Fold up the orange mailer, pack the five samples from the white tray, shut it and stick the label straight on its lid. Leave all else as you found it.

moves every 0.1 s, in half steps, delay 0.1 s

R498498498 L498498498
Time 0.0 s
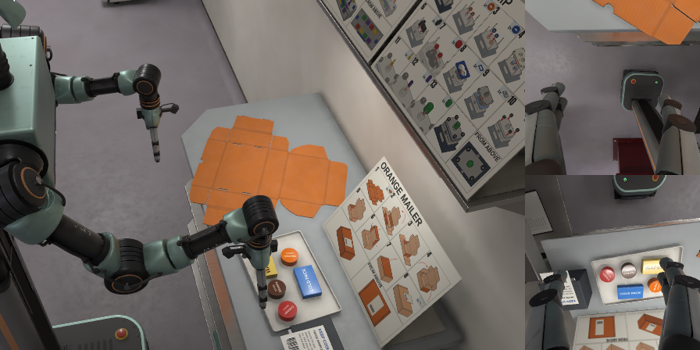C546 R512799453500600500477500597126t500425646i512574647m488574647e439766436 L433809583500600500523500403126t500575645i512426647m488426647e355765584

B501503500
B502511500
B504523500
B506534500
B509544500
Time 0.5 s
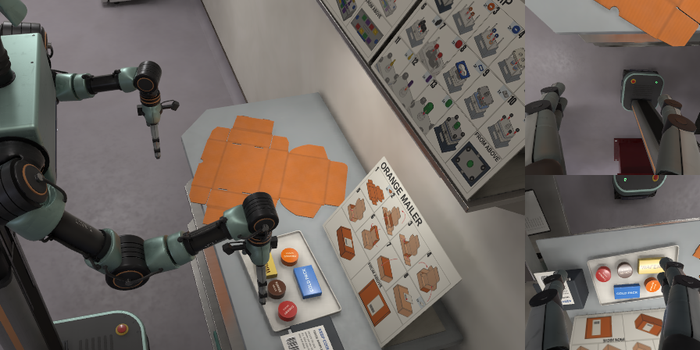C546 R512800458500600501477499597126t500425646i512574647m488574647e439766440 L433808588500600501523501403126t500575645i512426647m488426647e355765589

B510551500
B511557500
B512564500
B513566500
B513565500
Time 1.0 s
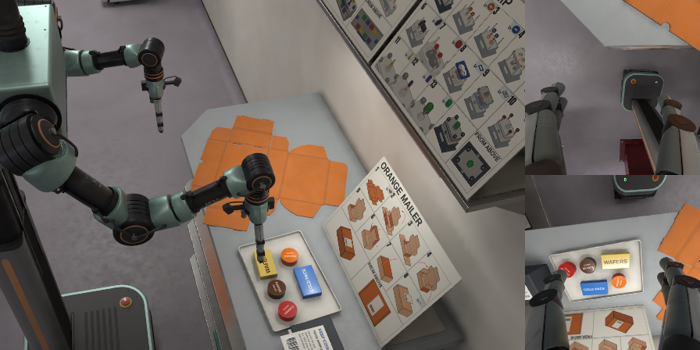C546 R511799494500600500477500597126t500425646i512574647m488574647e437766477 L432809624500600500523500403126t500575645i512426647m488426647e353765625

B512563500
L498498500 B511559500
B510552500
B509546500
B507536500
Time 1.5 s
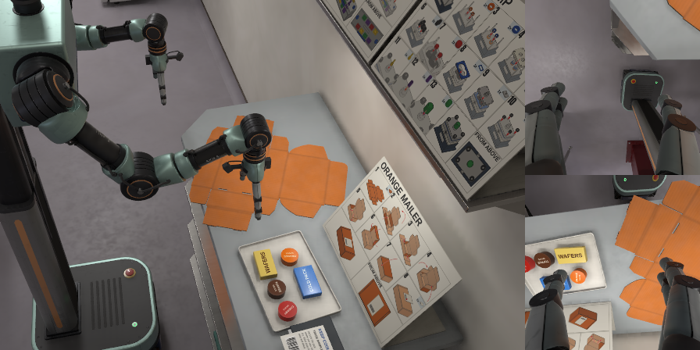C546 R509799526500600499477500597126t500425646i512574647m488574647e436766507 L430809656500600499523499403126t500575645i512426647m488426647e352765656

B505527501
B503516501
hold
hold
hold
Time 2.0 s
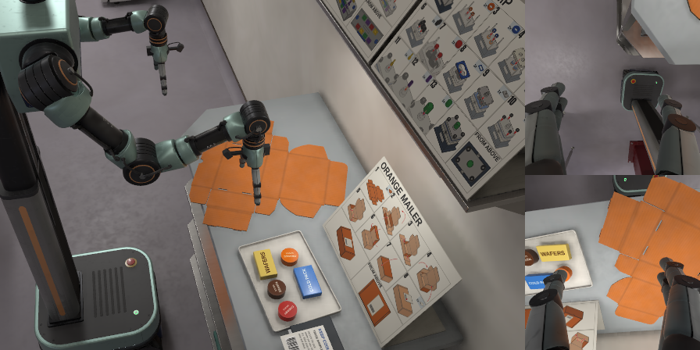C546 R509799533500600500477500597126t500425646i512574647m488574647e436766515 L430809663500600500523500403126t500575645i512426647m488426647e351765664

hold
hold
hold
hold
hold
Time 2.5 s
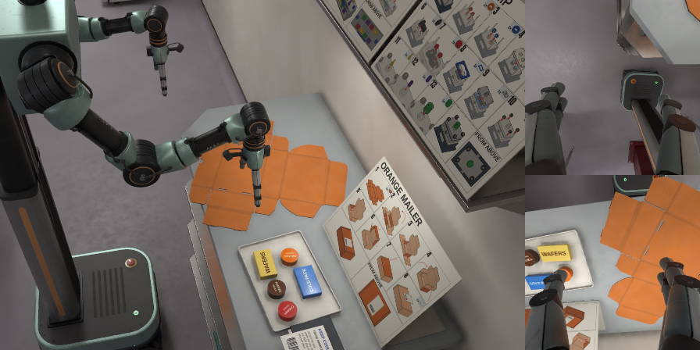C546 R509799533500600500477500597126t500425646i512574647m488574647e436766516 L430809663500600500523500403126t500575645i512426647m488426647e351765664

hold
R504492493518528492500t500502500i500498500m500498500 L546506504494526490500
R510486492537558482500t500511500i500489500m500489500 L593516515487552483500
R512484490544568477500t500512500i500488500m500488500 L613516515488562479500
R512484492544568479500t500510499i500489499m500489499 L615510509489564475500
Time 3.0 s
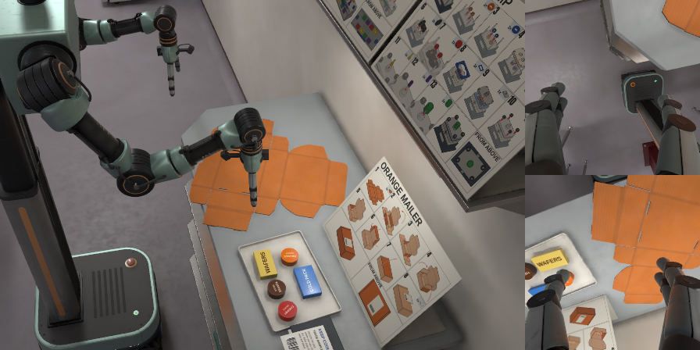C546 R511797533514597518509480598113t500434646i512564647m488564647e431769505 L446812666508599491492492401126t500575645i512426647m488426647e363768661

R510484492544568479500t500507499i500490499m500490499 L614504503492564470500
R508484493546568477500t500506500i500489500m500489500 L615500501493564468500
R507484495546568477500t500506500i500488500m500488500 L614494495497566467500
R509484498544568479500t500506500i500487500m500487500 L615488489500566463500
R509484498544568479500t500508500i500488500m500488500 L615482482502564462500
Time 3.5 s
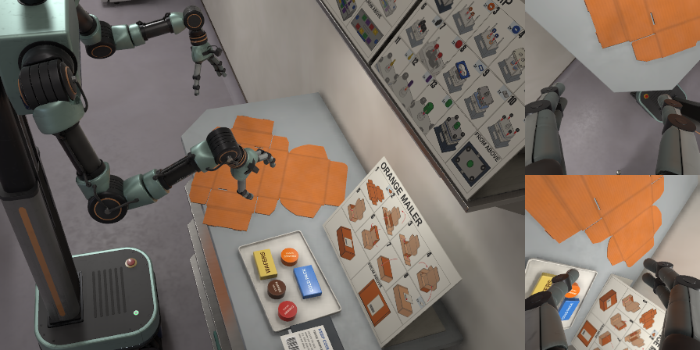C546 R515793532546582535551444565088t500444646i512549647m488549647e418773491 L474812665524594477440496420126t500575645i512426647m488426647e382768658

R509486498542566479500t500508500i500488500m500488500 L612478478505562460500
R504490499528542486500t500509500i500489500m500489500 L607472471507562459500
Rt500509500i500495500m500495500 L602468465509560459500
Rt500509500i500495500m500495500 L603460459513560458500
Rt500509500 L598458454516558456500
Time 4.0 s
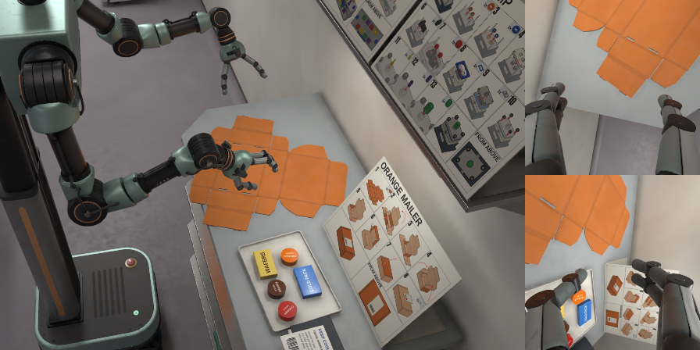C546 R517790532568567531561426528060t500458646i512534647m488534647e405776490 L507805657541583462409531472126t500575645i512426647m488426647e409759651

Rt500502500 L593452449516558454500
Rt500512498i500489498m500489498 L586448445518556455500
Rt500505500i500499500m500499500 L580444444520552455500
Rt500502500i500501500m500501500 L577440439523552454500
Rt500499501i500505501m500505501 L570438434525552454500
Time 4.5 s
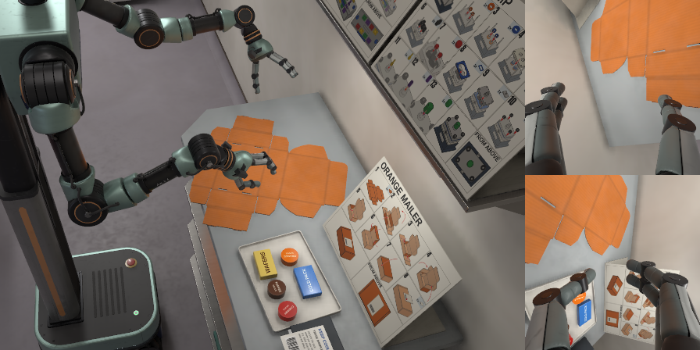C546 R517791532567567531561426528044t500467645i512528646m488528646e405776490 L530792643550573452425564519126t500575645i512426647m488426647e423749646

L564440434524550456500
L536462459516530473500
hold
hold
hold
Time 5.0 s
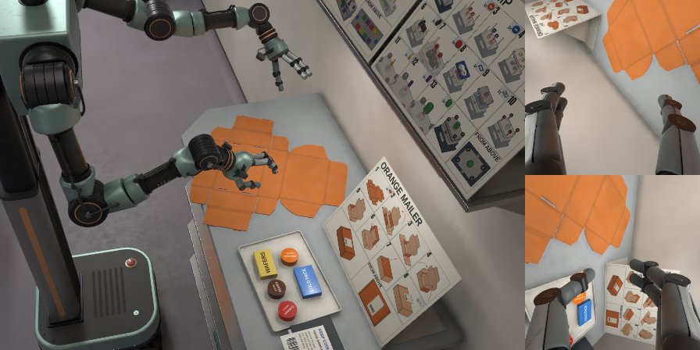C546 R517791531567567531561426528048t500466646i512532647m488532647e405776490 L541783632552567448453574547126t500575645i512426647m488426647e434737641

hold
hold
L496496499
L494494499
hold
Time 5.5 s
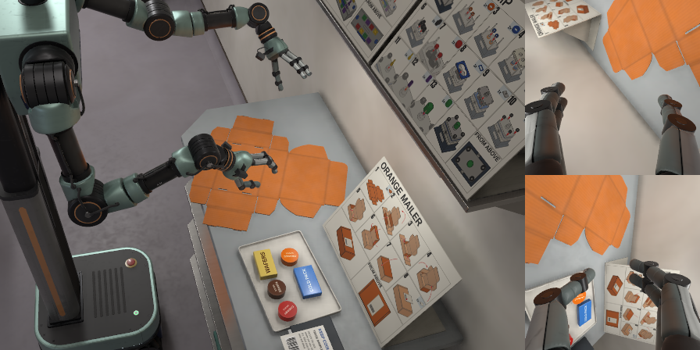C546 R517791532567567531561426528048t500466646i512532647m488532647e405776490 L541783632553567448452574547126t500575645i512426647m488426647e433738642

hold
hold
hold
R498500500 L496500499
R496510499e502514502 L496510499e504504501
R496524499e502528502 L496524499e504520501
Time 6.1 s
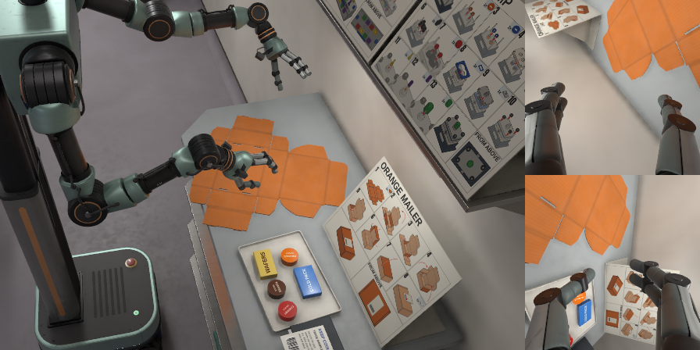C546 R517792532567567531561426528048t500466646i512532647m488532647e405777490 L541784633553567448452574547126t500575645i512426647m488426647e433739642

R498538500e502538502 L496536499e504530501
R500548500e501540504 L498546500e506530501
R498546500e499542504 L498546500e506530501
R498540500e502542502 L496540499e504534501
R498536500e503540503 L496536499e502536500
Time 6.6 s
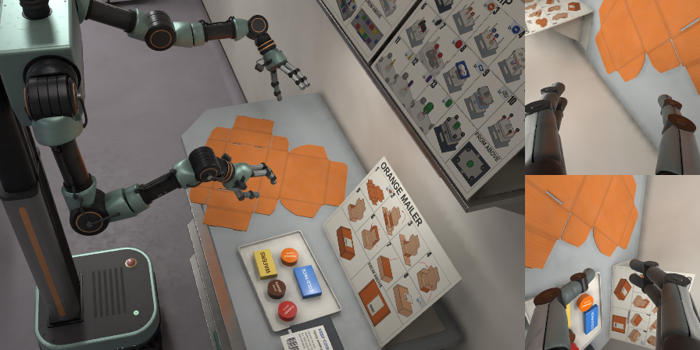C546 R517803532567567531561426528048t500466646i512532647m488532647e405786491 L541795633552567447452574547126t500575645i512426647m488426647e433747642

R498536500e503540503 L494538499e504534501
R498536500e503540503 L494536499e504534501
R498536500e503540503 L496534499e504532501
R498536500e503540503 L498534502e504532501
R498536500e502540502 L496536499e504534501
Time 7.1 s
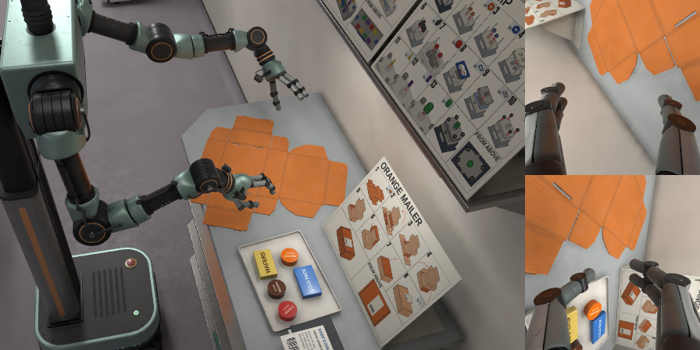C546 R517814531567567531561426528048t500466646i512532647m488532647e405798491 L541806633553567447452574547126t500575645i512426647m488426647e433760642

R498536500e502540502 L496536499e504534501
R498536500e502540502 L496534499e504532501
R496534499e503540503 L496532499e504534501
R496526499e506540501 L496526499e502538500
R498510500e508526502 L496512499e502522500
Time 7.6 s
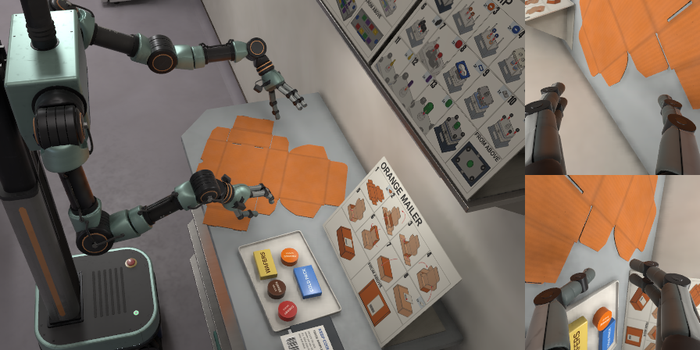C546 R517824531567567531561426528048t500466646i512532647m488532647e405809490 L541816632553567448452574547126t500575645i512426647m488426647e433771641

hold
hold
hold
hold
R498522502 L499518504497492495500
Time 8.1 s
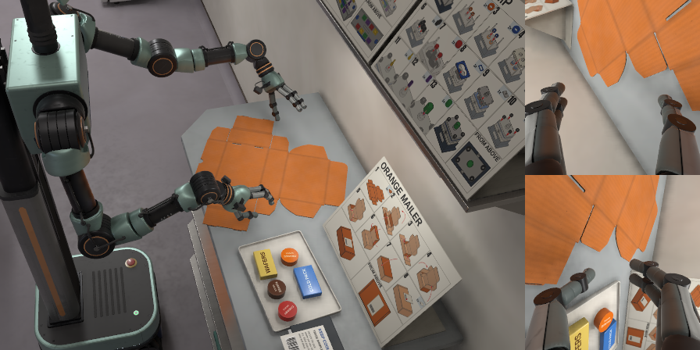C546 R517824531567567531561426528048t500466646i512532647m488532647e405810490 L541816632553567447452574547126t500575645i512426647m488426647e433772641

R500544502 L500538508495484493500
R500550502 L500550508495482493500
R500546502 L502544509495482493500
R498528500 L499526504495488495500
hold
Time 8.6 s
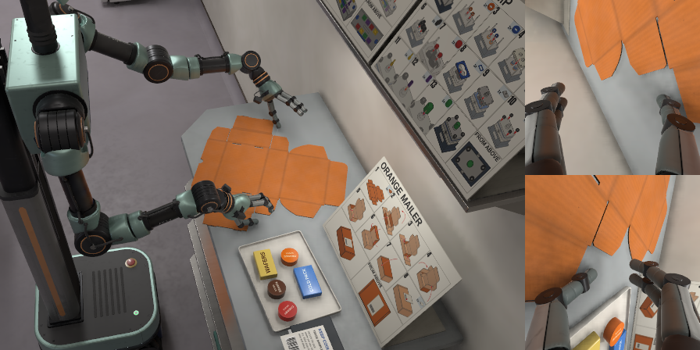C546 R517834532568566532560425528044t500471645i512532647m488532647e403811492 L542825635563562453451579538126t500572647i512426647m488426647e430778641

R500510500500502502500t500494501 Lt500505498
R502508500t500491501 Lt500506498
Rt500490502 Lt500507497
R498506502t500489502 L497512497t500508497
R485502503t500488502 L484508498t500509496
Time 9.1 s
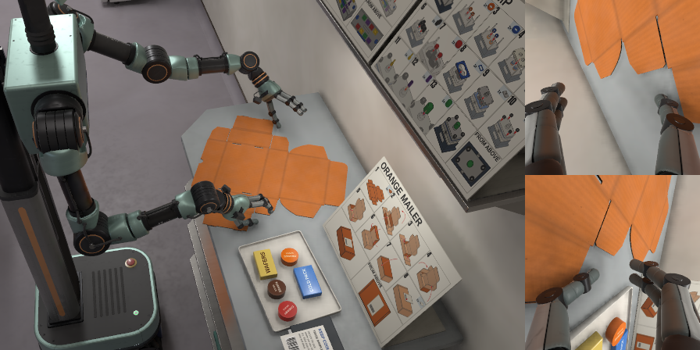C546 R517834532568567531561425528042t500473644i512532647m488532647e403811493 L542825635563562454450579537126t500571647i512426647m488426647e429778641

R472500506t500487502 L469504503t500510496
R472498506500496500500t500486502 L456504506500500500500
R481500504500492500500t500486502 L450504505500496502500t500511495
R486504499500490502500t500487502 L445506506500494502500t500511495
R488506499500488502500t500487502 L441508507500492502500
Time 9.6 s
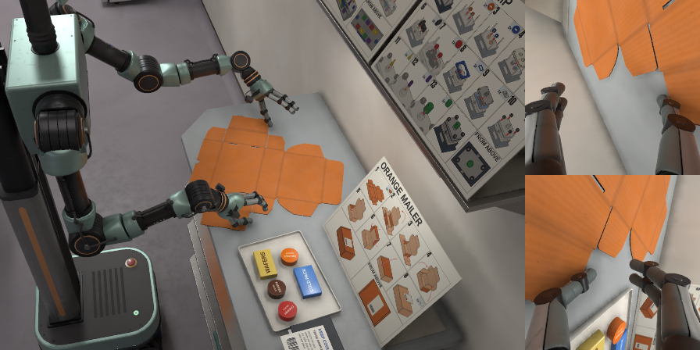C546 R513833533567566533559425530046t500468645i512532647m488532647e399811492 L533824636564562455450578536126t500574646i512426647m488426647e421788641

R485506501500484502500 L433510508500492502500t500509496
R483506502500484502500 L427510506499492504500
R483506504500484502500t500487501 L423510507501490504500
R483508504500482502500 L419510506501490504500
R482508506500482502500t500487501 L419510505499490504500
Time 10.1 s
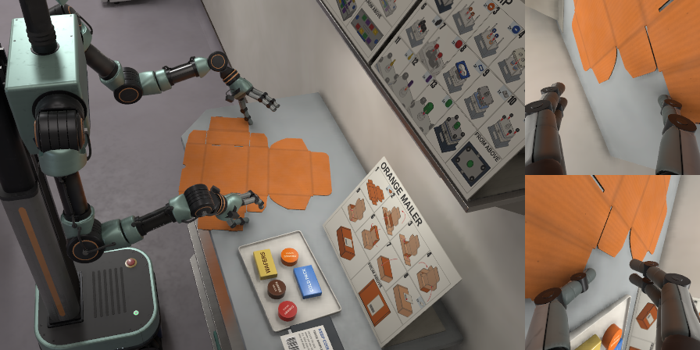C546 R509833534561566543554425539048t500467646i512532647m488532647e399810485 L514824639567564462445577532126t500575645i512426647m488426647e399803641

R482508506500482502500 L419510505499490504500
R480508508500484502500 L419510505499490504500
R480508508502484502500 L421510503499490504500
R482508508502484502500 L428510502499492504500t500509496
R484508509500486502500 L434510502502492502500
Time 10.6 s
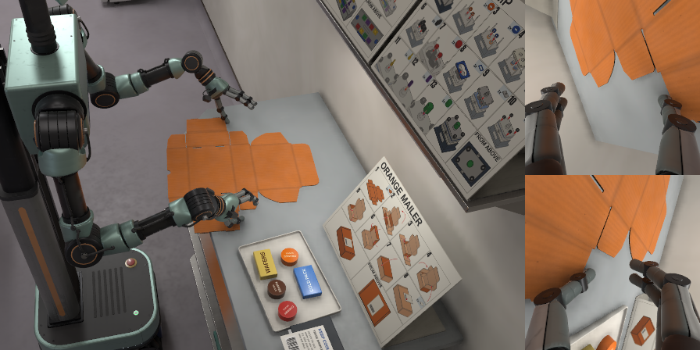C546 R505833536554566552547425546048t500467645i512532647m488532647e400808481 L494825640569566469440575528126t500575646i512426647m488426647e379808643

R484508509500488502500 L442510502500492502500
R488506508500490502500 L452508502499494504500
R499494506 L477496503
R508482510500492502500 L503484505495498505500
R499472531498470502500 L509482504467492517500
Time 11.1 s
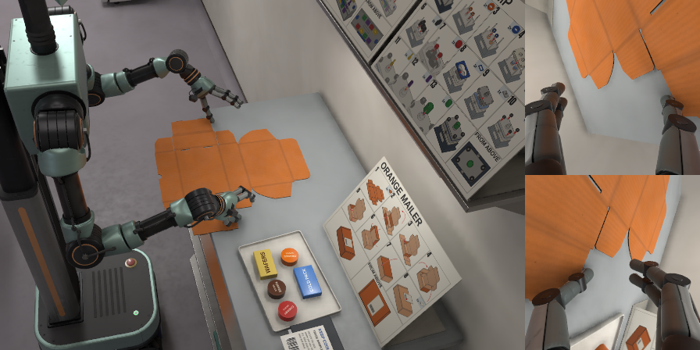C546 R504832538550567555544426550053t500462646i512532647m488532647e401808481 L486824640568567472438574525126t500581643i512426647m488426647e371809645

R483466549495444503500t500496500 L502490500441488534500t500496502
R468466561498436502500t500508499 L497496503429486542500t500493503
R459470567502440500500t500511499 L497496505425484543500t500493503
R444482566508454500500 L500496502429482544500
R432492565513466499500 L507496497432480546500t500498501
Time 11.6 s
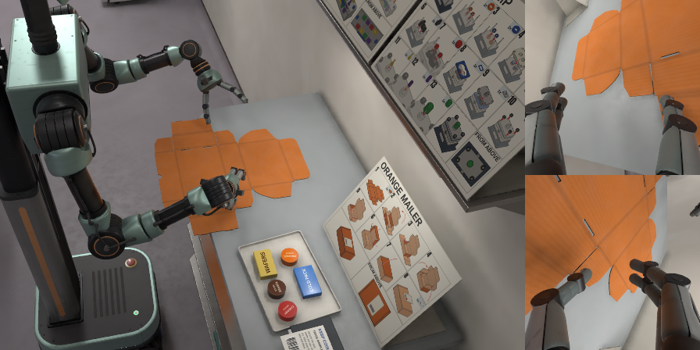C546 R495824555516567572515426565050t500465646i512532647m488532647e413809491 L487822640551561439415545474126t500576645i512426647m488426647e381802658

R422502567519476498500t500502500 L520494492437476554500
R420506566523482497500 L536494487442474559500
R418510566523484497500 L548496486447474562500
R423508561521486498500 L552496485451474565500
R451506538515492499500 L554496485450472567500
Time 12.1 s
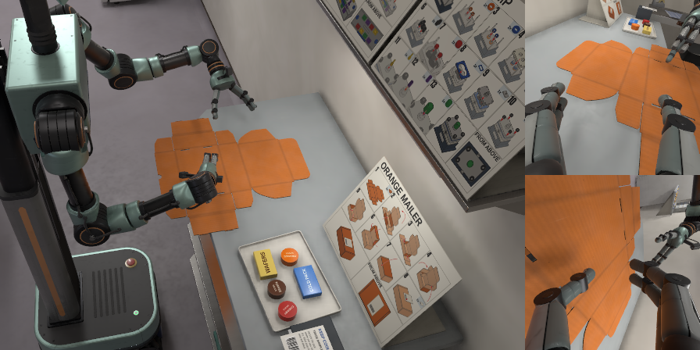C546 R476826571505554584503416554048t500467646i512532647m488532647e400812502 L495821638539547421417482448126t500576645i512426647m488426647e396798656

R480500514506496499500 L550496487456472562500
L531496489473482539500
hold
hold
hold
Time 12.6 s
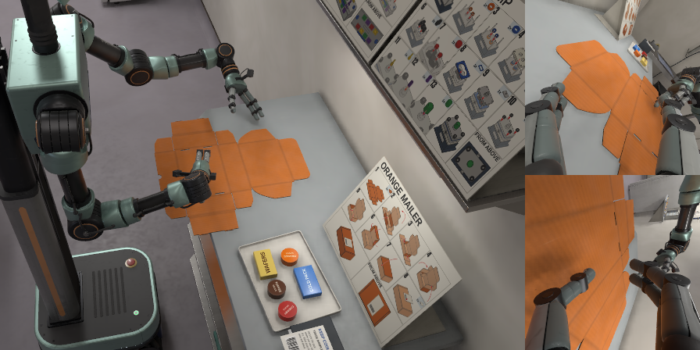C546 R472826575502550587501413550048t500467646i512532647m488532647e394812506 L504820635536539415439441447126t500575645i512426647m488426647e410791654

L498500502500500500500
hold
R500500498 L500498498 B496500500
B483500499
B468500499
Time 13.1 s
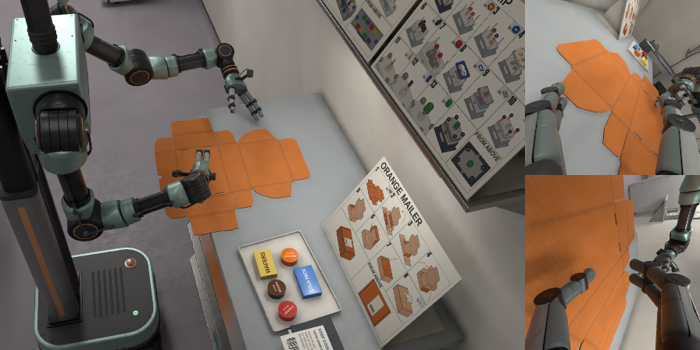C546 R471827575502550587501413550048t500467646i512532647m488532647e394812506 L504821635536539415439441447126t500575645i512426647m488426647e410791654

B458500498
B457500498
B467500499
B484500500
hold
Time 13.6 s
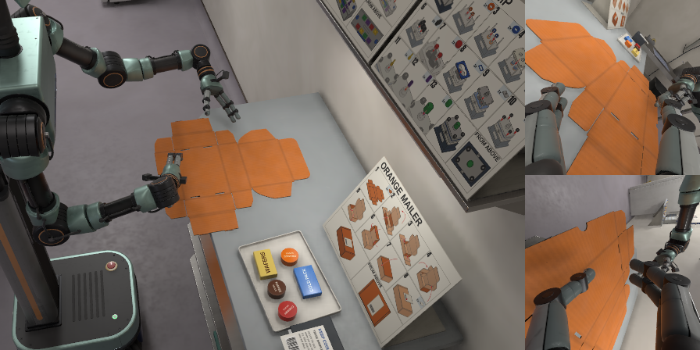C546 R450825569503550587501413550048t500467646i512532647m488532647e375812501 L482819630536539415438442447126t500575645i512426647m488426647e391791649

hold
hold
hold
hold
hold
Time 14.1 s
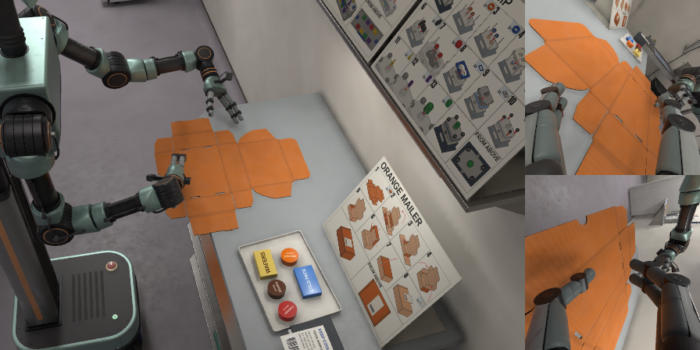C546 R452826570503550587501413550048t500467646i512532647m488532647e375812501 L485820630536539415439441447126t500575645i512426647m488426647e391791649

hold
hold
hold
R498520500 L497508497
R498538502500498500500 L495518497
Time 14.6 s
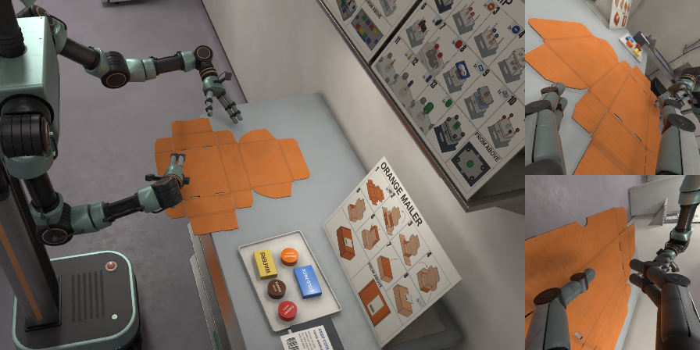C546 R453827570503550587501413550048t500467646i512532647m488532647e375812501 L485821630536539415439441447126t500575645i512426647m488426647e391791649

R498536502 L497524495
R500522500 L501522496
R500518498 L500512498
R498516500 L499504494
R498510500t500498500 L505498466500504500500
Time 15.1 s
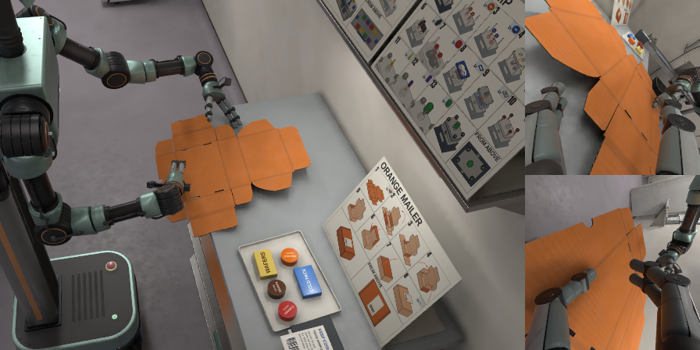C546 R453835570502550587501413550046t500469645i512532647m488532647e374812501 L485826629536539415439441447126t500575645i512426647m488426647e392791648

L512498435500508500500
Rt500497500 L517498422500510500500
L517498424502508500500
L508498455
Rt500496501 L500496482500502500500
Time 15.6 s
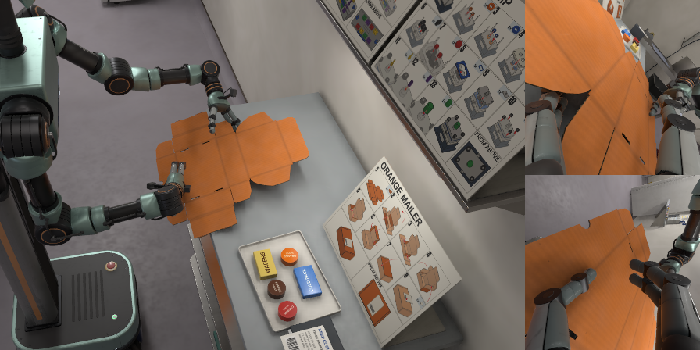C546 R453836570502550587501413550047t500468645i512532647m488532647e374812501 L489826613530540413435441451126t500575645i512426647m488426646e397791639

L497498497
hold
hold
hold
R498498500 L478514499509514469500
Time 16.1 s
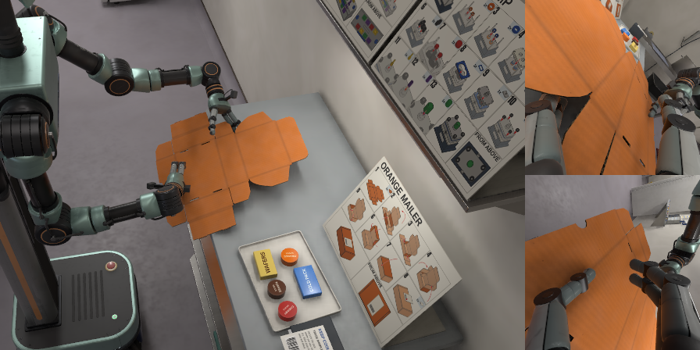C546 R453835570502550587501413550048t500467645i512532647m488532647e374812501 L489826613529539413435441452126t500575645i512426647m488426646e397791639

R498496500 L459530501517524440500t500495500i500504500
R498494500 L460538505511518431500t500488500i500512500
R498494500 L474534508501510433500t500488500i500512500
R500492500 L489530506503508441500t500496501i500500501m500503501
R500490500t500501500 L500526498510510453500t500497502i500501501m500510502
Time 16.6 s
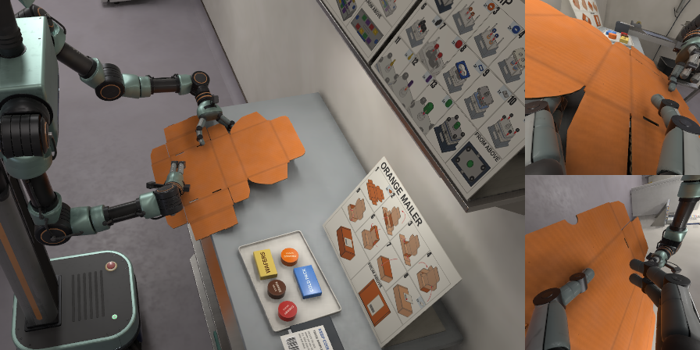C546 R453834570502550587501413550050t500465646i512532647m488532647e374812501 L482835614537528411409491459116t500564646i512436647m488426647e388797640

R500490498 L501530496512510466500t500497502i500503501m500511502
R498488498t500502500 L496534499509508477500t500495501
R498478500t500499500 L494528499t500494501i500505501m500505501
R492472498502502500500t500497500 L496522501t500494501i500505501m500505501
R461480483510512500500 Lt500492501i500506501m500505501
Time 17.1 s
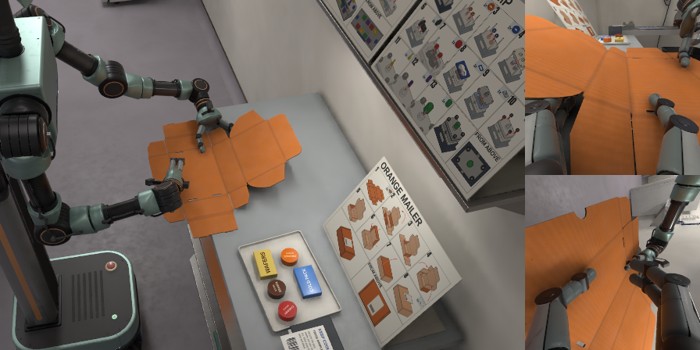C546 R452830570502550587501413550047t500468646i512532647m488532647e374812501 L482838614537525410407507464107t500562647i512437648m488437649e392794640

R420492466519524498500 Lt500491500i500508501m500506500
R397498457523530497500 Lt500488501i500508501m500507500
R404496460521528497500 Lt500486501i500509501m500508500
R442498475515518497500 Lt500485501i500510501m500509501
R483500492 Lt500484500i500511500m500509500
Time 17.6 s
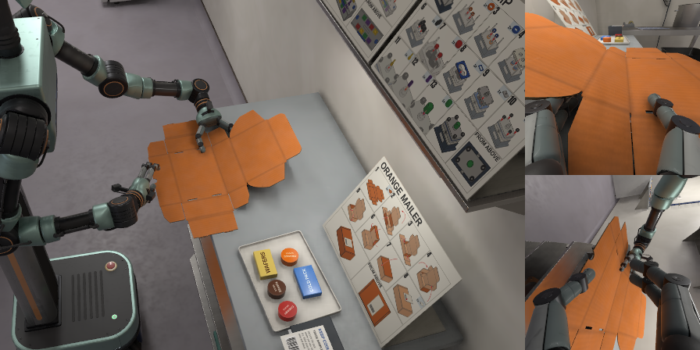C546 R431828561522536591508407535048t500467645i512532647m488532647e345806488 L482838613536525410407506464101t500560647i512442648m488442648e393794640

L501520504510500494500m500509500
R503500503500500502500 Lt500491501i500504501m500504500
L497520503t500495501i500499501m500500499
Lt500498500i500497500m500498499
R502500500 Lt500500499i500497500m500497500
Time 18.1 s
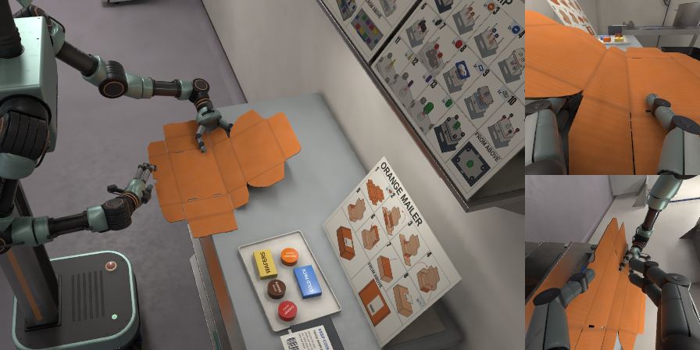C546 R431828560523534591509406533048t500467645i512532647m488532647e341804486 L482839613536525410407507464096t500557646i512444648m488445647e392794640

Lt500501500i500497500m500496500
Lt500502500i500497499m500496500
R503502503 Lt500503500i500497499m500495499
hold
Li500497499
Lt500503500
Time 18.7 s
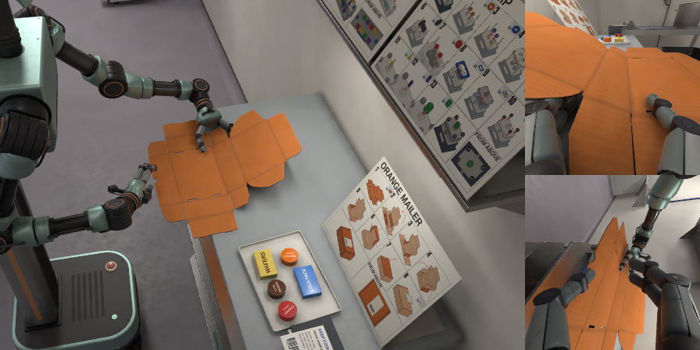C546 R431828561523534591509406533048t500467645i512532647m488532647e341804486 L482839613537525410407506464100t500559646i512441647m488443647e392794640

Lm500497500
hold
R498510498500498500500 L493522503i500499500
R493528492500496500500 L489526502510500492500t500502499i500500499m500499499
R492540488500494500500 L485526501513500489500t500500499i500501500m500498499
R490544488500494500500 L484524500518500485500t500490500i500508501m500506500
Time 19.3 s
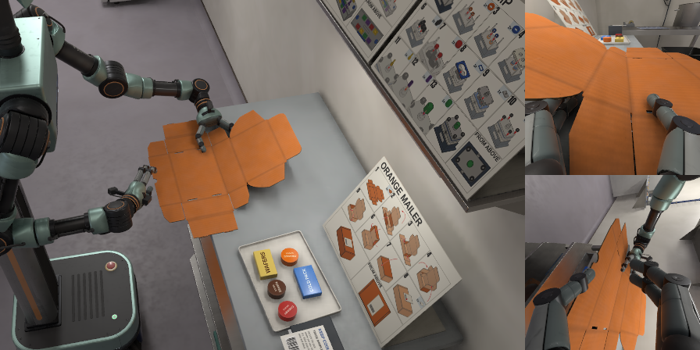C546 R430832559521534592508406533048t500467645i512532647m488532647e342804484 L482838613537525410407507464101t500558646i512439646m488440647e391795640

R507538497500494500500 L482522500518502482500t500479500i500518502m500517502
R537522516 L482522498519502480500t500467497i500529501m500526501
R550502523 L486522499519502478500t500471497
R531482515 L488524499517502479500t500477497i500518499m500514499
R511468505 L485522495515500481500i500512498m500508498
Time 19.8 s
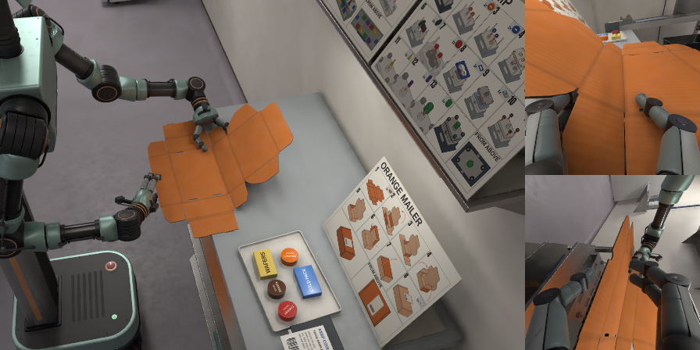C546 R435838561518534592507406533048t500467645i512532647m488532647e349807487 L480838613538529412408519467061t500536645i512457648m488460648e386799639

R504456499 L481520494514500483500t500489498i500519497m500514497
R510452502t500501500 L481520494514500485500t500493499i500515498m500510498
R519452506 L481520492511500486500t500507502i500504500m500499501
R529454508t500503500 L484518490509500486500t500517503i500497500m500492501
R537458510t500504500 L482520490511502488500t500527503i500489500m500484501
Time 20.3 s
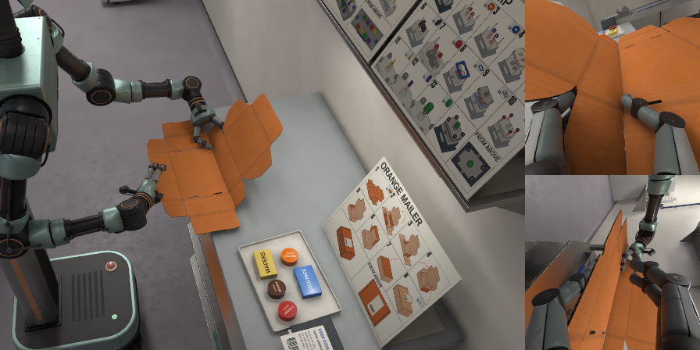C546 R439828562518534592507406534051t500464646i512532647m488532647e352808487 L478837612541531414411534470036t500520642i512465646m488470646e381802638

R543464512t500506500 L480520489511504488500t500522503i500498500m500495500
R548474515t500508499 L477522491509504488500t500533503i500494500m500492500
R549484519496500499500t500509499 L475524490509504488500i500501500m500501500
R549492521492500500500t500510499 L475524490510504490500t500538502i500501500m500499500
R547500521490500500500t500511499 L477524491510502490500t500539502i500504500m500503500
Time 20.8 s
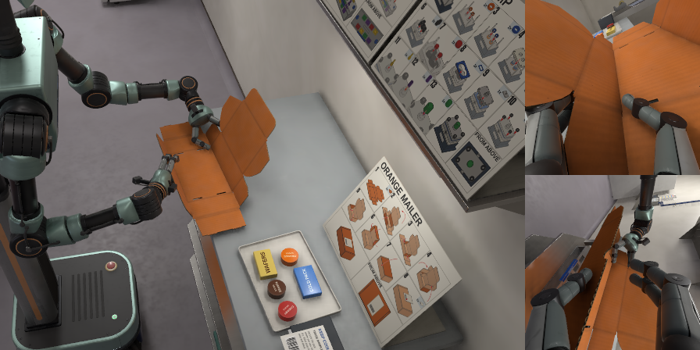C546 R449821565518536592508407535053t500462646i512532647m488532647e363811491 L477837611543532416414544473048t500522642i512457647m488457647e377804637

R543510518490500500500t500509499 L479528493510502490500t500540501i500505500
R537516516490502500500 L477530493512504492500i500508500m500504500
R529518515492502500500 L477534493511504494500t500540500
R520516511494500501500t500501500 L477536493511502494500t500511503i500501500m500501500
R513512505t500499500 L477538493511502494500t500517503i500507500m500504500
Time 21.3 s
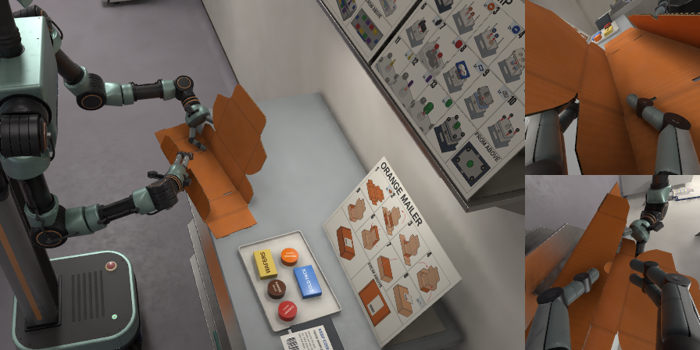C546 R459823569518545588509411544042t500473645i512532647m488532647e373812500 L475835611545533417418553477051t500528643i512460647m488461647e373805636

R504502501t500497501 L477538493511502496500t500510502i500501500m500505500
R493494496504500499500t500495501 L480538496509502496500t500511502i500501500m500505500
R475486490509500498500t500494501 L480538496507502497500t500501502i500503500m500501500
R451480481515500495500t500494501 L482536496505500497500t500498500i500508500m500504499
R433488477517500496500t500494501 Lt500499500
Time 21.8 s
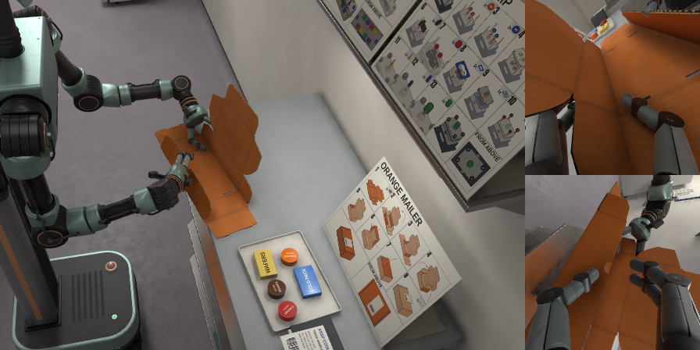C546 R458822568518543588509410542044t500471645i512532647m488532647e372812499 L473836610545537419419556481042t500520643i512455646m488466647e371806636

R424506475513500497500 Li500511500m500504500
R441522460506494499500t500499500 Lt500504501i500509500m500502500
R472530432498480502500t500501500 Lt500505502i500508500m500500501
R501528420496474501500 Lt500506502i500507500m500498500
R510516447498484502500 Lt500507502
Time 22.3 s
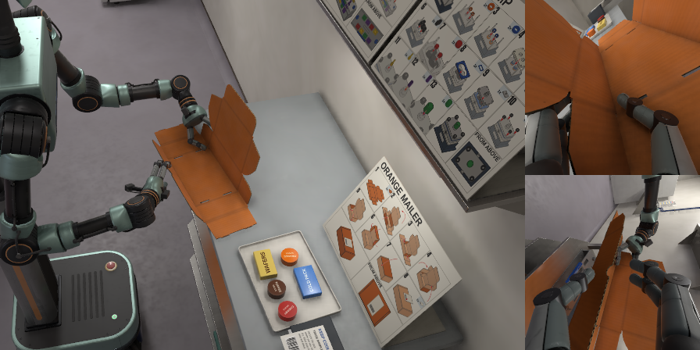C546 R442825555510537592504407537049t500466646i512532647m488532647e364807473 L472837610544540420419555482035t500515643i512456647m488469646e371807635

Li500506500
Lt500508502m500499500
Lm500499500
R502498509500498500500 L491532496498502491500
R502494535502496500500 L486536497501504486500t500512502i500507500m500499500
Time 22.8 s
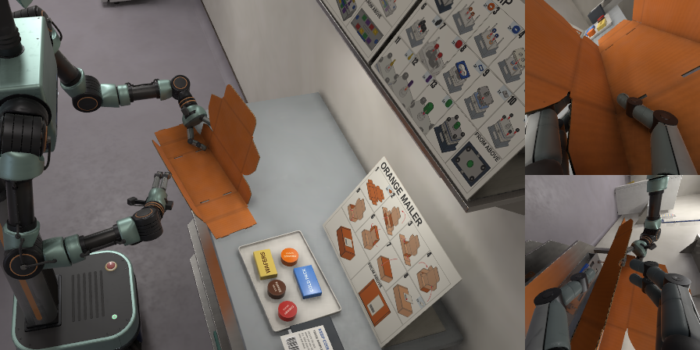C546 R443826551506537593502407537048t500467646i512532647m488532647e366806471 L472837610544540420419555482036t500515643i512456647m488467646e371807635

R501492562502494500500 L484540497505506479500t500517502i500509499m500498500
R502490576504494501500 L480548498507508477500t500520502i500509500
R506486573504494501500 L478554499505508477500t500522501i500508499
R521482554 L480556500502508482500t500525501i500508500
R504502501 L505504505500500502500t500521501i500515500m500506501
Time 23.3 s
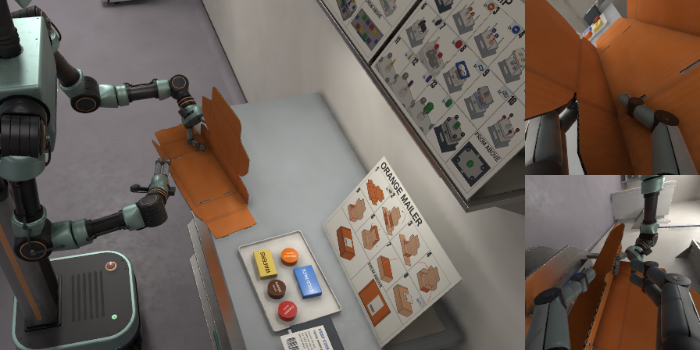C546 R443823566501534594501406534048t500467646i512532647m488532647e368812493 L472836609546541421424565490037t500518644i512461646m488466646e370807635

L505504505498500502500t500523501i500516500
R495506493500502500500 Lt500523502i500516499m500506500
Lt500517502i500512499
Lt500517502i500511498
hold
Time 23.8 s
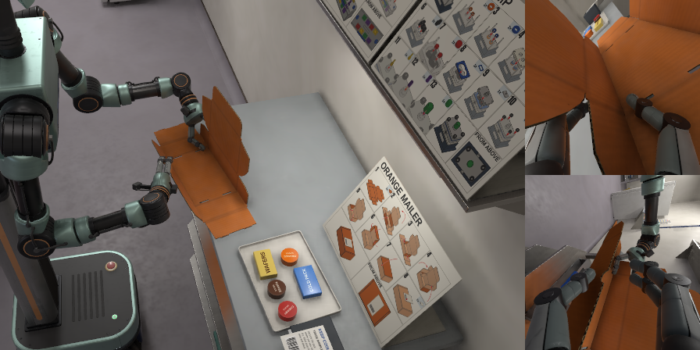C546 R443824565502534594501406534048t500467646i512532647m488532647e366811490 L473834610545541421423563489039t500528643i512472648m488472647e370807635

L492516500500500498500t500517503i500509497
Lt500519503i500506497m500498500
R504494509 L490526500t500525502i500501497m500493500
R511484525500498500500 L488538497t500526501i500498498
R526480530 L488542497t500528501i500498498
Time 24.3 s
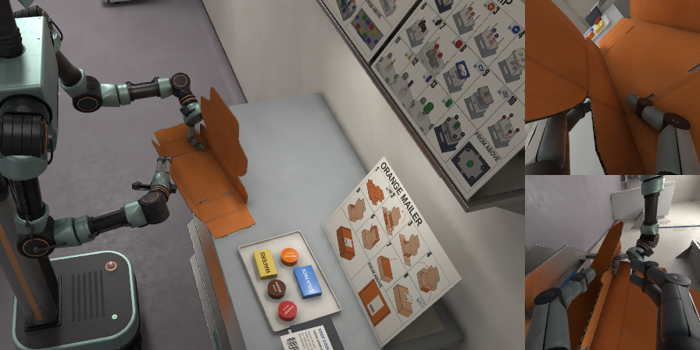C546 R444823566502534594501406534048t500467646i512532647m488532647e366811491 L473834610546540420424564489040t500528644i512472647m488470647e370807635

R541480528 Lt500531502i500499499
R551488528496500501500 Lt500534502i500499499
R553498530490500500500 Lt500536502i500499500
R547508529486500499500 Lt500538501i500499500
R541514526486500499500t500502499 Lt500539501
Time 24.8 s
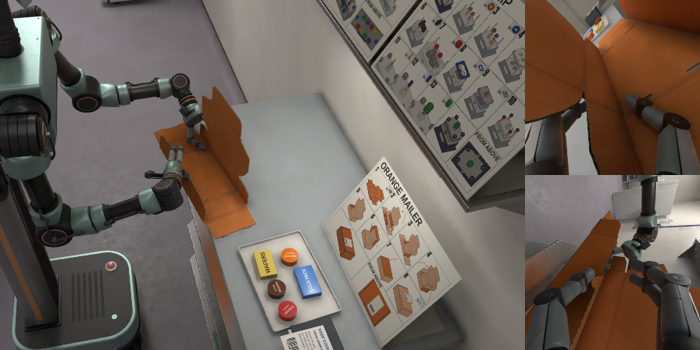C546 R454820574500538592501408538049t500466646i512532647m488532647e379812504 L473835610545540420424564489043t500527643i512467645m488465646e371807635

R536518520490502500500 Lt500541501i500499501
R529522517492502500500 Lt500542500
R522520511492500498500 Lt500543500
R517514508494500499500
R507504504500500498500t500496502 Lt500543499
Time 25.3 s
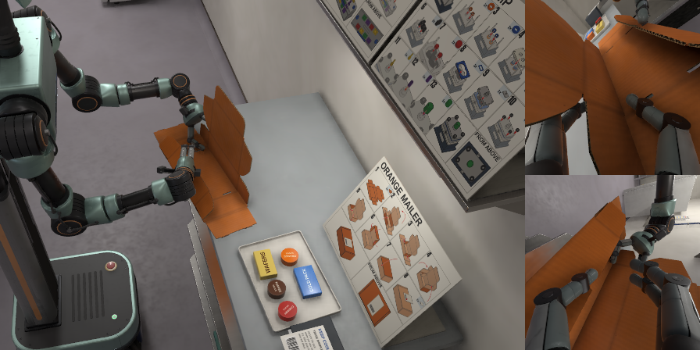C546 R460824578500546589501411546044t500471644i512532647m488532647e384811509 L473834610546540420424565489046t500528643i512465646m488465646e371807635

R494492499506500499500t500494502 Lt500544498
R472484486513500499500t500494502 Li500502500
R451480471518500500500t500494502 Lt500544498
R435492459518500500500 Lt500544498
R430510458513500499500
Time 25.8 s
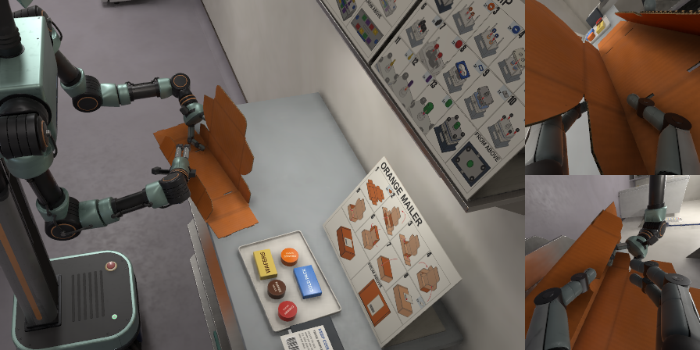C546 R453820574501539592501408539049t500466646i512532647m488532647e375812500 L473834610546539420424564488047t500529643i512465647m488465646e371807635

R457522437506494499500t500499500
R503524411500486500500t500502499
R533526390496482501500
R541524390496482501500
R529514425498488502500
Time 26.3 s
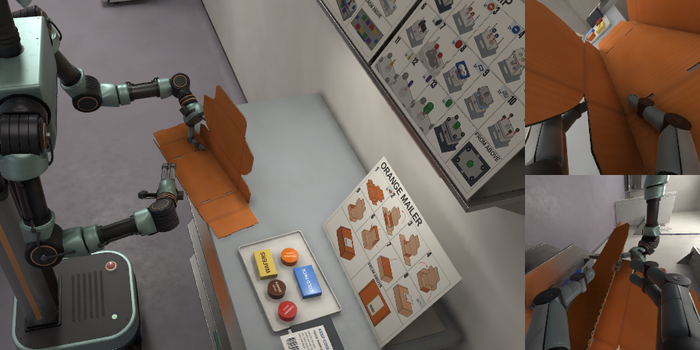C546 R449826551492537593497407537049t500466646i512532647m488532647e380807473 L473834610546539420424564488047t500529643i512465647m488465646e371807635

R513504470
R503502497500498500500
hold
hold
hold
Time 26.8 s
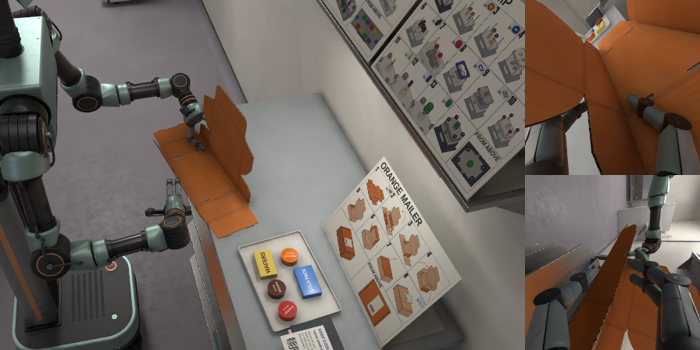C546 R452827544488537592495407537048t500466646i512532647m488532647e383806470 L473834610546539420424564488047t500529643i512465647m488465646e371807635

hold
Li500502500
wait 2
R537514480496486499500 Lt500543498i500503500m500501500
R571524456494472499500 L486542497504502499500
R587524448494466499500 L487542495504502499500
R577506476496474501500 L486542497507502497500
R568484509498484502500 L486542497507502497500i500503500
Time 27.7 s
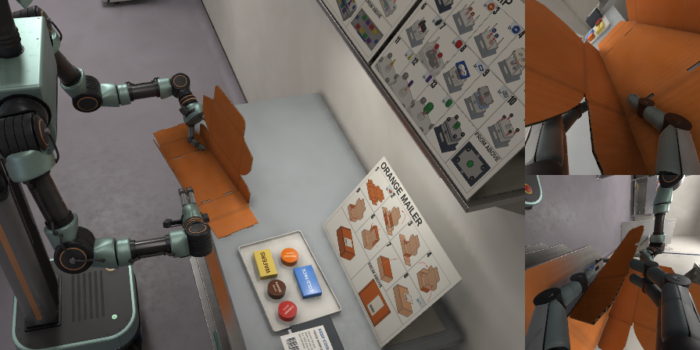C546 R463831537474540588488408538048t500466646i512532647m488532647e400803475 L473834610546539420425565489046t500529643i512466647m488466646e370807635

R553476536498488500500 L486542497
R541476556498488500500 L486542497504502499500
R521480570498486500500t500501500
R500486574498486498500
R477496565t500502500
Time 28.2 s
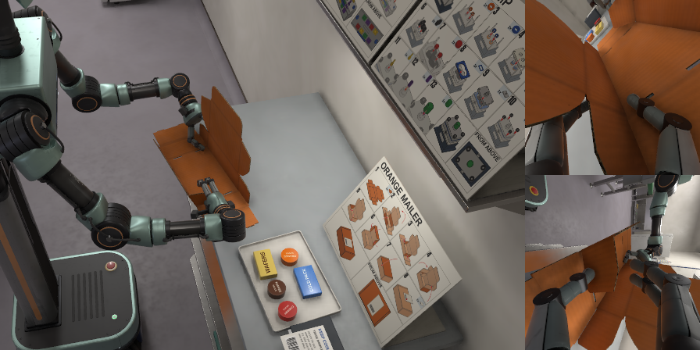C546 R475825548460541582483409537049t500466646i512532647m488532647e420798494 L473834610546539420426567491046t500529643i512467647m488466646e370807635

R462504553500498500500 Li500502500
R455510535
R463510520
R496504501
R530494486 Li500501500
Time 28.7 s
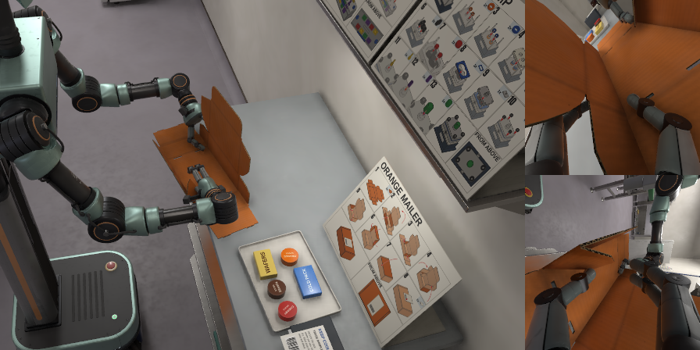C546 R466826559459541581481409537048t500467646i512532647m488532647e413802497 L473834610546539420426567491046t500529643i512466647m488466646e370807635

R549492454500504500500
R552498421500508500500
R561502409496524499500
R574504418490542498500t500499500
R584506445486550497500
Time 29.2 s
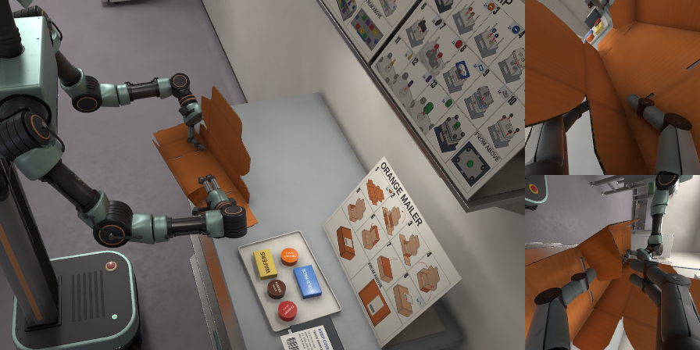C546 R478826544466542584484409539047t500468646i512532647m488532647e419797489 L473834610546539420426567491046t500529643i512466647m488466646e370807635

R590504475484550498500
R598504503484552500500
R603506525482552500500
R605506536482550500500
R604506538482550500500
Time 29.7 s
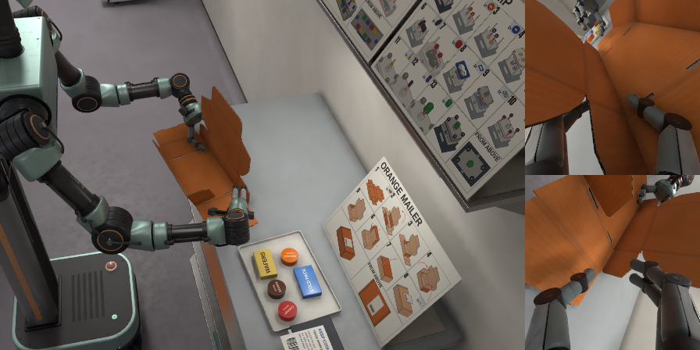C546 R503827538506554584506416554048t500467646i512532647m488532647e421795485 L473834610546539420426567491046t500529643i512466647m488466646e370807635

R570504526487536501500 Li500501499
R528502512
R505500503498504500500
hold
R502502502 Li500501500
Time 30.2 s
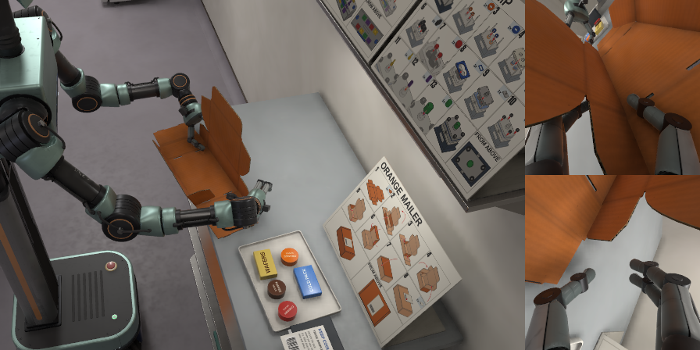C546 R519828543525562575520421558048t500467646i512532647m488532647e425793492 L473834610546539420426567491046t500529643i512466646m488466646e370807635

R508514502500498500500
R516528502500496500500
R512530501
R504522499
R491512494
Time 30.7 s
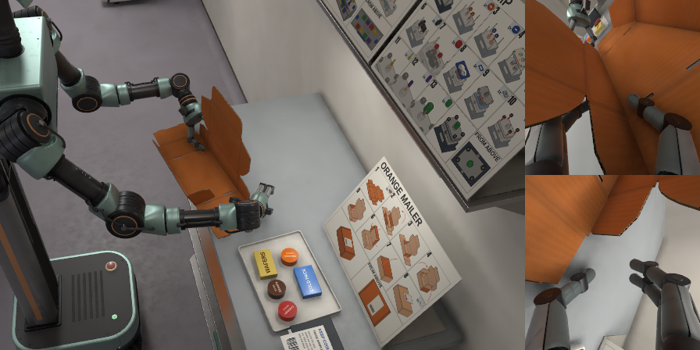C546 R521833543524561575519421558047t500468645i512532647m488532647e428791494 L473834610546539420426567491046t500529643i512466646m488466646e370807635

R480508489
R471506483500504500500
R466504478500510500500t500496501 Li500501500
R462504475500514502500t500495501 Li500501501
R459504474500516502500t500494501
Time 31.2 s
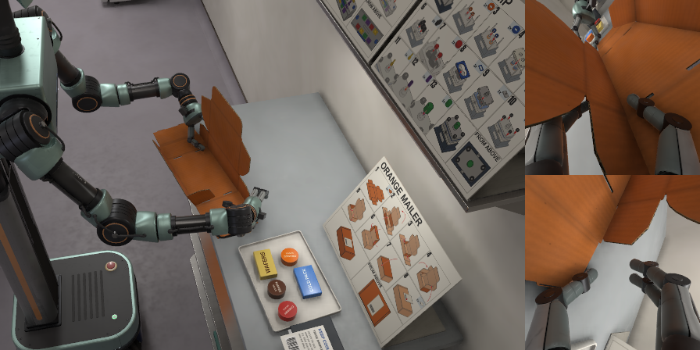C546 R515833540528561574521421558045t500470645i512532647m488532647e420796489 L473834610546539420426567491046t500529643i512466646m488466646e370807635

R456504476500516502500
R456506478500516502500t500493501
R465506482500514500500
R474504488502510500500t500493501
R491494496502506502500t500492501 Li500502499
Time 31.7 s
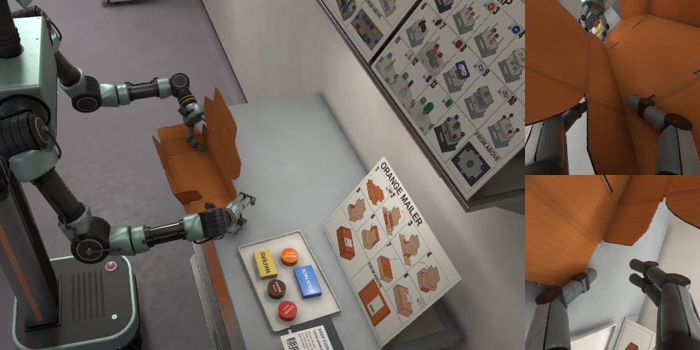C546 R505833534538562569529421554046t500469645i512532647m488532647e405803481 L472834609545539420426567491047t500530643i512466647m488466646e370807635

R507478504501502504500t500491500i500502500m500502500
R500474502516500522500t500483499i500510500m500510500
R476478497537498547500t500483499i500517500m500517500
R468490495543498563500t500490500
R474500498540500570500t500497500
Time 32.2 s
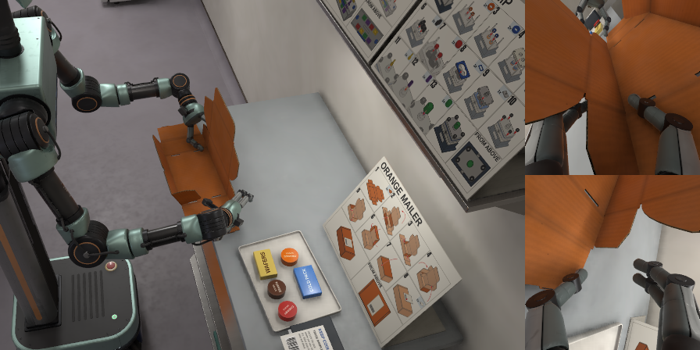C546 R500828532525556579549422540077t500450645i512543647m488543647e408800476 L472834609545539420426567491047t500530643i512467647m488466646e370807635

R485510503531502572500 Li500500499
R493520505524504575500
R495524505520504574500
R495524505517502571500 Li500500501
R497518503513502554500
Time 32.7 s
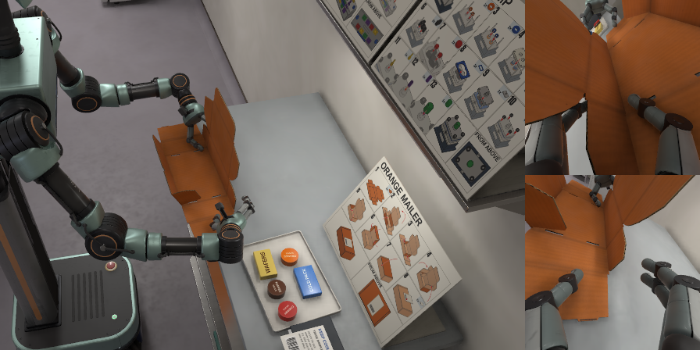C546 R495831533497541591588458522083t500449645i512549647m488549647e419795480 L472834609545539420426567491047t500530643i512466646m488466646e370807635

R501510504506502528500
hold
hold
hold
R492506547500496500500 L490544500507500497500t500513503i500503499m500502500
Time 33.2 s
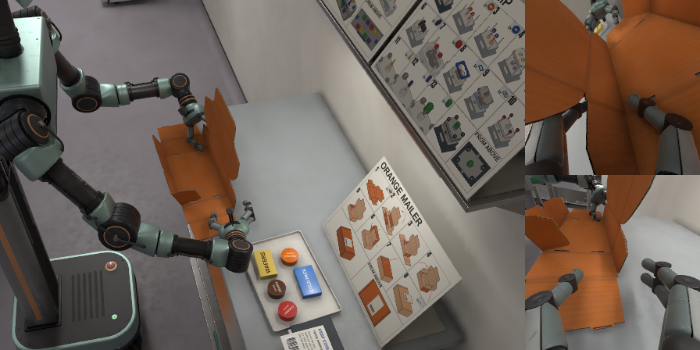C546 R494833533489534593596480519083t500449645i512549647m488549647e425791484 L472834609545539420426567491047t500530643i512466647m488466646e370807635

R479512585500494500500i500501500m500501500 L490544500507500495500t500498501i500507498m500507499
R473528568 L490542500508502493500t500492500i500512498m500511498
R473540521500498498500t500506500i500496500m500496500 L494538501i500511499m500508499
R470532497501494488500t500513500i500488500m500488500 Lt500498500i500512499m500506500
R466524495502486474500t500510500 L498532500500502490500i500510499
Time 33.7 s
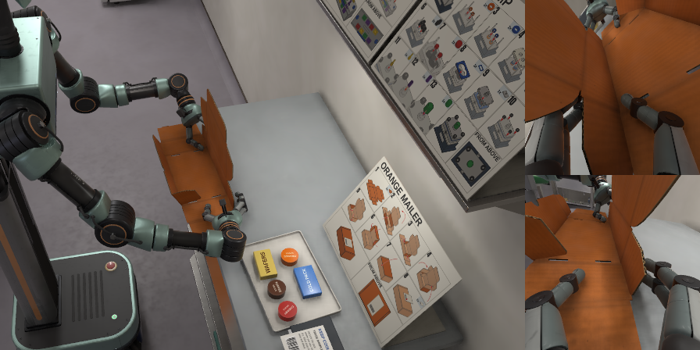C546 R487837544485533593594476523070t500458645i512545647m488545647e420797489 L471835609544543422426567495030t500519643i512468647m488476645e369807634

R464524496507470452500t500506500i500494500m500488500 Lt500503501i500508499m500500501
R468522497510460439500t500508501i500503500m500488500 L500532500496502491500t500505502
R484508509505474458500t500508502m500488500 Lt500506502i500504500m500498501
R497492522500494480500t500500503m500495500 Lt500506501m500498500
R503486531508492465500t500501502m500494500 Lt500507501m500498500
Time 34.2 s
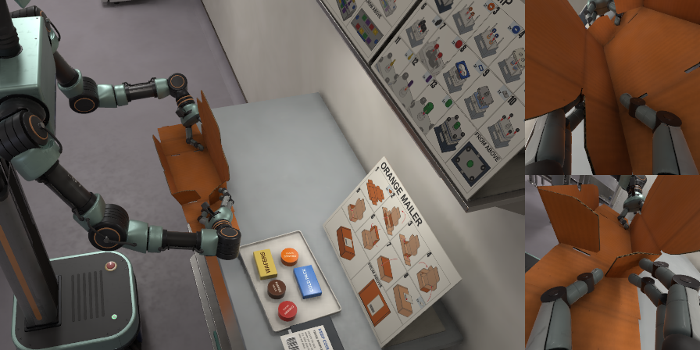C546 R480836545477535591575447539042t500479644i512546647m488529647e418798488 L470836609545544422426567496029t500519644i512469647m488476646e369807634

R501486531512478435500t500504501m500494500 Li500505499m500498500
R498492526513472421500t500505500i500501500
R497494524513474421500t500505500m500494500 Lt500507502i500504499
R499496522514474419500t500505500m500495500
R498498526513474425500t500505500m500495500 Lm500499500
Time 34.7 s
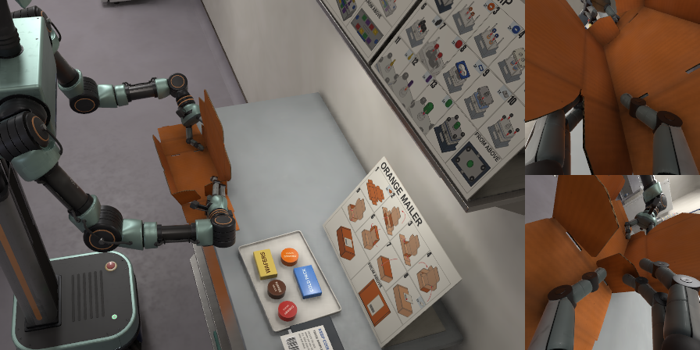C546 R479833551482537591522411541032t500484646i512545647m488520646e413801490 L471836609545544422426567495031t500519644i512469647m488474646e369807634

R496500544508484455500t500505500m500496500
R493502560t500505500m500496501
R501502560500508498500t500505500m500497501
R516502549500516500500t500505500m500496501
R522502531500514502500t500504500m500495500
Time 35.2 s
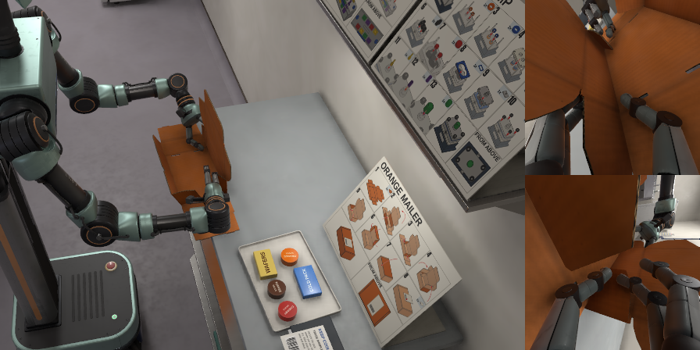C546 R478832563487538592494407537021t500491646i512545647m488512647e409804496 L471836609545544422426567495031t500519644i512469647m488473646e369807634

R519502516500508502500t500503500m500495500
R500504480500494500500m500495500
R485504439500484500500m500495500
R499500402504502501500t500511495i500490500m500492497
R516494383508526502500t500515491i500485499m500490494
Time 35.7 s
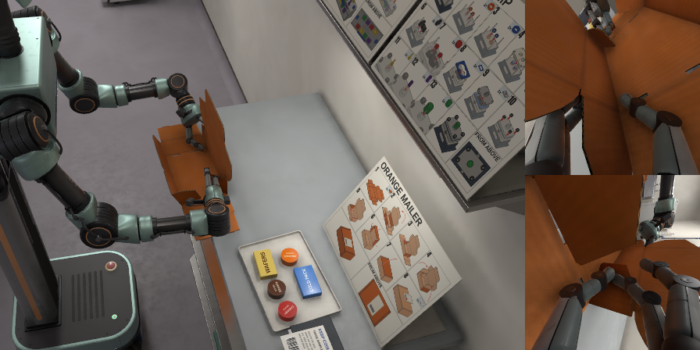C546 R479832554489537592495407536011t500496645i512544647m488505647e408804489 L471836609545544422426567495031t500519644i512469647m488473646e369807634

R494478382504526501500t500504496i500487499m500499497
R459468390498516502500t500482502i500494500m500515500
R436478400494510501500t500473503m500525501
R425496403491510502500t500471503
R420510406489508502500t500481501m500515501
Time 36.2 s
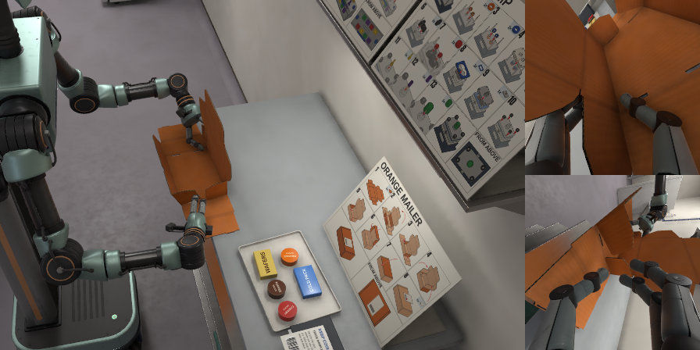C546 R470827527503538592501408538029t500481645i512532646m488522646e393800462 L471836609545544422426567495031t500519644i512469647m488473646e369807634

R423514411489508502500
R456510449m500503500
R487506485
R503502503500500500500
hold
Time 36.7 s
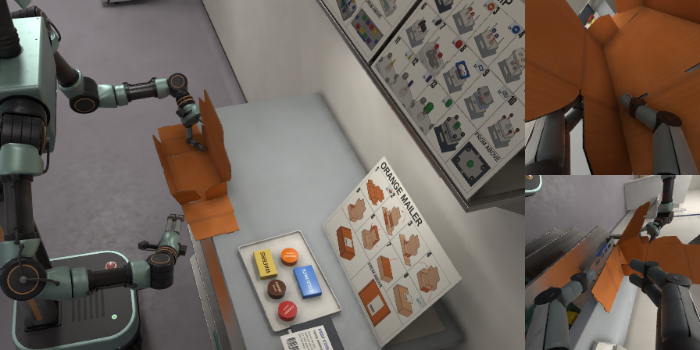C546 R457829511508544590503410543048t500467646i512532646m488532647e380782438 L471836609545544422426567495031t500519644i512469647m488473646e369807634

hold
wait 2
R505502505
R507502506
hold
hold
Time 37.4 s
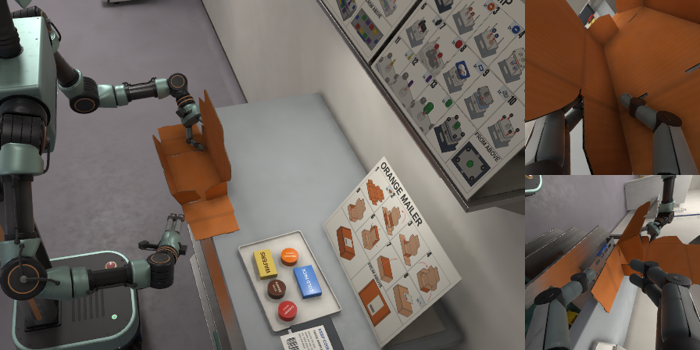C546 R457829511507544590503410544048t500467646i512532646m488532647e380782439 L471836609545544422426567496031t500519644i512469647m488473646e369807634

hold
R505540503500498498500
R505578503501498496500
R505592505503498495500
R505592505501498494500
R503594505501498494500
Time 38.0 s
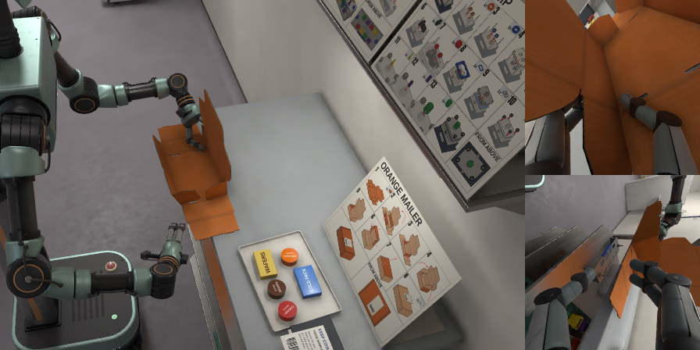C546 R457844512508541591499409542048t500467646i512532646m488532647e379795451 L471836609545544422426567496031t500519644i512469647m488473646e369807634

R513586507501498496500
R557554521498494498500
R595512533498492500500
R576468527
R530438513500498500500
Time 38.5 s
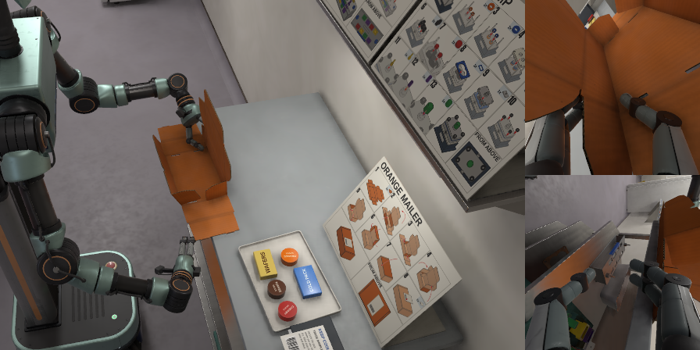C546 R470857516505539592495408540048t500467646i512532646m488532647e395801467 L471836609544544422426567495031t500519644i512469647m488473646e369807634

R503428505502496498500
R502426511503492497500
R502428521503488497500
R500428529503488497500
R497432540501488494500
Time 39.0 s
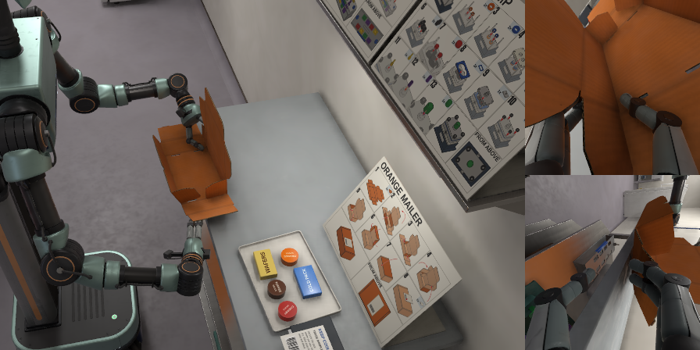C546 R470838519499538592490408538047t500467646i512530646m488532647e394799461 L471835609545543422426567495031t500519644i512469647m488473646e369807635

R495440548501488494500i500502500
R496450556501490496500i500503500
R494458562500494500500
R492468564500496502500
R488478561498498510500t500496500i500507501m500504500
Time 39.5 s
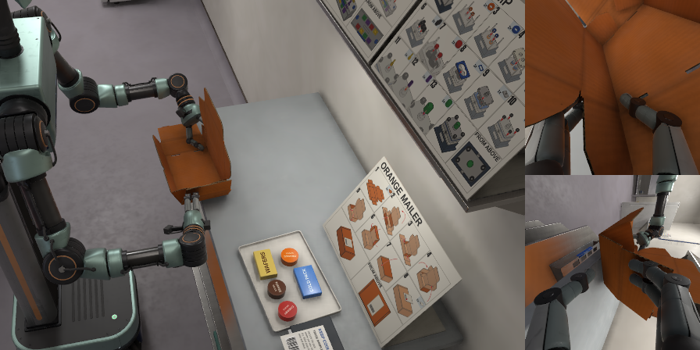C546 R467823533493538592483408536047t500467646i512531646m488532647e394801465 L471835609545543422426567495031t500519644i512469647m488473646e369807634

R480484551484500537500t500488500i500518501m500512500
R471488539469504567500t500497500i500510501m500502500
R467498529479508584500t500494500i500514500m500506500
R462512524503516587500t500498500i500509499m500502500
R471514520519518564500t500489500i500518498m500512500
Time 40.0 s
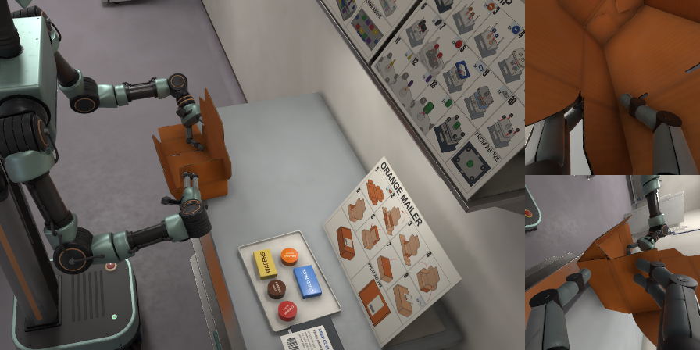C546 R459820543476541588530417547065t500459646i512543647m488539647e396805475 L471835609545543422426567495031t500519644i512469647m488473646e369807634

R485508519522516531500t500493500i500505500m500504500
R496506520520514511500t500491500i500504500m500511500
R499506522519514506500t500497500i500496501m500507500
R502504519512508503500m500508500
R505502513505502497500t500503499i500498500m500501500
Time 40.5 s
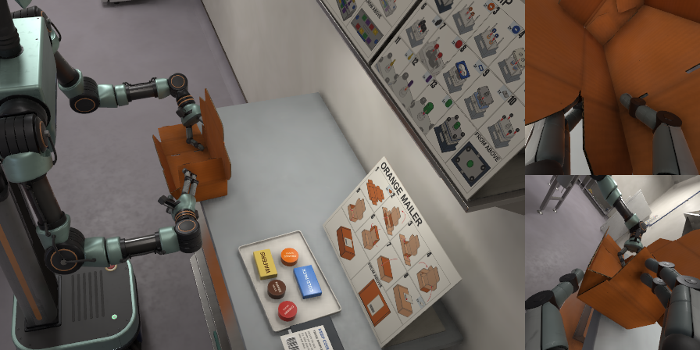C546 R455821547480520596554421528085t500449646i512553646m488550647e390807476 L471836609544544422426567495031t500519644i512469647m488473646e369807635

R508500510499500494500t500503500i500499500m500498500
R510500508t500514499i500491500m500488500
R508502508497498495500t500525497i500482499m500479499
R508502510497498493500t500533493i500475498m500473498
R508502512495496493500t500524494i500482498
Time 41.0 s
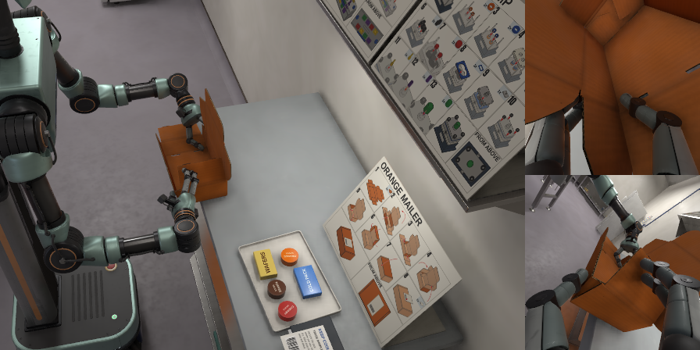C546 R456821549481519596551418526058t500466644i512539646m488543646e390807477 L471836609544544422426567496031t500519644i512469647m488473646e369807634

R510502512490494492500t500521494i500482496m500477496
R510502510486492491500t500509498i500491498m500485498
R511500513484492488500t500499502i500500501m500494500
R509502516468500487500t500484504i500513503m500508502
R502508521447510482500t500481504i500515503m500511502
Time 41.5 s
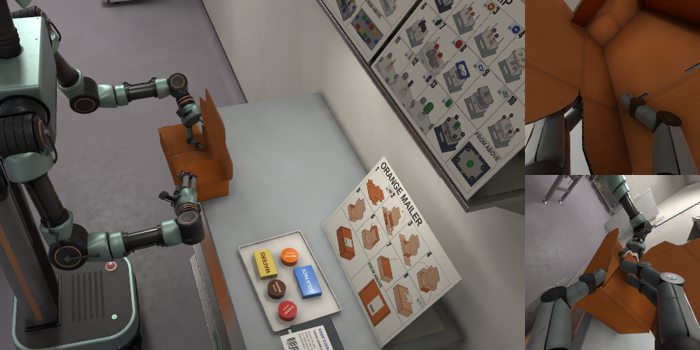C546 R456821550478529593543417536024t500482641i512520644m488525644e392807479 L471836609545544422426567495031t500519644i512468647m488473646e369807634

R500512520435512479500t500485503i500509501m500509502
R503514515436504484500i500505500m500505501
R509514506441496487500t500494500i500506500m500507500
R511512496446490478500t500494500i500507500m500509500
R512508490450486468500t500498500i500503500m500504500
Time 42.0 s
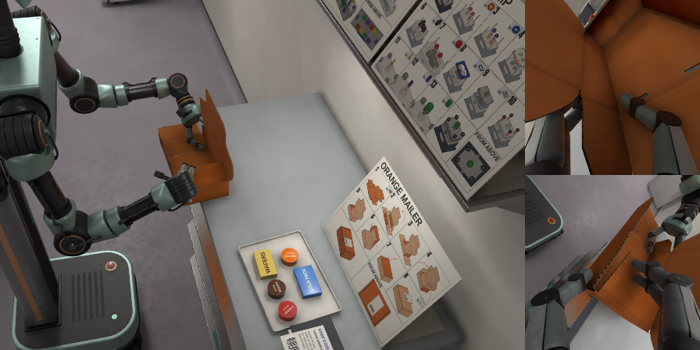C546 R457825553491577563532442575060t500461645i512536646m488540647e391811500 L471836609545544422426567495031t500519644i512468647m488473646e369807634

R514506493464482469500m500501500
R515506499481480475500t500505500i500496500m500495500
R514506501495478478500t500508499i500493500m500493500
R514506503500478480500t500508499m500493500
R512506503501484486500t500503500i500495500m500497500
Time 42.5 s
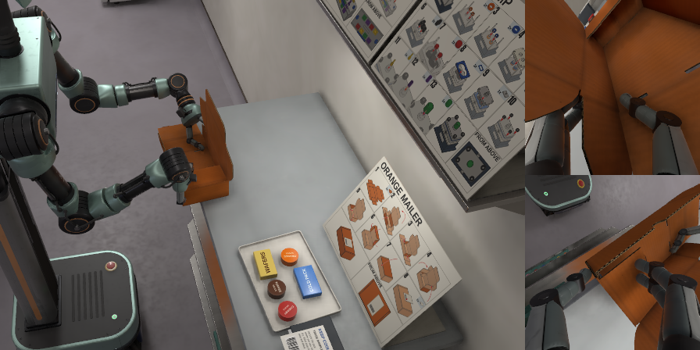C546 R459826551504588546504453588058t500464645i512538646m488539647e388811510 L471836609545544422426567495031t500519644i512468647m488473646e369807634

R507504504501492494500t500504500i500493500m500496500
R505504503t500504500i500493500m500496500
Rt500505499i500493499
Rt500505499i500493499m500497499
Rt500505499i500493499m500497499
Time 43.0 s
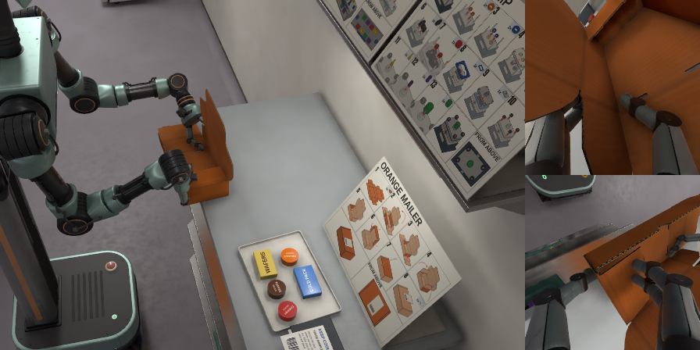C546 R460826551506588548497453588051t500467645i512534647m488535647e388811509 L471836609545544422426567495031t500519644i512468647m488473646e369807634

Ri500495500
R507504504499494494500t500502500i500498500m500500501
R511504505501484486500t500499500i500501500m500499500
R515506507501476486500t500503500i500497500m500498500
R519510506499470494500t500505499i500495499m500496499
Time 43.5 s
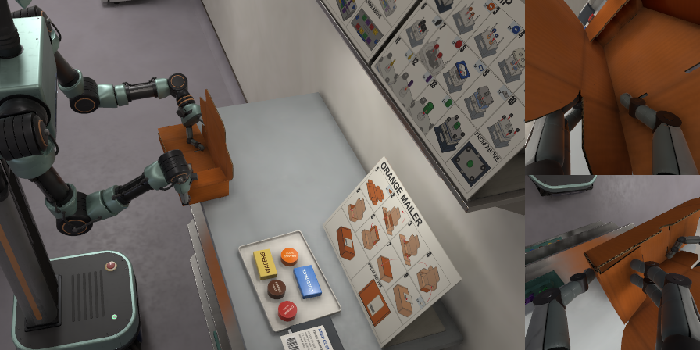C546 R461827551508587548490453587049t500467645i512533646m488533646e388811509 L471836609545544422426567495031t500519644i512468647m488473646e369807634

R521512507496468499500m500497500
R519512506494468501500t500505500
R513514507490478498500t500504500i500494499m500498500
R507518506487492495500i500493500m500498500
R503522503487500495500t500504500m500497500
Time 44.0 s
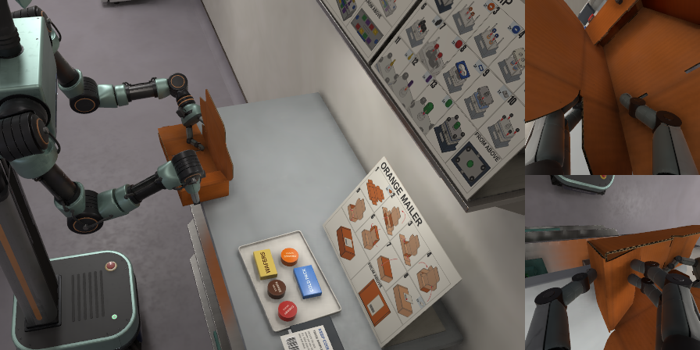C546 R464829552498589545465458583043t500471645i512532646m488529646e395809512 L471836609545544422426567495031t500519644i512468647m488473646e369807634

R504522501490502498500i500494500
R504522499t500504500m500498500
R504522499t500504500i500495500m500497500 L498530498
R503520495
R504514491t500505499i500494499m500496499
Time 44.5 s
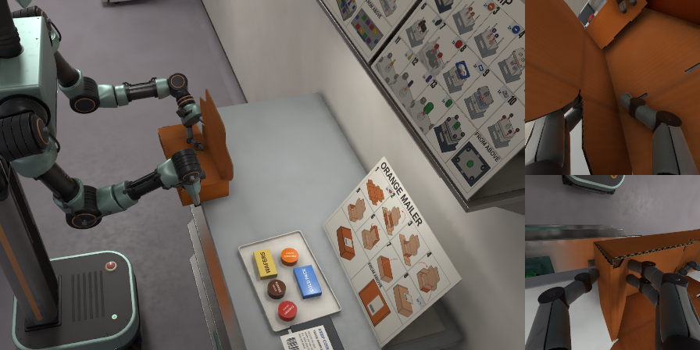C546 R465833552500592540464463586036t500474645i512528646m488526646e393809514 L471836609545544422426567495031t500519644i512468647m488473646e369807634

R504510491t500506499i500493499m500495499
Rt500506498i500493499m500495499
R503504497t500506499i500493499m500494500
Rt500506498i500492498m500494499
Rt500506499i500492499m500493499
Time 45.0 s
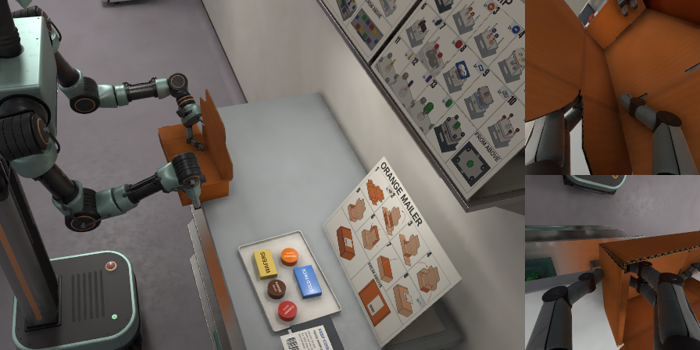C546 R465835550500592540465463586024t500481644i512522646m488522646e393809511 L471836609545544422426567495031t500519644i512468647m488473646e369807634

R504502501t500507498i500492498m500493498
Rt500508498i500492499m500493499
Rt500509497i500492498m500493498
Rt500510497i500491498m500492498
Rt500511496i500490497m500491497
Rt500512496i500489497m500490497
Rt500513495i500488496m500489497
Rt500514495
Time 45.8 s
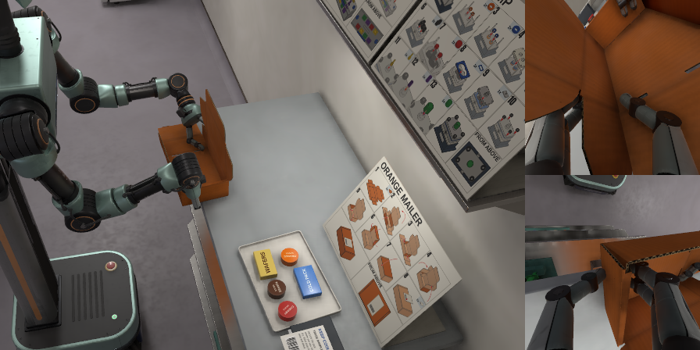C546 R465835550500592540465463586018t500483644i512519646m488518646e393809511 L471836609545544422426567495031t500519644i512468647m488473646e369807634

R502502500t500515494i500487496m500488496
Rt500516494i500486496m500487496
Rt500516493i500485495m500486495
Rt500517493i500484495
Rt500518492i500484494m500485494
R504504501503498503500
R505504497515496505500t500519491i500483493m500484494
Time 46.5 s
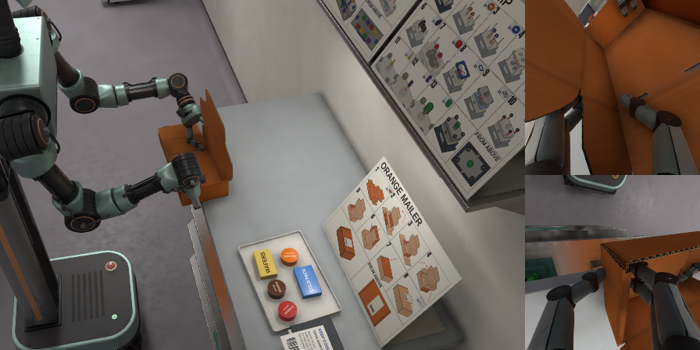C546 R465835550500592540465463586017t500484644i512518646m488518646e393809511 L471836609545544422426567495031t500519644i512468647m488473646e369807634

R505502495525496510500t500520491i500482493
R505502495530496511500t500520490m500483493
R505502497532496511500i500481492m500482492
R504500499536494512500t500519491i500481492m500482492
R504500499530496511500t500515494i500484494m500485494
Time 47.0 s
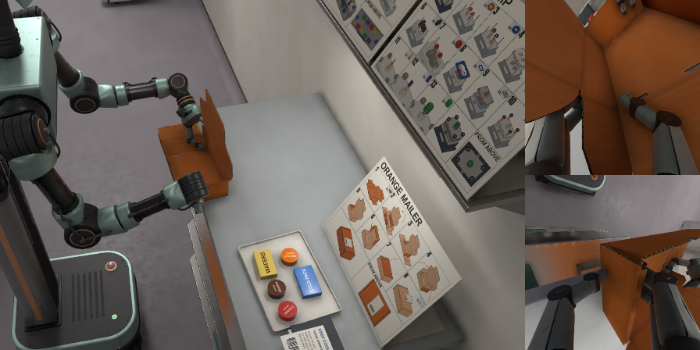C546 R465835549491580560466441573013t500487642i512517646m488517646e396809498 L471836609544544422426567496031t500519644i512468647m488473646e369807634

R503500503508500502500
R501496506485502495500t500517493i500483493m500484493
R500496508475502492500t500520491i500481492m500482492
R502500509470504489500t500521489i500480491m500481491
R502502509468504489500i500481491
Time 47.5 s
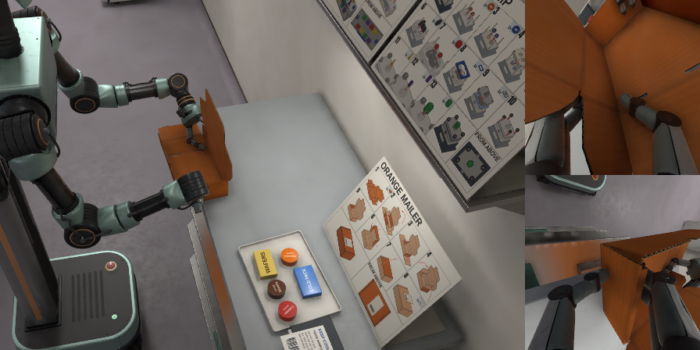C546 R465835549493584555465447577010t500487643i512514645m488514645e396809498 L471836609544544422426567496031t500519644i512468647m488473646e369807634

R500502508469504491500t500523488i500481492m500481492
R501502504480504496500
hold
R504504501500500500500t500525487i500484494m500484494
Rt500519491i500489496m500489496
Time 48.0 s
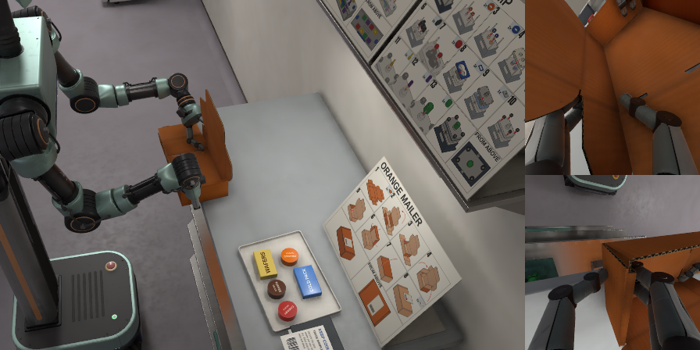C546 R465835549500592540465463586008t500487643i512512644m488512644e393810510 L471836609544544422426567496031t500519644i512468647m488473646e369807634

Rt500518492i500490497m500490497
Rt500512495i500493498m500493498
Rt500503499i500498499m500498499
Rt500499500i500500499m500500499
Rt500498500i500502500m500502500
Ri500501500m500501500
R503502503
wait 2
R503504507t500500499
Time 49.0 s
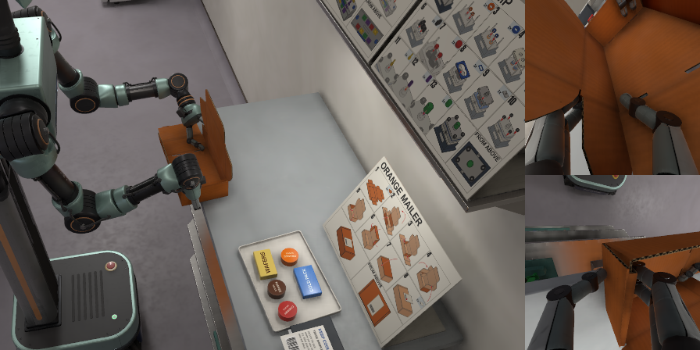C546 R465835549500592540465463586014t500484644i512514645m488514645e393810510 L471836609544544422426567496031t500519644i512468647m488473646e369807634

R500508510t500497501i500499502m500500502
hold
R503504503t500497501i500498501m500499501
R504502499i500495500m500496501
R505502497i500495500m500496500
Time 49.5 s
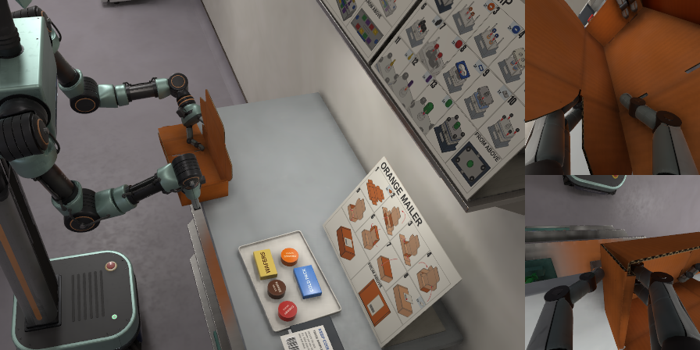C546 R465836550500592540465463586016t500480645i512512647m488514646e393810511 L471836609544544422426567496031t500519644i512468647m488473646e369807634

R505500497i500495500m500495500
Ri500499500m500495500
Rt500504499i500495498m500496498
Rt500516494i500486493m500488494
Rt500525488i500478489m500480489
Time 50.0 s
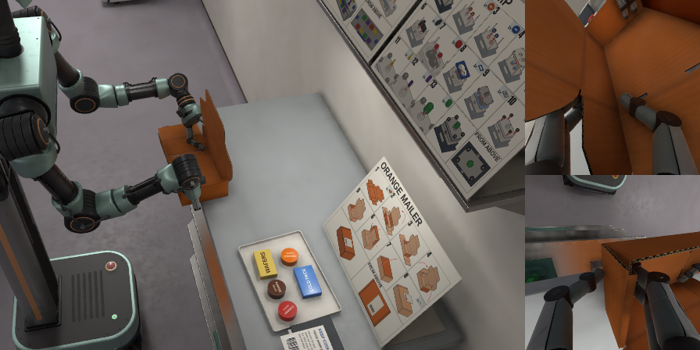C546 R465835550500592540465463586010t500483644i512510647m488510646e393810511 L471836609544544422426567495031t500519644i512468647m488473646e369807634

Rt500525487i500477488m500478488
R505498497511498505500t500524488m500480490
R505496495525496510500t500523488i500479489
R506498493530494511500
R505498495532494511500t500521489i500477488m500478489
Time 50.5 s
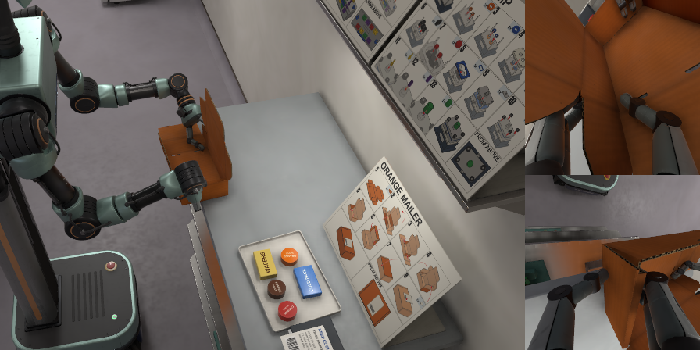C546 R465835549494585552465450579004t500487642i512508646m488508646e395809501 L471836609545543422426567495031t500519644i512469647m488473646e369807634

R505500495534496512500m500478488
R505498495532496511500
R505492497517498506500
R502492498498498500500i500478489m500480489
R500494500489500495500
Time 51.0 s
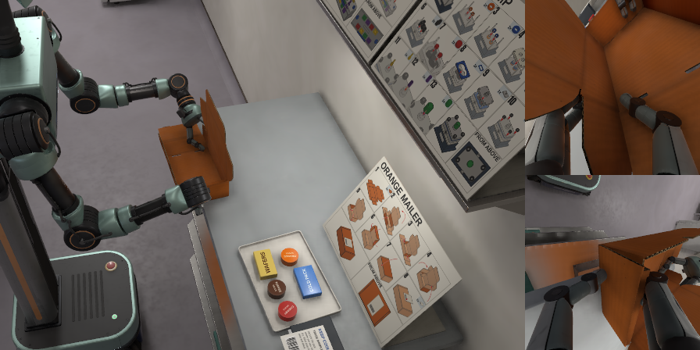C546 R465835549491581558466443574005t500485642i512507646m488507646e396809497 L471836609545544422426567495031t500519644i512469647m488473646e369808634

R502496502481502492500
R501500504474504490500
R501500504471504492500
R502500502482502496500
R502500500494500499500
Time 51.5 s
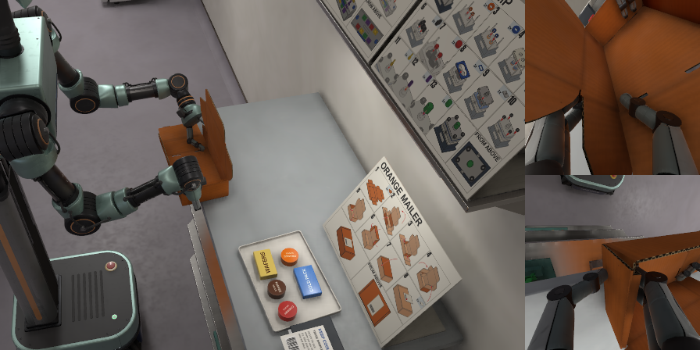C546 R465835549500592540465462586004t500486643i512507646m488507645e393810509 L471836609545543422426567495031t500519644i512468647m488473646e369807634

hold
hold
R505500507500504500500 L505532507498506491500
R507500514500506500500 L513532513496508491500
R507500522502508500500 L522530521496510491500
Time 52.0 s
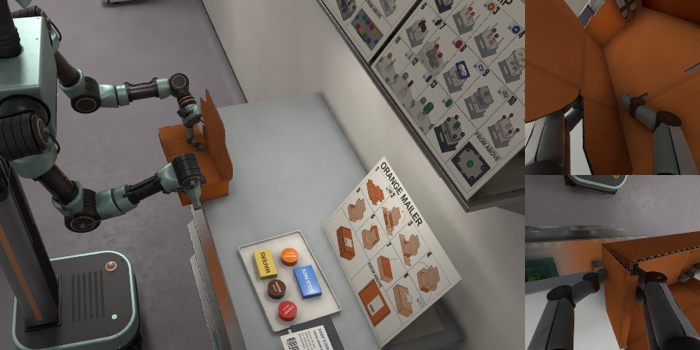C546 R465835549501592539466463587004t500485643i512506646m488507645e393809511 L472836609544543421426567496031t500519644i512469647m488473646e370807634

R510502527500510500500 L527532526498512491500
R512502527500508502500 L529532527498512491500
R511502525500506502500 L521532523498512491500
R507502516500504500500 L513532515
hold
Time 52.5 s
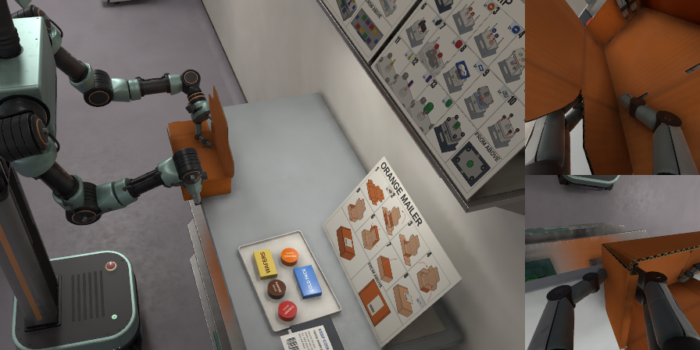C546 R466835554503592539472463589004t500485643i512506646m488507645e392809518 L477836614538543418426567501031t500519644i512469647m488473646e381802638

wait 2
Rt500518492i500484492m500485493
Rt500506498i500494498m500495498
Rt500499500i500501500m500501500
Rt500498500i500502500m500502500
Rt500498500i500503500m500503500
Rt500497500i500504500m500504500
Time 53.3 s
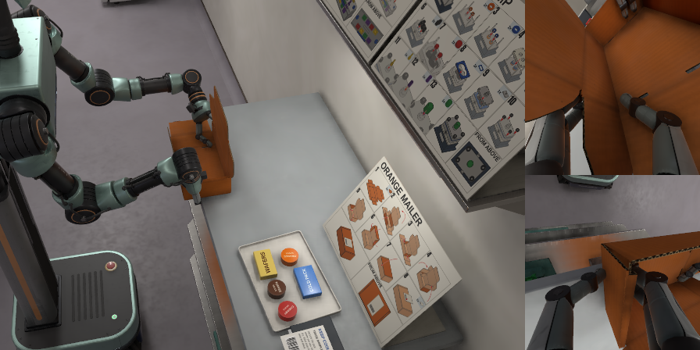C546 R466835555504592539472463589009t500483644i512508646m488508646e392809518 L477836614538543418426567501031t500519644i512469647m488473646e381802638

Rt500494500i500511500m500510500
Rt500493501
Rt500496501
Rt500501501m500504500
Rt500504501m500502501
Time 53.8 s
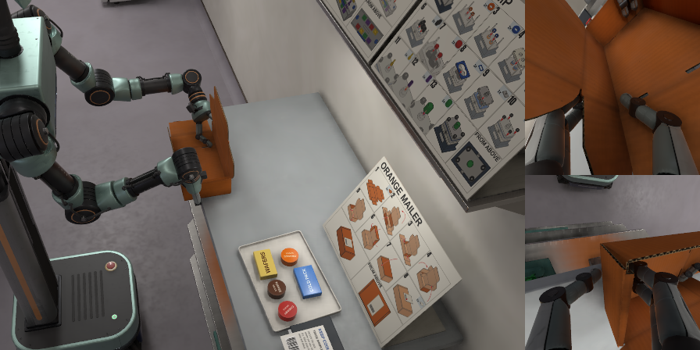C546 R466835555504592539472463589026t500475645i512519646m488518646e392809518 L478836614538543418426567501031t500519644i512469647m488473646e381802638

hold
R505500503
R509482498502498502500
R512460490506498501500
R512440490511496494500
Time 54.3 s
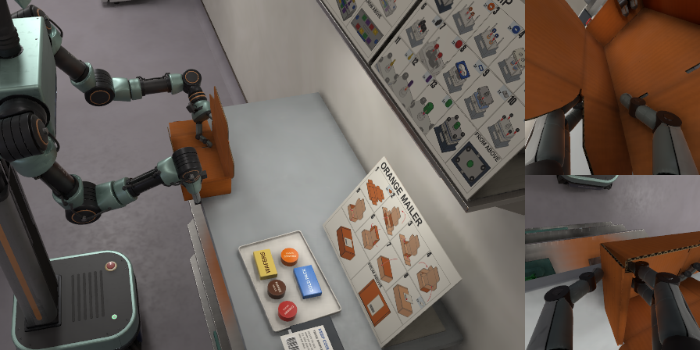C546 R466833554503592540472463588024t500479646i512520646m488520647e393808517 L478836614538543418426567501031t500519644i512469647m488473646e381802638

R511428498519496490500t500501500m500499500
R516430510522496493500i500499500
R524446522523496497500
R533478536516496502500
R538502543507498506500
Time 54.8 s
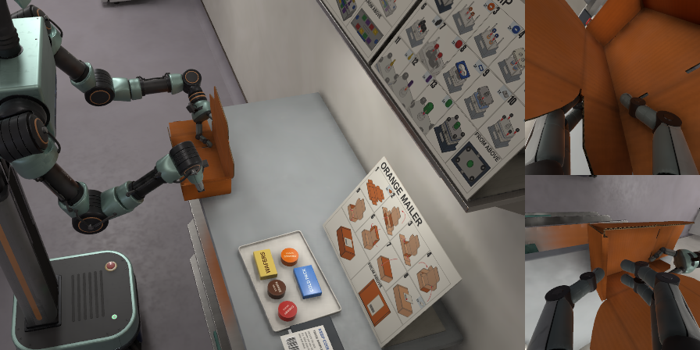C546 R470815555506583556466449579022t500480646i512519646m488519647e402807509 L478836613538544418426567501031t500519644i512469647m488473646e381802638

R528516533
R511524513
R503532497
R502534490
R501540488t500496501
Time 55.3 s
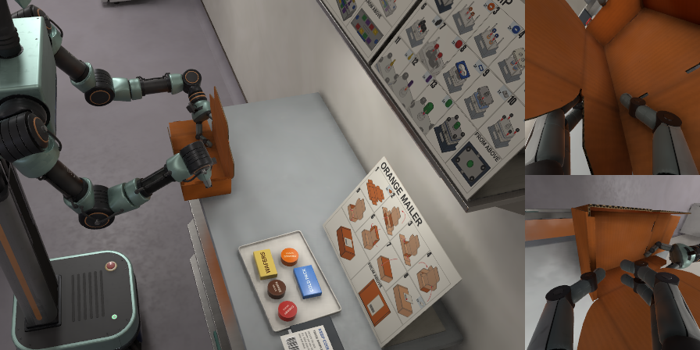C546 R474819560505582558466447578017t500485644i512519646m488519647e402807510 L478836614538544418426567501031t500519644i512469647m488473646e381802638

R499542487t500491503
R496538491t500485506
R497528497t500479508
R499502512t500473510
R503478525498502508500t500470511
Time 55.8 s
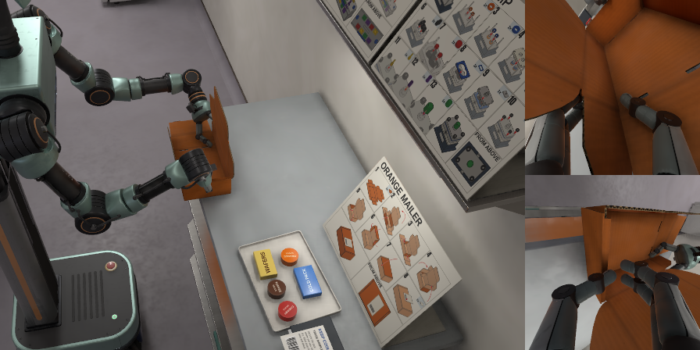C546 R474821558506581558466447578006t500496638i512519646m488519647e401807508 L478836614538543418426567501031t500519644i512469647m488473646e381802638

R507468532500508516500t500471509
R512470539505516526500t500477505
R511492560505520534500
R506516581504522538500t500505499
R506544585502522537500t500515497
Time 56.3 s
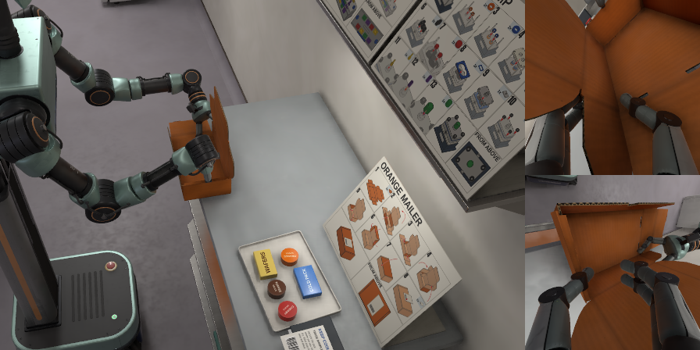C546 R474815569495580560488440579040t500462649i512519646m488519647e408802521 L478836613538544418426567501031t500519644i512469647m488473646e381802638

R509568570501520533500t500516497
R507580543502512521500
R504580519
R504566501
R508546492
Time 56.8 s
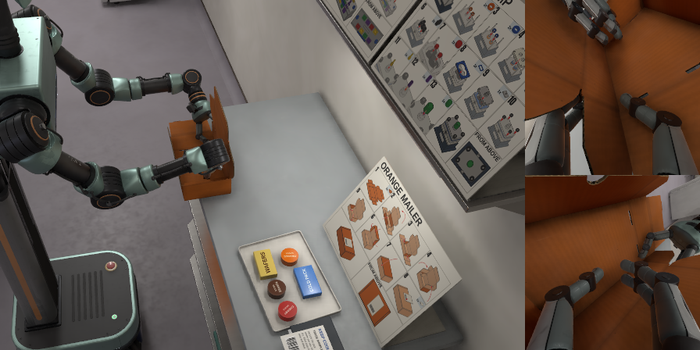C546 R474831582486577562509439579023t500479646i512519646m488519647e408801525 L478836614538543418426567501031t500519644i512469647m488473646e381802638

R509538486
R508536483
R508536483t500494502
Rt500491503
Rt500489504
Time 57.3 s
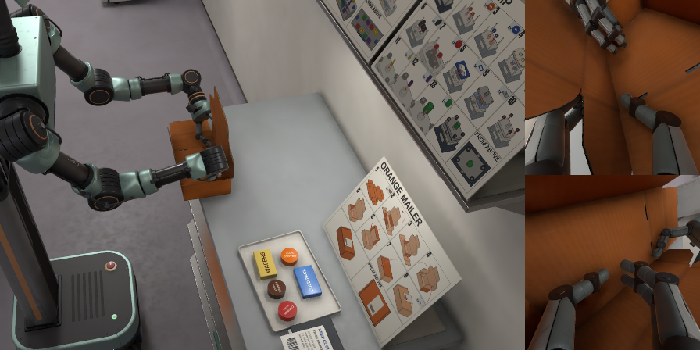C546 R475837580488580559507441580014t500488643i512519646m488519647e408801523 L477835614538543418426567501031t500519644i512469647m488473646e381801638

Rt500486504
R505530489509500506500t500485505 L501528506t500508501
Rt500483505 L505512505t500511501i500501499m500497500
Rt500481505 L507492504t500516501i500496499m500492500
Rt500479506 L510472500t500519501i500493499m500489500
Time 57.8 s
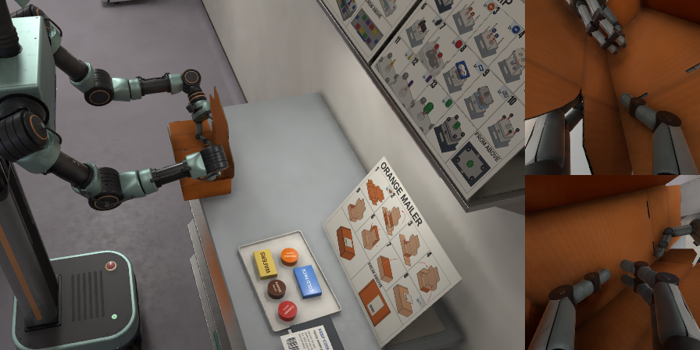C546 R475837580488580558508442581014t500488642i512519646m488519647e407801524 L478835614538543418426567501032t500520644i512469647m488473646e381802638

Rt500477506 L510462500494500499500t500508501i500501500m500499500
R500528490t500476507 L493480523480486524500t500509500i500494500m500494500
Rt500474507 L473504549466474550500t500514500i500487500m500487500
Rt500473507 L463520564459468563500t500515500i500485500m500485500
Rt500472507 L466520560460468561500
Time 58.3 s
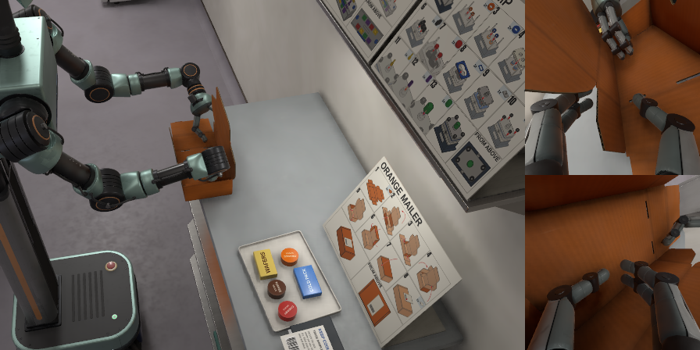C546 R476837579489580559508441581015t500487642i512519646m488519647e408802523 L475831621539537416414548481069t500544646i512458647m488458647e377801645

Rt500470506 L478514536473478539500
Rt500470506 L494504509491492514500
Rt500469506
Rt500469506
Rt500468506
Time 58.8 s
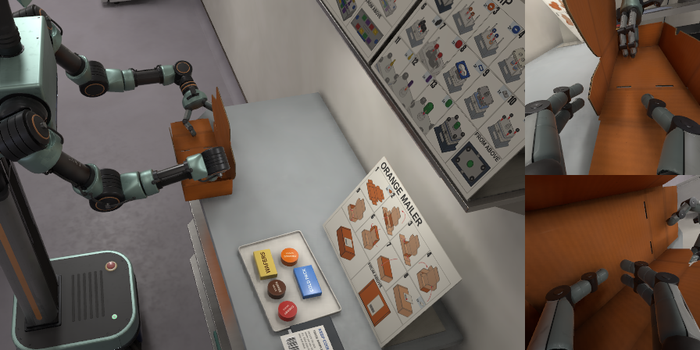C546 R476837579489579560508440580017t500485643i512519646m488519647e408802523 L471833628542533416409522464082t500550645i512451646m488451646e374801648

hold
Rt500468506 L505502497
Rt500467506 L509504496
L510504494
Rt500466506
hold
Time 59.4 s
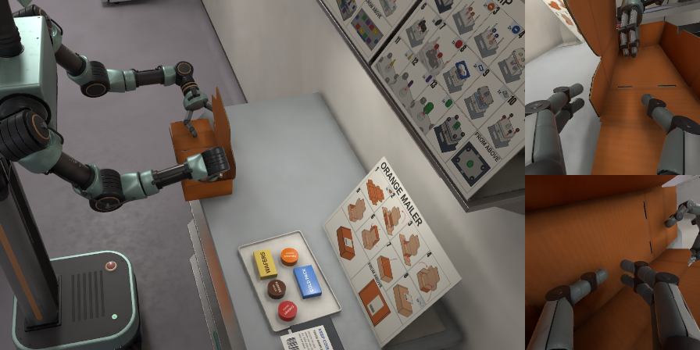C546 R476837580489579561508440580017t500485643i512519646m488519647e408802523 L471833628542533416409522464082t500550645i512451646m488451646e375801647

hold
Rt500465506 L495524493i500499500m500499500
L484544488500502498500t500494500i500505500m500504500
L475534482504508491500t500487500i500512500m500512500
Rt500464506 L469526481513514478500i500512500m500512500
L469526481522530458500t500492501i500502500m500512500
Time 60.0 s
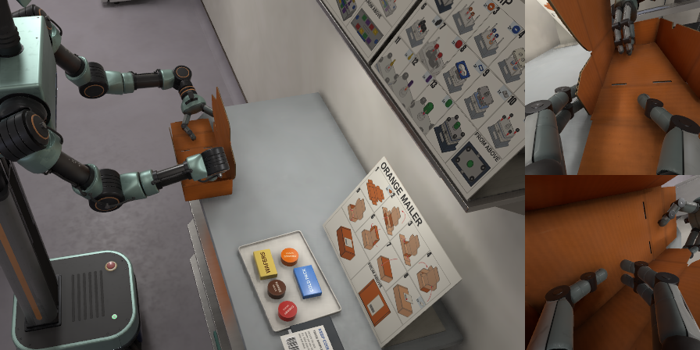C546 R476836580489578561508439579018t500484643i512519646m488519647e408802522 L468837626540532414409525467069t500541645i512455646m488455647e373802647

L472524479527542444500t500490501i500497500m500512500
L490508479521526462500t500492502m500512500
L511494478512506482500t500499502m500505500
L521488472512508464500t500498501m500505500
L519486471524520438500t500496500m500505500
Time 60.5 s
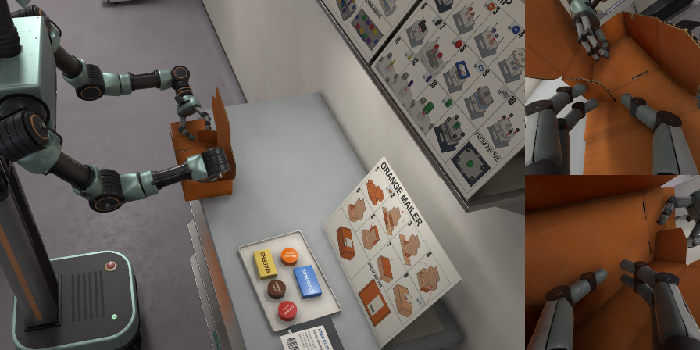C546 R476836580489578561508439579018t500484643i512519646m488519647e408802522 L464836621533534412418557492040t500521645i512456646m488472647e372804644

L512490474531526425500t500496500
L510496475533528423500t500496500m500505500
L511500478533528425500t500496500m500505500
L513500476530526431500t500496500m500504500
Rt500464506 L519502459516516456500t500497500m500504500
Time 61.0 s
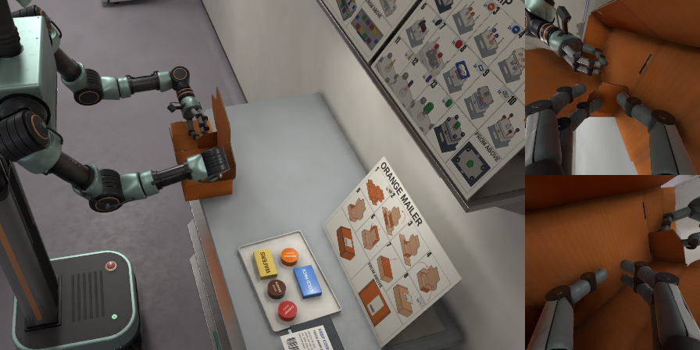C546 R476836580489578561508439579018t500484643i512519646m488519647e408802522 L466833615536537414473592528028t500513645i512455646m488480646e370805640

L527502443506504483500t500497500m500504500
L536502447501492496500t500497501m500503501
Rt500463505 L541500464500484500500t500497501m500503501
L537500482500486500500t500496500m500503500
L526502495t500496500m500504500
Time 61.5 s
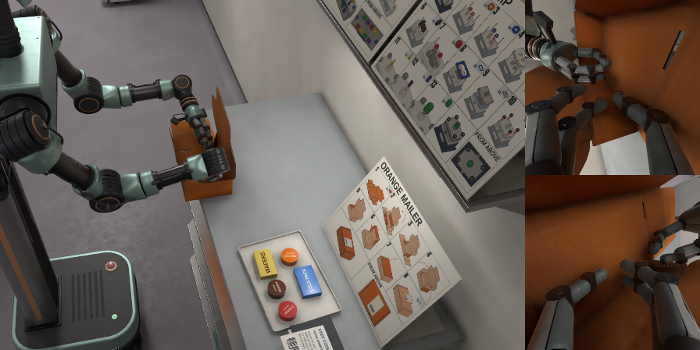C546 R476836580489578561508439579018t500484643i512519646m488519647e408802522 L473833605542537417485593533021t500509646i512455646m488486646e373807632

L486502515500508500500m500504500
L451500538500516500500m500504500
L444488569498508500500m500504500
L460470587494494499500m500504500
L480450573494490499500m500504500
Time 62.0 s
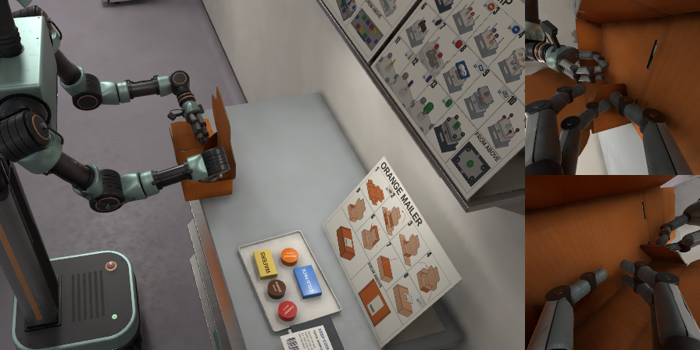C546 R476836580489578561508439579018t500484643i512519646m488519647e408802522 L466830615540536415486593533014t500505646i512456646m488492646e366806643

L495432548496492499500t500489495i500510500m500507497
L512414519t500499500i500504500m500502500
L528408502t500501500i500505500
L556436504t500503501i500505500
L567472513
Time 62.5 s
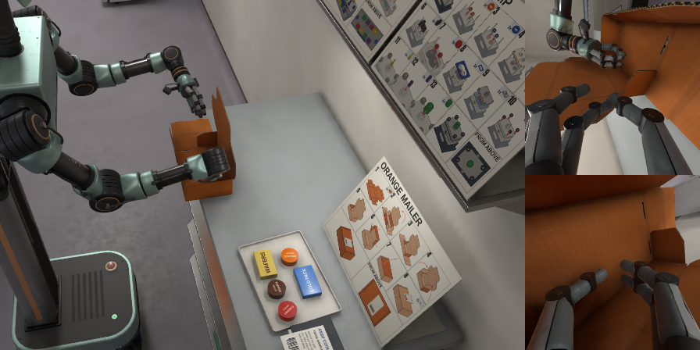C546 R476836580489578561508439579018t500484643i512519646m488519647e408802522 L466812624544533417486594530009t500504645i512461647m488494647e365802651

L516498512i500505500
L451520510i500505500m500501500
Rt500462505 L423548514498510500500i500505500
L428572521496522499500i500505500
L437586525496526499500i500505500
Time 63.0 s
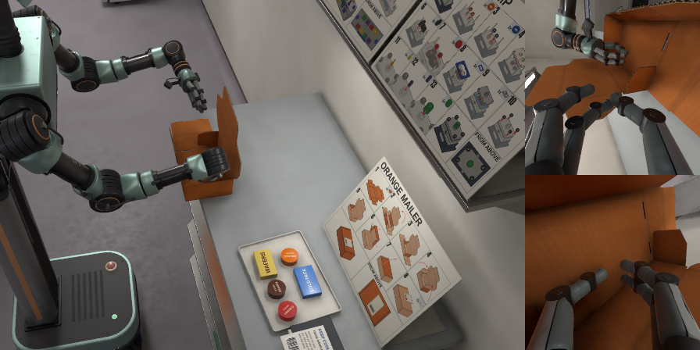C546 R476836580489578561508439579018t500484643i512519646m488519647e408802522 L462815629540532414487595530006t500505646i512469647m488495647e363801655

L436584523498526500500i500505500
L428564511498522500500i500505500
L414546499498516500500i500505500
L405526485i500505500
L406510471i500505500
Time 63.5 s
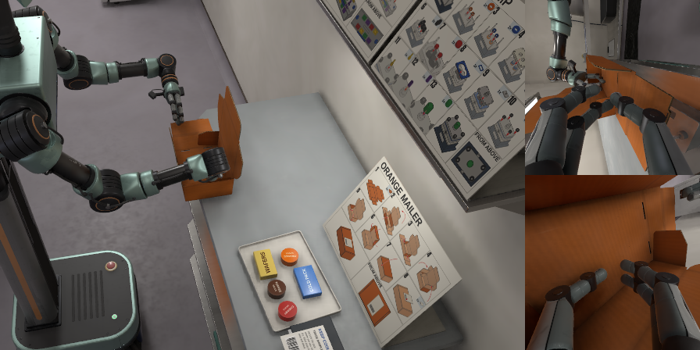C546 R476836580489578561508439579018t500484643i512519646m488519647e408802522 L443831632524529408494596529003t500505646i512475647m488495647e357801657

L447504445i500505500
Rt500461504 L500504428i500505500
L528502441i500505500
L536500469i500505500
L546500496i500505500
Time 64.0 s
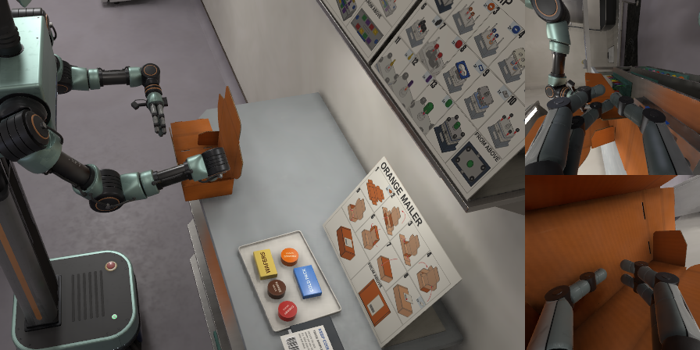C546 R476836580489578562508439579019t500483643i512519646m488519647e408802522 L432833619524530407494596529000t500505646i512482647m488495647e344804652

L560502507i500505500
Rt500462505 L567502494i500505500
L566500478i500505500
L543500481i500505500
L518500492i500505500
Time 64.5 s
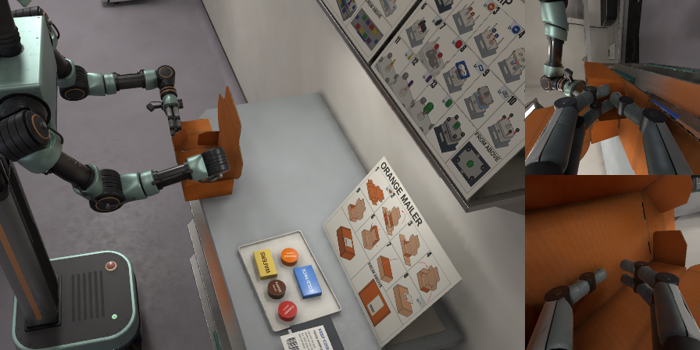C546 R476836580489578562508439579019t500483643i512519646m488519647e408802522 L448833617523529407494596529000t500505646i512490647m488496647e361806646

Lt500496499i500503499m500503499
Lt500486493i500510495m500511495
Lt500481489i500514493m500515492
Lt500482489i500514493m500516492
L505502495t500481488i500514493m500517491
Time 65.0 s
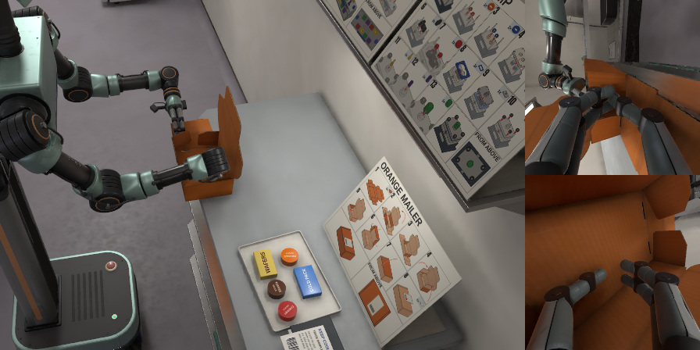C546 R476836580489578562508439579019t500483643i512519646m488519647e408802522 L448833617524529407494596529000t500501644i512496645m488497646e361806646

L526502483t500480487i500515492m500517490
Rt500463505 L557500466t500486491i500510495m500512494
L561500446t500492494i500505497m500508496
L541500433t500496497i500502499m500504498
L510500437t500501500i500497501m500500499
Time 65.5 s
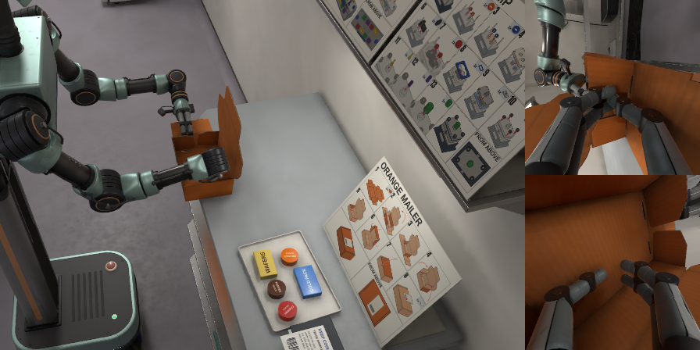C546 R476836580489578562508439579019t500483643i512519646m488519647e408802522 L457833611523529407494596529000t500501643i512497645m488498646e369806640

L485502448t500502500i500496501m500499500
L475502464i500497501
L479500477t500499500i500499501m500501500
L502502511t500490496i500506498m500508497
Rt500464506 L532502550t500489495i500508497m500509496
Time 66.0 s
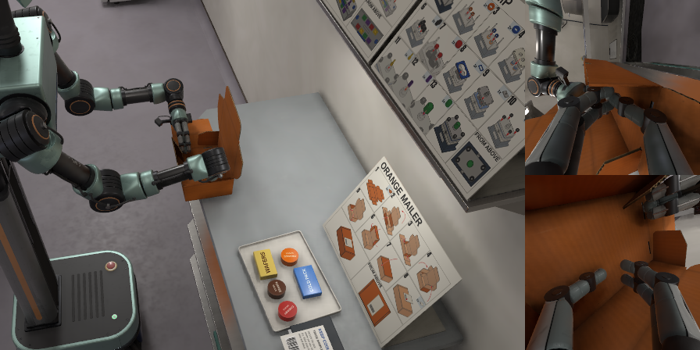C546 R476836580489578562508439579019t500483643i512519646m488519647e408802522 L454833599524530408494595529000t500504644i512494645m488496646e364809632

L524498587t500489494i500508496m500509495
L490494608t500488493i500509496m500511495
L458484597504490501500t500494496i500504498m500505497
L438472568505474503500t500511501i500489501m500489501
L422472548507466504500t500527503i500478502m500479501
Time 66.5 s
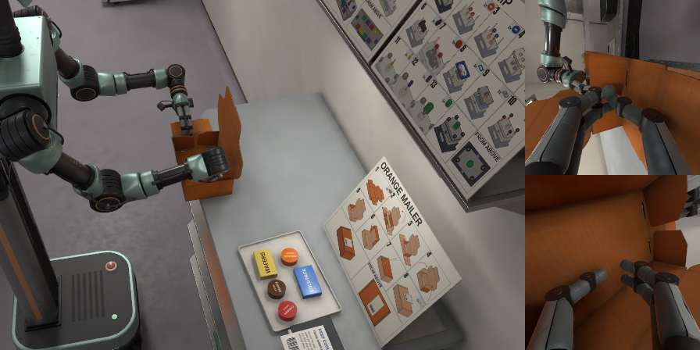C546 R476836580489578561508439579018t500484643i512519646m488519647e408802522 L451830623529531409492595530000t500502643i512495645m488497645e356804652

L415484543509464504500t500526503i500480502m500474502
L411498542511464507500t500522502i500481501m500479501
L414508538511466507500t500511500
L430512529509472506500
L464508515
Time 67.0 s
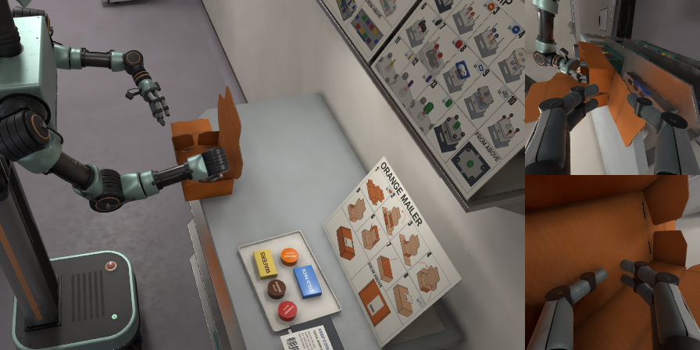C546 R476836580489578561508439579019t500483643i512519646m488519647e408802522 L430828634551541425478591534043t500531646i512471647m488471647e324788670

L491504502
L505502497500498500500
hold
hold
L506500499
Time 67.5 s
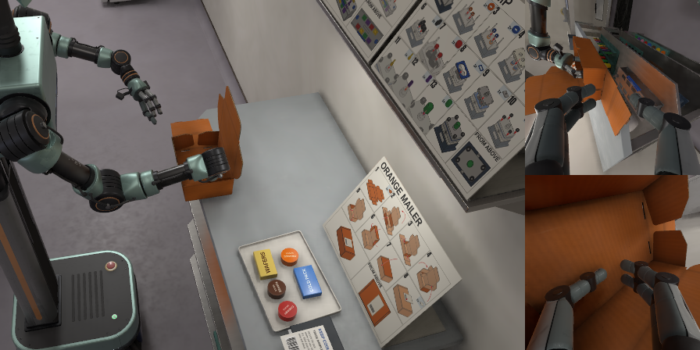C546 R476836580489578561508439579018t500483643i512519646m488519647e408802522 L425829636556543429474590534047t500533646i512468647m488469647e318779675

R499536496 L509500504 B498498500
R504536501 L512500509 B495495500
R507534506 L514500511 B493493500
R508534508 L515500514 B492493500
R508536508 L517500516 B492493500
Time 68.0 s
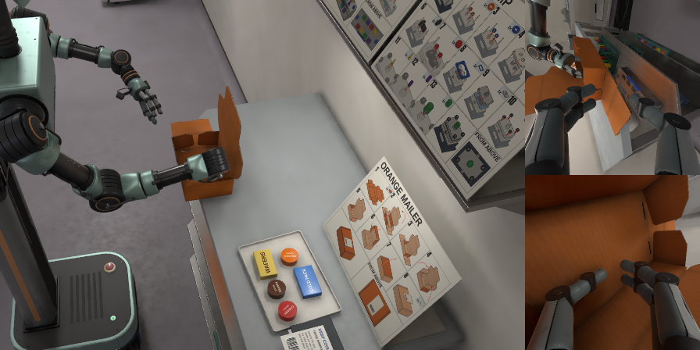C546 R476836580489578561508439579019t500483643i512519646m488519647e408801521 L425829636556543429475590534047t500533646i512468647m488469647e318780673

R505536503t500464505 L513500513 B493494500
R500536498 L510502508 B496496500
R497536493
hold
hold
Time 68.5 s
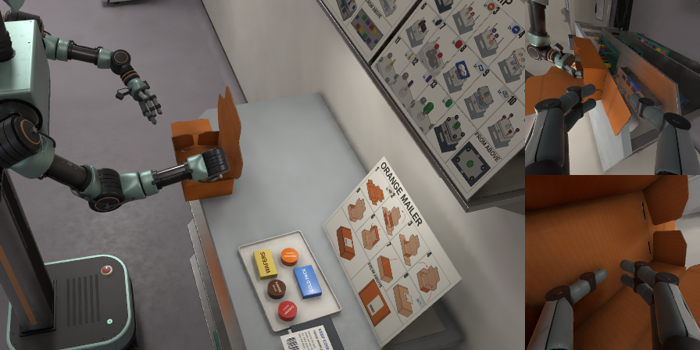C546 R476836580489578562508439579019t500483643i512519646m488519647e408799520 L425829636556543429475590534047t500533646i512468647m488469647e317781670

hold
R507520485500500500500 L507538497500500498500
R510536474 L511576498501502496500
R508542473t500466505 L511588496501502496500
R503542478 L509588496503502497500
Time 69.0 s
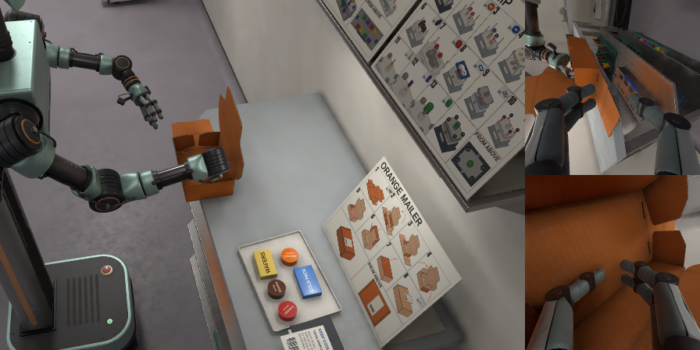C546 R477836579490578562507438578019t500483644i512519646m488519647e408799519 L425837637557542429476591534048t500533646i512468647m488469647e319789663

Rt500465505 L511592496503502497500
L519584498503502497500
L548552507502506498500
L573512514502508502500
L559468511500504502500
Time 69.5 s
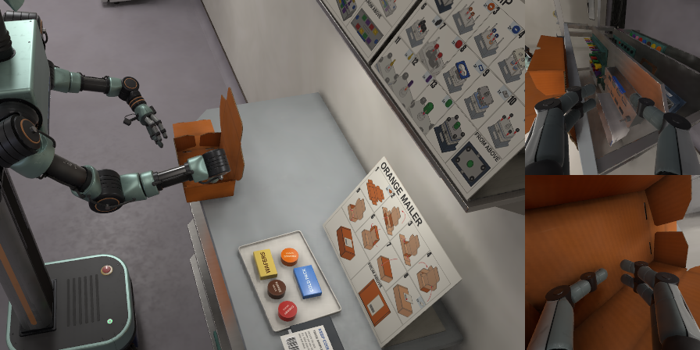C546 R478836578490579561506439579018t500484643i512519646m488519647e409799519 L432858638555540427482592536048t500533646i512468647m488469647e337802650

L526438502498502500500
Rt500463505 L507426495500504498500
L506426491501508496500m500499500
L512426482501512496500
Rt500462505 L516428473501512496500
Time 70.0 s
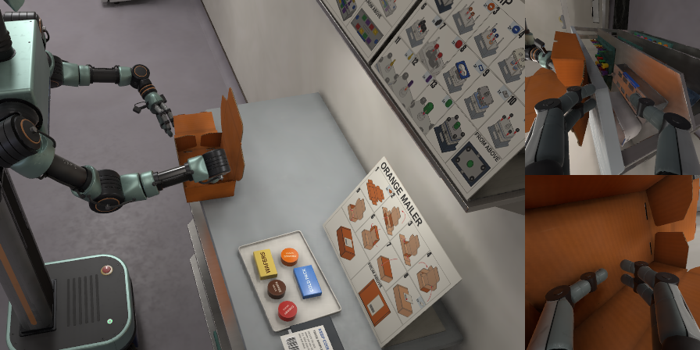C546 R478837578491579561506439579017t500485643i512519646m488519647e409799519 L437843638553539425485592537047t500533646i512468647m488469647e336799655

L521434462501512494500
L525440454501512494500
L530448447501510496500m500497500
Rt500461505 L531458443500506498500
L530468441500504502500
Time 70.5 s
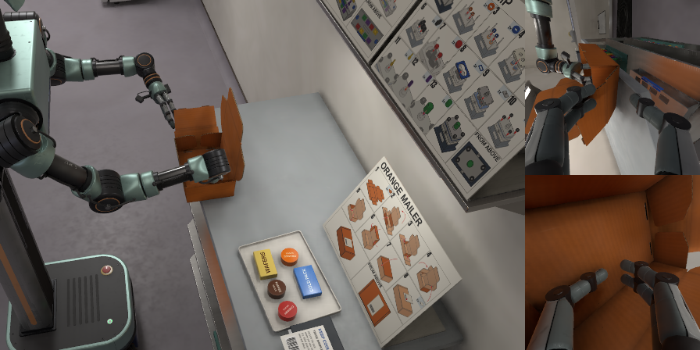C546 R478837578491579561506439579017t500484643i512519646m488519647e409799519 L442826628546538420493592539047t500533646i512468647m488469647e339799656

L530478441497504505500t500503500i500497500m500495500
L535484442492506510500m500494500
L540488448493510515500t500502500
Rt500460505 L534494458515510516500m500495500
L524498466542508515500i500497500m500496500
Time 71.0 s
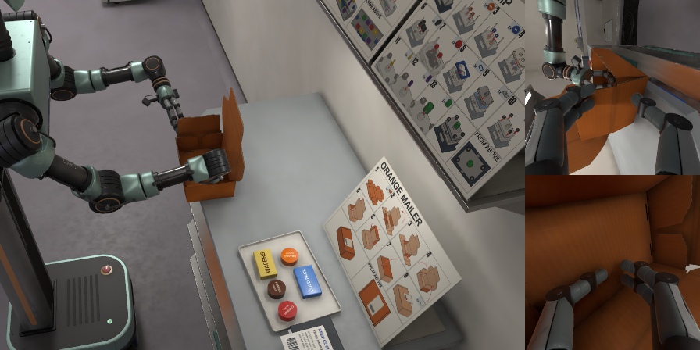C546 R479836578491579561506439579018t500484643i512519646m488519647e409799519 L449820613539537415490593536051t500535646i512468647m488466646e350805644

L516502473556506516500i500497500
L517506477558504517500i500497500
Rt500460505 L518512482552502516500m500499501
L520516486546500514500t500498500i500501501m500503501
L519522490539498511500m500504501
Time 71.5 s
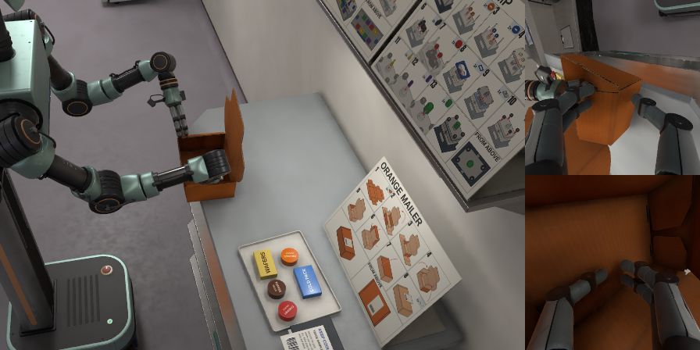C546 R479836577492579561506439579018t500484643i512519646m488519647e409799519 L452822607525577441482564575054t500535646i512466646m488463646e368808624

Rt500460505 L518526494532496505500t500495500i500504500m500505500
L521528498525502499500i500504500m500505500
L522530501517506496500t500495500i500505500m500505500
L520530504517502498500t500497499i500502500m500503500
L518536504520496502500t500496498i500504500m500504499
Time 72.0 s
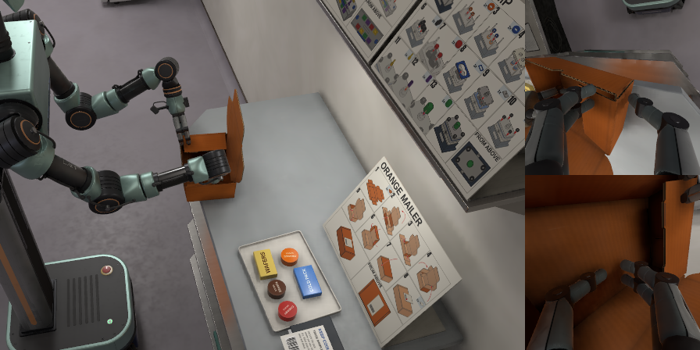C546 R479836577492579561506439579019t500483643i512519646m488519647e409799519 L454826605523588458485546587045t500530646i512469645m488466646e371807613

L516542503518494504500t500497499
L515546505513494505500m500505500
L513548507
L512552509
L510552512
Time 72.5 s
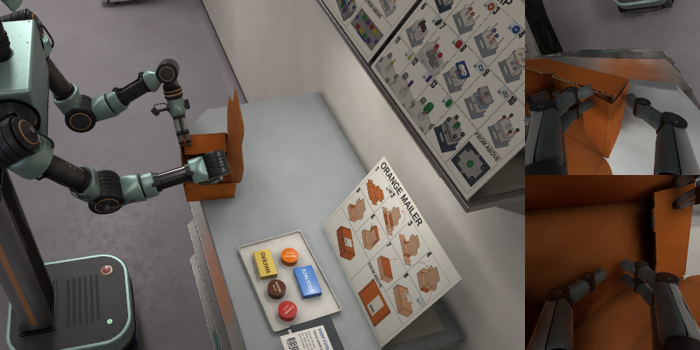C546 R479836577492578562505439579019t500483643i512519646m488519647e409798518 L454828606521590463484541590044t500526644i512467643m488464645e372807611

L509552514
Rt500462505 L509550514i500508503
L508550512
hold
hold
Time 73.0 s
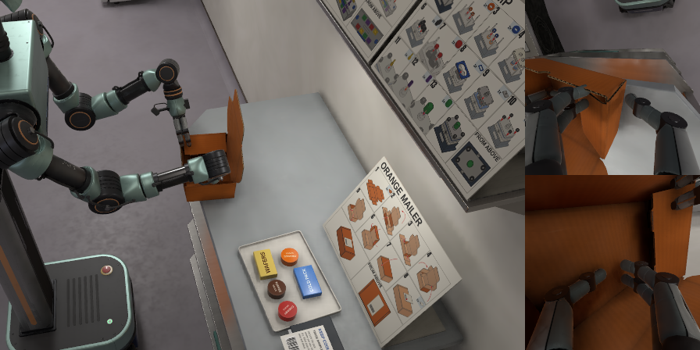C546 R478836577491578562505439579019t500483643i512519646m488519647e410798519 L453829607521590461484542589049t500526644i512461643m488458646e371807613

hold
L508546508514496501500
Rt500463505
hold
hold
hold
hold
hold
hold
hold
Rt500464505
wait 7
Rt500465506
hold
hold
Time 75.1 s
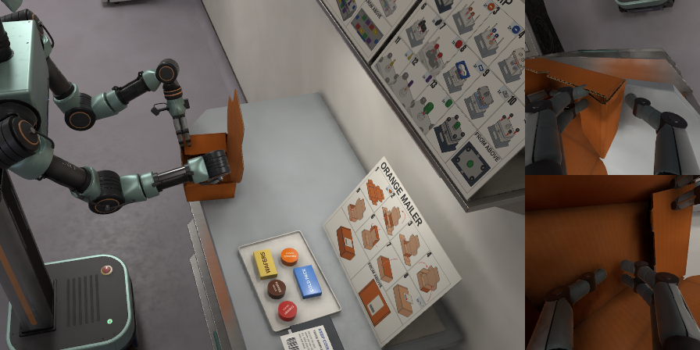C546 R478836577491578561505439579019t500483644i512519646m488519647e409799519 L453829607522590462484542589050t500526644i512461643m488458646e371808613

Rt500465505
hold
hold
hold
hold
hold
hold
hold
hold
hold
Rt500466505
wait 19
L510548510500498498500
L509546514487500495500
Rt500467505 L507544516479500493500
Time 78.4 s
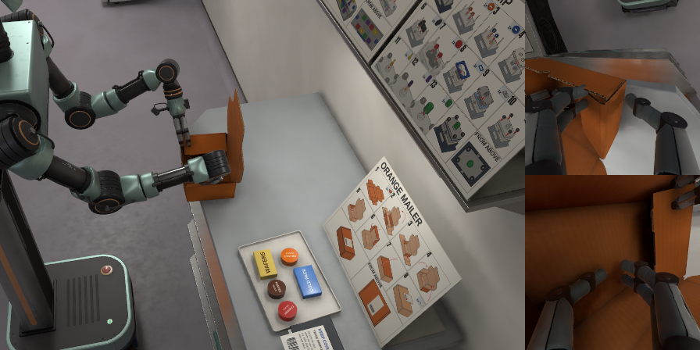C546 R478836577491578561505439579019t500483643i512519646m488519647e409799519 L453830608522587456486547587050t500526644i512460643m488458646e371808615

L507538514479500493500
L506534511477500493500
Rt500466505 L505530513477500491500
L505526513497496497500
L504522509520494502500
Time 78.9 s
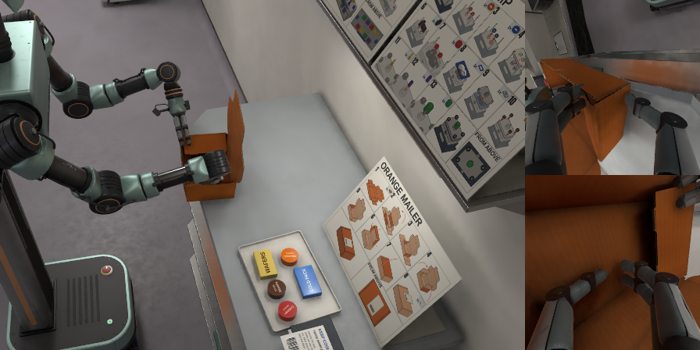C546 R479836577491579561506439579018t500484643i512519646m488519647e409799519 L454832608525572436492568573054t500526644i512457646m488454647e365808628

L505520507534492505500
L507524504539490509500
L508530502543490510500
L508534502543490510500
L508538502531492507500
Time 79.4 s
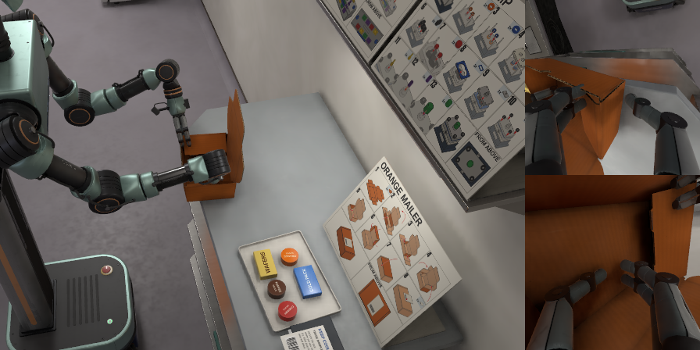C546 R478836577491579561505439579019t500483643i512519646m488519647e409799519 L453830608522588459486545588052t500526645i512458644m488455646e370808616

hold
hold
hold
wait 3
Lt500503500i500512502m500512500
Lt500508501i500507503m500509500
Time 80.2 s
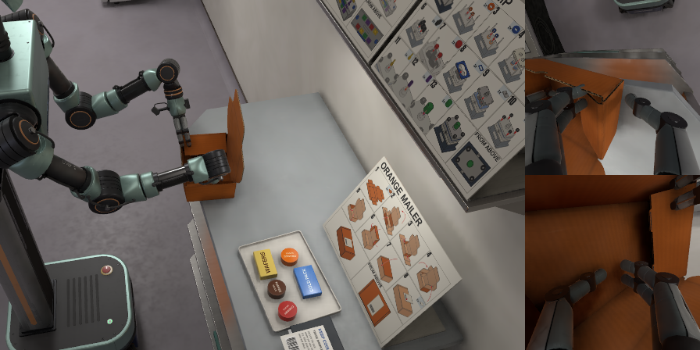C546 R478836577491579561505439579019t500483643i512519646m488519647e409799519 L453830608521590461485543589052t500526645i512459644m488456646e371808614

Lt500511501i500504503m500506500
Lt500509501m500507500
Li500506503m500509500
Li500508504m500511500
Li500509505m500513501
Lt500501500i500510505m500515500
Li500511505m500516500
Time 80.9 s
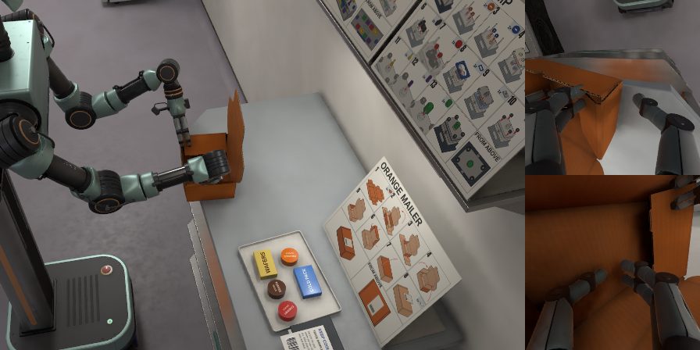C546 R478836577491579561505439579019t500483643i512519646m488519647e409799518 L453830609521590461485542589065t500538646i512457644m488454646e371808614

Li500512505m500517500
L511544498i500512505m500518500
Rt500466506 L513548487i500513505m500519499
L515552477t500496500i500509503m500506500
L515554481t500495500i500507502m500499500
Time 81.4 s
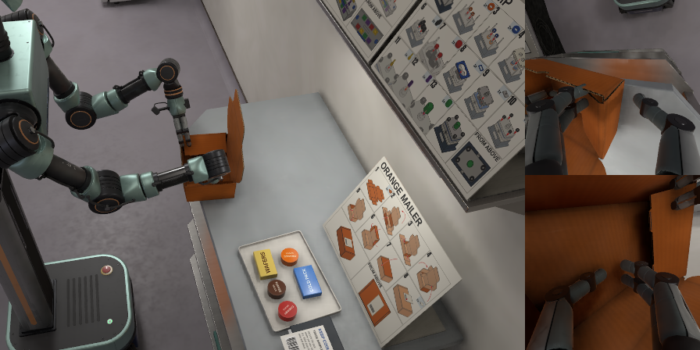C546 R478836577492579561505439579019t500483643i512519646m488519647e409799518 L453829607521589461485543589059t500538646i512464645m488461647e372807612

L512556492t500495500i500504502m500494500
L508552512t500495500
L504550528t500495500i500503504
Rt500467506 L503546523t500495500i500505504
L505542513t500494500i500506504m500499500
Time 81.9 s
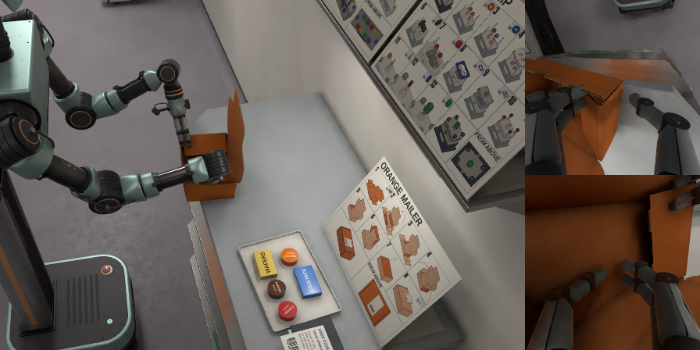C546 R479836577491579561506439579019t500483643i512519646m488519647e409799518 L453830609520590461485543589060t500531646i512457643m488452647e371808615

Lt500494500i500508504m500500499
Lt500494500i500504504m500501500
Lt500494500m500501501
Lt500494500i500505504m500502501
Lt500494500i500505504m500502501
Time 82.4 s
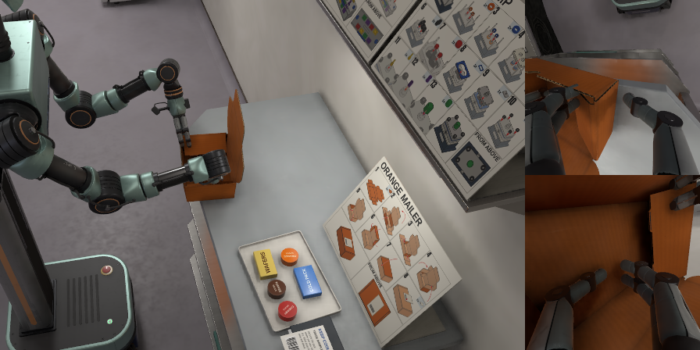C546 R479836577491579561506439579018t500484643i512519646m488519647e409799519 L453831610520590462484542590058t500523646i512450643m488445646e371808616

L507534504501496496500t500494500i500505504m500501500
L507532506489498493500t500494500i500505504
L507528508481500492500t500494500m500501500
L507524508477500491500t500494500
L505522507474500490500t500494500i500506503m500503501
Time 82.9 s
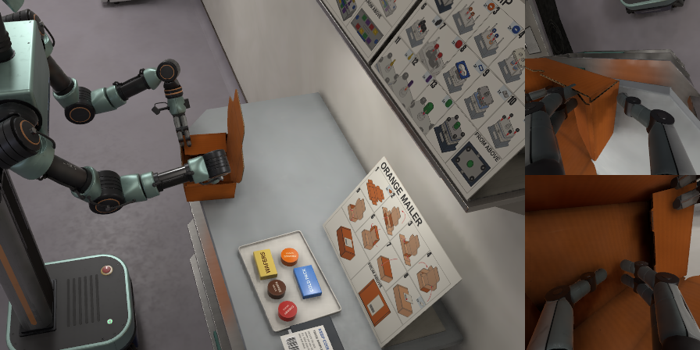C546 R479836577491579561506439579018t500484643i512519646m488519647e409799519 L453832611522584451487552584053t500514646i512446644m488441646e368808623

L505518507472500490500t500494500i500505502m500503501
Rt500466506 L505512507489500493500t500498499i500506502m500505501
L503508507512496501500t500496497i500510501m500508501
L503506503528494504500m500509501
L504510501535492508500
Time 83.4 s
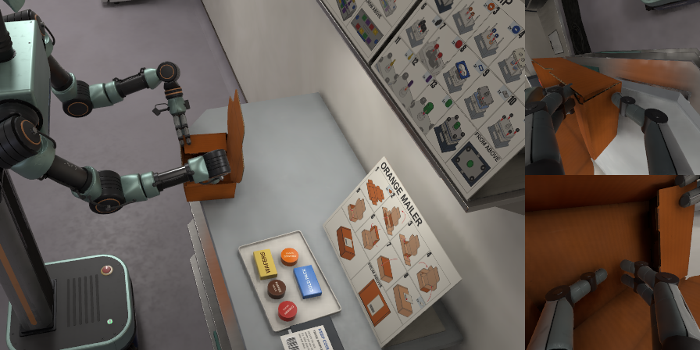C546 R479836577491579561506440579018t500484643i512519646m488519647e409799519 L453833611525578442490562578047t500506644i512444645m488440646e365808627

Rt500465506 L506514499539492509500
L507520497539492509500
Rt500465505 L507524497531492507500
hold
Li500509503m500507501
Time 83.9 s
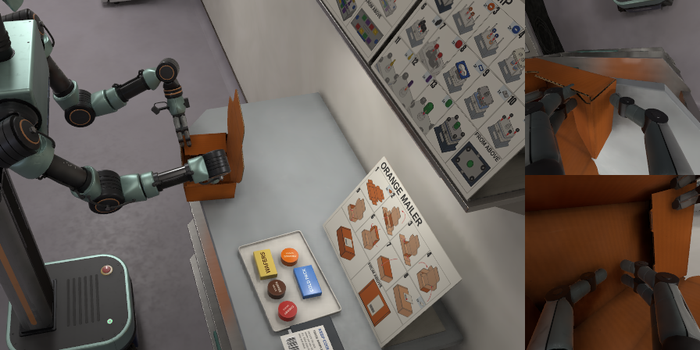C546 R479836577491579561506439579018t500484643i512519646m488519647e409799519 L453831611521590462485541590044t500504643i512445643m488442646e370808617

hold
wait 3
Lt500503501i500511503m500509502
Lt500515503i500515504m500516502
Lt500526502i500520503m500523501
Lt500526501i500520503m500524501
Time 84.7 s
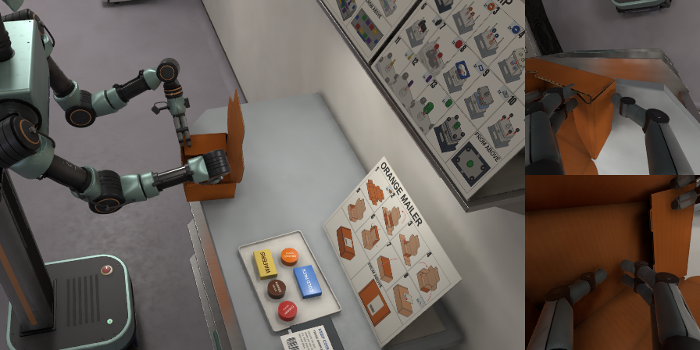C546 R479836577491579561506439579019t500483643i512519646m488519647e409799518 L453831611521590461485542590051t500513645i512447644m488443646e370808617

Lt500517500i500523503m500527500
Li500525502m500529499
Li500527502m500531498
L507538506i500529501m500533496
Li500530500m500534495
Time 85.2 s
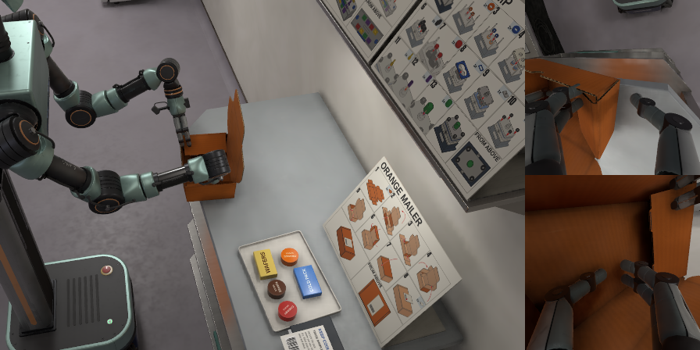C546 R479836577491579561506439579019t500483643i512519646m488519647e409799519 L453830610521590461485543589064t500534645i512454645m488452647e371808616

Li500531500m500535494
Rt500465506 Li500532499m500535493
Li500532498m500535492
Li500533497m500536492
Li500534496m500536491
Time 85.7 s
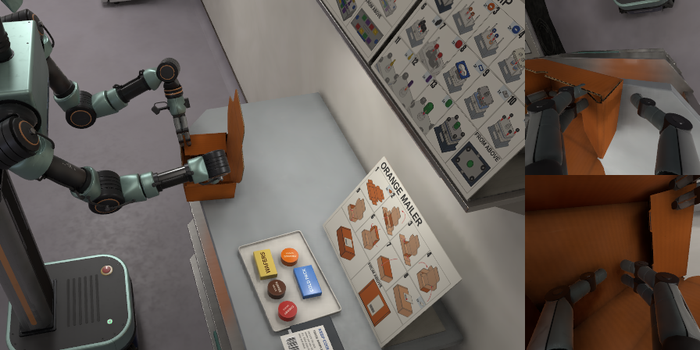C546 R479836577492579561505439579019t500483643i512519646m488519647e409799519 L453829609521589460485543589058t500534645i512459647m488459647e371807616

Li500534496m500536491
Li500534495m500536490
Li500535495m500537490
Li500535494m500537489
Li500535494m500537489
Li500535493m500537488
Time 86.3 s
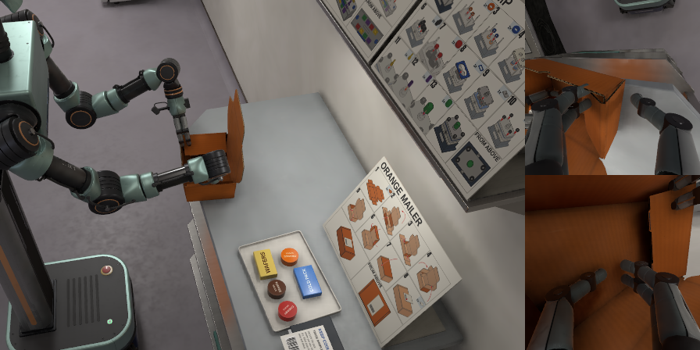C546 R478836577492578561505439579019t500483644i512519646m488519647e409798519 L453829608521589460485543589054t500535646i512463647m488463647e371807615

Li500535493m500537488
Li500536493m500538488
Rt500466505
Li500536493m500538488
Li500536492m500538487
L508552510
L514554485t500499500i500532494m500533490
L514556483t500495500i500509500m500507499
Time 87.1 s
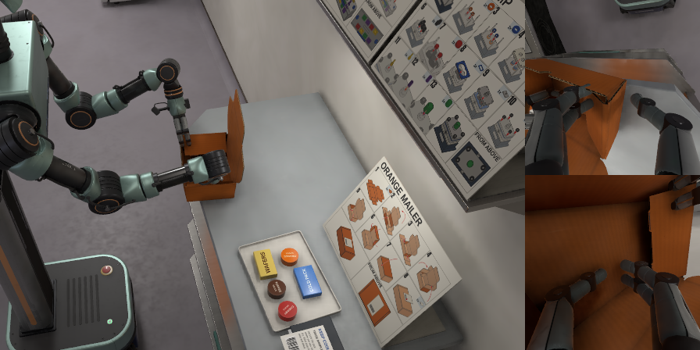C546 R478836577492579561505439579019t500483644i512519646m488519647e409798519 L454829607521589460485543589050t500535646i512468646m488468646e372807614

Li500496502m500494502
L507558516514494501500t500495500i500492504m500489503
L504554528t500495500i500494504
L505548526t500495500i500497505m500498501
Lt500495500i500499504m500500501
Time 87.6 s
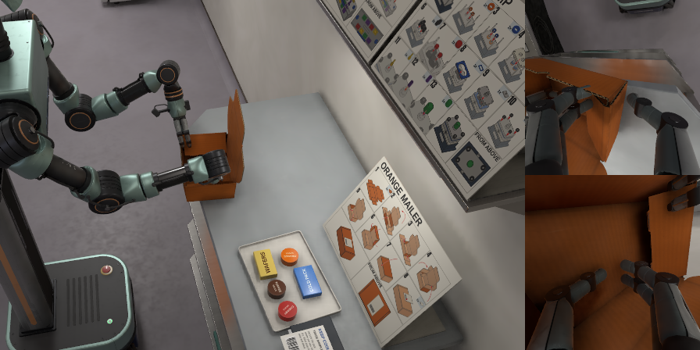C546 R479836577492579561505439579019t500483644i512519646m488519647e409799519 L453830608521590462484542589050t500528646i512462643m488460646e371808613

Lt500495500i500500504m500501500
Lt500495500m500501500
Lt500495500m500501500
Rt500466504 Lt500495500i500502504m500501501
Lt500495500
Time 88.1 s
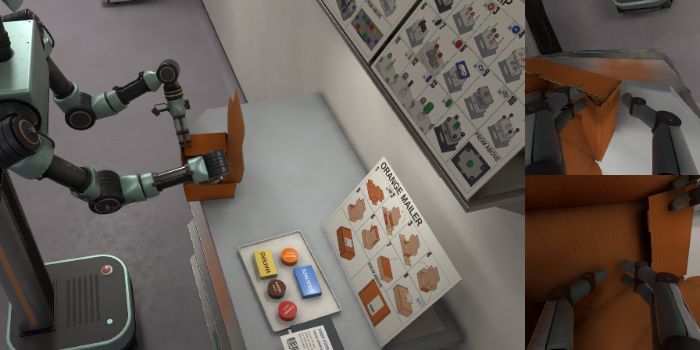C546 R479836577492579561506439579019t500483644i512519646m488519647e409799518 L453831609521590462484541590047t500520646i512457642m488455646e371808614

Lt500495500m500501501
L508538500509496498500t500495500i500502505m500501501
L507536504499496496500t500495500
L507532506485498493500t500495500m500501500
Rt500467506 L507530506479500491500t500495500m500501500
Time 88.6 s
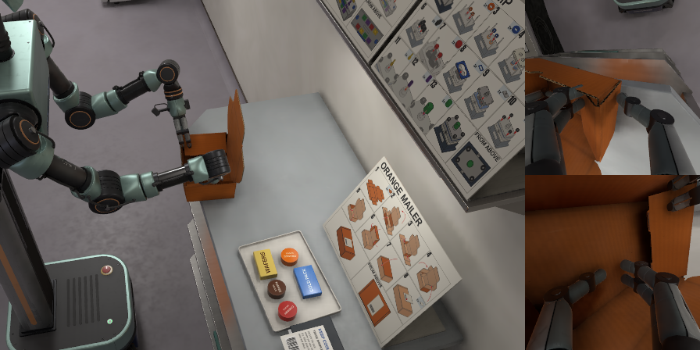C546 R479836577491579561506439579019t500483643i512519646m488519647e409799519 L453831609521589460484544588042t500513646i512456642m488452646e370808616

L507526506477502491500t500495500i500503504m500501500
L507522508472502490500t500495500m500501500
L507520508472500488500t500496498i500510502m500508501
Rt500466506 L505514505493496492500
L504510501516494502500
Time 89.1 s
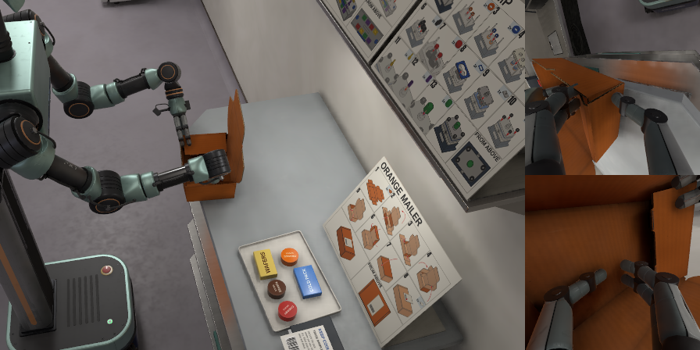C546 R479836577491579561506440579019t500483642i512519646m488519647e409799519 L454833609525574437491566574042t500507645i512450646m488446646e365808629

L506510499530494505500t500499499m500511500
L507512497538492506500
Rt500466507 L507518497539490507500t500498499m500507500
L507524495539490509500
Rt500467507 L507528495529492507500
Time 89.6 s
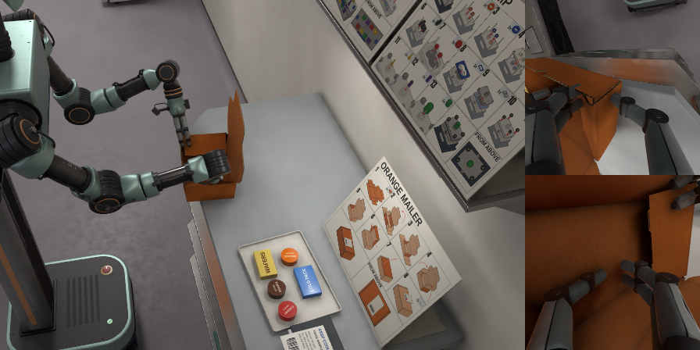C546 R479836577491579561506439579019t500483643i512519646m488519647e409799519 L454832610523588458485546588036t500506644i512453645m488452646e370808615

Lt500499500
Rt500466506 Lt500497499i500507500m500503500
Lt500496498i500507500m500504500
Lt500495498i500508500m500504500
Rt500465506 Lt500495498i500509500m500504500
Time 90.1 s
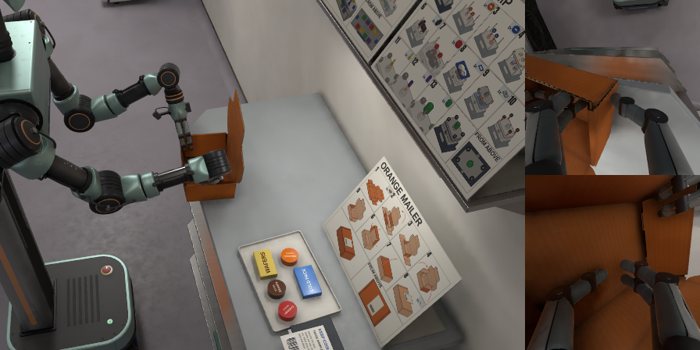C546 R479836577491579561506440580018t500484643i512519646m488519647e409799519 L454834609522592466481538591031t500505643i512457646m488456647e370808611

L500510500i500508500
Lt500498499i500503500m500501500
Lt500501500i500499500m500499500
Lt500503500i500497500m500497500
Lt500503500i500497500m500496500
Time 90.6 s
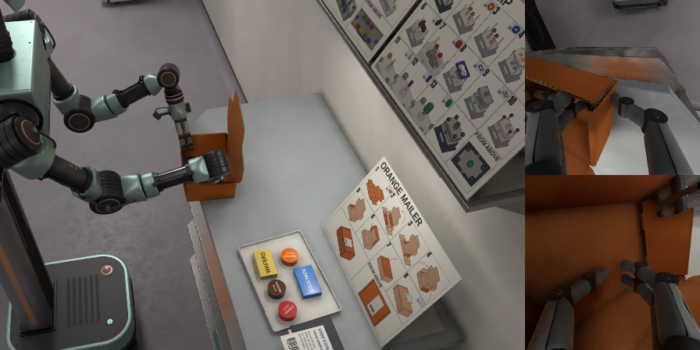C546 R479836577491579561506440580018t500484643i512519646m488519647e409799519 L454834609522592467481537591031t500505643i512457646m488456647e370808611

Rt500464505 Li500498500
hold
Lt500501500
hold
hold
Rt500464506 L505510479
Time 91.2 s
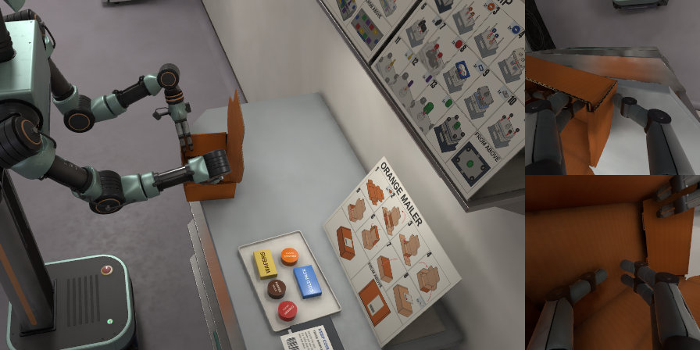C546 R479836577491579561506440579018t500484643i512519646m488519647e409799519 L454834609522592467481537591037t500508643i512454646m488453647e370808611

L509512461t500501502i500501501m500504500
Rt500463506 L507512467t500504502m500505500
L504514480t500502501m500505500
L503516497t500494498i500504500
Rt500463505 L500514510t500481492i500513499m500511499
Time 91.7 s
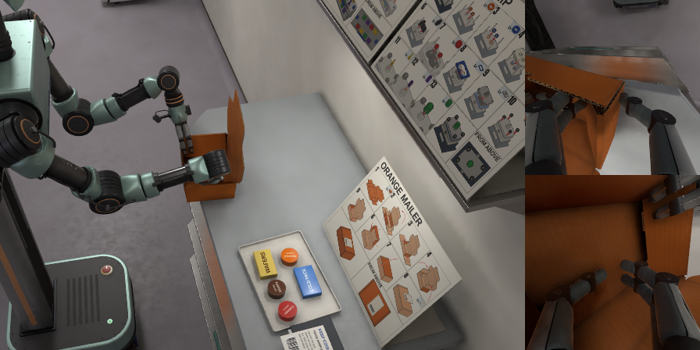C546 R479836577491579561506439579018t500484643i512519646m488519647e409799518 L455834606522592468481536591045t500517646i512455647m488456647e371808607

L500512510t500471485i500523497m500521497
Lt500472484i500525496m500524496
L501504496t500475486i500522496m500522496
Lt500474486m500517496
Lt500474486m500514497
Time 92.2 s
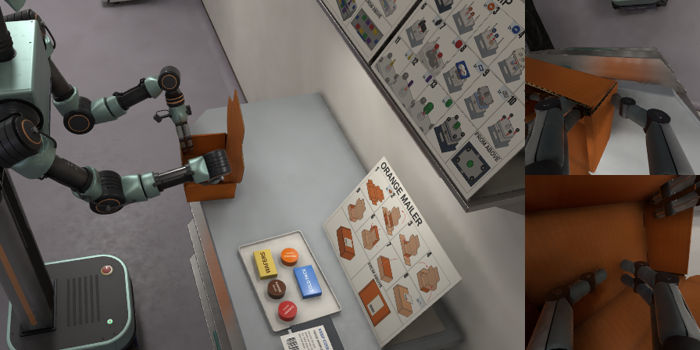C546 R479836577491579561506440579018t500484643i512519646m488519647e409799518 L455836608521592468481536591015t500505642i512473644m488472645e370808609

Li500511498
Lt500474485m500514497
Li500511498m500514496
Rt500464506
hold
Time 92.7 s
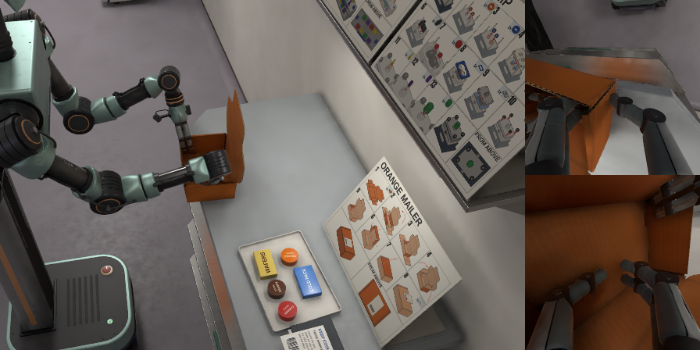C546 R479836576490579561506440579019t500483643i512519646m488519647e409799518 L454835609521593468480536591011t500502643i512474645m488473645e370808609

hold
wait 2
Rt500465506 Lt500477485
Lt500488494i500505499m500506499
Lt500501500i500499500m500499500
Lt500501500i500498500m500498500
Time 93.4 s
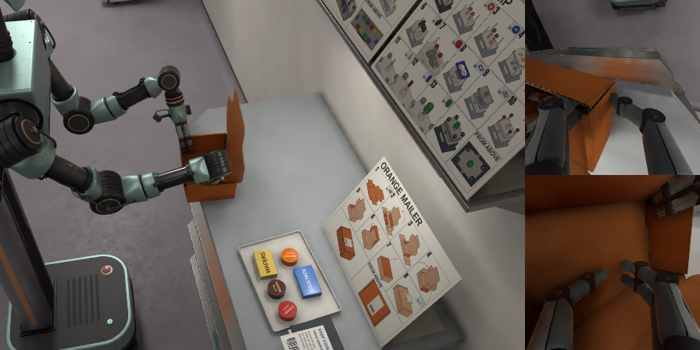C546 R479836576490579561506440579019t500483643i512519646m488519647e409799518 L454835609521592468480536591011t500503644i512475645m488474645e370808609

Lt500502499i500497500m500497500
Lt500501499i500495500m500496500
Lt500510500i500492501m500493501
Rt500466506 Lt500519500i500491501
Lt500521500i500491501m500495501
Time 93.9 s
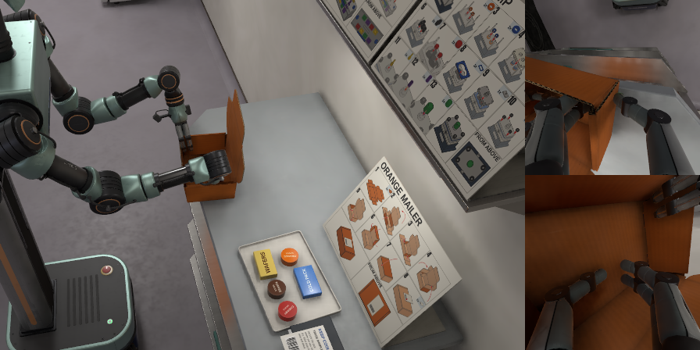C546 R479836576490579561506439579019t500483643i512519646m488519647e409799518 L455835607522592467481537591028t500513645i512468646m488467646e370808609

Lt500512500i500493501
Lt500502501
hold
hold
Li500499500
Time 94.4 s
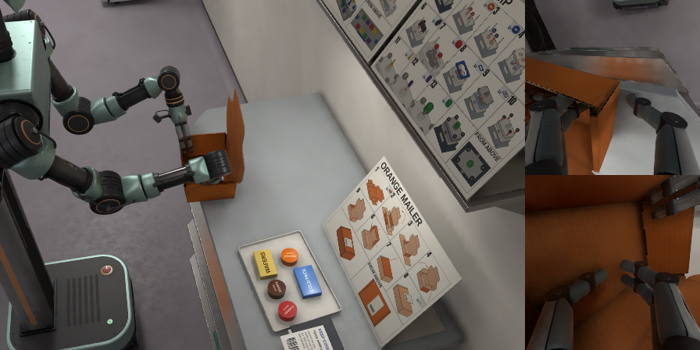C546 R479836576490579561506439579018t500484643i512519646m488519647e409799518 L455835607522592467482537591048t500527645i512461647m488462647e370808609

Li500500501
Li500501500
Rt500467507
hold
Li500502500
Rt500466506 Lm500502500
hold
Li500502499
Li500503499
Rt500465506
hold
Lm500502500
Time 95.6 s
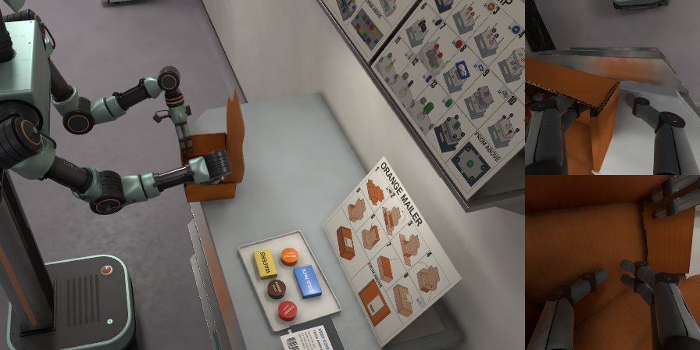C546 R479836576490579561506440580018t500484643i512519646m488519647e409799518 L455835607522592467482537591046t500526646i512463646m488463647e370808609

hold
hold
Rt500464506 Li500502500
hold
hold
hold
Li500503501
Rt500463506
Li500503500
hold
hold
Rt500463505
hold
hold
hold
Rt500463506
Lm500500499
hold
Li500502499
hold
Lm500500501
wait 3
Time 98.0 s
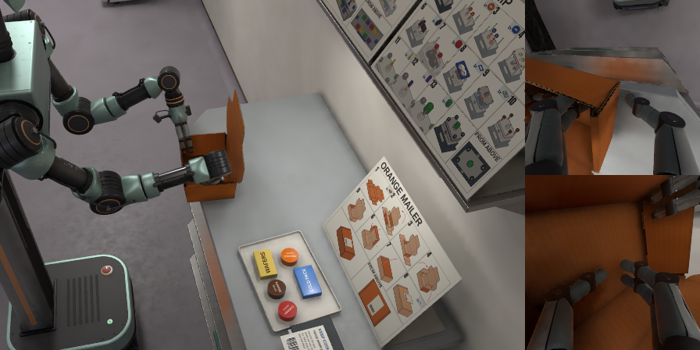C546 R479836576490579561506439579018t500484643i512519646m488519647e409799518 L455835607522592467482537591046t500526646i512464646m488463647e370808609

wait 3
Li500503501
hold
L511502496500506500500
L527498490500516500500i500503500
L539498488500516498500m500501500
L542504495m500503500
L532506503t500495500m500505500
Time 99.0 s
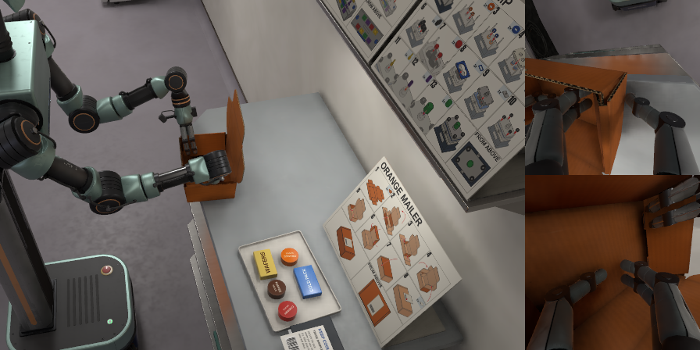C546 R479836576490579561506439579018t500484643i512519646m488519647e409799518 L460835605519592465490537592045t500526646i512465647m488463647e375806609

L518504504i500501500m500505500
L507502506t500497500m500505500
L502502509t500500499m500502500
L502502511t500488496i500510498m500509498
L503502507t500477490i500519495m500518495
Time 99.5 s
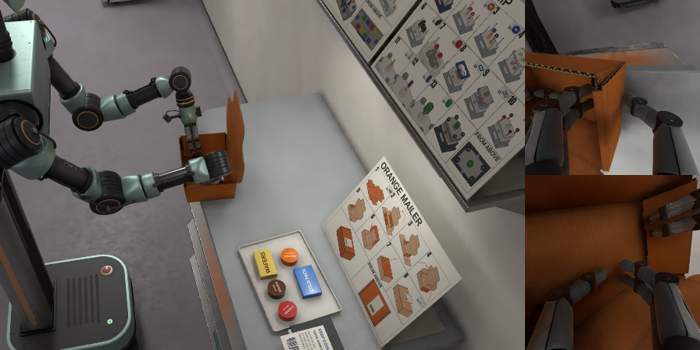C546 R479836576490579561506439579018t500484643i512519646m488519647e409799518 L462835607520592465490537592037t500521645i512466647m488468647e378805611

Lt500471486i500525493m500525492
Lt500478488i500518495m500518494
Lt500477489i500513497m500515496
Rt500464506 Lt500477489
hold
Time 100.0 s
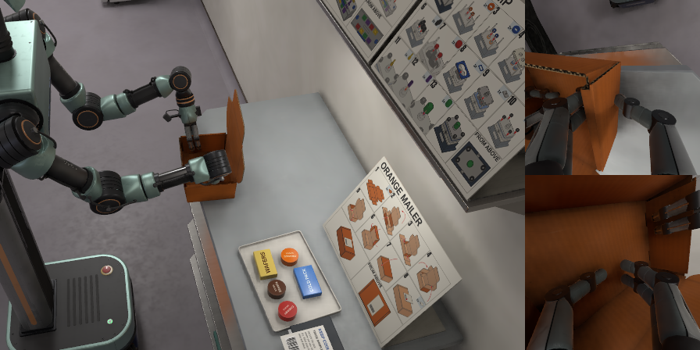C546 R479836576490579561506439579018t500484643i512519646m488519647e409799518 L462836608519592466489537592010t500510642i512483643m488483644e377805611

Lt500476487i500512496m500514495
Lt500476486i500512496m500514495
Lt500476486
Lt500476486m500513496
hold
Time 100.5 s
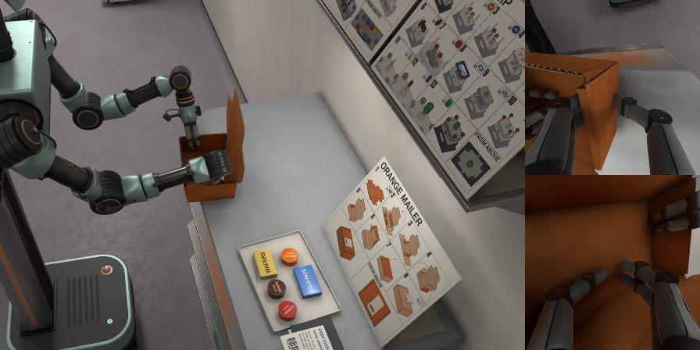C546 R479836576490579561506440579018t500484643i512519646m488519647e409799518 L462836609519592466489536593005t500507642i512486643m488486644e377805611

Lm500514495
hold
L506496491492502500500
L505494495478504497500
L506494499468506495500
L506492499466506495500
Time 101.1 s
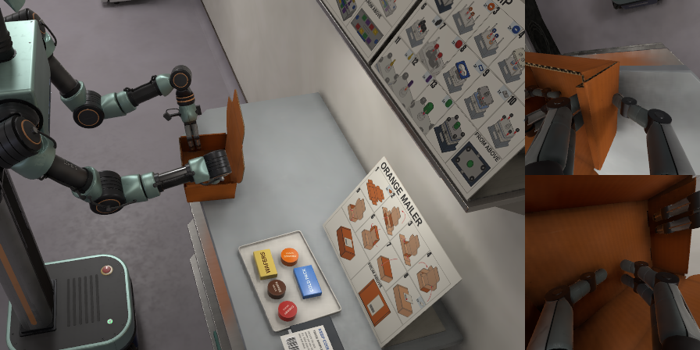C546 R479836576490579561506440579018t500484643i512519646m488519647e409799518 L462836609519590460491542590005t500507643i512485644m488485645e377805615

L507492497464504494500
L505490497462504494500i500514495m500516493
L505488497469504493500
L505490497477504495500
hold
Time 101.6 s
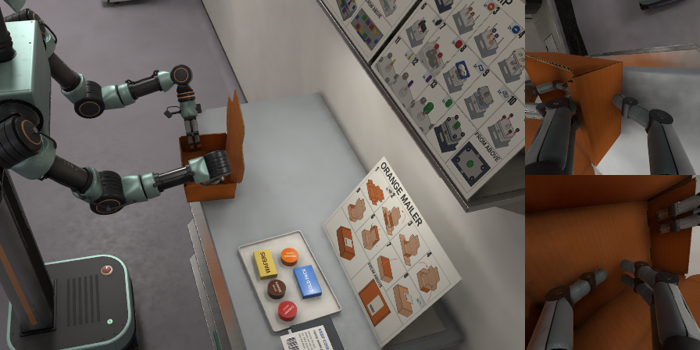C546 R479836576490579561506439579018t500484643i512519646m488519647e409799518 L462836609521576439495563578009t500509643i512482645m488483645e375805626

hold
L505492497495502497500
L505492497506500499500
L503494495516498502500i500513495m500515494
L504494493524496503500
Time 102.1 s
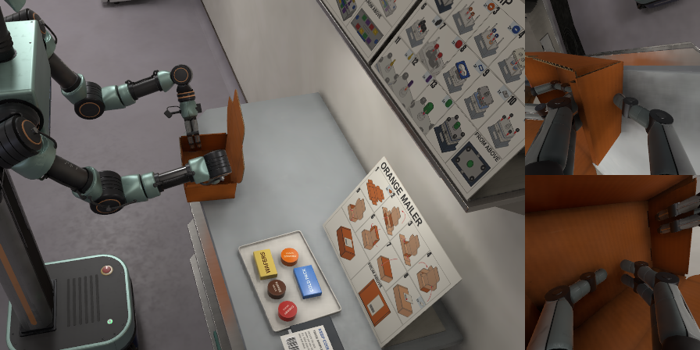C546 R479836576490579561506440579018t500484643i512519646m488519647e409799518 L462835609521580444495558581007t500509643i512485645m488485645e375805624

L504496493530496505500
L504498493530496505500
L504498493518496504500
Lt500474484i500513495m500516493
Lt500473484i500512496
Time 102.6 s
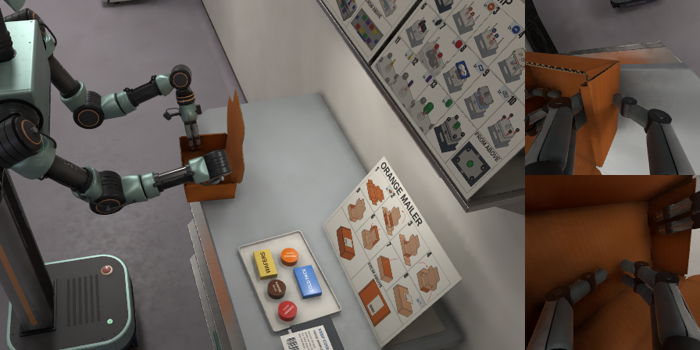C546 R479836576491579561506439579018t500484643i512519646m488519647e409799518 L462835609519592466490537592005t500508643i512486644m488486645e378805612

hold
Lt500479488i500509497m500512495
Lt500493497i500503499m500504499
Lt500501500i500499500m500499500
Lt500502500i500498500m500498500
Lt500502499i500496500m500496500
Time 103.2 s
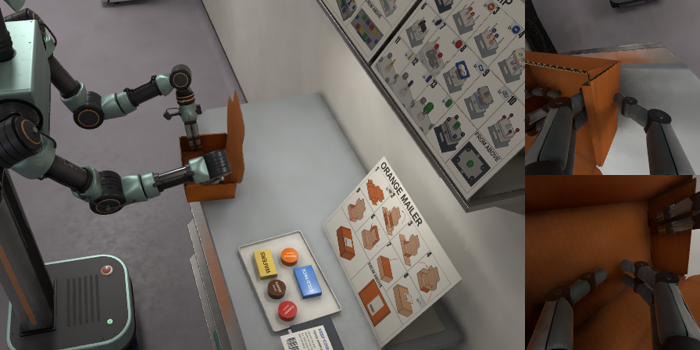C546 R479836576491579561506439579018t500484643i512519646m488519647e409799518 L462835609519592465490537592007t500510644i512485645m488486645e378805612

hold
Li500500499m500499500
Li500503500m500501500
L500502500t500498499i500503500m500502500
Rt500465506 L496486501500502502500
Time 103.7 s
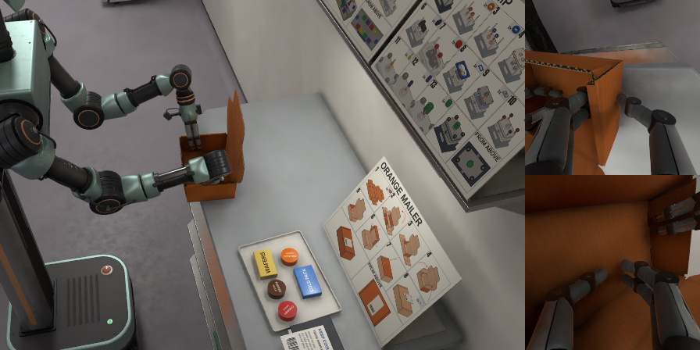C546 R479836576491579561506439579018t500484643i512519646m488519647e409799518 L462834608519592465490537592013t500514644i512484644m488483645e378805612

L492464500496502499500t500498499
L496438501492502492500t500498498
L502426502487504485500t500497498i500501500m500501500
L515430499483504484500
L528448492480504487500
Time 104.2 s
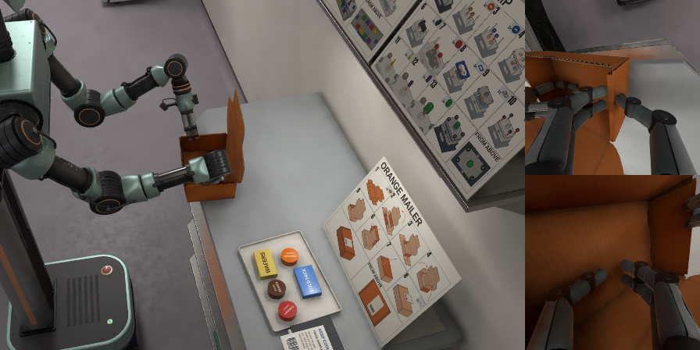C546 R479836576491579561506439579018t500484643i512519646m488519647e409799518 L461820608526587458495544590010t500512642i512486644m488484645e378804617

L543476483485504495500t500506502i500498501m500499501
L548502478492502500500t500508503i500497502m500497501
L535516481i500496502
L511522494498500502500t500504502
L499528506t500502501
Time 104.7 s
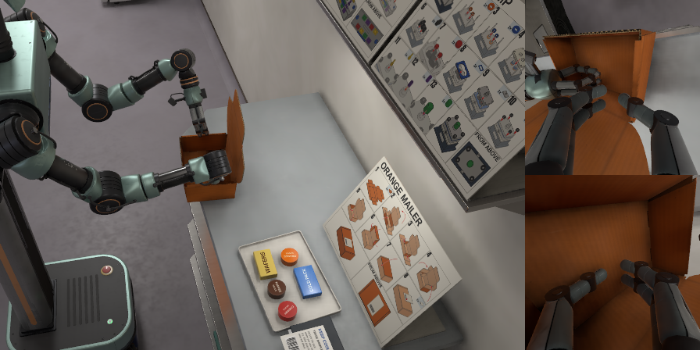C546 R479836576491579561506439579018t500484643i512519646m488519647e409799518 L470817604528582450499553585018t500518645i512483646m488482646e384802617

L495534513t500502500i500499500
L495536515i500499500
L491540514t500508502
L492534510t500513505
L493524505t500519508m500499501
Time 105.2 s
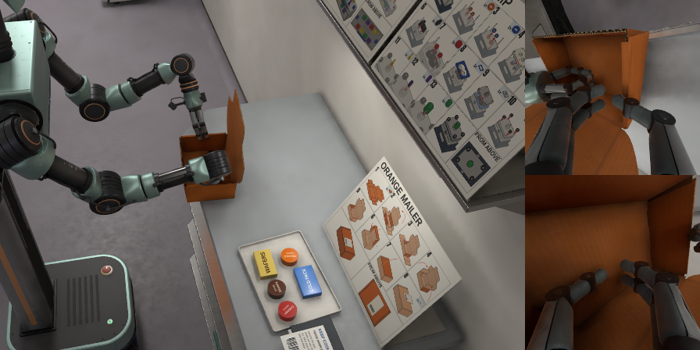C546 R479836576491579561506439579018t500484643i512519646m488519647e409799518 L469822606529581449500553585006t500505638i512481646m488482646e381803620

L499506496t500524509
L505488489t500527510
L507476487t500528508
L510470494t500524506
L508478502t500518503
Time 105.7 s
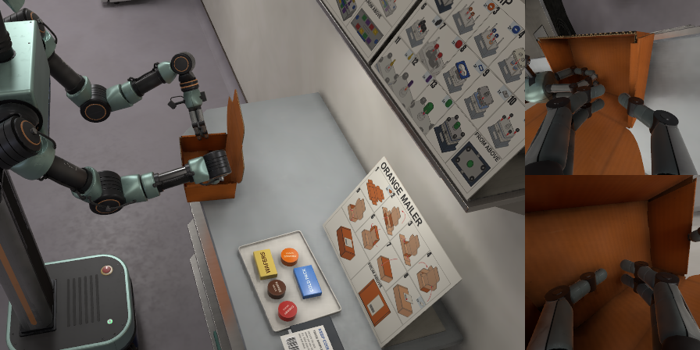C546 R479836576491579561506439579018t500484643i512519646m488519647e409799518 L469818604527581449499553585022t500520646i512481646m488481647e383802618

Lt500510501
Lt500499499
Lt500489498
Lt500485497
hold
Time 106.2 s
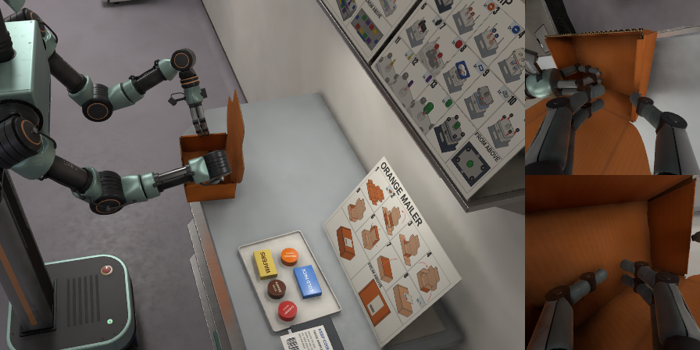C546 R479836576491579561506439579018t500484643i512519646m488519647e409799518 L470815604528582449499553585031t500529647i512481646m488481647e384801618

L504502501t500493498
L503502503
Lt500499500
hold
hold
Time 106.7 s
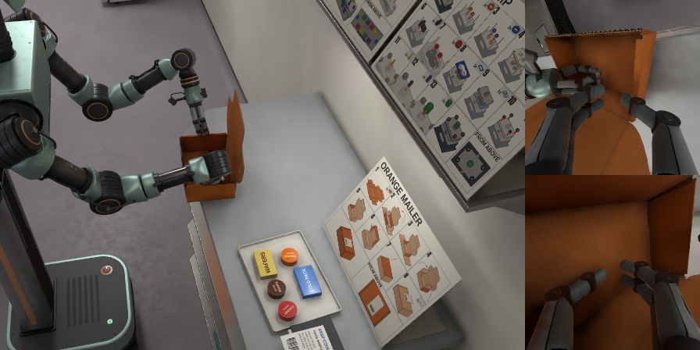C546 R479836576491579561506439579018t500484643i512519646m488519647e409799518 L470815604528582449499553585022t500520645i512481646m488481647e384801618

R497532497 L497486524494498501500
R501524496 L494474546483498502500
R514524485 L499478551466496505500
R527526469 L505490540456496506500
R541526452 L507496524466496505500
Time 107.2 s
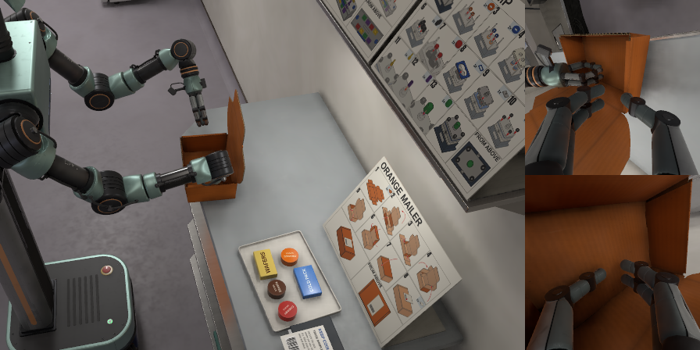C546 R480836576489578562507439579020t500482644i512519646m488519647e411798518 L468811612527572437495567574022t500520646i512481646m488481647e383800630

R548526439t500467505
R552526432
R554526430
R554526434t500468505
R548526441
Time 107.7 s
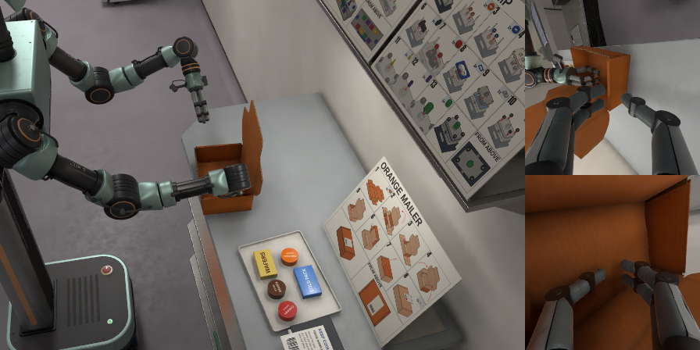C546 R493836563489578562507438578020t500482644i512519646m488519647e422792509 L469810614527566430494574567022t500520646i512481646m488481647e381799636

R543526444 L504502499
R534526450
R515522469
R499520487t500469505
R493520492
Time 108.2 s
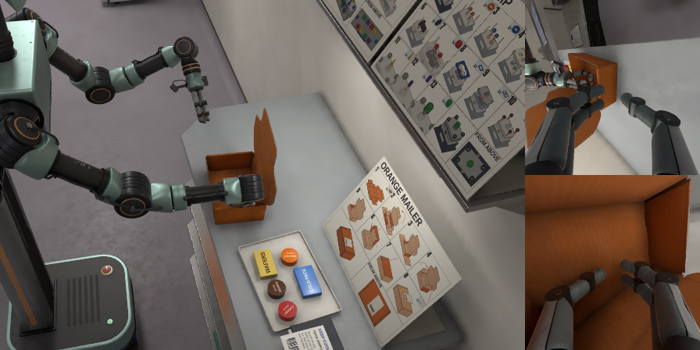C546 R502836555489578562507439579020t500481644i512519646m488519647e430785504 L469811614527566430494574567022t500520646i512481646m488481647e381799636

hold
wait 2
Rt500471504
L499498496
hold
Rt500472504 L498498498
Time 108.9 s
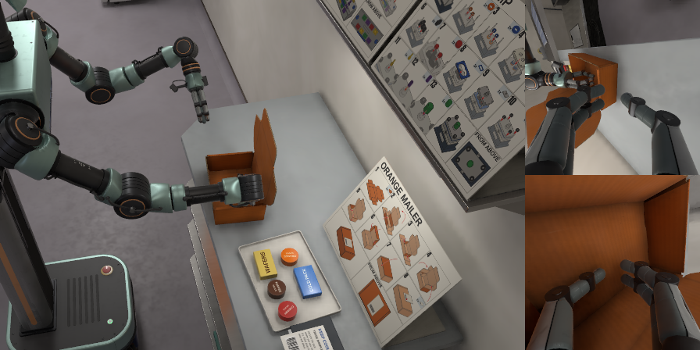C546 R502836555489578562507438578021t500481645i512519646m488519647e430785504 L469810614527566430494574567022t500520646i512481646m488481647e381799636

hold
Rt500473504
R493520492
R493512492e498492500 L503492497e500490500
R493496492t500474504e500476498 L501476496e500476500
R492478490e500464498 L500460498e502462500
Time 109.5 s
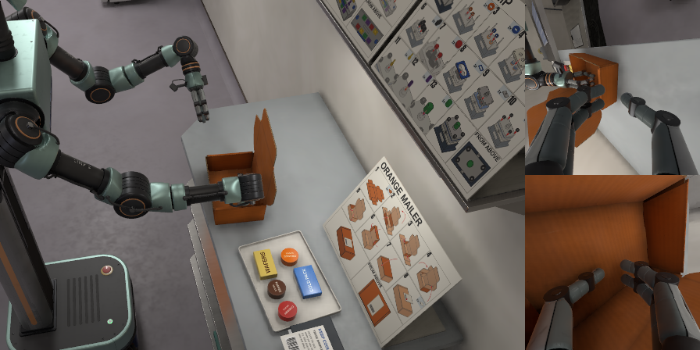C546 R502835555489578562507438579024t500478645i512519646m488519647e430785504 L469809614527566430494574567022t500520646i512481646m488481647e381798637

R492462490t500480503e500458498 L498448498e504456501
R495452495t500489501e502454498 L497444497e504454501
R496450499t500512499e504454501 L497452497e502456500
R496452501t500520498e504452501 L496456499e502456500
R496456501t500519497e504452501 L498458500e502456500
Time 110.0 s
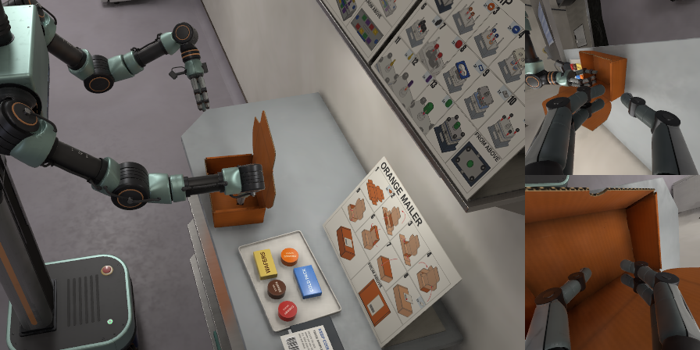C546 R501823554489578561508439579033t500469648i512519646m488519647e429773504 L469795614527566430494574567022t500520646i512481646m488481647e381785637

R498454500e506450501 L498456500e502454500
R498460500e506450501 L498462500e500456500
R498476498e506456501 L496476499e498466498
R496490499t500501500
hold
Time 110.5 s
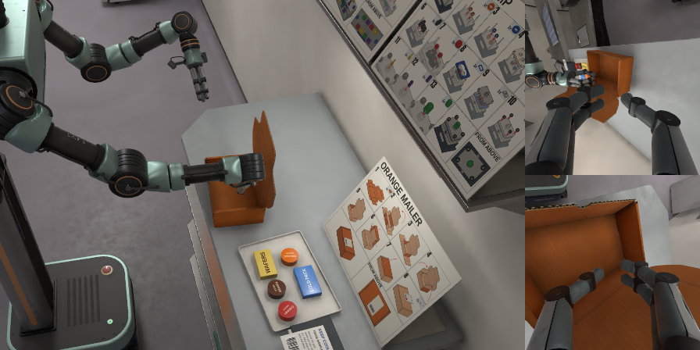C546 R501815554488578561508439579023t500479646i512519646m488519647e429763504 L469787614527566430494574567022t500520646i512481646m488481647e381776637

hold
hold
hold
R495486450t500493500i500507501m500507500
R490478399500504502500t500485500i500516501m500515500 L498498500
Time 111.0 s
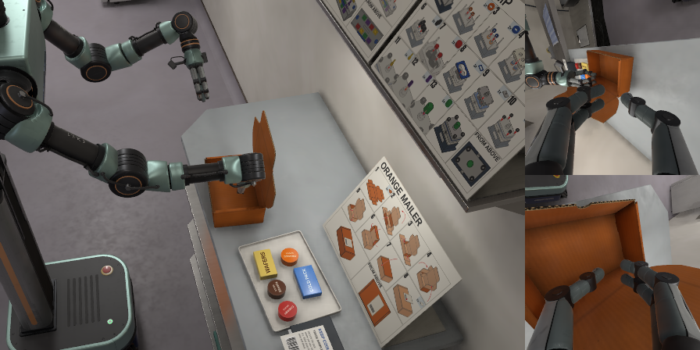C546 R501814551489578561508439579025t500478646i512520646m488520647e429764502 L469787614527566430494574567022t500520646i512481646m488481647e381776637

R482482377493516503500t500481500i500520500m500519500
R476490380489528506500
R466500384481542510500
R462506387475552513500i500503500
R460508393475554513500
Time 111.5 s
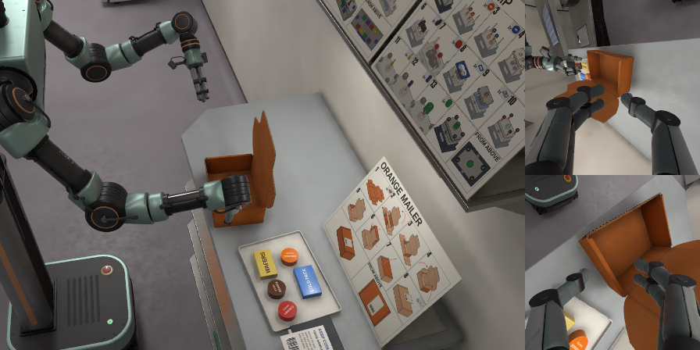C546 R496813521499584554531449580062t500460646i512539647m488538647e419772483 L469787614527566430494574567022t500520646i512481646m488481647e381776637

R461510389475556513500
R462512387475558513500
R462510387473558510500
R461510389473558512500
R463510389473558512500
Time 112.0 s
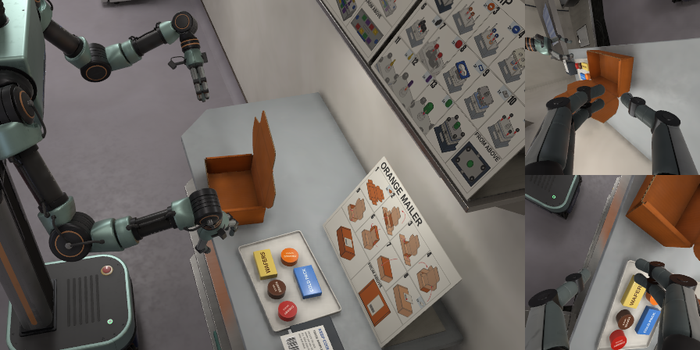C546 R485816487512596525578476557063t500460646i512540647m488539647e401773458 L469787614527566430494574567022t500520646i512481646m488481647e381776637

R463510389475558513500
R463510391475556513500
R464510387473558512500
R465510390473556512500
R463510389473556512500
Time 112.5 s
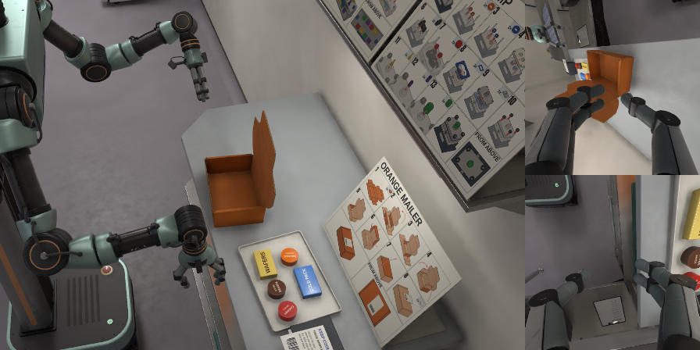C546 R477819459507600498598493517063t500460646i512540647m488539647e395766445 L469787614527566430494574567022t500520646i512481646m488481647e381776637

R467508398475554511500
R477504438484534507500
R490500479
hold
hold
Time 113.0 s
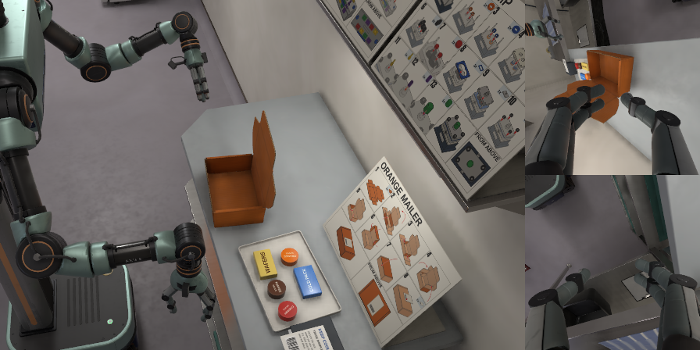C546 R471821442498599483599500486063t500460646i512540647m488539647e394762440 L469787614527566430494574567022t500520646i512481646m488481647e381776637

hold
hold
R496496501
R494494501
R494494501
hold
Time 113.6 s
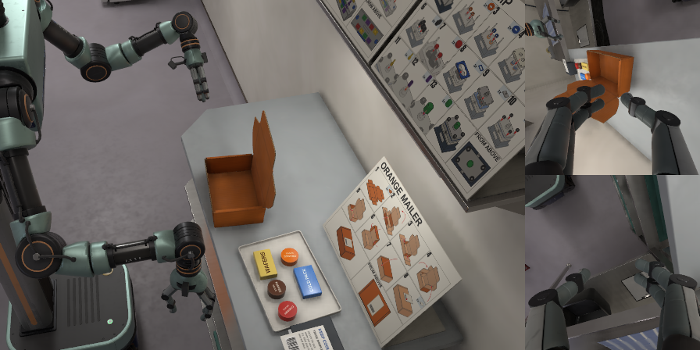C546 R471821442498599483599500487063t500460646i512540647m488539647e393761439 L469787614527566430494574567022t500520646i512481646m488481647e381776637

hold
hold
B501499505
B505496518
B509493534
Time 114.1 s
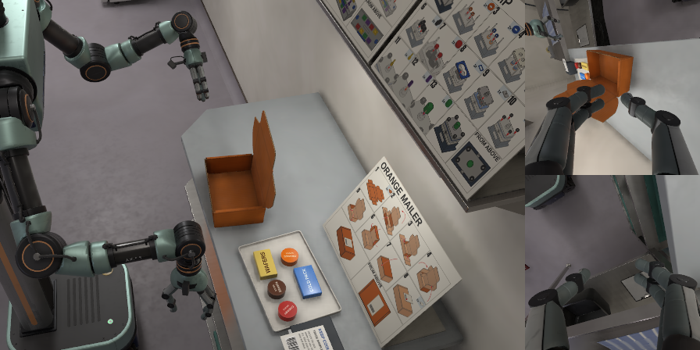C546 R474821444498599483599500489063t500460646i512540647m488539647e397761440 L468787616529566430492574567022t500520646i512481646m488481647e380776637

R500498502 B514491549
B517489560
B519488566
R498498502 B519487568
B517489562
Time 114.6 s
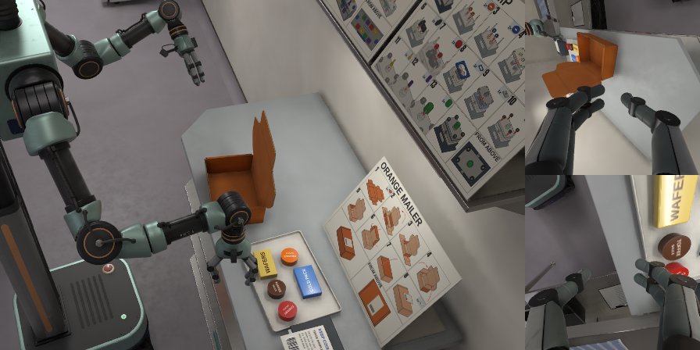C546 R504821473502599483599500511063t500460646i512540647m488539647e429761452 L462787640543566438478574563022t500520646i512481646m488481647e370776640

B515490553
B511493540
B506496524
hold
hold
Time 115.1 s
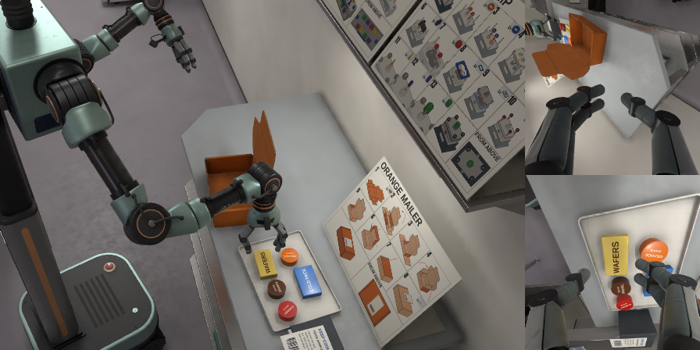C546 R518821493504599483597500524063t500460646i512540647m488539647e446761462 L455787653551566444470574560022t500520646i512481646m488481647e364776641

hold
hold
hold
hold
hold
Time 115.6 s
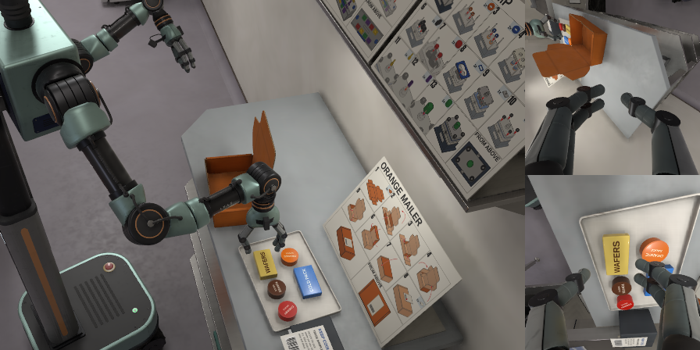C546 R518821492504599483597500523063t500460646i512540647m488539647e447761462 L455787652550566444470574560022t500520646i512481646m488481647e364776641

hold
hold
hold
R502540502
R505580505
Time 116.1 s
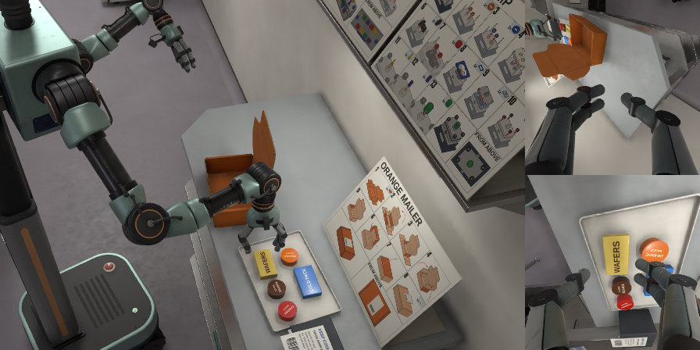C546 R518821492504599483597500523063t500460646i512540647m488539647e447761462 L454787652550566444470574560022t500520646i512481646m488481647e364776641

R501574506
R499548504
R496524499
R496510499
hold
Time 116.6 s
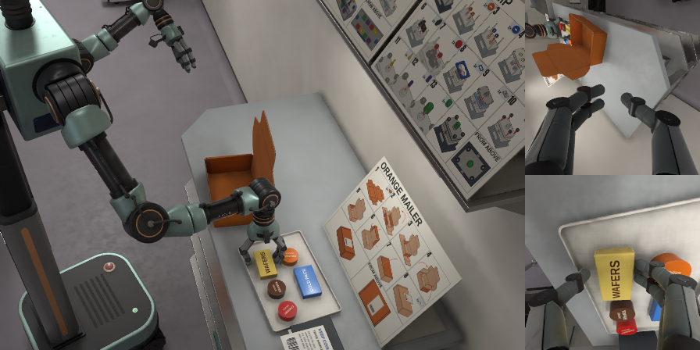C546 R519837493504599483597500523063t500460646i512540647m488539647e444769470 L455787652550566444470574560022t500520646i512481646m488481647e364776641

hold
Rt500504500i500496500m500496500
Rt500512500i500488500m500488500
Rt500512500i500488500m500488500
Rt500512500i500488500m500488500
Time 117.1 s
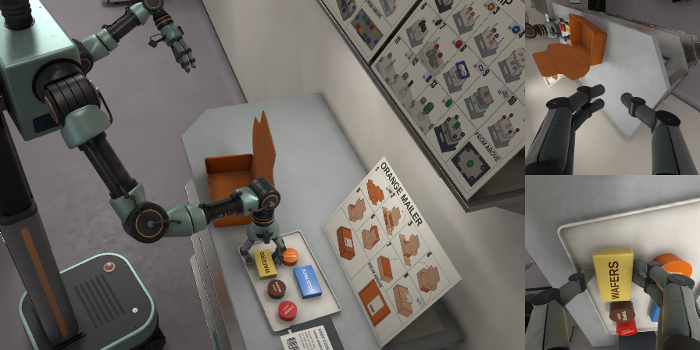C546 R519837493504599484597500523047t500468646i512532647m488532647e444769470 L455787652550566444470574560022t500520646i512481646m488481647e364776641

Rt500501500i500495500m500499500
Rt500507498i500496499m500495498
Rt500514496i500491498m500490497
Rt500519494i500488496m500486496
Ri500487497
Rm500485497
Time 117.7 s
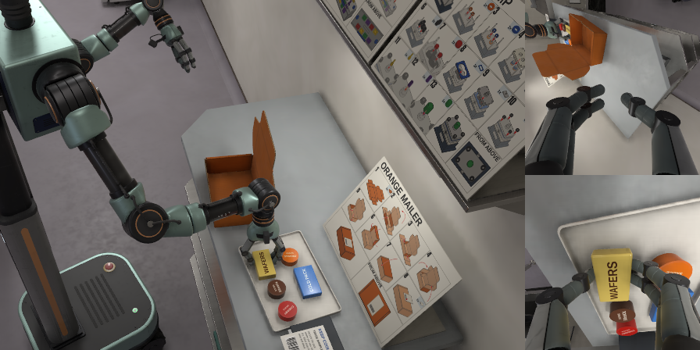C546 R519837493504599484597500523045t500469645i512531646m488531647e444769470 L455787652550566444470574560022t500520646i512481646m488481647e364776641

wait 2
R498474500
R498446500
R498420500
R494408501500494500500
R482432506500466500500
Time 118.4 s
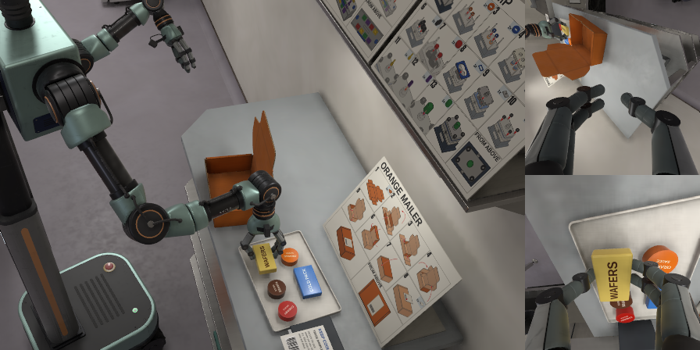C546 R519827493504599483597500524045t500470645i512531646m488531647e446765466 L455787652550566444470574560022t500520646i512481646m488481647e364776641

R468462515500438500500
R461482520500426502500
R461482520500422500500
R460484522500424500500
R461484530500426500500
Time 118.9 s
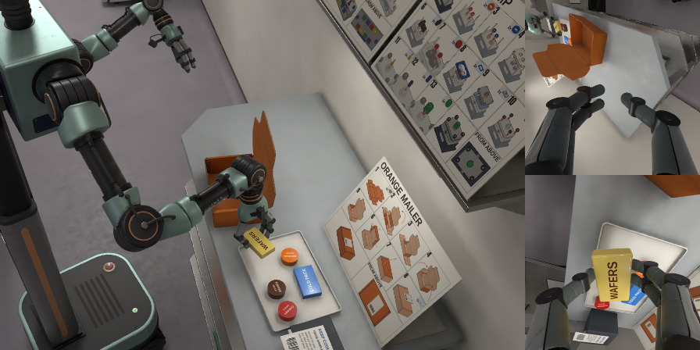C546 R511816498514598488566500575045t500470645i512531646m488531647e443752450 L454787652550566444470574560022t500520646i512481646m488481647e364776641

R465488554500436500500
R470492577500448502500
R476496597500462502500
R478496610500470500500
R476496618500474500500
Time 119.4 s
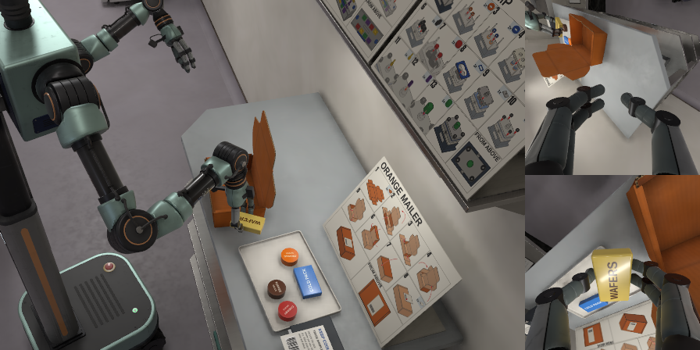C546 R503814517517599496522500598045t500470645i512531646m488531647e437771467 L455787652550566444470574560022t500520646i512481646m488481647e364776641

R476498618500474500500
R477498622500472500500
R476498626500470500500
R476498626500470498500
R476500628500470498500
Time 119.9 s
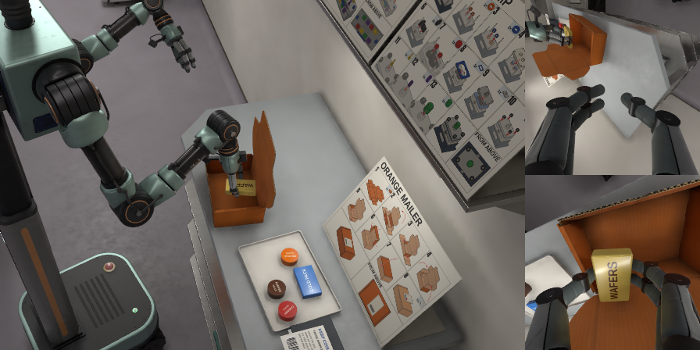C546 R498814547517599500499500600045t500470645i512531646m488531647e429785501 L454787652550566444470574560022t500520646i512481646m488481647e364776641

R481498596500478500500
R490496543
hold
hold
hold
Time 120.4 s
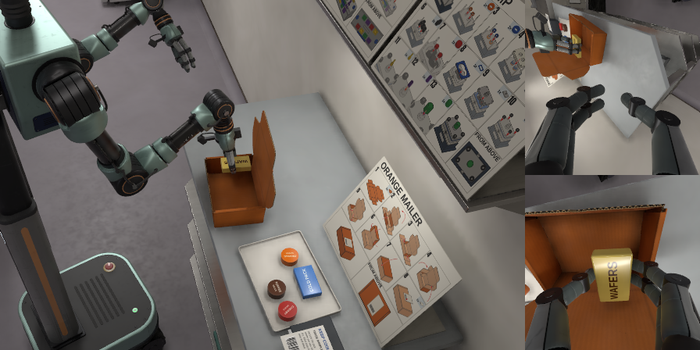C546 R494814566517599502483500599045t500470645i512531646m488531647e423785523 L454787653551566444470574560022t500520646i512481646m488481647e364776641

hold
R498500500
hold
R500500498
hold
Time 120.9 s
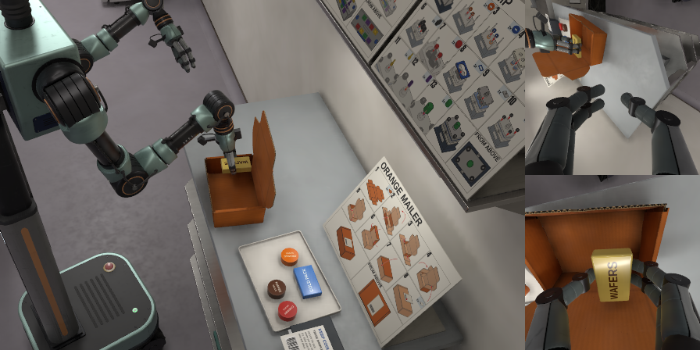C546 R494814566517599503484500599045t500470645i512531646m488531647e423785523 L454787653551566444470574560022t500520646i512481646m488481647e364776641

hold
hold
R498544498
R498588498
R497596497
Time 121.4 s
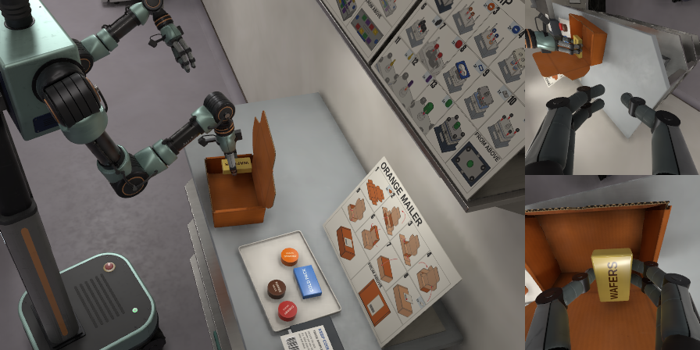C546 R495818566517599503484500599045t500470645i512531646m488531647e422786522 L454787652551566444470574560022t500520646i512481646m488481647e364776641

R497578497
R497554497
R498528500t500513497i500490498m500488498
R500508500t500504499i500496499m500496499
Rt500499500i500501500m500501500
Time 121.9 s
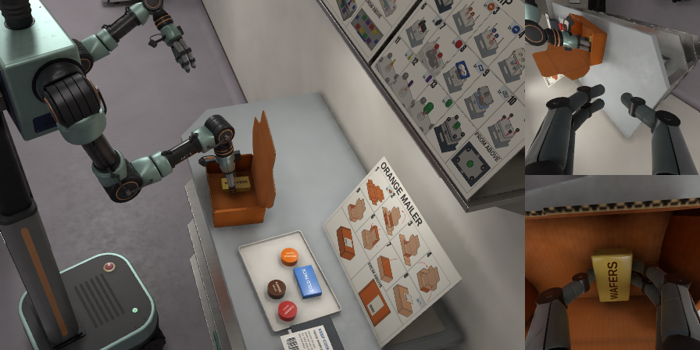C546 R494837566517599503484500599045t500469645i512531647m488531647e419787520 L454787652551566444470574560022t500520646i512481646m488481647e364776641

R498498498t500498500i500502500m500502500
Rt500497500i500503500m500503500
Rt500496500i500504500m500504500
Rt500496500i500505500
Ri500502500
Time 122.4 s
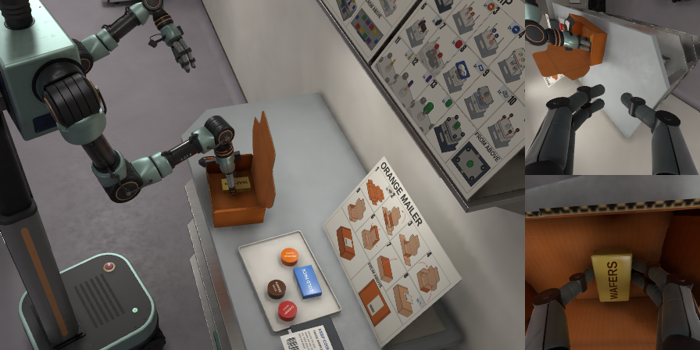C546 R494837566517599503484500599053t500465645i512535646m488535647e419787519 L454787652550566444470574560022t500520646i512481646m488481647e364776641

hold
hold
R498470500
R498436500
R500398500
R500384490500502500500t500496500i500504500m500504500
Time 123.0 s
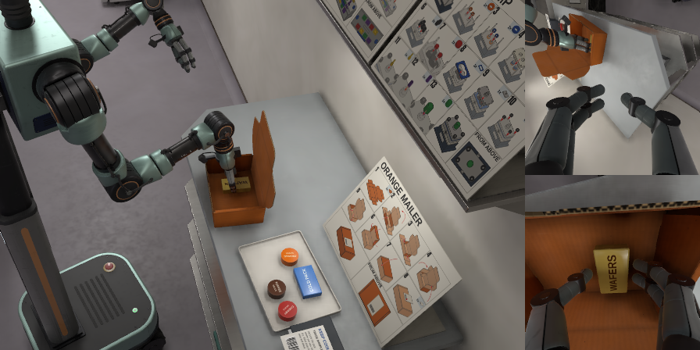C546 R494830566517599503484500599057t500463645i512537646m488536647e419787520 L454787652550566444470574560022t500520646i512481646m488481647e364776641

R509416443500512500500t500495500m500505500
R516468391500524500500i500504500
R520496365500530502500
R523500360500530500500
R522498366500530500500
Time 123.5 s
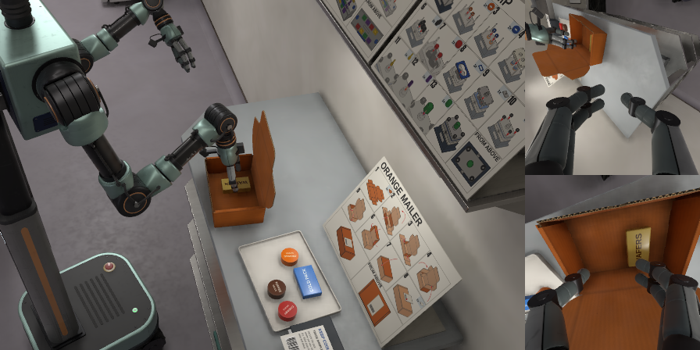C546 R497814548518598500498500600065t500458645i512540646m488541647e428786502 L454787653551566444470574560022t500520646i512481646m488481647e364776642

R520498373500528500500
R518498383500526502500
R517498385500526502500
R527498389500532500500
R546502395500542500500
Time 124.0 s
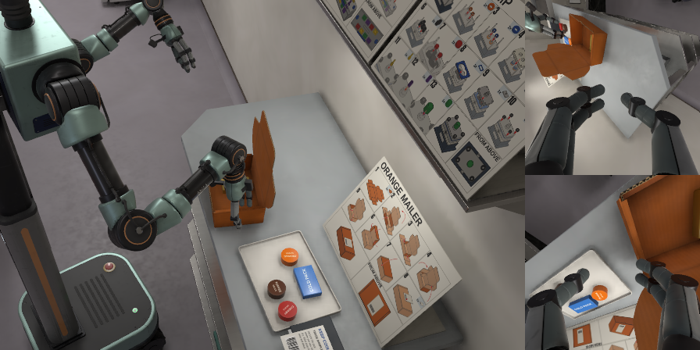C546 R503814514517599496524500597066t500458645i512541646m488541647e439764459 L454787652550566444470574560022t500520646i512481646m488481647e364776641

R572508405500554500500
R595516421500564498500
R605520435500568498500
R598520446500564500500
R588516454498558500500
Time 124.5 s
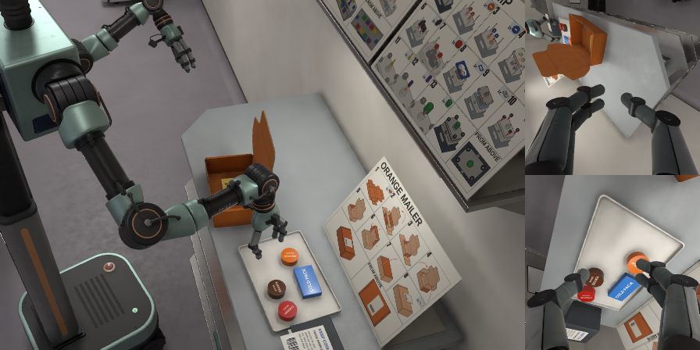C546 R525818490513599489569499572066t500458645i512541646m488541647e448756457 L454787652551566444470574560022t500520646i512481646m488481647e364776641

R574514461498550500500
R556510471498540500500
R549508474497534497500
R549508474497532497500
R534504485498522500500
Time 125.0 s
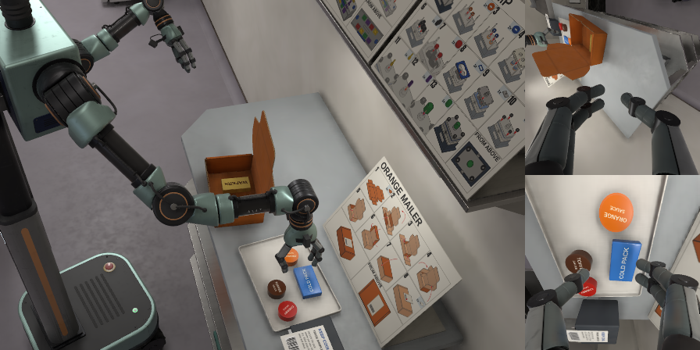C546 R545823478505599484595500532066t500458645i512541646m488541647e465756481 L455787652551566444470574560022t500520646i512481646m488481647e364776641

R513500499
hold
hold
hold
hold
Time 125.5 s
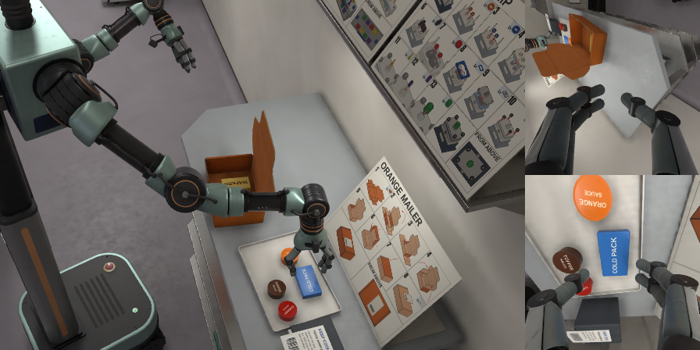C546 R549823477504599483597500526066t500458645i512541646m488541647e467754484 L455787652550566444470574560022t500520646i512481646m488481647e364776641

hold
R497496503
R495494503
hold
hold
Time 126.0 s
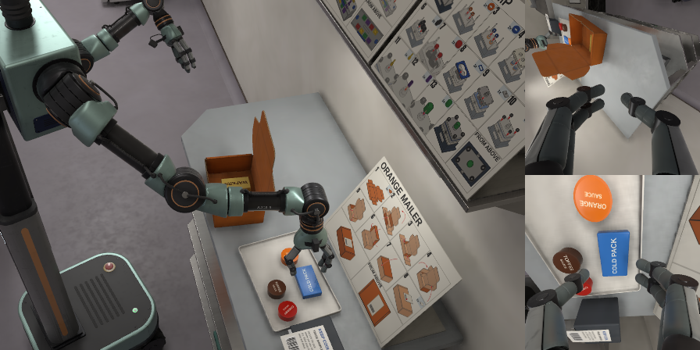C546 R549823477504598483597500526066t500458645i512541646m488541647e467754483 L455787652550566444470574560022t500520646i512481646m488481647e364776641

hold
R496532501t500502500i500499500m500499500
R497562503t500505500i500496500m500496500
R497562505t500503500i500498500m500498500
R497542503t500499500
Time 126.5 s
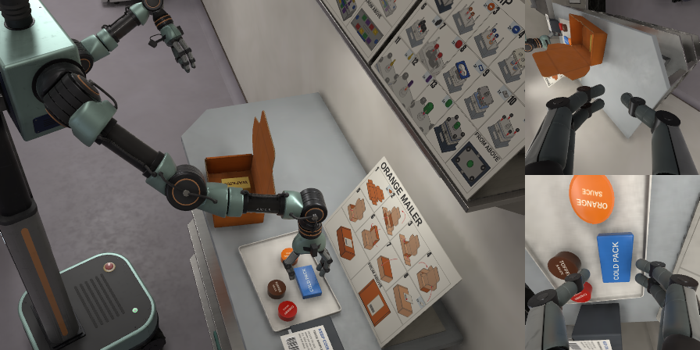C546 R548832478504599483597501526061t500461645i512539646m488539647e469754489 L454787652550566444470574560022t500520646i512481646m488481647e364776641

R496524501t500498500i500501500m500501500
R494508499
hold
hold
hold
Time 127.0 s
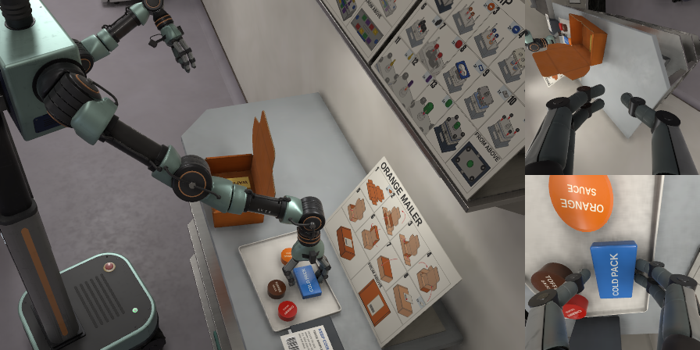C546 R548837478504598483597500526063t500460645i512539646m488539647e470753491 L454787652551566444470574560022t500520646i512481646m488481647e364776641

Rt500504500i500496500m500496500
Rt500512500i500488500m500488500
Rt500512500m500488500
Rt500512500i500488500m500488500
Rt500504499i500498500m500497499
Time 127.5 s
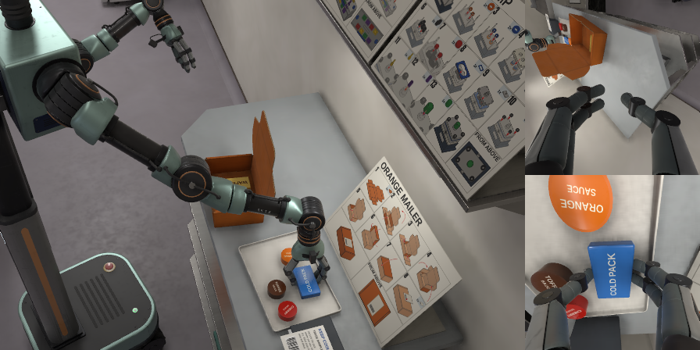C546 R549837478504598483597500526051t500466646i512534647m488533648e470753491 L455787652550566444470574560022t500520646i512481646m488481647e364776641

Rt500511497i500494499m500493498
Rt500517495i500489497m500488496
Rt500518495i500487497m500486497
Ri500485497m500485497
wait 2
R496474499500502500500
R496446499
R496416499
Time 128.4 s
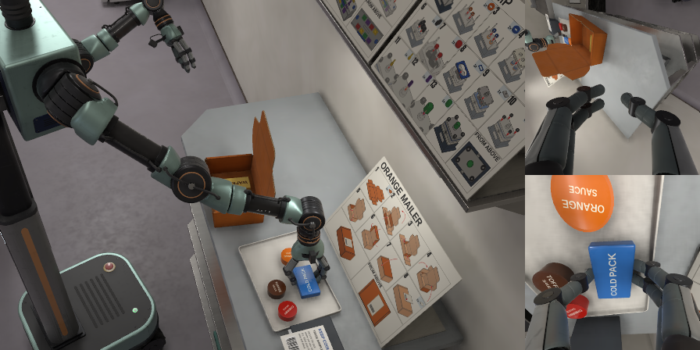C546 R548835478504599483597500525050t500467645i512534646m488534647e470754490 L455787652550566444470574560022t500520646i512481646m488481647e364776641

R491406502500496500500
R470432514500482500500
R447468527500468500500
R435488533500462500500
R428488537502456500500
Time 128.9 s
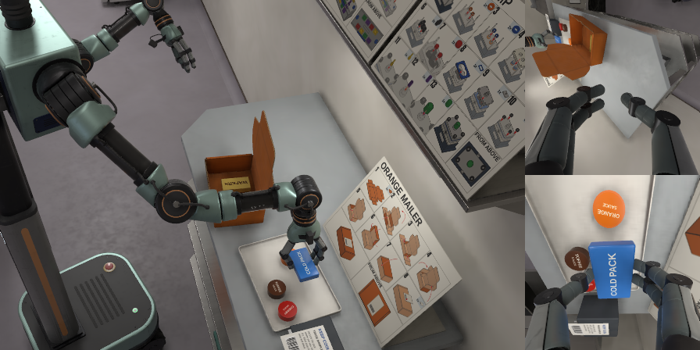C546 R541818481507598484591500541050t500467645i512534646m488534647e458758471 L455787652550566444470574560022t500520646i512481646m488481647e364776641

R412488544502446500500
R401486550500438500500
R391484556500432502500
R392484564502430502500
R407488578502434502500
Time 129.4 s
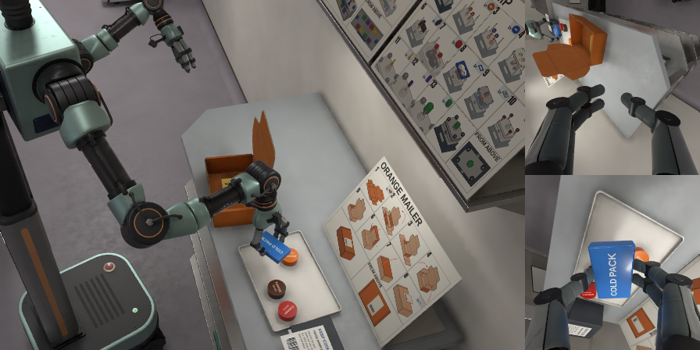C546 R517815495515598489557500582050t500467645i512534646m488534647e444751450 L454787652550566444470574560022t500520646i512481646m488481647e364776641

R429492589502442502500
R455496601502454502500
R474496609502460500500
R483496615500464500500
R483498621500462500500
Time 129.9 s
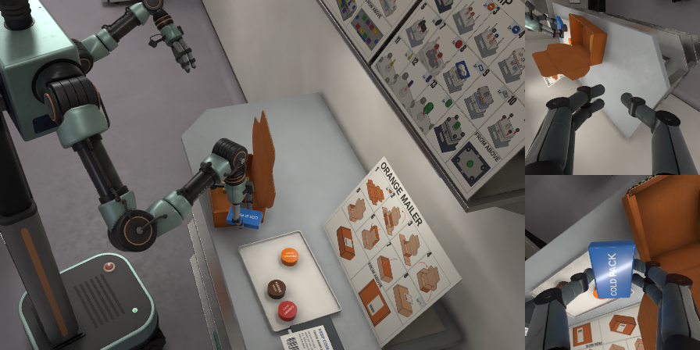C546 R503814520517598498513500599050t500467645i512534646m488534647e437773470 L455787652550566444470574560022t500520646i512481646m488481647e364776641

R482498627500462500500
R481498621500462500500
R486498583500474500500
R493498531
R498498502500498498500
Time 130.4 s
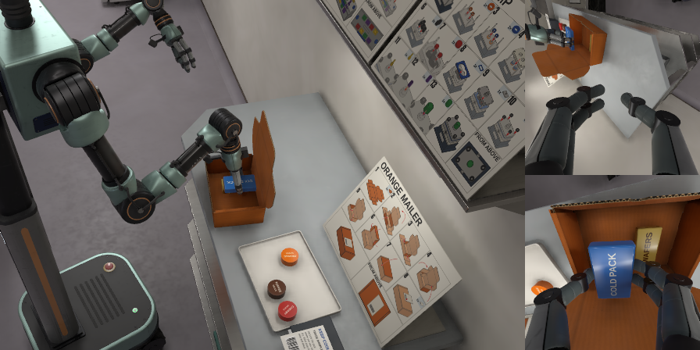C546 R499814549516599502484500599050t500467645i512534646m488534647e430785502 L454787653551566444470574560022t500520646i512481646m488481647e364776641

hold
hold
hold
hold
hold
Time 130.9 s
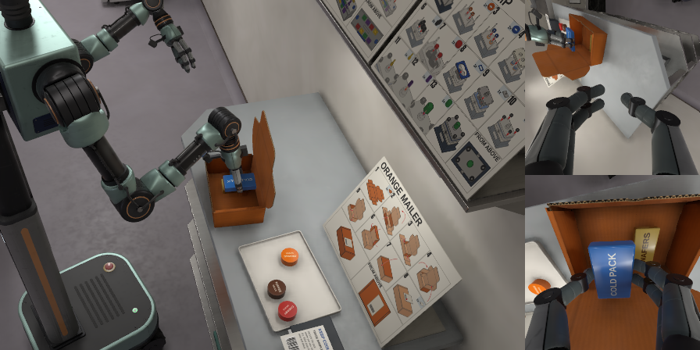C546 R499814548517598503483500599050t500467645i512534646m488534647e430785502 L454787652550566444470574560022t500520646i512481646m488481647e364776641

R498500498
hold
hold
hold
R498542500
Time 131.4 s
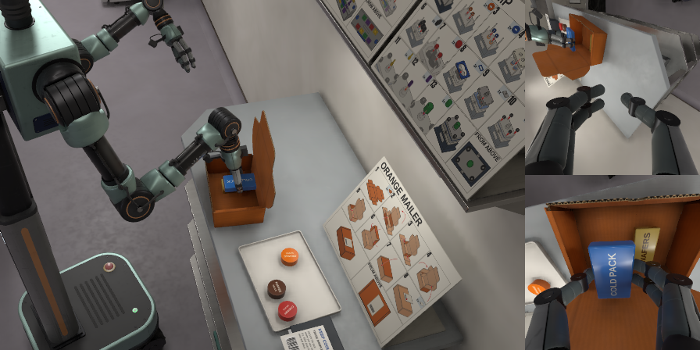C546 R499814548517598503483500599050t500467645i512534646m488534647e430785501 L454787652551566444470574560022t500520646i512481646m488481647e364776641

R498586500
R497596497
R498580498
R498554500
R498530500t500513497i500489498m500489498
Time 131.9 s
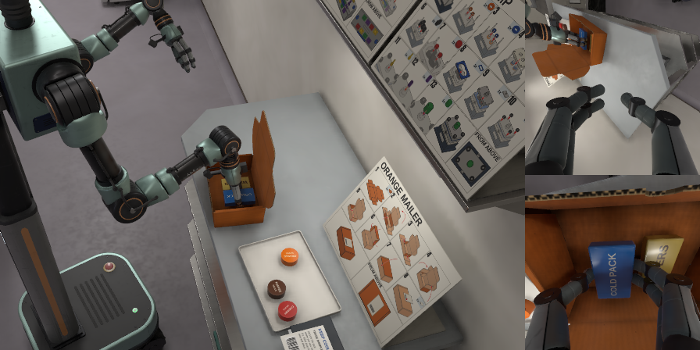C546 R499833548517599502483500599050t500467645i512534646m488534647e425787501 L454787652550566444470574560022t500520646i512481646m488481647e364776641

Rt500504499i500496499m500496499
Rt500499500i500501500m500501500
Rt500498500i500502500m500502500
R498498500t500497500i500504500m500503500
Rt500497500i500504500m500504500
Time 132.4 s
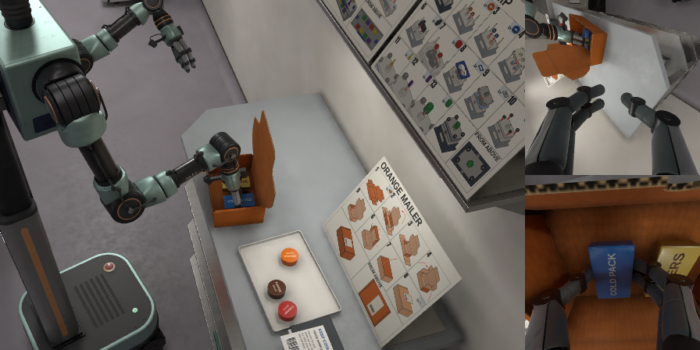C546 R499837548517598503483500599055t500464646i512536646m488536647e424787502 L454787652550566444470574560022t500520646i512481646m488481647e364776641

Rm500503500
hold
hold
hold
R498470500
R498436500
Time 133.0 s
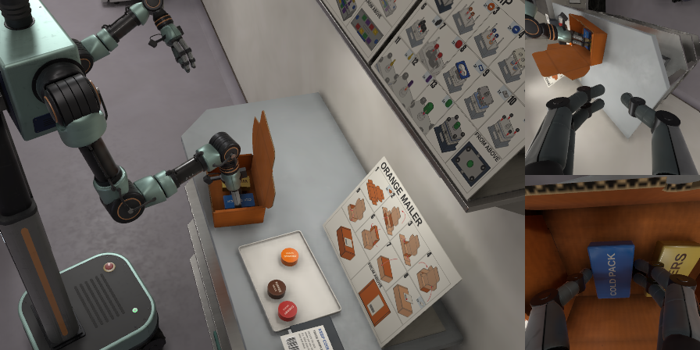C546 R499837548517598503483500599059t500462646i512539646m488538647e424787502 L454787652550566444470574560022t500520646i512481646m488481647e364776641

R498400498t500499500i500499500
R500382490t500495500i500503500m500504500
R503416448t500494500i500505500m500505500
R508470401t500495500
R508498383
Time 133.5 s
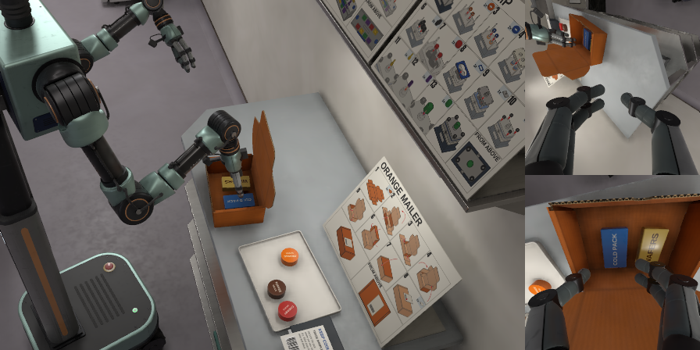C546 R500814541518598503483500599067t500457646i512542646m488542647e433782486 L454787653551566444470574560022t500520646i512481646m488481647e364776641

R507498387
R507498397
R504496419
R502496435
R503496441
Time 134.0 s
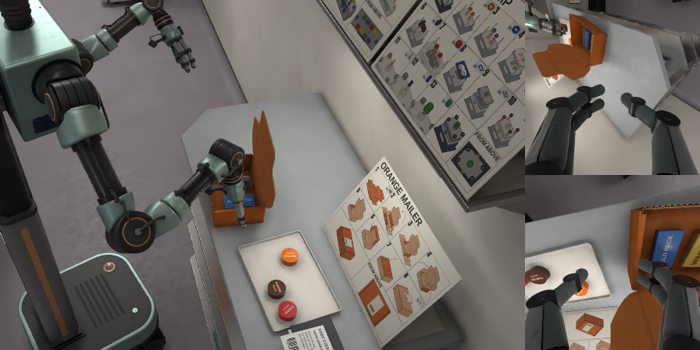C546 R502814514517598503483500599070t500456646i512543646m488543647e440756451 L454787652550566444470574560022t500520646i512481646m488481647e364776641

R503498439
R507500440
R520502437
R532504438
R540502449
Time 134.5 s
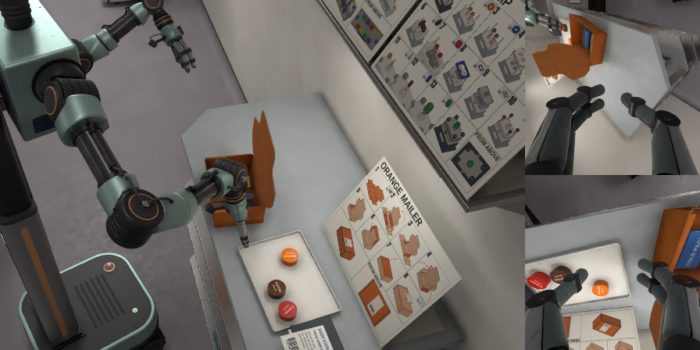C546 R506815498517598503483500599070t500456646i512543646m488543647e451721442 L454787652550566444470574560022t500520646i512481646m488481647e364776641

R535500479
R527502500
R521504505
R522506503
R526506504
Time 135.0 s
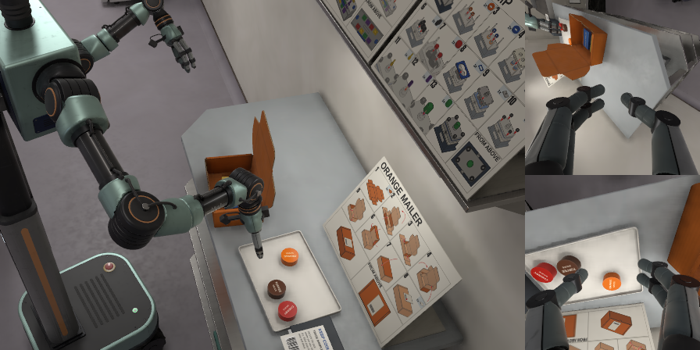C546 R515817494517599503483500599070t500456646i512543646m488543647e446739444 L454787652550566444470574560022t500520646i512481646m488481647e364776641

R528504504
R526504504
R528506502
R552510503
R584518510
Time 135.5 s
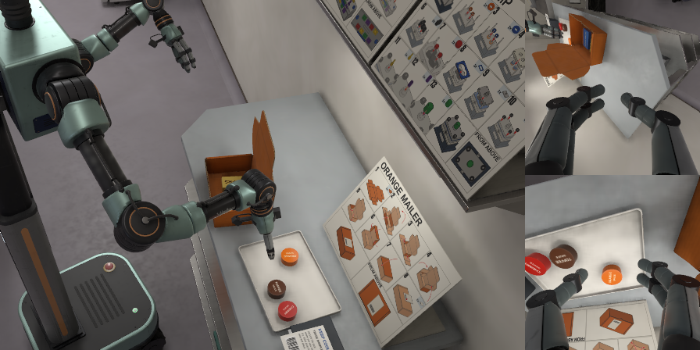C546 R524819495517599503483500599070t500456646i512543646m488543647e447754455 L455787652550566444470574560022t500520646i512481646m488481647e364776641

R584520517
R546510512
R512500503
hold
hold
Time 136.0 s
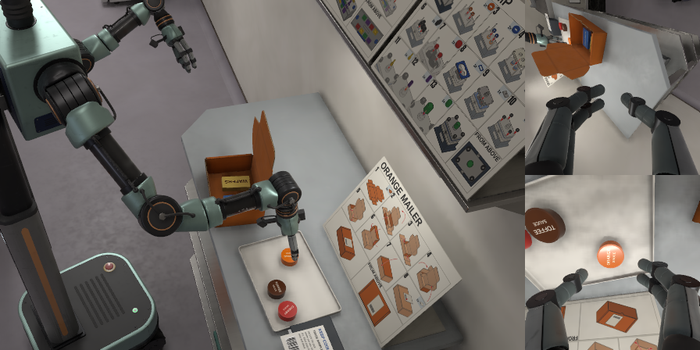C546 R538823497517599503483500599070t500456646i512543646m488543647e453761468 L455787652550566444470574560022t500520646i512481646m488481647e364776641

hold
R498532500
R498564498
R497564497
R496542499
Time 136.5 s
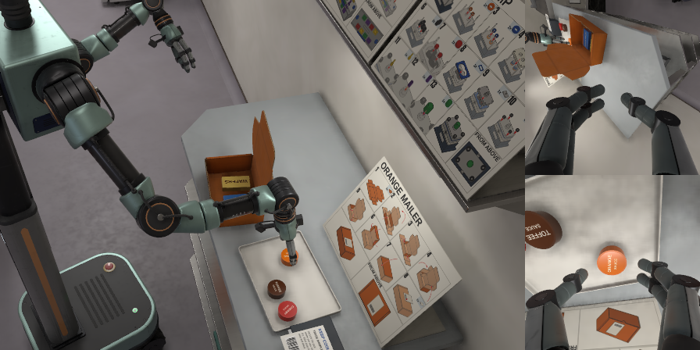C546 R537830497517599503483500599070t500456646i512543646m488543647e452764471 L455787652550566444470574560022t500520646i512481646m488481647e364776641

R496522499
R498508500
hold
hold
Rt500504500i500496500m500496500
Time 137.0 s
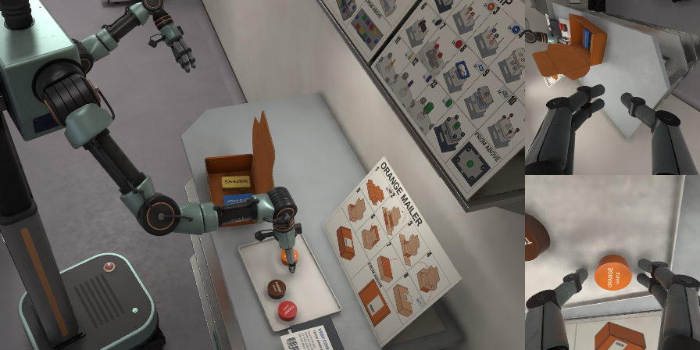C546 R537836497517598503483500599070t500456646i512543646m488543647e451766474 L454787652550566444470574560022t500520646i512481646m488481647e364776641

Rt500512500i500488500m500488500
Rt500512500i500488500m500488500
Rt500512500i500488500m500488500
Rt500512500i500488500m500488500
Rt500506500i500488500m500495500
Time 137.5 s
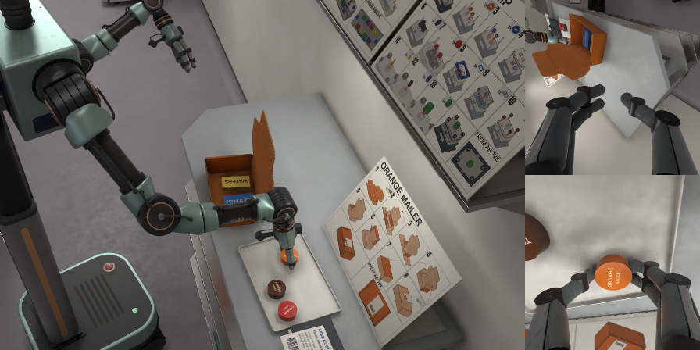C546 R537836497517598503483500599045t500469646i512530647m488531647e451766474 L455787652550566444470574560022t500520646i512481646m488481647e364776641

Rt500504499i500499500m500497499
Rt500511497i500495498m500492498
Rt500517494i500491496m500488496
Rt500518494i500488496m500486496
Rt500518495i500487497m500485496
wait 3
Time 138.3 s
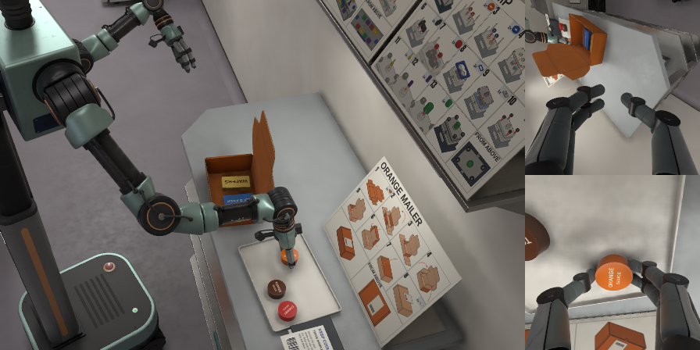C546 R537836497517598503483500599042t500471645i512529646m488530647e451766474 L455787652550566444470574560022t500520646i512481646m488481647e364776641

hold
R496496499
hold
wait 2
R498472502
R498444502
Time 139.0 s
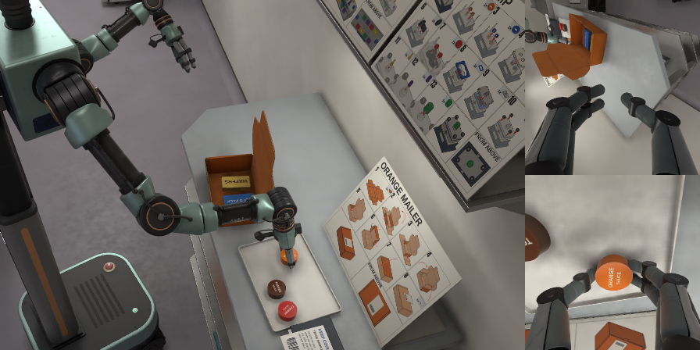C546 R537834497517598503483500599042t500471645i512529646m488530647e451765473 L455787652550566444470574560022t500520646i512481646m488481647e364776641

R498418500
R487408501
R447430519
R401460539
R377478555
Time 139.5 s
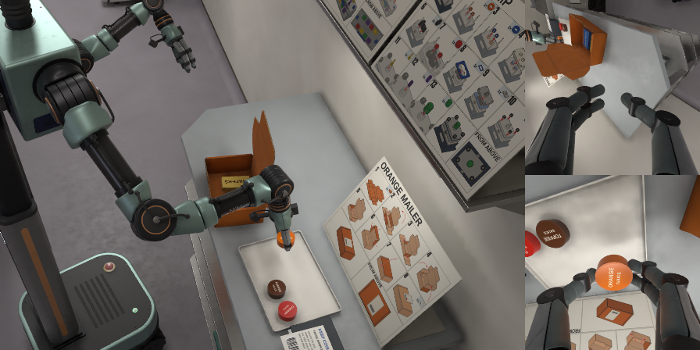C546 R530817499518598502483501599042t500471645i512529646m488530647e450759463 L455787652550566444470574560022t500520646i512481646m488481647e364776641

R379480565
R409486586
R446492607
R471496621
R483498623
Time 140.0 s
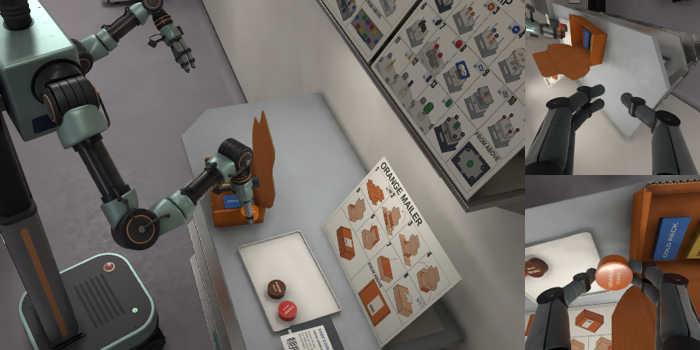C546 R507814525518598503483500599042t500471645i512529646m488530647e439772471 L455787652550566444470574560022t500520646i512481646m488481647e364776641

R487498622
R485498632
R484496638
R485496642
R489498606
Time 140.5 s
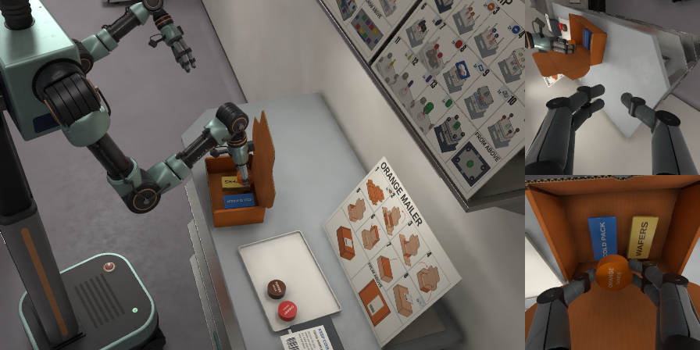C546 R504814557517599503483500599042t500471645i512529646m488530647e433784508 L454787652551566444470574560022t500520646i512481646m488481647e364776641

R495498552
R498498508
R499498494
hold
hold
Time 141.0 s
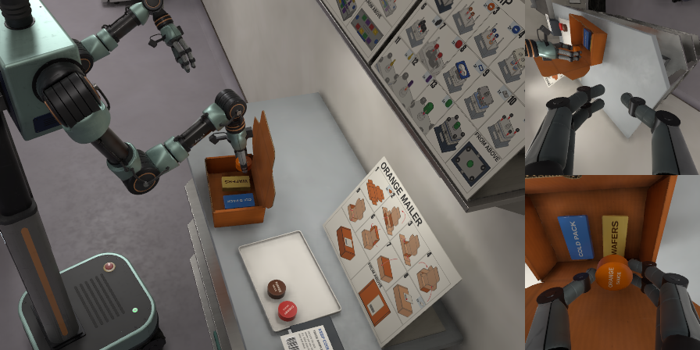C546 R503814567517598503483500599042t500471645i512529646m488530647e430783524 L454787652551566444470574560022t500520646i512481646m488481647e364776641

hold
R500500498
hold
hold
R498498498
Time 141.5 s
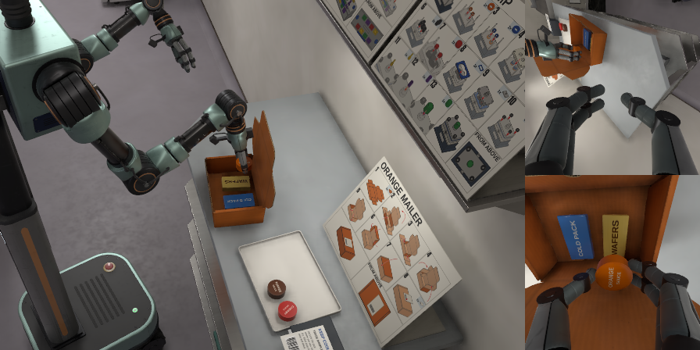C546 R503814567517598503483500599042t500471645i512529646m488530647e431783523 L454787652551566444470574560022t500520646i512481646m488481647e364776641

hold
R498504500
R498532500
R498562498
R498568498
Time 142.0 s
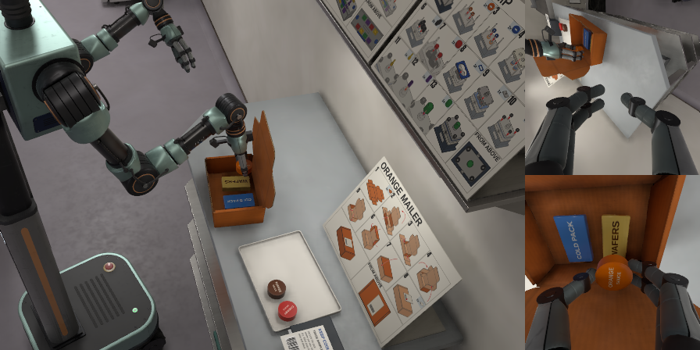C546 R503819567517598502483500599042t500471645i512529646m488530647e430783523 L454787652551566444470574560022t500520646i512481646m488481647e364776641

R497558497
R498538500
R498522500t500513497i500490498m500488498
R498508500t500504499i500496499m500496499
R497502497t500499500i500501500m500501500
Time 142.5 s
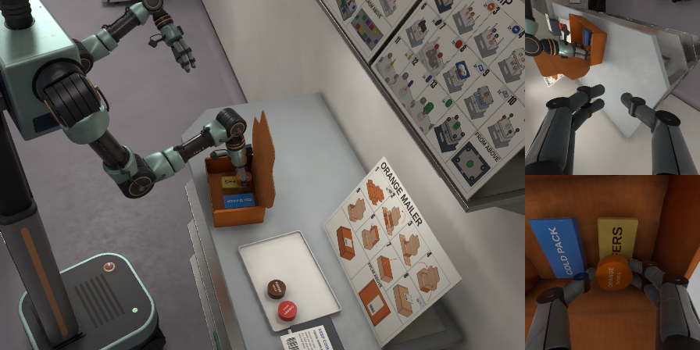C546 R503831567517598503483500599043t500470646i512529646m488531647e427785521 L454787652551566444470574560022t500520646i512481646m488481647e364776641

Rt500498500i500502500m500502500
Rt500497500i500503500m500503500
Rt500496500i500504500m500504500
Rt500494500i500506500m500506500
Rm500503500
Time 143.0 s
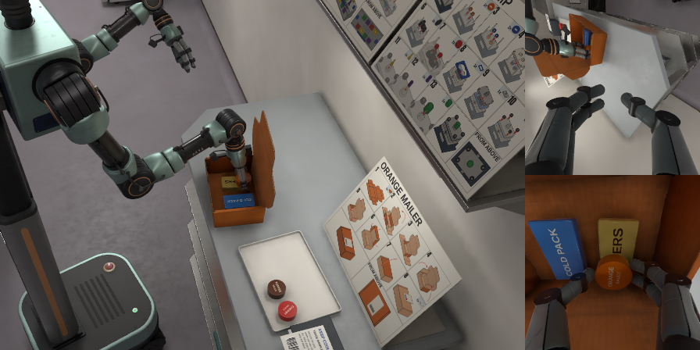C546 R503831567517598503483500599053t500465646i512534646m488535647e427785521 L454787652551566444470574560022t500520646i512481646m488481647e364776641

hold
hold
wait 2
R498470500
R498438500
R500418500
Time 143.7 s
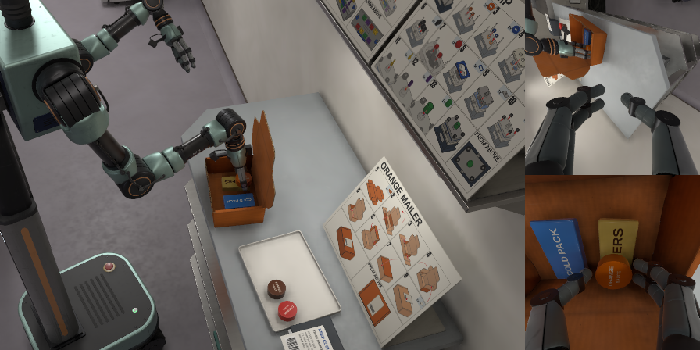C546 R503829567517598503483500599058t500462646i512537646m488537647e427785521 L454787652550566444470574560022t500520646i512481646m488481647e364776641

R500422490t500496500i500504500m500504500
R509448443500502500500t500493500i500507500m500507500
R514480390500504502500t500494500
R518498365500504502500
R520498363502506500500
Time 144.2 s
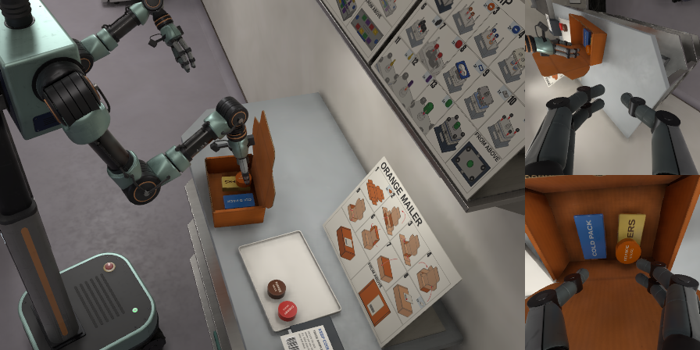C546 R505814553517598502485500599070t500456646i512543646m488543647e435783503 L454787653551566444470574560022t500520646i512481646m488481647e364776641

R520498363
R519500367500504500500
R522504374500506500500
R528508373500508500500
R535512372500508500500
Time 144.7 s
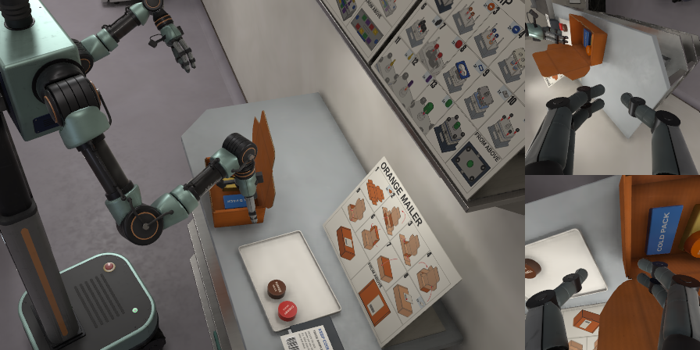C546 R511815520518598502489500599071t500455646i512544646m488543647e441769467 L454787652550566444470574560022t500520646i512481646m488481647e364776641

R540516376500508500500
R542518374500508500500
R540518376500508500500
R540518376500508500500
R536516385500508500500
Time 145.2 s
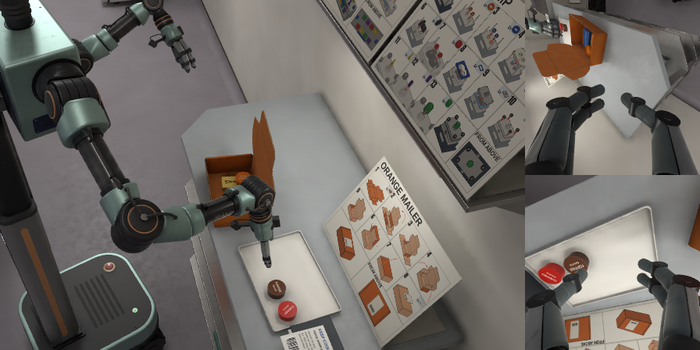C546 R523821482517599501498500600071t500455646i512544646m488543647e446740445 L455787652550566444470574560022t500520646i512481646m488481647e364776642

R520508429
R504500474
hold
hold
hold
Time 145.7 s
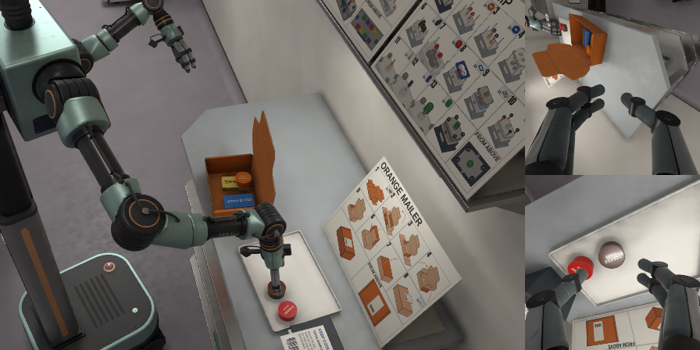C546 R528823470517599500501499600071t500455646i512544646m488543647e447738444 L455787652550566444470574560022t500520646i512481646m488481647e364776642

hold
hold
R496496501
hold
hold
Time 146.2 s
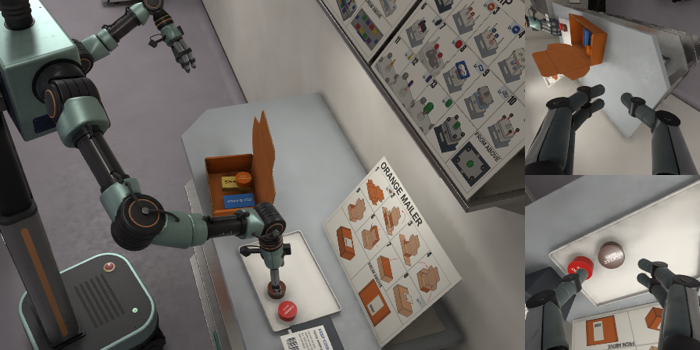C546 R527823470517599500501500600071t500455646i512544646m488543647e447737444 L455787652550566444470574560022t500520646i512481646m488481647e364776641

hold
R497530497500520500500
R497562497500536500500
R496562501500526500500
R498542502
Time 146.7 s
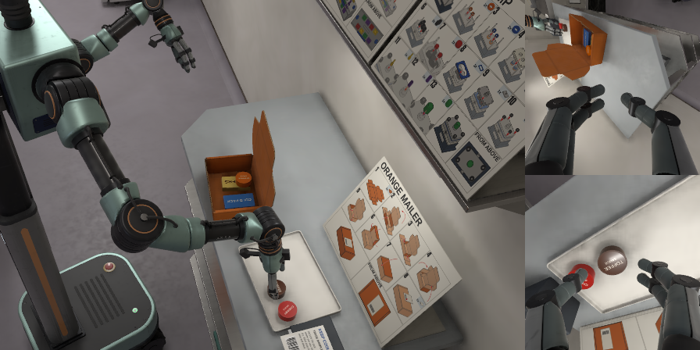C546 R527831470516599498516499599071t500455646i512544646m488543647e445750450 L454787652550566444470574560022t500520646i512481646m488481647e364776641

R496522501
R496510501t500504500i500496500m500496500
Rt500512500i500488500m500488500
Rt500512500i500488500
Rt500512500i500488500m500488500
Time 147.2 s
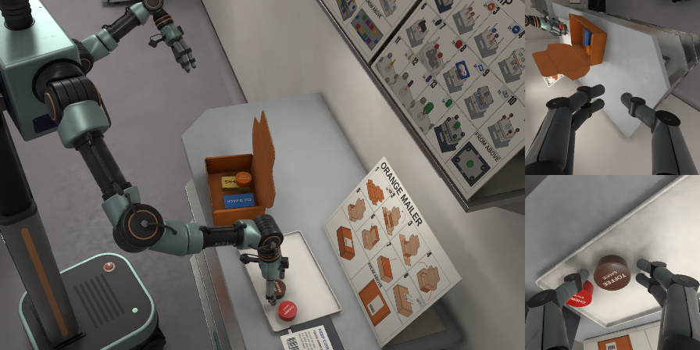C546 R527836470516599497518500598063t500460646i512540646m488540647e444753452 L454787652550566444470574560022t500520646i512481646m488481647e364776641

Rt500512500i500488500m500488500
Rt500512500i500488500m500487500
Rt500503499i500499500m500497499
Rt500510496i500495498m500493497
Rt500517494i500490497m500488496
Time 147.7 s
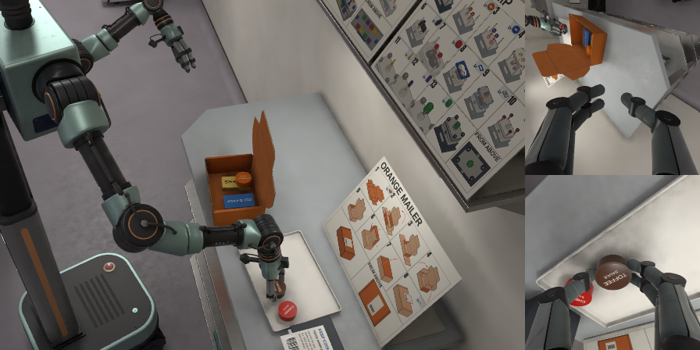C546 R527836470517599497518500598044t500469647i512529648m488530648e444753452 L454787652550566444470574560022t500520646i512481646m488481647e364776641

Rt500518494i500488496m500486496
Ri500487497m500485497
Rt500517495m500485496
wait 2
R498472500
R498446500
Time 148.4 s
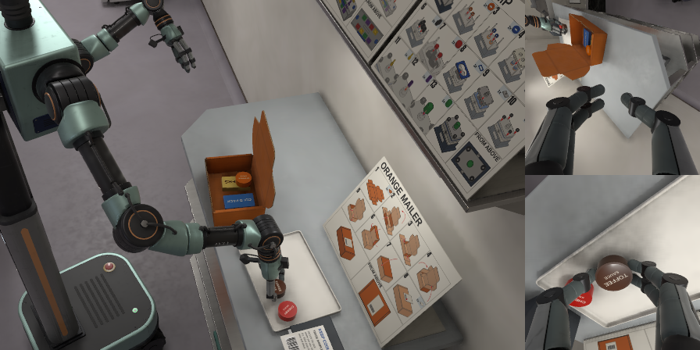C546 R527836470516599497518500598042t500471645i512529647m488530647e444753452 L455787652550566444470574560022t500520646i512481646m488481647e364776641

R498418500
R492408508
R478428554500494500500
R460466604500486500500
R453484627500484500500
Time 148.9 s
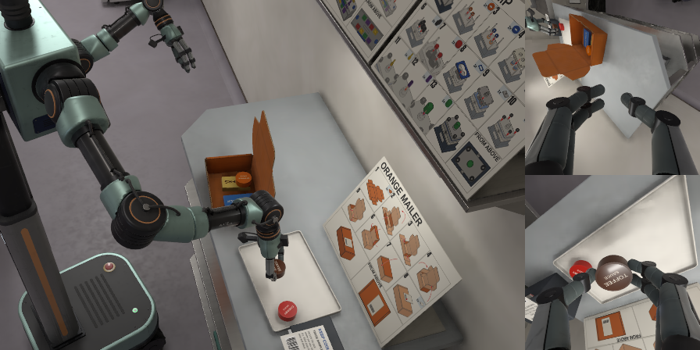C546 R523818481517599498513500599042t500471645i512529647m488530647e447737444 L454787652550566444470574560022t500520646i512481646m488481647e364776641

R455484627500484500500
R455484629500482500500
R453486627500482500500
R452488625502486500500
R449490626502486500500
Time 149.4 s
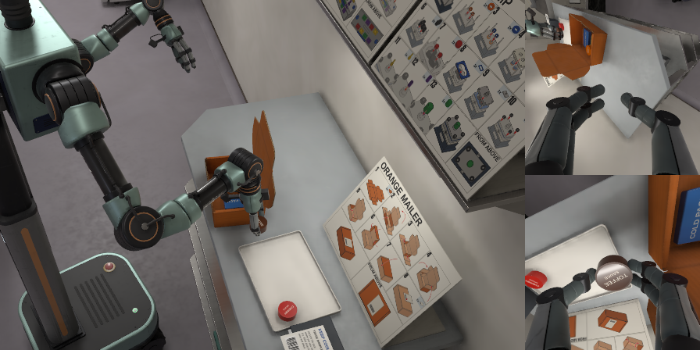C546 R513815512517599500499500600042t500471645i512529647m488530647e443759457 L455787652550566444470574560022t500520646i512481646m488481647e364776641

R445494627500488500500
R443496627500490500500
R441498626500490500500
R442500624500490500500
R442500622500492500500
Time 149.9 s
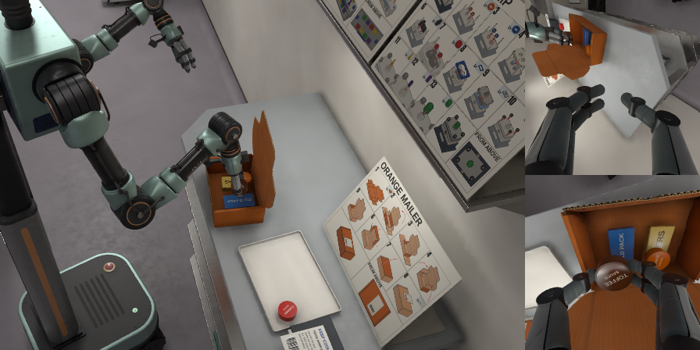C546 R497814549517599502487500599042t500471645i512529647m488530647e428786503 L454787652550566444470574560022t500520646i512481646m488481647e364776641

R446498615500492500500
R465498572
R486498526500498498500
hold
hold
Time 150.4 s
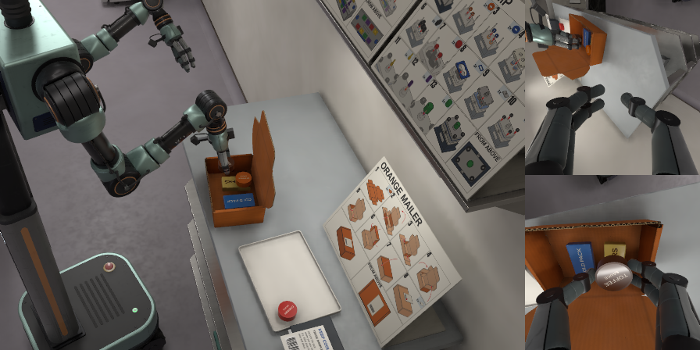C546 R489814566517598503483500599042t500471645i512529647m488530647e417786523 L454787653551566444470574560022t500520646i512481646m488481647e364776641

R501498496500500500500
hold
R498518500
R498552500
R498568498
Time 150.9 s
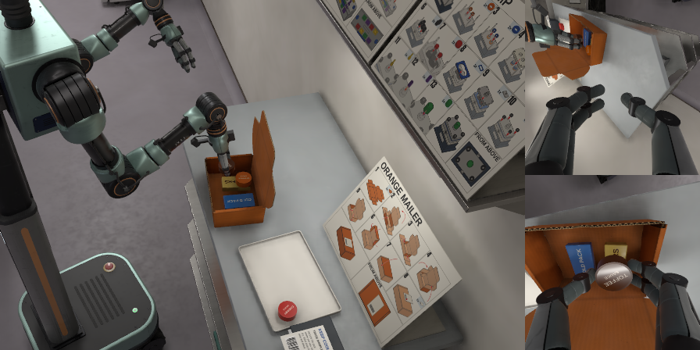C546 R489819566517599503483500599042t500471645i512529647m488530647e416787522 L454787653551566444470574560022t500520646i512481646m488481647e364776641

R498562498
R498548498
R498530498
R498516498t500509498i500493498m500492498
Rt500501500i500499500m500499500
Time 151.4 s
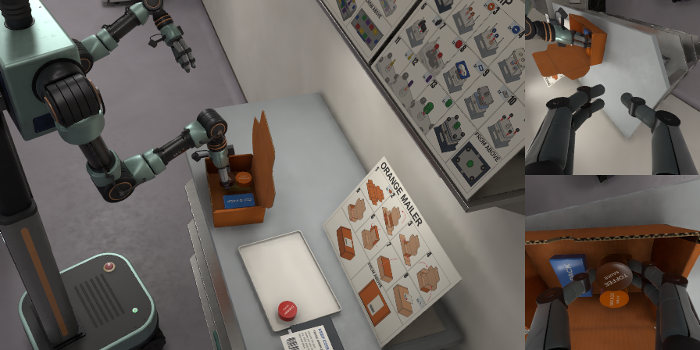C546 R489831565517599503483500599042t500471645i512529647m488530647e414787520 L454787652551566444470574560022t500520646i512481646m488481647e364776641

Rt500499500i500501500m500501500
Rt500498500i500503500m500503500
Rt500497500i500504500m500504500
Rt500494500i500507500m500506500
Rt500494500m500504500
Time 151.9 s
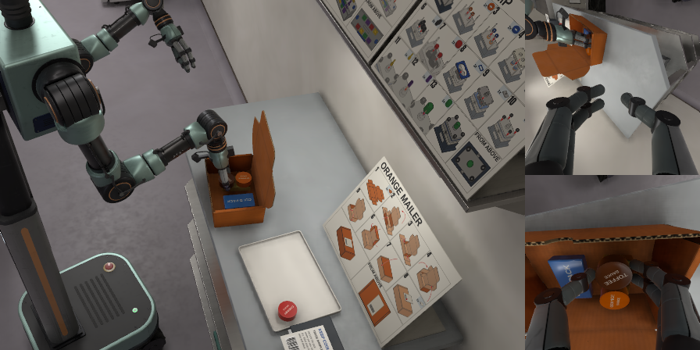C546 R489831565517598503483500599049t500467646i512532647m488534647e414788520 L454787652551566444470574560022t500520646i512481646m488481647e364776641

Rt500496500m500502500
Ri500501500
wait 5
R500498498
hold
hold
hold
R498470498
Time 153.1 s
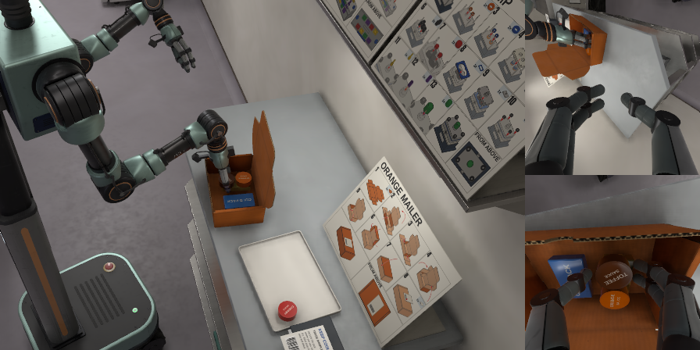C546 R490831565517598503483500599058t500462646i512537647m488537647e414788520 L454787652551566444470574560022t500520646i512481646m488481647e364776641

R498440498
R500420500
R502418490t500496500i500504500m500504500
R517448442500506500500t500493500i500507500m500506500
R532480392500514500500i500506500m500506500
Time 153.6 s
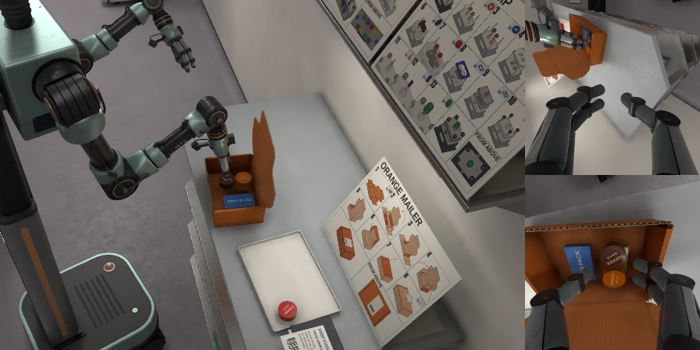C546 R490817565517598503483500599059t500461646i512537647m488538647e417787522 L454787652551566444470574560022t500520646i512481646m488481647e364776641

R540498366500516502500
R540500366500516502500
R538498373500516500500
R538498377500516500500
R537498379500516500500
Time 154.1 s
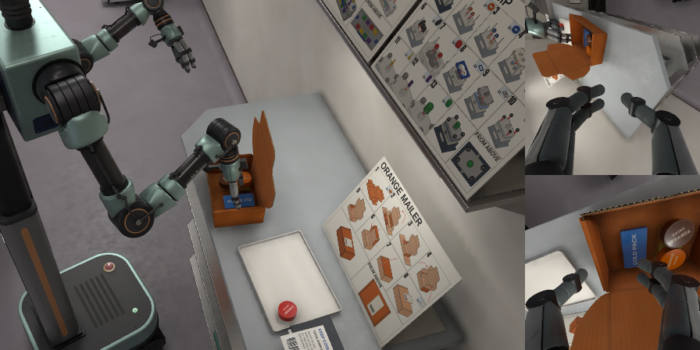C546 R500814532517598500497500600071t500455646i512543647m488543647e433780481 L455787652550566444470574560022t500520646i512481646m488481647e364776641

R540500374500516500500
R547504373502520500500
R551508374502524500500
R555512373500528500500
R556514375500530500500
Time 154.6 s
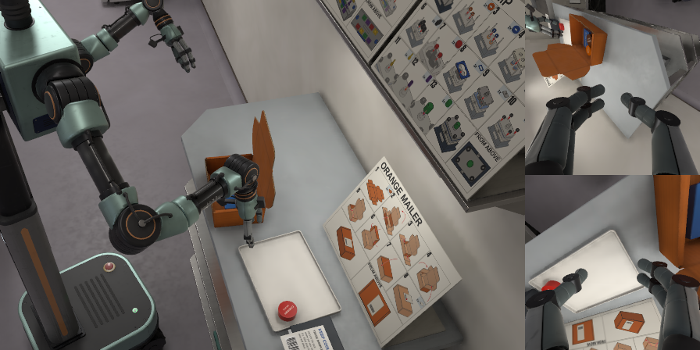C546 R512816499517599498515500599071t500455646i512543647m488543647e444747448 L454787652551566444470574560022t500520646i512481646m488481647e364776642

R556514377500530498500
R559514374498528498500
R556516375498528500500
R557516373498530500500
R538512410498522500500
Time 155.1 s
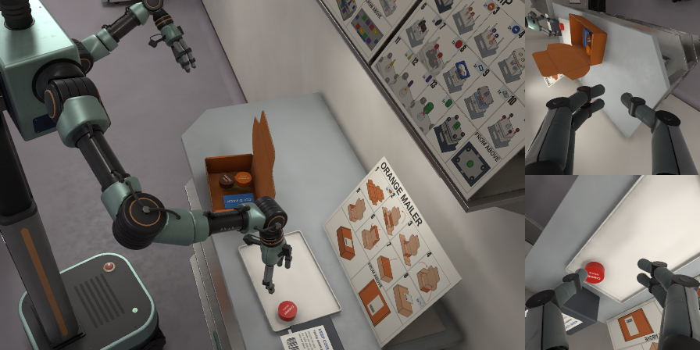C546 R529821465515599493542500591071t500455646i512543647m488543647e448738445 L454787652551566444470574560022t500520646i512481646m488481647e364776642

R515506462
hold
R495496503498500498500
hold
hold
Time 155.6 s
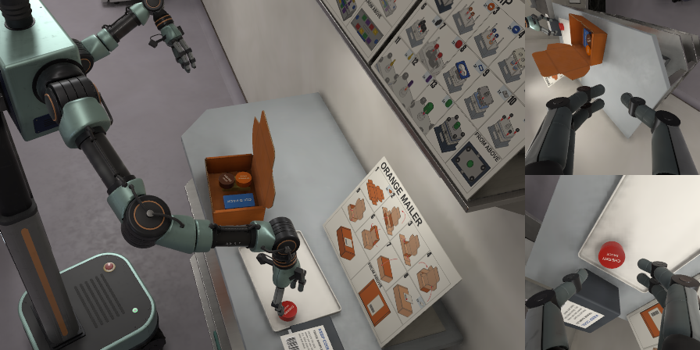C546 R535823453515598491551500586071t500455646i512543647m488543647e450743449 L454787652550566444470574560022t500520646i512481646m488481647e364776642

R498518500
R498550500
R496562501
R495550503
R498530502
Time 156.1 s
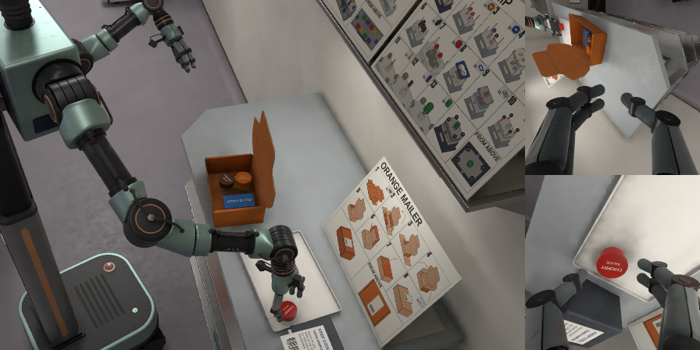C546 R535833453515599491551500586071t500455646i512543647m488543647e450752455 L455787652550566444470574560022t500520646i512481646m488481647e364776641

R498514500
R496502499
hold
hold
Rt500501500i500499500m500499500
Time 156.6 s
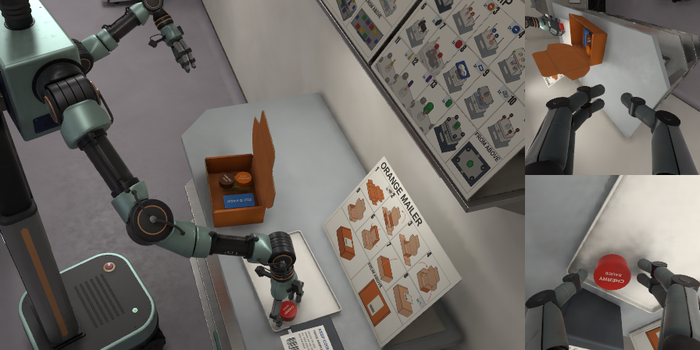C546 R535836453515598491551500586071t500455646i512543647m488543647e450753457 L455787652550566444470574560022t500520646i512481646m488481647e364776641

Rt500509500i500491500m500491500
Rt500512500i500488500m500488500
Rt500512500i500488500m500488500
Rt500512500i500488500m500488500
Rt500512500i500488500m500487500
Rt500501500i500495500m500499500
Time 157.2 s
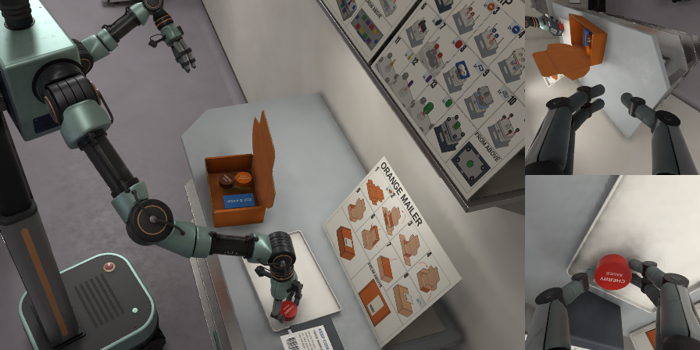C546 R534836453515598491551500586044t500469646i512529647m488530647e450753457 L455787652550566444470574560022t500520646i512481646m488481647e364776641

Rt500507497i500496498m500495498
Rt500514495i500491497m500490496
Rt500517495i500490497m500489497
Rt500517495i500488497m500487497
hold
hold
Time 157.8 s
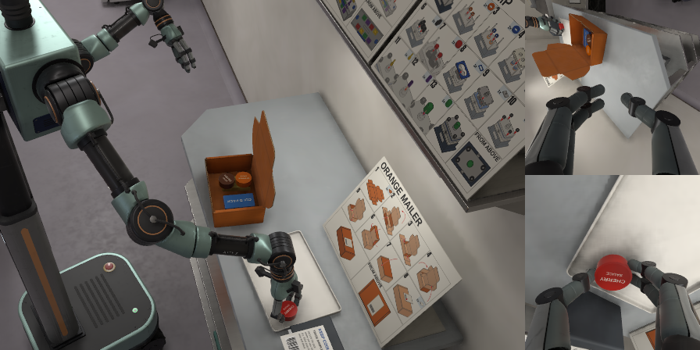C546 R535836453515598491551500586042t500470645i512529647m488530647e450753457 L455787652550566444470574560022t500520646i512481646m488481647e364776641

hold
hold
R496496501
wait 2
R498492502
R498472502
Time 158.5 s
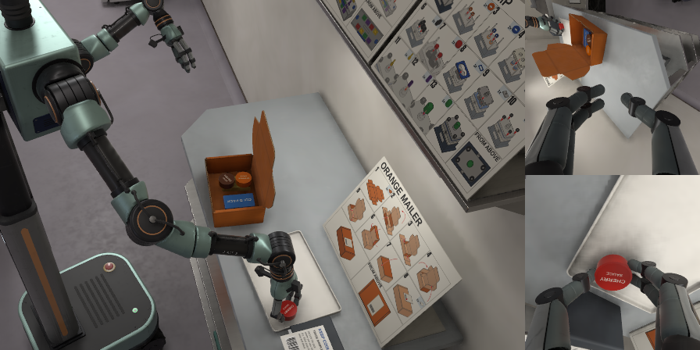C546 R534836453515598491551500586042t500470645i512529647m488530647e450753456 L455787652550566444470574560022t500520646i512481646m488481647e364776641

R498446502
R498418500
R494406507500498500500
R476432552500490500500
R459468602502480500500
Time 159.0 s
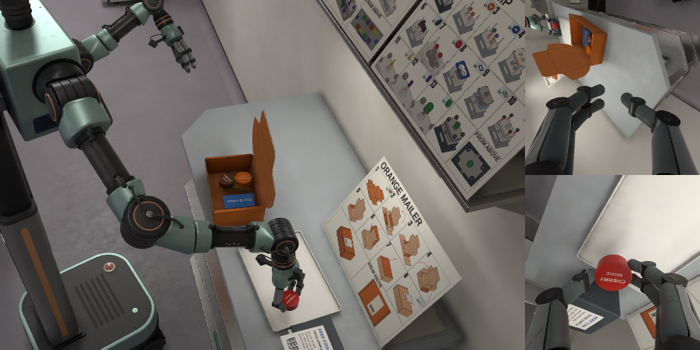C546 R534819455516598491549500587042t500470645i512529647m488530647e449738446 L455787652550566444470574560022t500520646i512481646m488481647e364776641

R452486625502476502500
R451488628500474502500
R453488627500474500500
R454488623502476500500
R454488625502476500500
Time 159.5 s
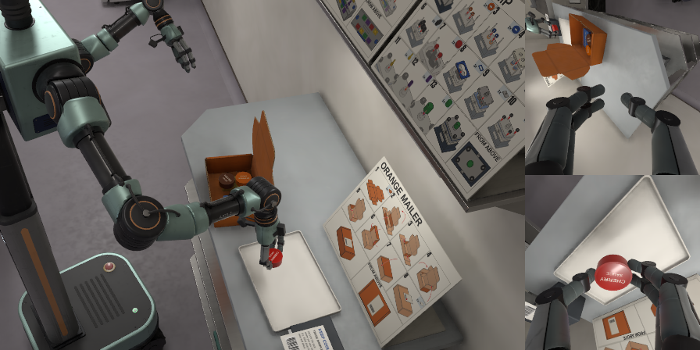C546 R523816485517598494530501595042t500470645i512529647m488530647e447743447 L455787652550566444470574560022t500520646i512481646m488481647e364776642

R451488626502474500500
R451490626500474500500
R452492625500474500500
R452494625500472500500
R452496623500472500500
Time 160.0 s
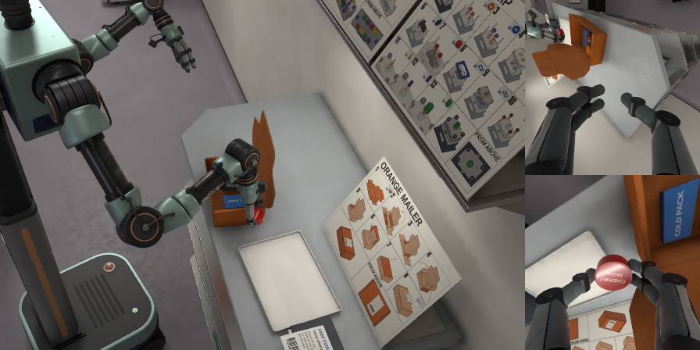C546 R511814519517599499507500600042t500470645i512529647m488530647e441769468 L455787652550566444470574560022t500520646i512481646m488481647e364776641

R450498624500472500500
R452498616500472500500
R467498573500482500500
hold
hold
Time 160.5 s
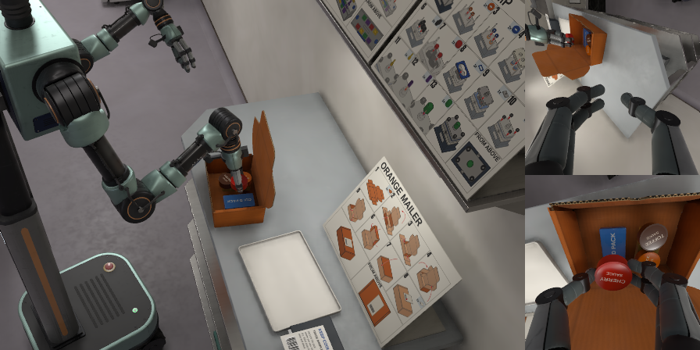C546 R499814549517599503483500599042t500470645i512529647m488530647e430785502 L454787653551566444470574560022t500520646i512481646m488481647e364776641

hold
hold
R498498500
R498500502
R498500500
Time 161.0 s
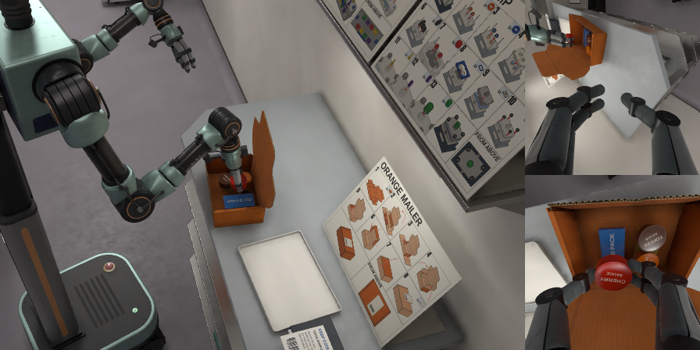C546 R499814548517599503483500599042t500470645i512529647m488530647e430785501 L454787652550566444470574560022t500520646i512481646m488481647e364776641

hold
hold
R498534498
R498566498
R498572500
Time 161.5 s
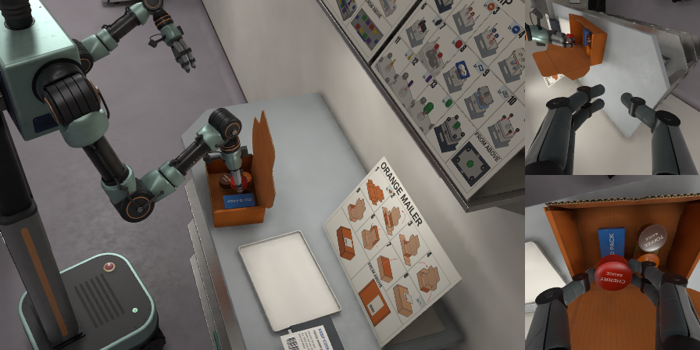C546 R499820548517599503483500599042t500470645i512529647m488530647e428786501 L454787652550566444470574560022t500520646i512481646m488481647e364776641

R498554502
R498536500
R498522498t500512497i500490498m500490498
R498508500t500504499i500497499m500497499
Rt500499500i500501500m500501500
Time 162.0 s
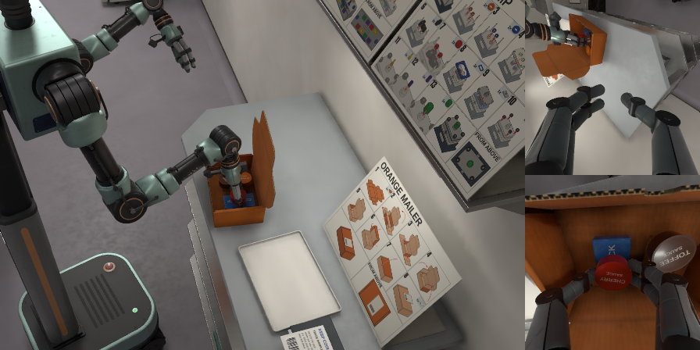C546 R499831548517599503483500599042t500470645i512529647m488530647e425786501 L454787652550566444470574560022t500520646i512481646m488481647e364776641

R498498500t500498500i500502500m500502500
Rt500497500i500503500m500503500
Rt500496500i500504500m500504500
Rt500494500i500506500m500505500
Rt500496500
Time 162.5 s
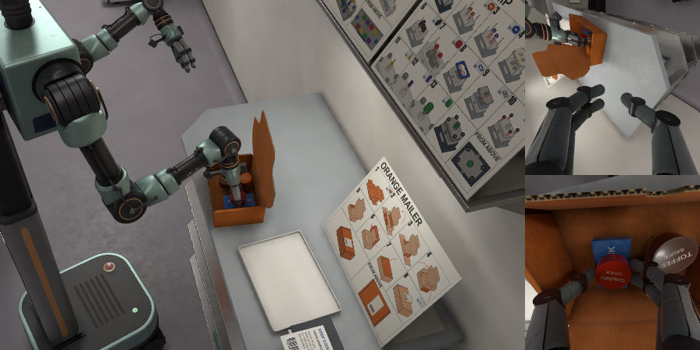C546 R499831548517599503483500599050t500466645i512532647m488533647e425786501 L454787652550566444470574560022t500520646i512481646m488481647e364776641

hold
hold
hold
hold
R498470498 L508492510470482516500t500501500i500498500m500499500
R498438498 L516486520442464530500
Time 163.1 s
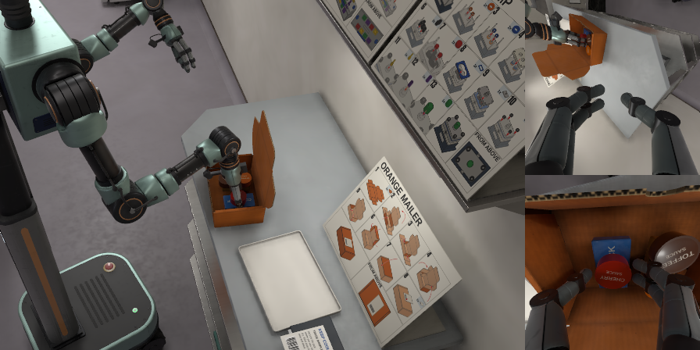C546 R499831548517599503483500599057t500462645i512536647m488537647e425786501 L455787652550565443468575558022t500520646i512481646m488481647e364776641

R500418500 L519484527430458538500
R496420507502498500500 L517486526428458537500
R482444545516486503500 L517484526428456537500
R465474584529472508500t500504500i500496500m500496500 L517484524430456538500
R456488605535464510500t500512500i500488500m500488500 L518484522430456538500
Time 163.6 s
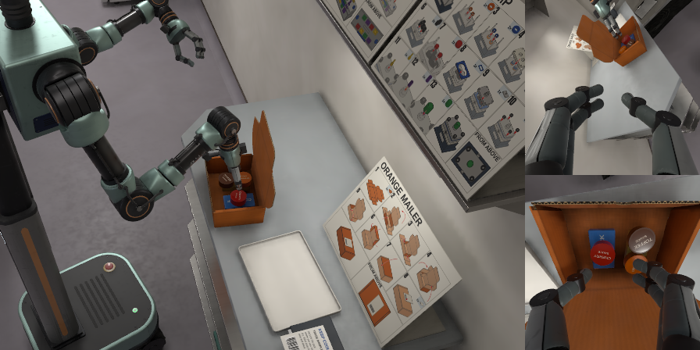C546 R496814558513598515473489596056t500463645i512536647m488536647e429786504 L461782660559538429430569479025t500521646i512479647m488480647e366769650

R457490609537464510500i500488500m500488500 L518486522430456538500
R460492606537466510500t500511500i500488500m500488500 L516486522431458536500
R460492606537464510500t500504499i500497499m500497499 L516486520430456538500
R460492606537464508500t500502500i500497500m500497500 L516484520430456538500
R464490598535468508500t500503499i500497499m500497499 L515484518435460533500
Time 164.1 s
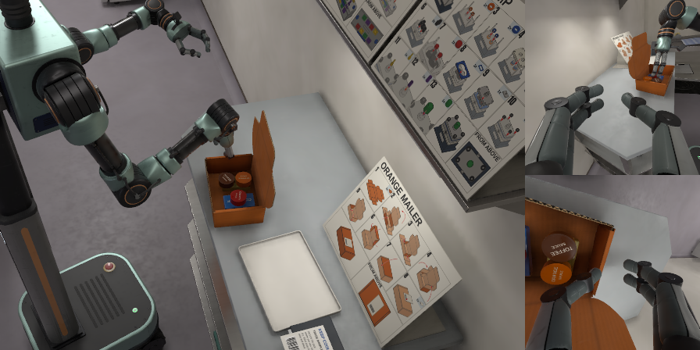C546 R484811588494588548447457573031t500476645i512523646m488524646e426786517 L466778667577518439437510423025t500521646i512479647m488480647e362772649

R474494562523480505500t500509498i500492498m500492498 L510488510458474521500
R491496521508492502500t500501500i500499500m500499500 L502494500484490507500
Rt500505499i500496499m500496499
Rt500497501i500502501m500502501 L499498496
Rt500498501i500502501
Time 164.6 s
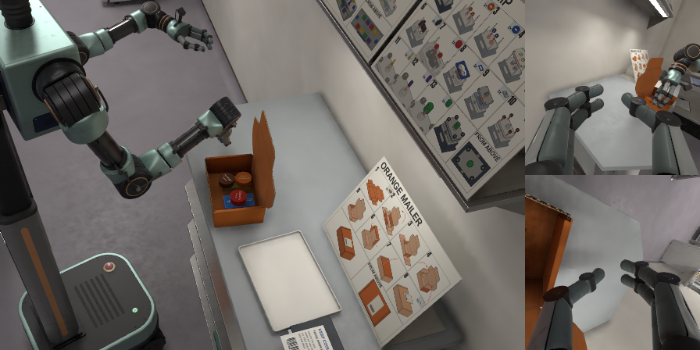C546 R481811597487582555442449563021t500481644i512519645m488519645e425785521 L468777668582514445446489417025t500521646i512479647m488480647e360773648

hold
R499498496 L496498499
hold
L497496497
hold
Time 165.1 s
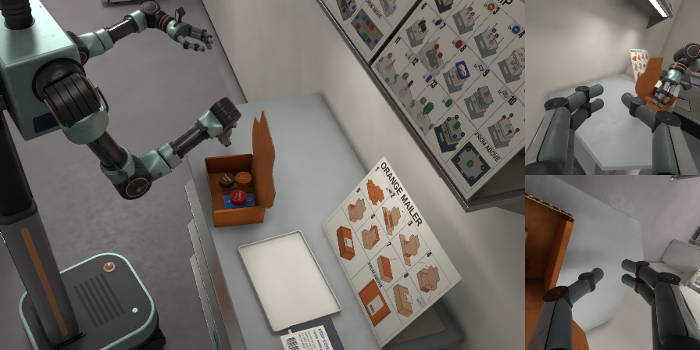C546 R481811596487582555442449563025t500479645i512521646m488520646e426785521 L468777668582514445446489417025t500521646i512479647m488480647e359773648

hold
hold
B500499496
B500497485
B499494470
L501498494 B499491455
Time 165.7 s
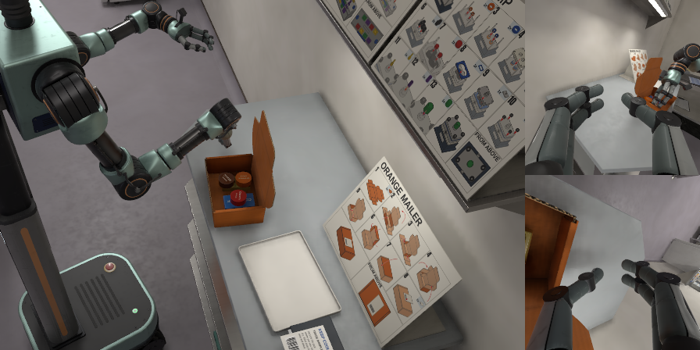C546 R482811594488583555443449564025t500479645i512521646m488520646e425785519 L470777666581513443444489418025t500521646i512479647m488480647e362773647

B499489443
B499487436
B498486432
B498486430
B499488436
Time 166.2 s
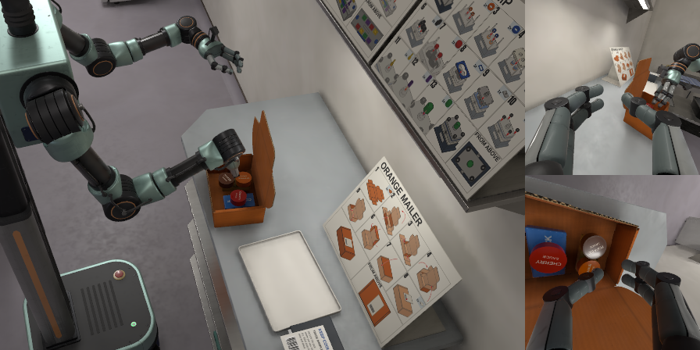C546 R493811560500583556458449575025t500479645i512521646m488520646e421785499 L496777633567514427428489431025t500521646i512479647m488480647e386773638

B499489444
B499491456
B499494471
R498498502 B500498487
L497498503500500500500
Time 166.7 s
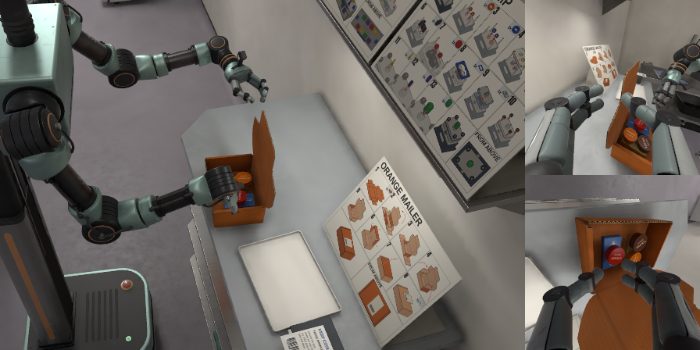C546 R495811529511582556473448581025t500479645i512521646m488520646e413785483 L512777600552514416417489446025t500521646i512479647m488480647e405773627

L497498505
hold
hold
hold
R499516496 L507498450
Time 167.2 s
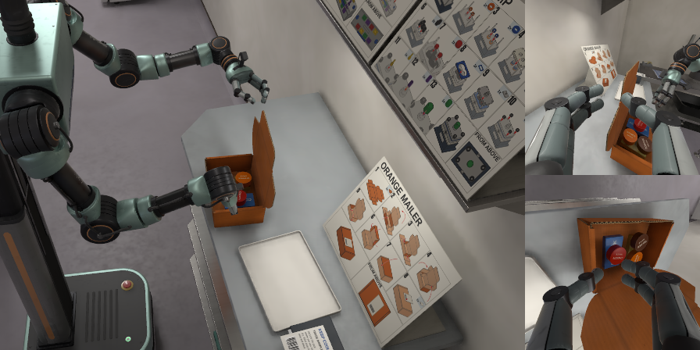C546 R495811529511583555473449582025t500479645i512521646m488520646e413785483 L512777600552514416416489446025t500521646i512479647m488480647e405773626

R497536497498502500500 L514498411t500497500i500504500m500503500
R488556489489504502500 L514498409t500495498i500504499m500505498
R481564484479504503500t500503500i500496500m500497500 L508496436t500497500i500503500m500504500
R483562492478504507500t500502500i500498500m500498500 L502498464t500499500i500501500m500501500
R489552504481504512500t500509497i500493498m500493498 L499498485t500494498i500505499m500505499
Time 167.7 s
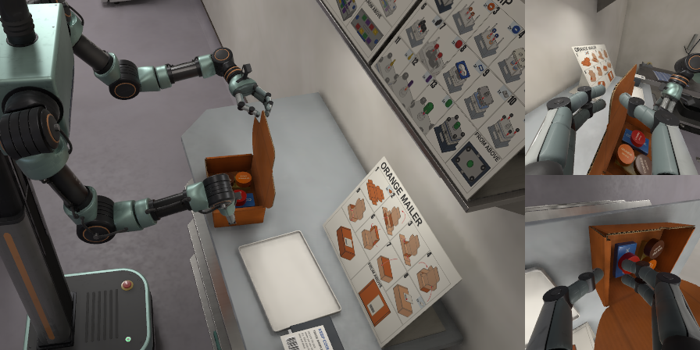C546 R493824526510588547476457587023t500480645i512519647m488519646e409786487 L515777582552514416416489446017t500518645i512483646m488484646e407777614

R497528505t500501500i500498500m500499500 L498498498t500498500i500503500m500502500
R498508502495500503500t500507498i500493498m500494499 Lt500495499i500504499m500504499
Rt500512496i500490497m500490497 Lt500489496i500508497m500509497
Rt500511496i500491497m500491497 Lt500500501i500501500m500501500
Rt500513494i500490496m500491496 Lt500496499i500504499m500504499
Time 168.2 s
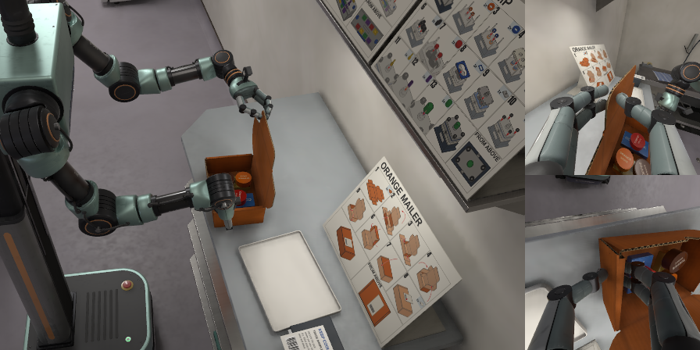C546 R492830527506591540479462590007t500488643i512512645m488512645e410785489 L516777582552514416416489446003t500509643i512489644m488490645e407777614

Rt500513494i500490496m500491496 Lt500491496i500508498m500509497
Rt500515493i500487495m500488496 Lt500484492i500513495m500514494
hold
Lt500486493i500510496m500513495
Rt500515493i500487495 Lt500486493
R498498500 Li500510496
Lt500485493m500513494
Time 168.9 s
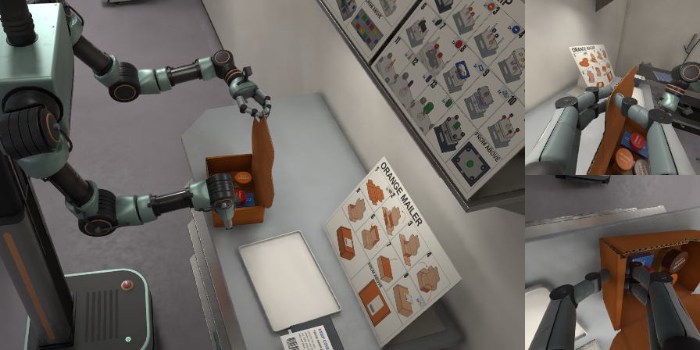C546 R492830527506591540479462590005t500489643i512511645m488511645e410785489 L516777582552514416416489447000t500508643i512493644m488492645e408777614

Li500511495
hold
hold
R498496502
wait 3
L485498495516504473500
L474500490532510448500
L467504491541510437500
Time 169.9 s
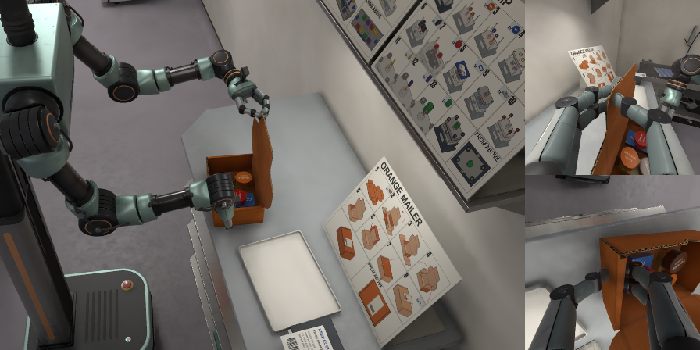C546 R492829527506591540479462590005t500488643i512511645m488511645e410785490 L513777581552514416414511449000t500507643i512492645m488493645e405778614

L469508491541510437500i500514494m500513494
L471514493541510433500
L473522494539512435500t500487493i500517492m500511495
L475528494541512435500i500519491
L479534495543510436500
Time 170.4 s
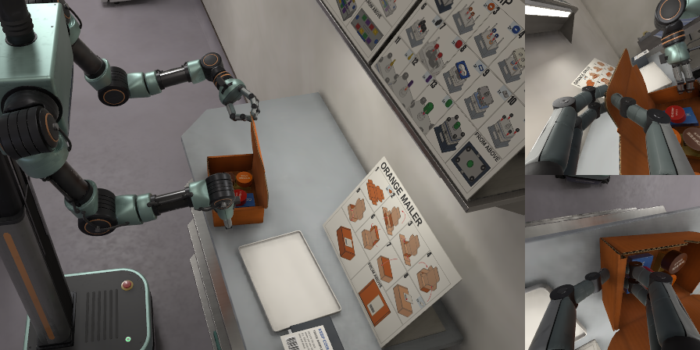C546 R492829527506591540479462590005t500488643i512511645m488511645e410785490 L506778580552513415433568469000t500506642i512487646m488494645e399781613

L484540497543510438500t500489495i500522490
Rt500516493i500486494 L486542497543510438500
L491540496541510437500i500519492m500513494
L495536497541510437500
L498534498541510437500i500516492
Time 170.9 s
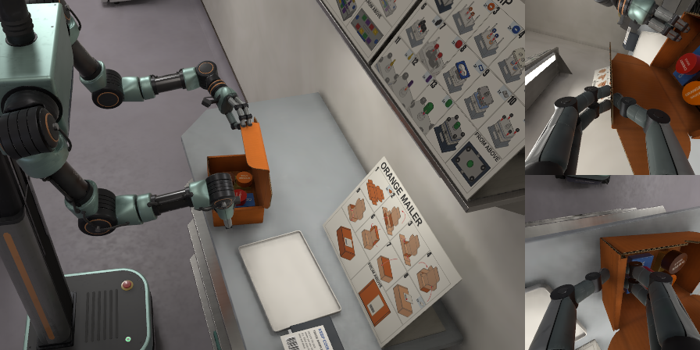C546 R492829527506591540479462590005t500489643i512511645m488511645e410785490 L503787579552513416483598505000t500507643i512492645m488493646e395783613

L503534497541510435500
L509532498541510435500
Rt500512494i500489495m500491496 L511530498538510441500t500490495i500512495m500510496
Rt500504499i500496499m500497499 L507520497525506462500t500496498i500504499m500503499
Rt500499500i500501500m500501500 Lt500500499i500499500m500499501
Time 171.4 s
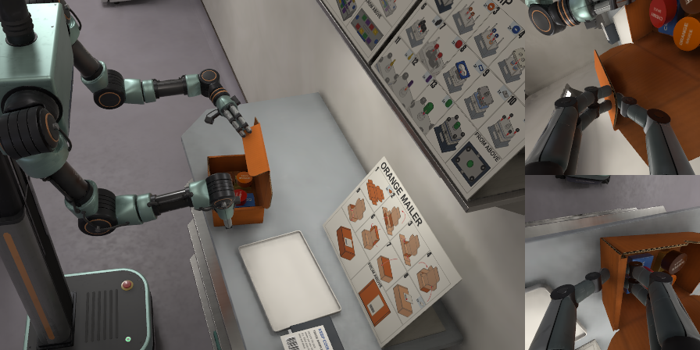C546 R492829527506591540479462590006t500489644i512511645m488511645e410785490 L504794579552513416539584537000t500508644i512491645m488493645e396783612

Rt500498500i500502500m500502500 Lt500501500i500498500m500497501
Rt500497500i500503500m500503500 L498502498t500502499i500497499m500496500
Rt500497500i500504500m500504500 Lt500503500i500497500m500496500
Rt500497500
Ri500503500m500503500 Li500499500
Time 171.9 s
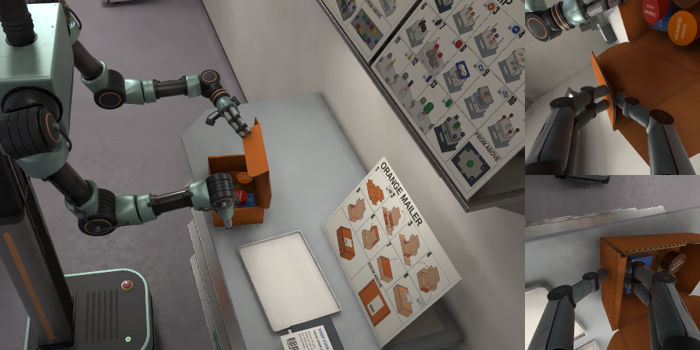C546 R492829527506591540479462590015t500484644i512516646m488515646e410785490 L505795579552514416541582539008t500512644i512486646m488487646e396782612

Rt500497501i500503501m500503501
Rt500497501m500503501 Li500501499
Rt500497501i500502500m500503501 Li500502499m500500499
hold
Ri500501500 Li500503499
Rt500499500 Lm500501500
hold
R498492498502500498500 L498498502499500504500i500504499
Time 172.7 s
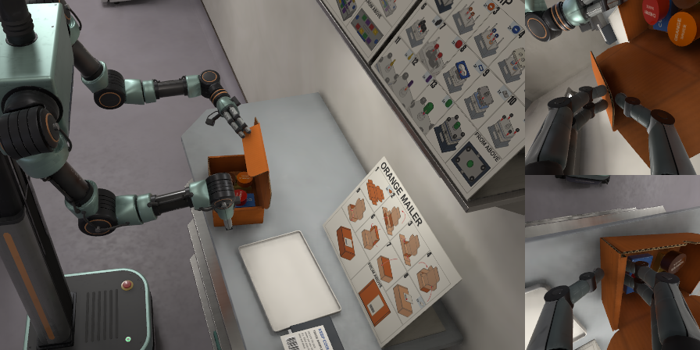C546 R492829527506591540479462590023t500479645i512520647m488519647e410785490 L504795579552514416541583539010t500512644i512485645m488487645e396782612

R502464492510498494500 L491488514484496525500
R505434487518500492500 L484476533470492551500m500502500
R510420482523518505500 L480468555461488565500
R519426478525536526500t500499500i500501500m500502500 L480466573458488570500t500505500i500499500m500496500
R535444463526552547500 L482464592452488575500t500508501i500495501m500493501
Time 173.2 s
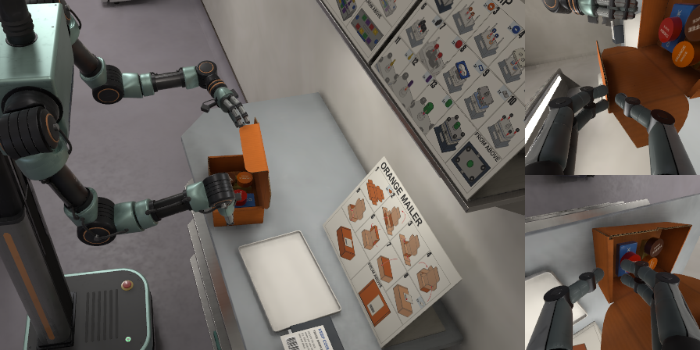C546 R495814524509584553492447585024t500479645i512520647m488520647e414785480 L501790590552515416498599516009t500513644i512487645m488487646e393781621

R547460447526560559500m500501500 L490464602454486578500t500508501m500492501
R550470439525564563500i500501500 L502486574471486584500i500495501
R548472441525564561500 L515510536489488588500t500503501i500497501
R551470448523560562500 L522520519495490589500
R555468455520558568500 L525522518496490591500
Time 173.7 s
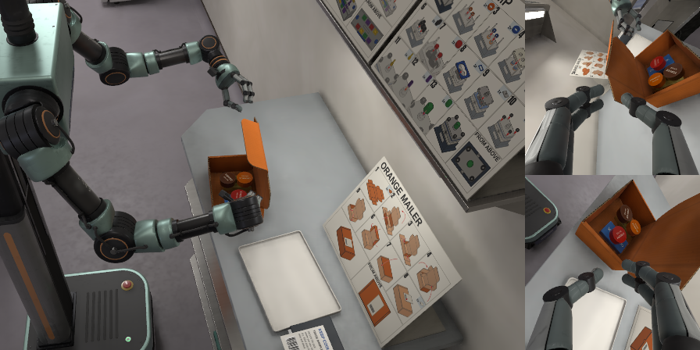C546 R507806511500573568561446559026t500478645i512521647m488521647e427778464 L502788607547531417433574490024t500521645i512480646m488480647e396775632

R559472476514548567500 L523522517498490584500i500499500
R559474493510540564500 L520522519500490576500
R552474505508532557500 L517520514499492567500
R540478515506526548500 L515514499500494555500
R534480520505524544500 L513510487499496549500
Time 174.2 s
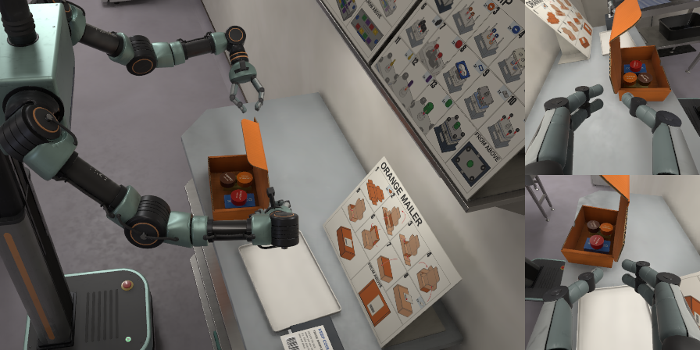C546 R522799508488561578597490523026t500478645i512521647m488521647e447762464 L508795611522554419402513482026t500522646i512479646m488479647e418762629

R521486515503516531500 L509506488500496535500
R507492508
hold
R494496501498502498500
hold
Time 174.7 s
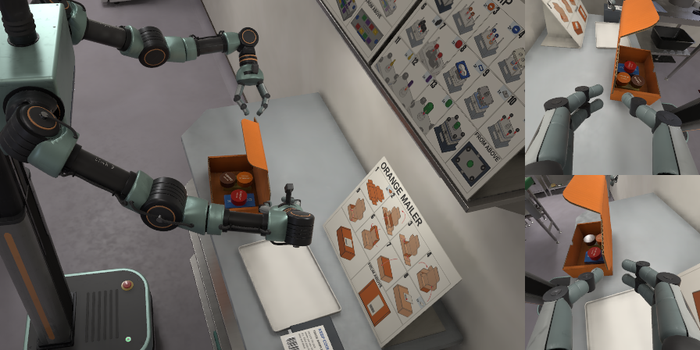C546 R526797511485558580599507513026t500478645i512521647m488521647e456751469 L509797609512557419402493480026t500522646i512479646m488479647e428752627

hold
R496498501 L497498495
R488498518501502496500 L501498478501504496500
R476498536502506492500 L503496460502506492500
R470498543502508492500t500504500i500496500m500496500 L505494452502506492500t500496500i500504500m500504500
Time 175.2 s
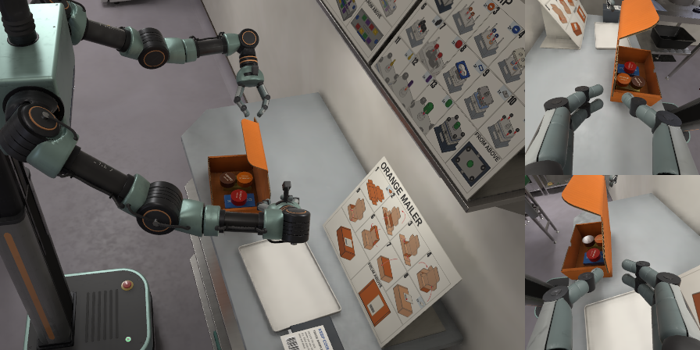C546 R525797513487558581599505512026t500478645i512521647m488521647e454754469 L510797606512557419402495482026t500522646i512479646m488479647e428753626

R476496544t500505499i500496499m500496499 L502496453t500494498i500504499m500504499
R485496542t500503500i500496500m500496500 L501498457t500496500i500503500m500504500
R493496529t500502500i500498500m500498500 L500500471t500496500i500504500m500504500
R497498516t500505499i500495499m500495499 L501498486t500495498i500504499m500504499
Rt500503500i500497500m500497500 Lt500498500i500503500m500502500
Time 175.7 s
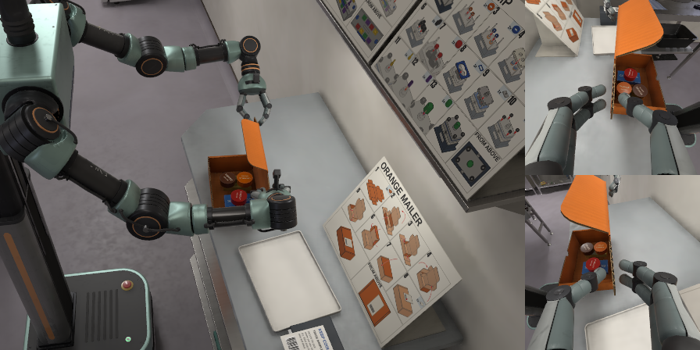C546 R521796523491558581600503509017t500483645i512517646m488517646e446764472 L512797596512558419401497484015t500516645i512484646m488484646e428756620

Rt500505498i500495498m500495498 Lt500495499i500503499m500504499
Rt500510496i500492497m500491497 Lt500491497i500507498m500507498
Rt500502501i500497501m500497501 Lt500497501i500503501m500503501
Lt500499501i500502501m500502501
Rt500493503i500499502m500505502 Lt500505502i500502501m500502501
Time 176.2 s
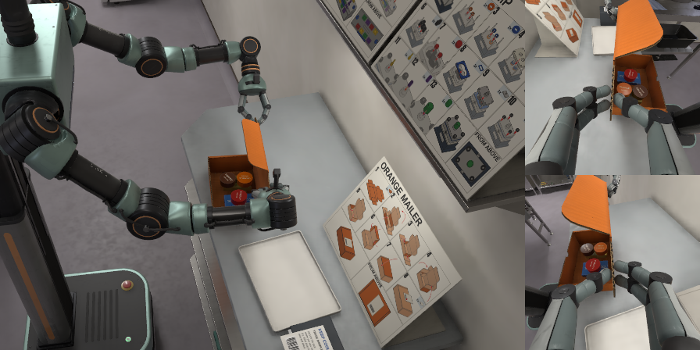C546 R521796523491558581600503509004t500489644i512511646m488510646e446764472 L512796596512558419401497483003t500510645i512489646m488490646e428757620

Ri500496500 Li500504500m500504500
Ri500495500 Li500504500m500504500
Rt500499500i500495500 Li500504500m500504500
Rt500506498i500497498m500495498 Lt500498500i500501500m500501500
Rt500514495i500492496m500488496 Lt500489496i500506497m500506497
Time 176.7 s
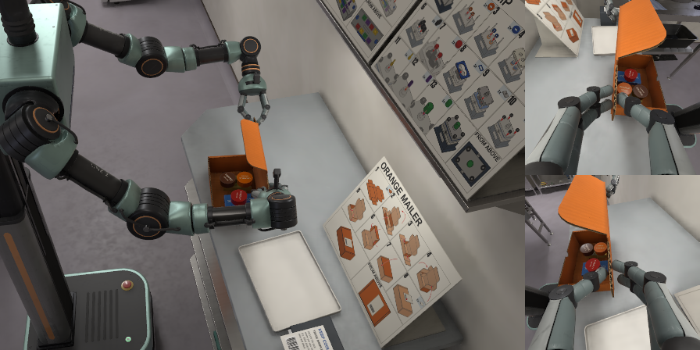C546 R521796523491558581600503509009t500485645i512506647m488514647e446764472 L512796596512558419401497483003t500514645i512494646m488494646e428757620

Rt500520490i500487493m500483493 Lt500482492i500511494m500512494
Rt500517491i500487493 Lt500480489i500514493m500515492
Rt500516491i500484492m500489495 Lt500482490
Rt500516492 Lt500482491
hold
Lm500515493
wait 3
R496498499500502498500 L496496501500498498500
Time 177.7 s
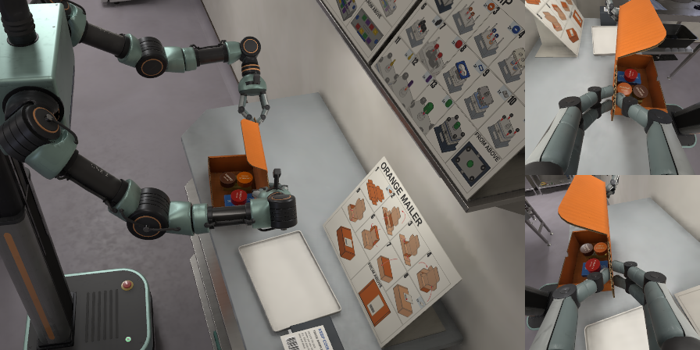C546 R521796523491558581600503509000t500491644i512505645m488506644e446764472 L512797596512558419401497483000t500510645i512495645m488495646e428757620

R492498498498516498500 L492496500500484498500
R486498499498530500500 L486496497500470500500
R480498498500536500500 L482496496500464500500
R480498500500538500500 L482496496500464500500
R484498500500538500500 L485498495500464500500
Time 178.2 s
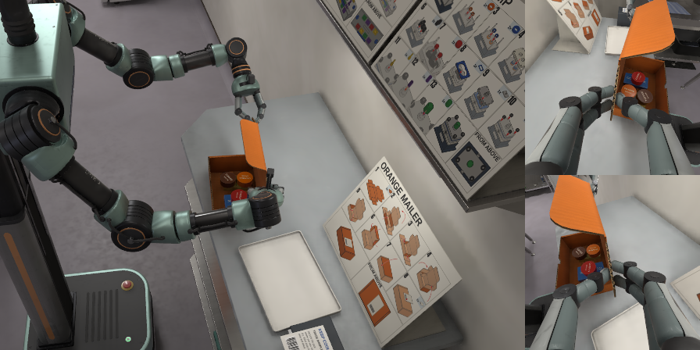C546 R519796523512559580599502484000t500491643i512504645m488507645e433775468 L510796596532558425409498460000t500510644i512496645m488495646e414771619

R483498502500542500500 L485498493500458500500
R478498507500552500500 L480498489500446500500m500517491
R469498511500560498500t500515493i500486493m500486494 L473498482500440498500
R462500516501562496500 L466498476499440496500
R453504518507552485500 L461504471495448485500
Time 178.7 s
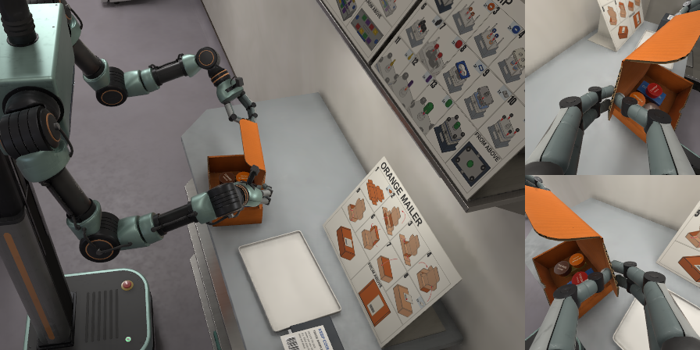C546 R515796524545559567583501444000t500492643i512505645m488509645e416784469 L506796594560559446434500425000t500509644i512496645m488493647e397782614

R444512520517538471500 L452512467492462470500
R446516523518522465500 L452516467490478463500
R456516523517510469500i500483491m500488494 L465516466489490465500
R475512527515502477500 L482510469492498472500
R488514528515498481500i500481490m500491496 L494512470493502476500i500516492m500513493
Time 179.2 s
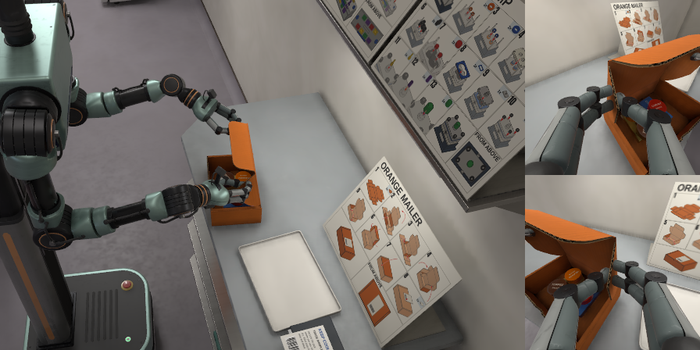C546 R503798528572536559565493424000t500491644i512508646m488505644e385789481 L496798587585536461456507411000t500510645i512493646m488496645e370789598

R490510526510496484500 L498510471494504482500
R488510526505496487500t500516491i500480491m500492497 L494508470497504487500
R480514524503496486500t500517490i500479491m500490496 L486512470501506486500
R471524520502494480500 L475522472502508480500
R466532515501492476500 L471532475504508474500
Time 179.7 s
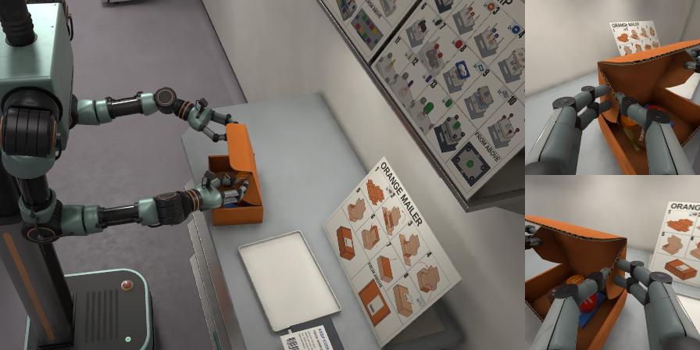C546 R500800531578520559562488422004t500491644i512515648m488509645e376788485 L493801583590520462459512409003t500509645i512486647m488492646e363789592

R466538513501490476500 L470538477504510474500
R469544511501490476500 L474542480505510477500
R475546511499490475500 L478544481507510477500
R477550511499492475500 L479548483508510475500
R479552510500492473500 L483552486506510475500
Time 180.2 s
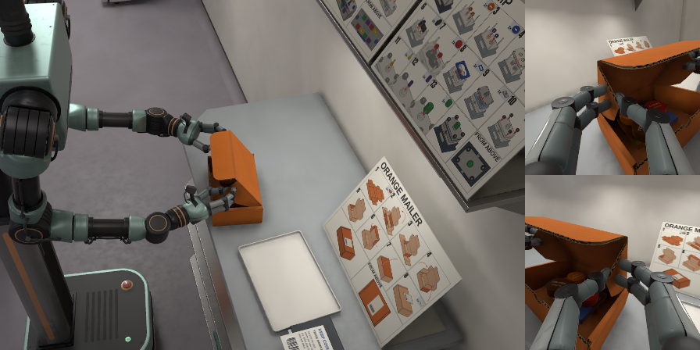C546 R491809530580496560557475422004t500492644i512516648m488510646e371787483 L485810582592496462464526410004t500509645i512485648m488491646e357788592

R484556507500492473500 L486554489506508473500
R491552504497494475500 L492552492508506475500
R496546501497496479500 L495544495509506479500
R500530502497496485500 L499530496507504487500
R501516504
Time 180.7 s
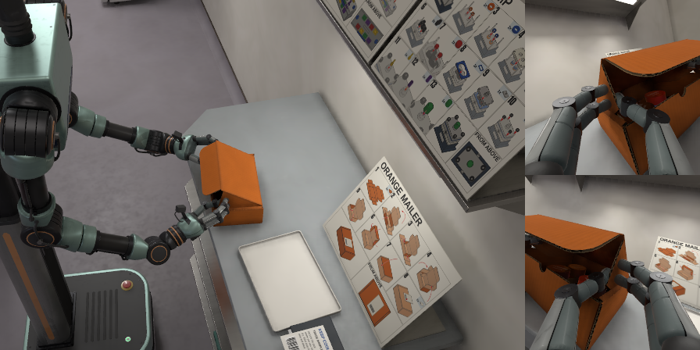C546 R488819529577478560551465422003t500492644i512515648m488509646e377788481 L482819583589478461470535411002t500508645i512487647m488492646e363789594

hold
hold
Rt500514493i500478492m500487495 Lt500485491i500520492m500516493
Rt500506497i500490497m500494498 Lt500493496i500509497m500507497
Rt500499500i500501500m500501500 Lt500501500i500499500m500499500
Rt500498500i500502500m500502500 Lt500502500i500498500m500498500
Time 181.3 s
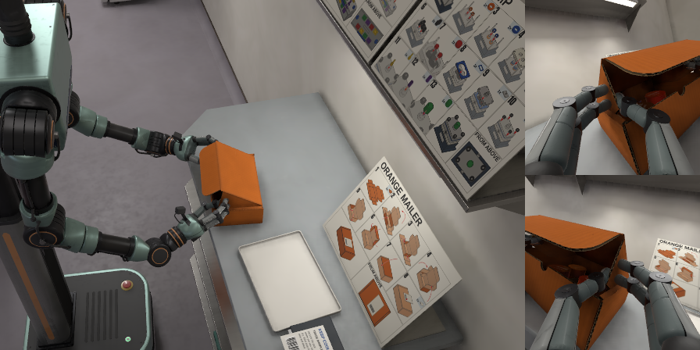C546 R488819529576477560551465422004t500492644i512516649m488510646e379789481 L481819582589477461470535411003t500509645i512486647m488491646e364789595

Rt500497500i500503500m500503500 Lt500503500i500497500m500497500
Rt500495500i500503500m500503500 Lt500505500i500497500m500497500
Rt500488501i500505499m500508500 Lt500512501i500493500m500491500
Rt500485502i500504498m500509500 Lt500515501i500494499m500490500
Rt500484502i500501498m500505500 Lt500516502m500493500
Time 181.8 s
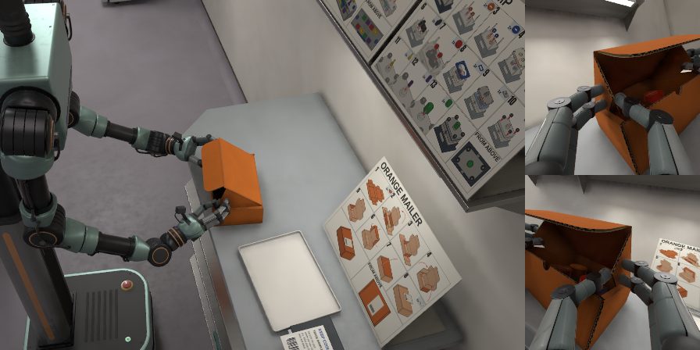C546 R488819530576478562552464423017t500486644i512522648m488518646e379789481 L482819582589478459469536412018t500515644i512478647m488482647e364789595

Rt500486502i500499499 Lt500513501i500500499m500498500
Rt500489502i500498500 L502512500t500511501i500502500
R498508498t500491502 L498508502i500503500
R493502494 L491502502t500507501
R482498490m500500501 L478498505t500504501
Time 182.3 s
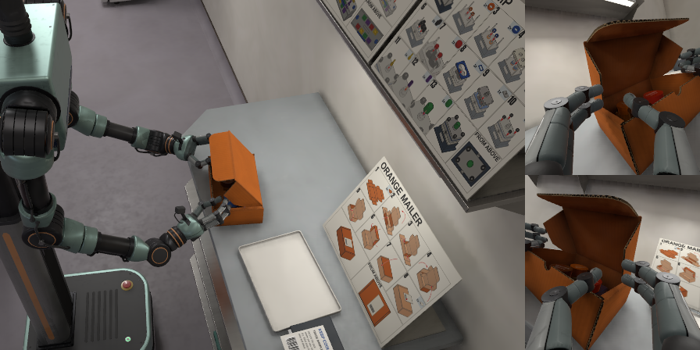C546 R488819529576479562553464423029t500474646i512521647m488520646e378789481 L481819582589479459468536412029t500526645i512480647m488480647e363789595

R467494482t500497501 L463496508t500502501
R459490472t500500501 L453492516t500497501
R459490464t500506499 L452490524t500494500
R471488448t500507499 L460488542t500494499
R487482431t500503499i500502500m500503500 L472482561t500499499i500497500m500497500
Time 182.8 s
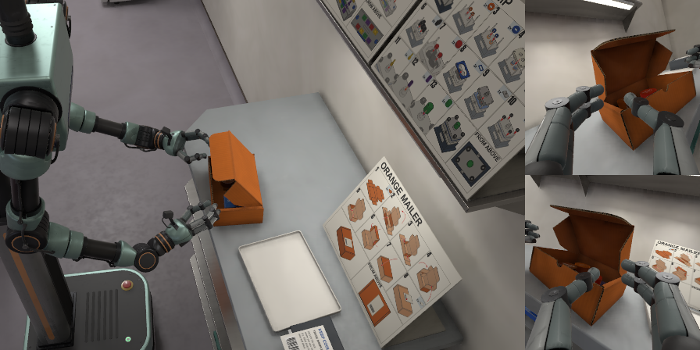C546 R479818522576479562552463423029t500474646i512520647m488520647e370787476 L471818587589479459469537412027t500524646i512480647m488480647e354788597

R507474448500488510500t500492500i500511500m500511500 L493486552503510507500t500509500i500488500m500489500
R525466481498472526500t500482500i500519500m500519500 L515496526508524518500t500518500i500480500m500481500
R534464502497464534500t500481500i500520500m500519500 L528502510511530525500t500524500i500475500m500475500
R536464504496462536500 L532504505512532527500t500526500i500473500m500473500
R538462504498460538500t500494499 L532504505514534528500t500526500i500473500m500472500
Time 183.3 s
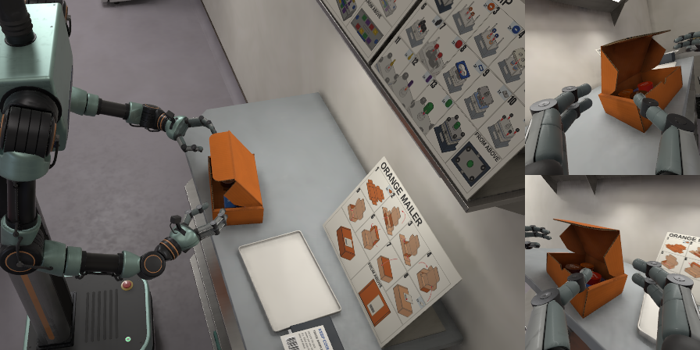C546 R483810515564493576573473437062t500460646i512539647m488538647e371785460 L472816595582493444449536422068t500543646i512458647m488459647e353786611

R538460506497460542500 L534504505514534530500t500527499i500473499m500473499
R538462506495460542500 L532504505514534530500t500518499i500482499m500482499
R541460507494456544500 L536504504515536532500
R545456508495452548500 L540506505517540534500t500503500m500497500
R547454508495450550500 L542506505516542536500
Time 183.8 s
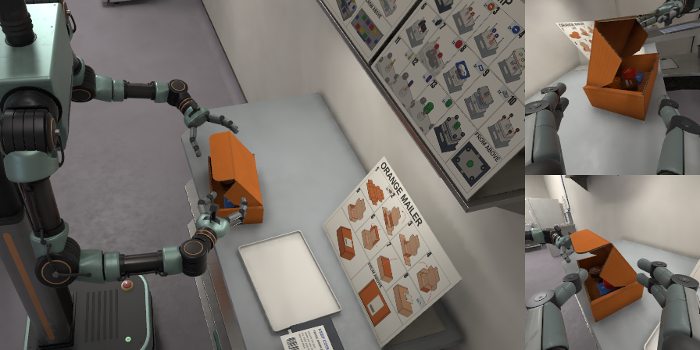C546 R494800517528516595596505471070t500456645i512543647m488542647e396784451 L482819596557522421419526448126t500573645i512427646m488428646e371785621

R531468507497466534500 L538504504515540534500
R507488504497488512500 L532504503514534530500
L527500500514532528500
L521500498513528523500
L515498499509518514500
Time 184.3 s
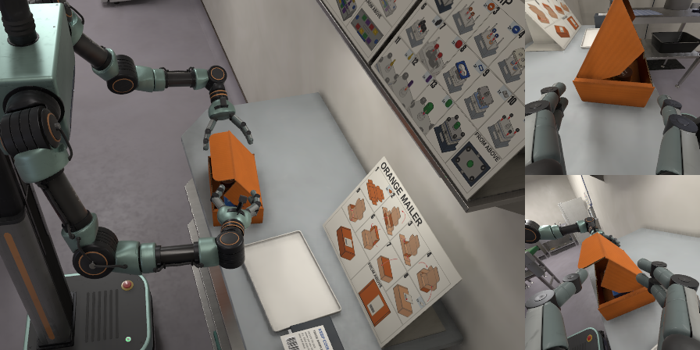C546 R498795518505521598597524490070t500456645i512543647m488542647e416780455 L491821597516545412401502483126t500574645i512427646m488427647e409773622

R500498500 L506498499
hold
hold
hold
hold
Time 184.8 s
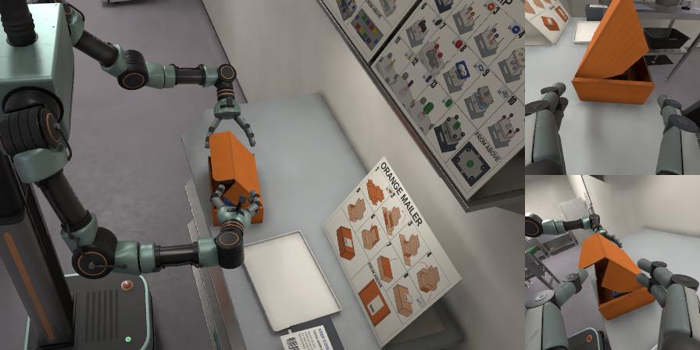C546 R498795518505521598597524490070t500456645i512543647m488542647e416780455 L492821597512547413401500486126t500574645i512427646m488427647e413771622

Lt500502499i500498499m500498499
Lt500509495i500491496m500491496
Lt500519488i500480489m500480489
R498498500 Lt500523483i500475485m500475484
Lt500519485i500479486m500479486
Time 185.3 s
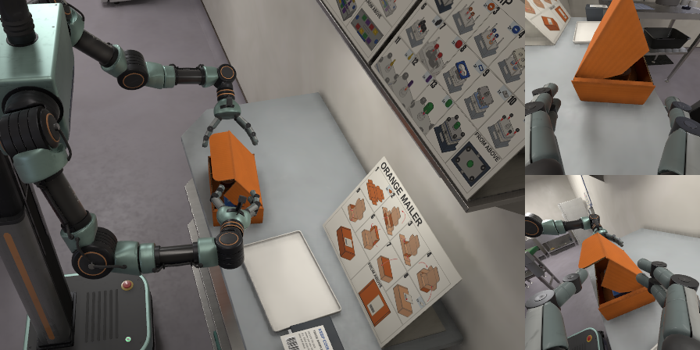C546 R499795518505521598597524490070t500456645i512543647m488542647e416780455 L492821597512547413401500486126t500587638i512414640m488414640e413771622

hold
hold
hold
hold
L498518471
L500538443
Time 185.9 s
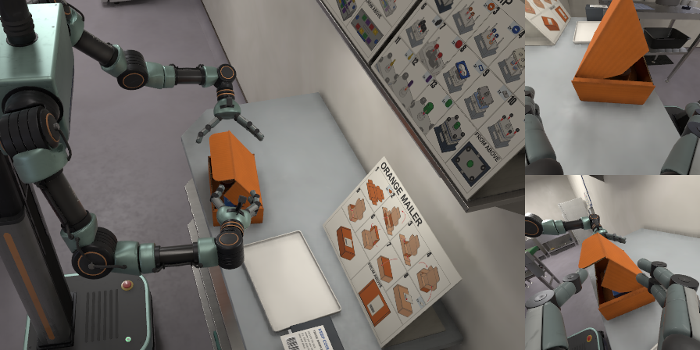C546 R499795518505521598597524490070t500456645i512543647m488542647e416780455 L492821597512547413401500486126t500602626i512398629m488397629e413771622

L503542431
L507530442
L502516466
hold
hold
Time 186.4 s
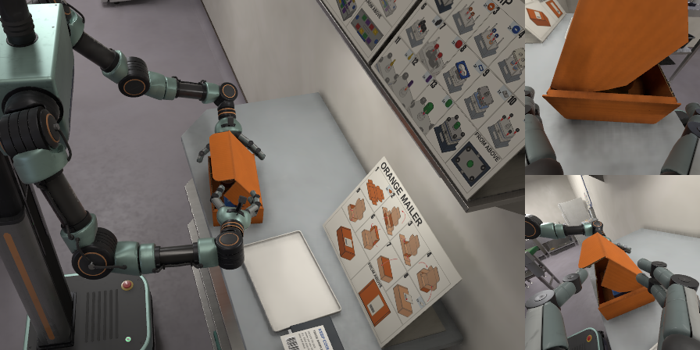C546 R499796518505521598597524490070t500456645i512543647m488542647e416780455 L493830583512547413401500486126t500602626i512398629m488397629e415772614

L498498502t500496504i500505503m500505503
Lt500495504i500506503m500506503
Lt500495504
Lt500494505i500505503m500504502
Li500505503m500505503
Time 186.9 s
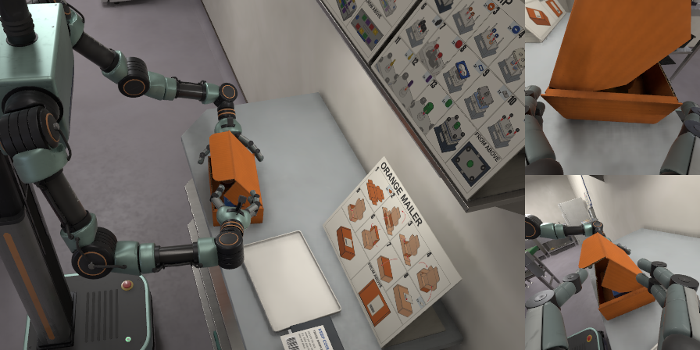C546 R499796518505521598597524490070t500456645i512543647m488542647e416780455 L493830583513547413401500486126t500597630i512405633m488403632e415772614

Lt500496504i500505504m500506504
Lt500495504i500505503
Lt500495504i500504503m500504502
Lt500494504i500502501m500507504
Lt500495504m500506504
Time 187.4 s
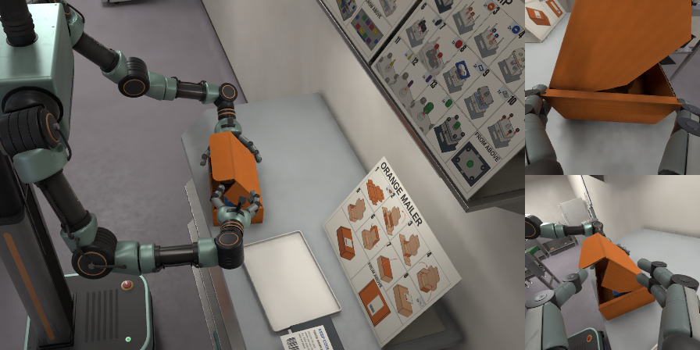C546 R499796518505521598597524490070t500456645i512543647m488542647e416780455 L493830583513547413401500486126t500589636i512410637m488410637e415772614

Lt500495503m500504503
Lt500501500m500503503
Lt500497502i500503502m500501501
Lt500494503i500505503m500503501
hold
Lt500493504i500505503m500504502
Li500505503m500504502
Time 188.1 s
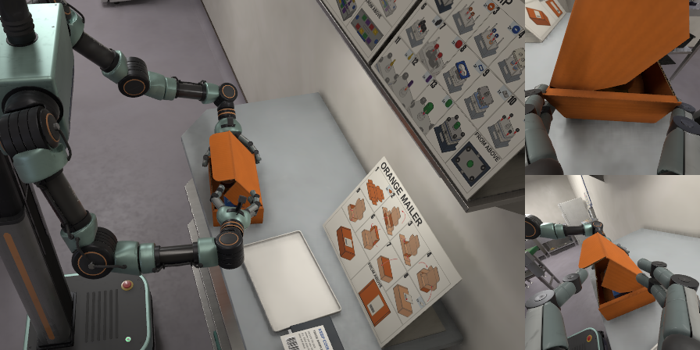C546 R499795518505521598597524490070t500456645i512543647m488542647e416780455 L493830583512547413401500486126t500585639i512412637m488415640e415771614

Lt500495503
hold
R496498507t500497500i500503499m500504499
R492494547501500504500
R486492591501500506500i500503500m500503500
R483494611
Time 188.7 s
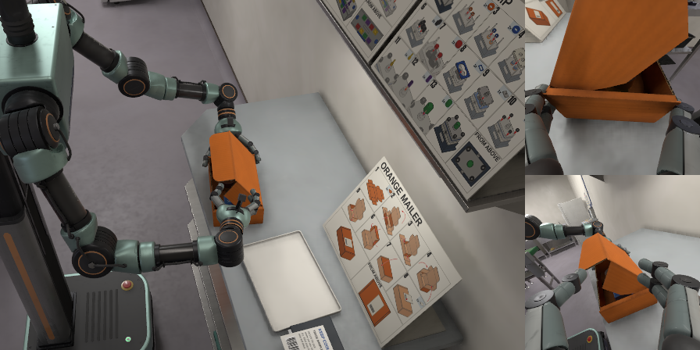C546 R498795522505521598596525490074t500454645i512545646m488545646e416781458 L493830583512547413401500486126t500585640i512412638m488415640e415771614

R484498599t500501500i500499500m500499500
R483506558498498489500t500506500i500495500m500495500
R482516516499494477500t500504500i500497500m500497500
R489518493499492467500t500505500i500495500m500495500 Lm500505502
R497516493498492463500t500503500i500497500m500497500
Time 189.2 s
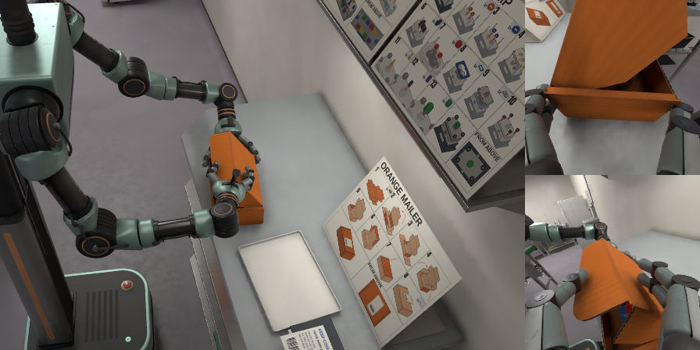C546 R494797542504521598599515492069t500457645i512543647m488543647e412785473 L493830583513547413401500486126t500584640i512413638m488416640e415772614

R501514494498492465500t500511499i500492499m500492499 Lt500494503i500505503m500506503
R503512497499492467500t500514498i500489499m500489499 Lt500493503i500506503m500507503
R503510497499494469500t500521496i500485498m500485498 Lt500492504m500507504
R503510497499494469500t500520495i500485497m500484497 Lt500492504i500507503m500508504
R503510495497494467500t500518495i500485497m500481496 Lt500491504m500509504
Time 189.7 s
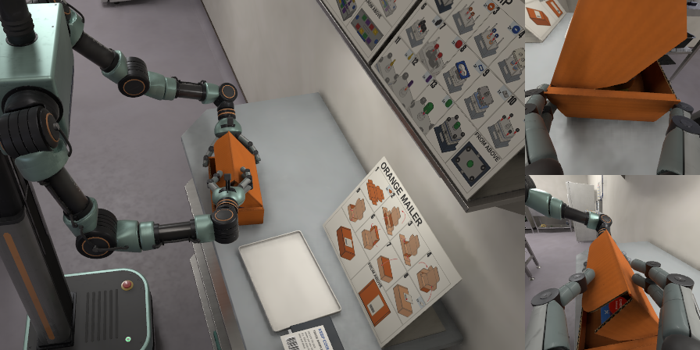C546 R494800541504521598599487499047t500469644i512531645m488534646e413785472 L493830583513547413401500486126t500583640i512414638m488416640e415772614

R503508495497494467500t500516496i500487498m500479496
R501506494499496477500m500481496 Lt500489505i500507504m500511505
R501502496t500509499i500494500m500487498
Rt500504501i500498501m500491499 Lt500488505i500509504m500512505
Rt500500501i500501501m500495499
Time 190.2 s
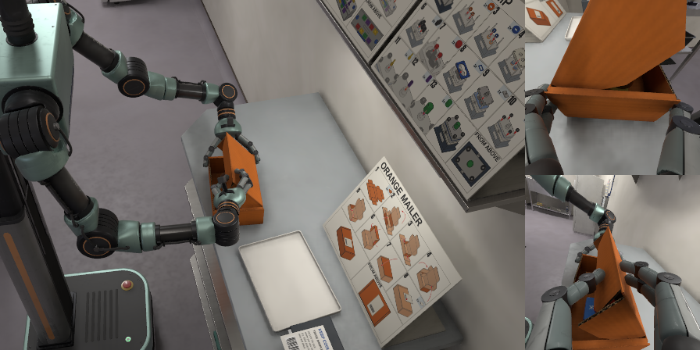C546 R495802541505520598593465503022t500481642i512517644m488524645e414785473 L493830583513547413401500486126t500583640i512414639m488417641e415772614

R497502497498500498500m500497499
R487514493497496485500m500499499
R478526489498492473500t500501499i500499499m500500499
R478528489498494471500 Li500508505m500513506
R480528489499496475500
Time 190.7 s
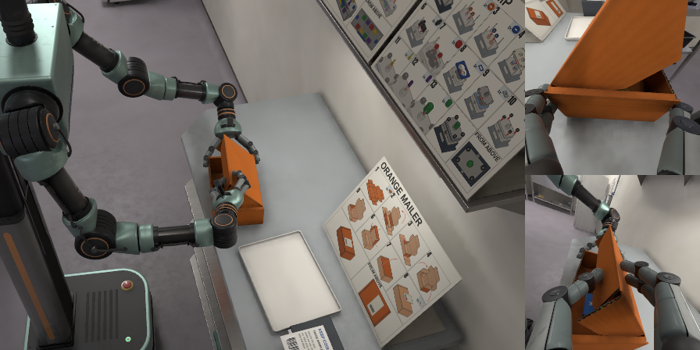C546 R493805540504521598589455506026t500479644i512518645m488525646e412785472 L493830583513547413401500486126t500582641i512415639m488417641e415772614

R483526492498496479500m500498500
R485526493498496479500t500503499
R487526493498496481500t500498501i500504502m500500501
R487528493498496483500t500501500i500501501m500497499
R487530495500496484500t500505499i500498500m500494499
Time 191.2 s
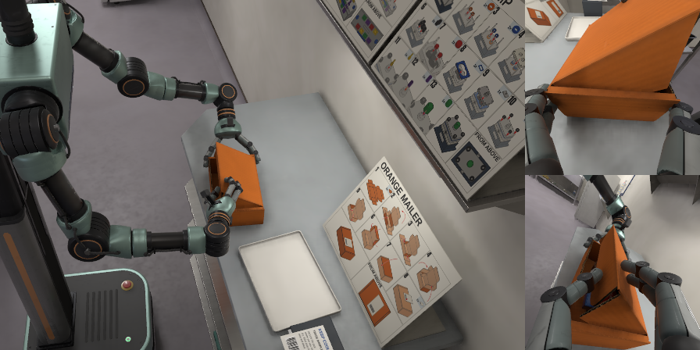C546 R489812538504521598577437510029t500477644i512520645m488527647e408786471 L493830583513547413401500485126t500582641i512414639m488417641e415772614

R487530495499498485500t500507498
R491520496498498491500
Rt500505499i500498500
Rt500504499m500494498
Rt500503499i500499500
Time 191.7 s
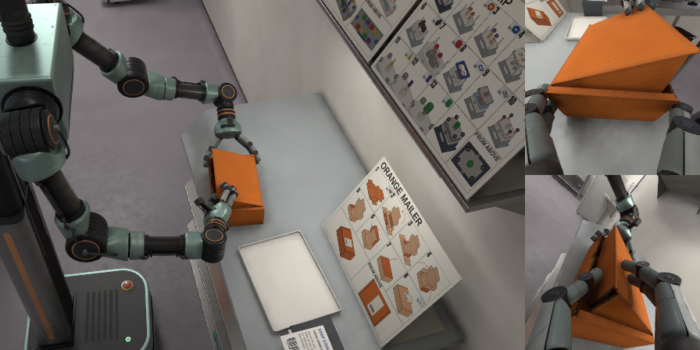C546 R486817538504521598570429513030t500478645i512520646m488529647e407787471 L493830583513547413401500485126t500582641i512414639m488417641e415772614

R498500498501502504500t500501500i500501500m500495499
R498502498502504521500m500496499
R496506499500508539500
R494506501501510551500t500501500m500498500
R490506500503514562500t500501499m500499500
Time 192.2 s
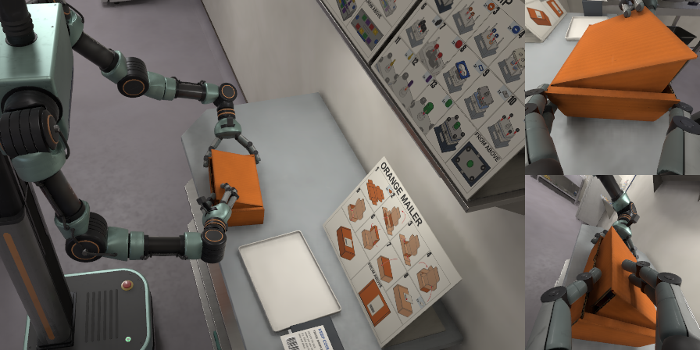C546 R485817538503521598585447508034t500475646i512521646m488531647e407787471 L493830583513547413401500485126t500582641i512414639m488417641e415772614

R492506500502514566500t500500499i500502500m500501500 Lm500515506
R491508502502514564500t500498499i500503500m500502499
R492512500501512551500t500495500i500505500m500503499
R491516502500508537500t500491501i500511501m500507500
R493520513502504521500t500492501m500507500
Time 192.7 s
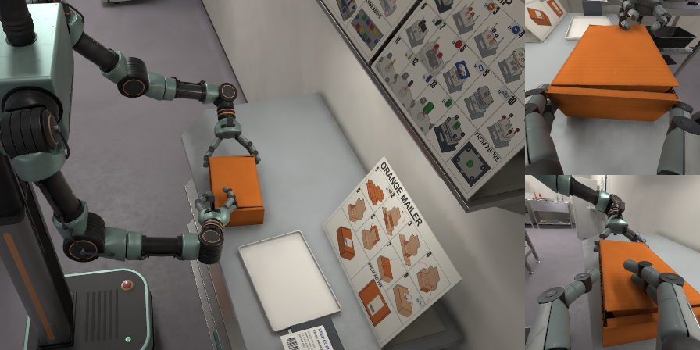C546 R484819538504521598599490498040t500473645i512525646m488535647e405787471 L493830583513547413401500485126t500582641i512414639m488417641e415772614

R493518523
R494512519499500504500t500497500i500504500m500504500
hold
hold
R497510505
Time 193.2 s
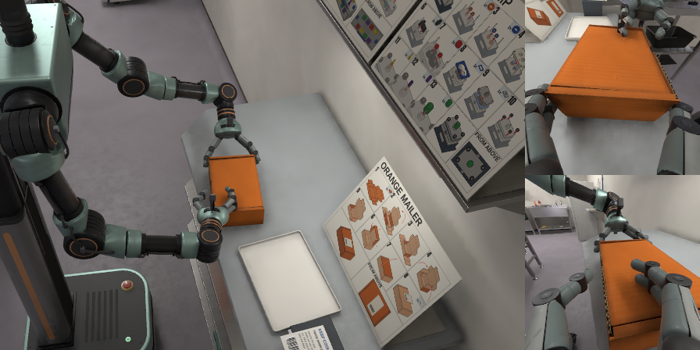C546 R483821541504520598600494497055t500465645i512534647m488540646e405787474 L493830583513548413401500485126t500582641i512414639m488417641e415771614

R497506505
R496482507m500501502
R497452503t500504500i500496500m500497501
R501432467500500500500t500512500i500488500m500488500 L496498499500496500500
R503432421497502495500t500512500i500488500m500488500 L496498499500490500500
R511448394492504482500t500507500i500493500m500488500 L496498499500484500500
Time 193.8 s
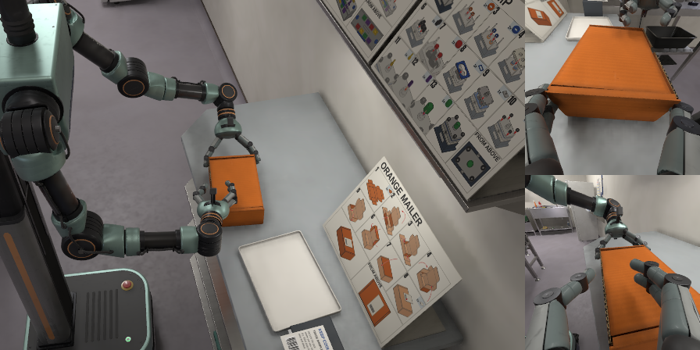C546 R484813539504521598600495497047t500469645i512530647m488537647e403787471 L493830583514547413401500484126t500582640i512414639m488417641e414773614

R521466388489508469500t500505500i500495500m500488500 L497496497500480500500
R528474385484510460500t500505499i500496499m500497499 L497496497500480500500i500507503
R529478390483512457500t500502500i500497500m500497500 L498498500498482500500
R529478388481512455500t500503499i500497499m500497499 L500498500498482500500
R529480390483512455500t500509497i500493498m500491498 L500498500500484500500t500491504i500505502m500510504
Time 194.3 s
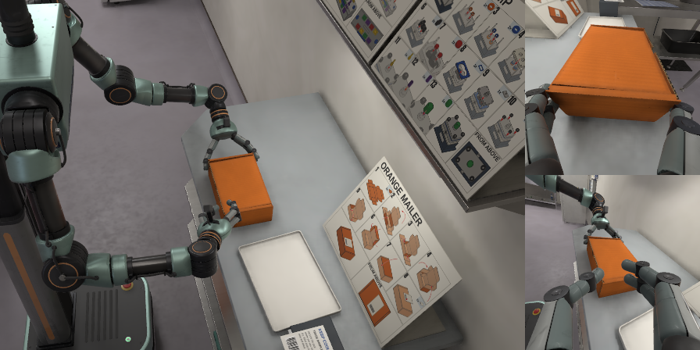C546 R491803506521531593592462492025t500480645i512520646m488524646e400777438 L493830583529547416405500468126t500583640i512415640m488418641e402780612

R529480390483512455500t500501500i500499500m500499500 Lt500497502i500501501m500503502
R529482390483512457500t500497501i500502501m500499501 L498498500t500501500i500499500m500499500
R529482388481512457500t500494502 Lt500502499i500498499m500498499
R529482390481512455500 L497496503t500503498i500497498m500497498
R529482390483512455500 L491484521t500503497i500496497m500496497
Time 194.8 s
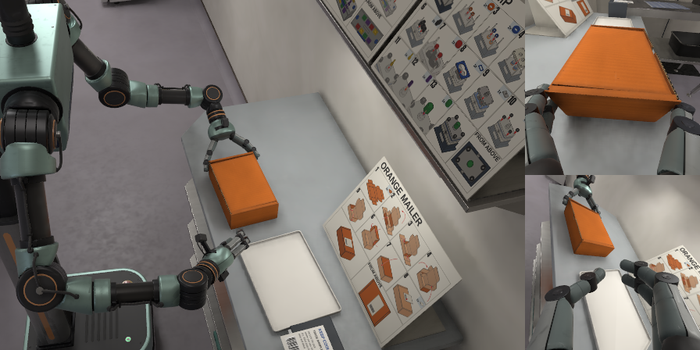C546 R499799478542533585571430492022t500480645i512519646m488520646e397763420 L494830583533547418407500463126t500585639i512413639m488416641e400781612

R528480392483512457500 L485468542t500508493i500493495m500491493
R529480388481512455500 L479454559t500507494i500495496
R529480390481512455500 L474440560t500506496m500494496
R529480390481512455500 L467424540496504499500
R527482397483512457500 L462410512492508498500
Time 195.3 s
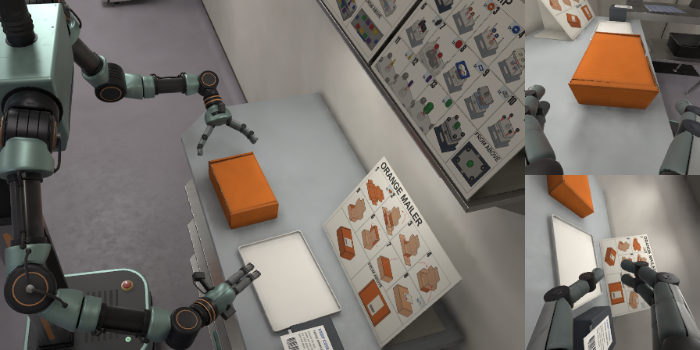C546 R508794447562525574537407500024t500479645i512520647m488520647e398751411 L490821593533548418407500463126t500593632i512407634m488407634e394781620

R516490436490508473500 L462404498490508498500
L462400496488510497500
L460402497489510495500
R497496505498500500500 L461408500491510496500
L475444501
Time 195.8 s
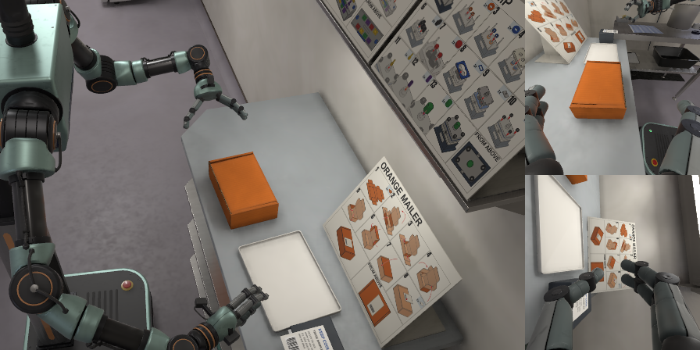C546 R513792433570517569518402506024t500479645i512520647m488520647e400751412 L479793594528540413405500470126t500595632i512407634m488406634e385780630

L491478502496502499500
hold
L500500500
hold
hold
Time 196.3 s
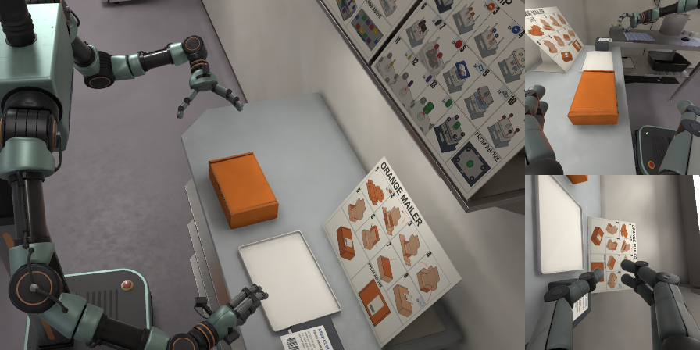C546 R513792433570518569518402507024t500479645i512520647m488520647e400751412 L477788594526538411404500472126t500595632i512407634m488406634e384779632

L497498503
R495496503
L497500503
hold
hold
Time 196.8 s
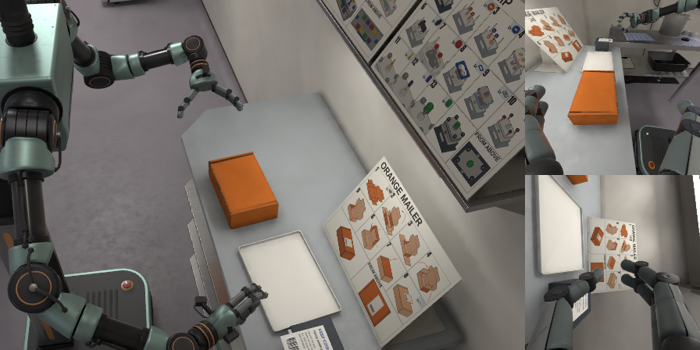C546 R513792433570518569518402507024t500479645i512520647m488520647e400751411 L477788594526538411404500472126t500595632i512407634m488406634e384779632

L498498502
Lt500499501i500499500m500501501
Lt500495505i500504504m500506504
Lt500488510i500512509m500513509
Lt500483511i500517511m500517511
Lt500485509i500516509m500515509
Li500510505
hold
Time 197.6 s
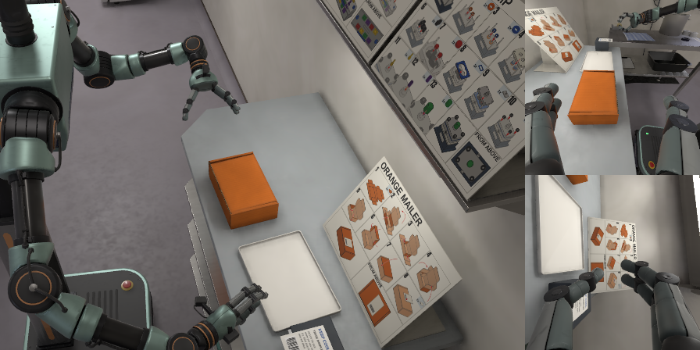C546 R513792433570518569518402507024t500479645i512520647m488520647e400751411 L477788594526538411404500472126t500579643i512421644m488421644e384779632

hold
hold
R498502502 L498502502
R498514502e502520502 L498516502e504516499
R498530502e500536500 L498534502e504534499
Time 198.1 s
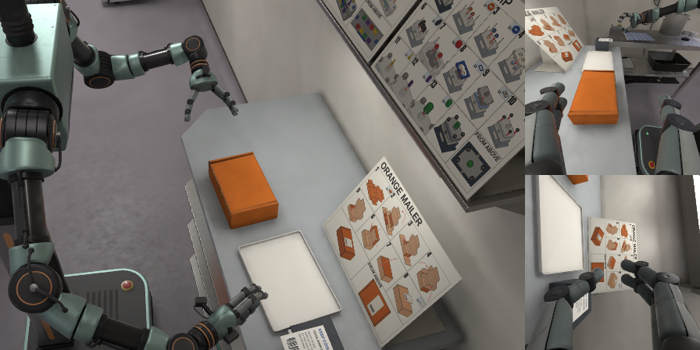C546 R513793433570518569518402507024t500479645i512520647m488520647e400751412 L477789594526538411404500472126t500575646i512426646m488426646e384779632

R498544502e502548502 L498544500e502544498
R498550502e503552507 L498548500e503544497
R498544502e503548505 L498544502e502542498
R498538502e500542500 L498540502e502542498
R498526502e497532493 L498528502e503540503
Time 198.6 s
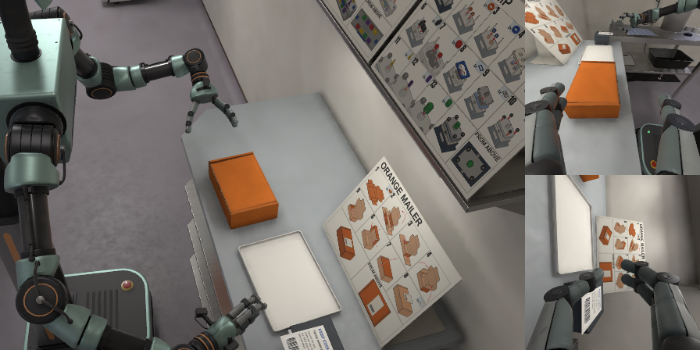C546 R513805433570518569518402507024t500479645i512520647m488520647e400763412 L477801594526538411404500472126t500575646i512426646m488426646e384790631

R498512502e497518493 L498514502e503526503
hold
hold
R496500501
hold
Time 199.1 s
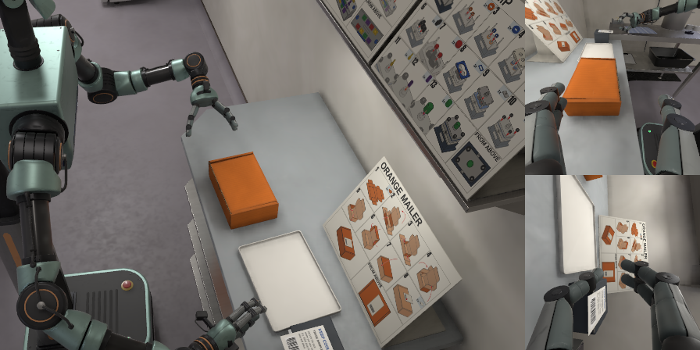C546 R513808433570518569518402507024t500479645i512520647m488520647e400767411 L477804594526538411404500472126t500575646i512426646m488426646e385795632

hold
B502492495
B505478487
B507467480
B507467480
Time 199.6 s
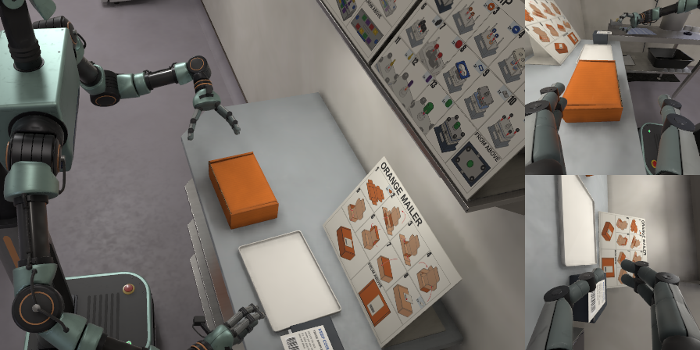C546 R512807426572518567518402507024t500479645i512520647m488520647e399767407 L480805588524537410403500474126t500575646i512426646m488426646e388795628

B505476486
hold
hold
hold
hold
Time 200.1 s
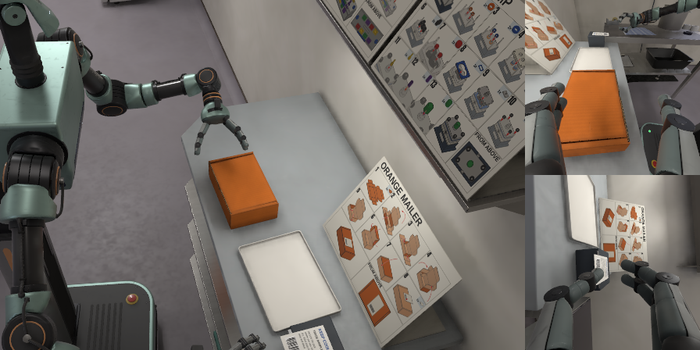C546 R511807413574518565518402506024t500479645i512520647m488520647e398767396 L485804576521537410403500477126t500575646i512426646m488426646e395795618

hold
hold
hold
L495498503
hold
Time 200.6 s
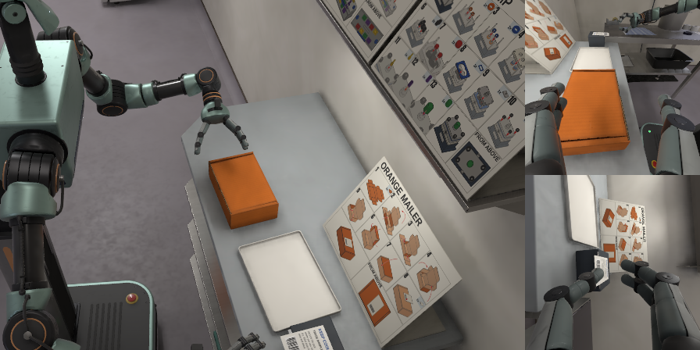C546 R512809411574518565518402505024t500479645i512520647m488520647e398767396 L486804574521538410403500477126t500575646i512426646m488426646e395795617

hold
R516532502t500502500i500499500m500499500 Lt500492500i500509500m500508500
R538566504t500506498i500495499m500495499 Lt500488500i500513500m500513500
R554570514t500503499i500498499m500498499 Lt500489500i500512500m500512500
R563556520t500507498i500494498m500494498 Lt500491499i500512500m500511500
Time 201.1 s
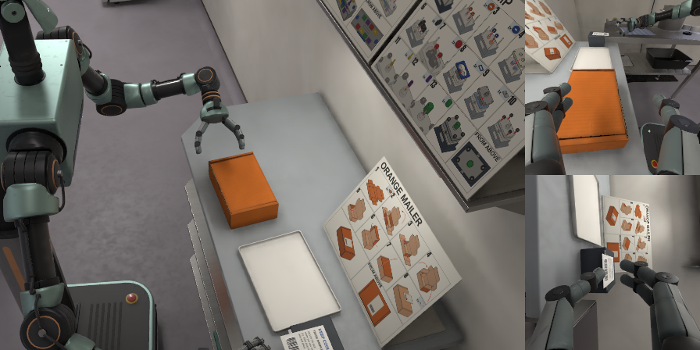C546 R519819413574517565518402505017t500483644i512517646m488517646e409778407 L485804574521538410403500477109t500564646i512438647m488438647e395795617

R561528522t500500501i500499500m500499500 Lt500493500i500512500m500512500
R551506520t500506498i500495499m500495499 Lt500494500i500512500m500512500
R536498512t500498501i500502501m500502501 Lt500494500i500512500m500511500
R523498507t500506498i500496499m500496499 Lt500493500i500512500m500512500
R510498502t500498502i500500501m500500501 L498498500t500492500i500512500m500512500
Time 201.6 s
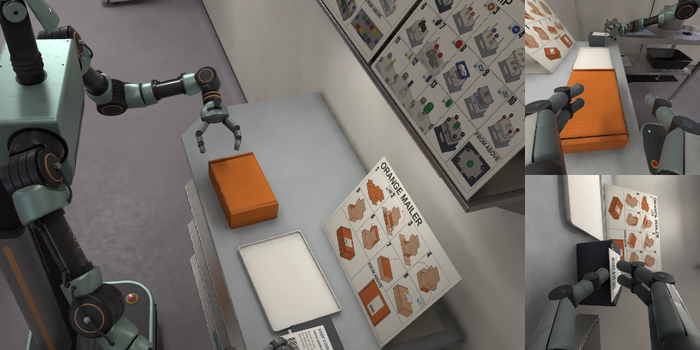C546 R531823417574517565518402506012t500486644i512514645m488514645e425779416 L485804574521538410403500477085t500555646i512454647m488453647e395795617

Rt500503499i500497499m500497499 Lt500491500i500512500m500512500
R498498502t500497502i500501501m500501501 Lt500491500i500512500m500512500
Rt500503499i500498500m500498500 Lt500491500i500512500m500512500
Rt500500501i500500501m500500501 Lt500491500i500512500m500512500
Rt500503501i500497501m500497501 Lt500489500i500512500m500512500
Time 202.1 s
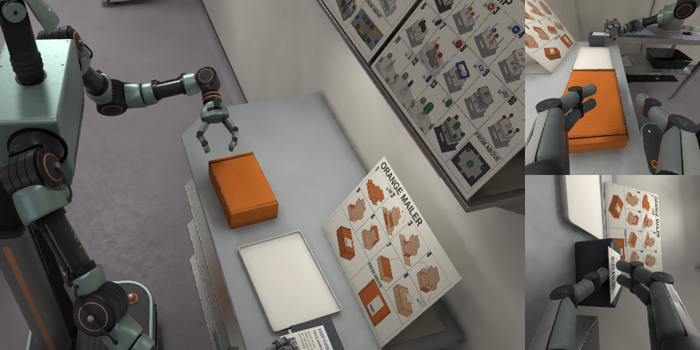C546 R532823417574518565518402506008t500487644i512513646m488513646e427778417 L485804574521538410403500477054t500542646i512472647m488471647e395795617

Rt500502501i500497501m500497501 Lt500488500i500505500m500506500
Rt500504500i500496500m500496500 Lt500487500i500505500m500506500
Rt500505500i500495500m500495500 Lt500487500
Ri500495500m500495500 Lt500497499i500503499m500504499
Rt500501500i500499500m500499500 Lt500491497i500508498m500508498
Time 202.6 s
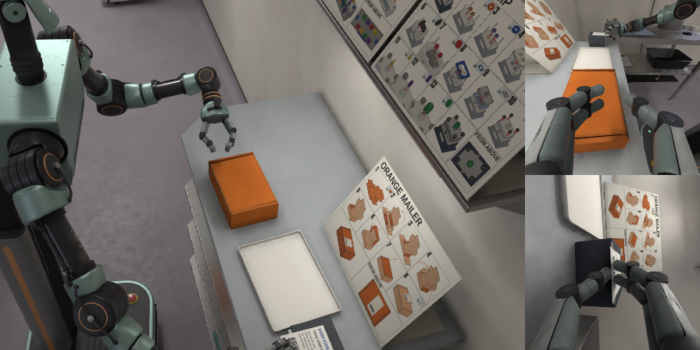C546 R532823417574518565518402506000t500492646i512507647m488508647e427778417 L485804574521538410403500477025t500523646i512482647m488482647e395795617

Rt500508496i500494497m500493497 Lt500496499i500502500m500502500
Rt500515491i500489494m500488493 Lt500490497i500505498m500505498
Rt500519489i500486493m500484492 Lt500500501i500497501m500497501
hold
Rt500518490i500486493 Lt500503502m500496501
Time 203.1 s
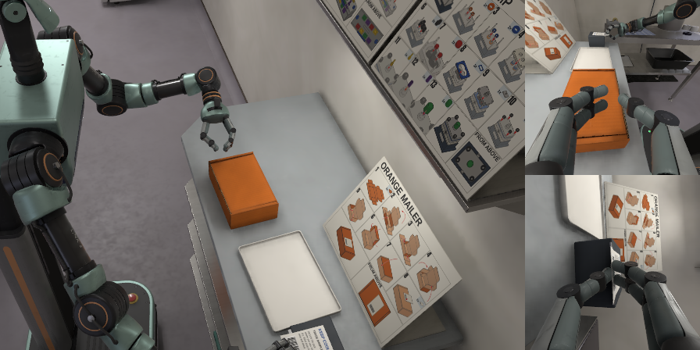C546 R532823417574518565518402506000t500494644i512506646m488507646e427778417 L485804574521538410403500477017t500518645i512484646m488484646e395795617

L496498499
Li500499500
L498498500
hold
hold
R496486499502500492500
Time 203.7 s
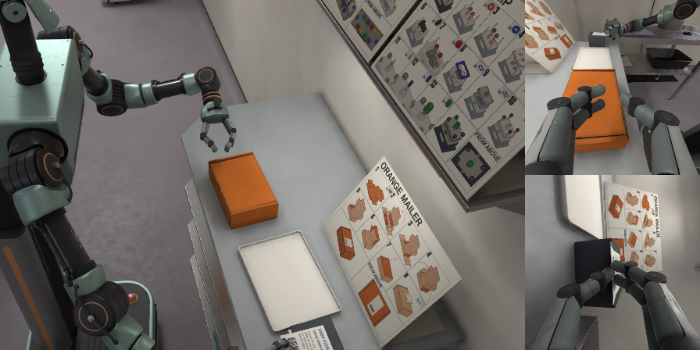C546 R532823417574518565518402506000t500494644i512506646m488507646e427778417 L485804574521538410403500477020t500519646i512482646m488482646e395795617

R492474498503500486500
R485460495502500492500
R475446492500500502500
R459432489498500508500
R446424486498500508500
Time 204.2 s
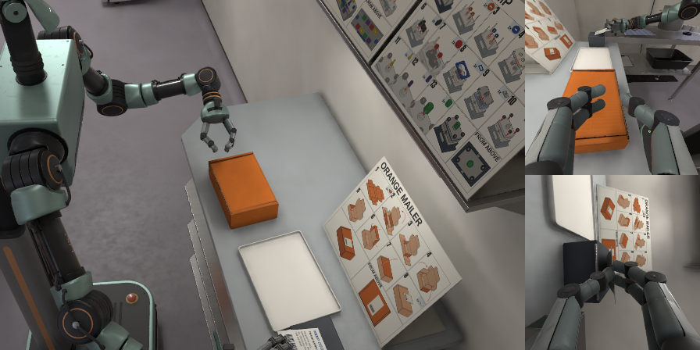C546 R529814416575515565515401505000t500494644i512506646m488507646e419779412 L485804574521538410403500477020t500519646i512482646m488482646e395795617

R437430490498500508500
R435444498498498508500
R444458522498496508500
R466476568499496506500
R483490605500494502500
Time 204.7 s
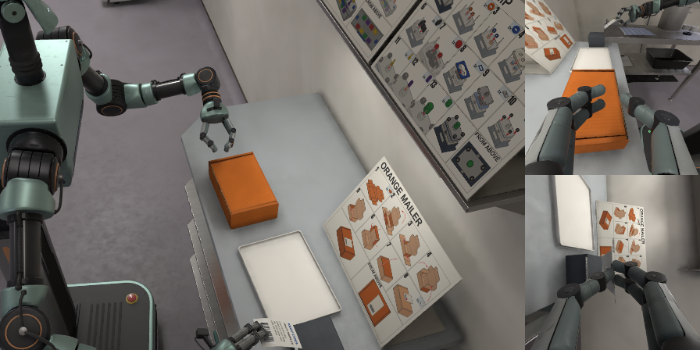C546 R513799420572523565524403508000t500494644i512506646m488507646e397758391 L485804574521538410403500477020t500519646i512482646m488482646e395795617

R492494621500492500500
R495496626500492502500 L498498502
R495496622500494502500
R494496618500494502500
R494496620498492502500
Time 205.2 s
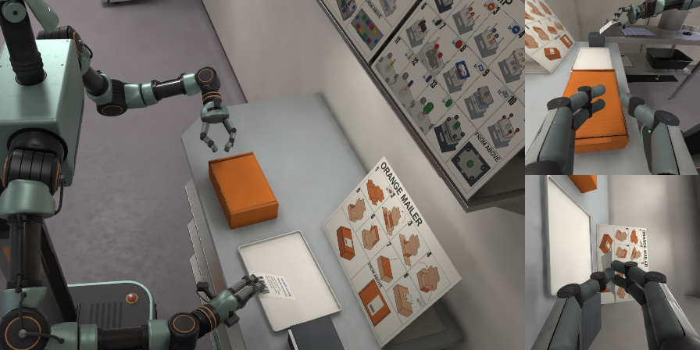C546 R512799453568524569525404509000t500494644i512506646m488507646e395771399 L485804574521538410403500477020t500519646i512482646m488482646e395795617

R494496618498492502500
R495498622499494504500
R495500624499494504500
R495498624498492502500
R495498624498492502500
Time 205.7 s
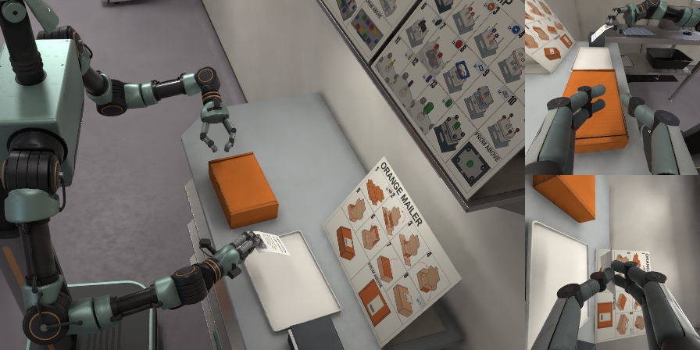C546 R511799486563526573526404511000t500494644i512506646m488507646e397795425 L485804574521538410403500477020t500519646i512482646m488482646e395795617

R495498624497494503500
R495498624497494503500
R495498624498492502500
R496498610500492502500
R496498565
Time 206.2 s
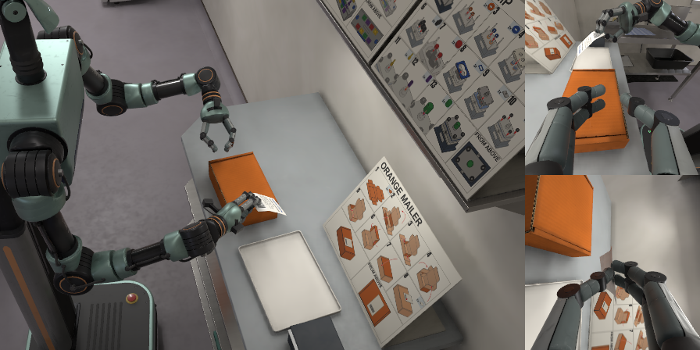C546 R510799519558528577527405514000t500494644i512506646m488507646e400805465 L485804574521538410403500477020t500519646i512482646m488482646e395795617

hold
hold
hold
hold
hold
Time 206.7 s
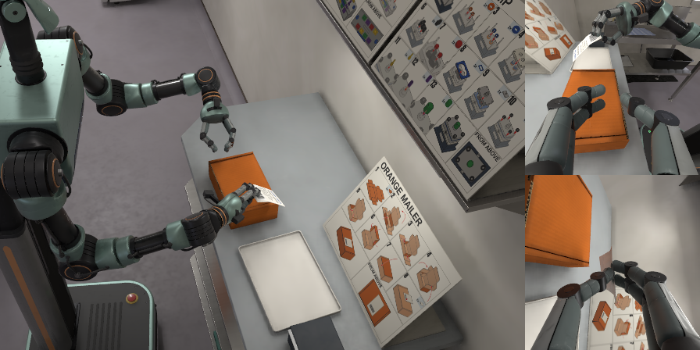C546 R510799521557528577527405514000t500494644i512506646m488507646e400805468 L485804574521538410403500477020t500519646i512482646m488482646e395795617

R498500498
R499500496
R499500496
hold
hold
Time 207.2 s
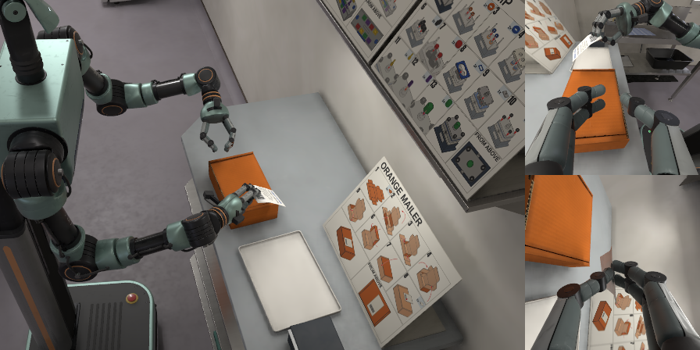C546 R510799521557528577527405514000t500494644i512506646m488507646e400805468 L485804574521538410403500477020t500519646i512482646m488482646e395795617

hold
B499503499
B495511495
B489524490
B484536486
Rt500517491i500485493m500484492 B480545482
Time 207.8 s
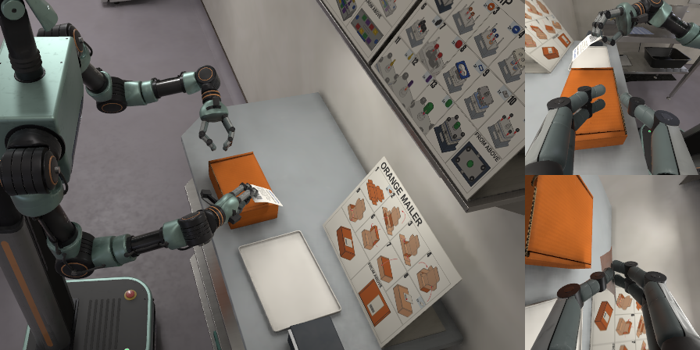C546 R505800524559528576528405513000t500494644i512506646m488507646e394805475 L482804578518538409402500480020t500519646i512482646m488482646e392795625

B477553479
B475557477
B475557477
B477554478
B479549480
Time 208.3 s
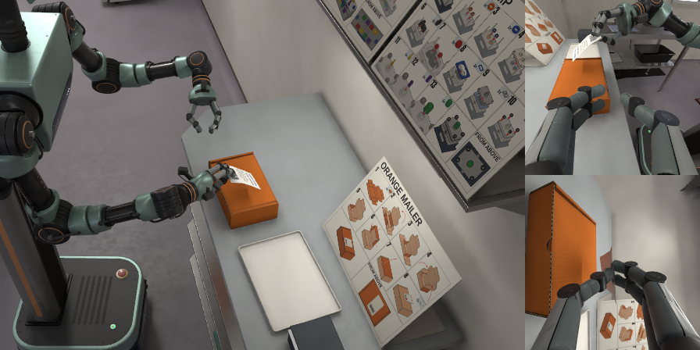C546 R489799543565528570528405512000t500494644i512506646m488506646e374805502 L470804599511538408401500488020t500519646i512482646m488482646e385795651

B482541483
R501500494500500500500 B486531487
B492519492
hold
hold
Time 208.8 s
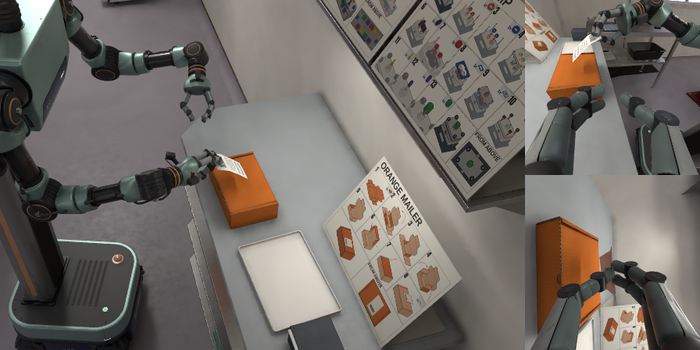C546 R482799552568528567529405511000t500494644i512506646m488506646e366805514 L465804608507537408400500492020t500519646i512482646m488482646e383795663

hold
hold
hold
hold
hold
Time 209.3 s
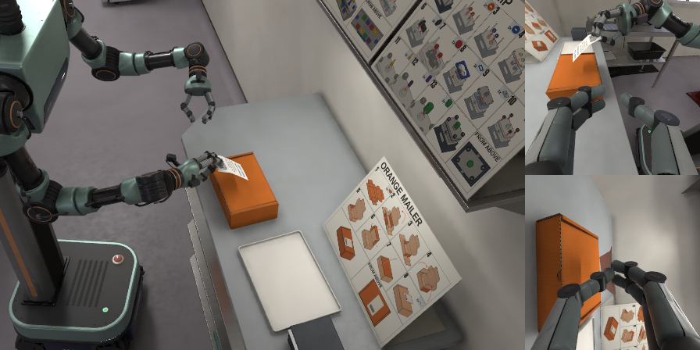C546 R483799551568528567529405511000t500494644i512506646m488506646e366805514 L466804607507538408400500492020t500519646i512482646m488482646e383795663

hold
hold
hold
R543510491 L530502466500494500500
R582524483 L564508432500488500500
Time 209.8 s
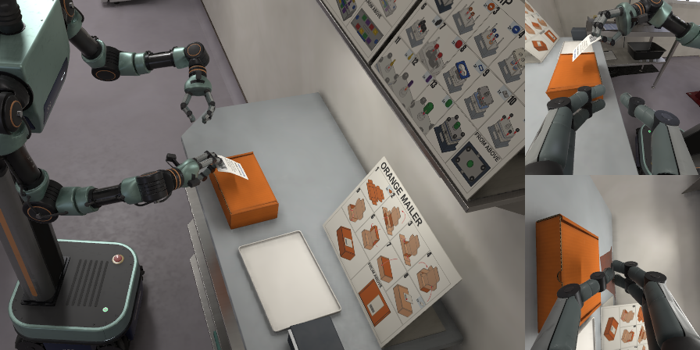C546 R483800551568528568529405511000t500494644i512506646m488506646e366805515 L466804607508538408400500492020t500519646i512482646m488482646e383795663

R577538486 L585510414500486500500
R542550495 L584512416502486500500
R510542502499502504500 L577508419500486498500
R491528502496502507500 L572506424500486498500
R484526498495500515500 L575508422500484498500
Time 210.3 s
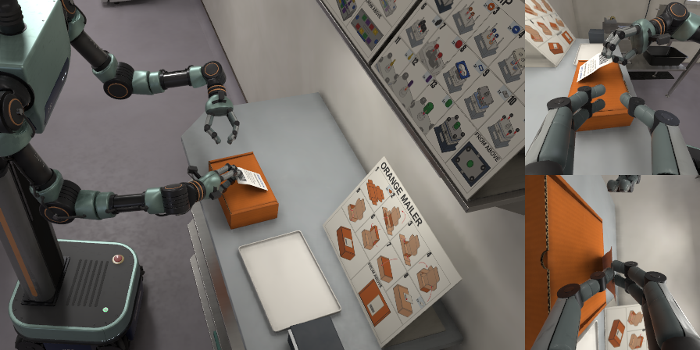C546 R497810549568530567531405511000t500494644i512506646m488506646e378802513 L489808585519537409402500480020t500519646i512482646m488482646e397796641

R480530496493500523500 L576510418502484500500
R483530492490500526500 L561514409502490500500
R483526492490500525500 L539516406
R489512495495500515500 L521522416
R492502500 L510526435
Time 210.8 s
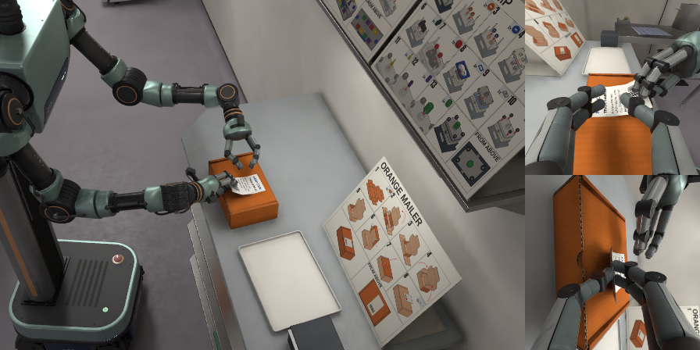C546 R493819547560548564549415517000t500494644i512506646m488506646e378802513 L506813559525537411404500472020t500519646i512482646m488482646e411786620

L502532464
L496536489
L494546509
L495550515
L493542515
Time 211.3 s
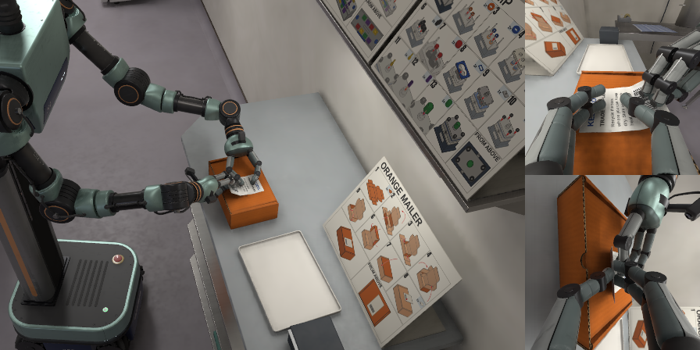C546 R492818548560548564550415517000t500494644i512506646m488506646e378802513 L506820554526536411404501472019t500519646i512482646m488484645e413784618

R502502500500500502500 L491542514m500497502
Lm500497502
R502500500
Rt500513493i500488494m500489494 Lm500496502
Rt500504498i500496498m500496498 Lm500495502
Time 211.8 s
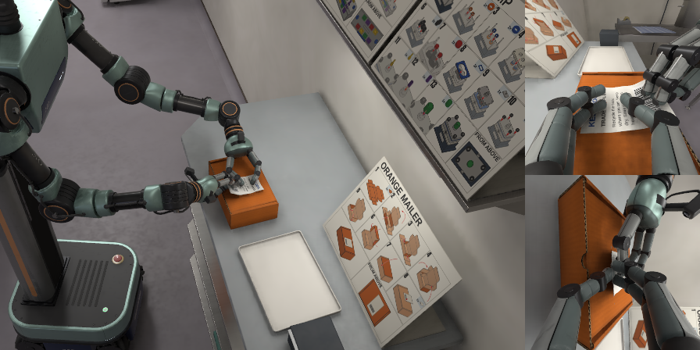C546 R492819548560548564550415517000t500494644i512506646m488506646e379802513 L506820554527534410404503472019t500519646i512482646m488485645e414783618

Rt500499500i500501500m500501500 Lm500494503
Rt500498500i500502500m500502500
Rt500497500i500503500m500503500 Lm500493503
Rt500496500i500505500m500504500
Rt500492500i500506500m500506500 Lm500493503
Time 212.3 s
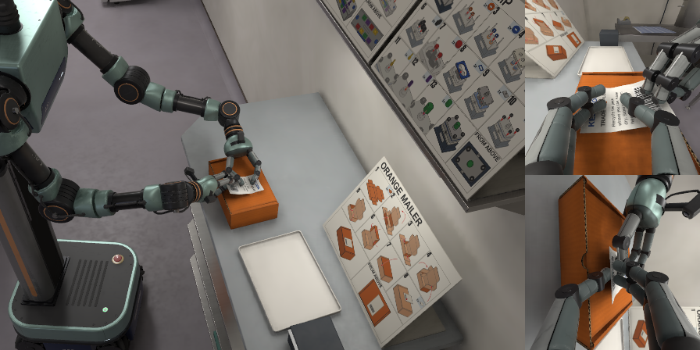C546 R492818548560548564550415518002t500490645i512509646m488509646e379802513 L506820554527534410404503472019t500519646i512482646m488484646e414783618

Rt500492500i500505500 Lm500492503
Rt500493500
Rt500495501 Lm500491503
R498500500
R486496497m500501500 Lm500490503
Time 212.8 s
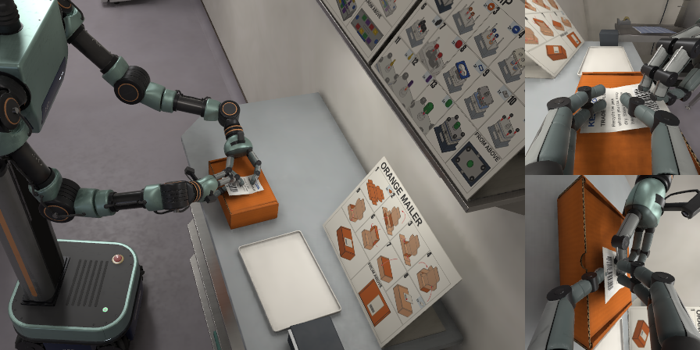C546 R492818548560548564550415518015t500483645i512514646m488514646e379802513 L506820554527534410404503472019t500519646i512482646m488484646e414783619

R473494492
R460494487t500500499 Lm500488504
R451494483t500502499i500501500 Lm500483506
R443496479 Lm500478507
R442498477t500503498 Lm500470510
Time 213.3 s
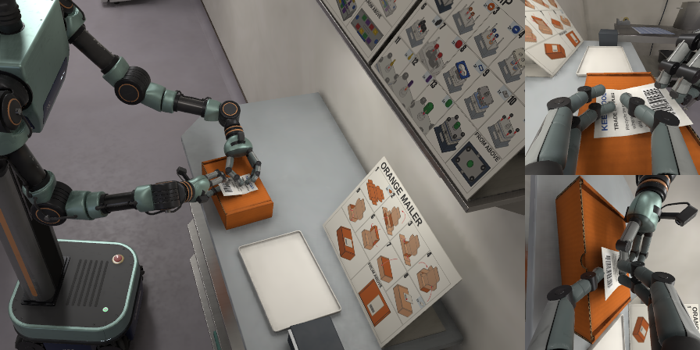C546 R484817545560548564549415517018t500480647i512515646m488515646e371804511 L506820554526534410404501473011t500519646i512482646m488501639e414783618

R459498483t500504497 Lm500463512
Lm500458512
Rt500502499 L496540509m500459509
R506504499t500500501 Lm500458508
Lm500458507
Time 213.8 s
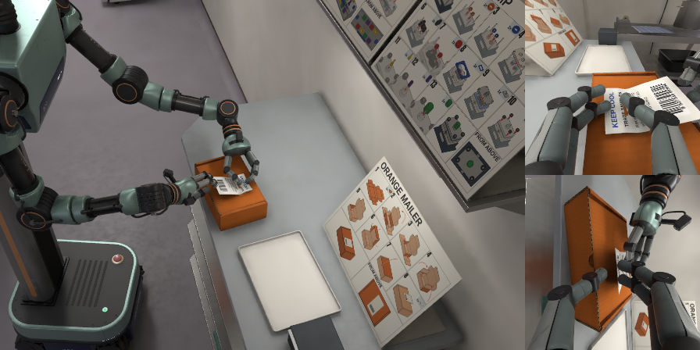C546 R477816543560548564550415518014t500484645i512515646m488515646e366804508 L504820555526535410404501472016t500519646i512482646m488491643e414783619

Lm500458507
R510506500 Lm500456507
R514508501 Lm500455507
R518508502 Lm500454506
R518508502 Lm500454506
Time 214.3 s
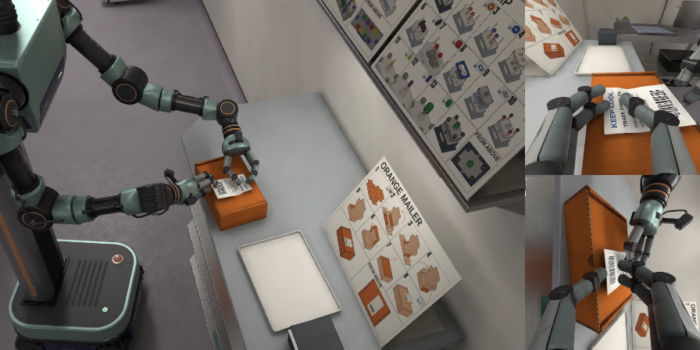C546 R478816543560548564550415518014t500484646i512515646m488515646e367804508 L504820555526535410404501473017t500519646i512482646m488489643e413783619

R514508501 Lm500461503
hold
R509506498 Lm500465503
Lm500466503
R509504496t500496500i500503500m500503500 L505542505m500467503
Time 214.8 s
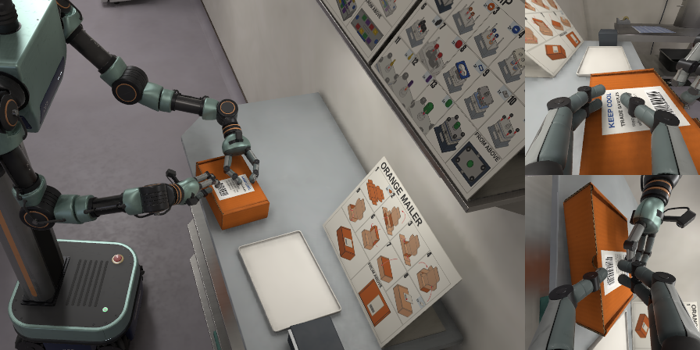C546 R479817543560548564550415518014t500484645i512515646m488515646e368804508 L505819555527535410404503472022t500520646i512482646m488478647e413784619

R503488476t500486500i500511501m500511501 L505516505m500468503
R493468447t500482499i500512500m500513500 L503484505505498507500m500469503
R487454429t500487500m500510500 L490478500510508482500m500475502
R479446428t500497500i500505500 L469482493515522452500m500504500
R477460454 L462516498513520458500m500526498
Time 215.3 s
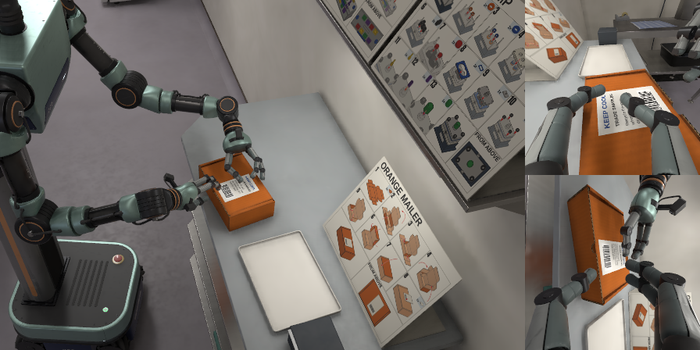C546 R478809530559549564551416518042t500468645i512527646m488528647e366802490 L503817555526538411404519480036t500520646i512482646m488451651e408788617

R485482486t500503500 L476546507504508480500m500529497
R498496502 L493546511m500522496
L502526511502500500500
L505504507
L502476502m500505499
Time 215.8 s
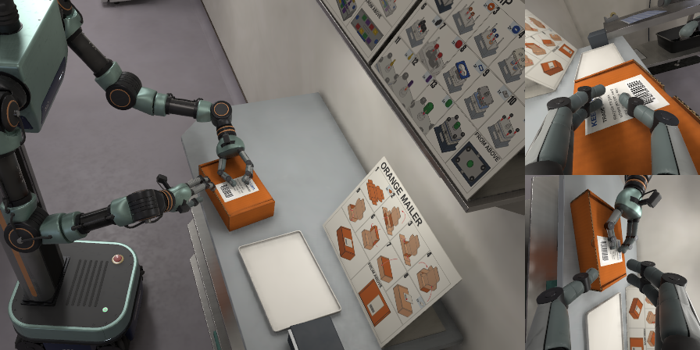C546 R476806528560548564550415518040t500471645i512528647m488528647e365800487 L500821555526536410406528484020t500518645i512482646m488478647e407788618

L477468491502504500500t500502501m500504499
L446474478500508500500t500501500m500501500
L444512484
L470546497
L492546507t500499500
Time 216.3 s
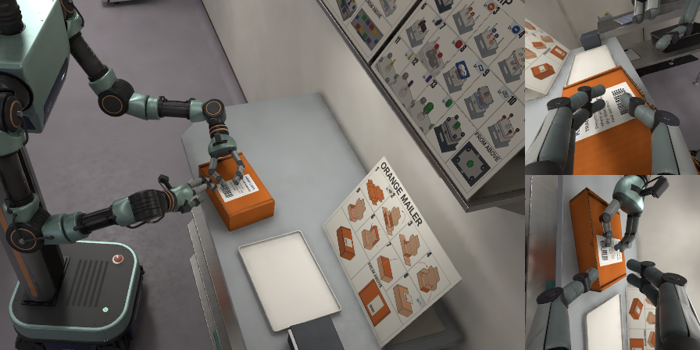C546 R476806528559548564550415518040t500471645i512528647m488528647e365800486 L492820552523538410405528487020t500520646i512482646m488482647e400793615

L500524508
L503502505
L502474498
L492466492502502500500t500501500
L483474492500504500500
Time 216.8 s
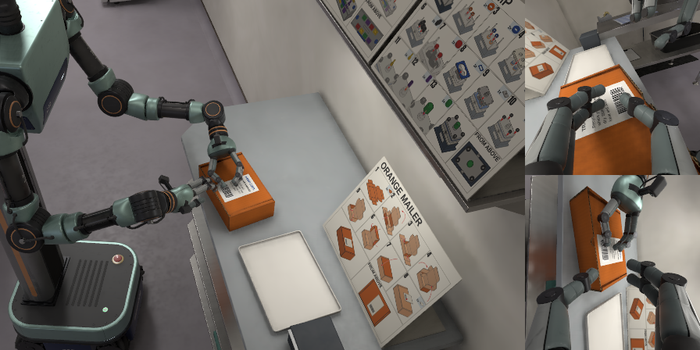C546 R477807528559549564550415518040t500471645i512528647m488528647e365800487 L492818551523538410405528487020t500519645i512482646m488482647e400793615

hold
hold
hold
hold
hold
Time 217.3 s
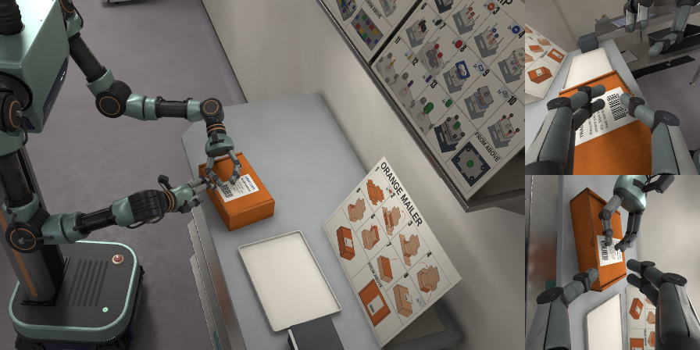C546 R476806528559549564550415518040t500471645i512528647m488528647e365800486 L490817551522538410405528489020t500519645i512482646m488482647e398793614

L498498502
hold
R493496503
R489494502
R489494502
R492496500 L498498502
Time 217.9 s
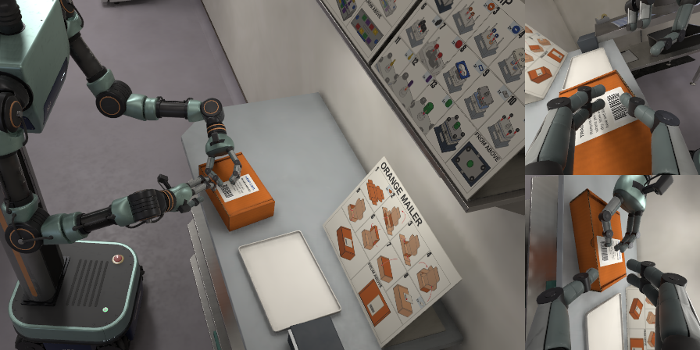C546 R475806528559549564550415518040t500471645i512528647m488528647e364800486 L490817551522538410405528489020t500519645i512482646m488482647e399793614

R494496501
hold
hold
L507500497500510498500
L513506495498518498500
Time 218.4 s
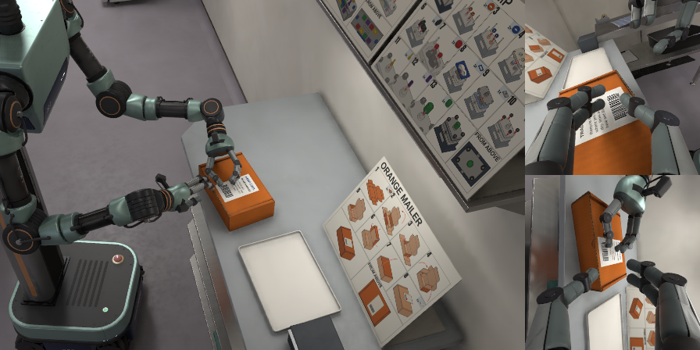C546 R475806528559549564550415518040t500471645i512528647m488528647e364800485 L490817551522538410405528489020t500519645i512482646m488482647e398793614

L510528502498514500500
L500550510
L496536507
L494522507
L500496502
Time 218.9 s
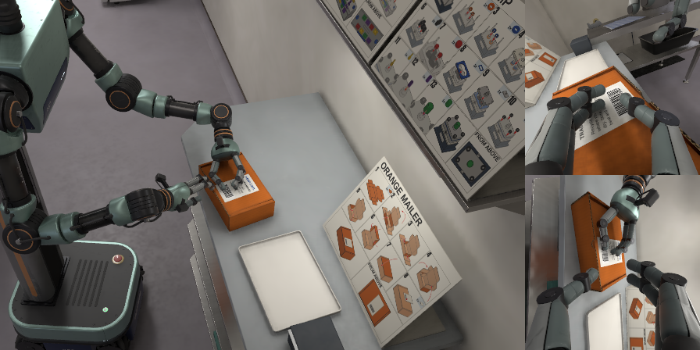C546 R474805528560548564550415518040t500471645i512528647m488528647e364800485 L492821550514535407404529497019t500518645i512482646m488481647e407788616

L504470499
L521466505502494500500t500502501
L531484515500490500500
L520522519500492500500
L505546515
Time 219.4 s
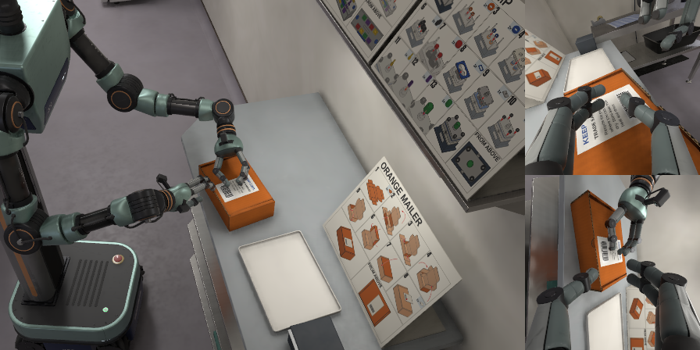C546 R475806528559549564550415518040t500471645i512528647m488528647e364800485 L497818551517537409404528494021t500520646i512482646m488482647e408788616

L496538507t500499500
L497524505
L500496502t500501500
L499466504t500506500i500496500m500498499
L482438533502504500500t500513500i500490500m500491499
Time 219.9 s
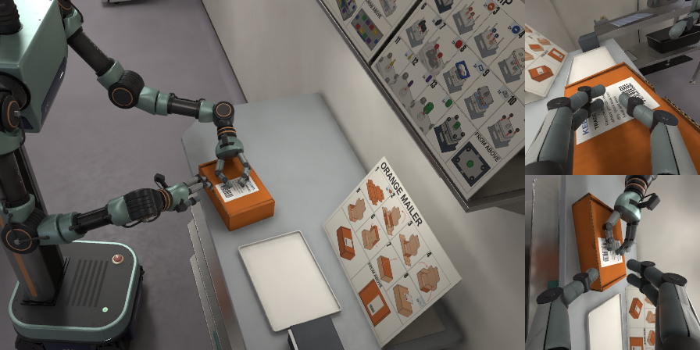C546 R474805528560548564550415518040t500471645i512528647m488528647e364800486 L497821553518536409404528492019t500518645i512482646m488480647e409787618

L455430572500506498500t500510500m500491500
L440440595500506500500
L436450605
L440462603
L441470608
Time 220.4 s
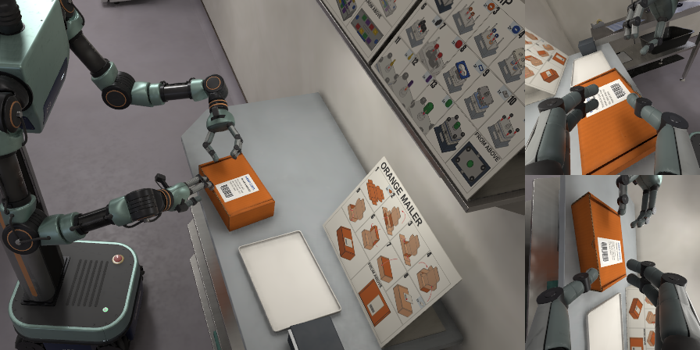C546 R474805528559548564550415518040t500471645i512528647m488528647e364800485 L485805574516538409404528495040t500529645i512473646m488472647e396797632

L439470609498502500500
L441472602
L462482561
L485492521
hold
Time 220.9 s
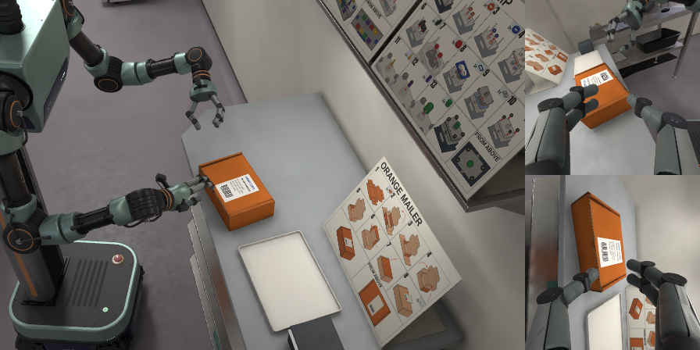C546 R474805528559549564550415518040t500471645i512528647m488528647e364800485 L473800596515537409404528495040t500529645i512472646m488472647e387798653

L501498496
hold
hold
hold
hold
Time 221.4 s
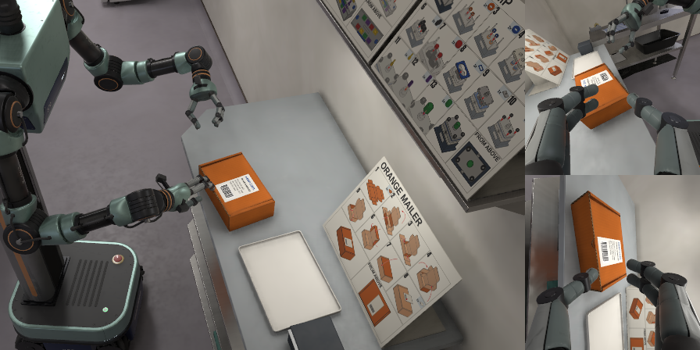C546 R475806528559549564550415518040t500471645i512528647m488528647e364800485 L473799596515537408404528496040t500529645i512472646m488472647e387798653

hold
hold
hold
hold
hold
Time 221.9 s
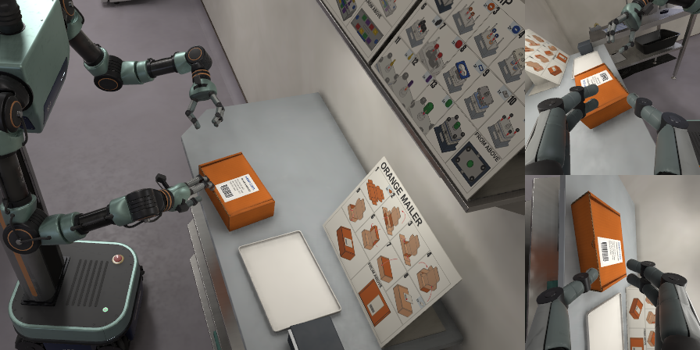C546 R475806528559549564550415518040t500471645i512528647m488528647e364800485 L473800596515537408404528496040t500529645i512472646m488472647e387798653

hold
hold
hold
hold
hold
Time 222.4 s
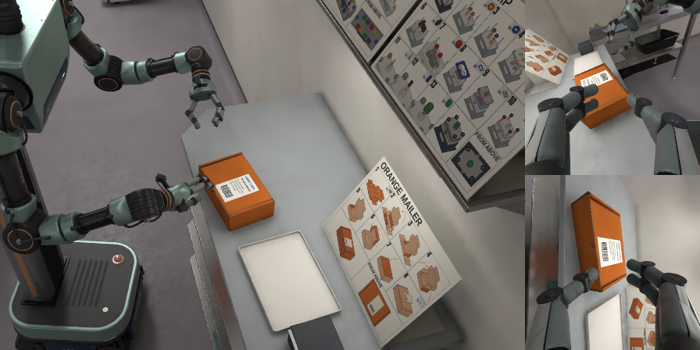C546 R475806528559549564550415518040t500471645i512528647m488528647e364800485 L473799596515537408404528496040t500529645i512472646m488472647e387798653

done
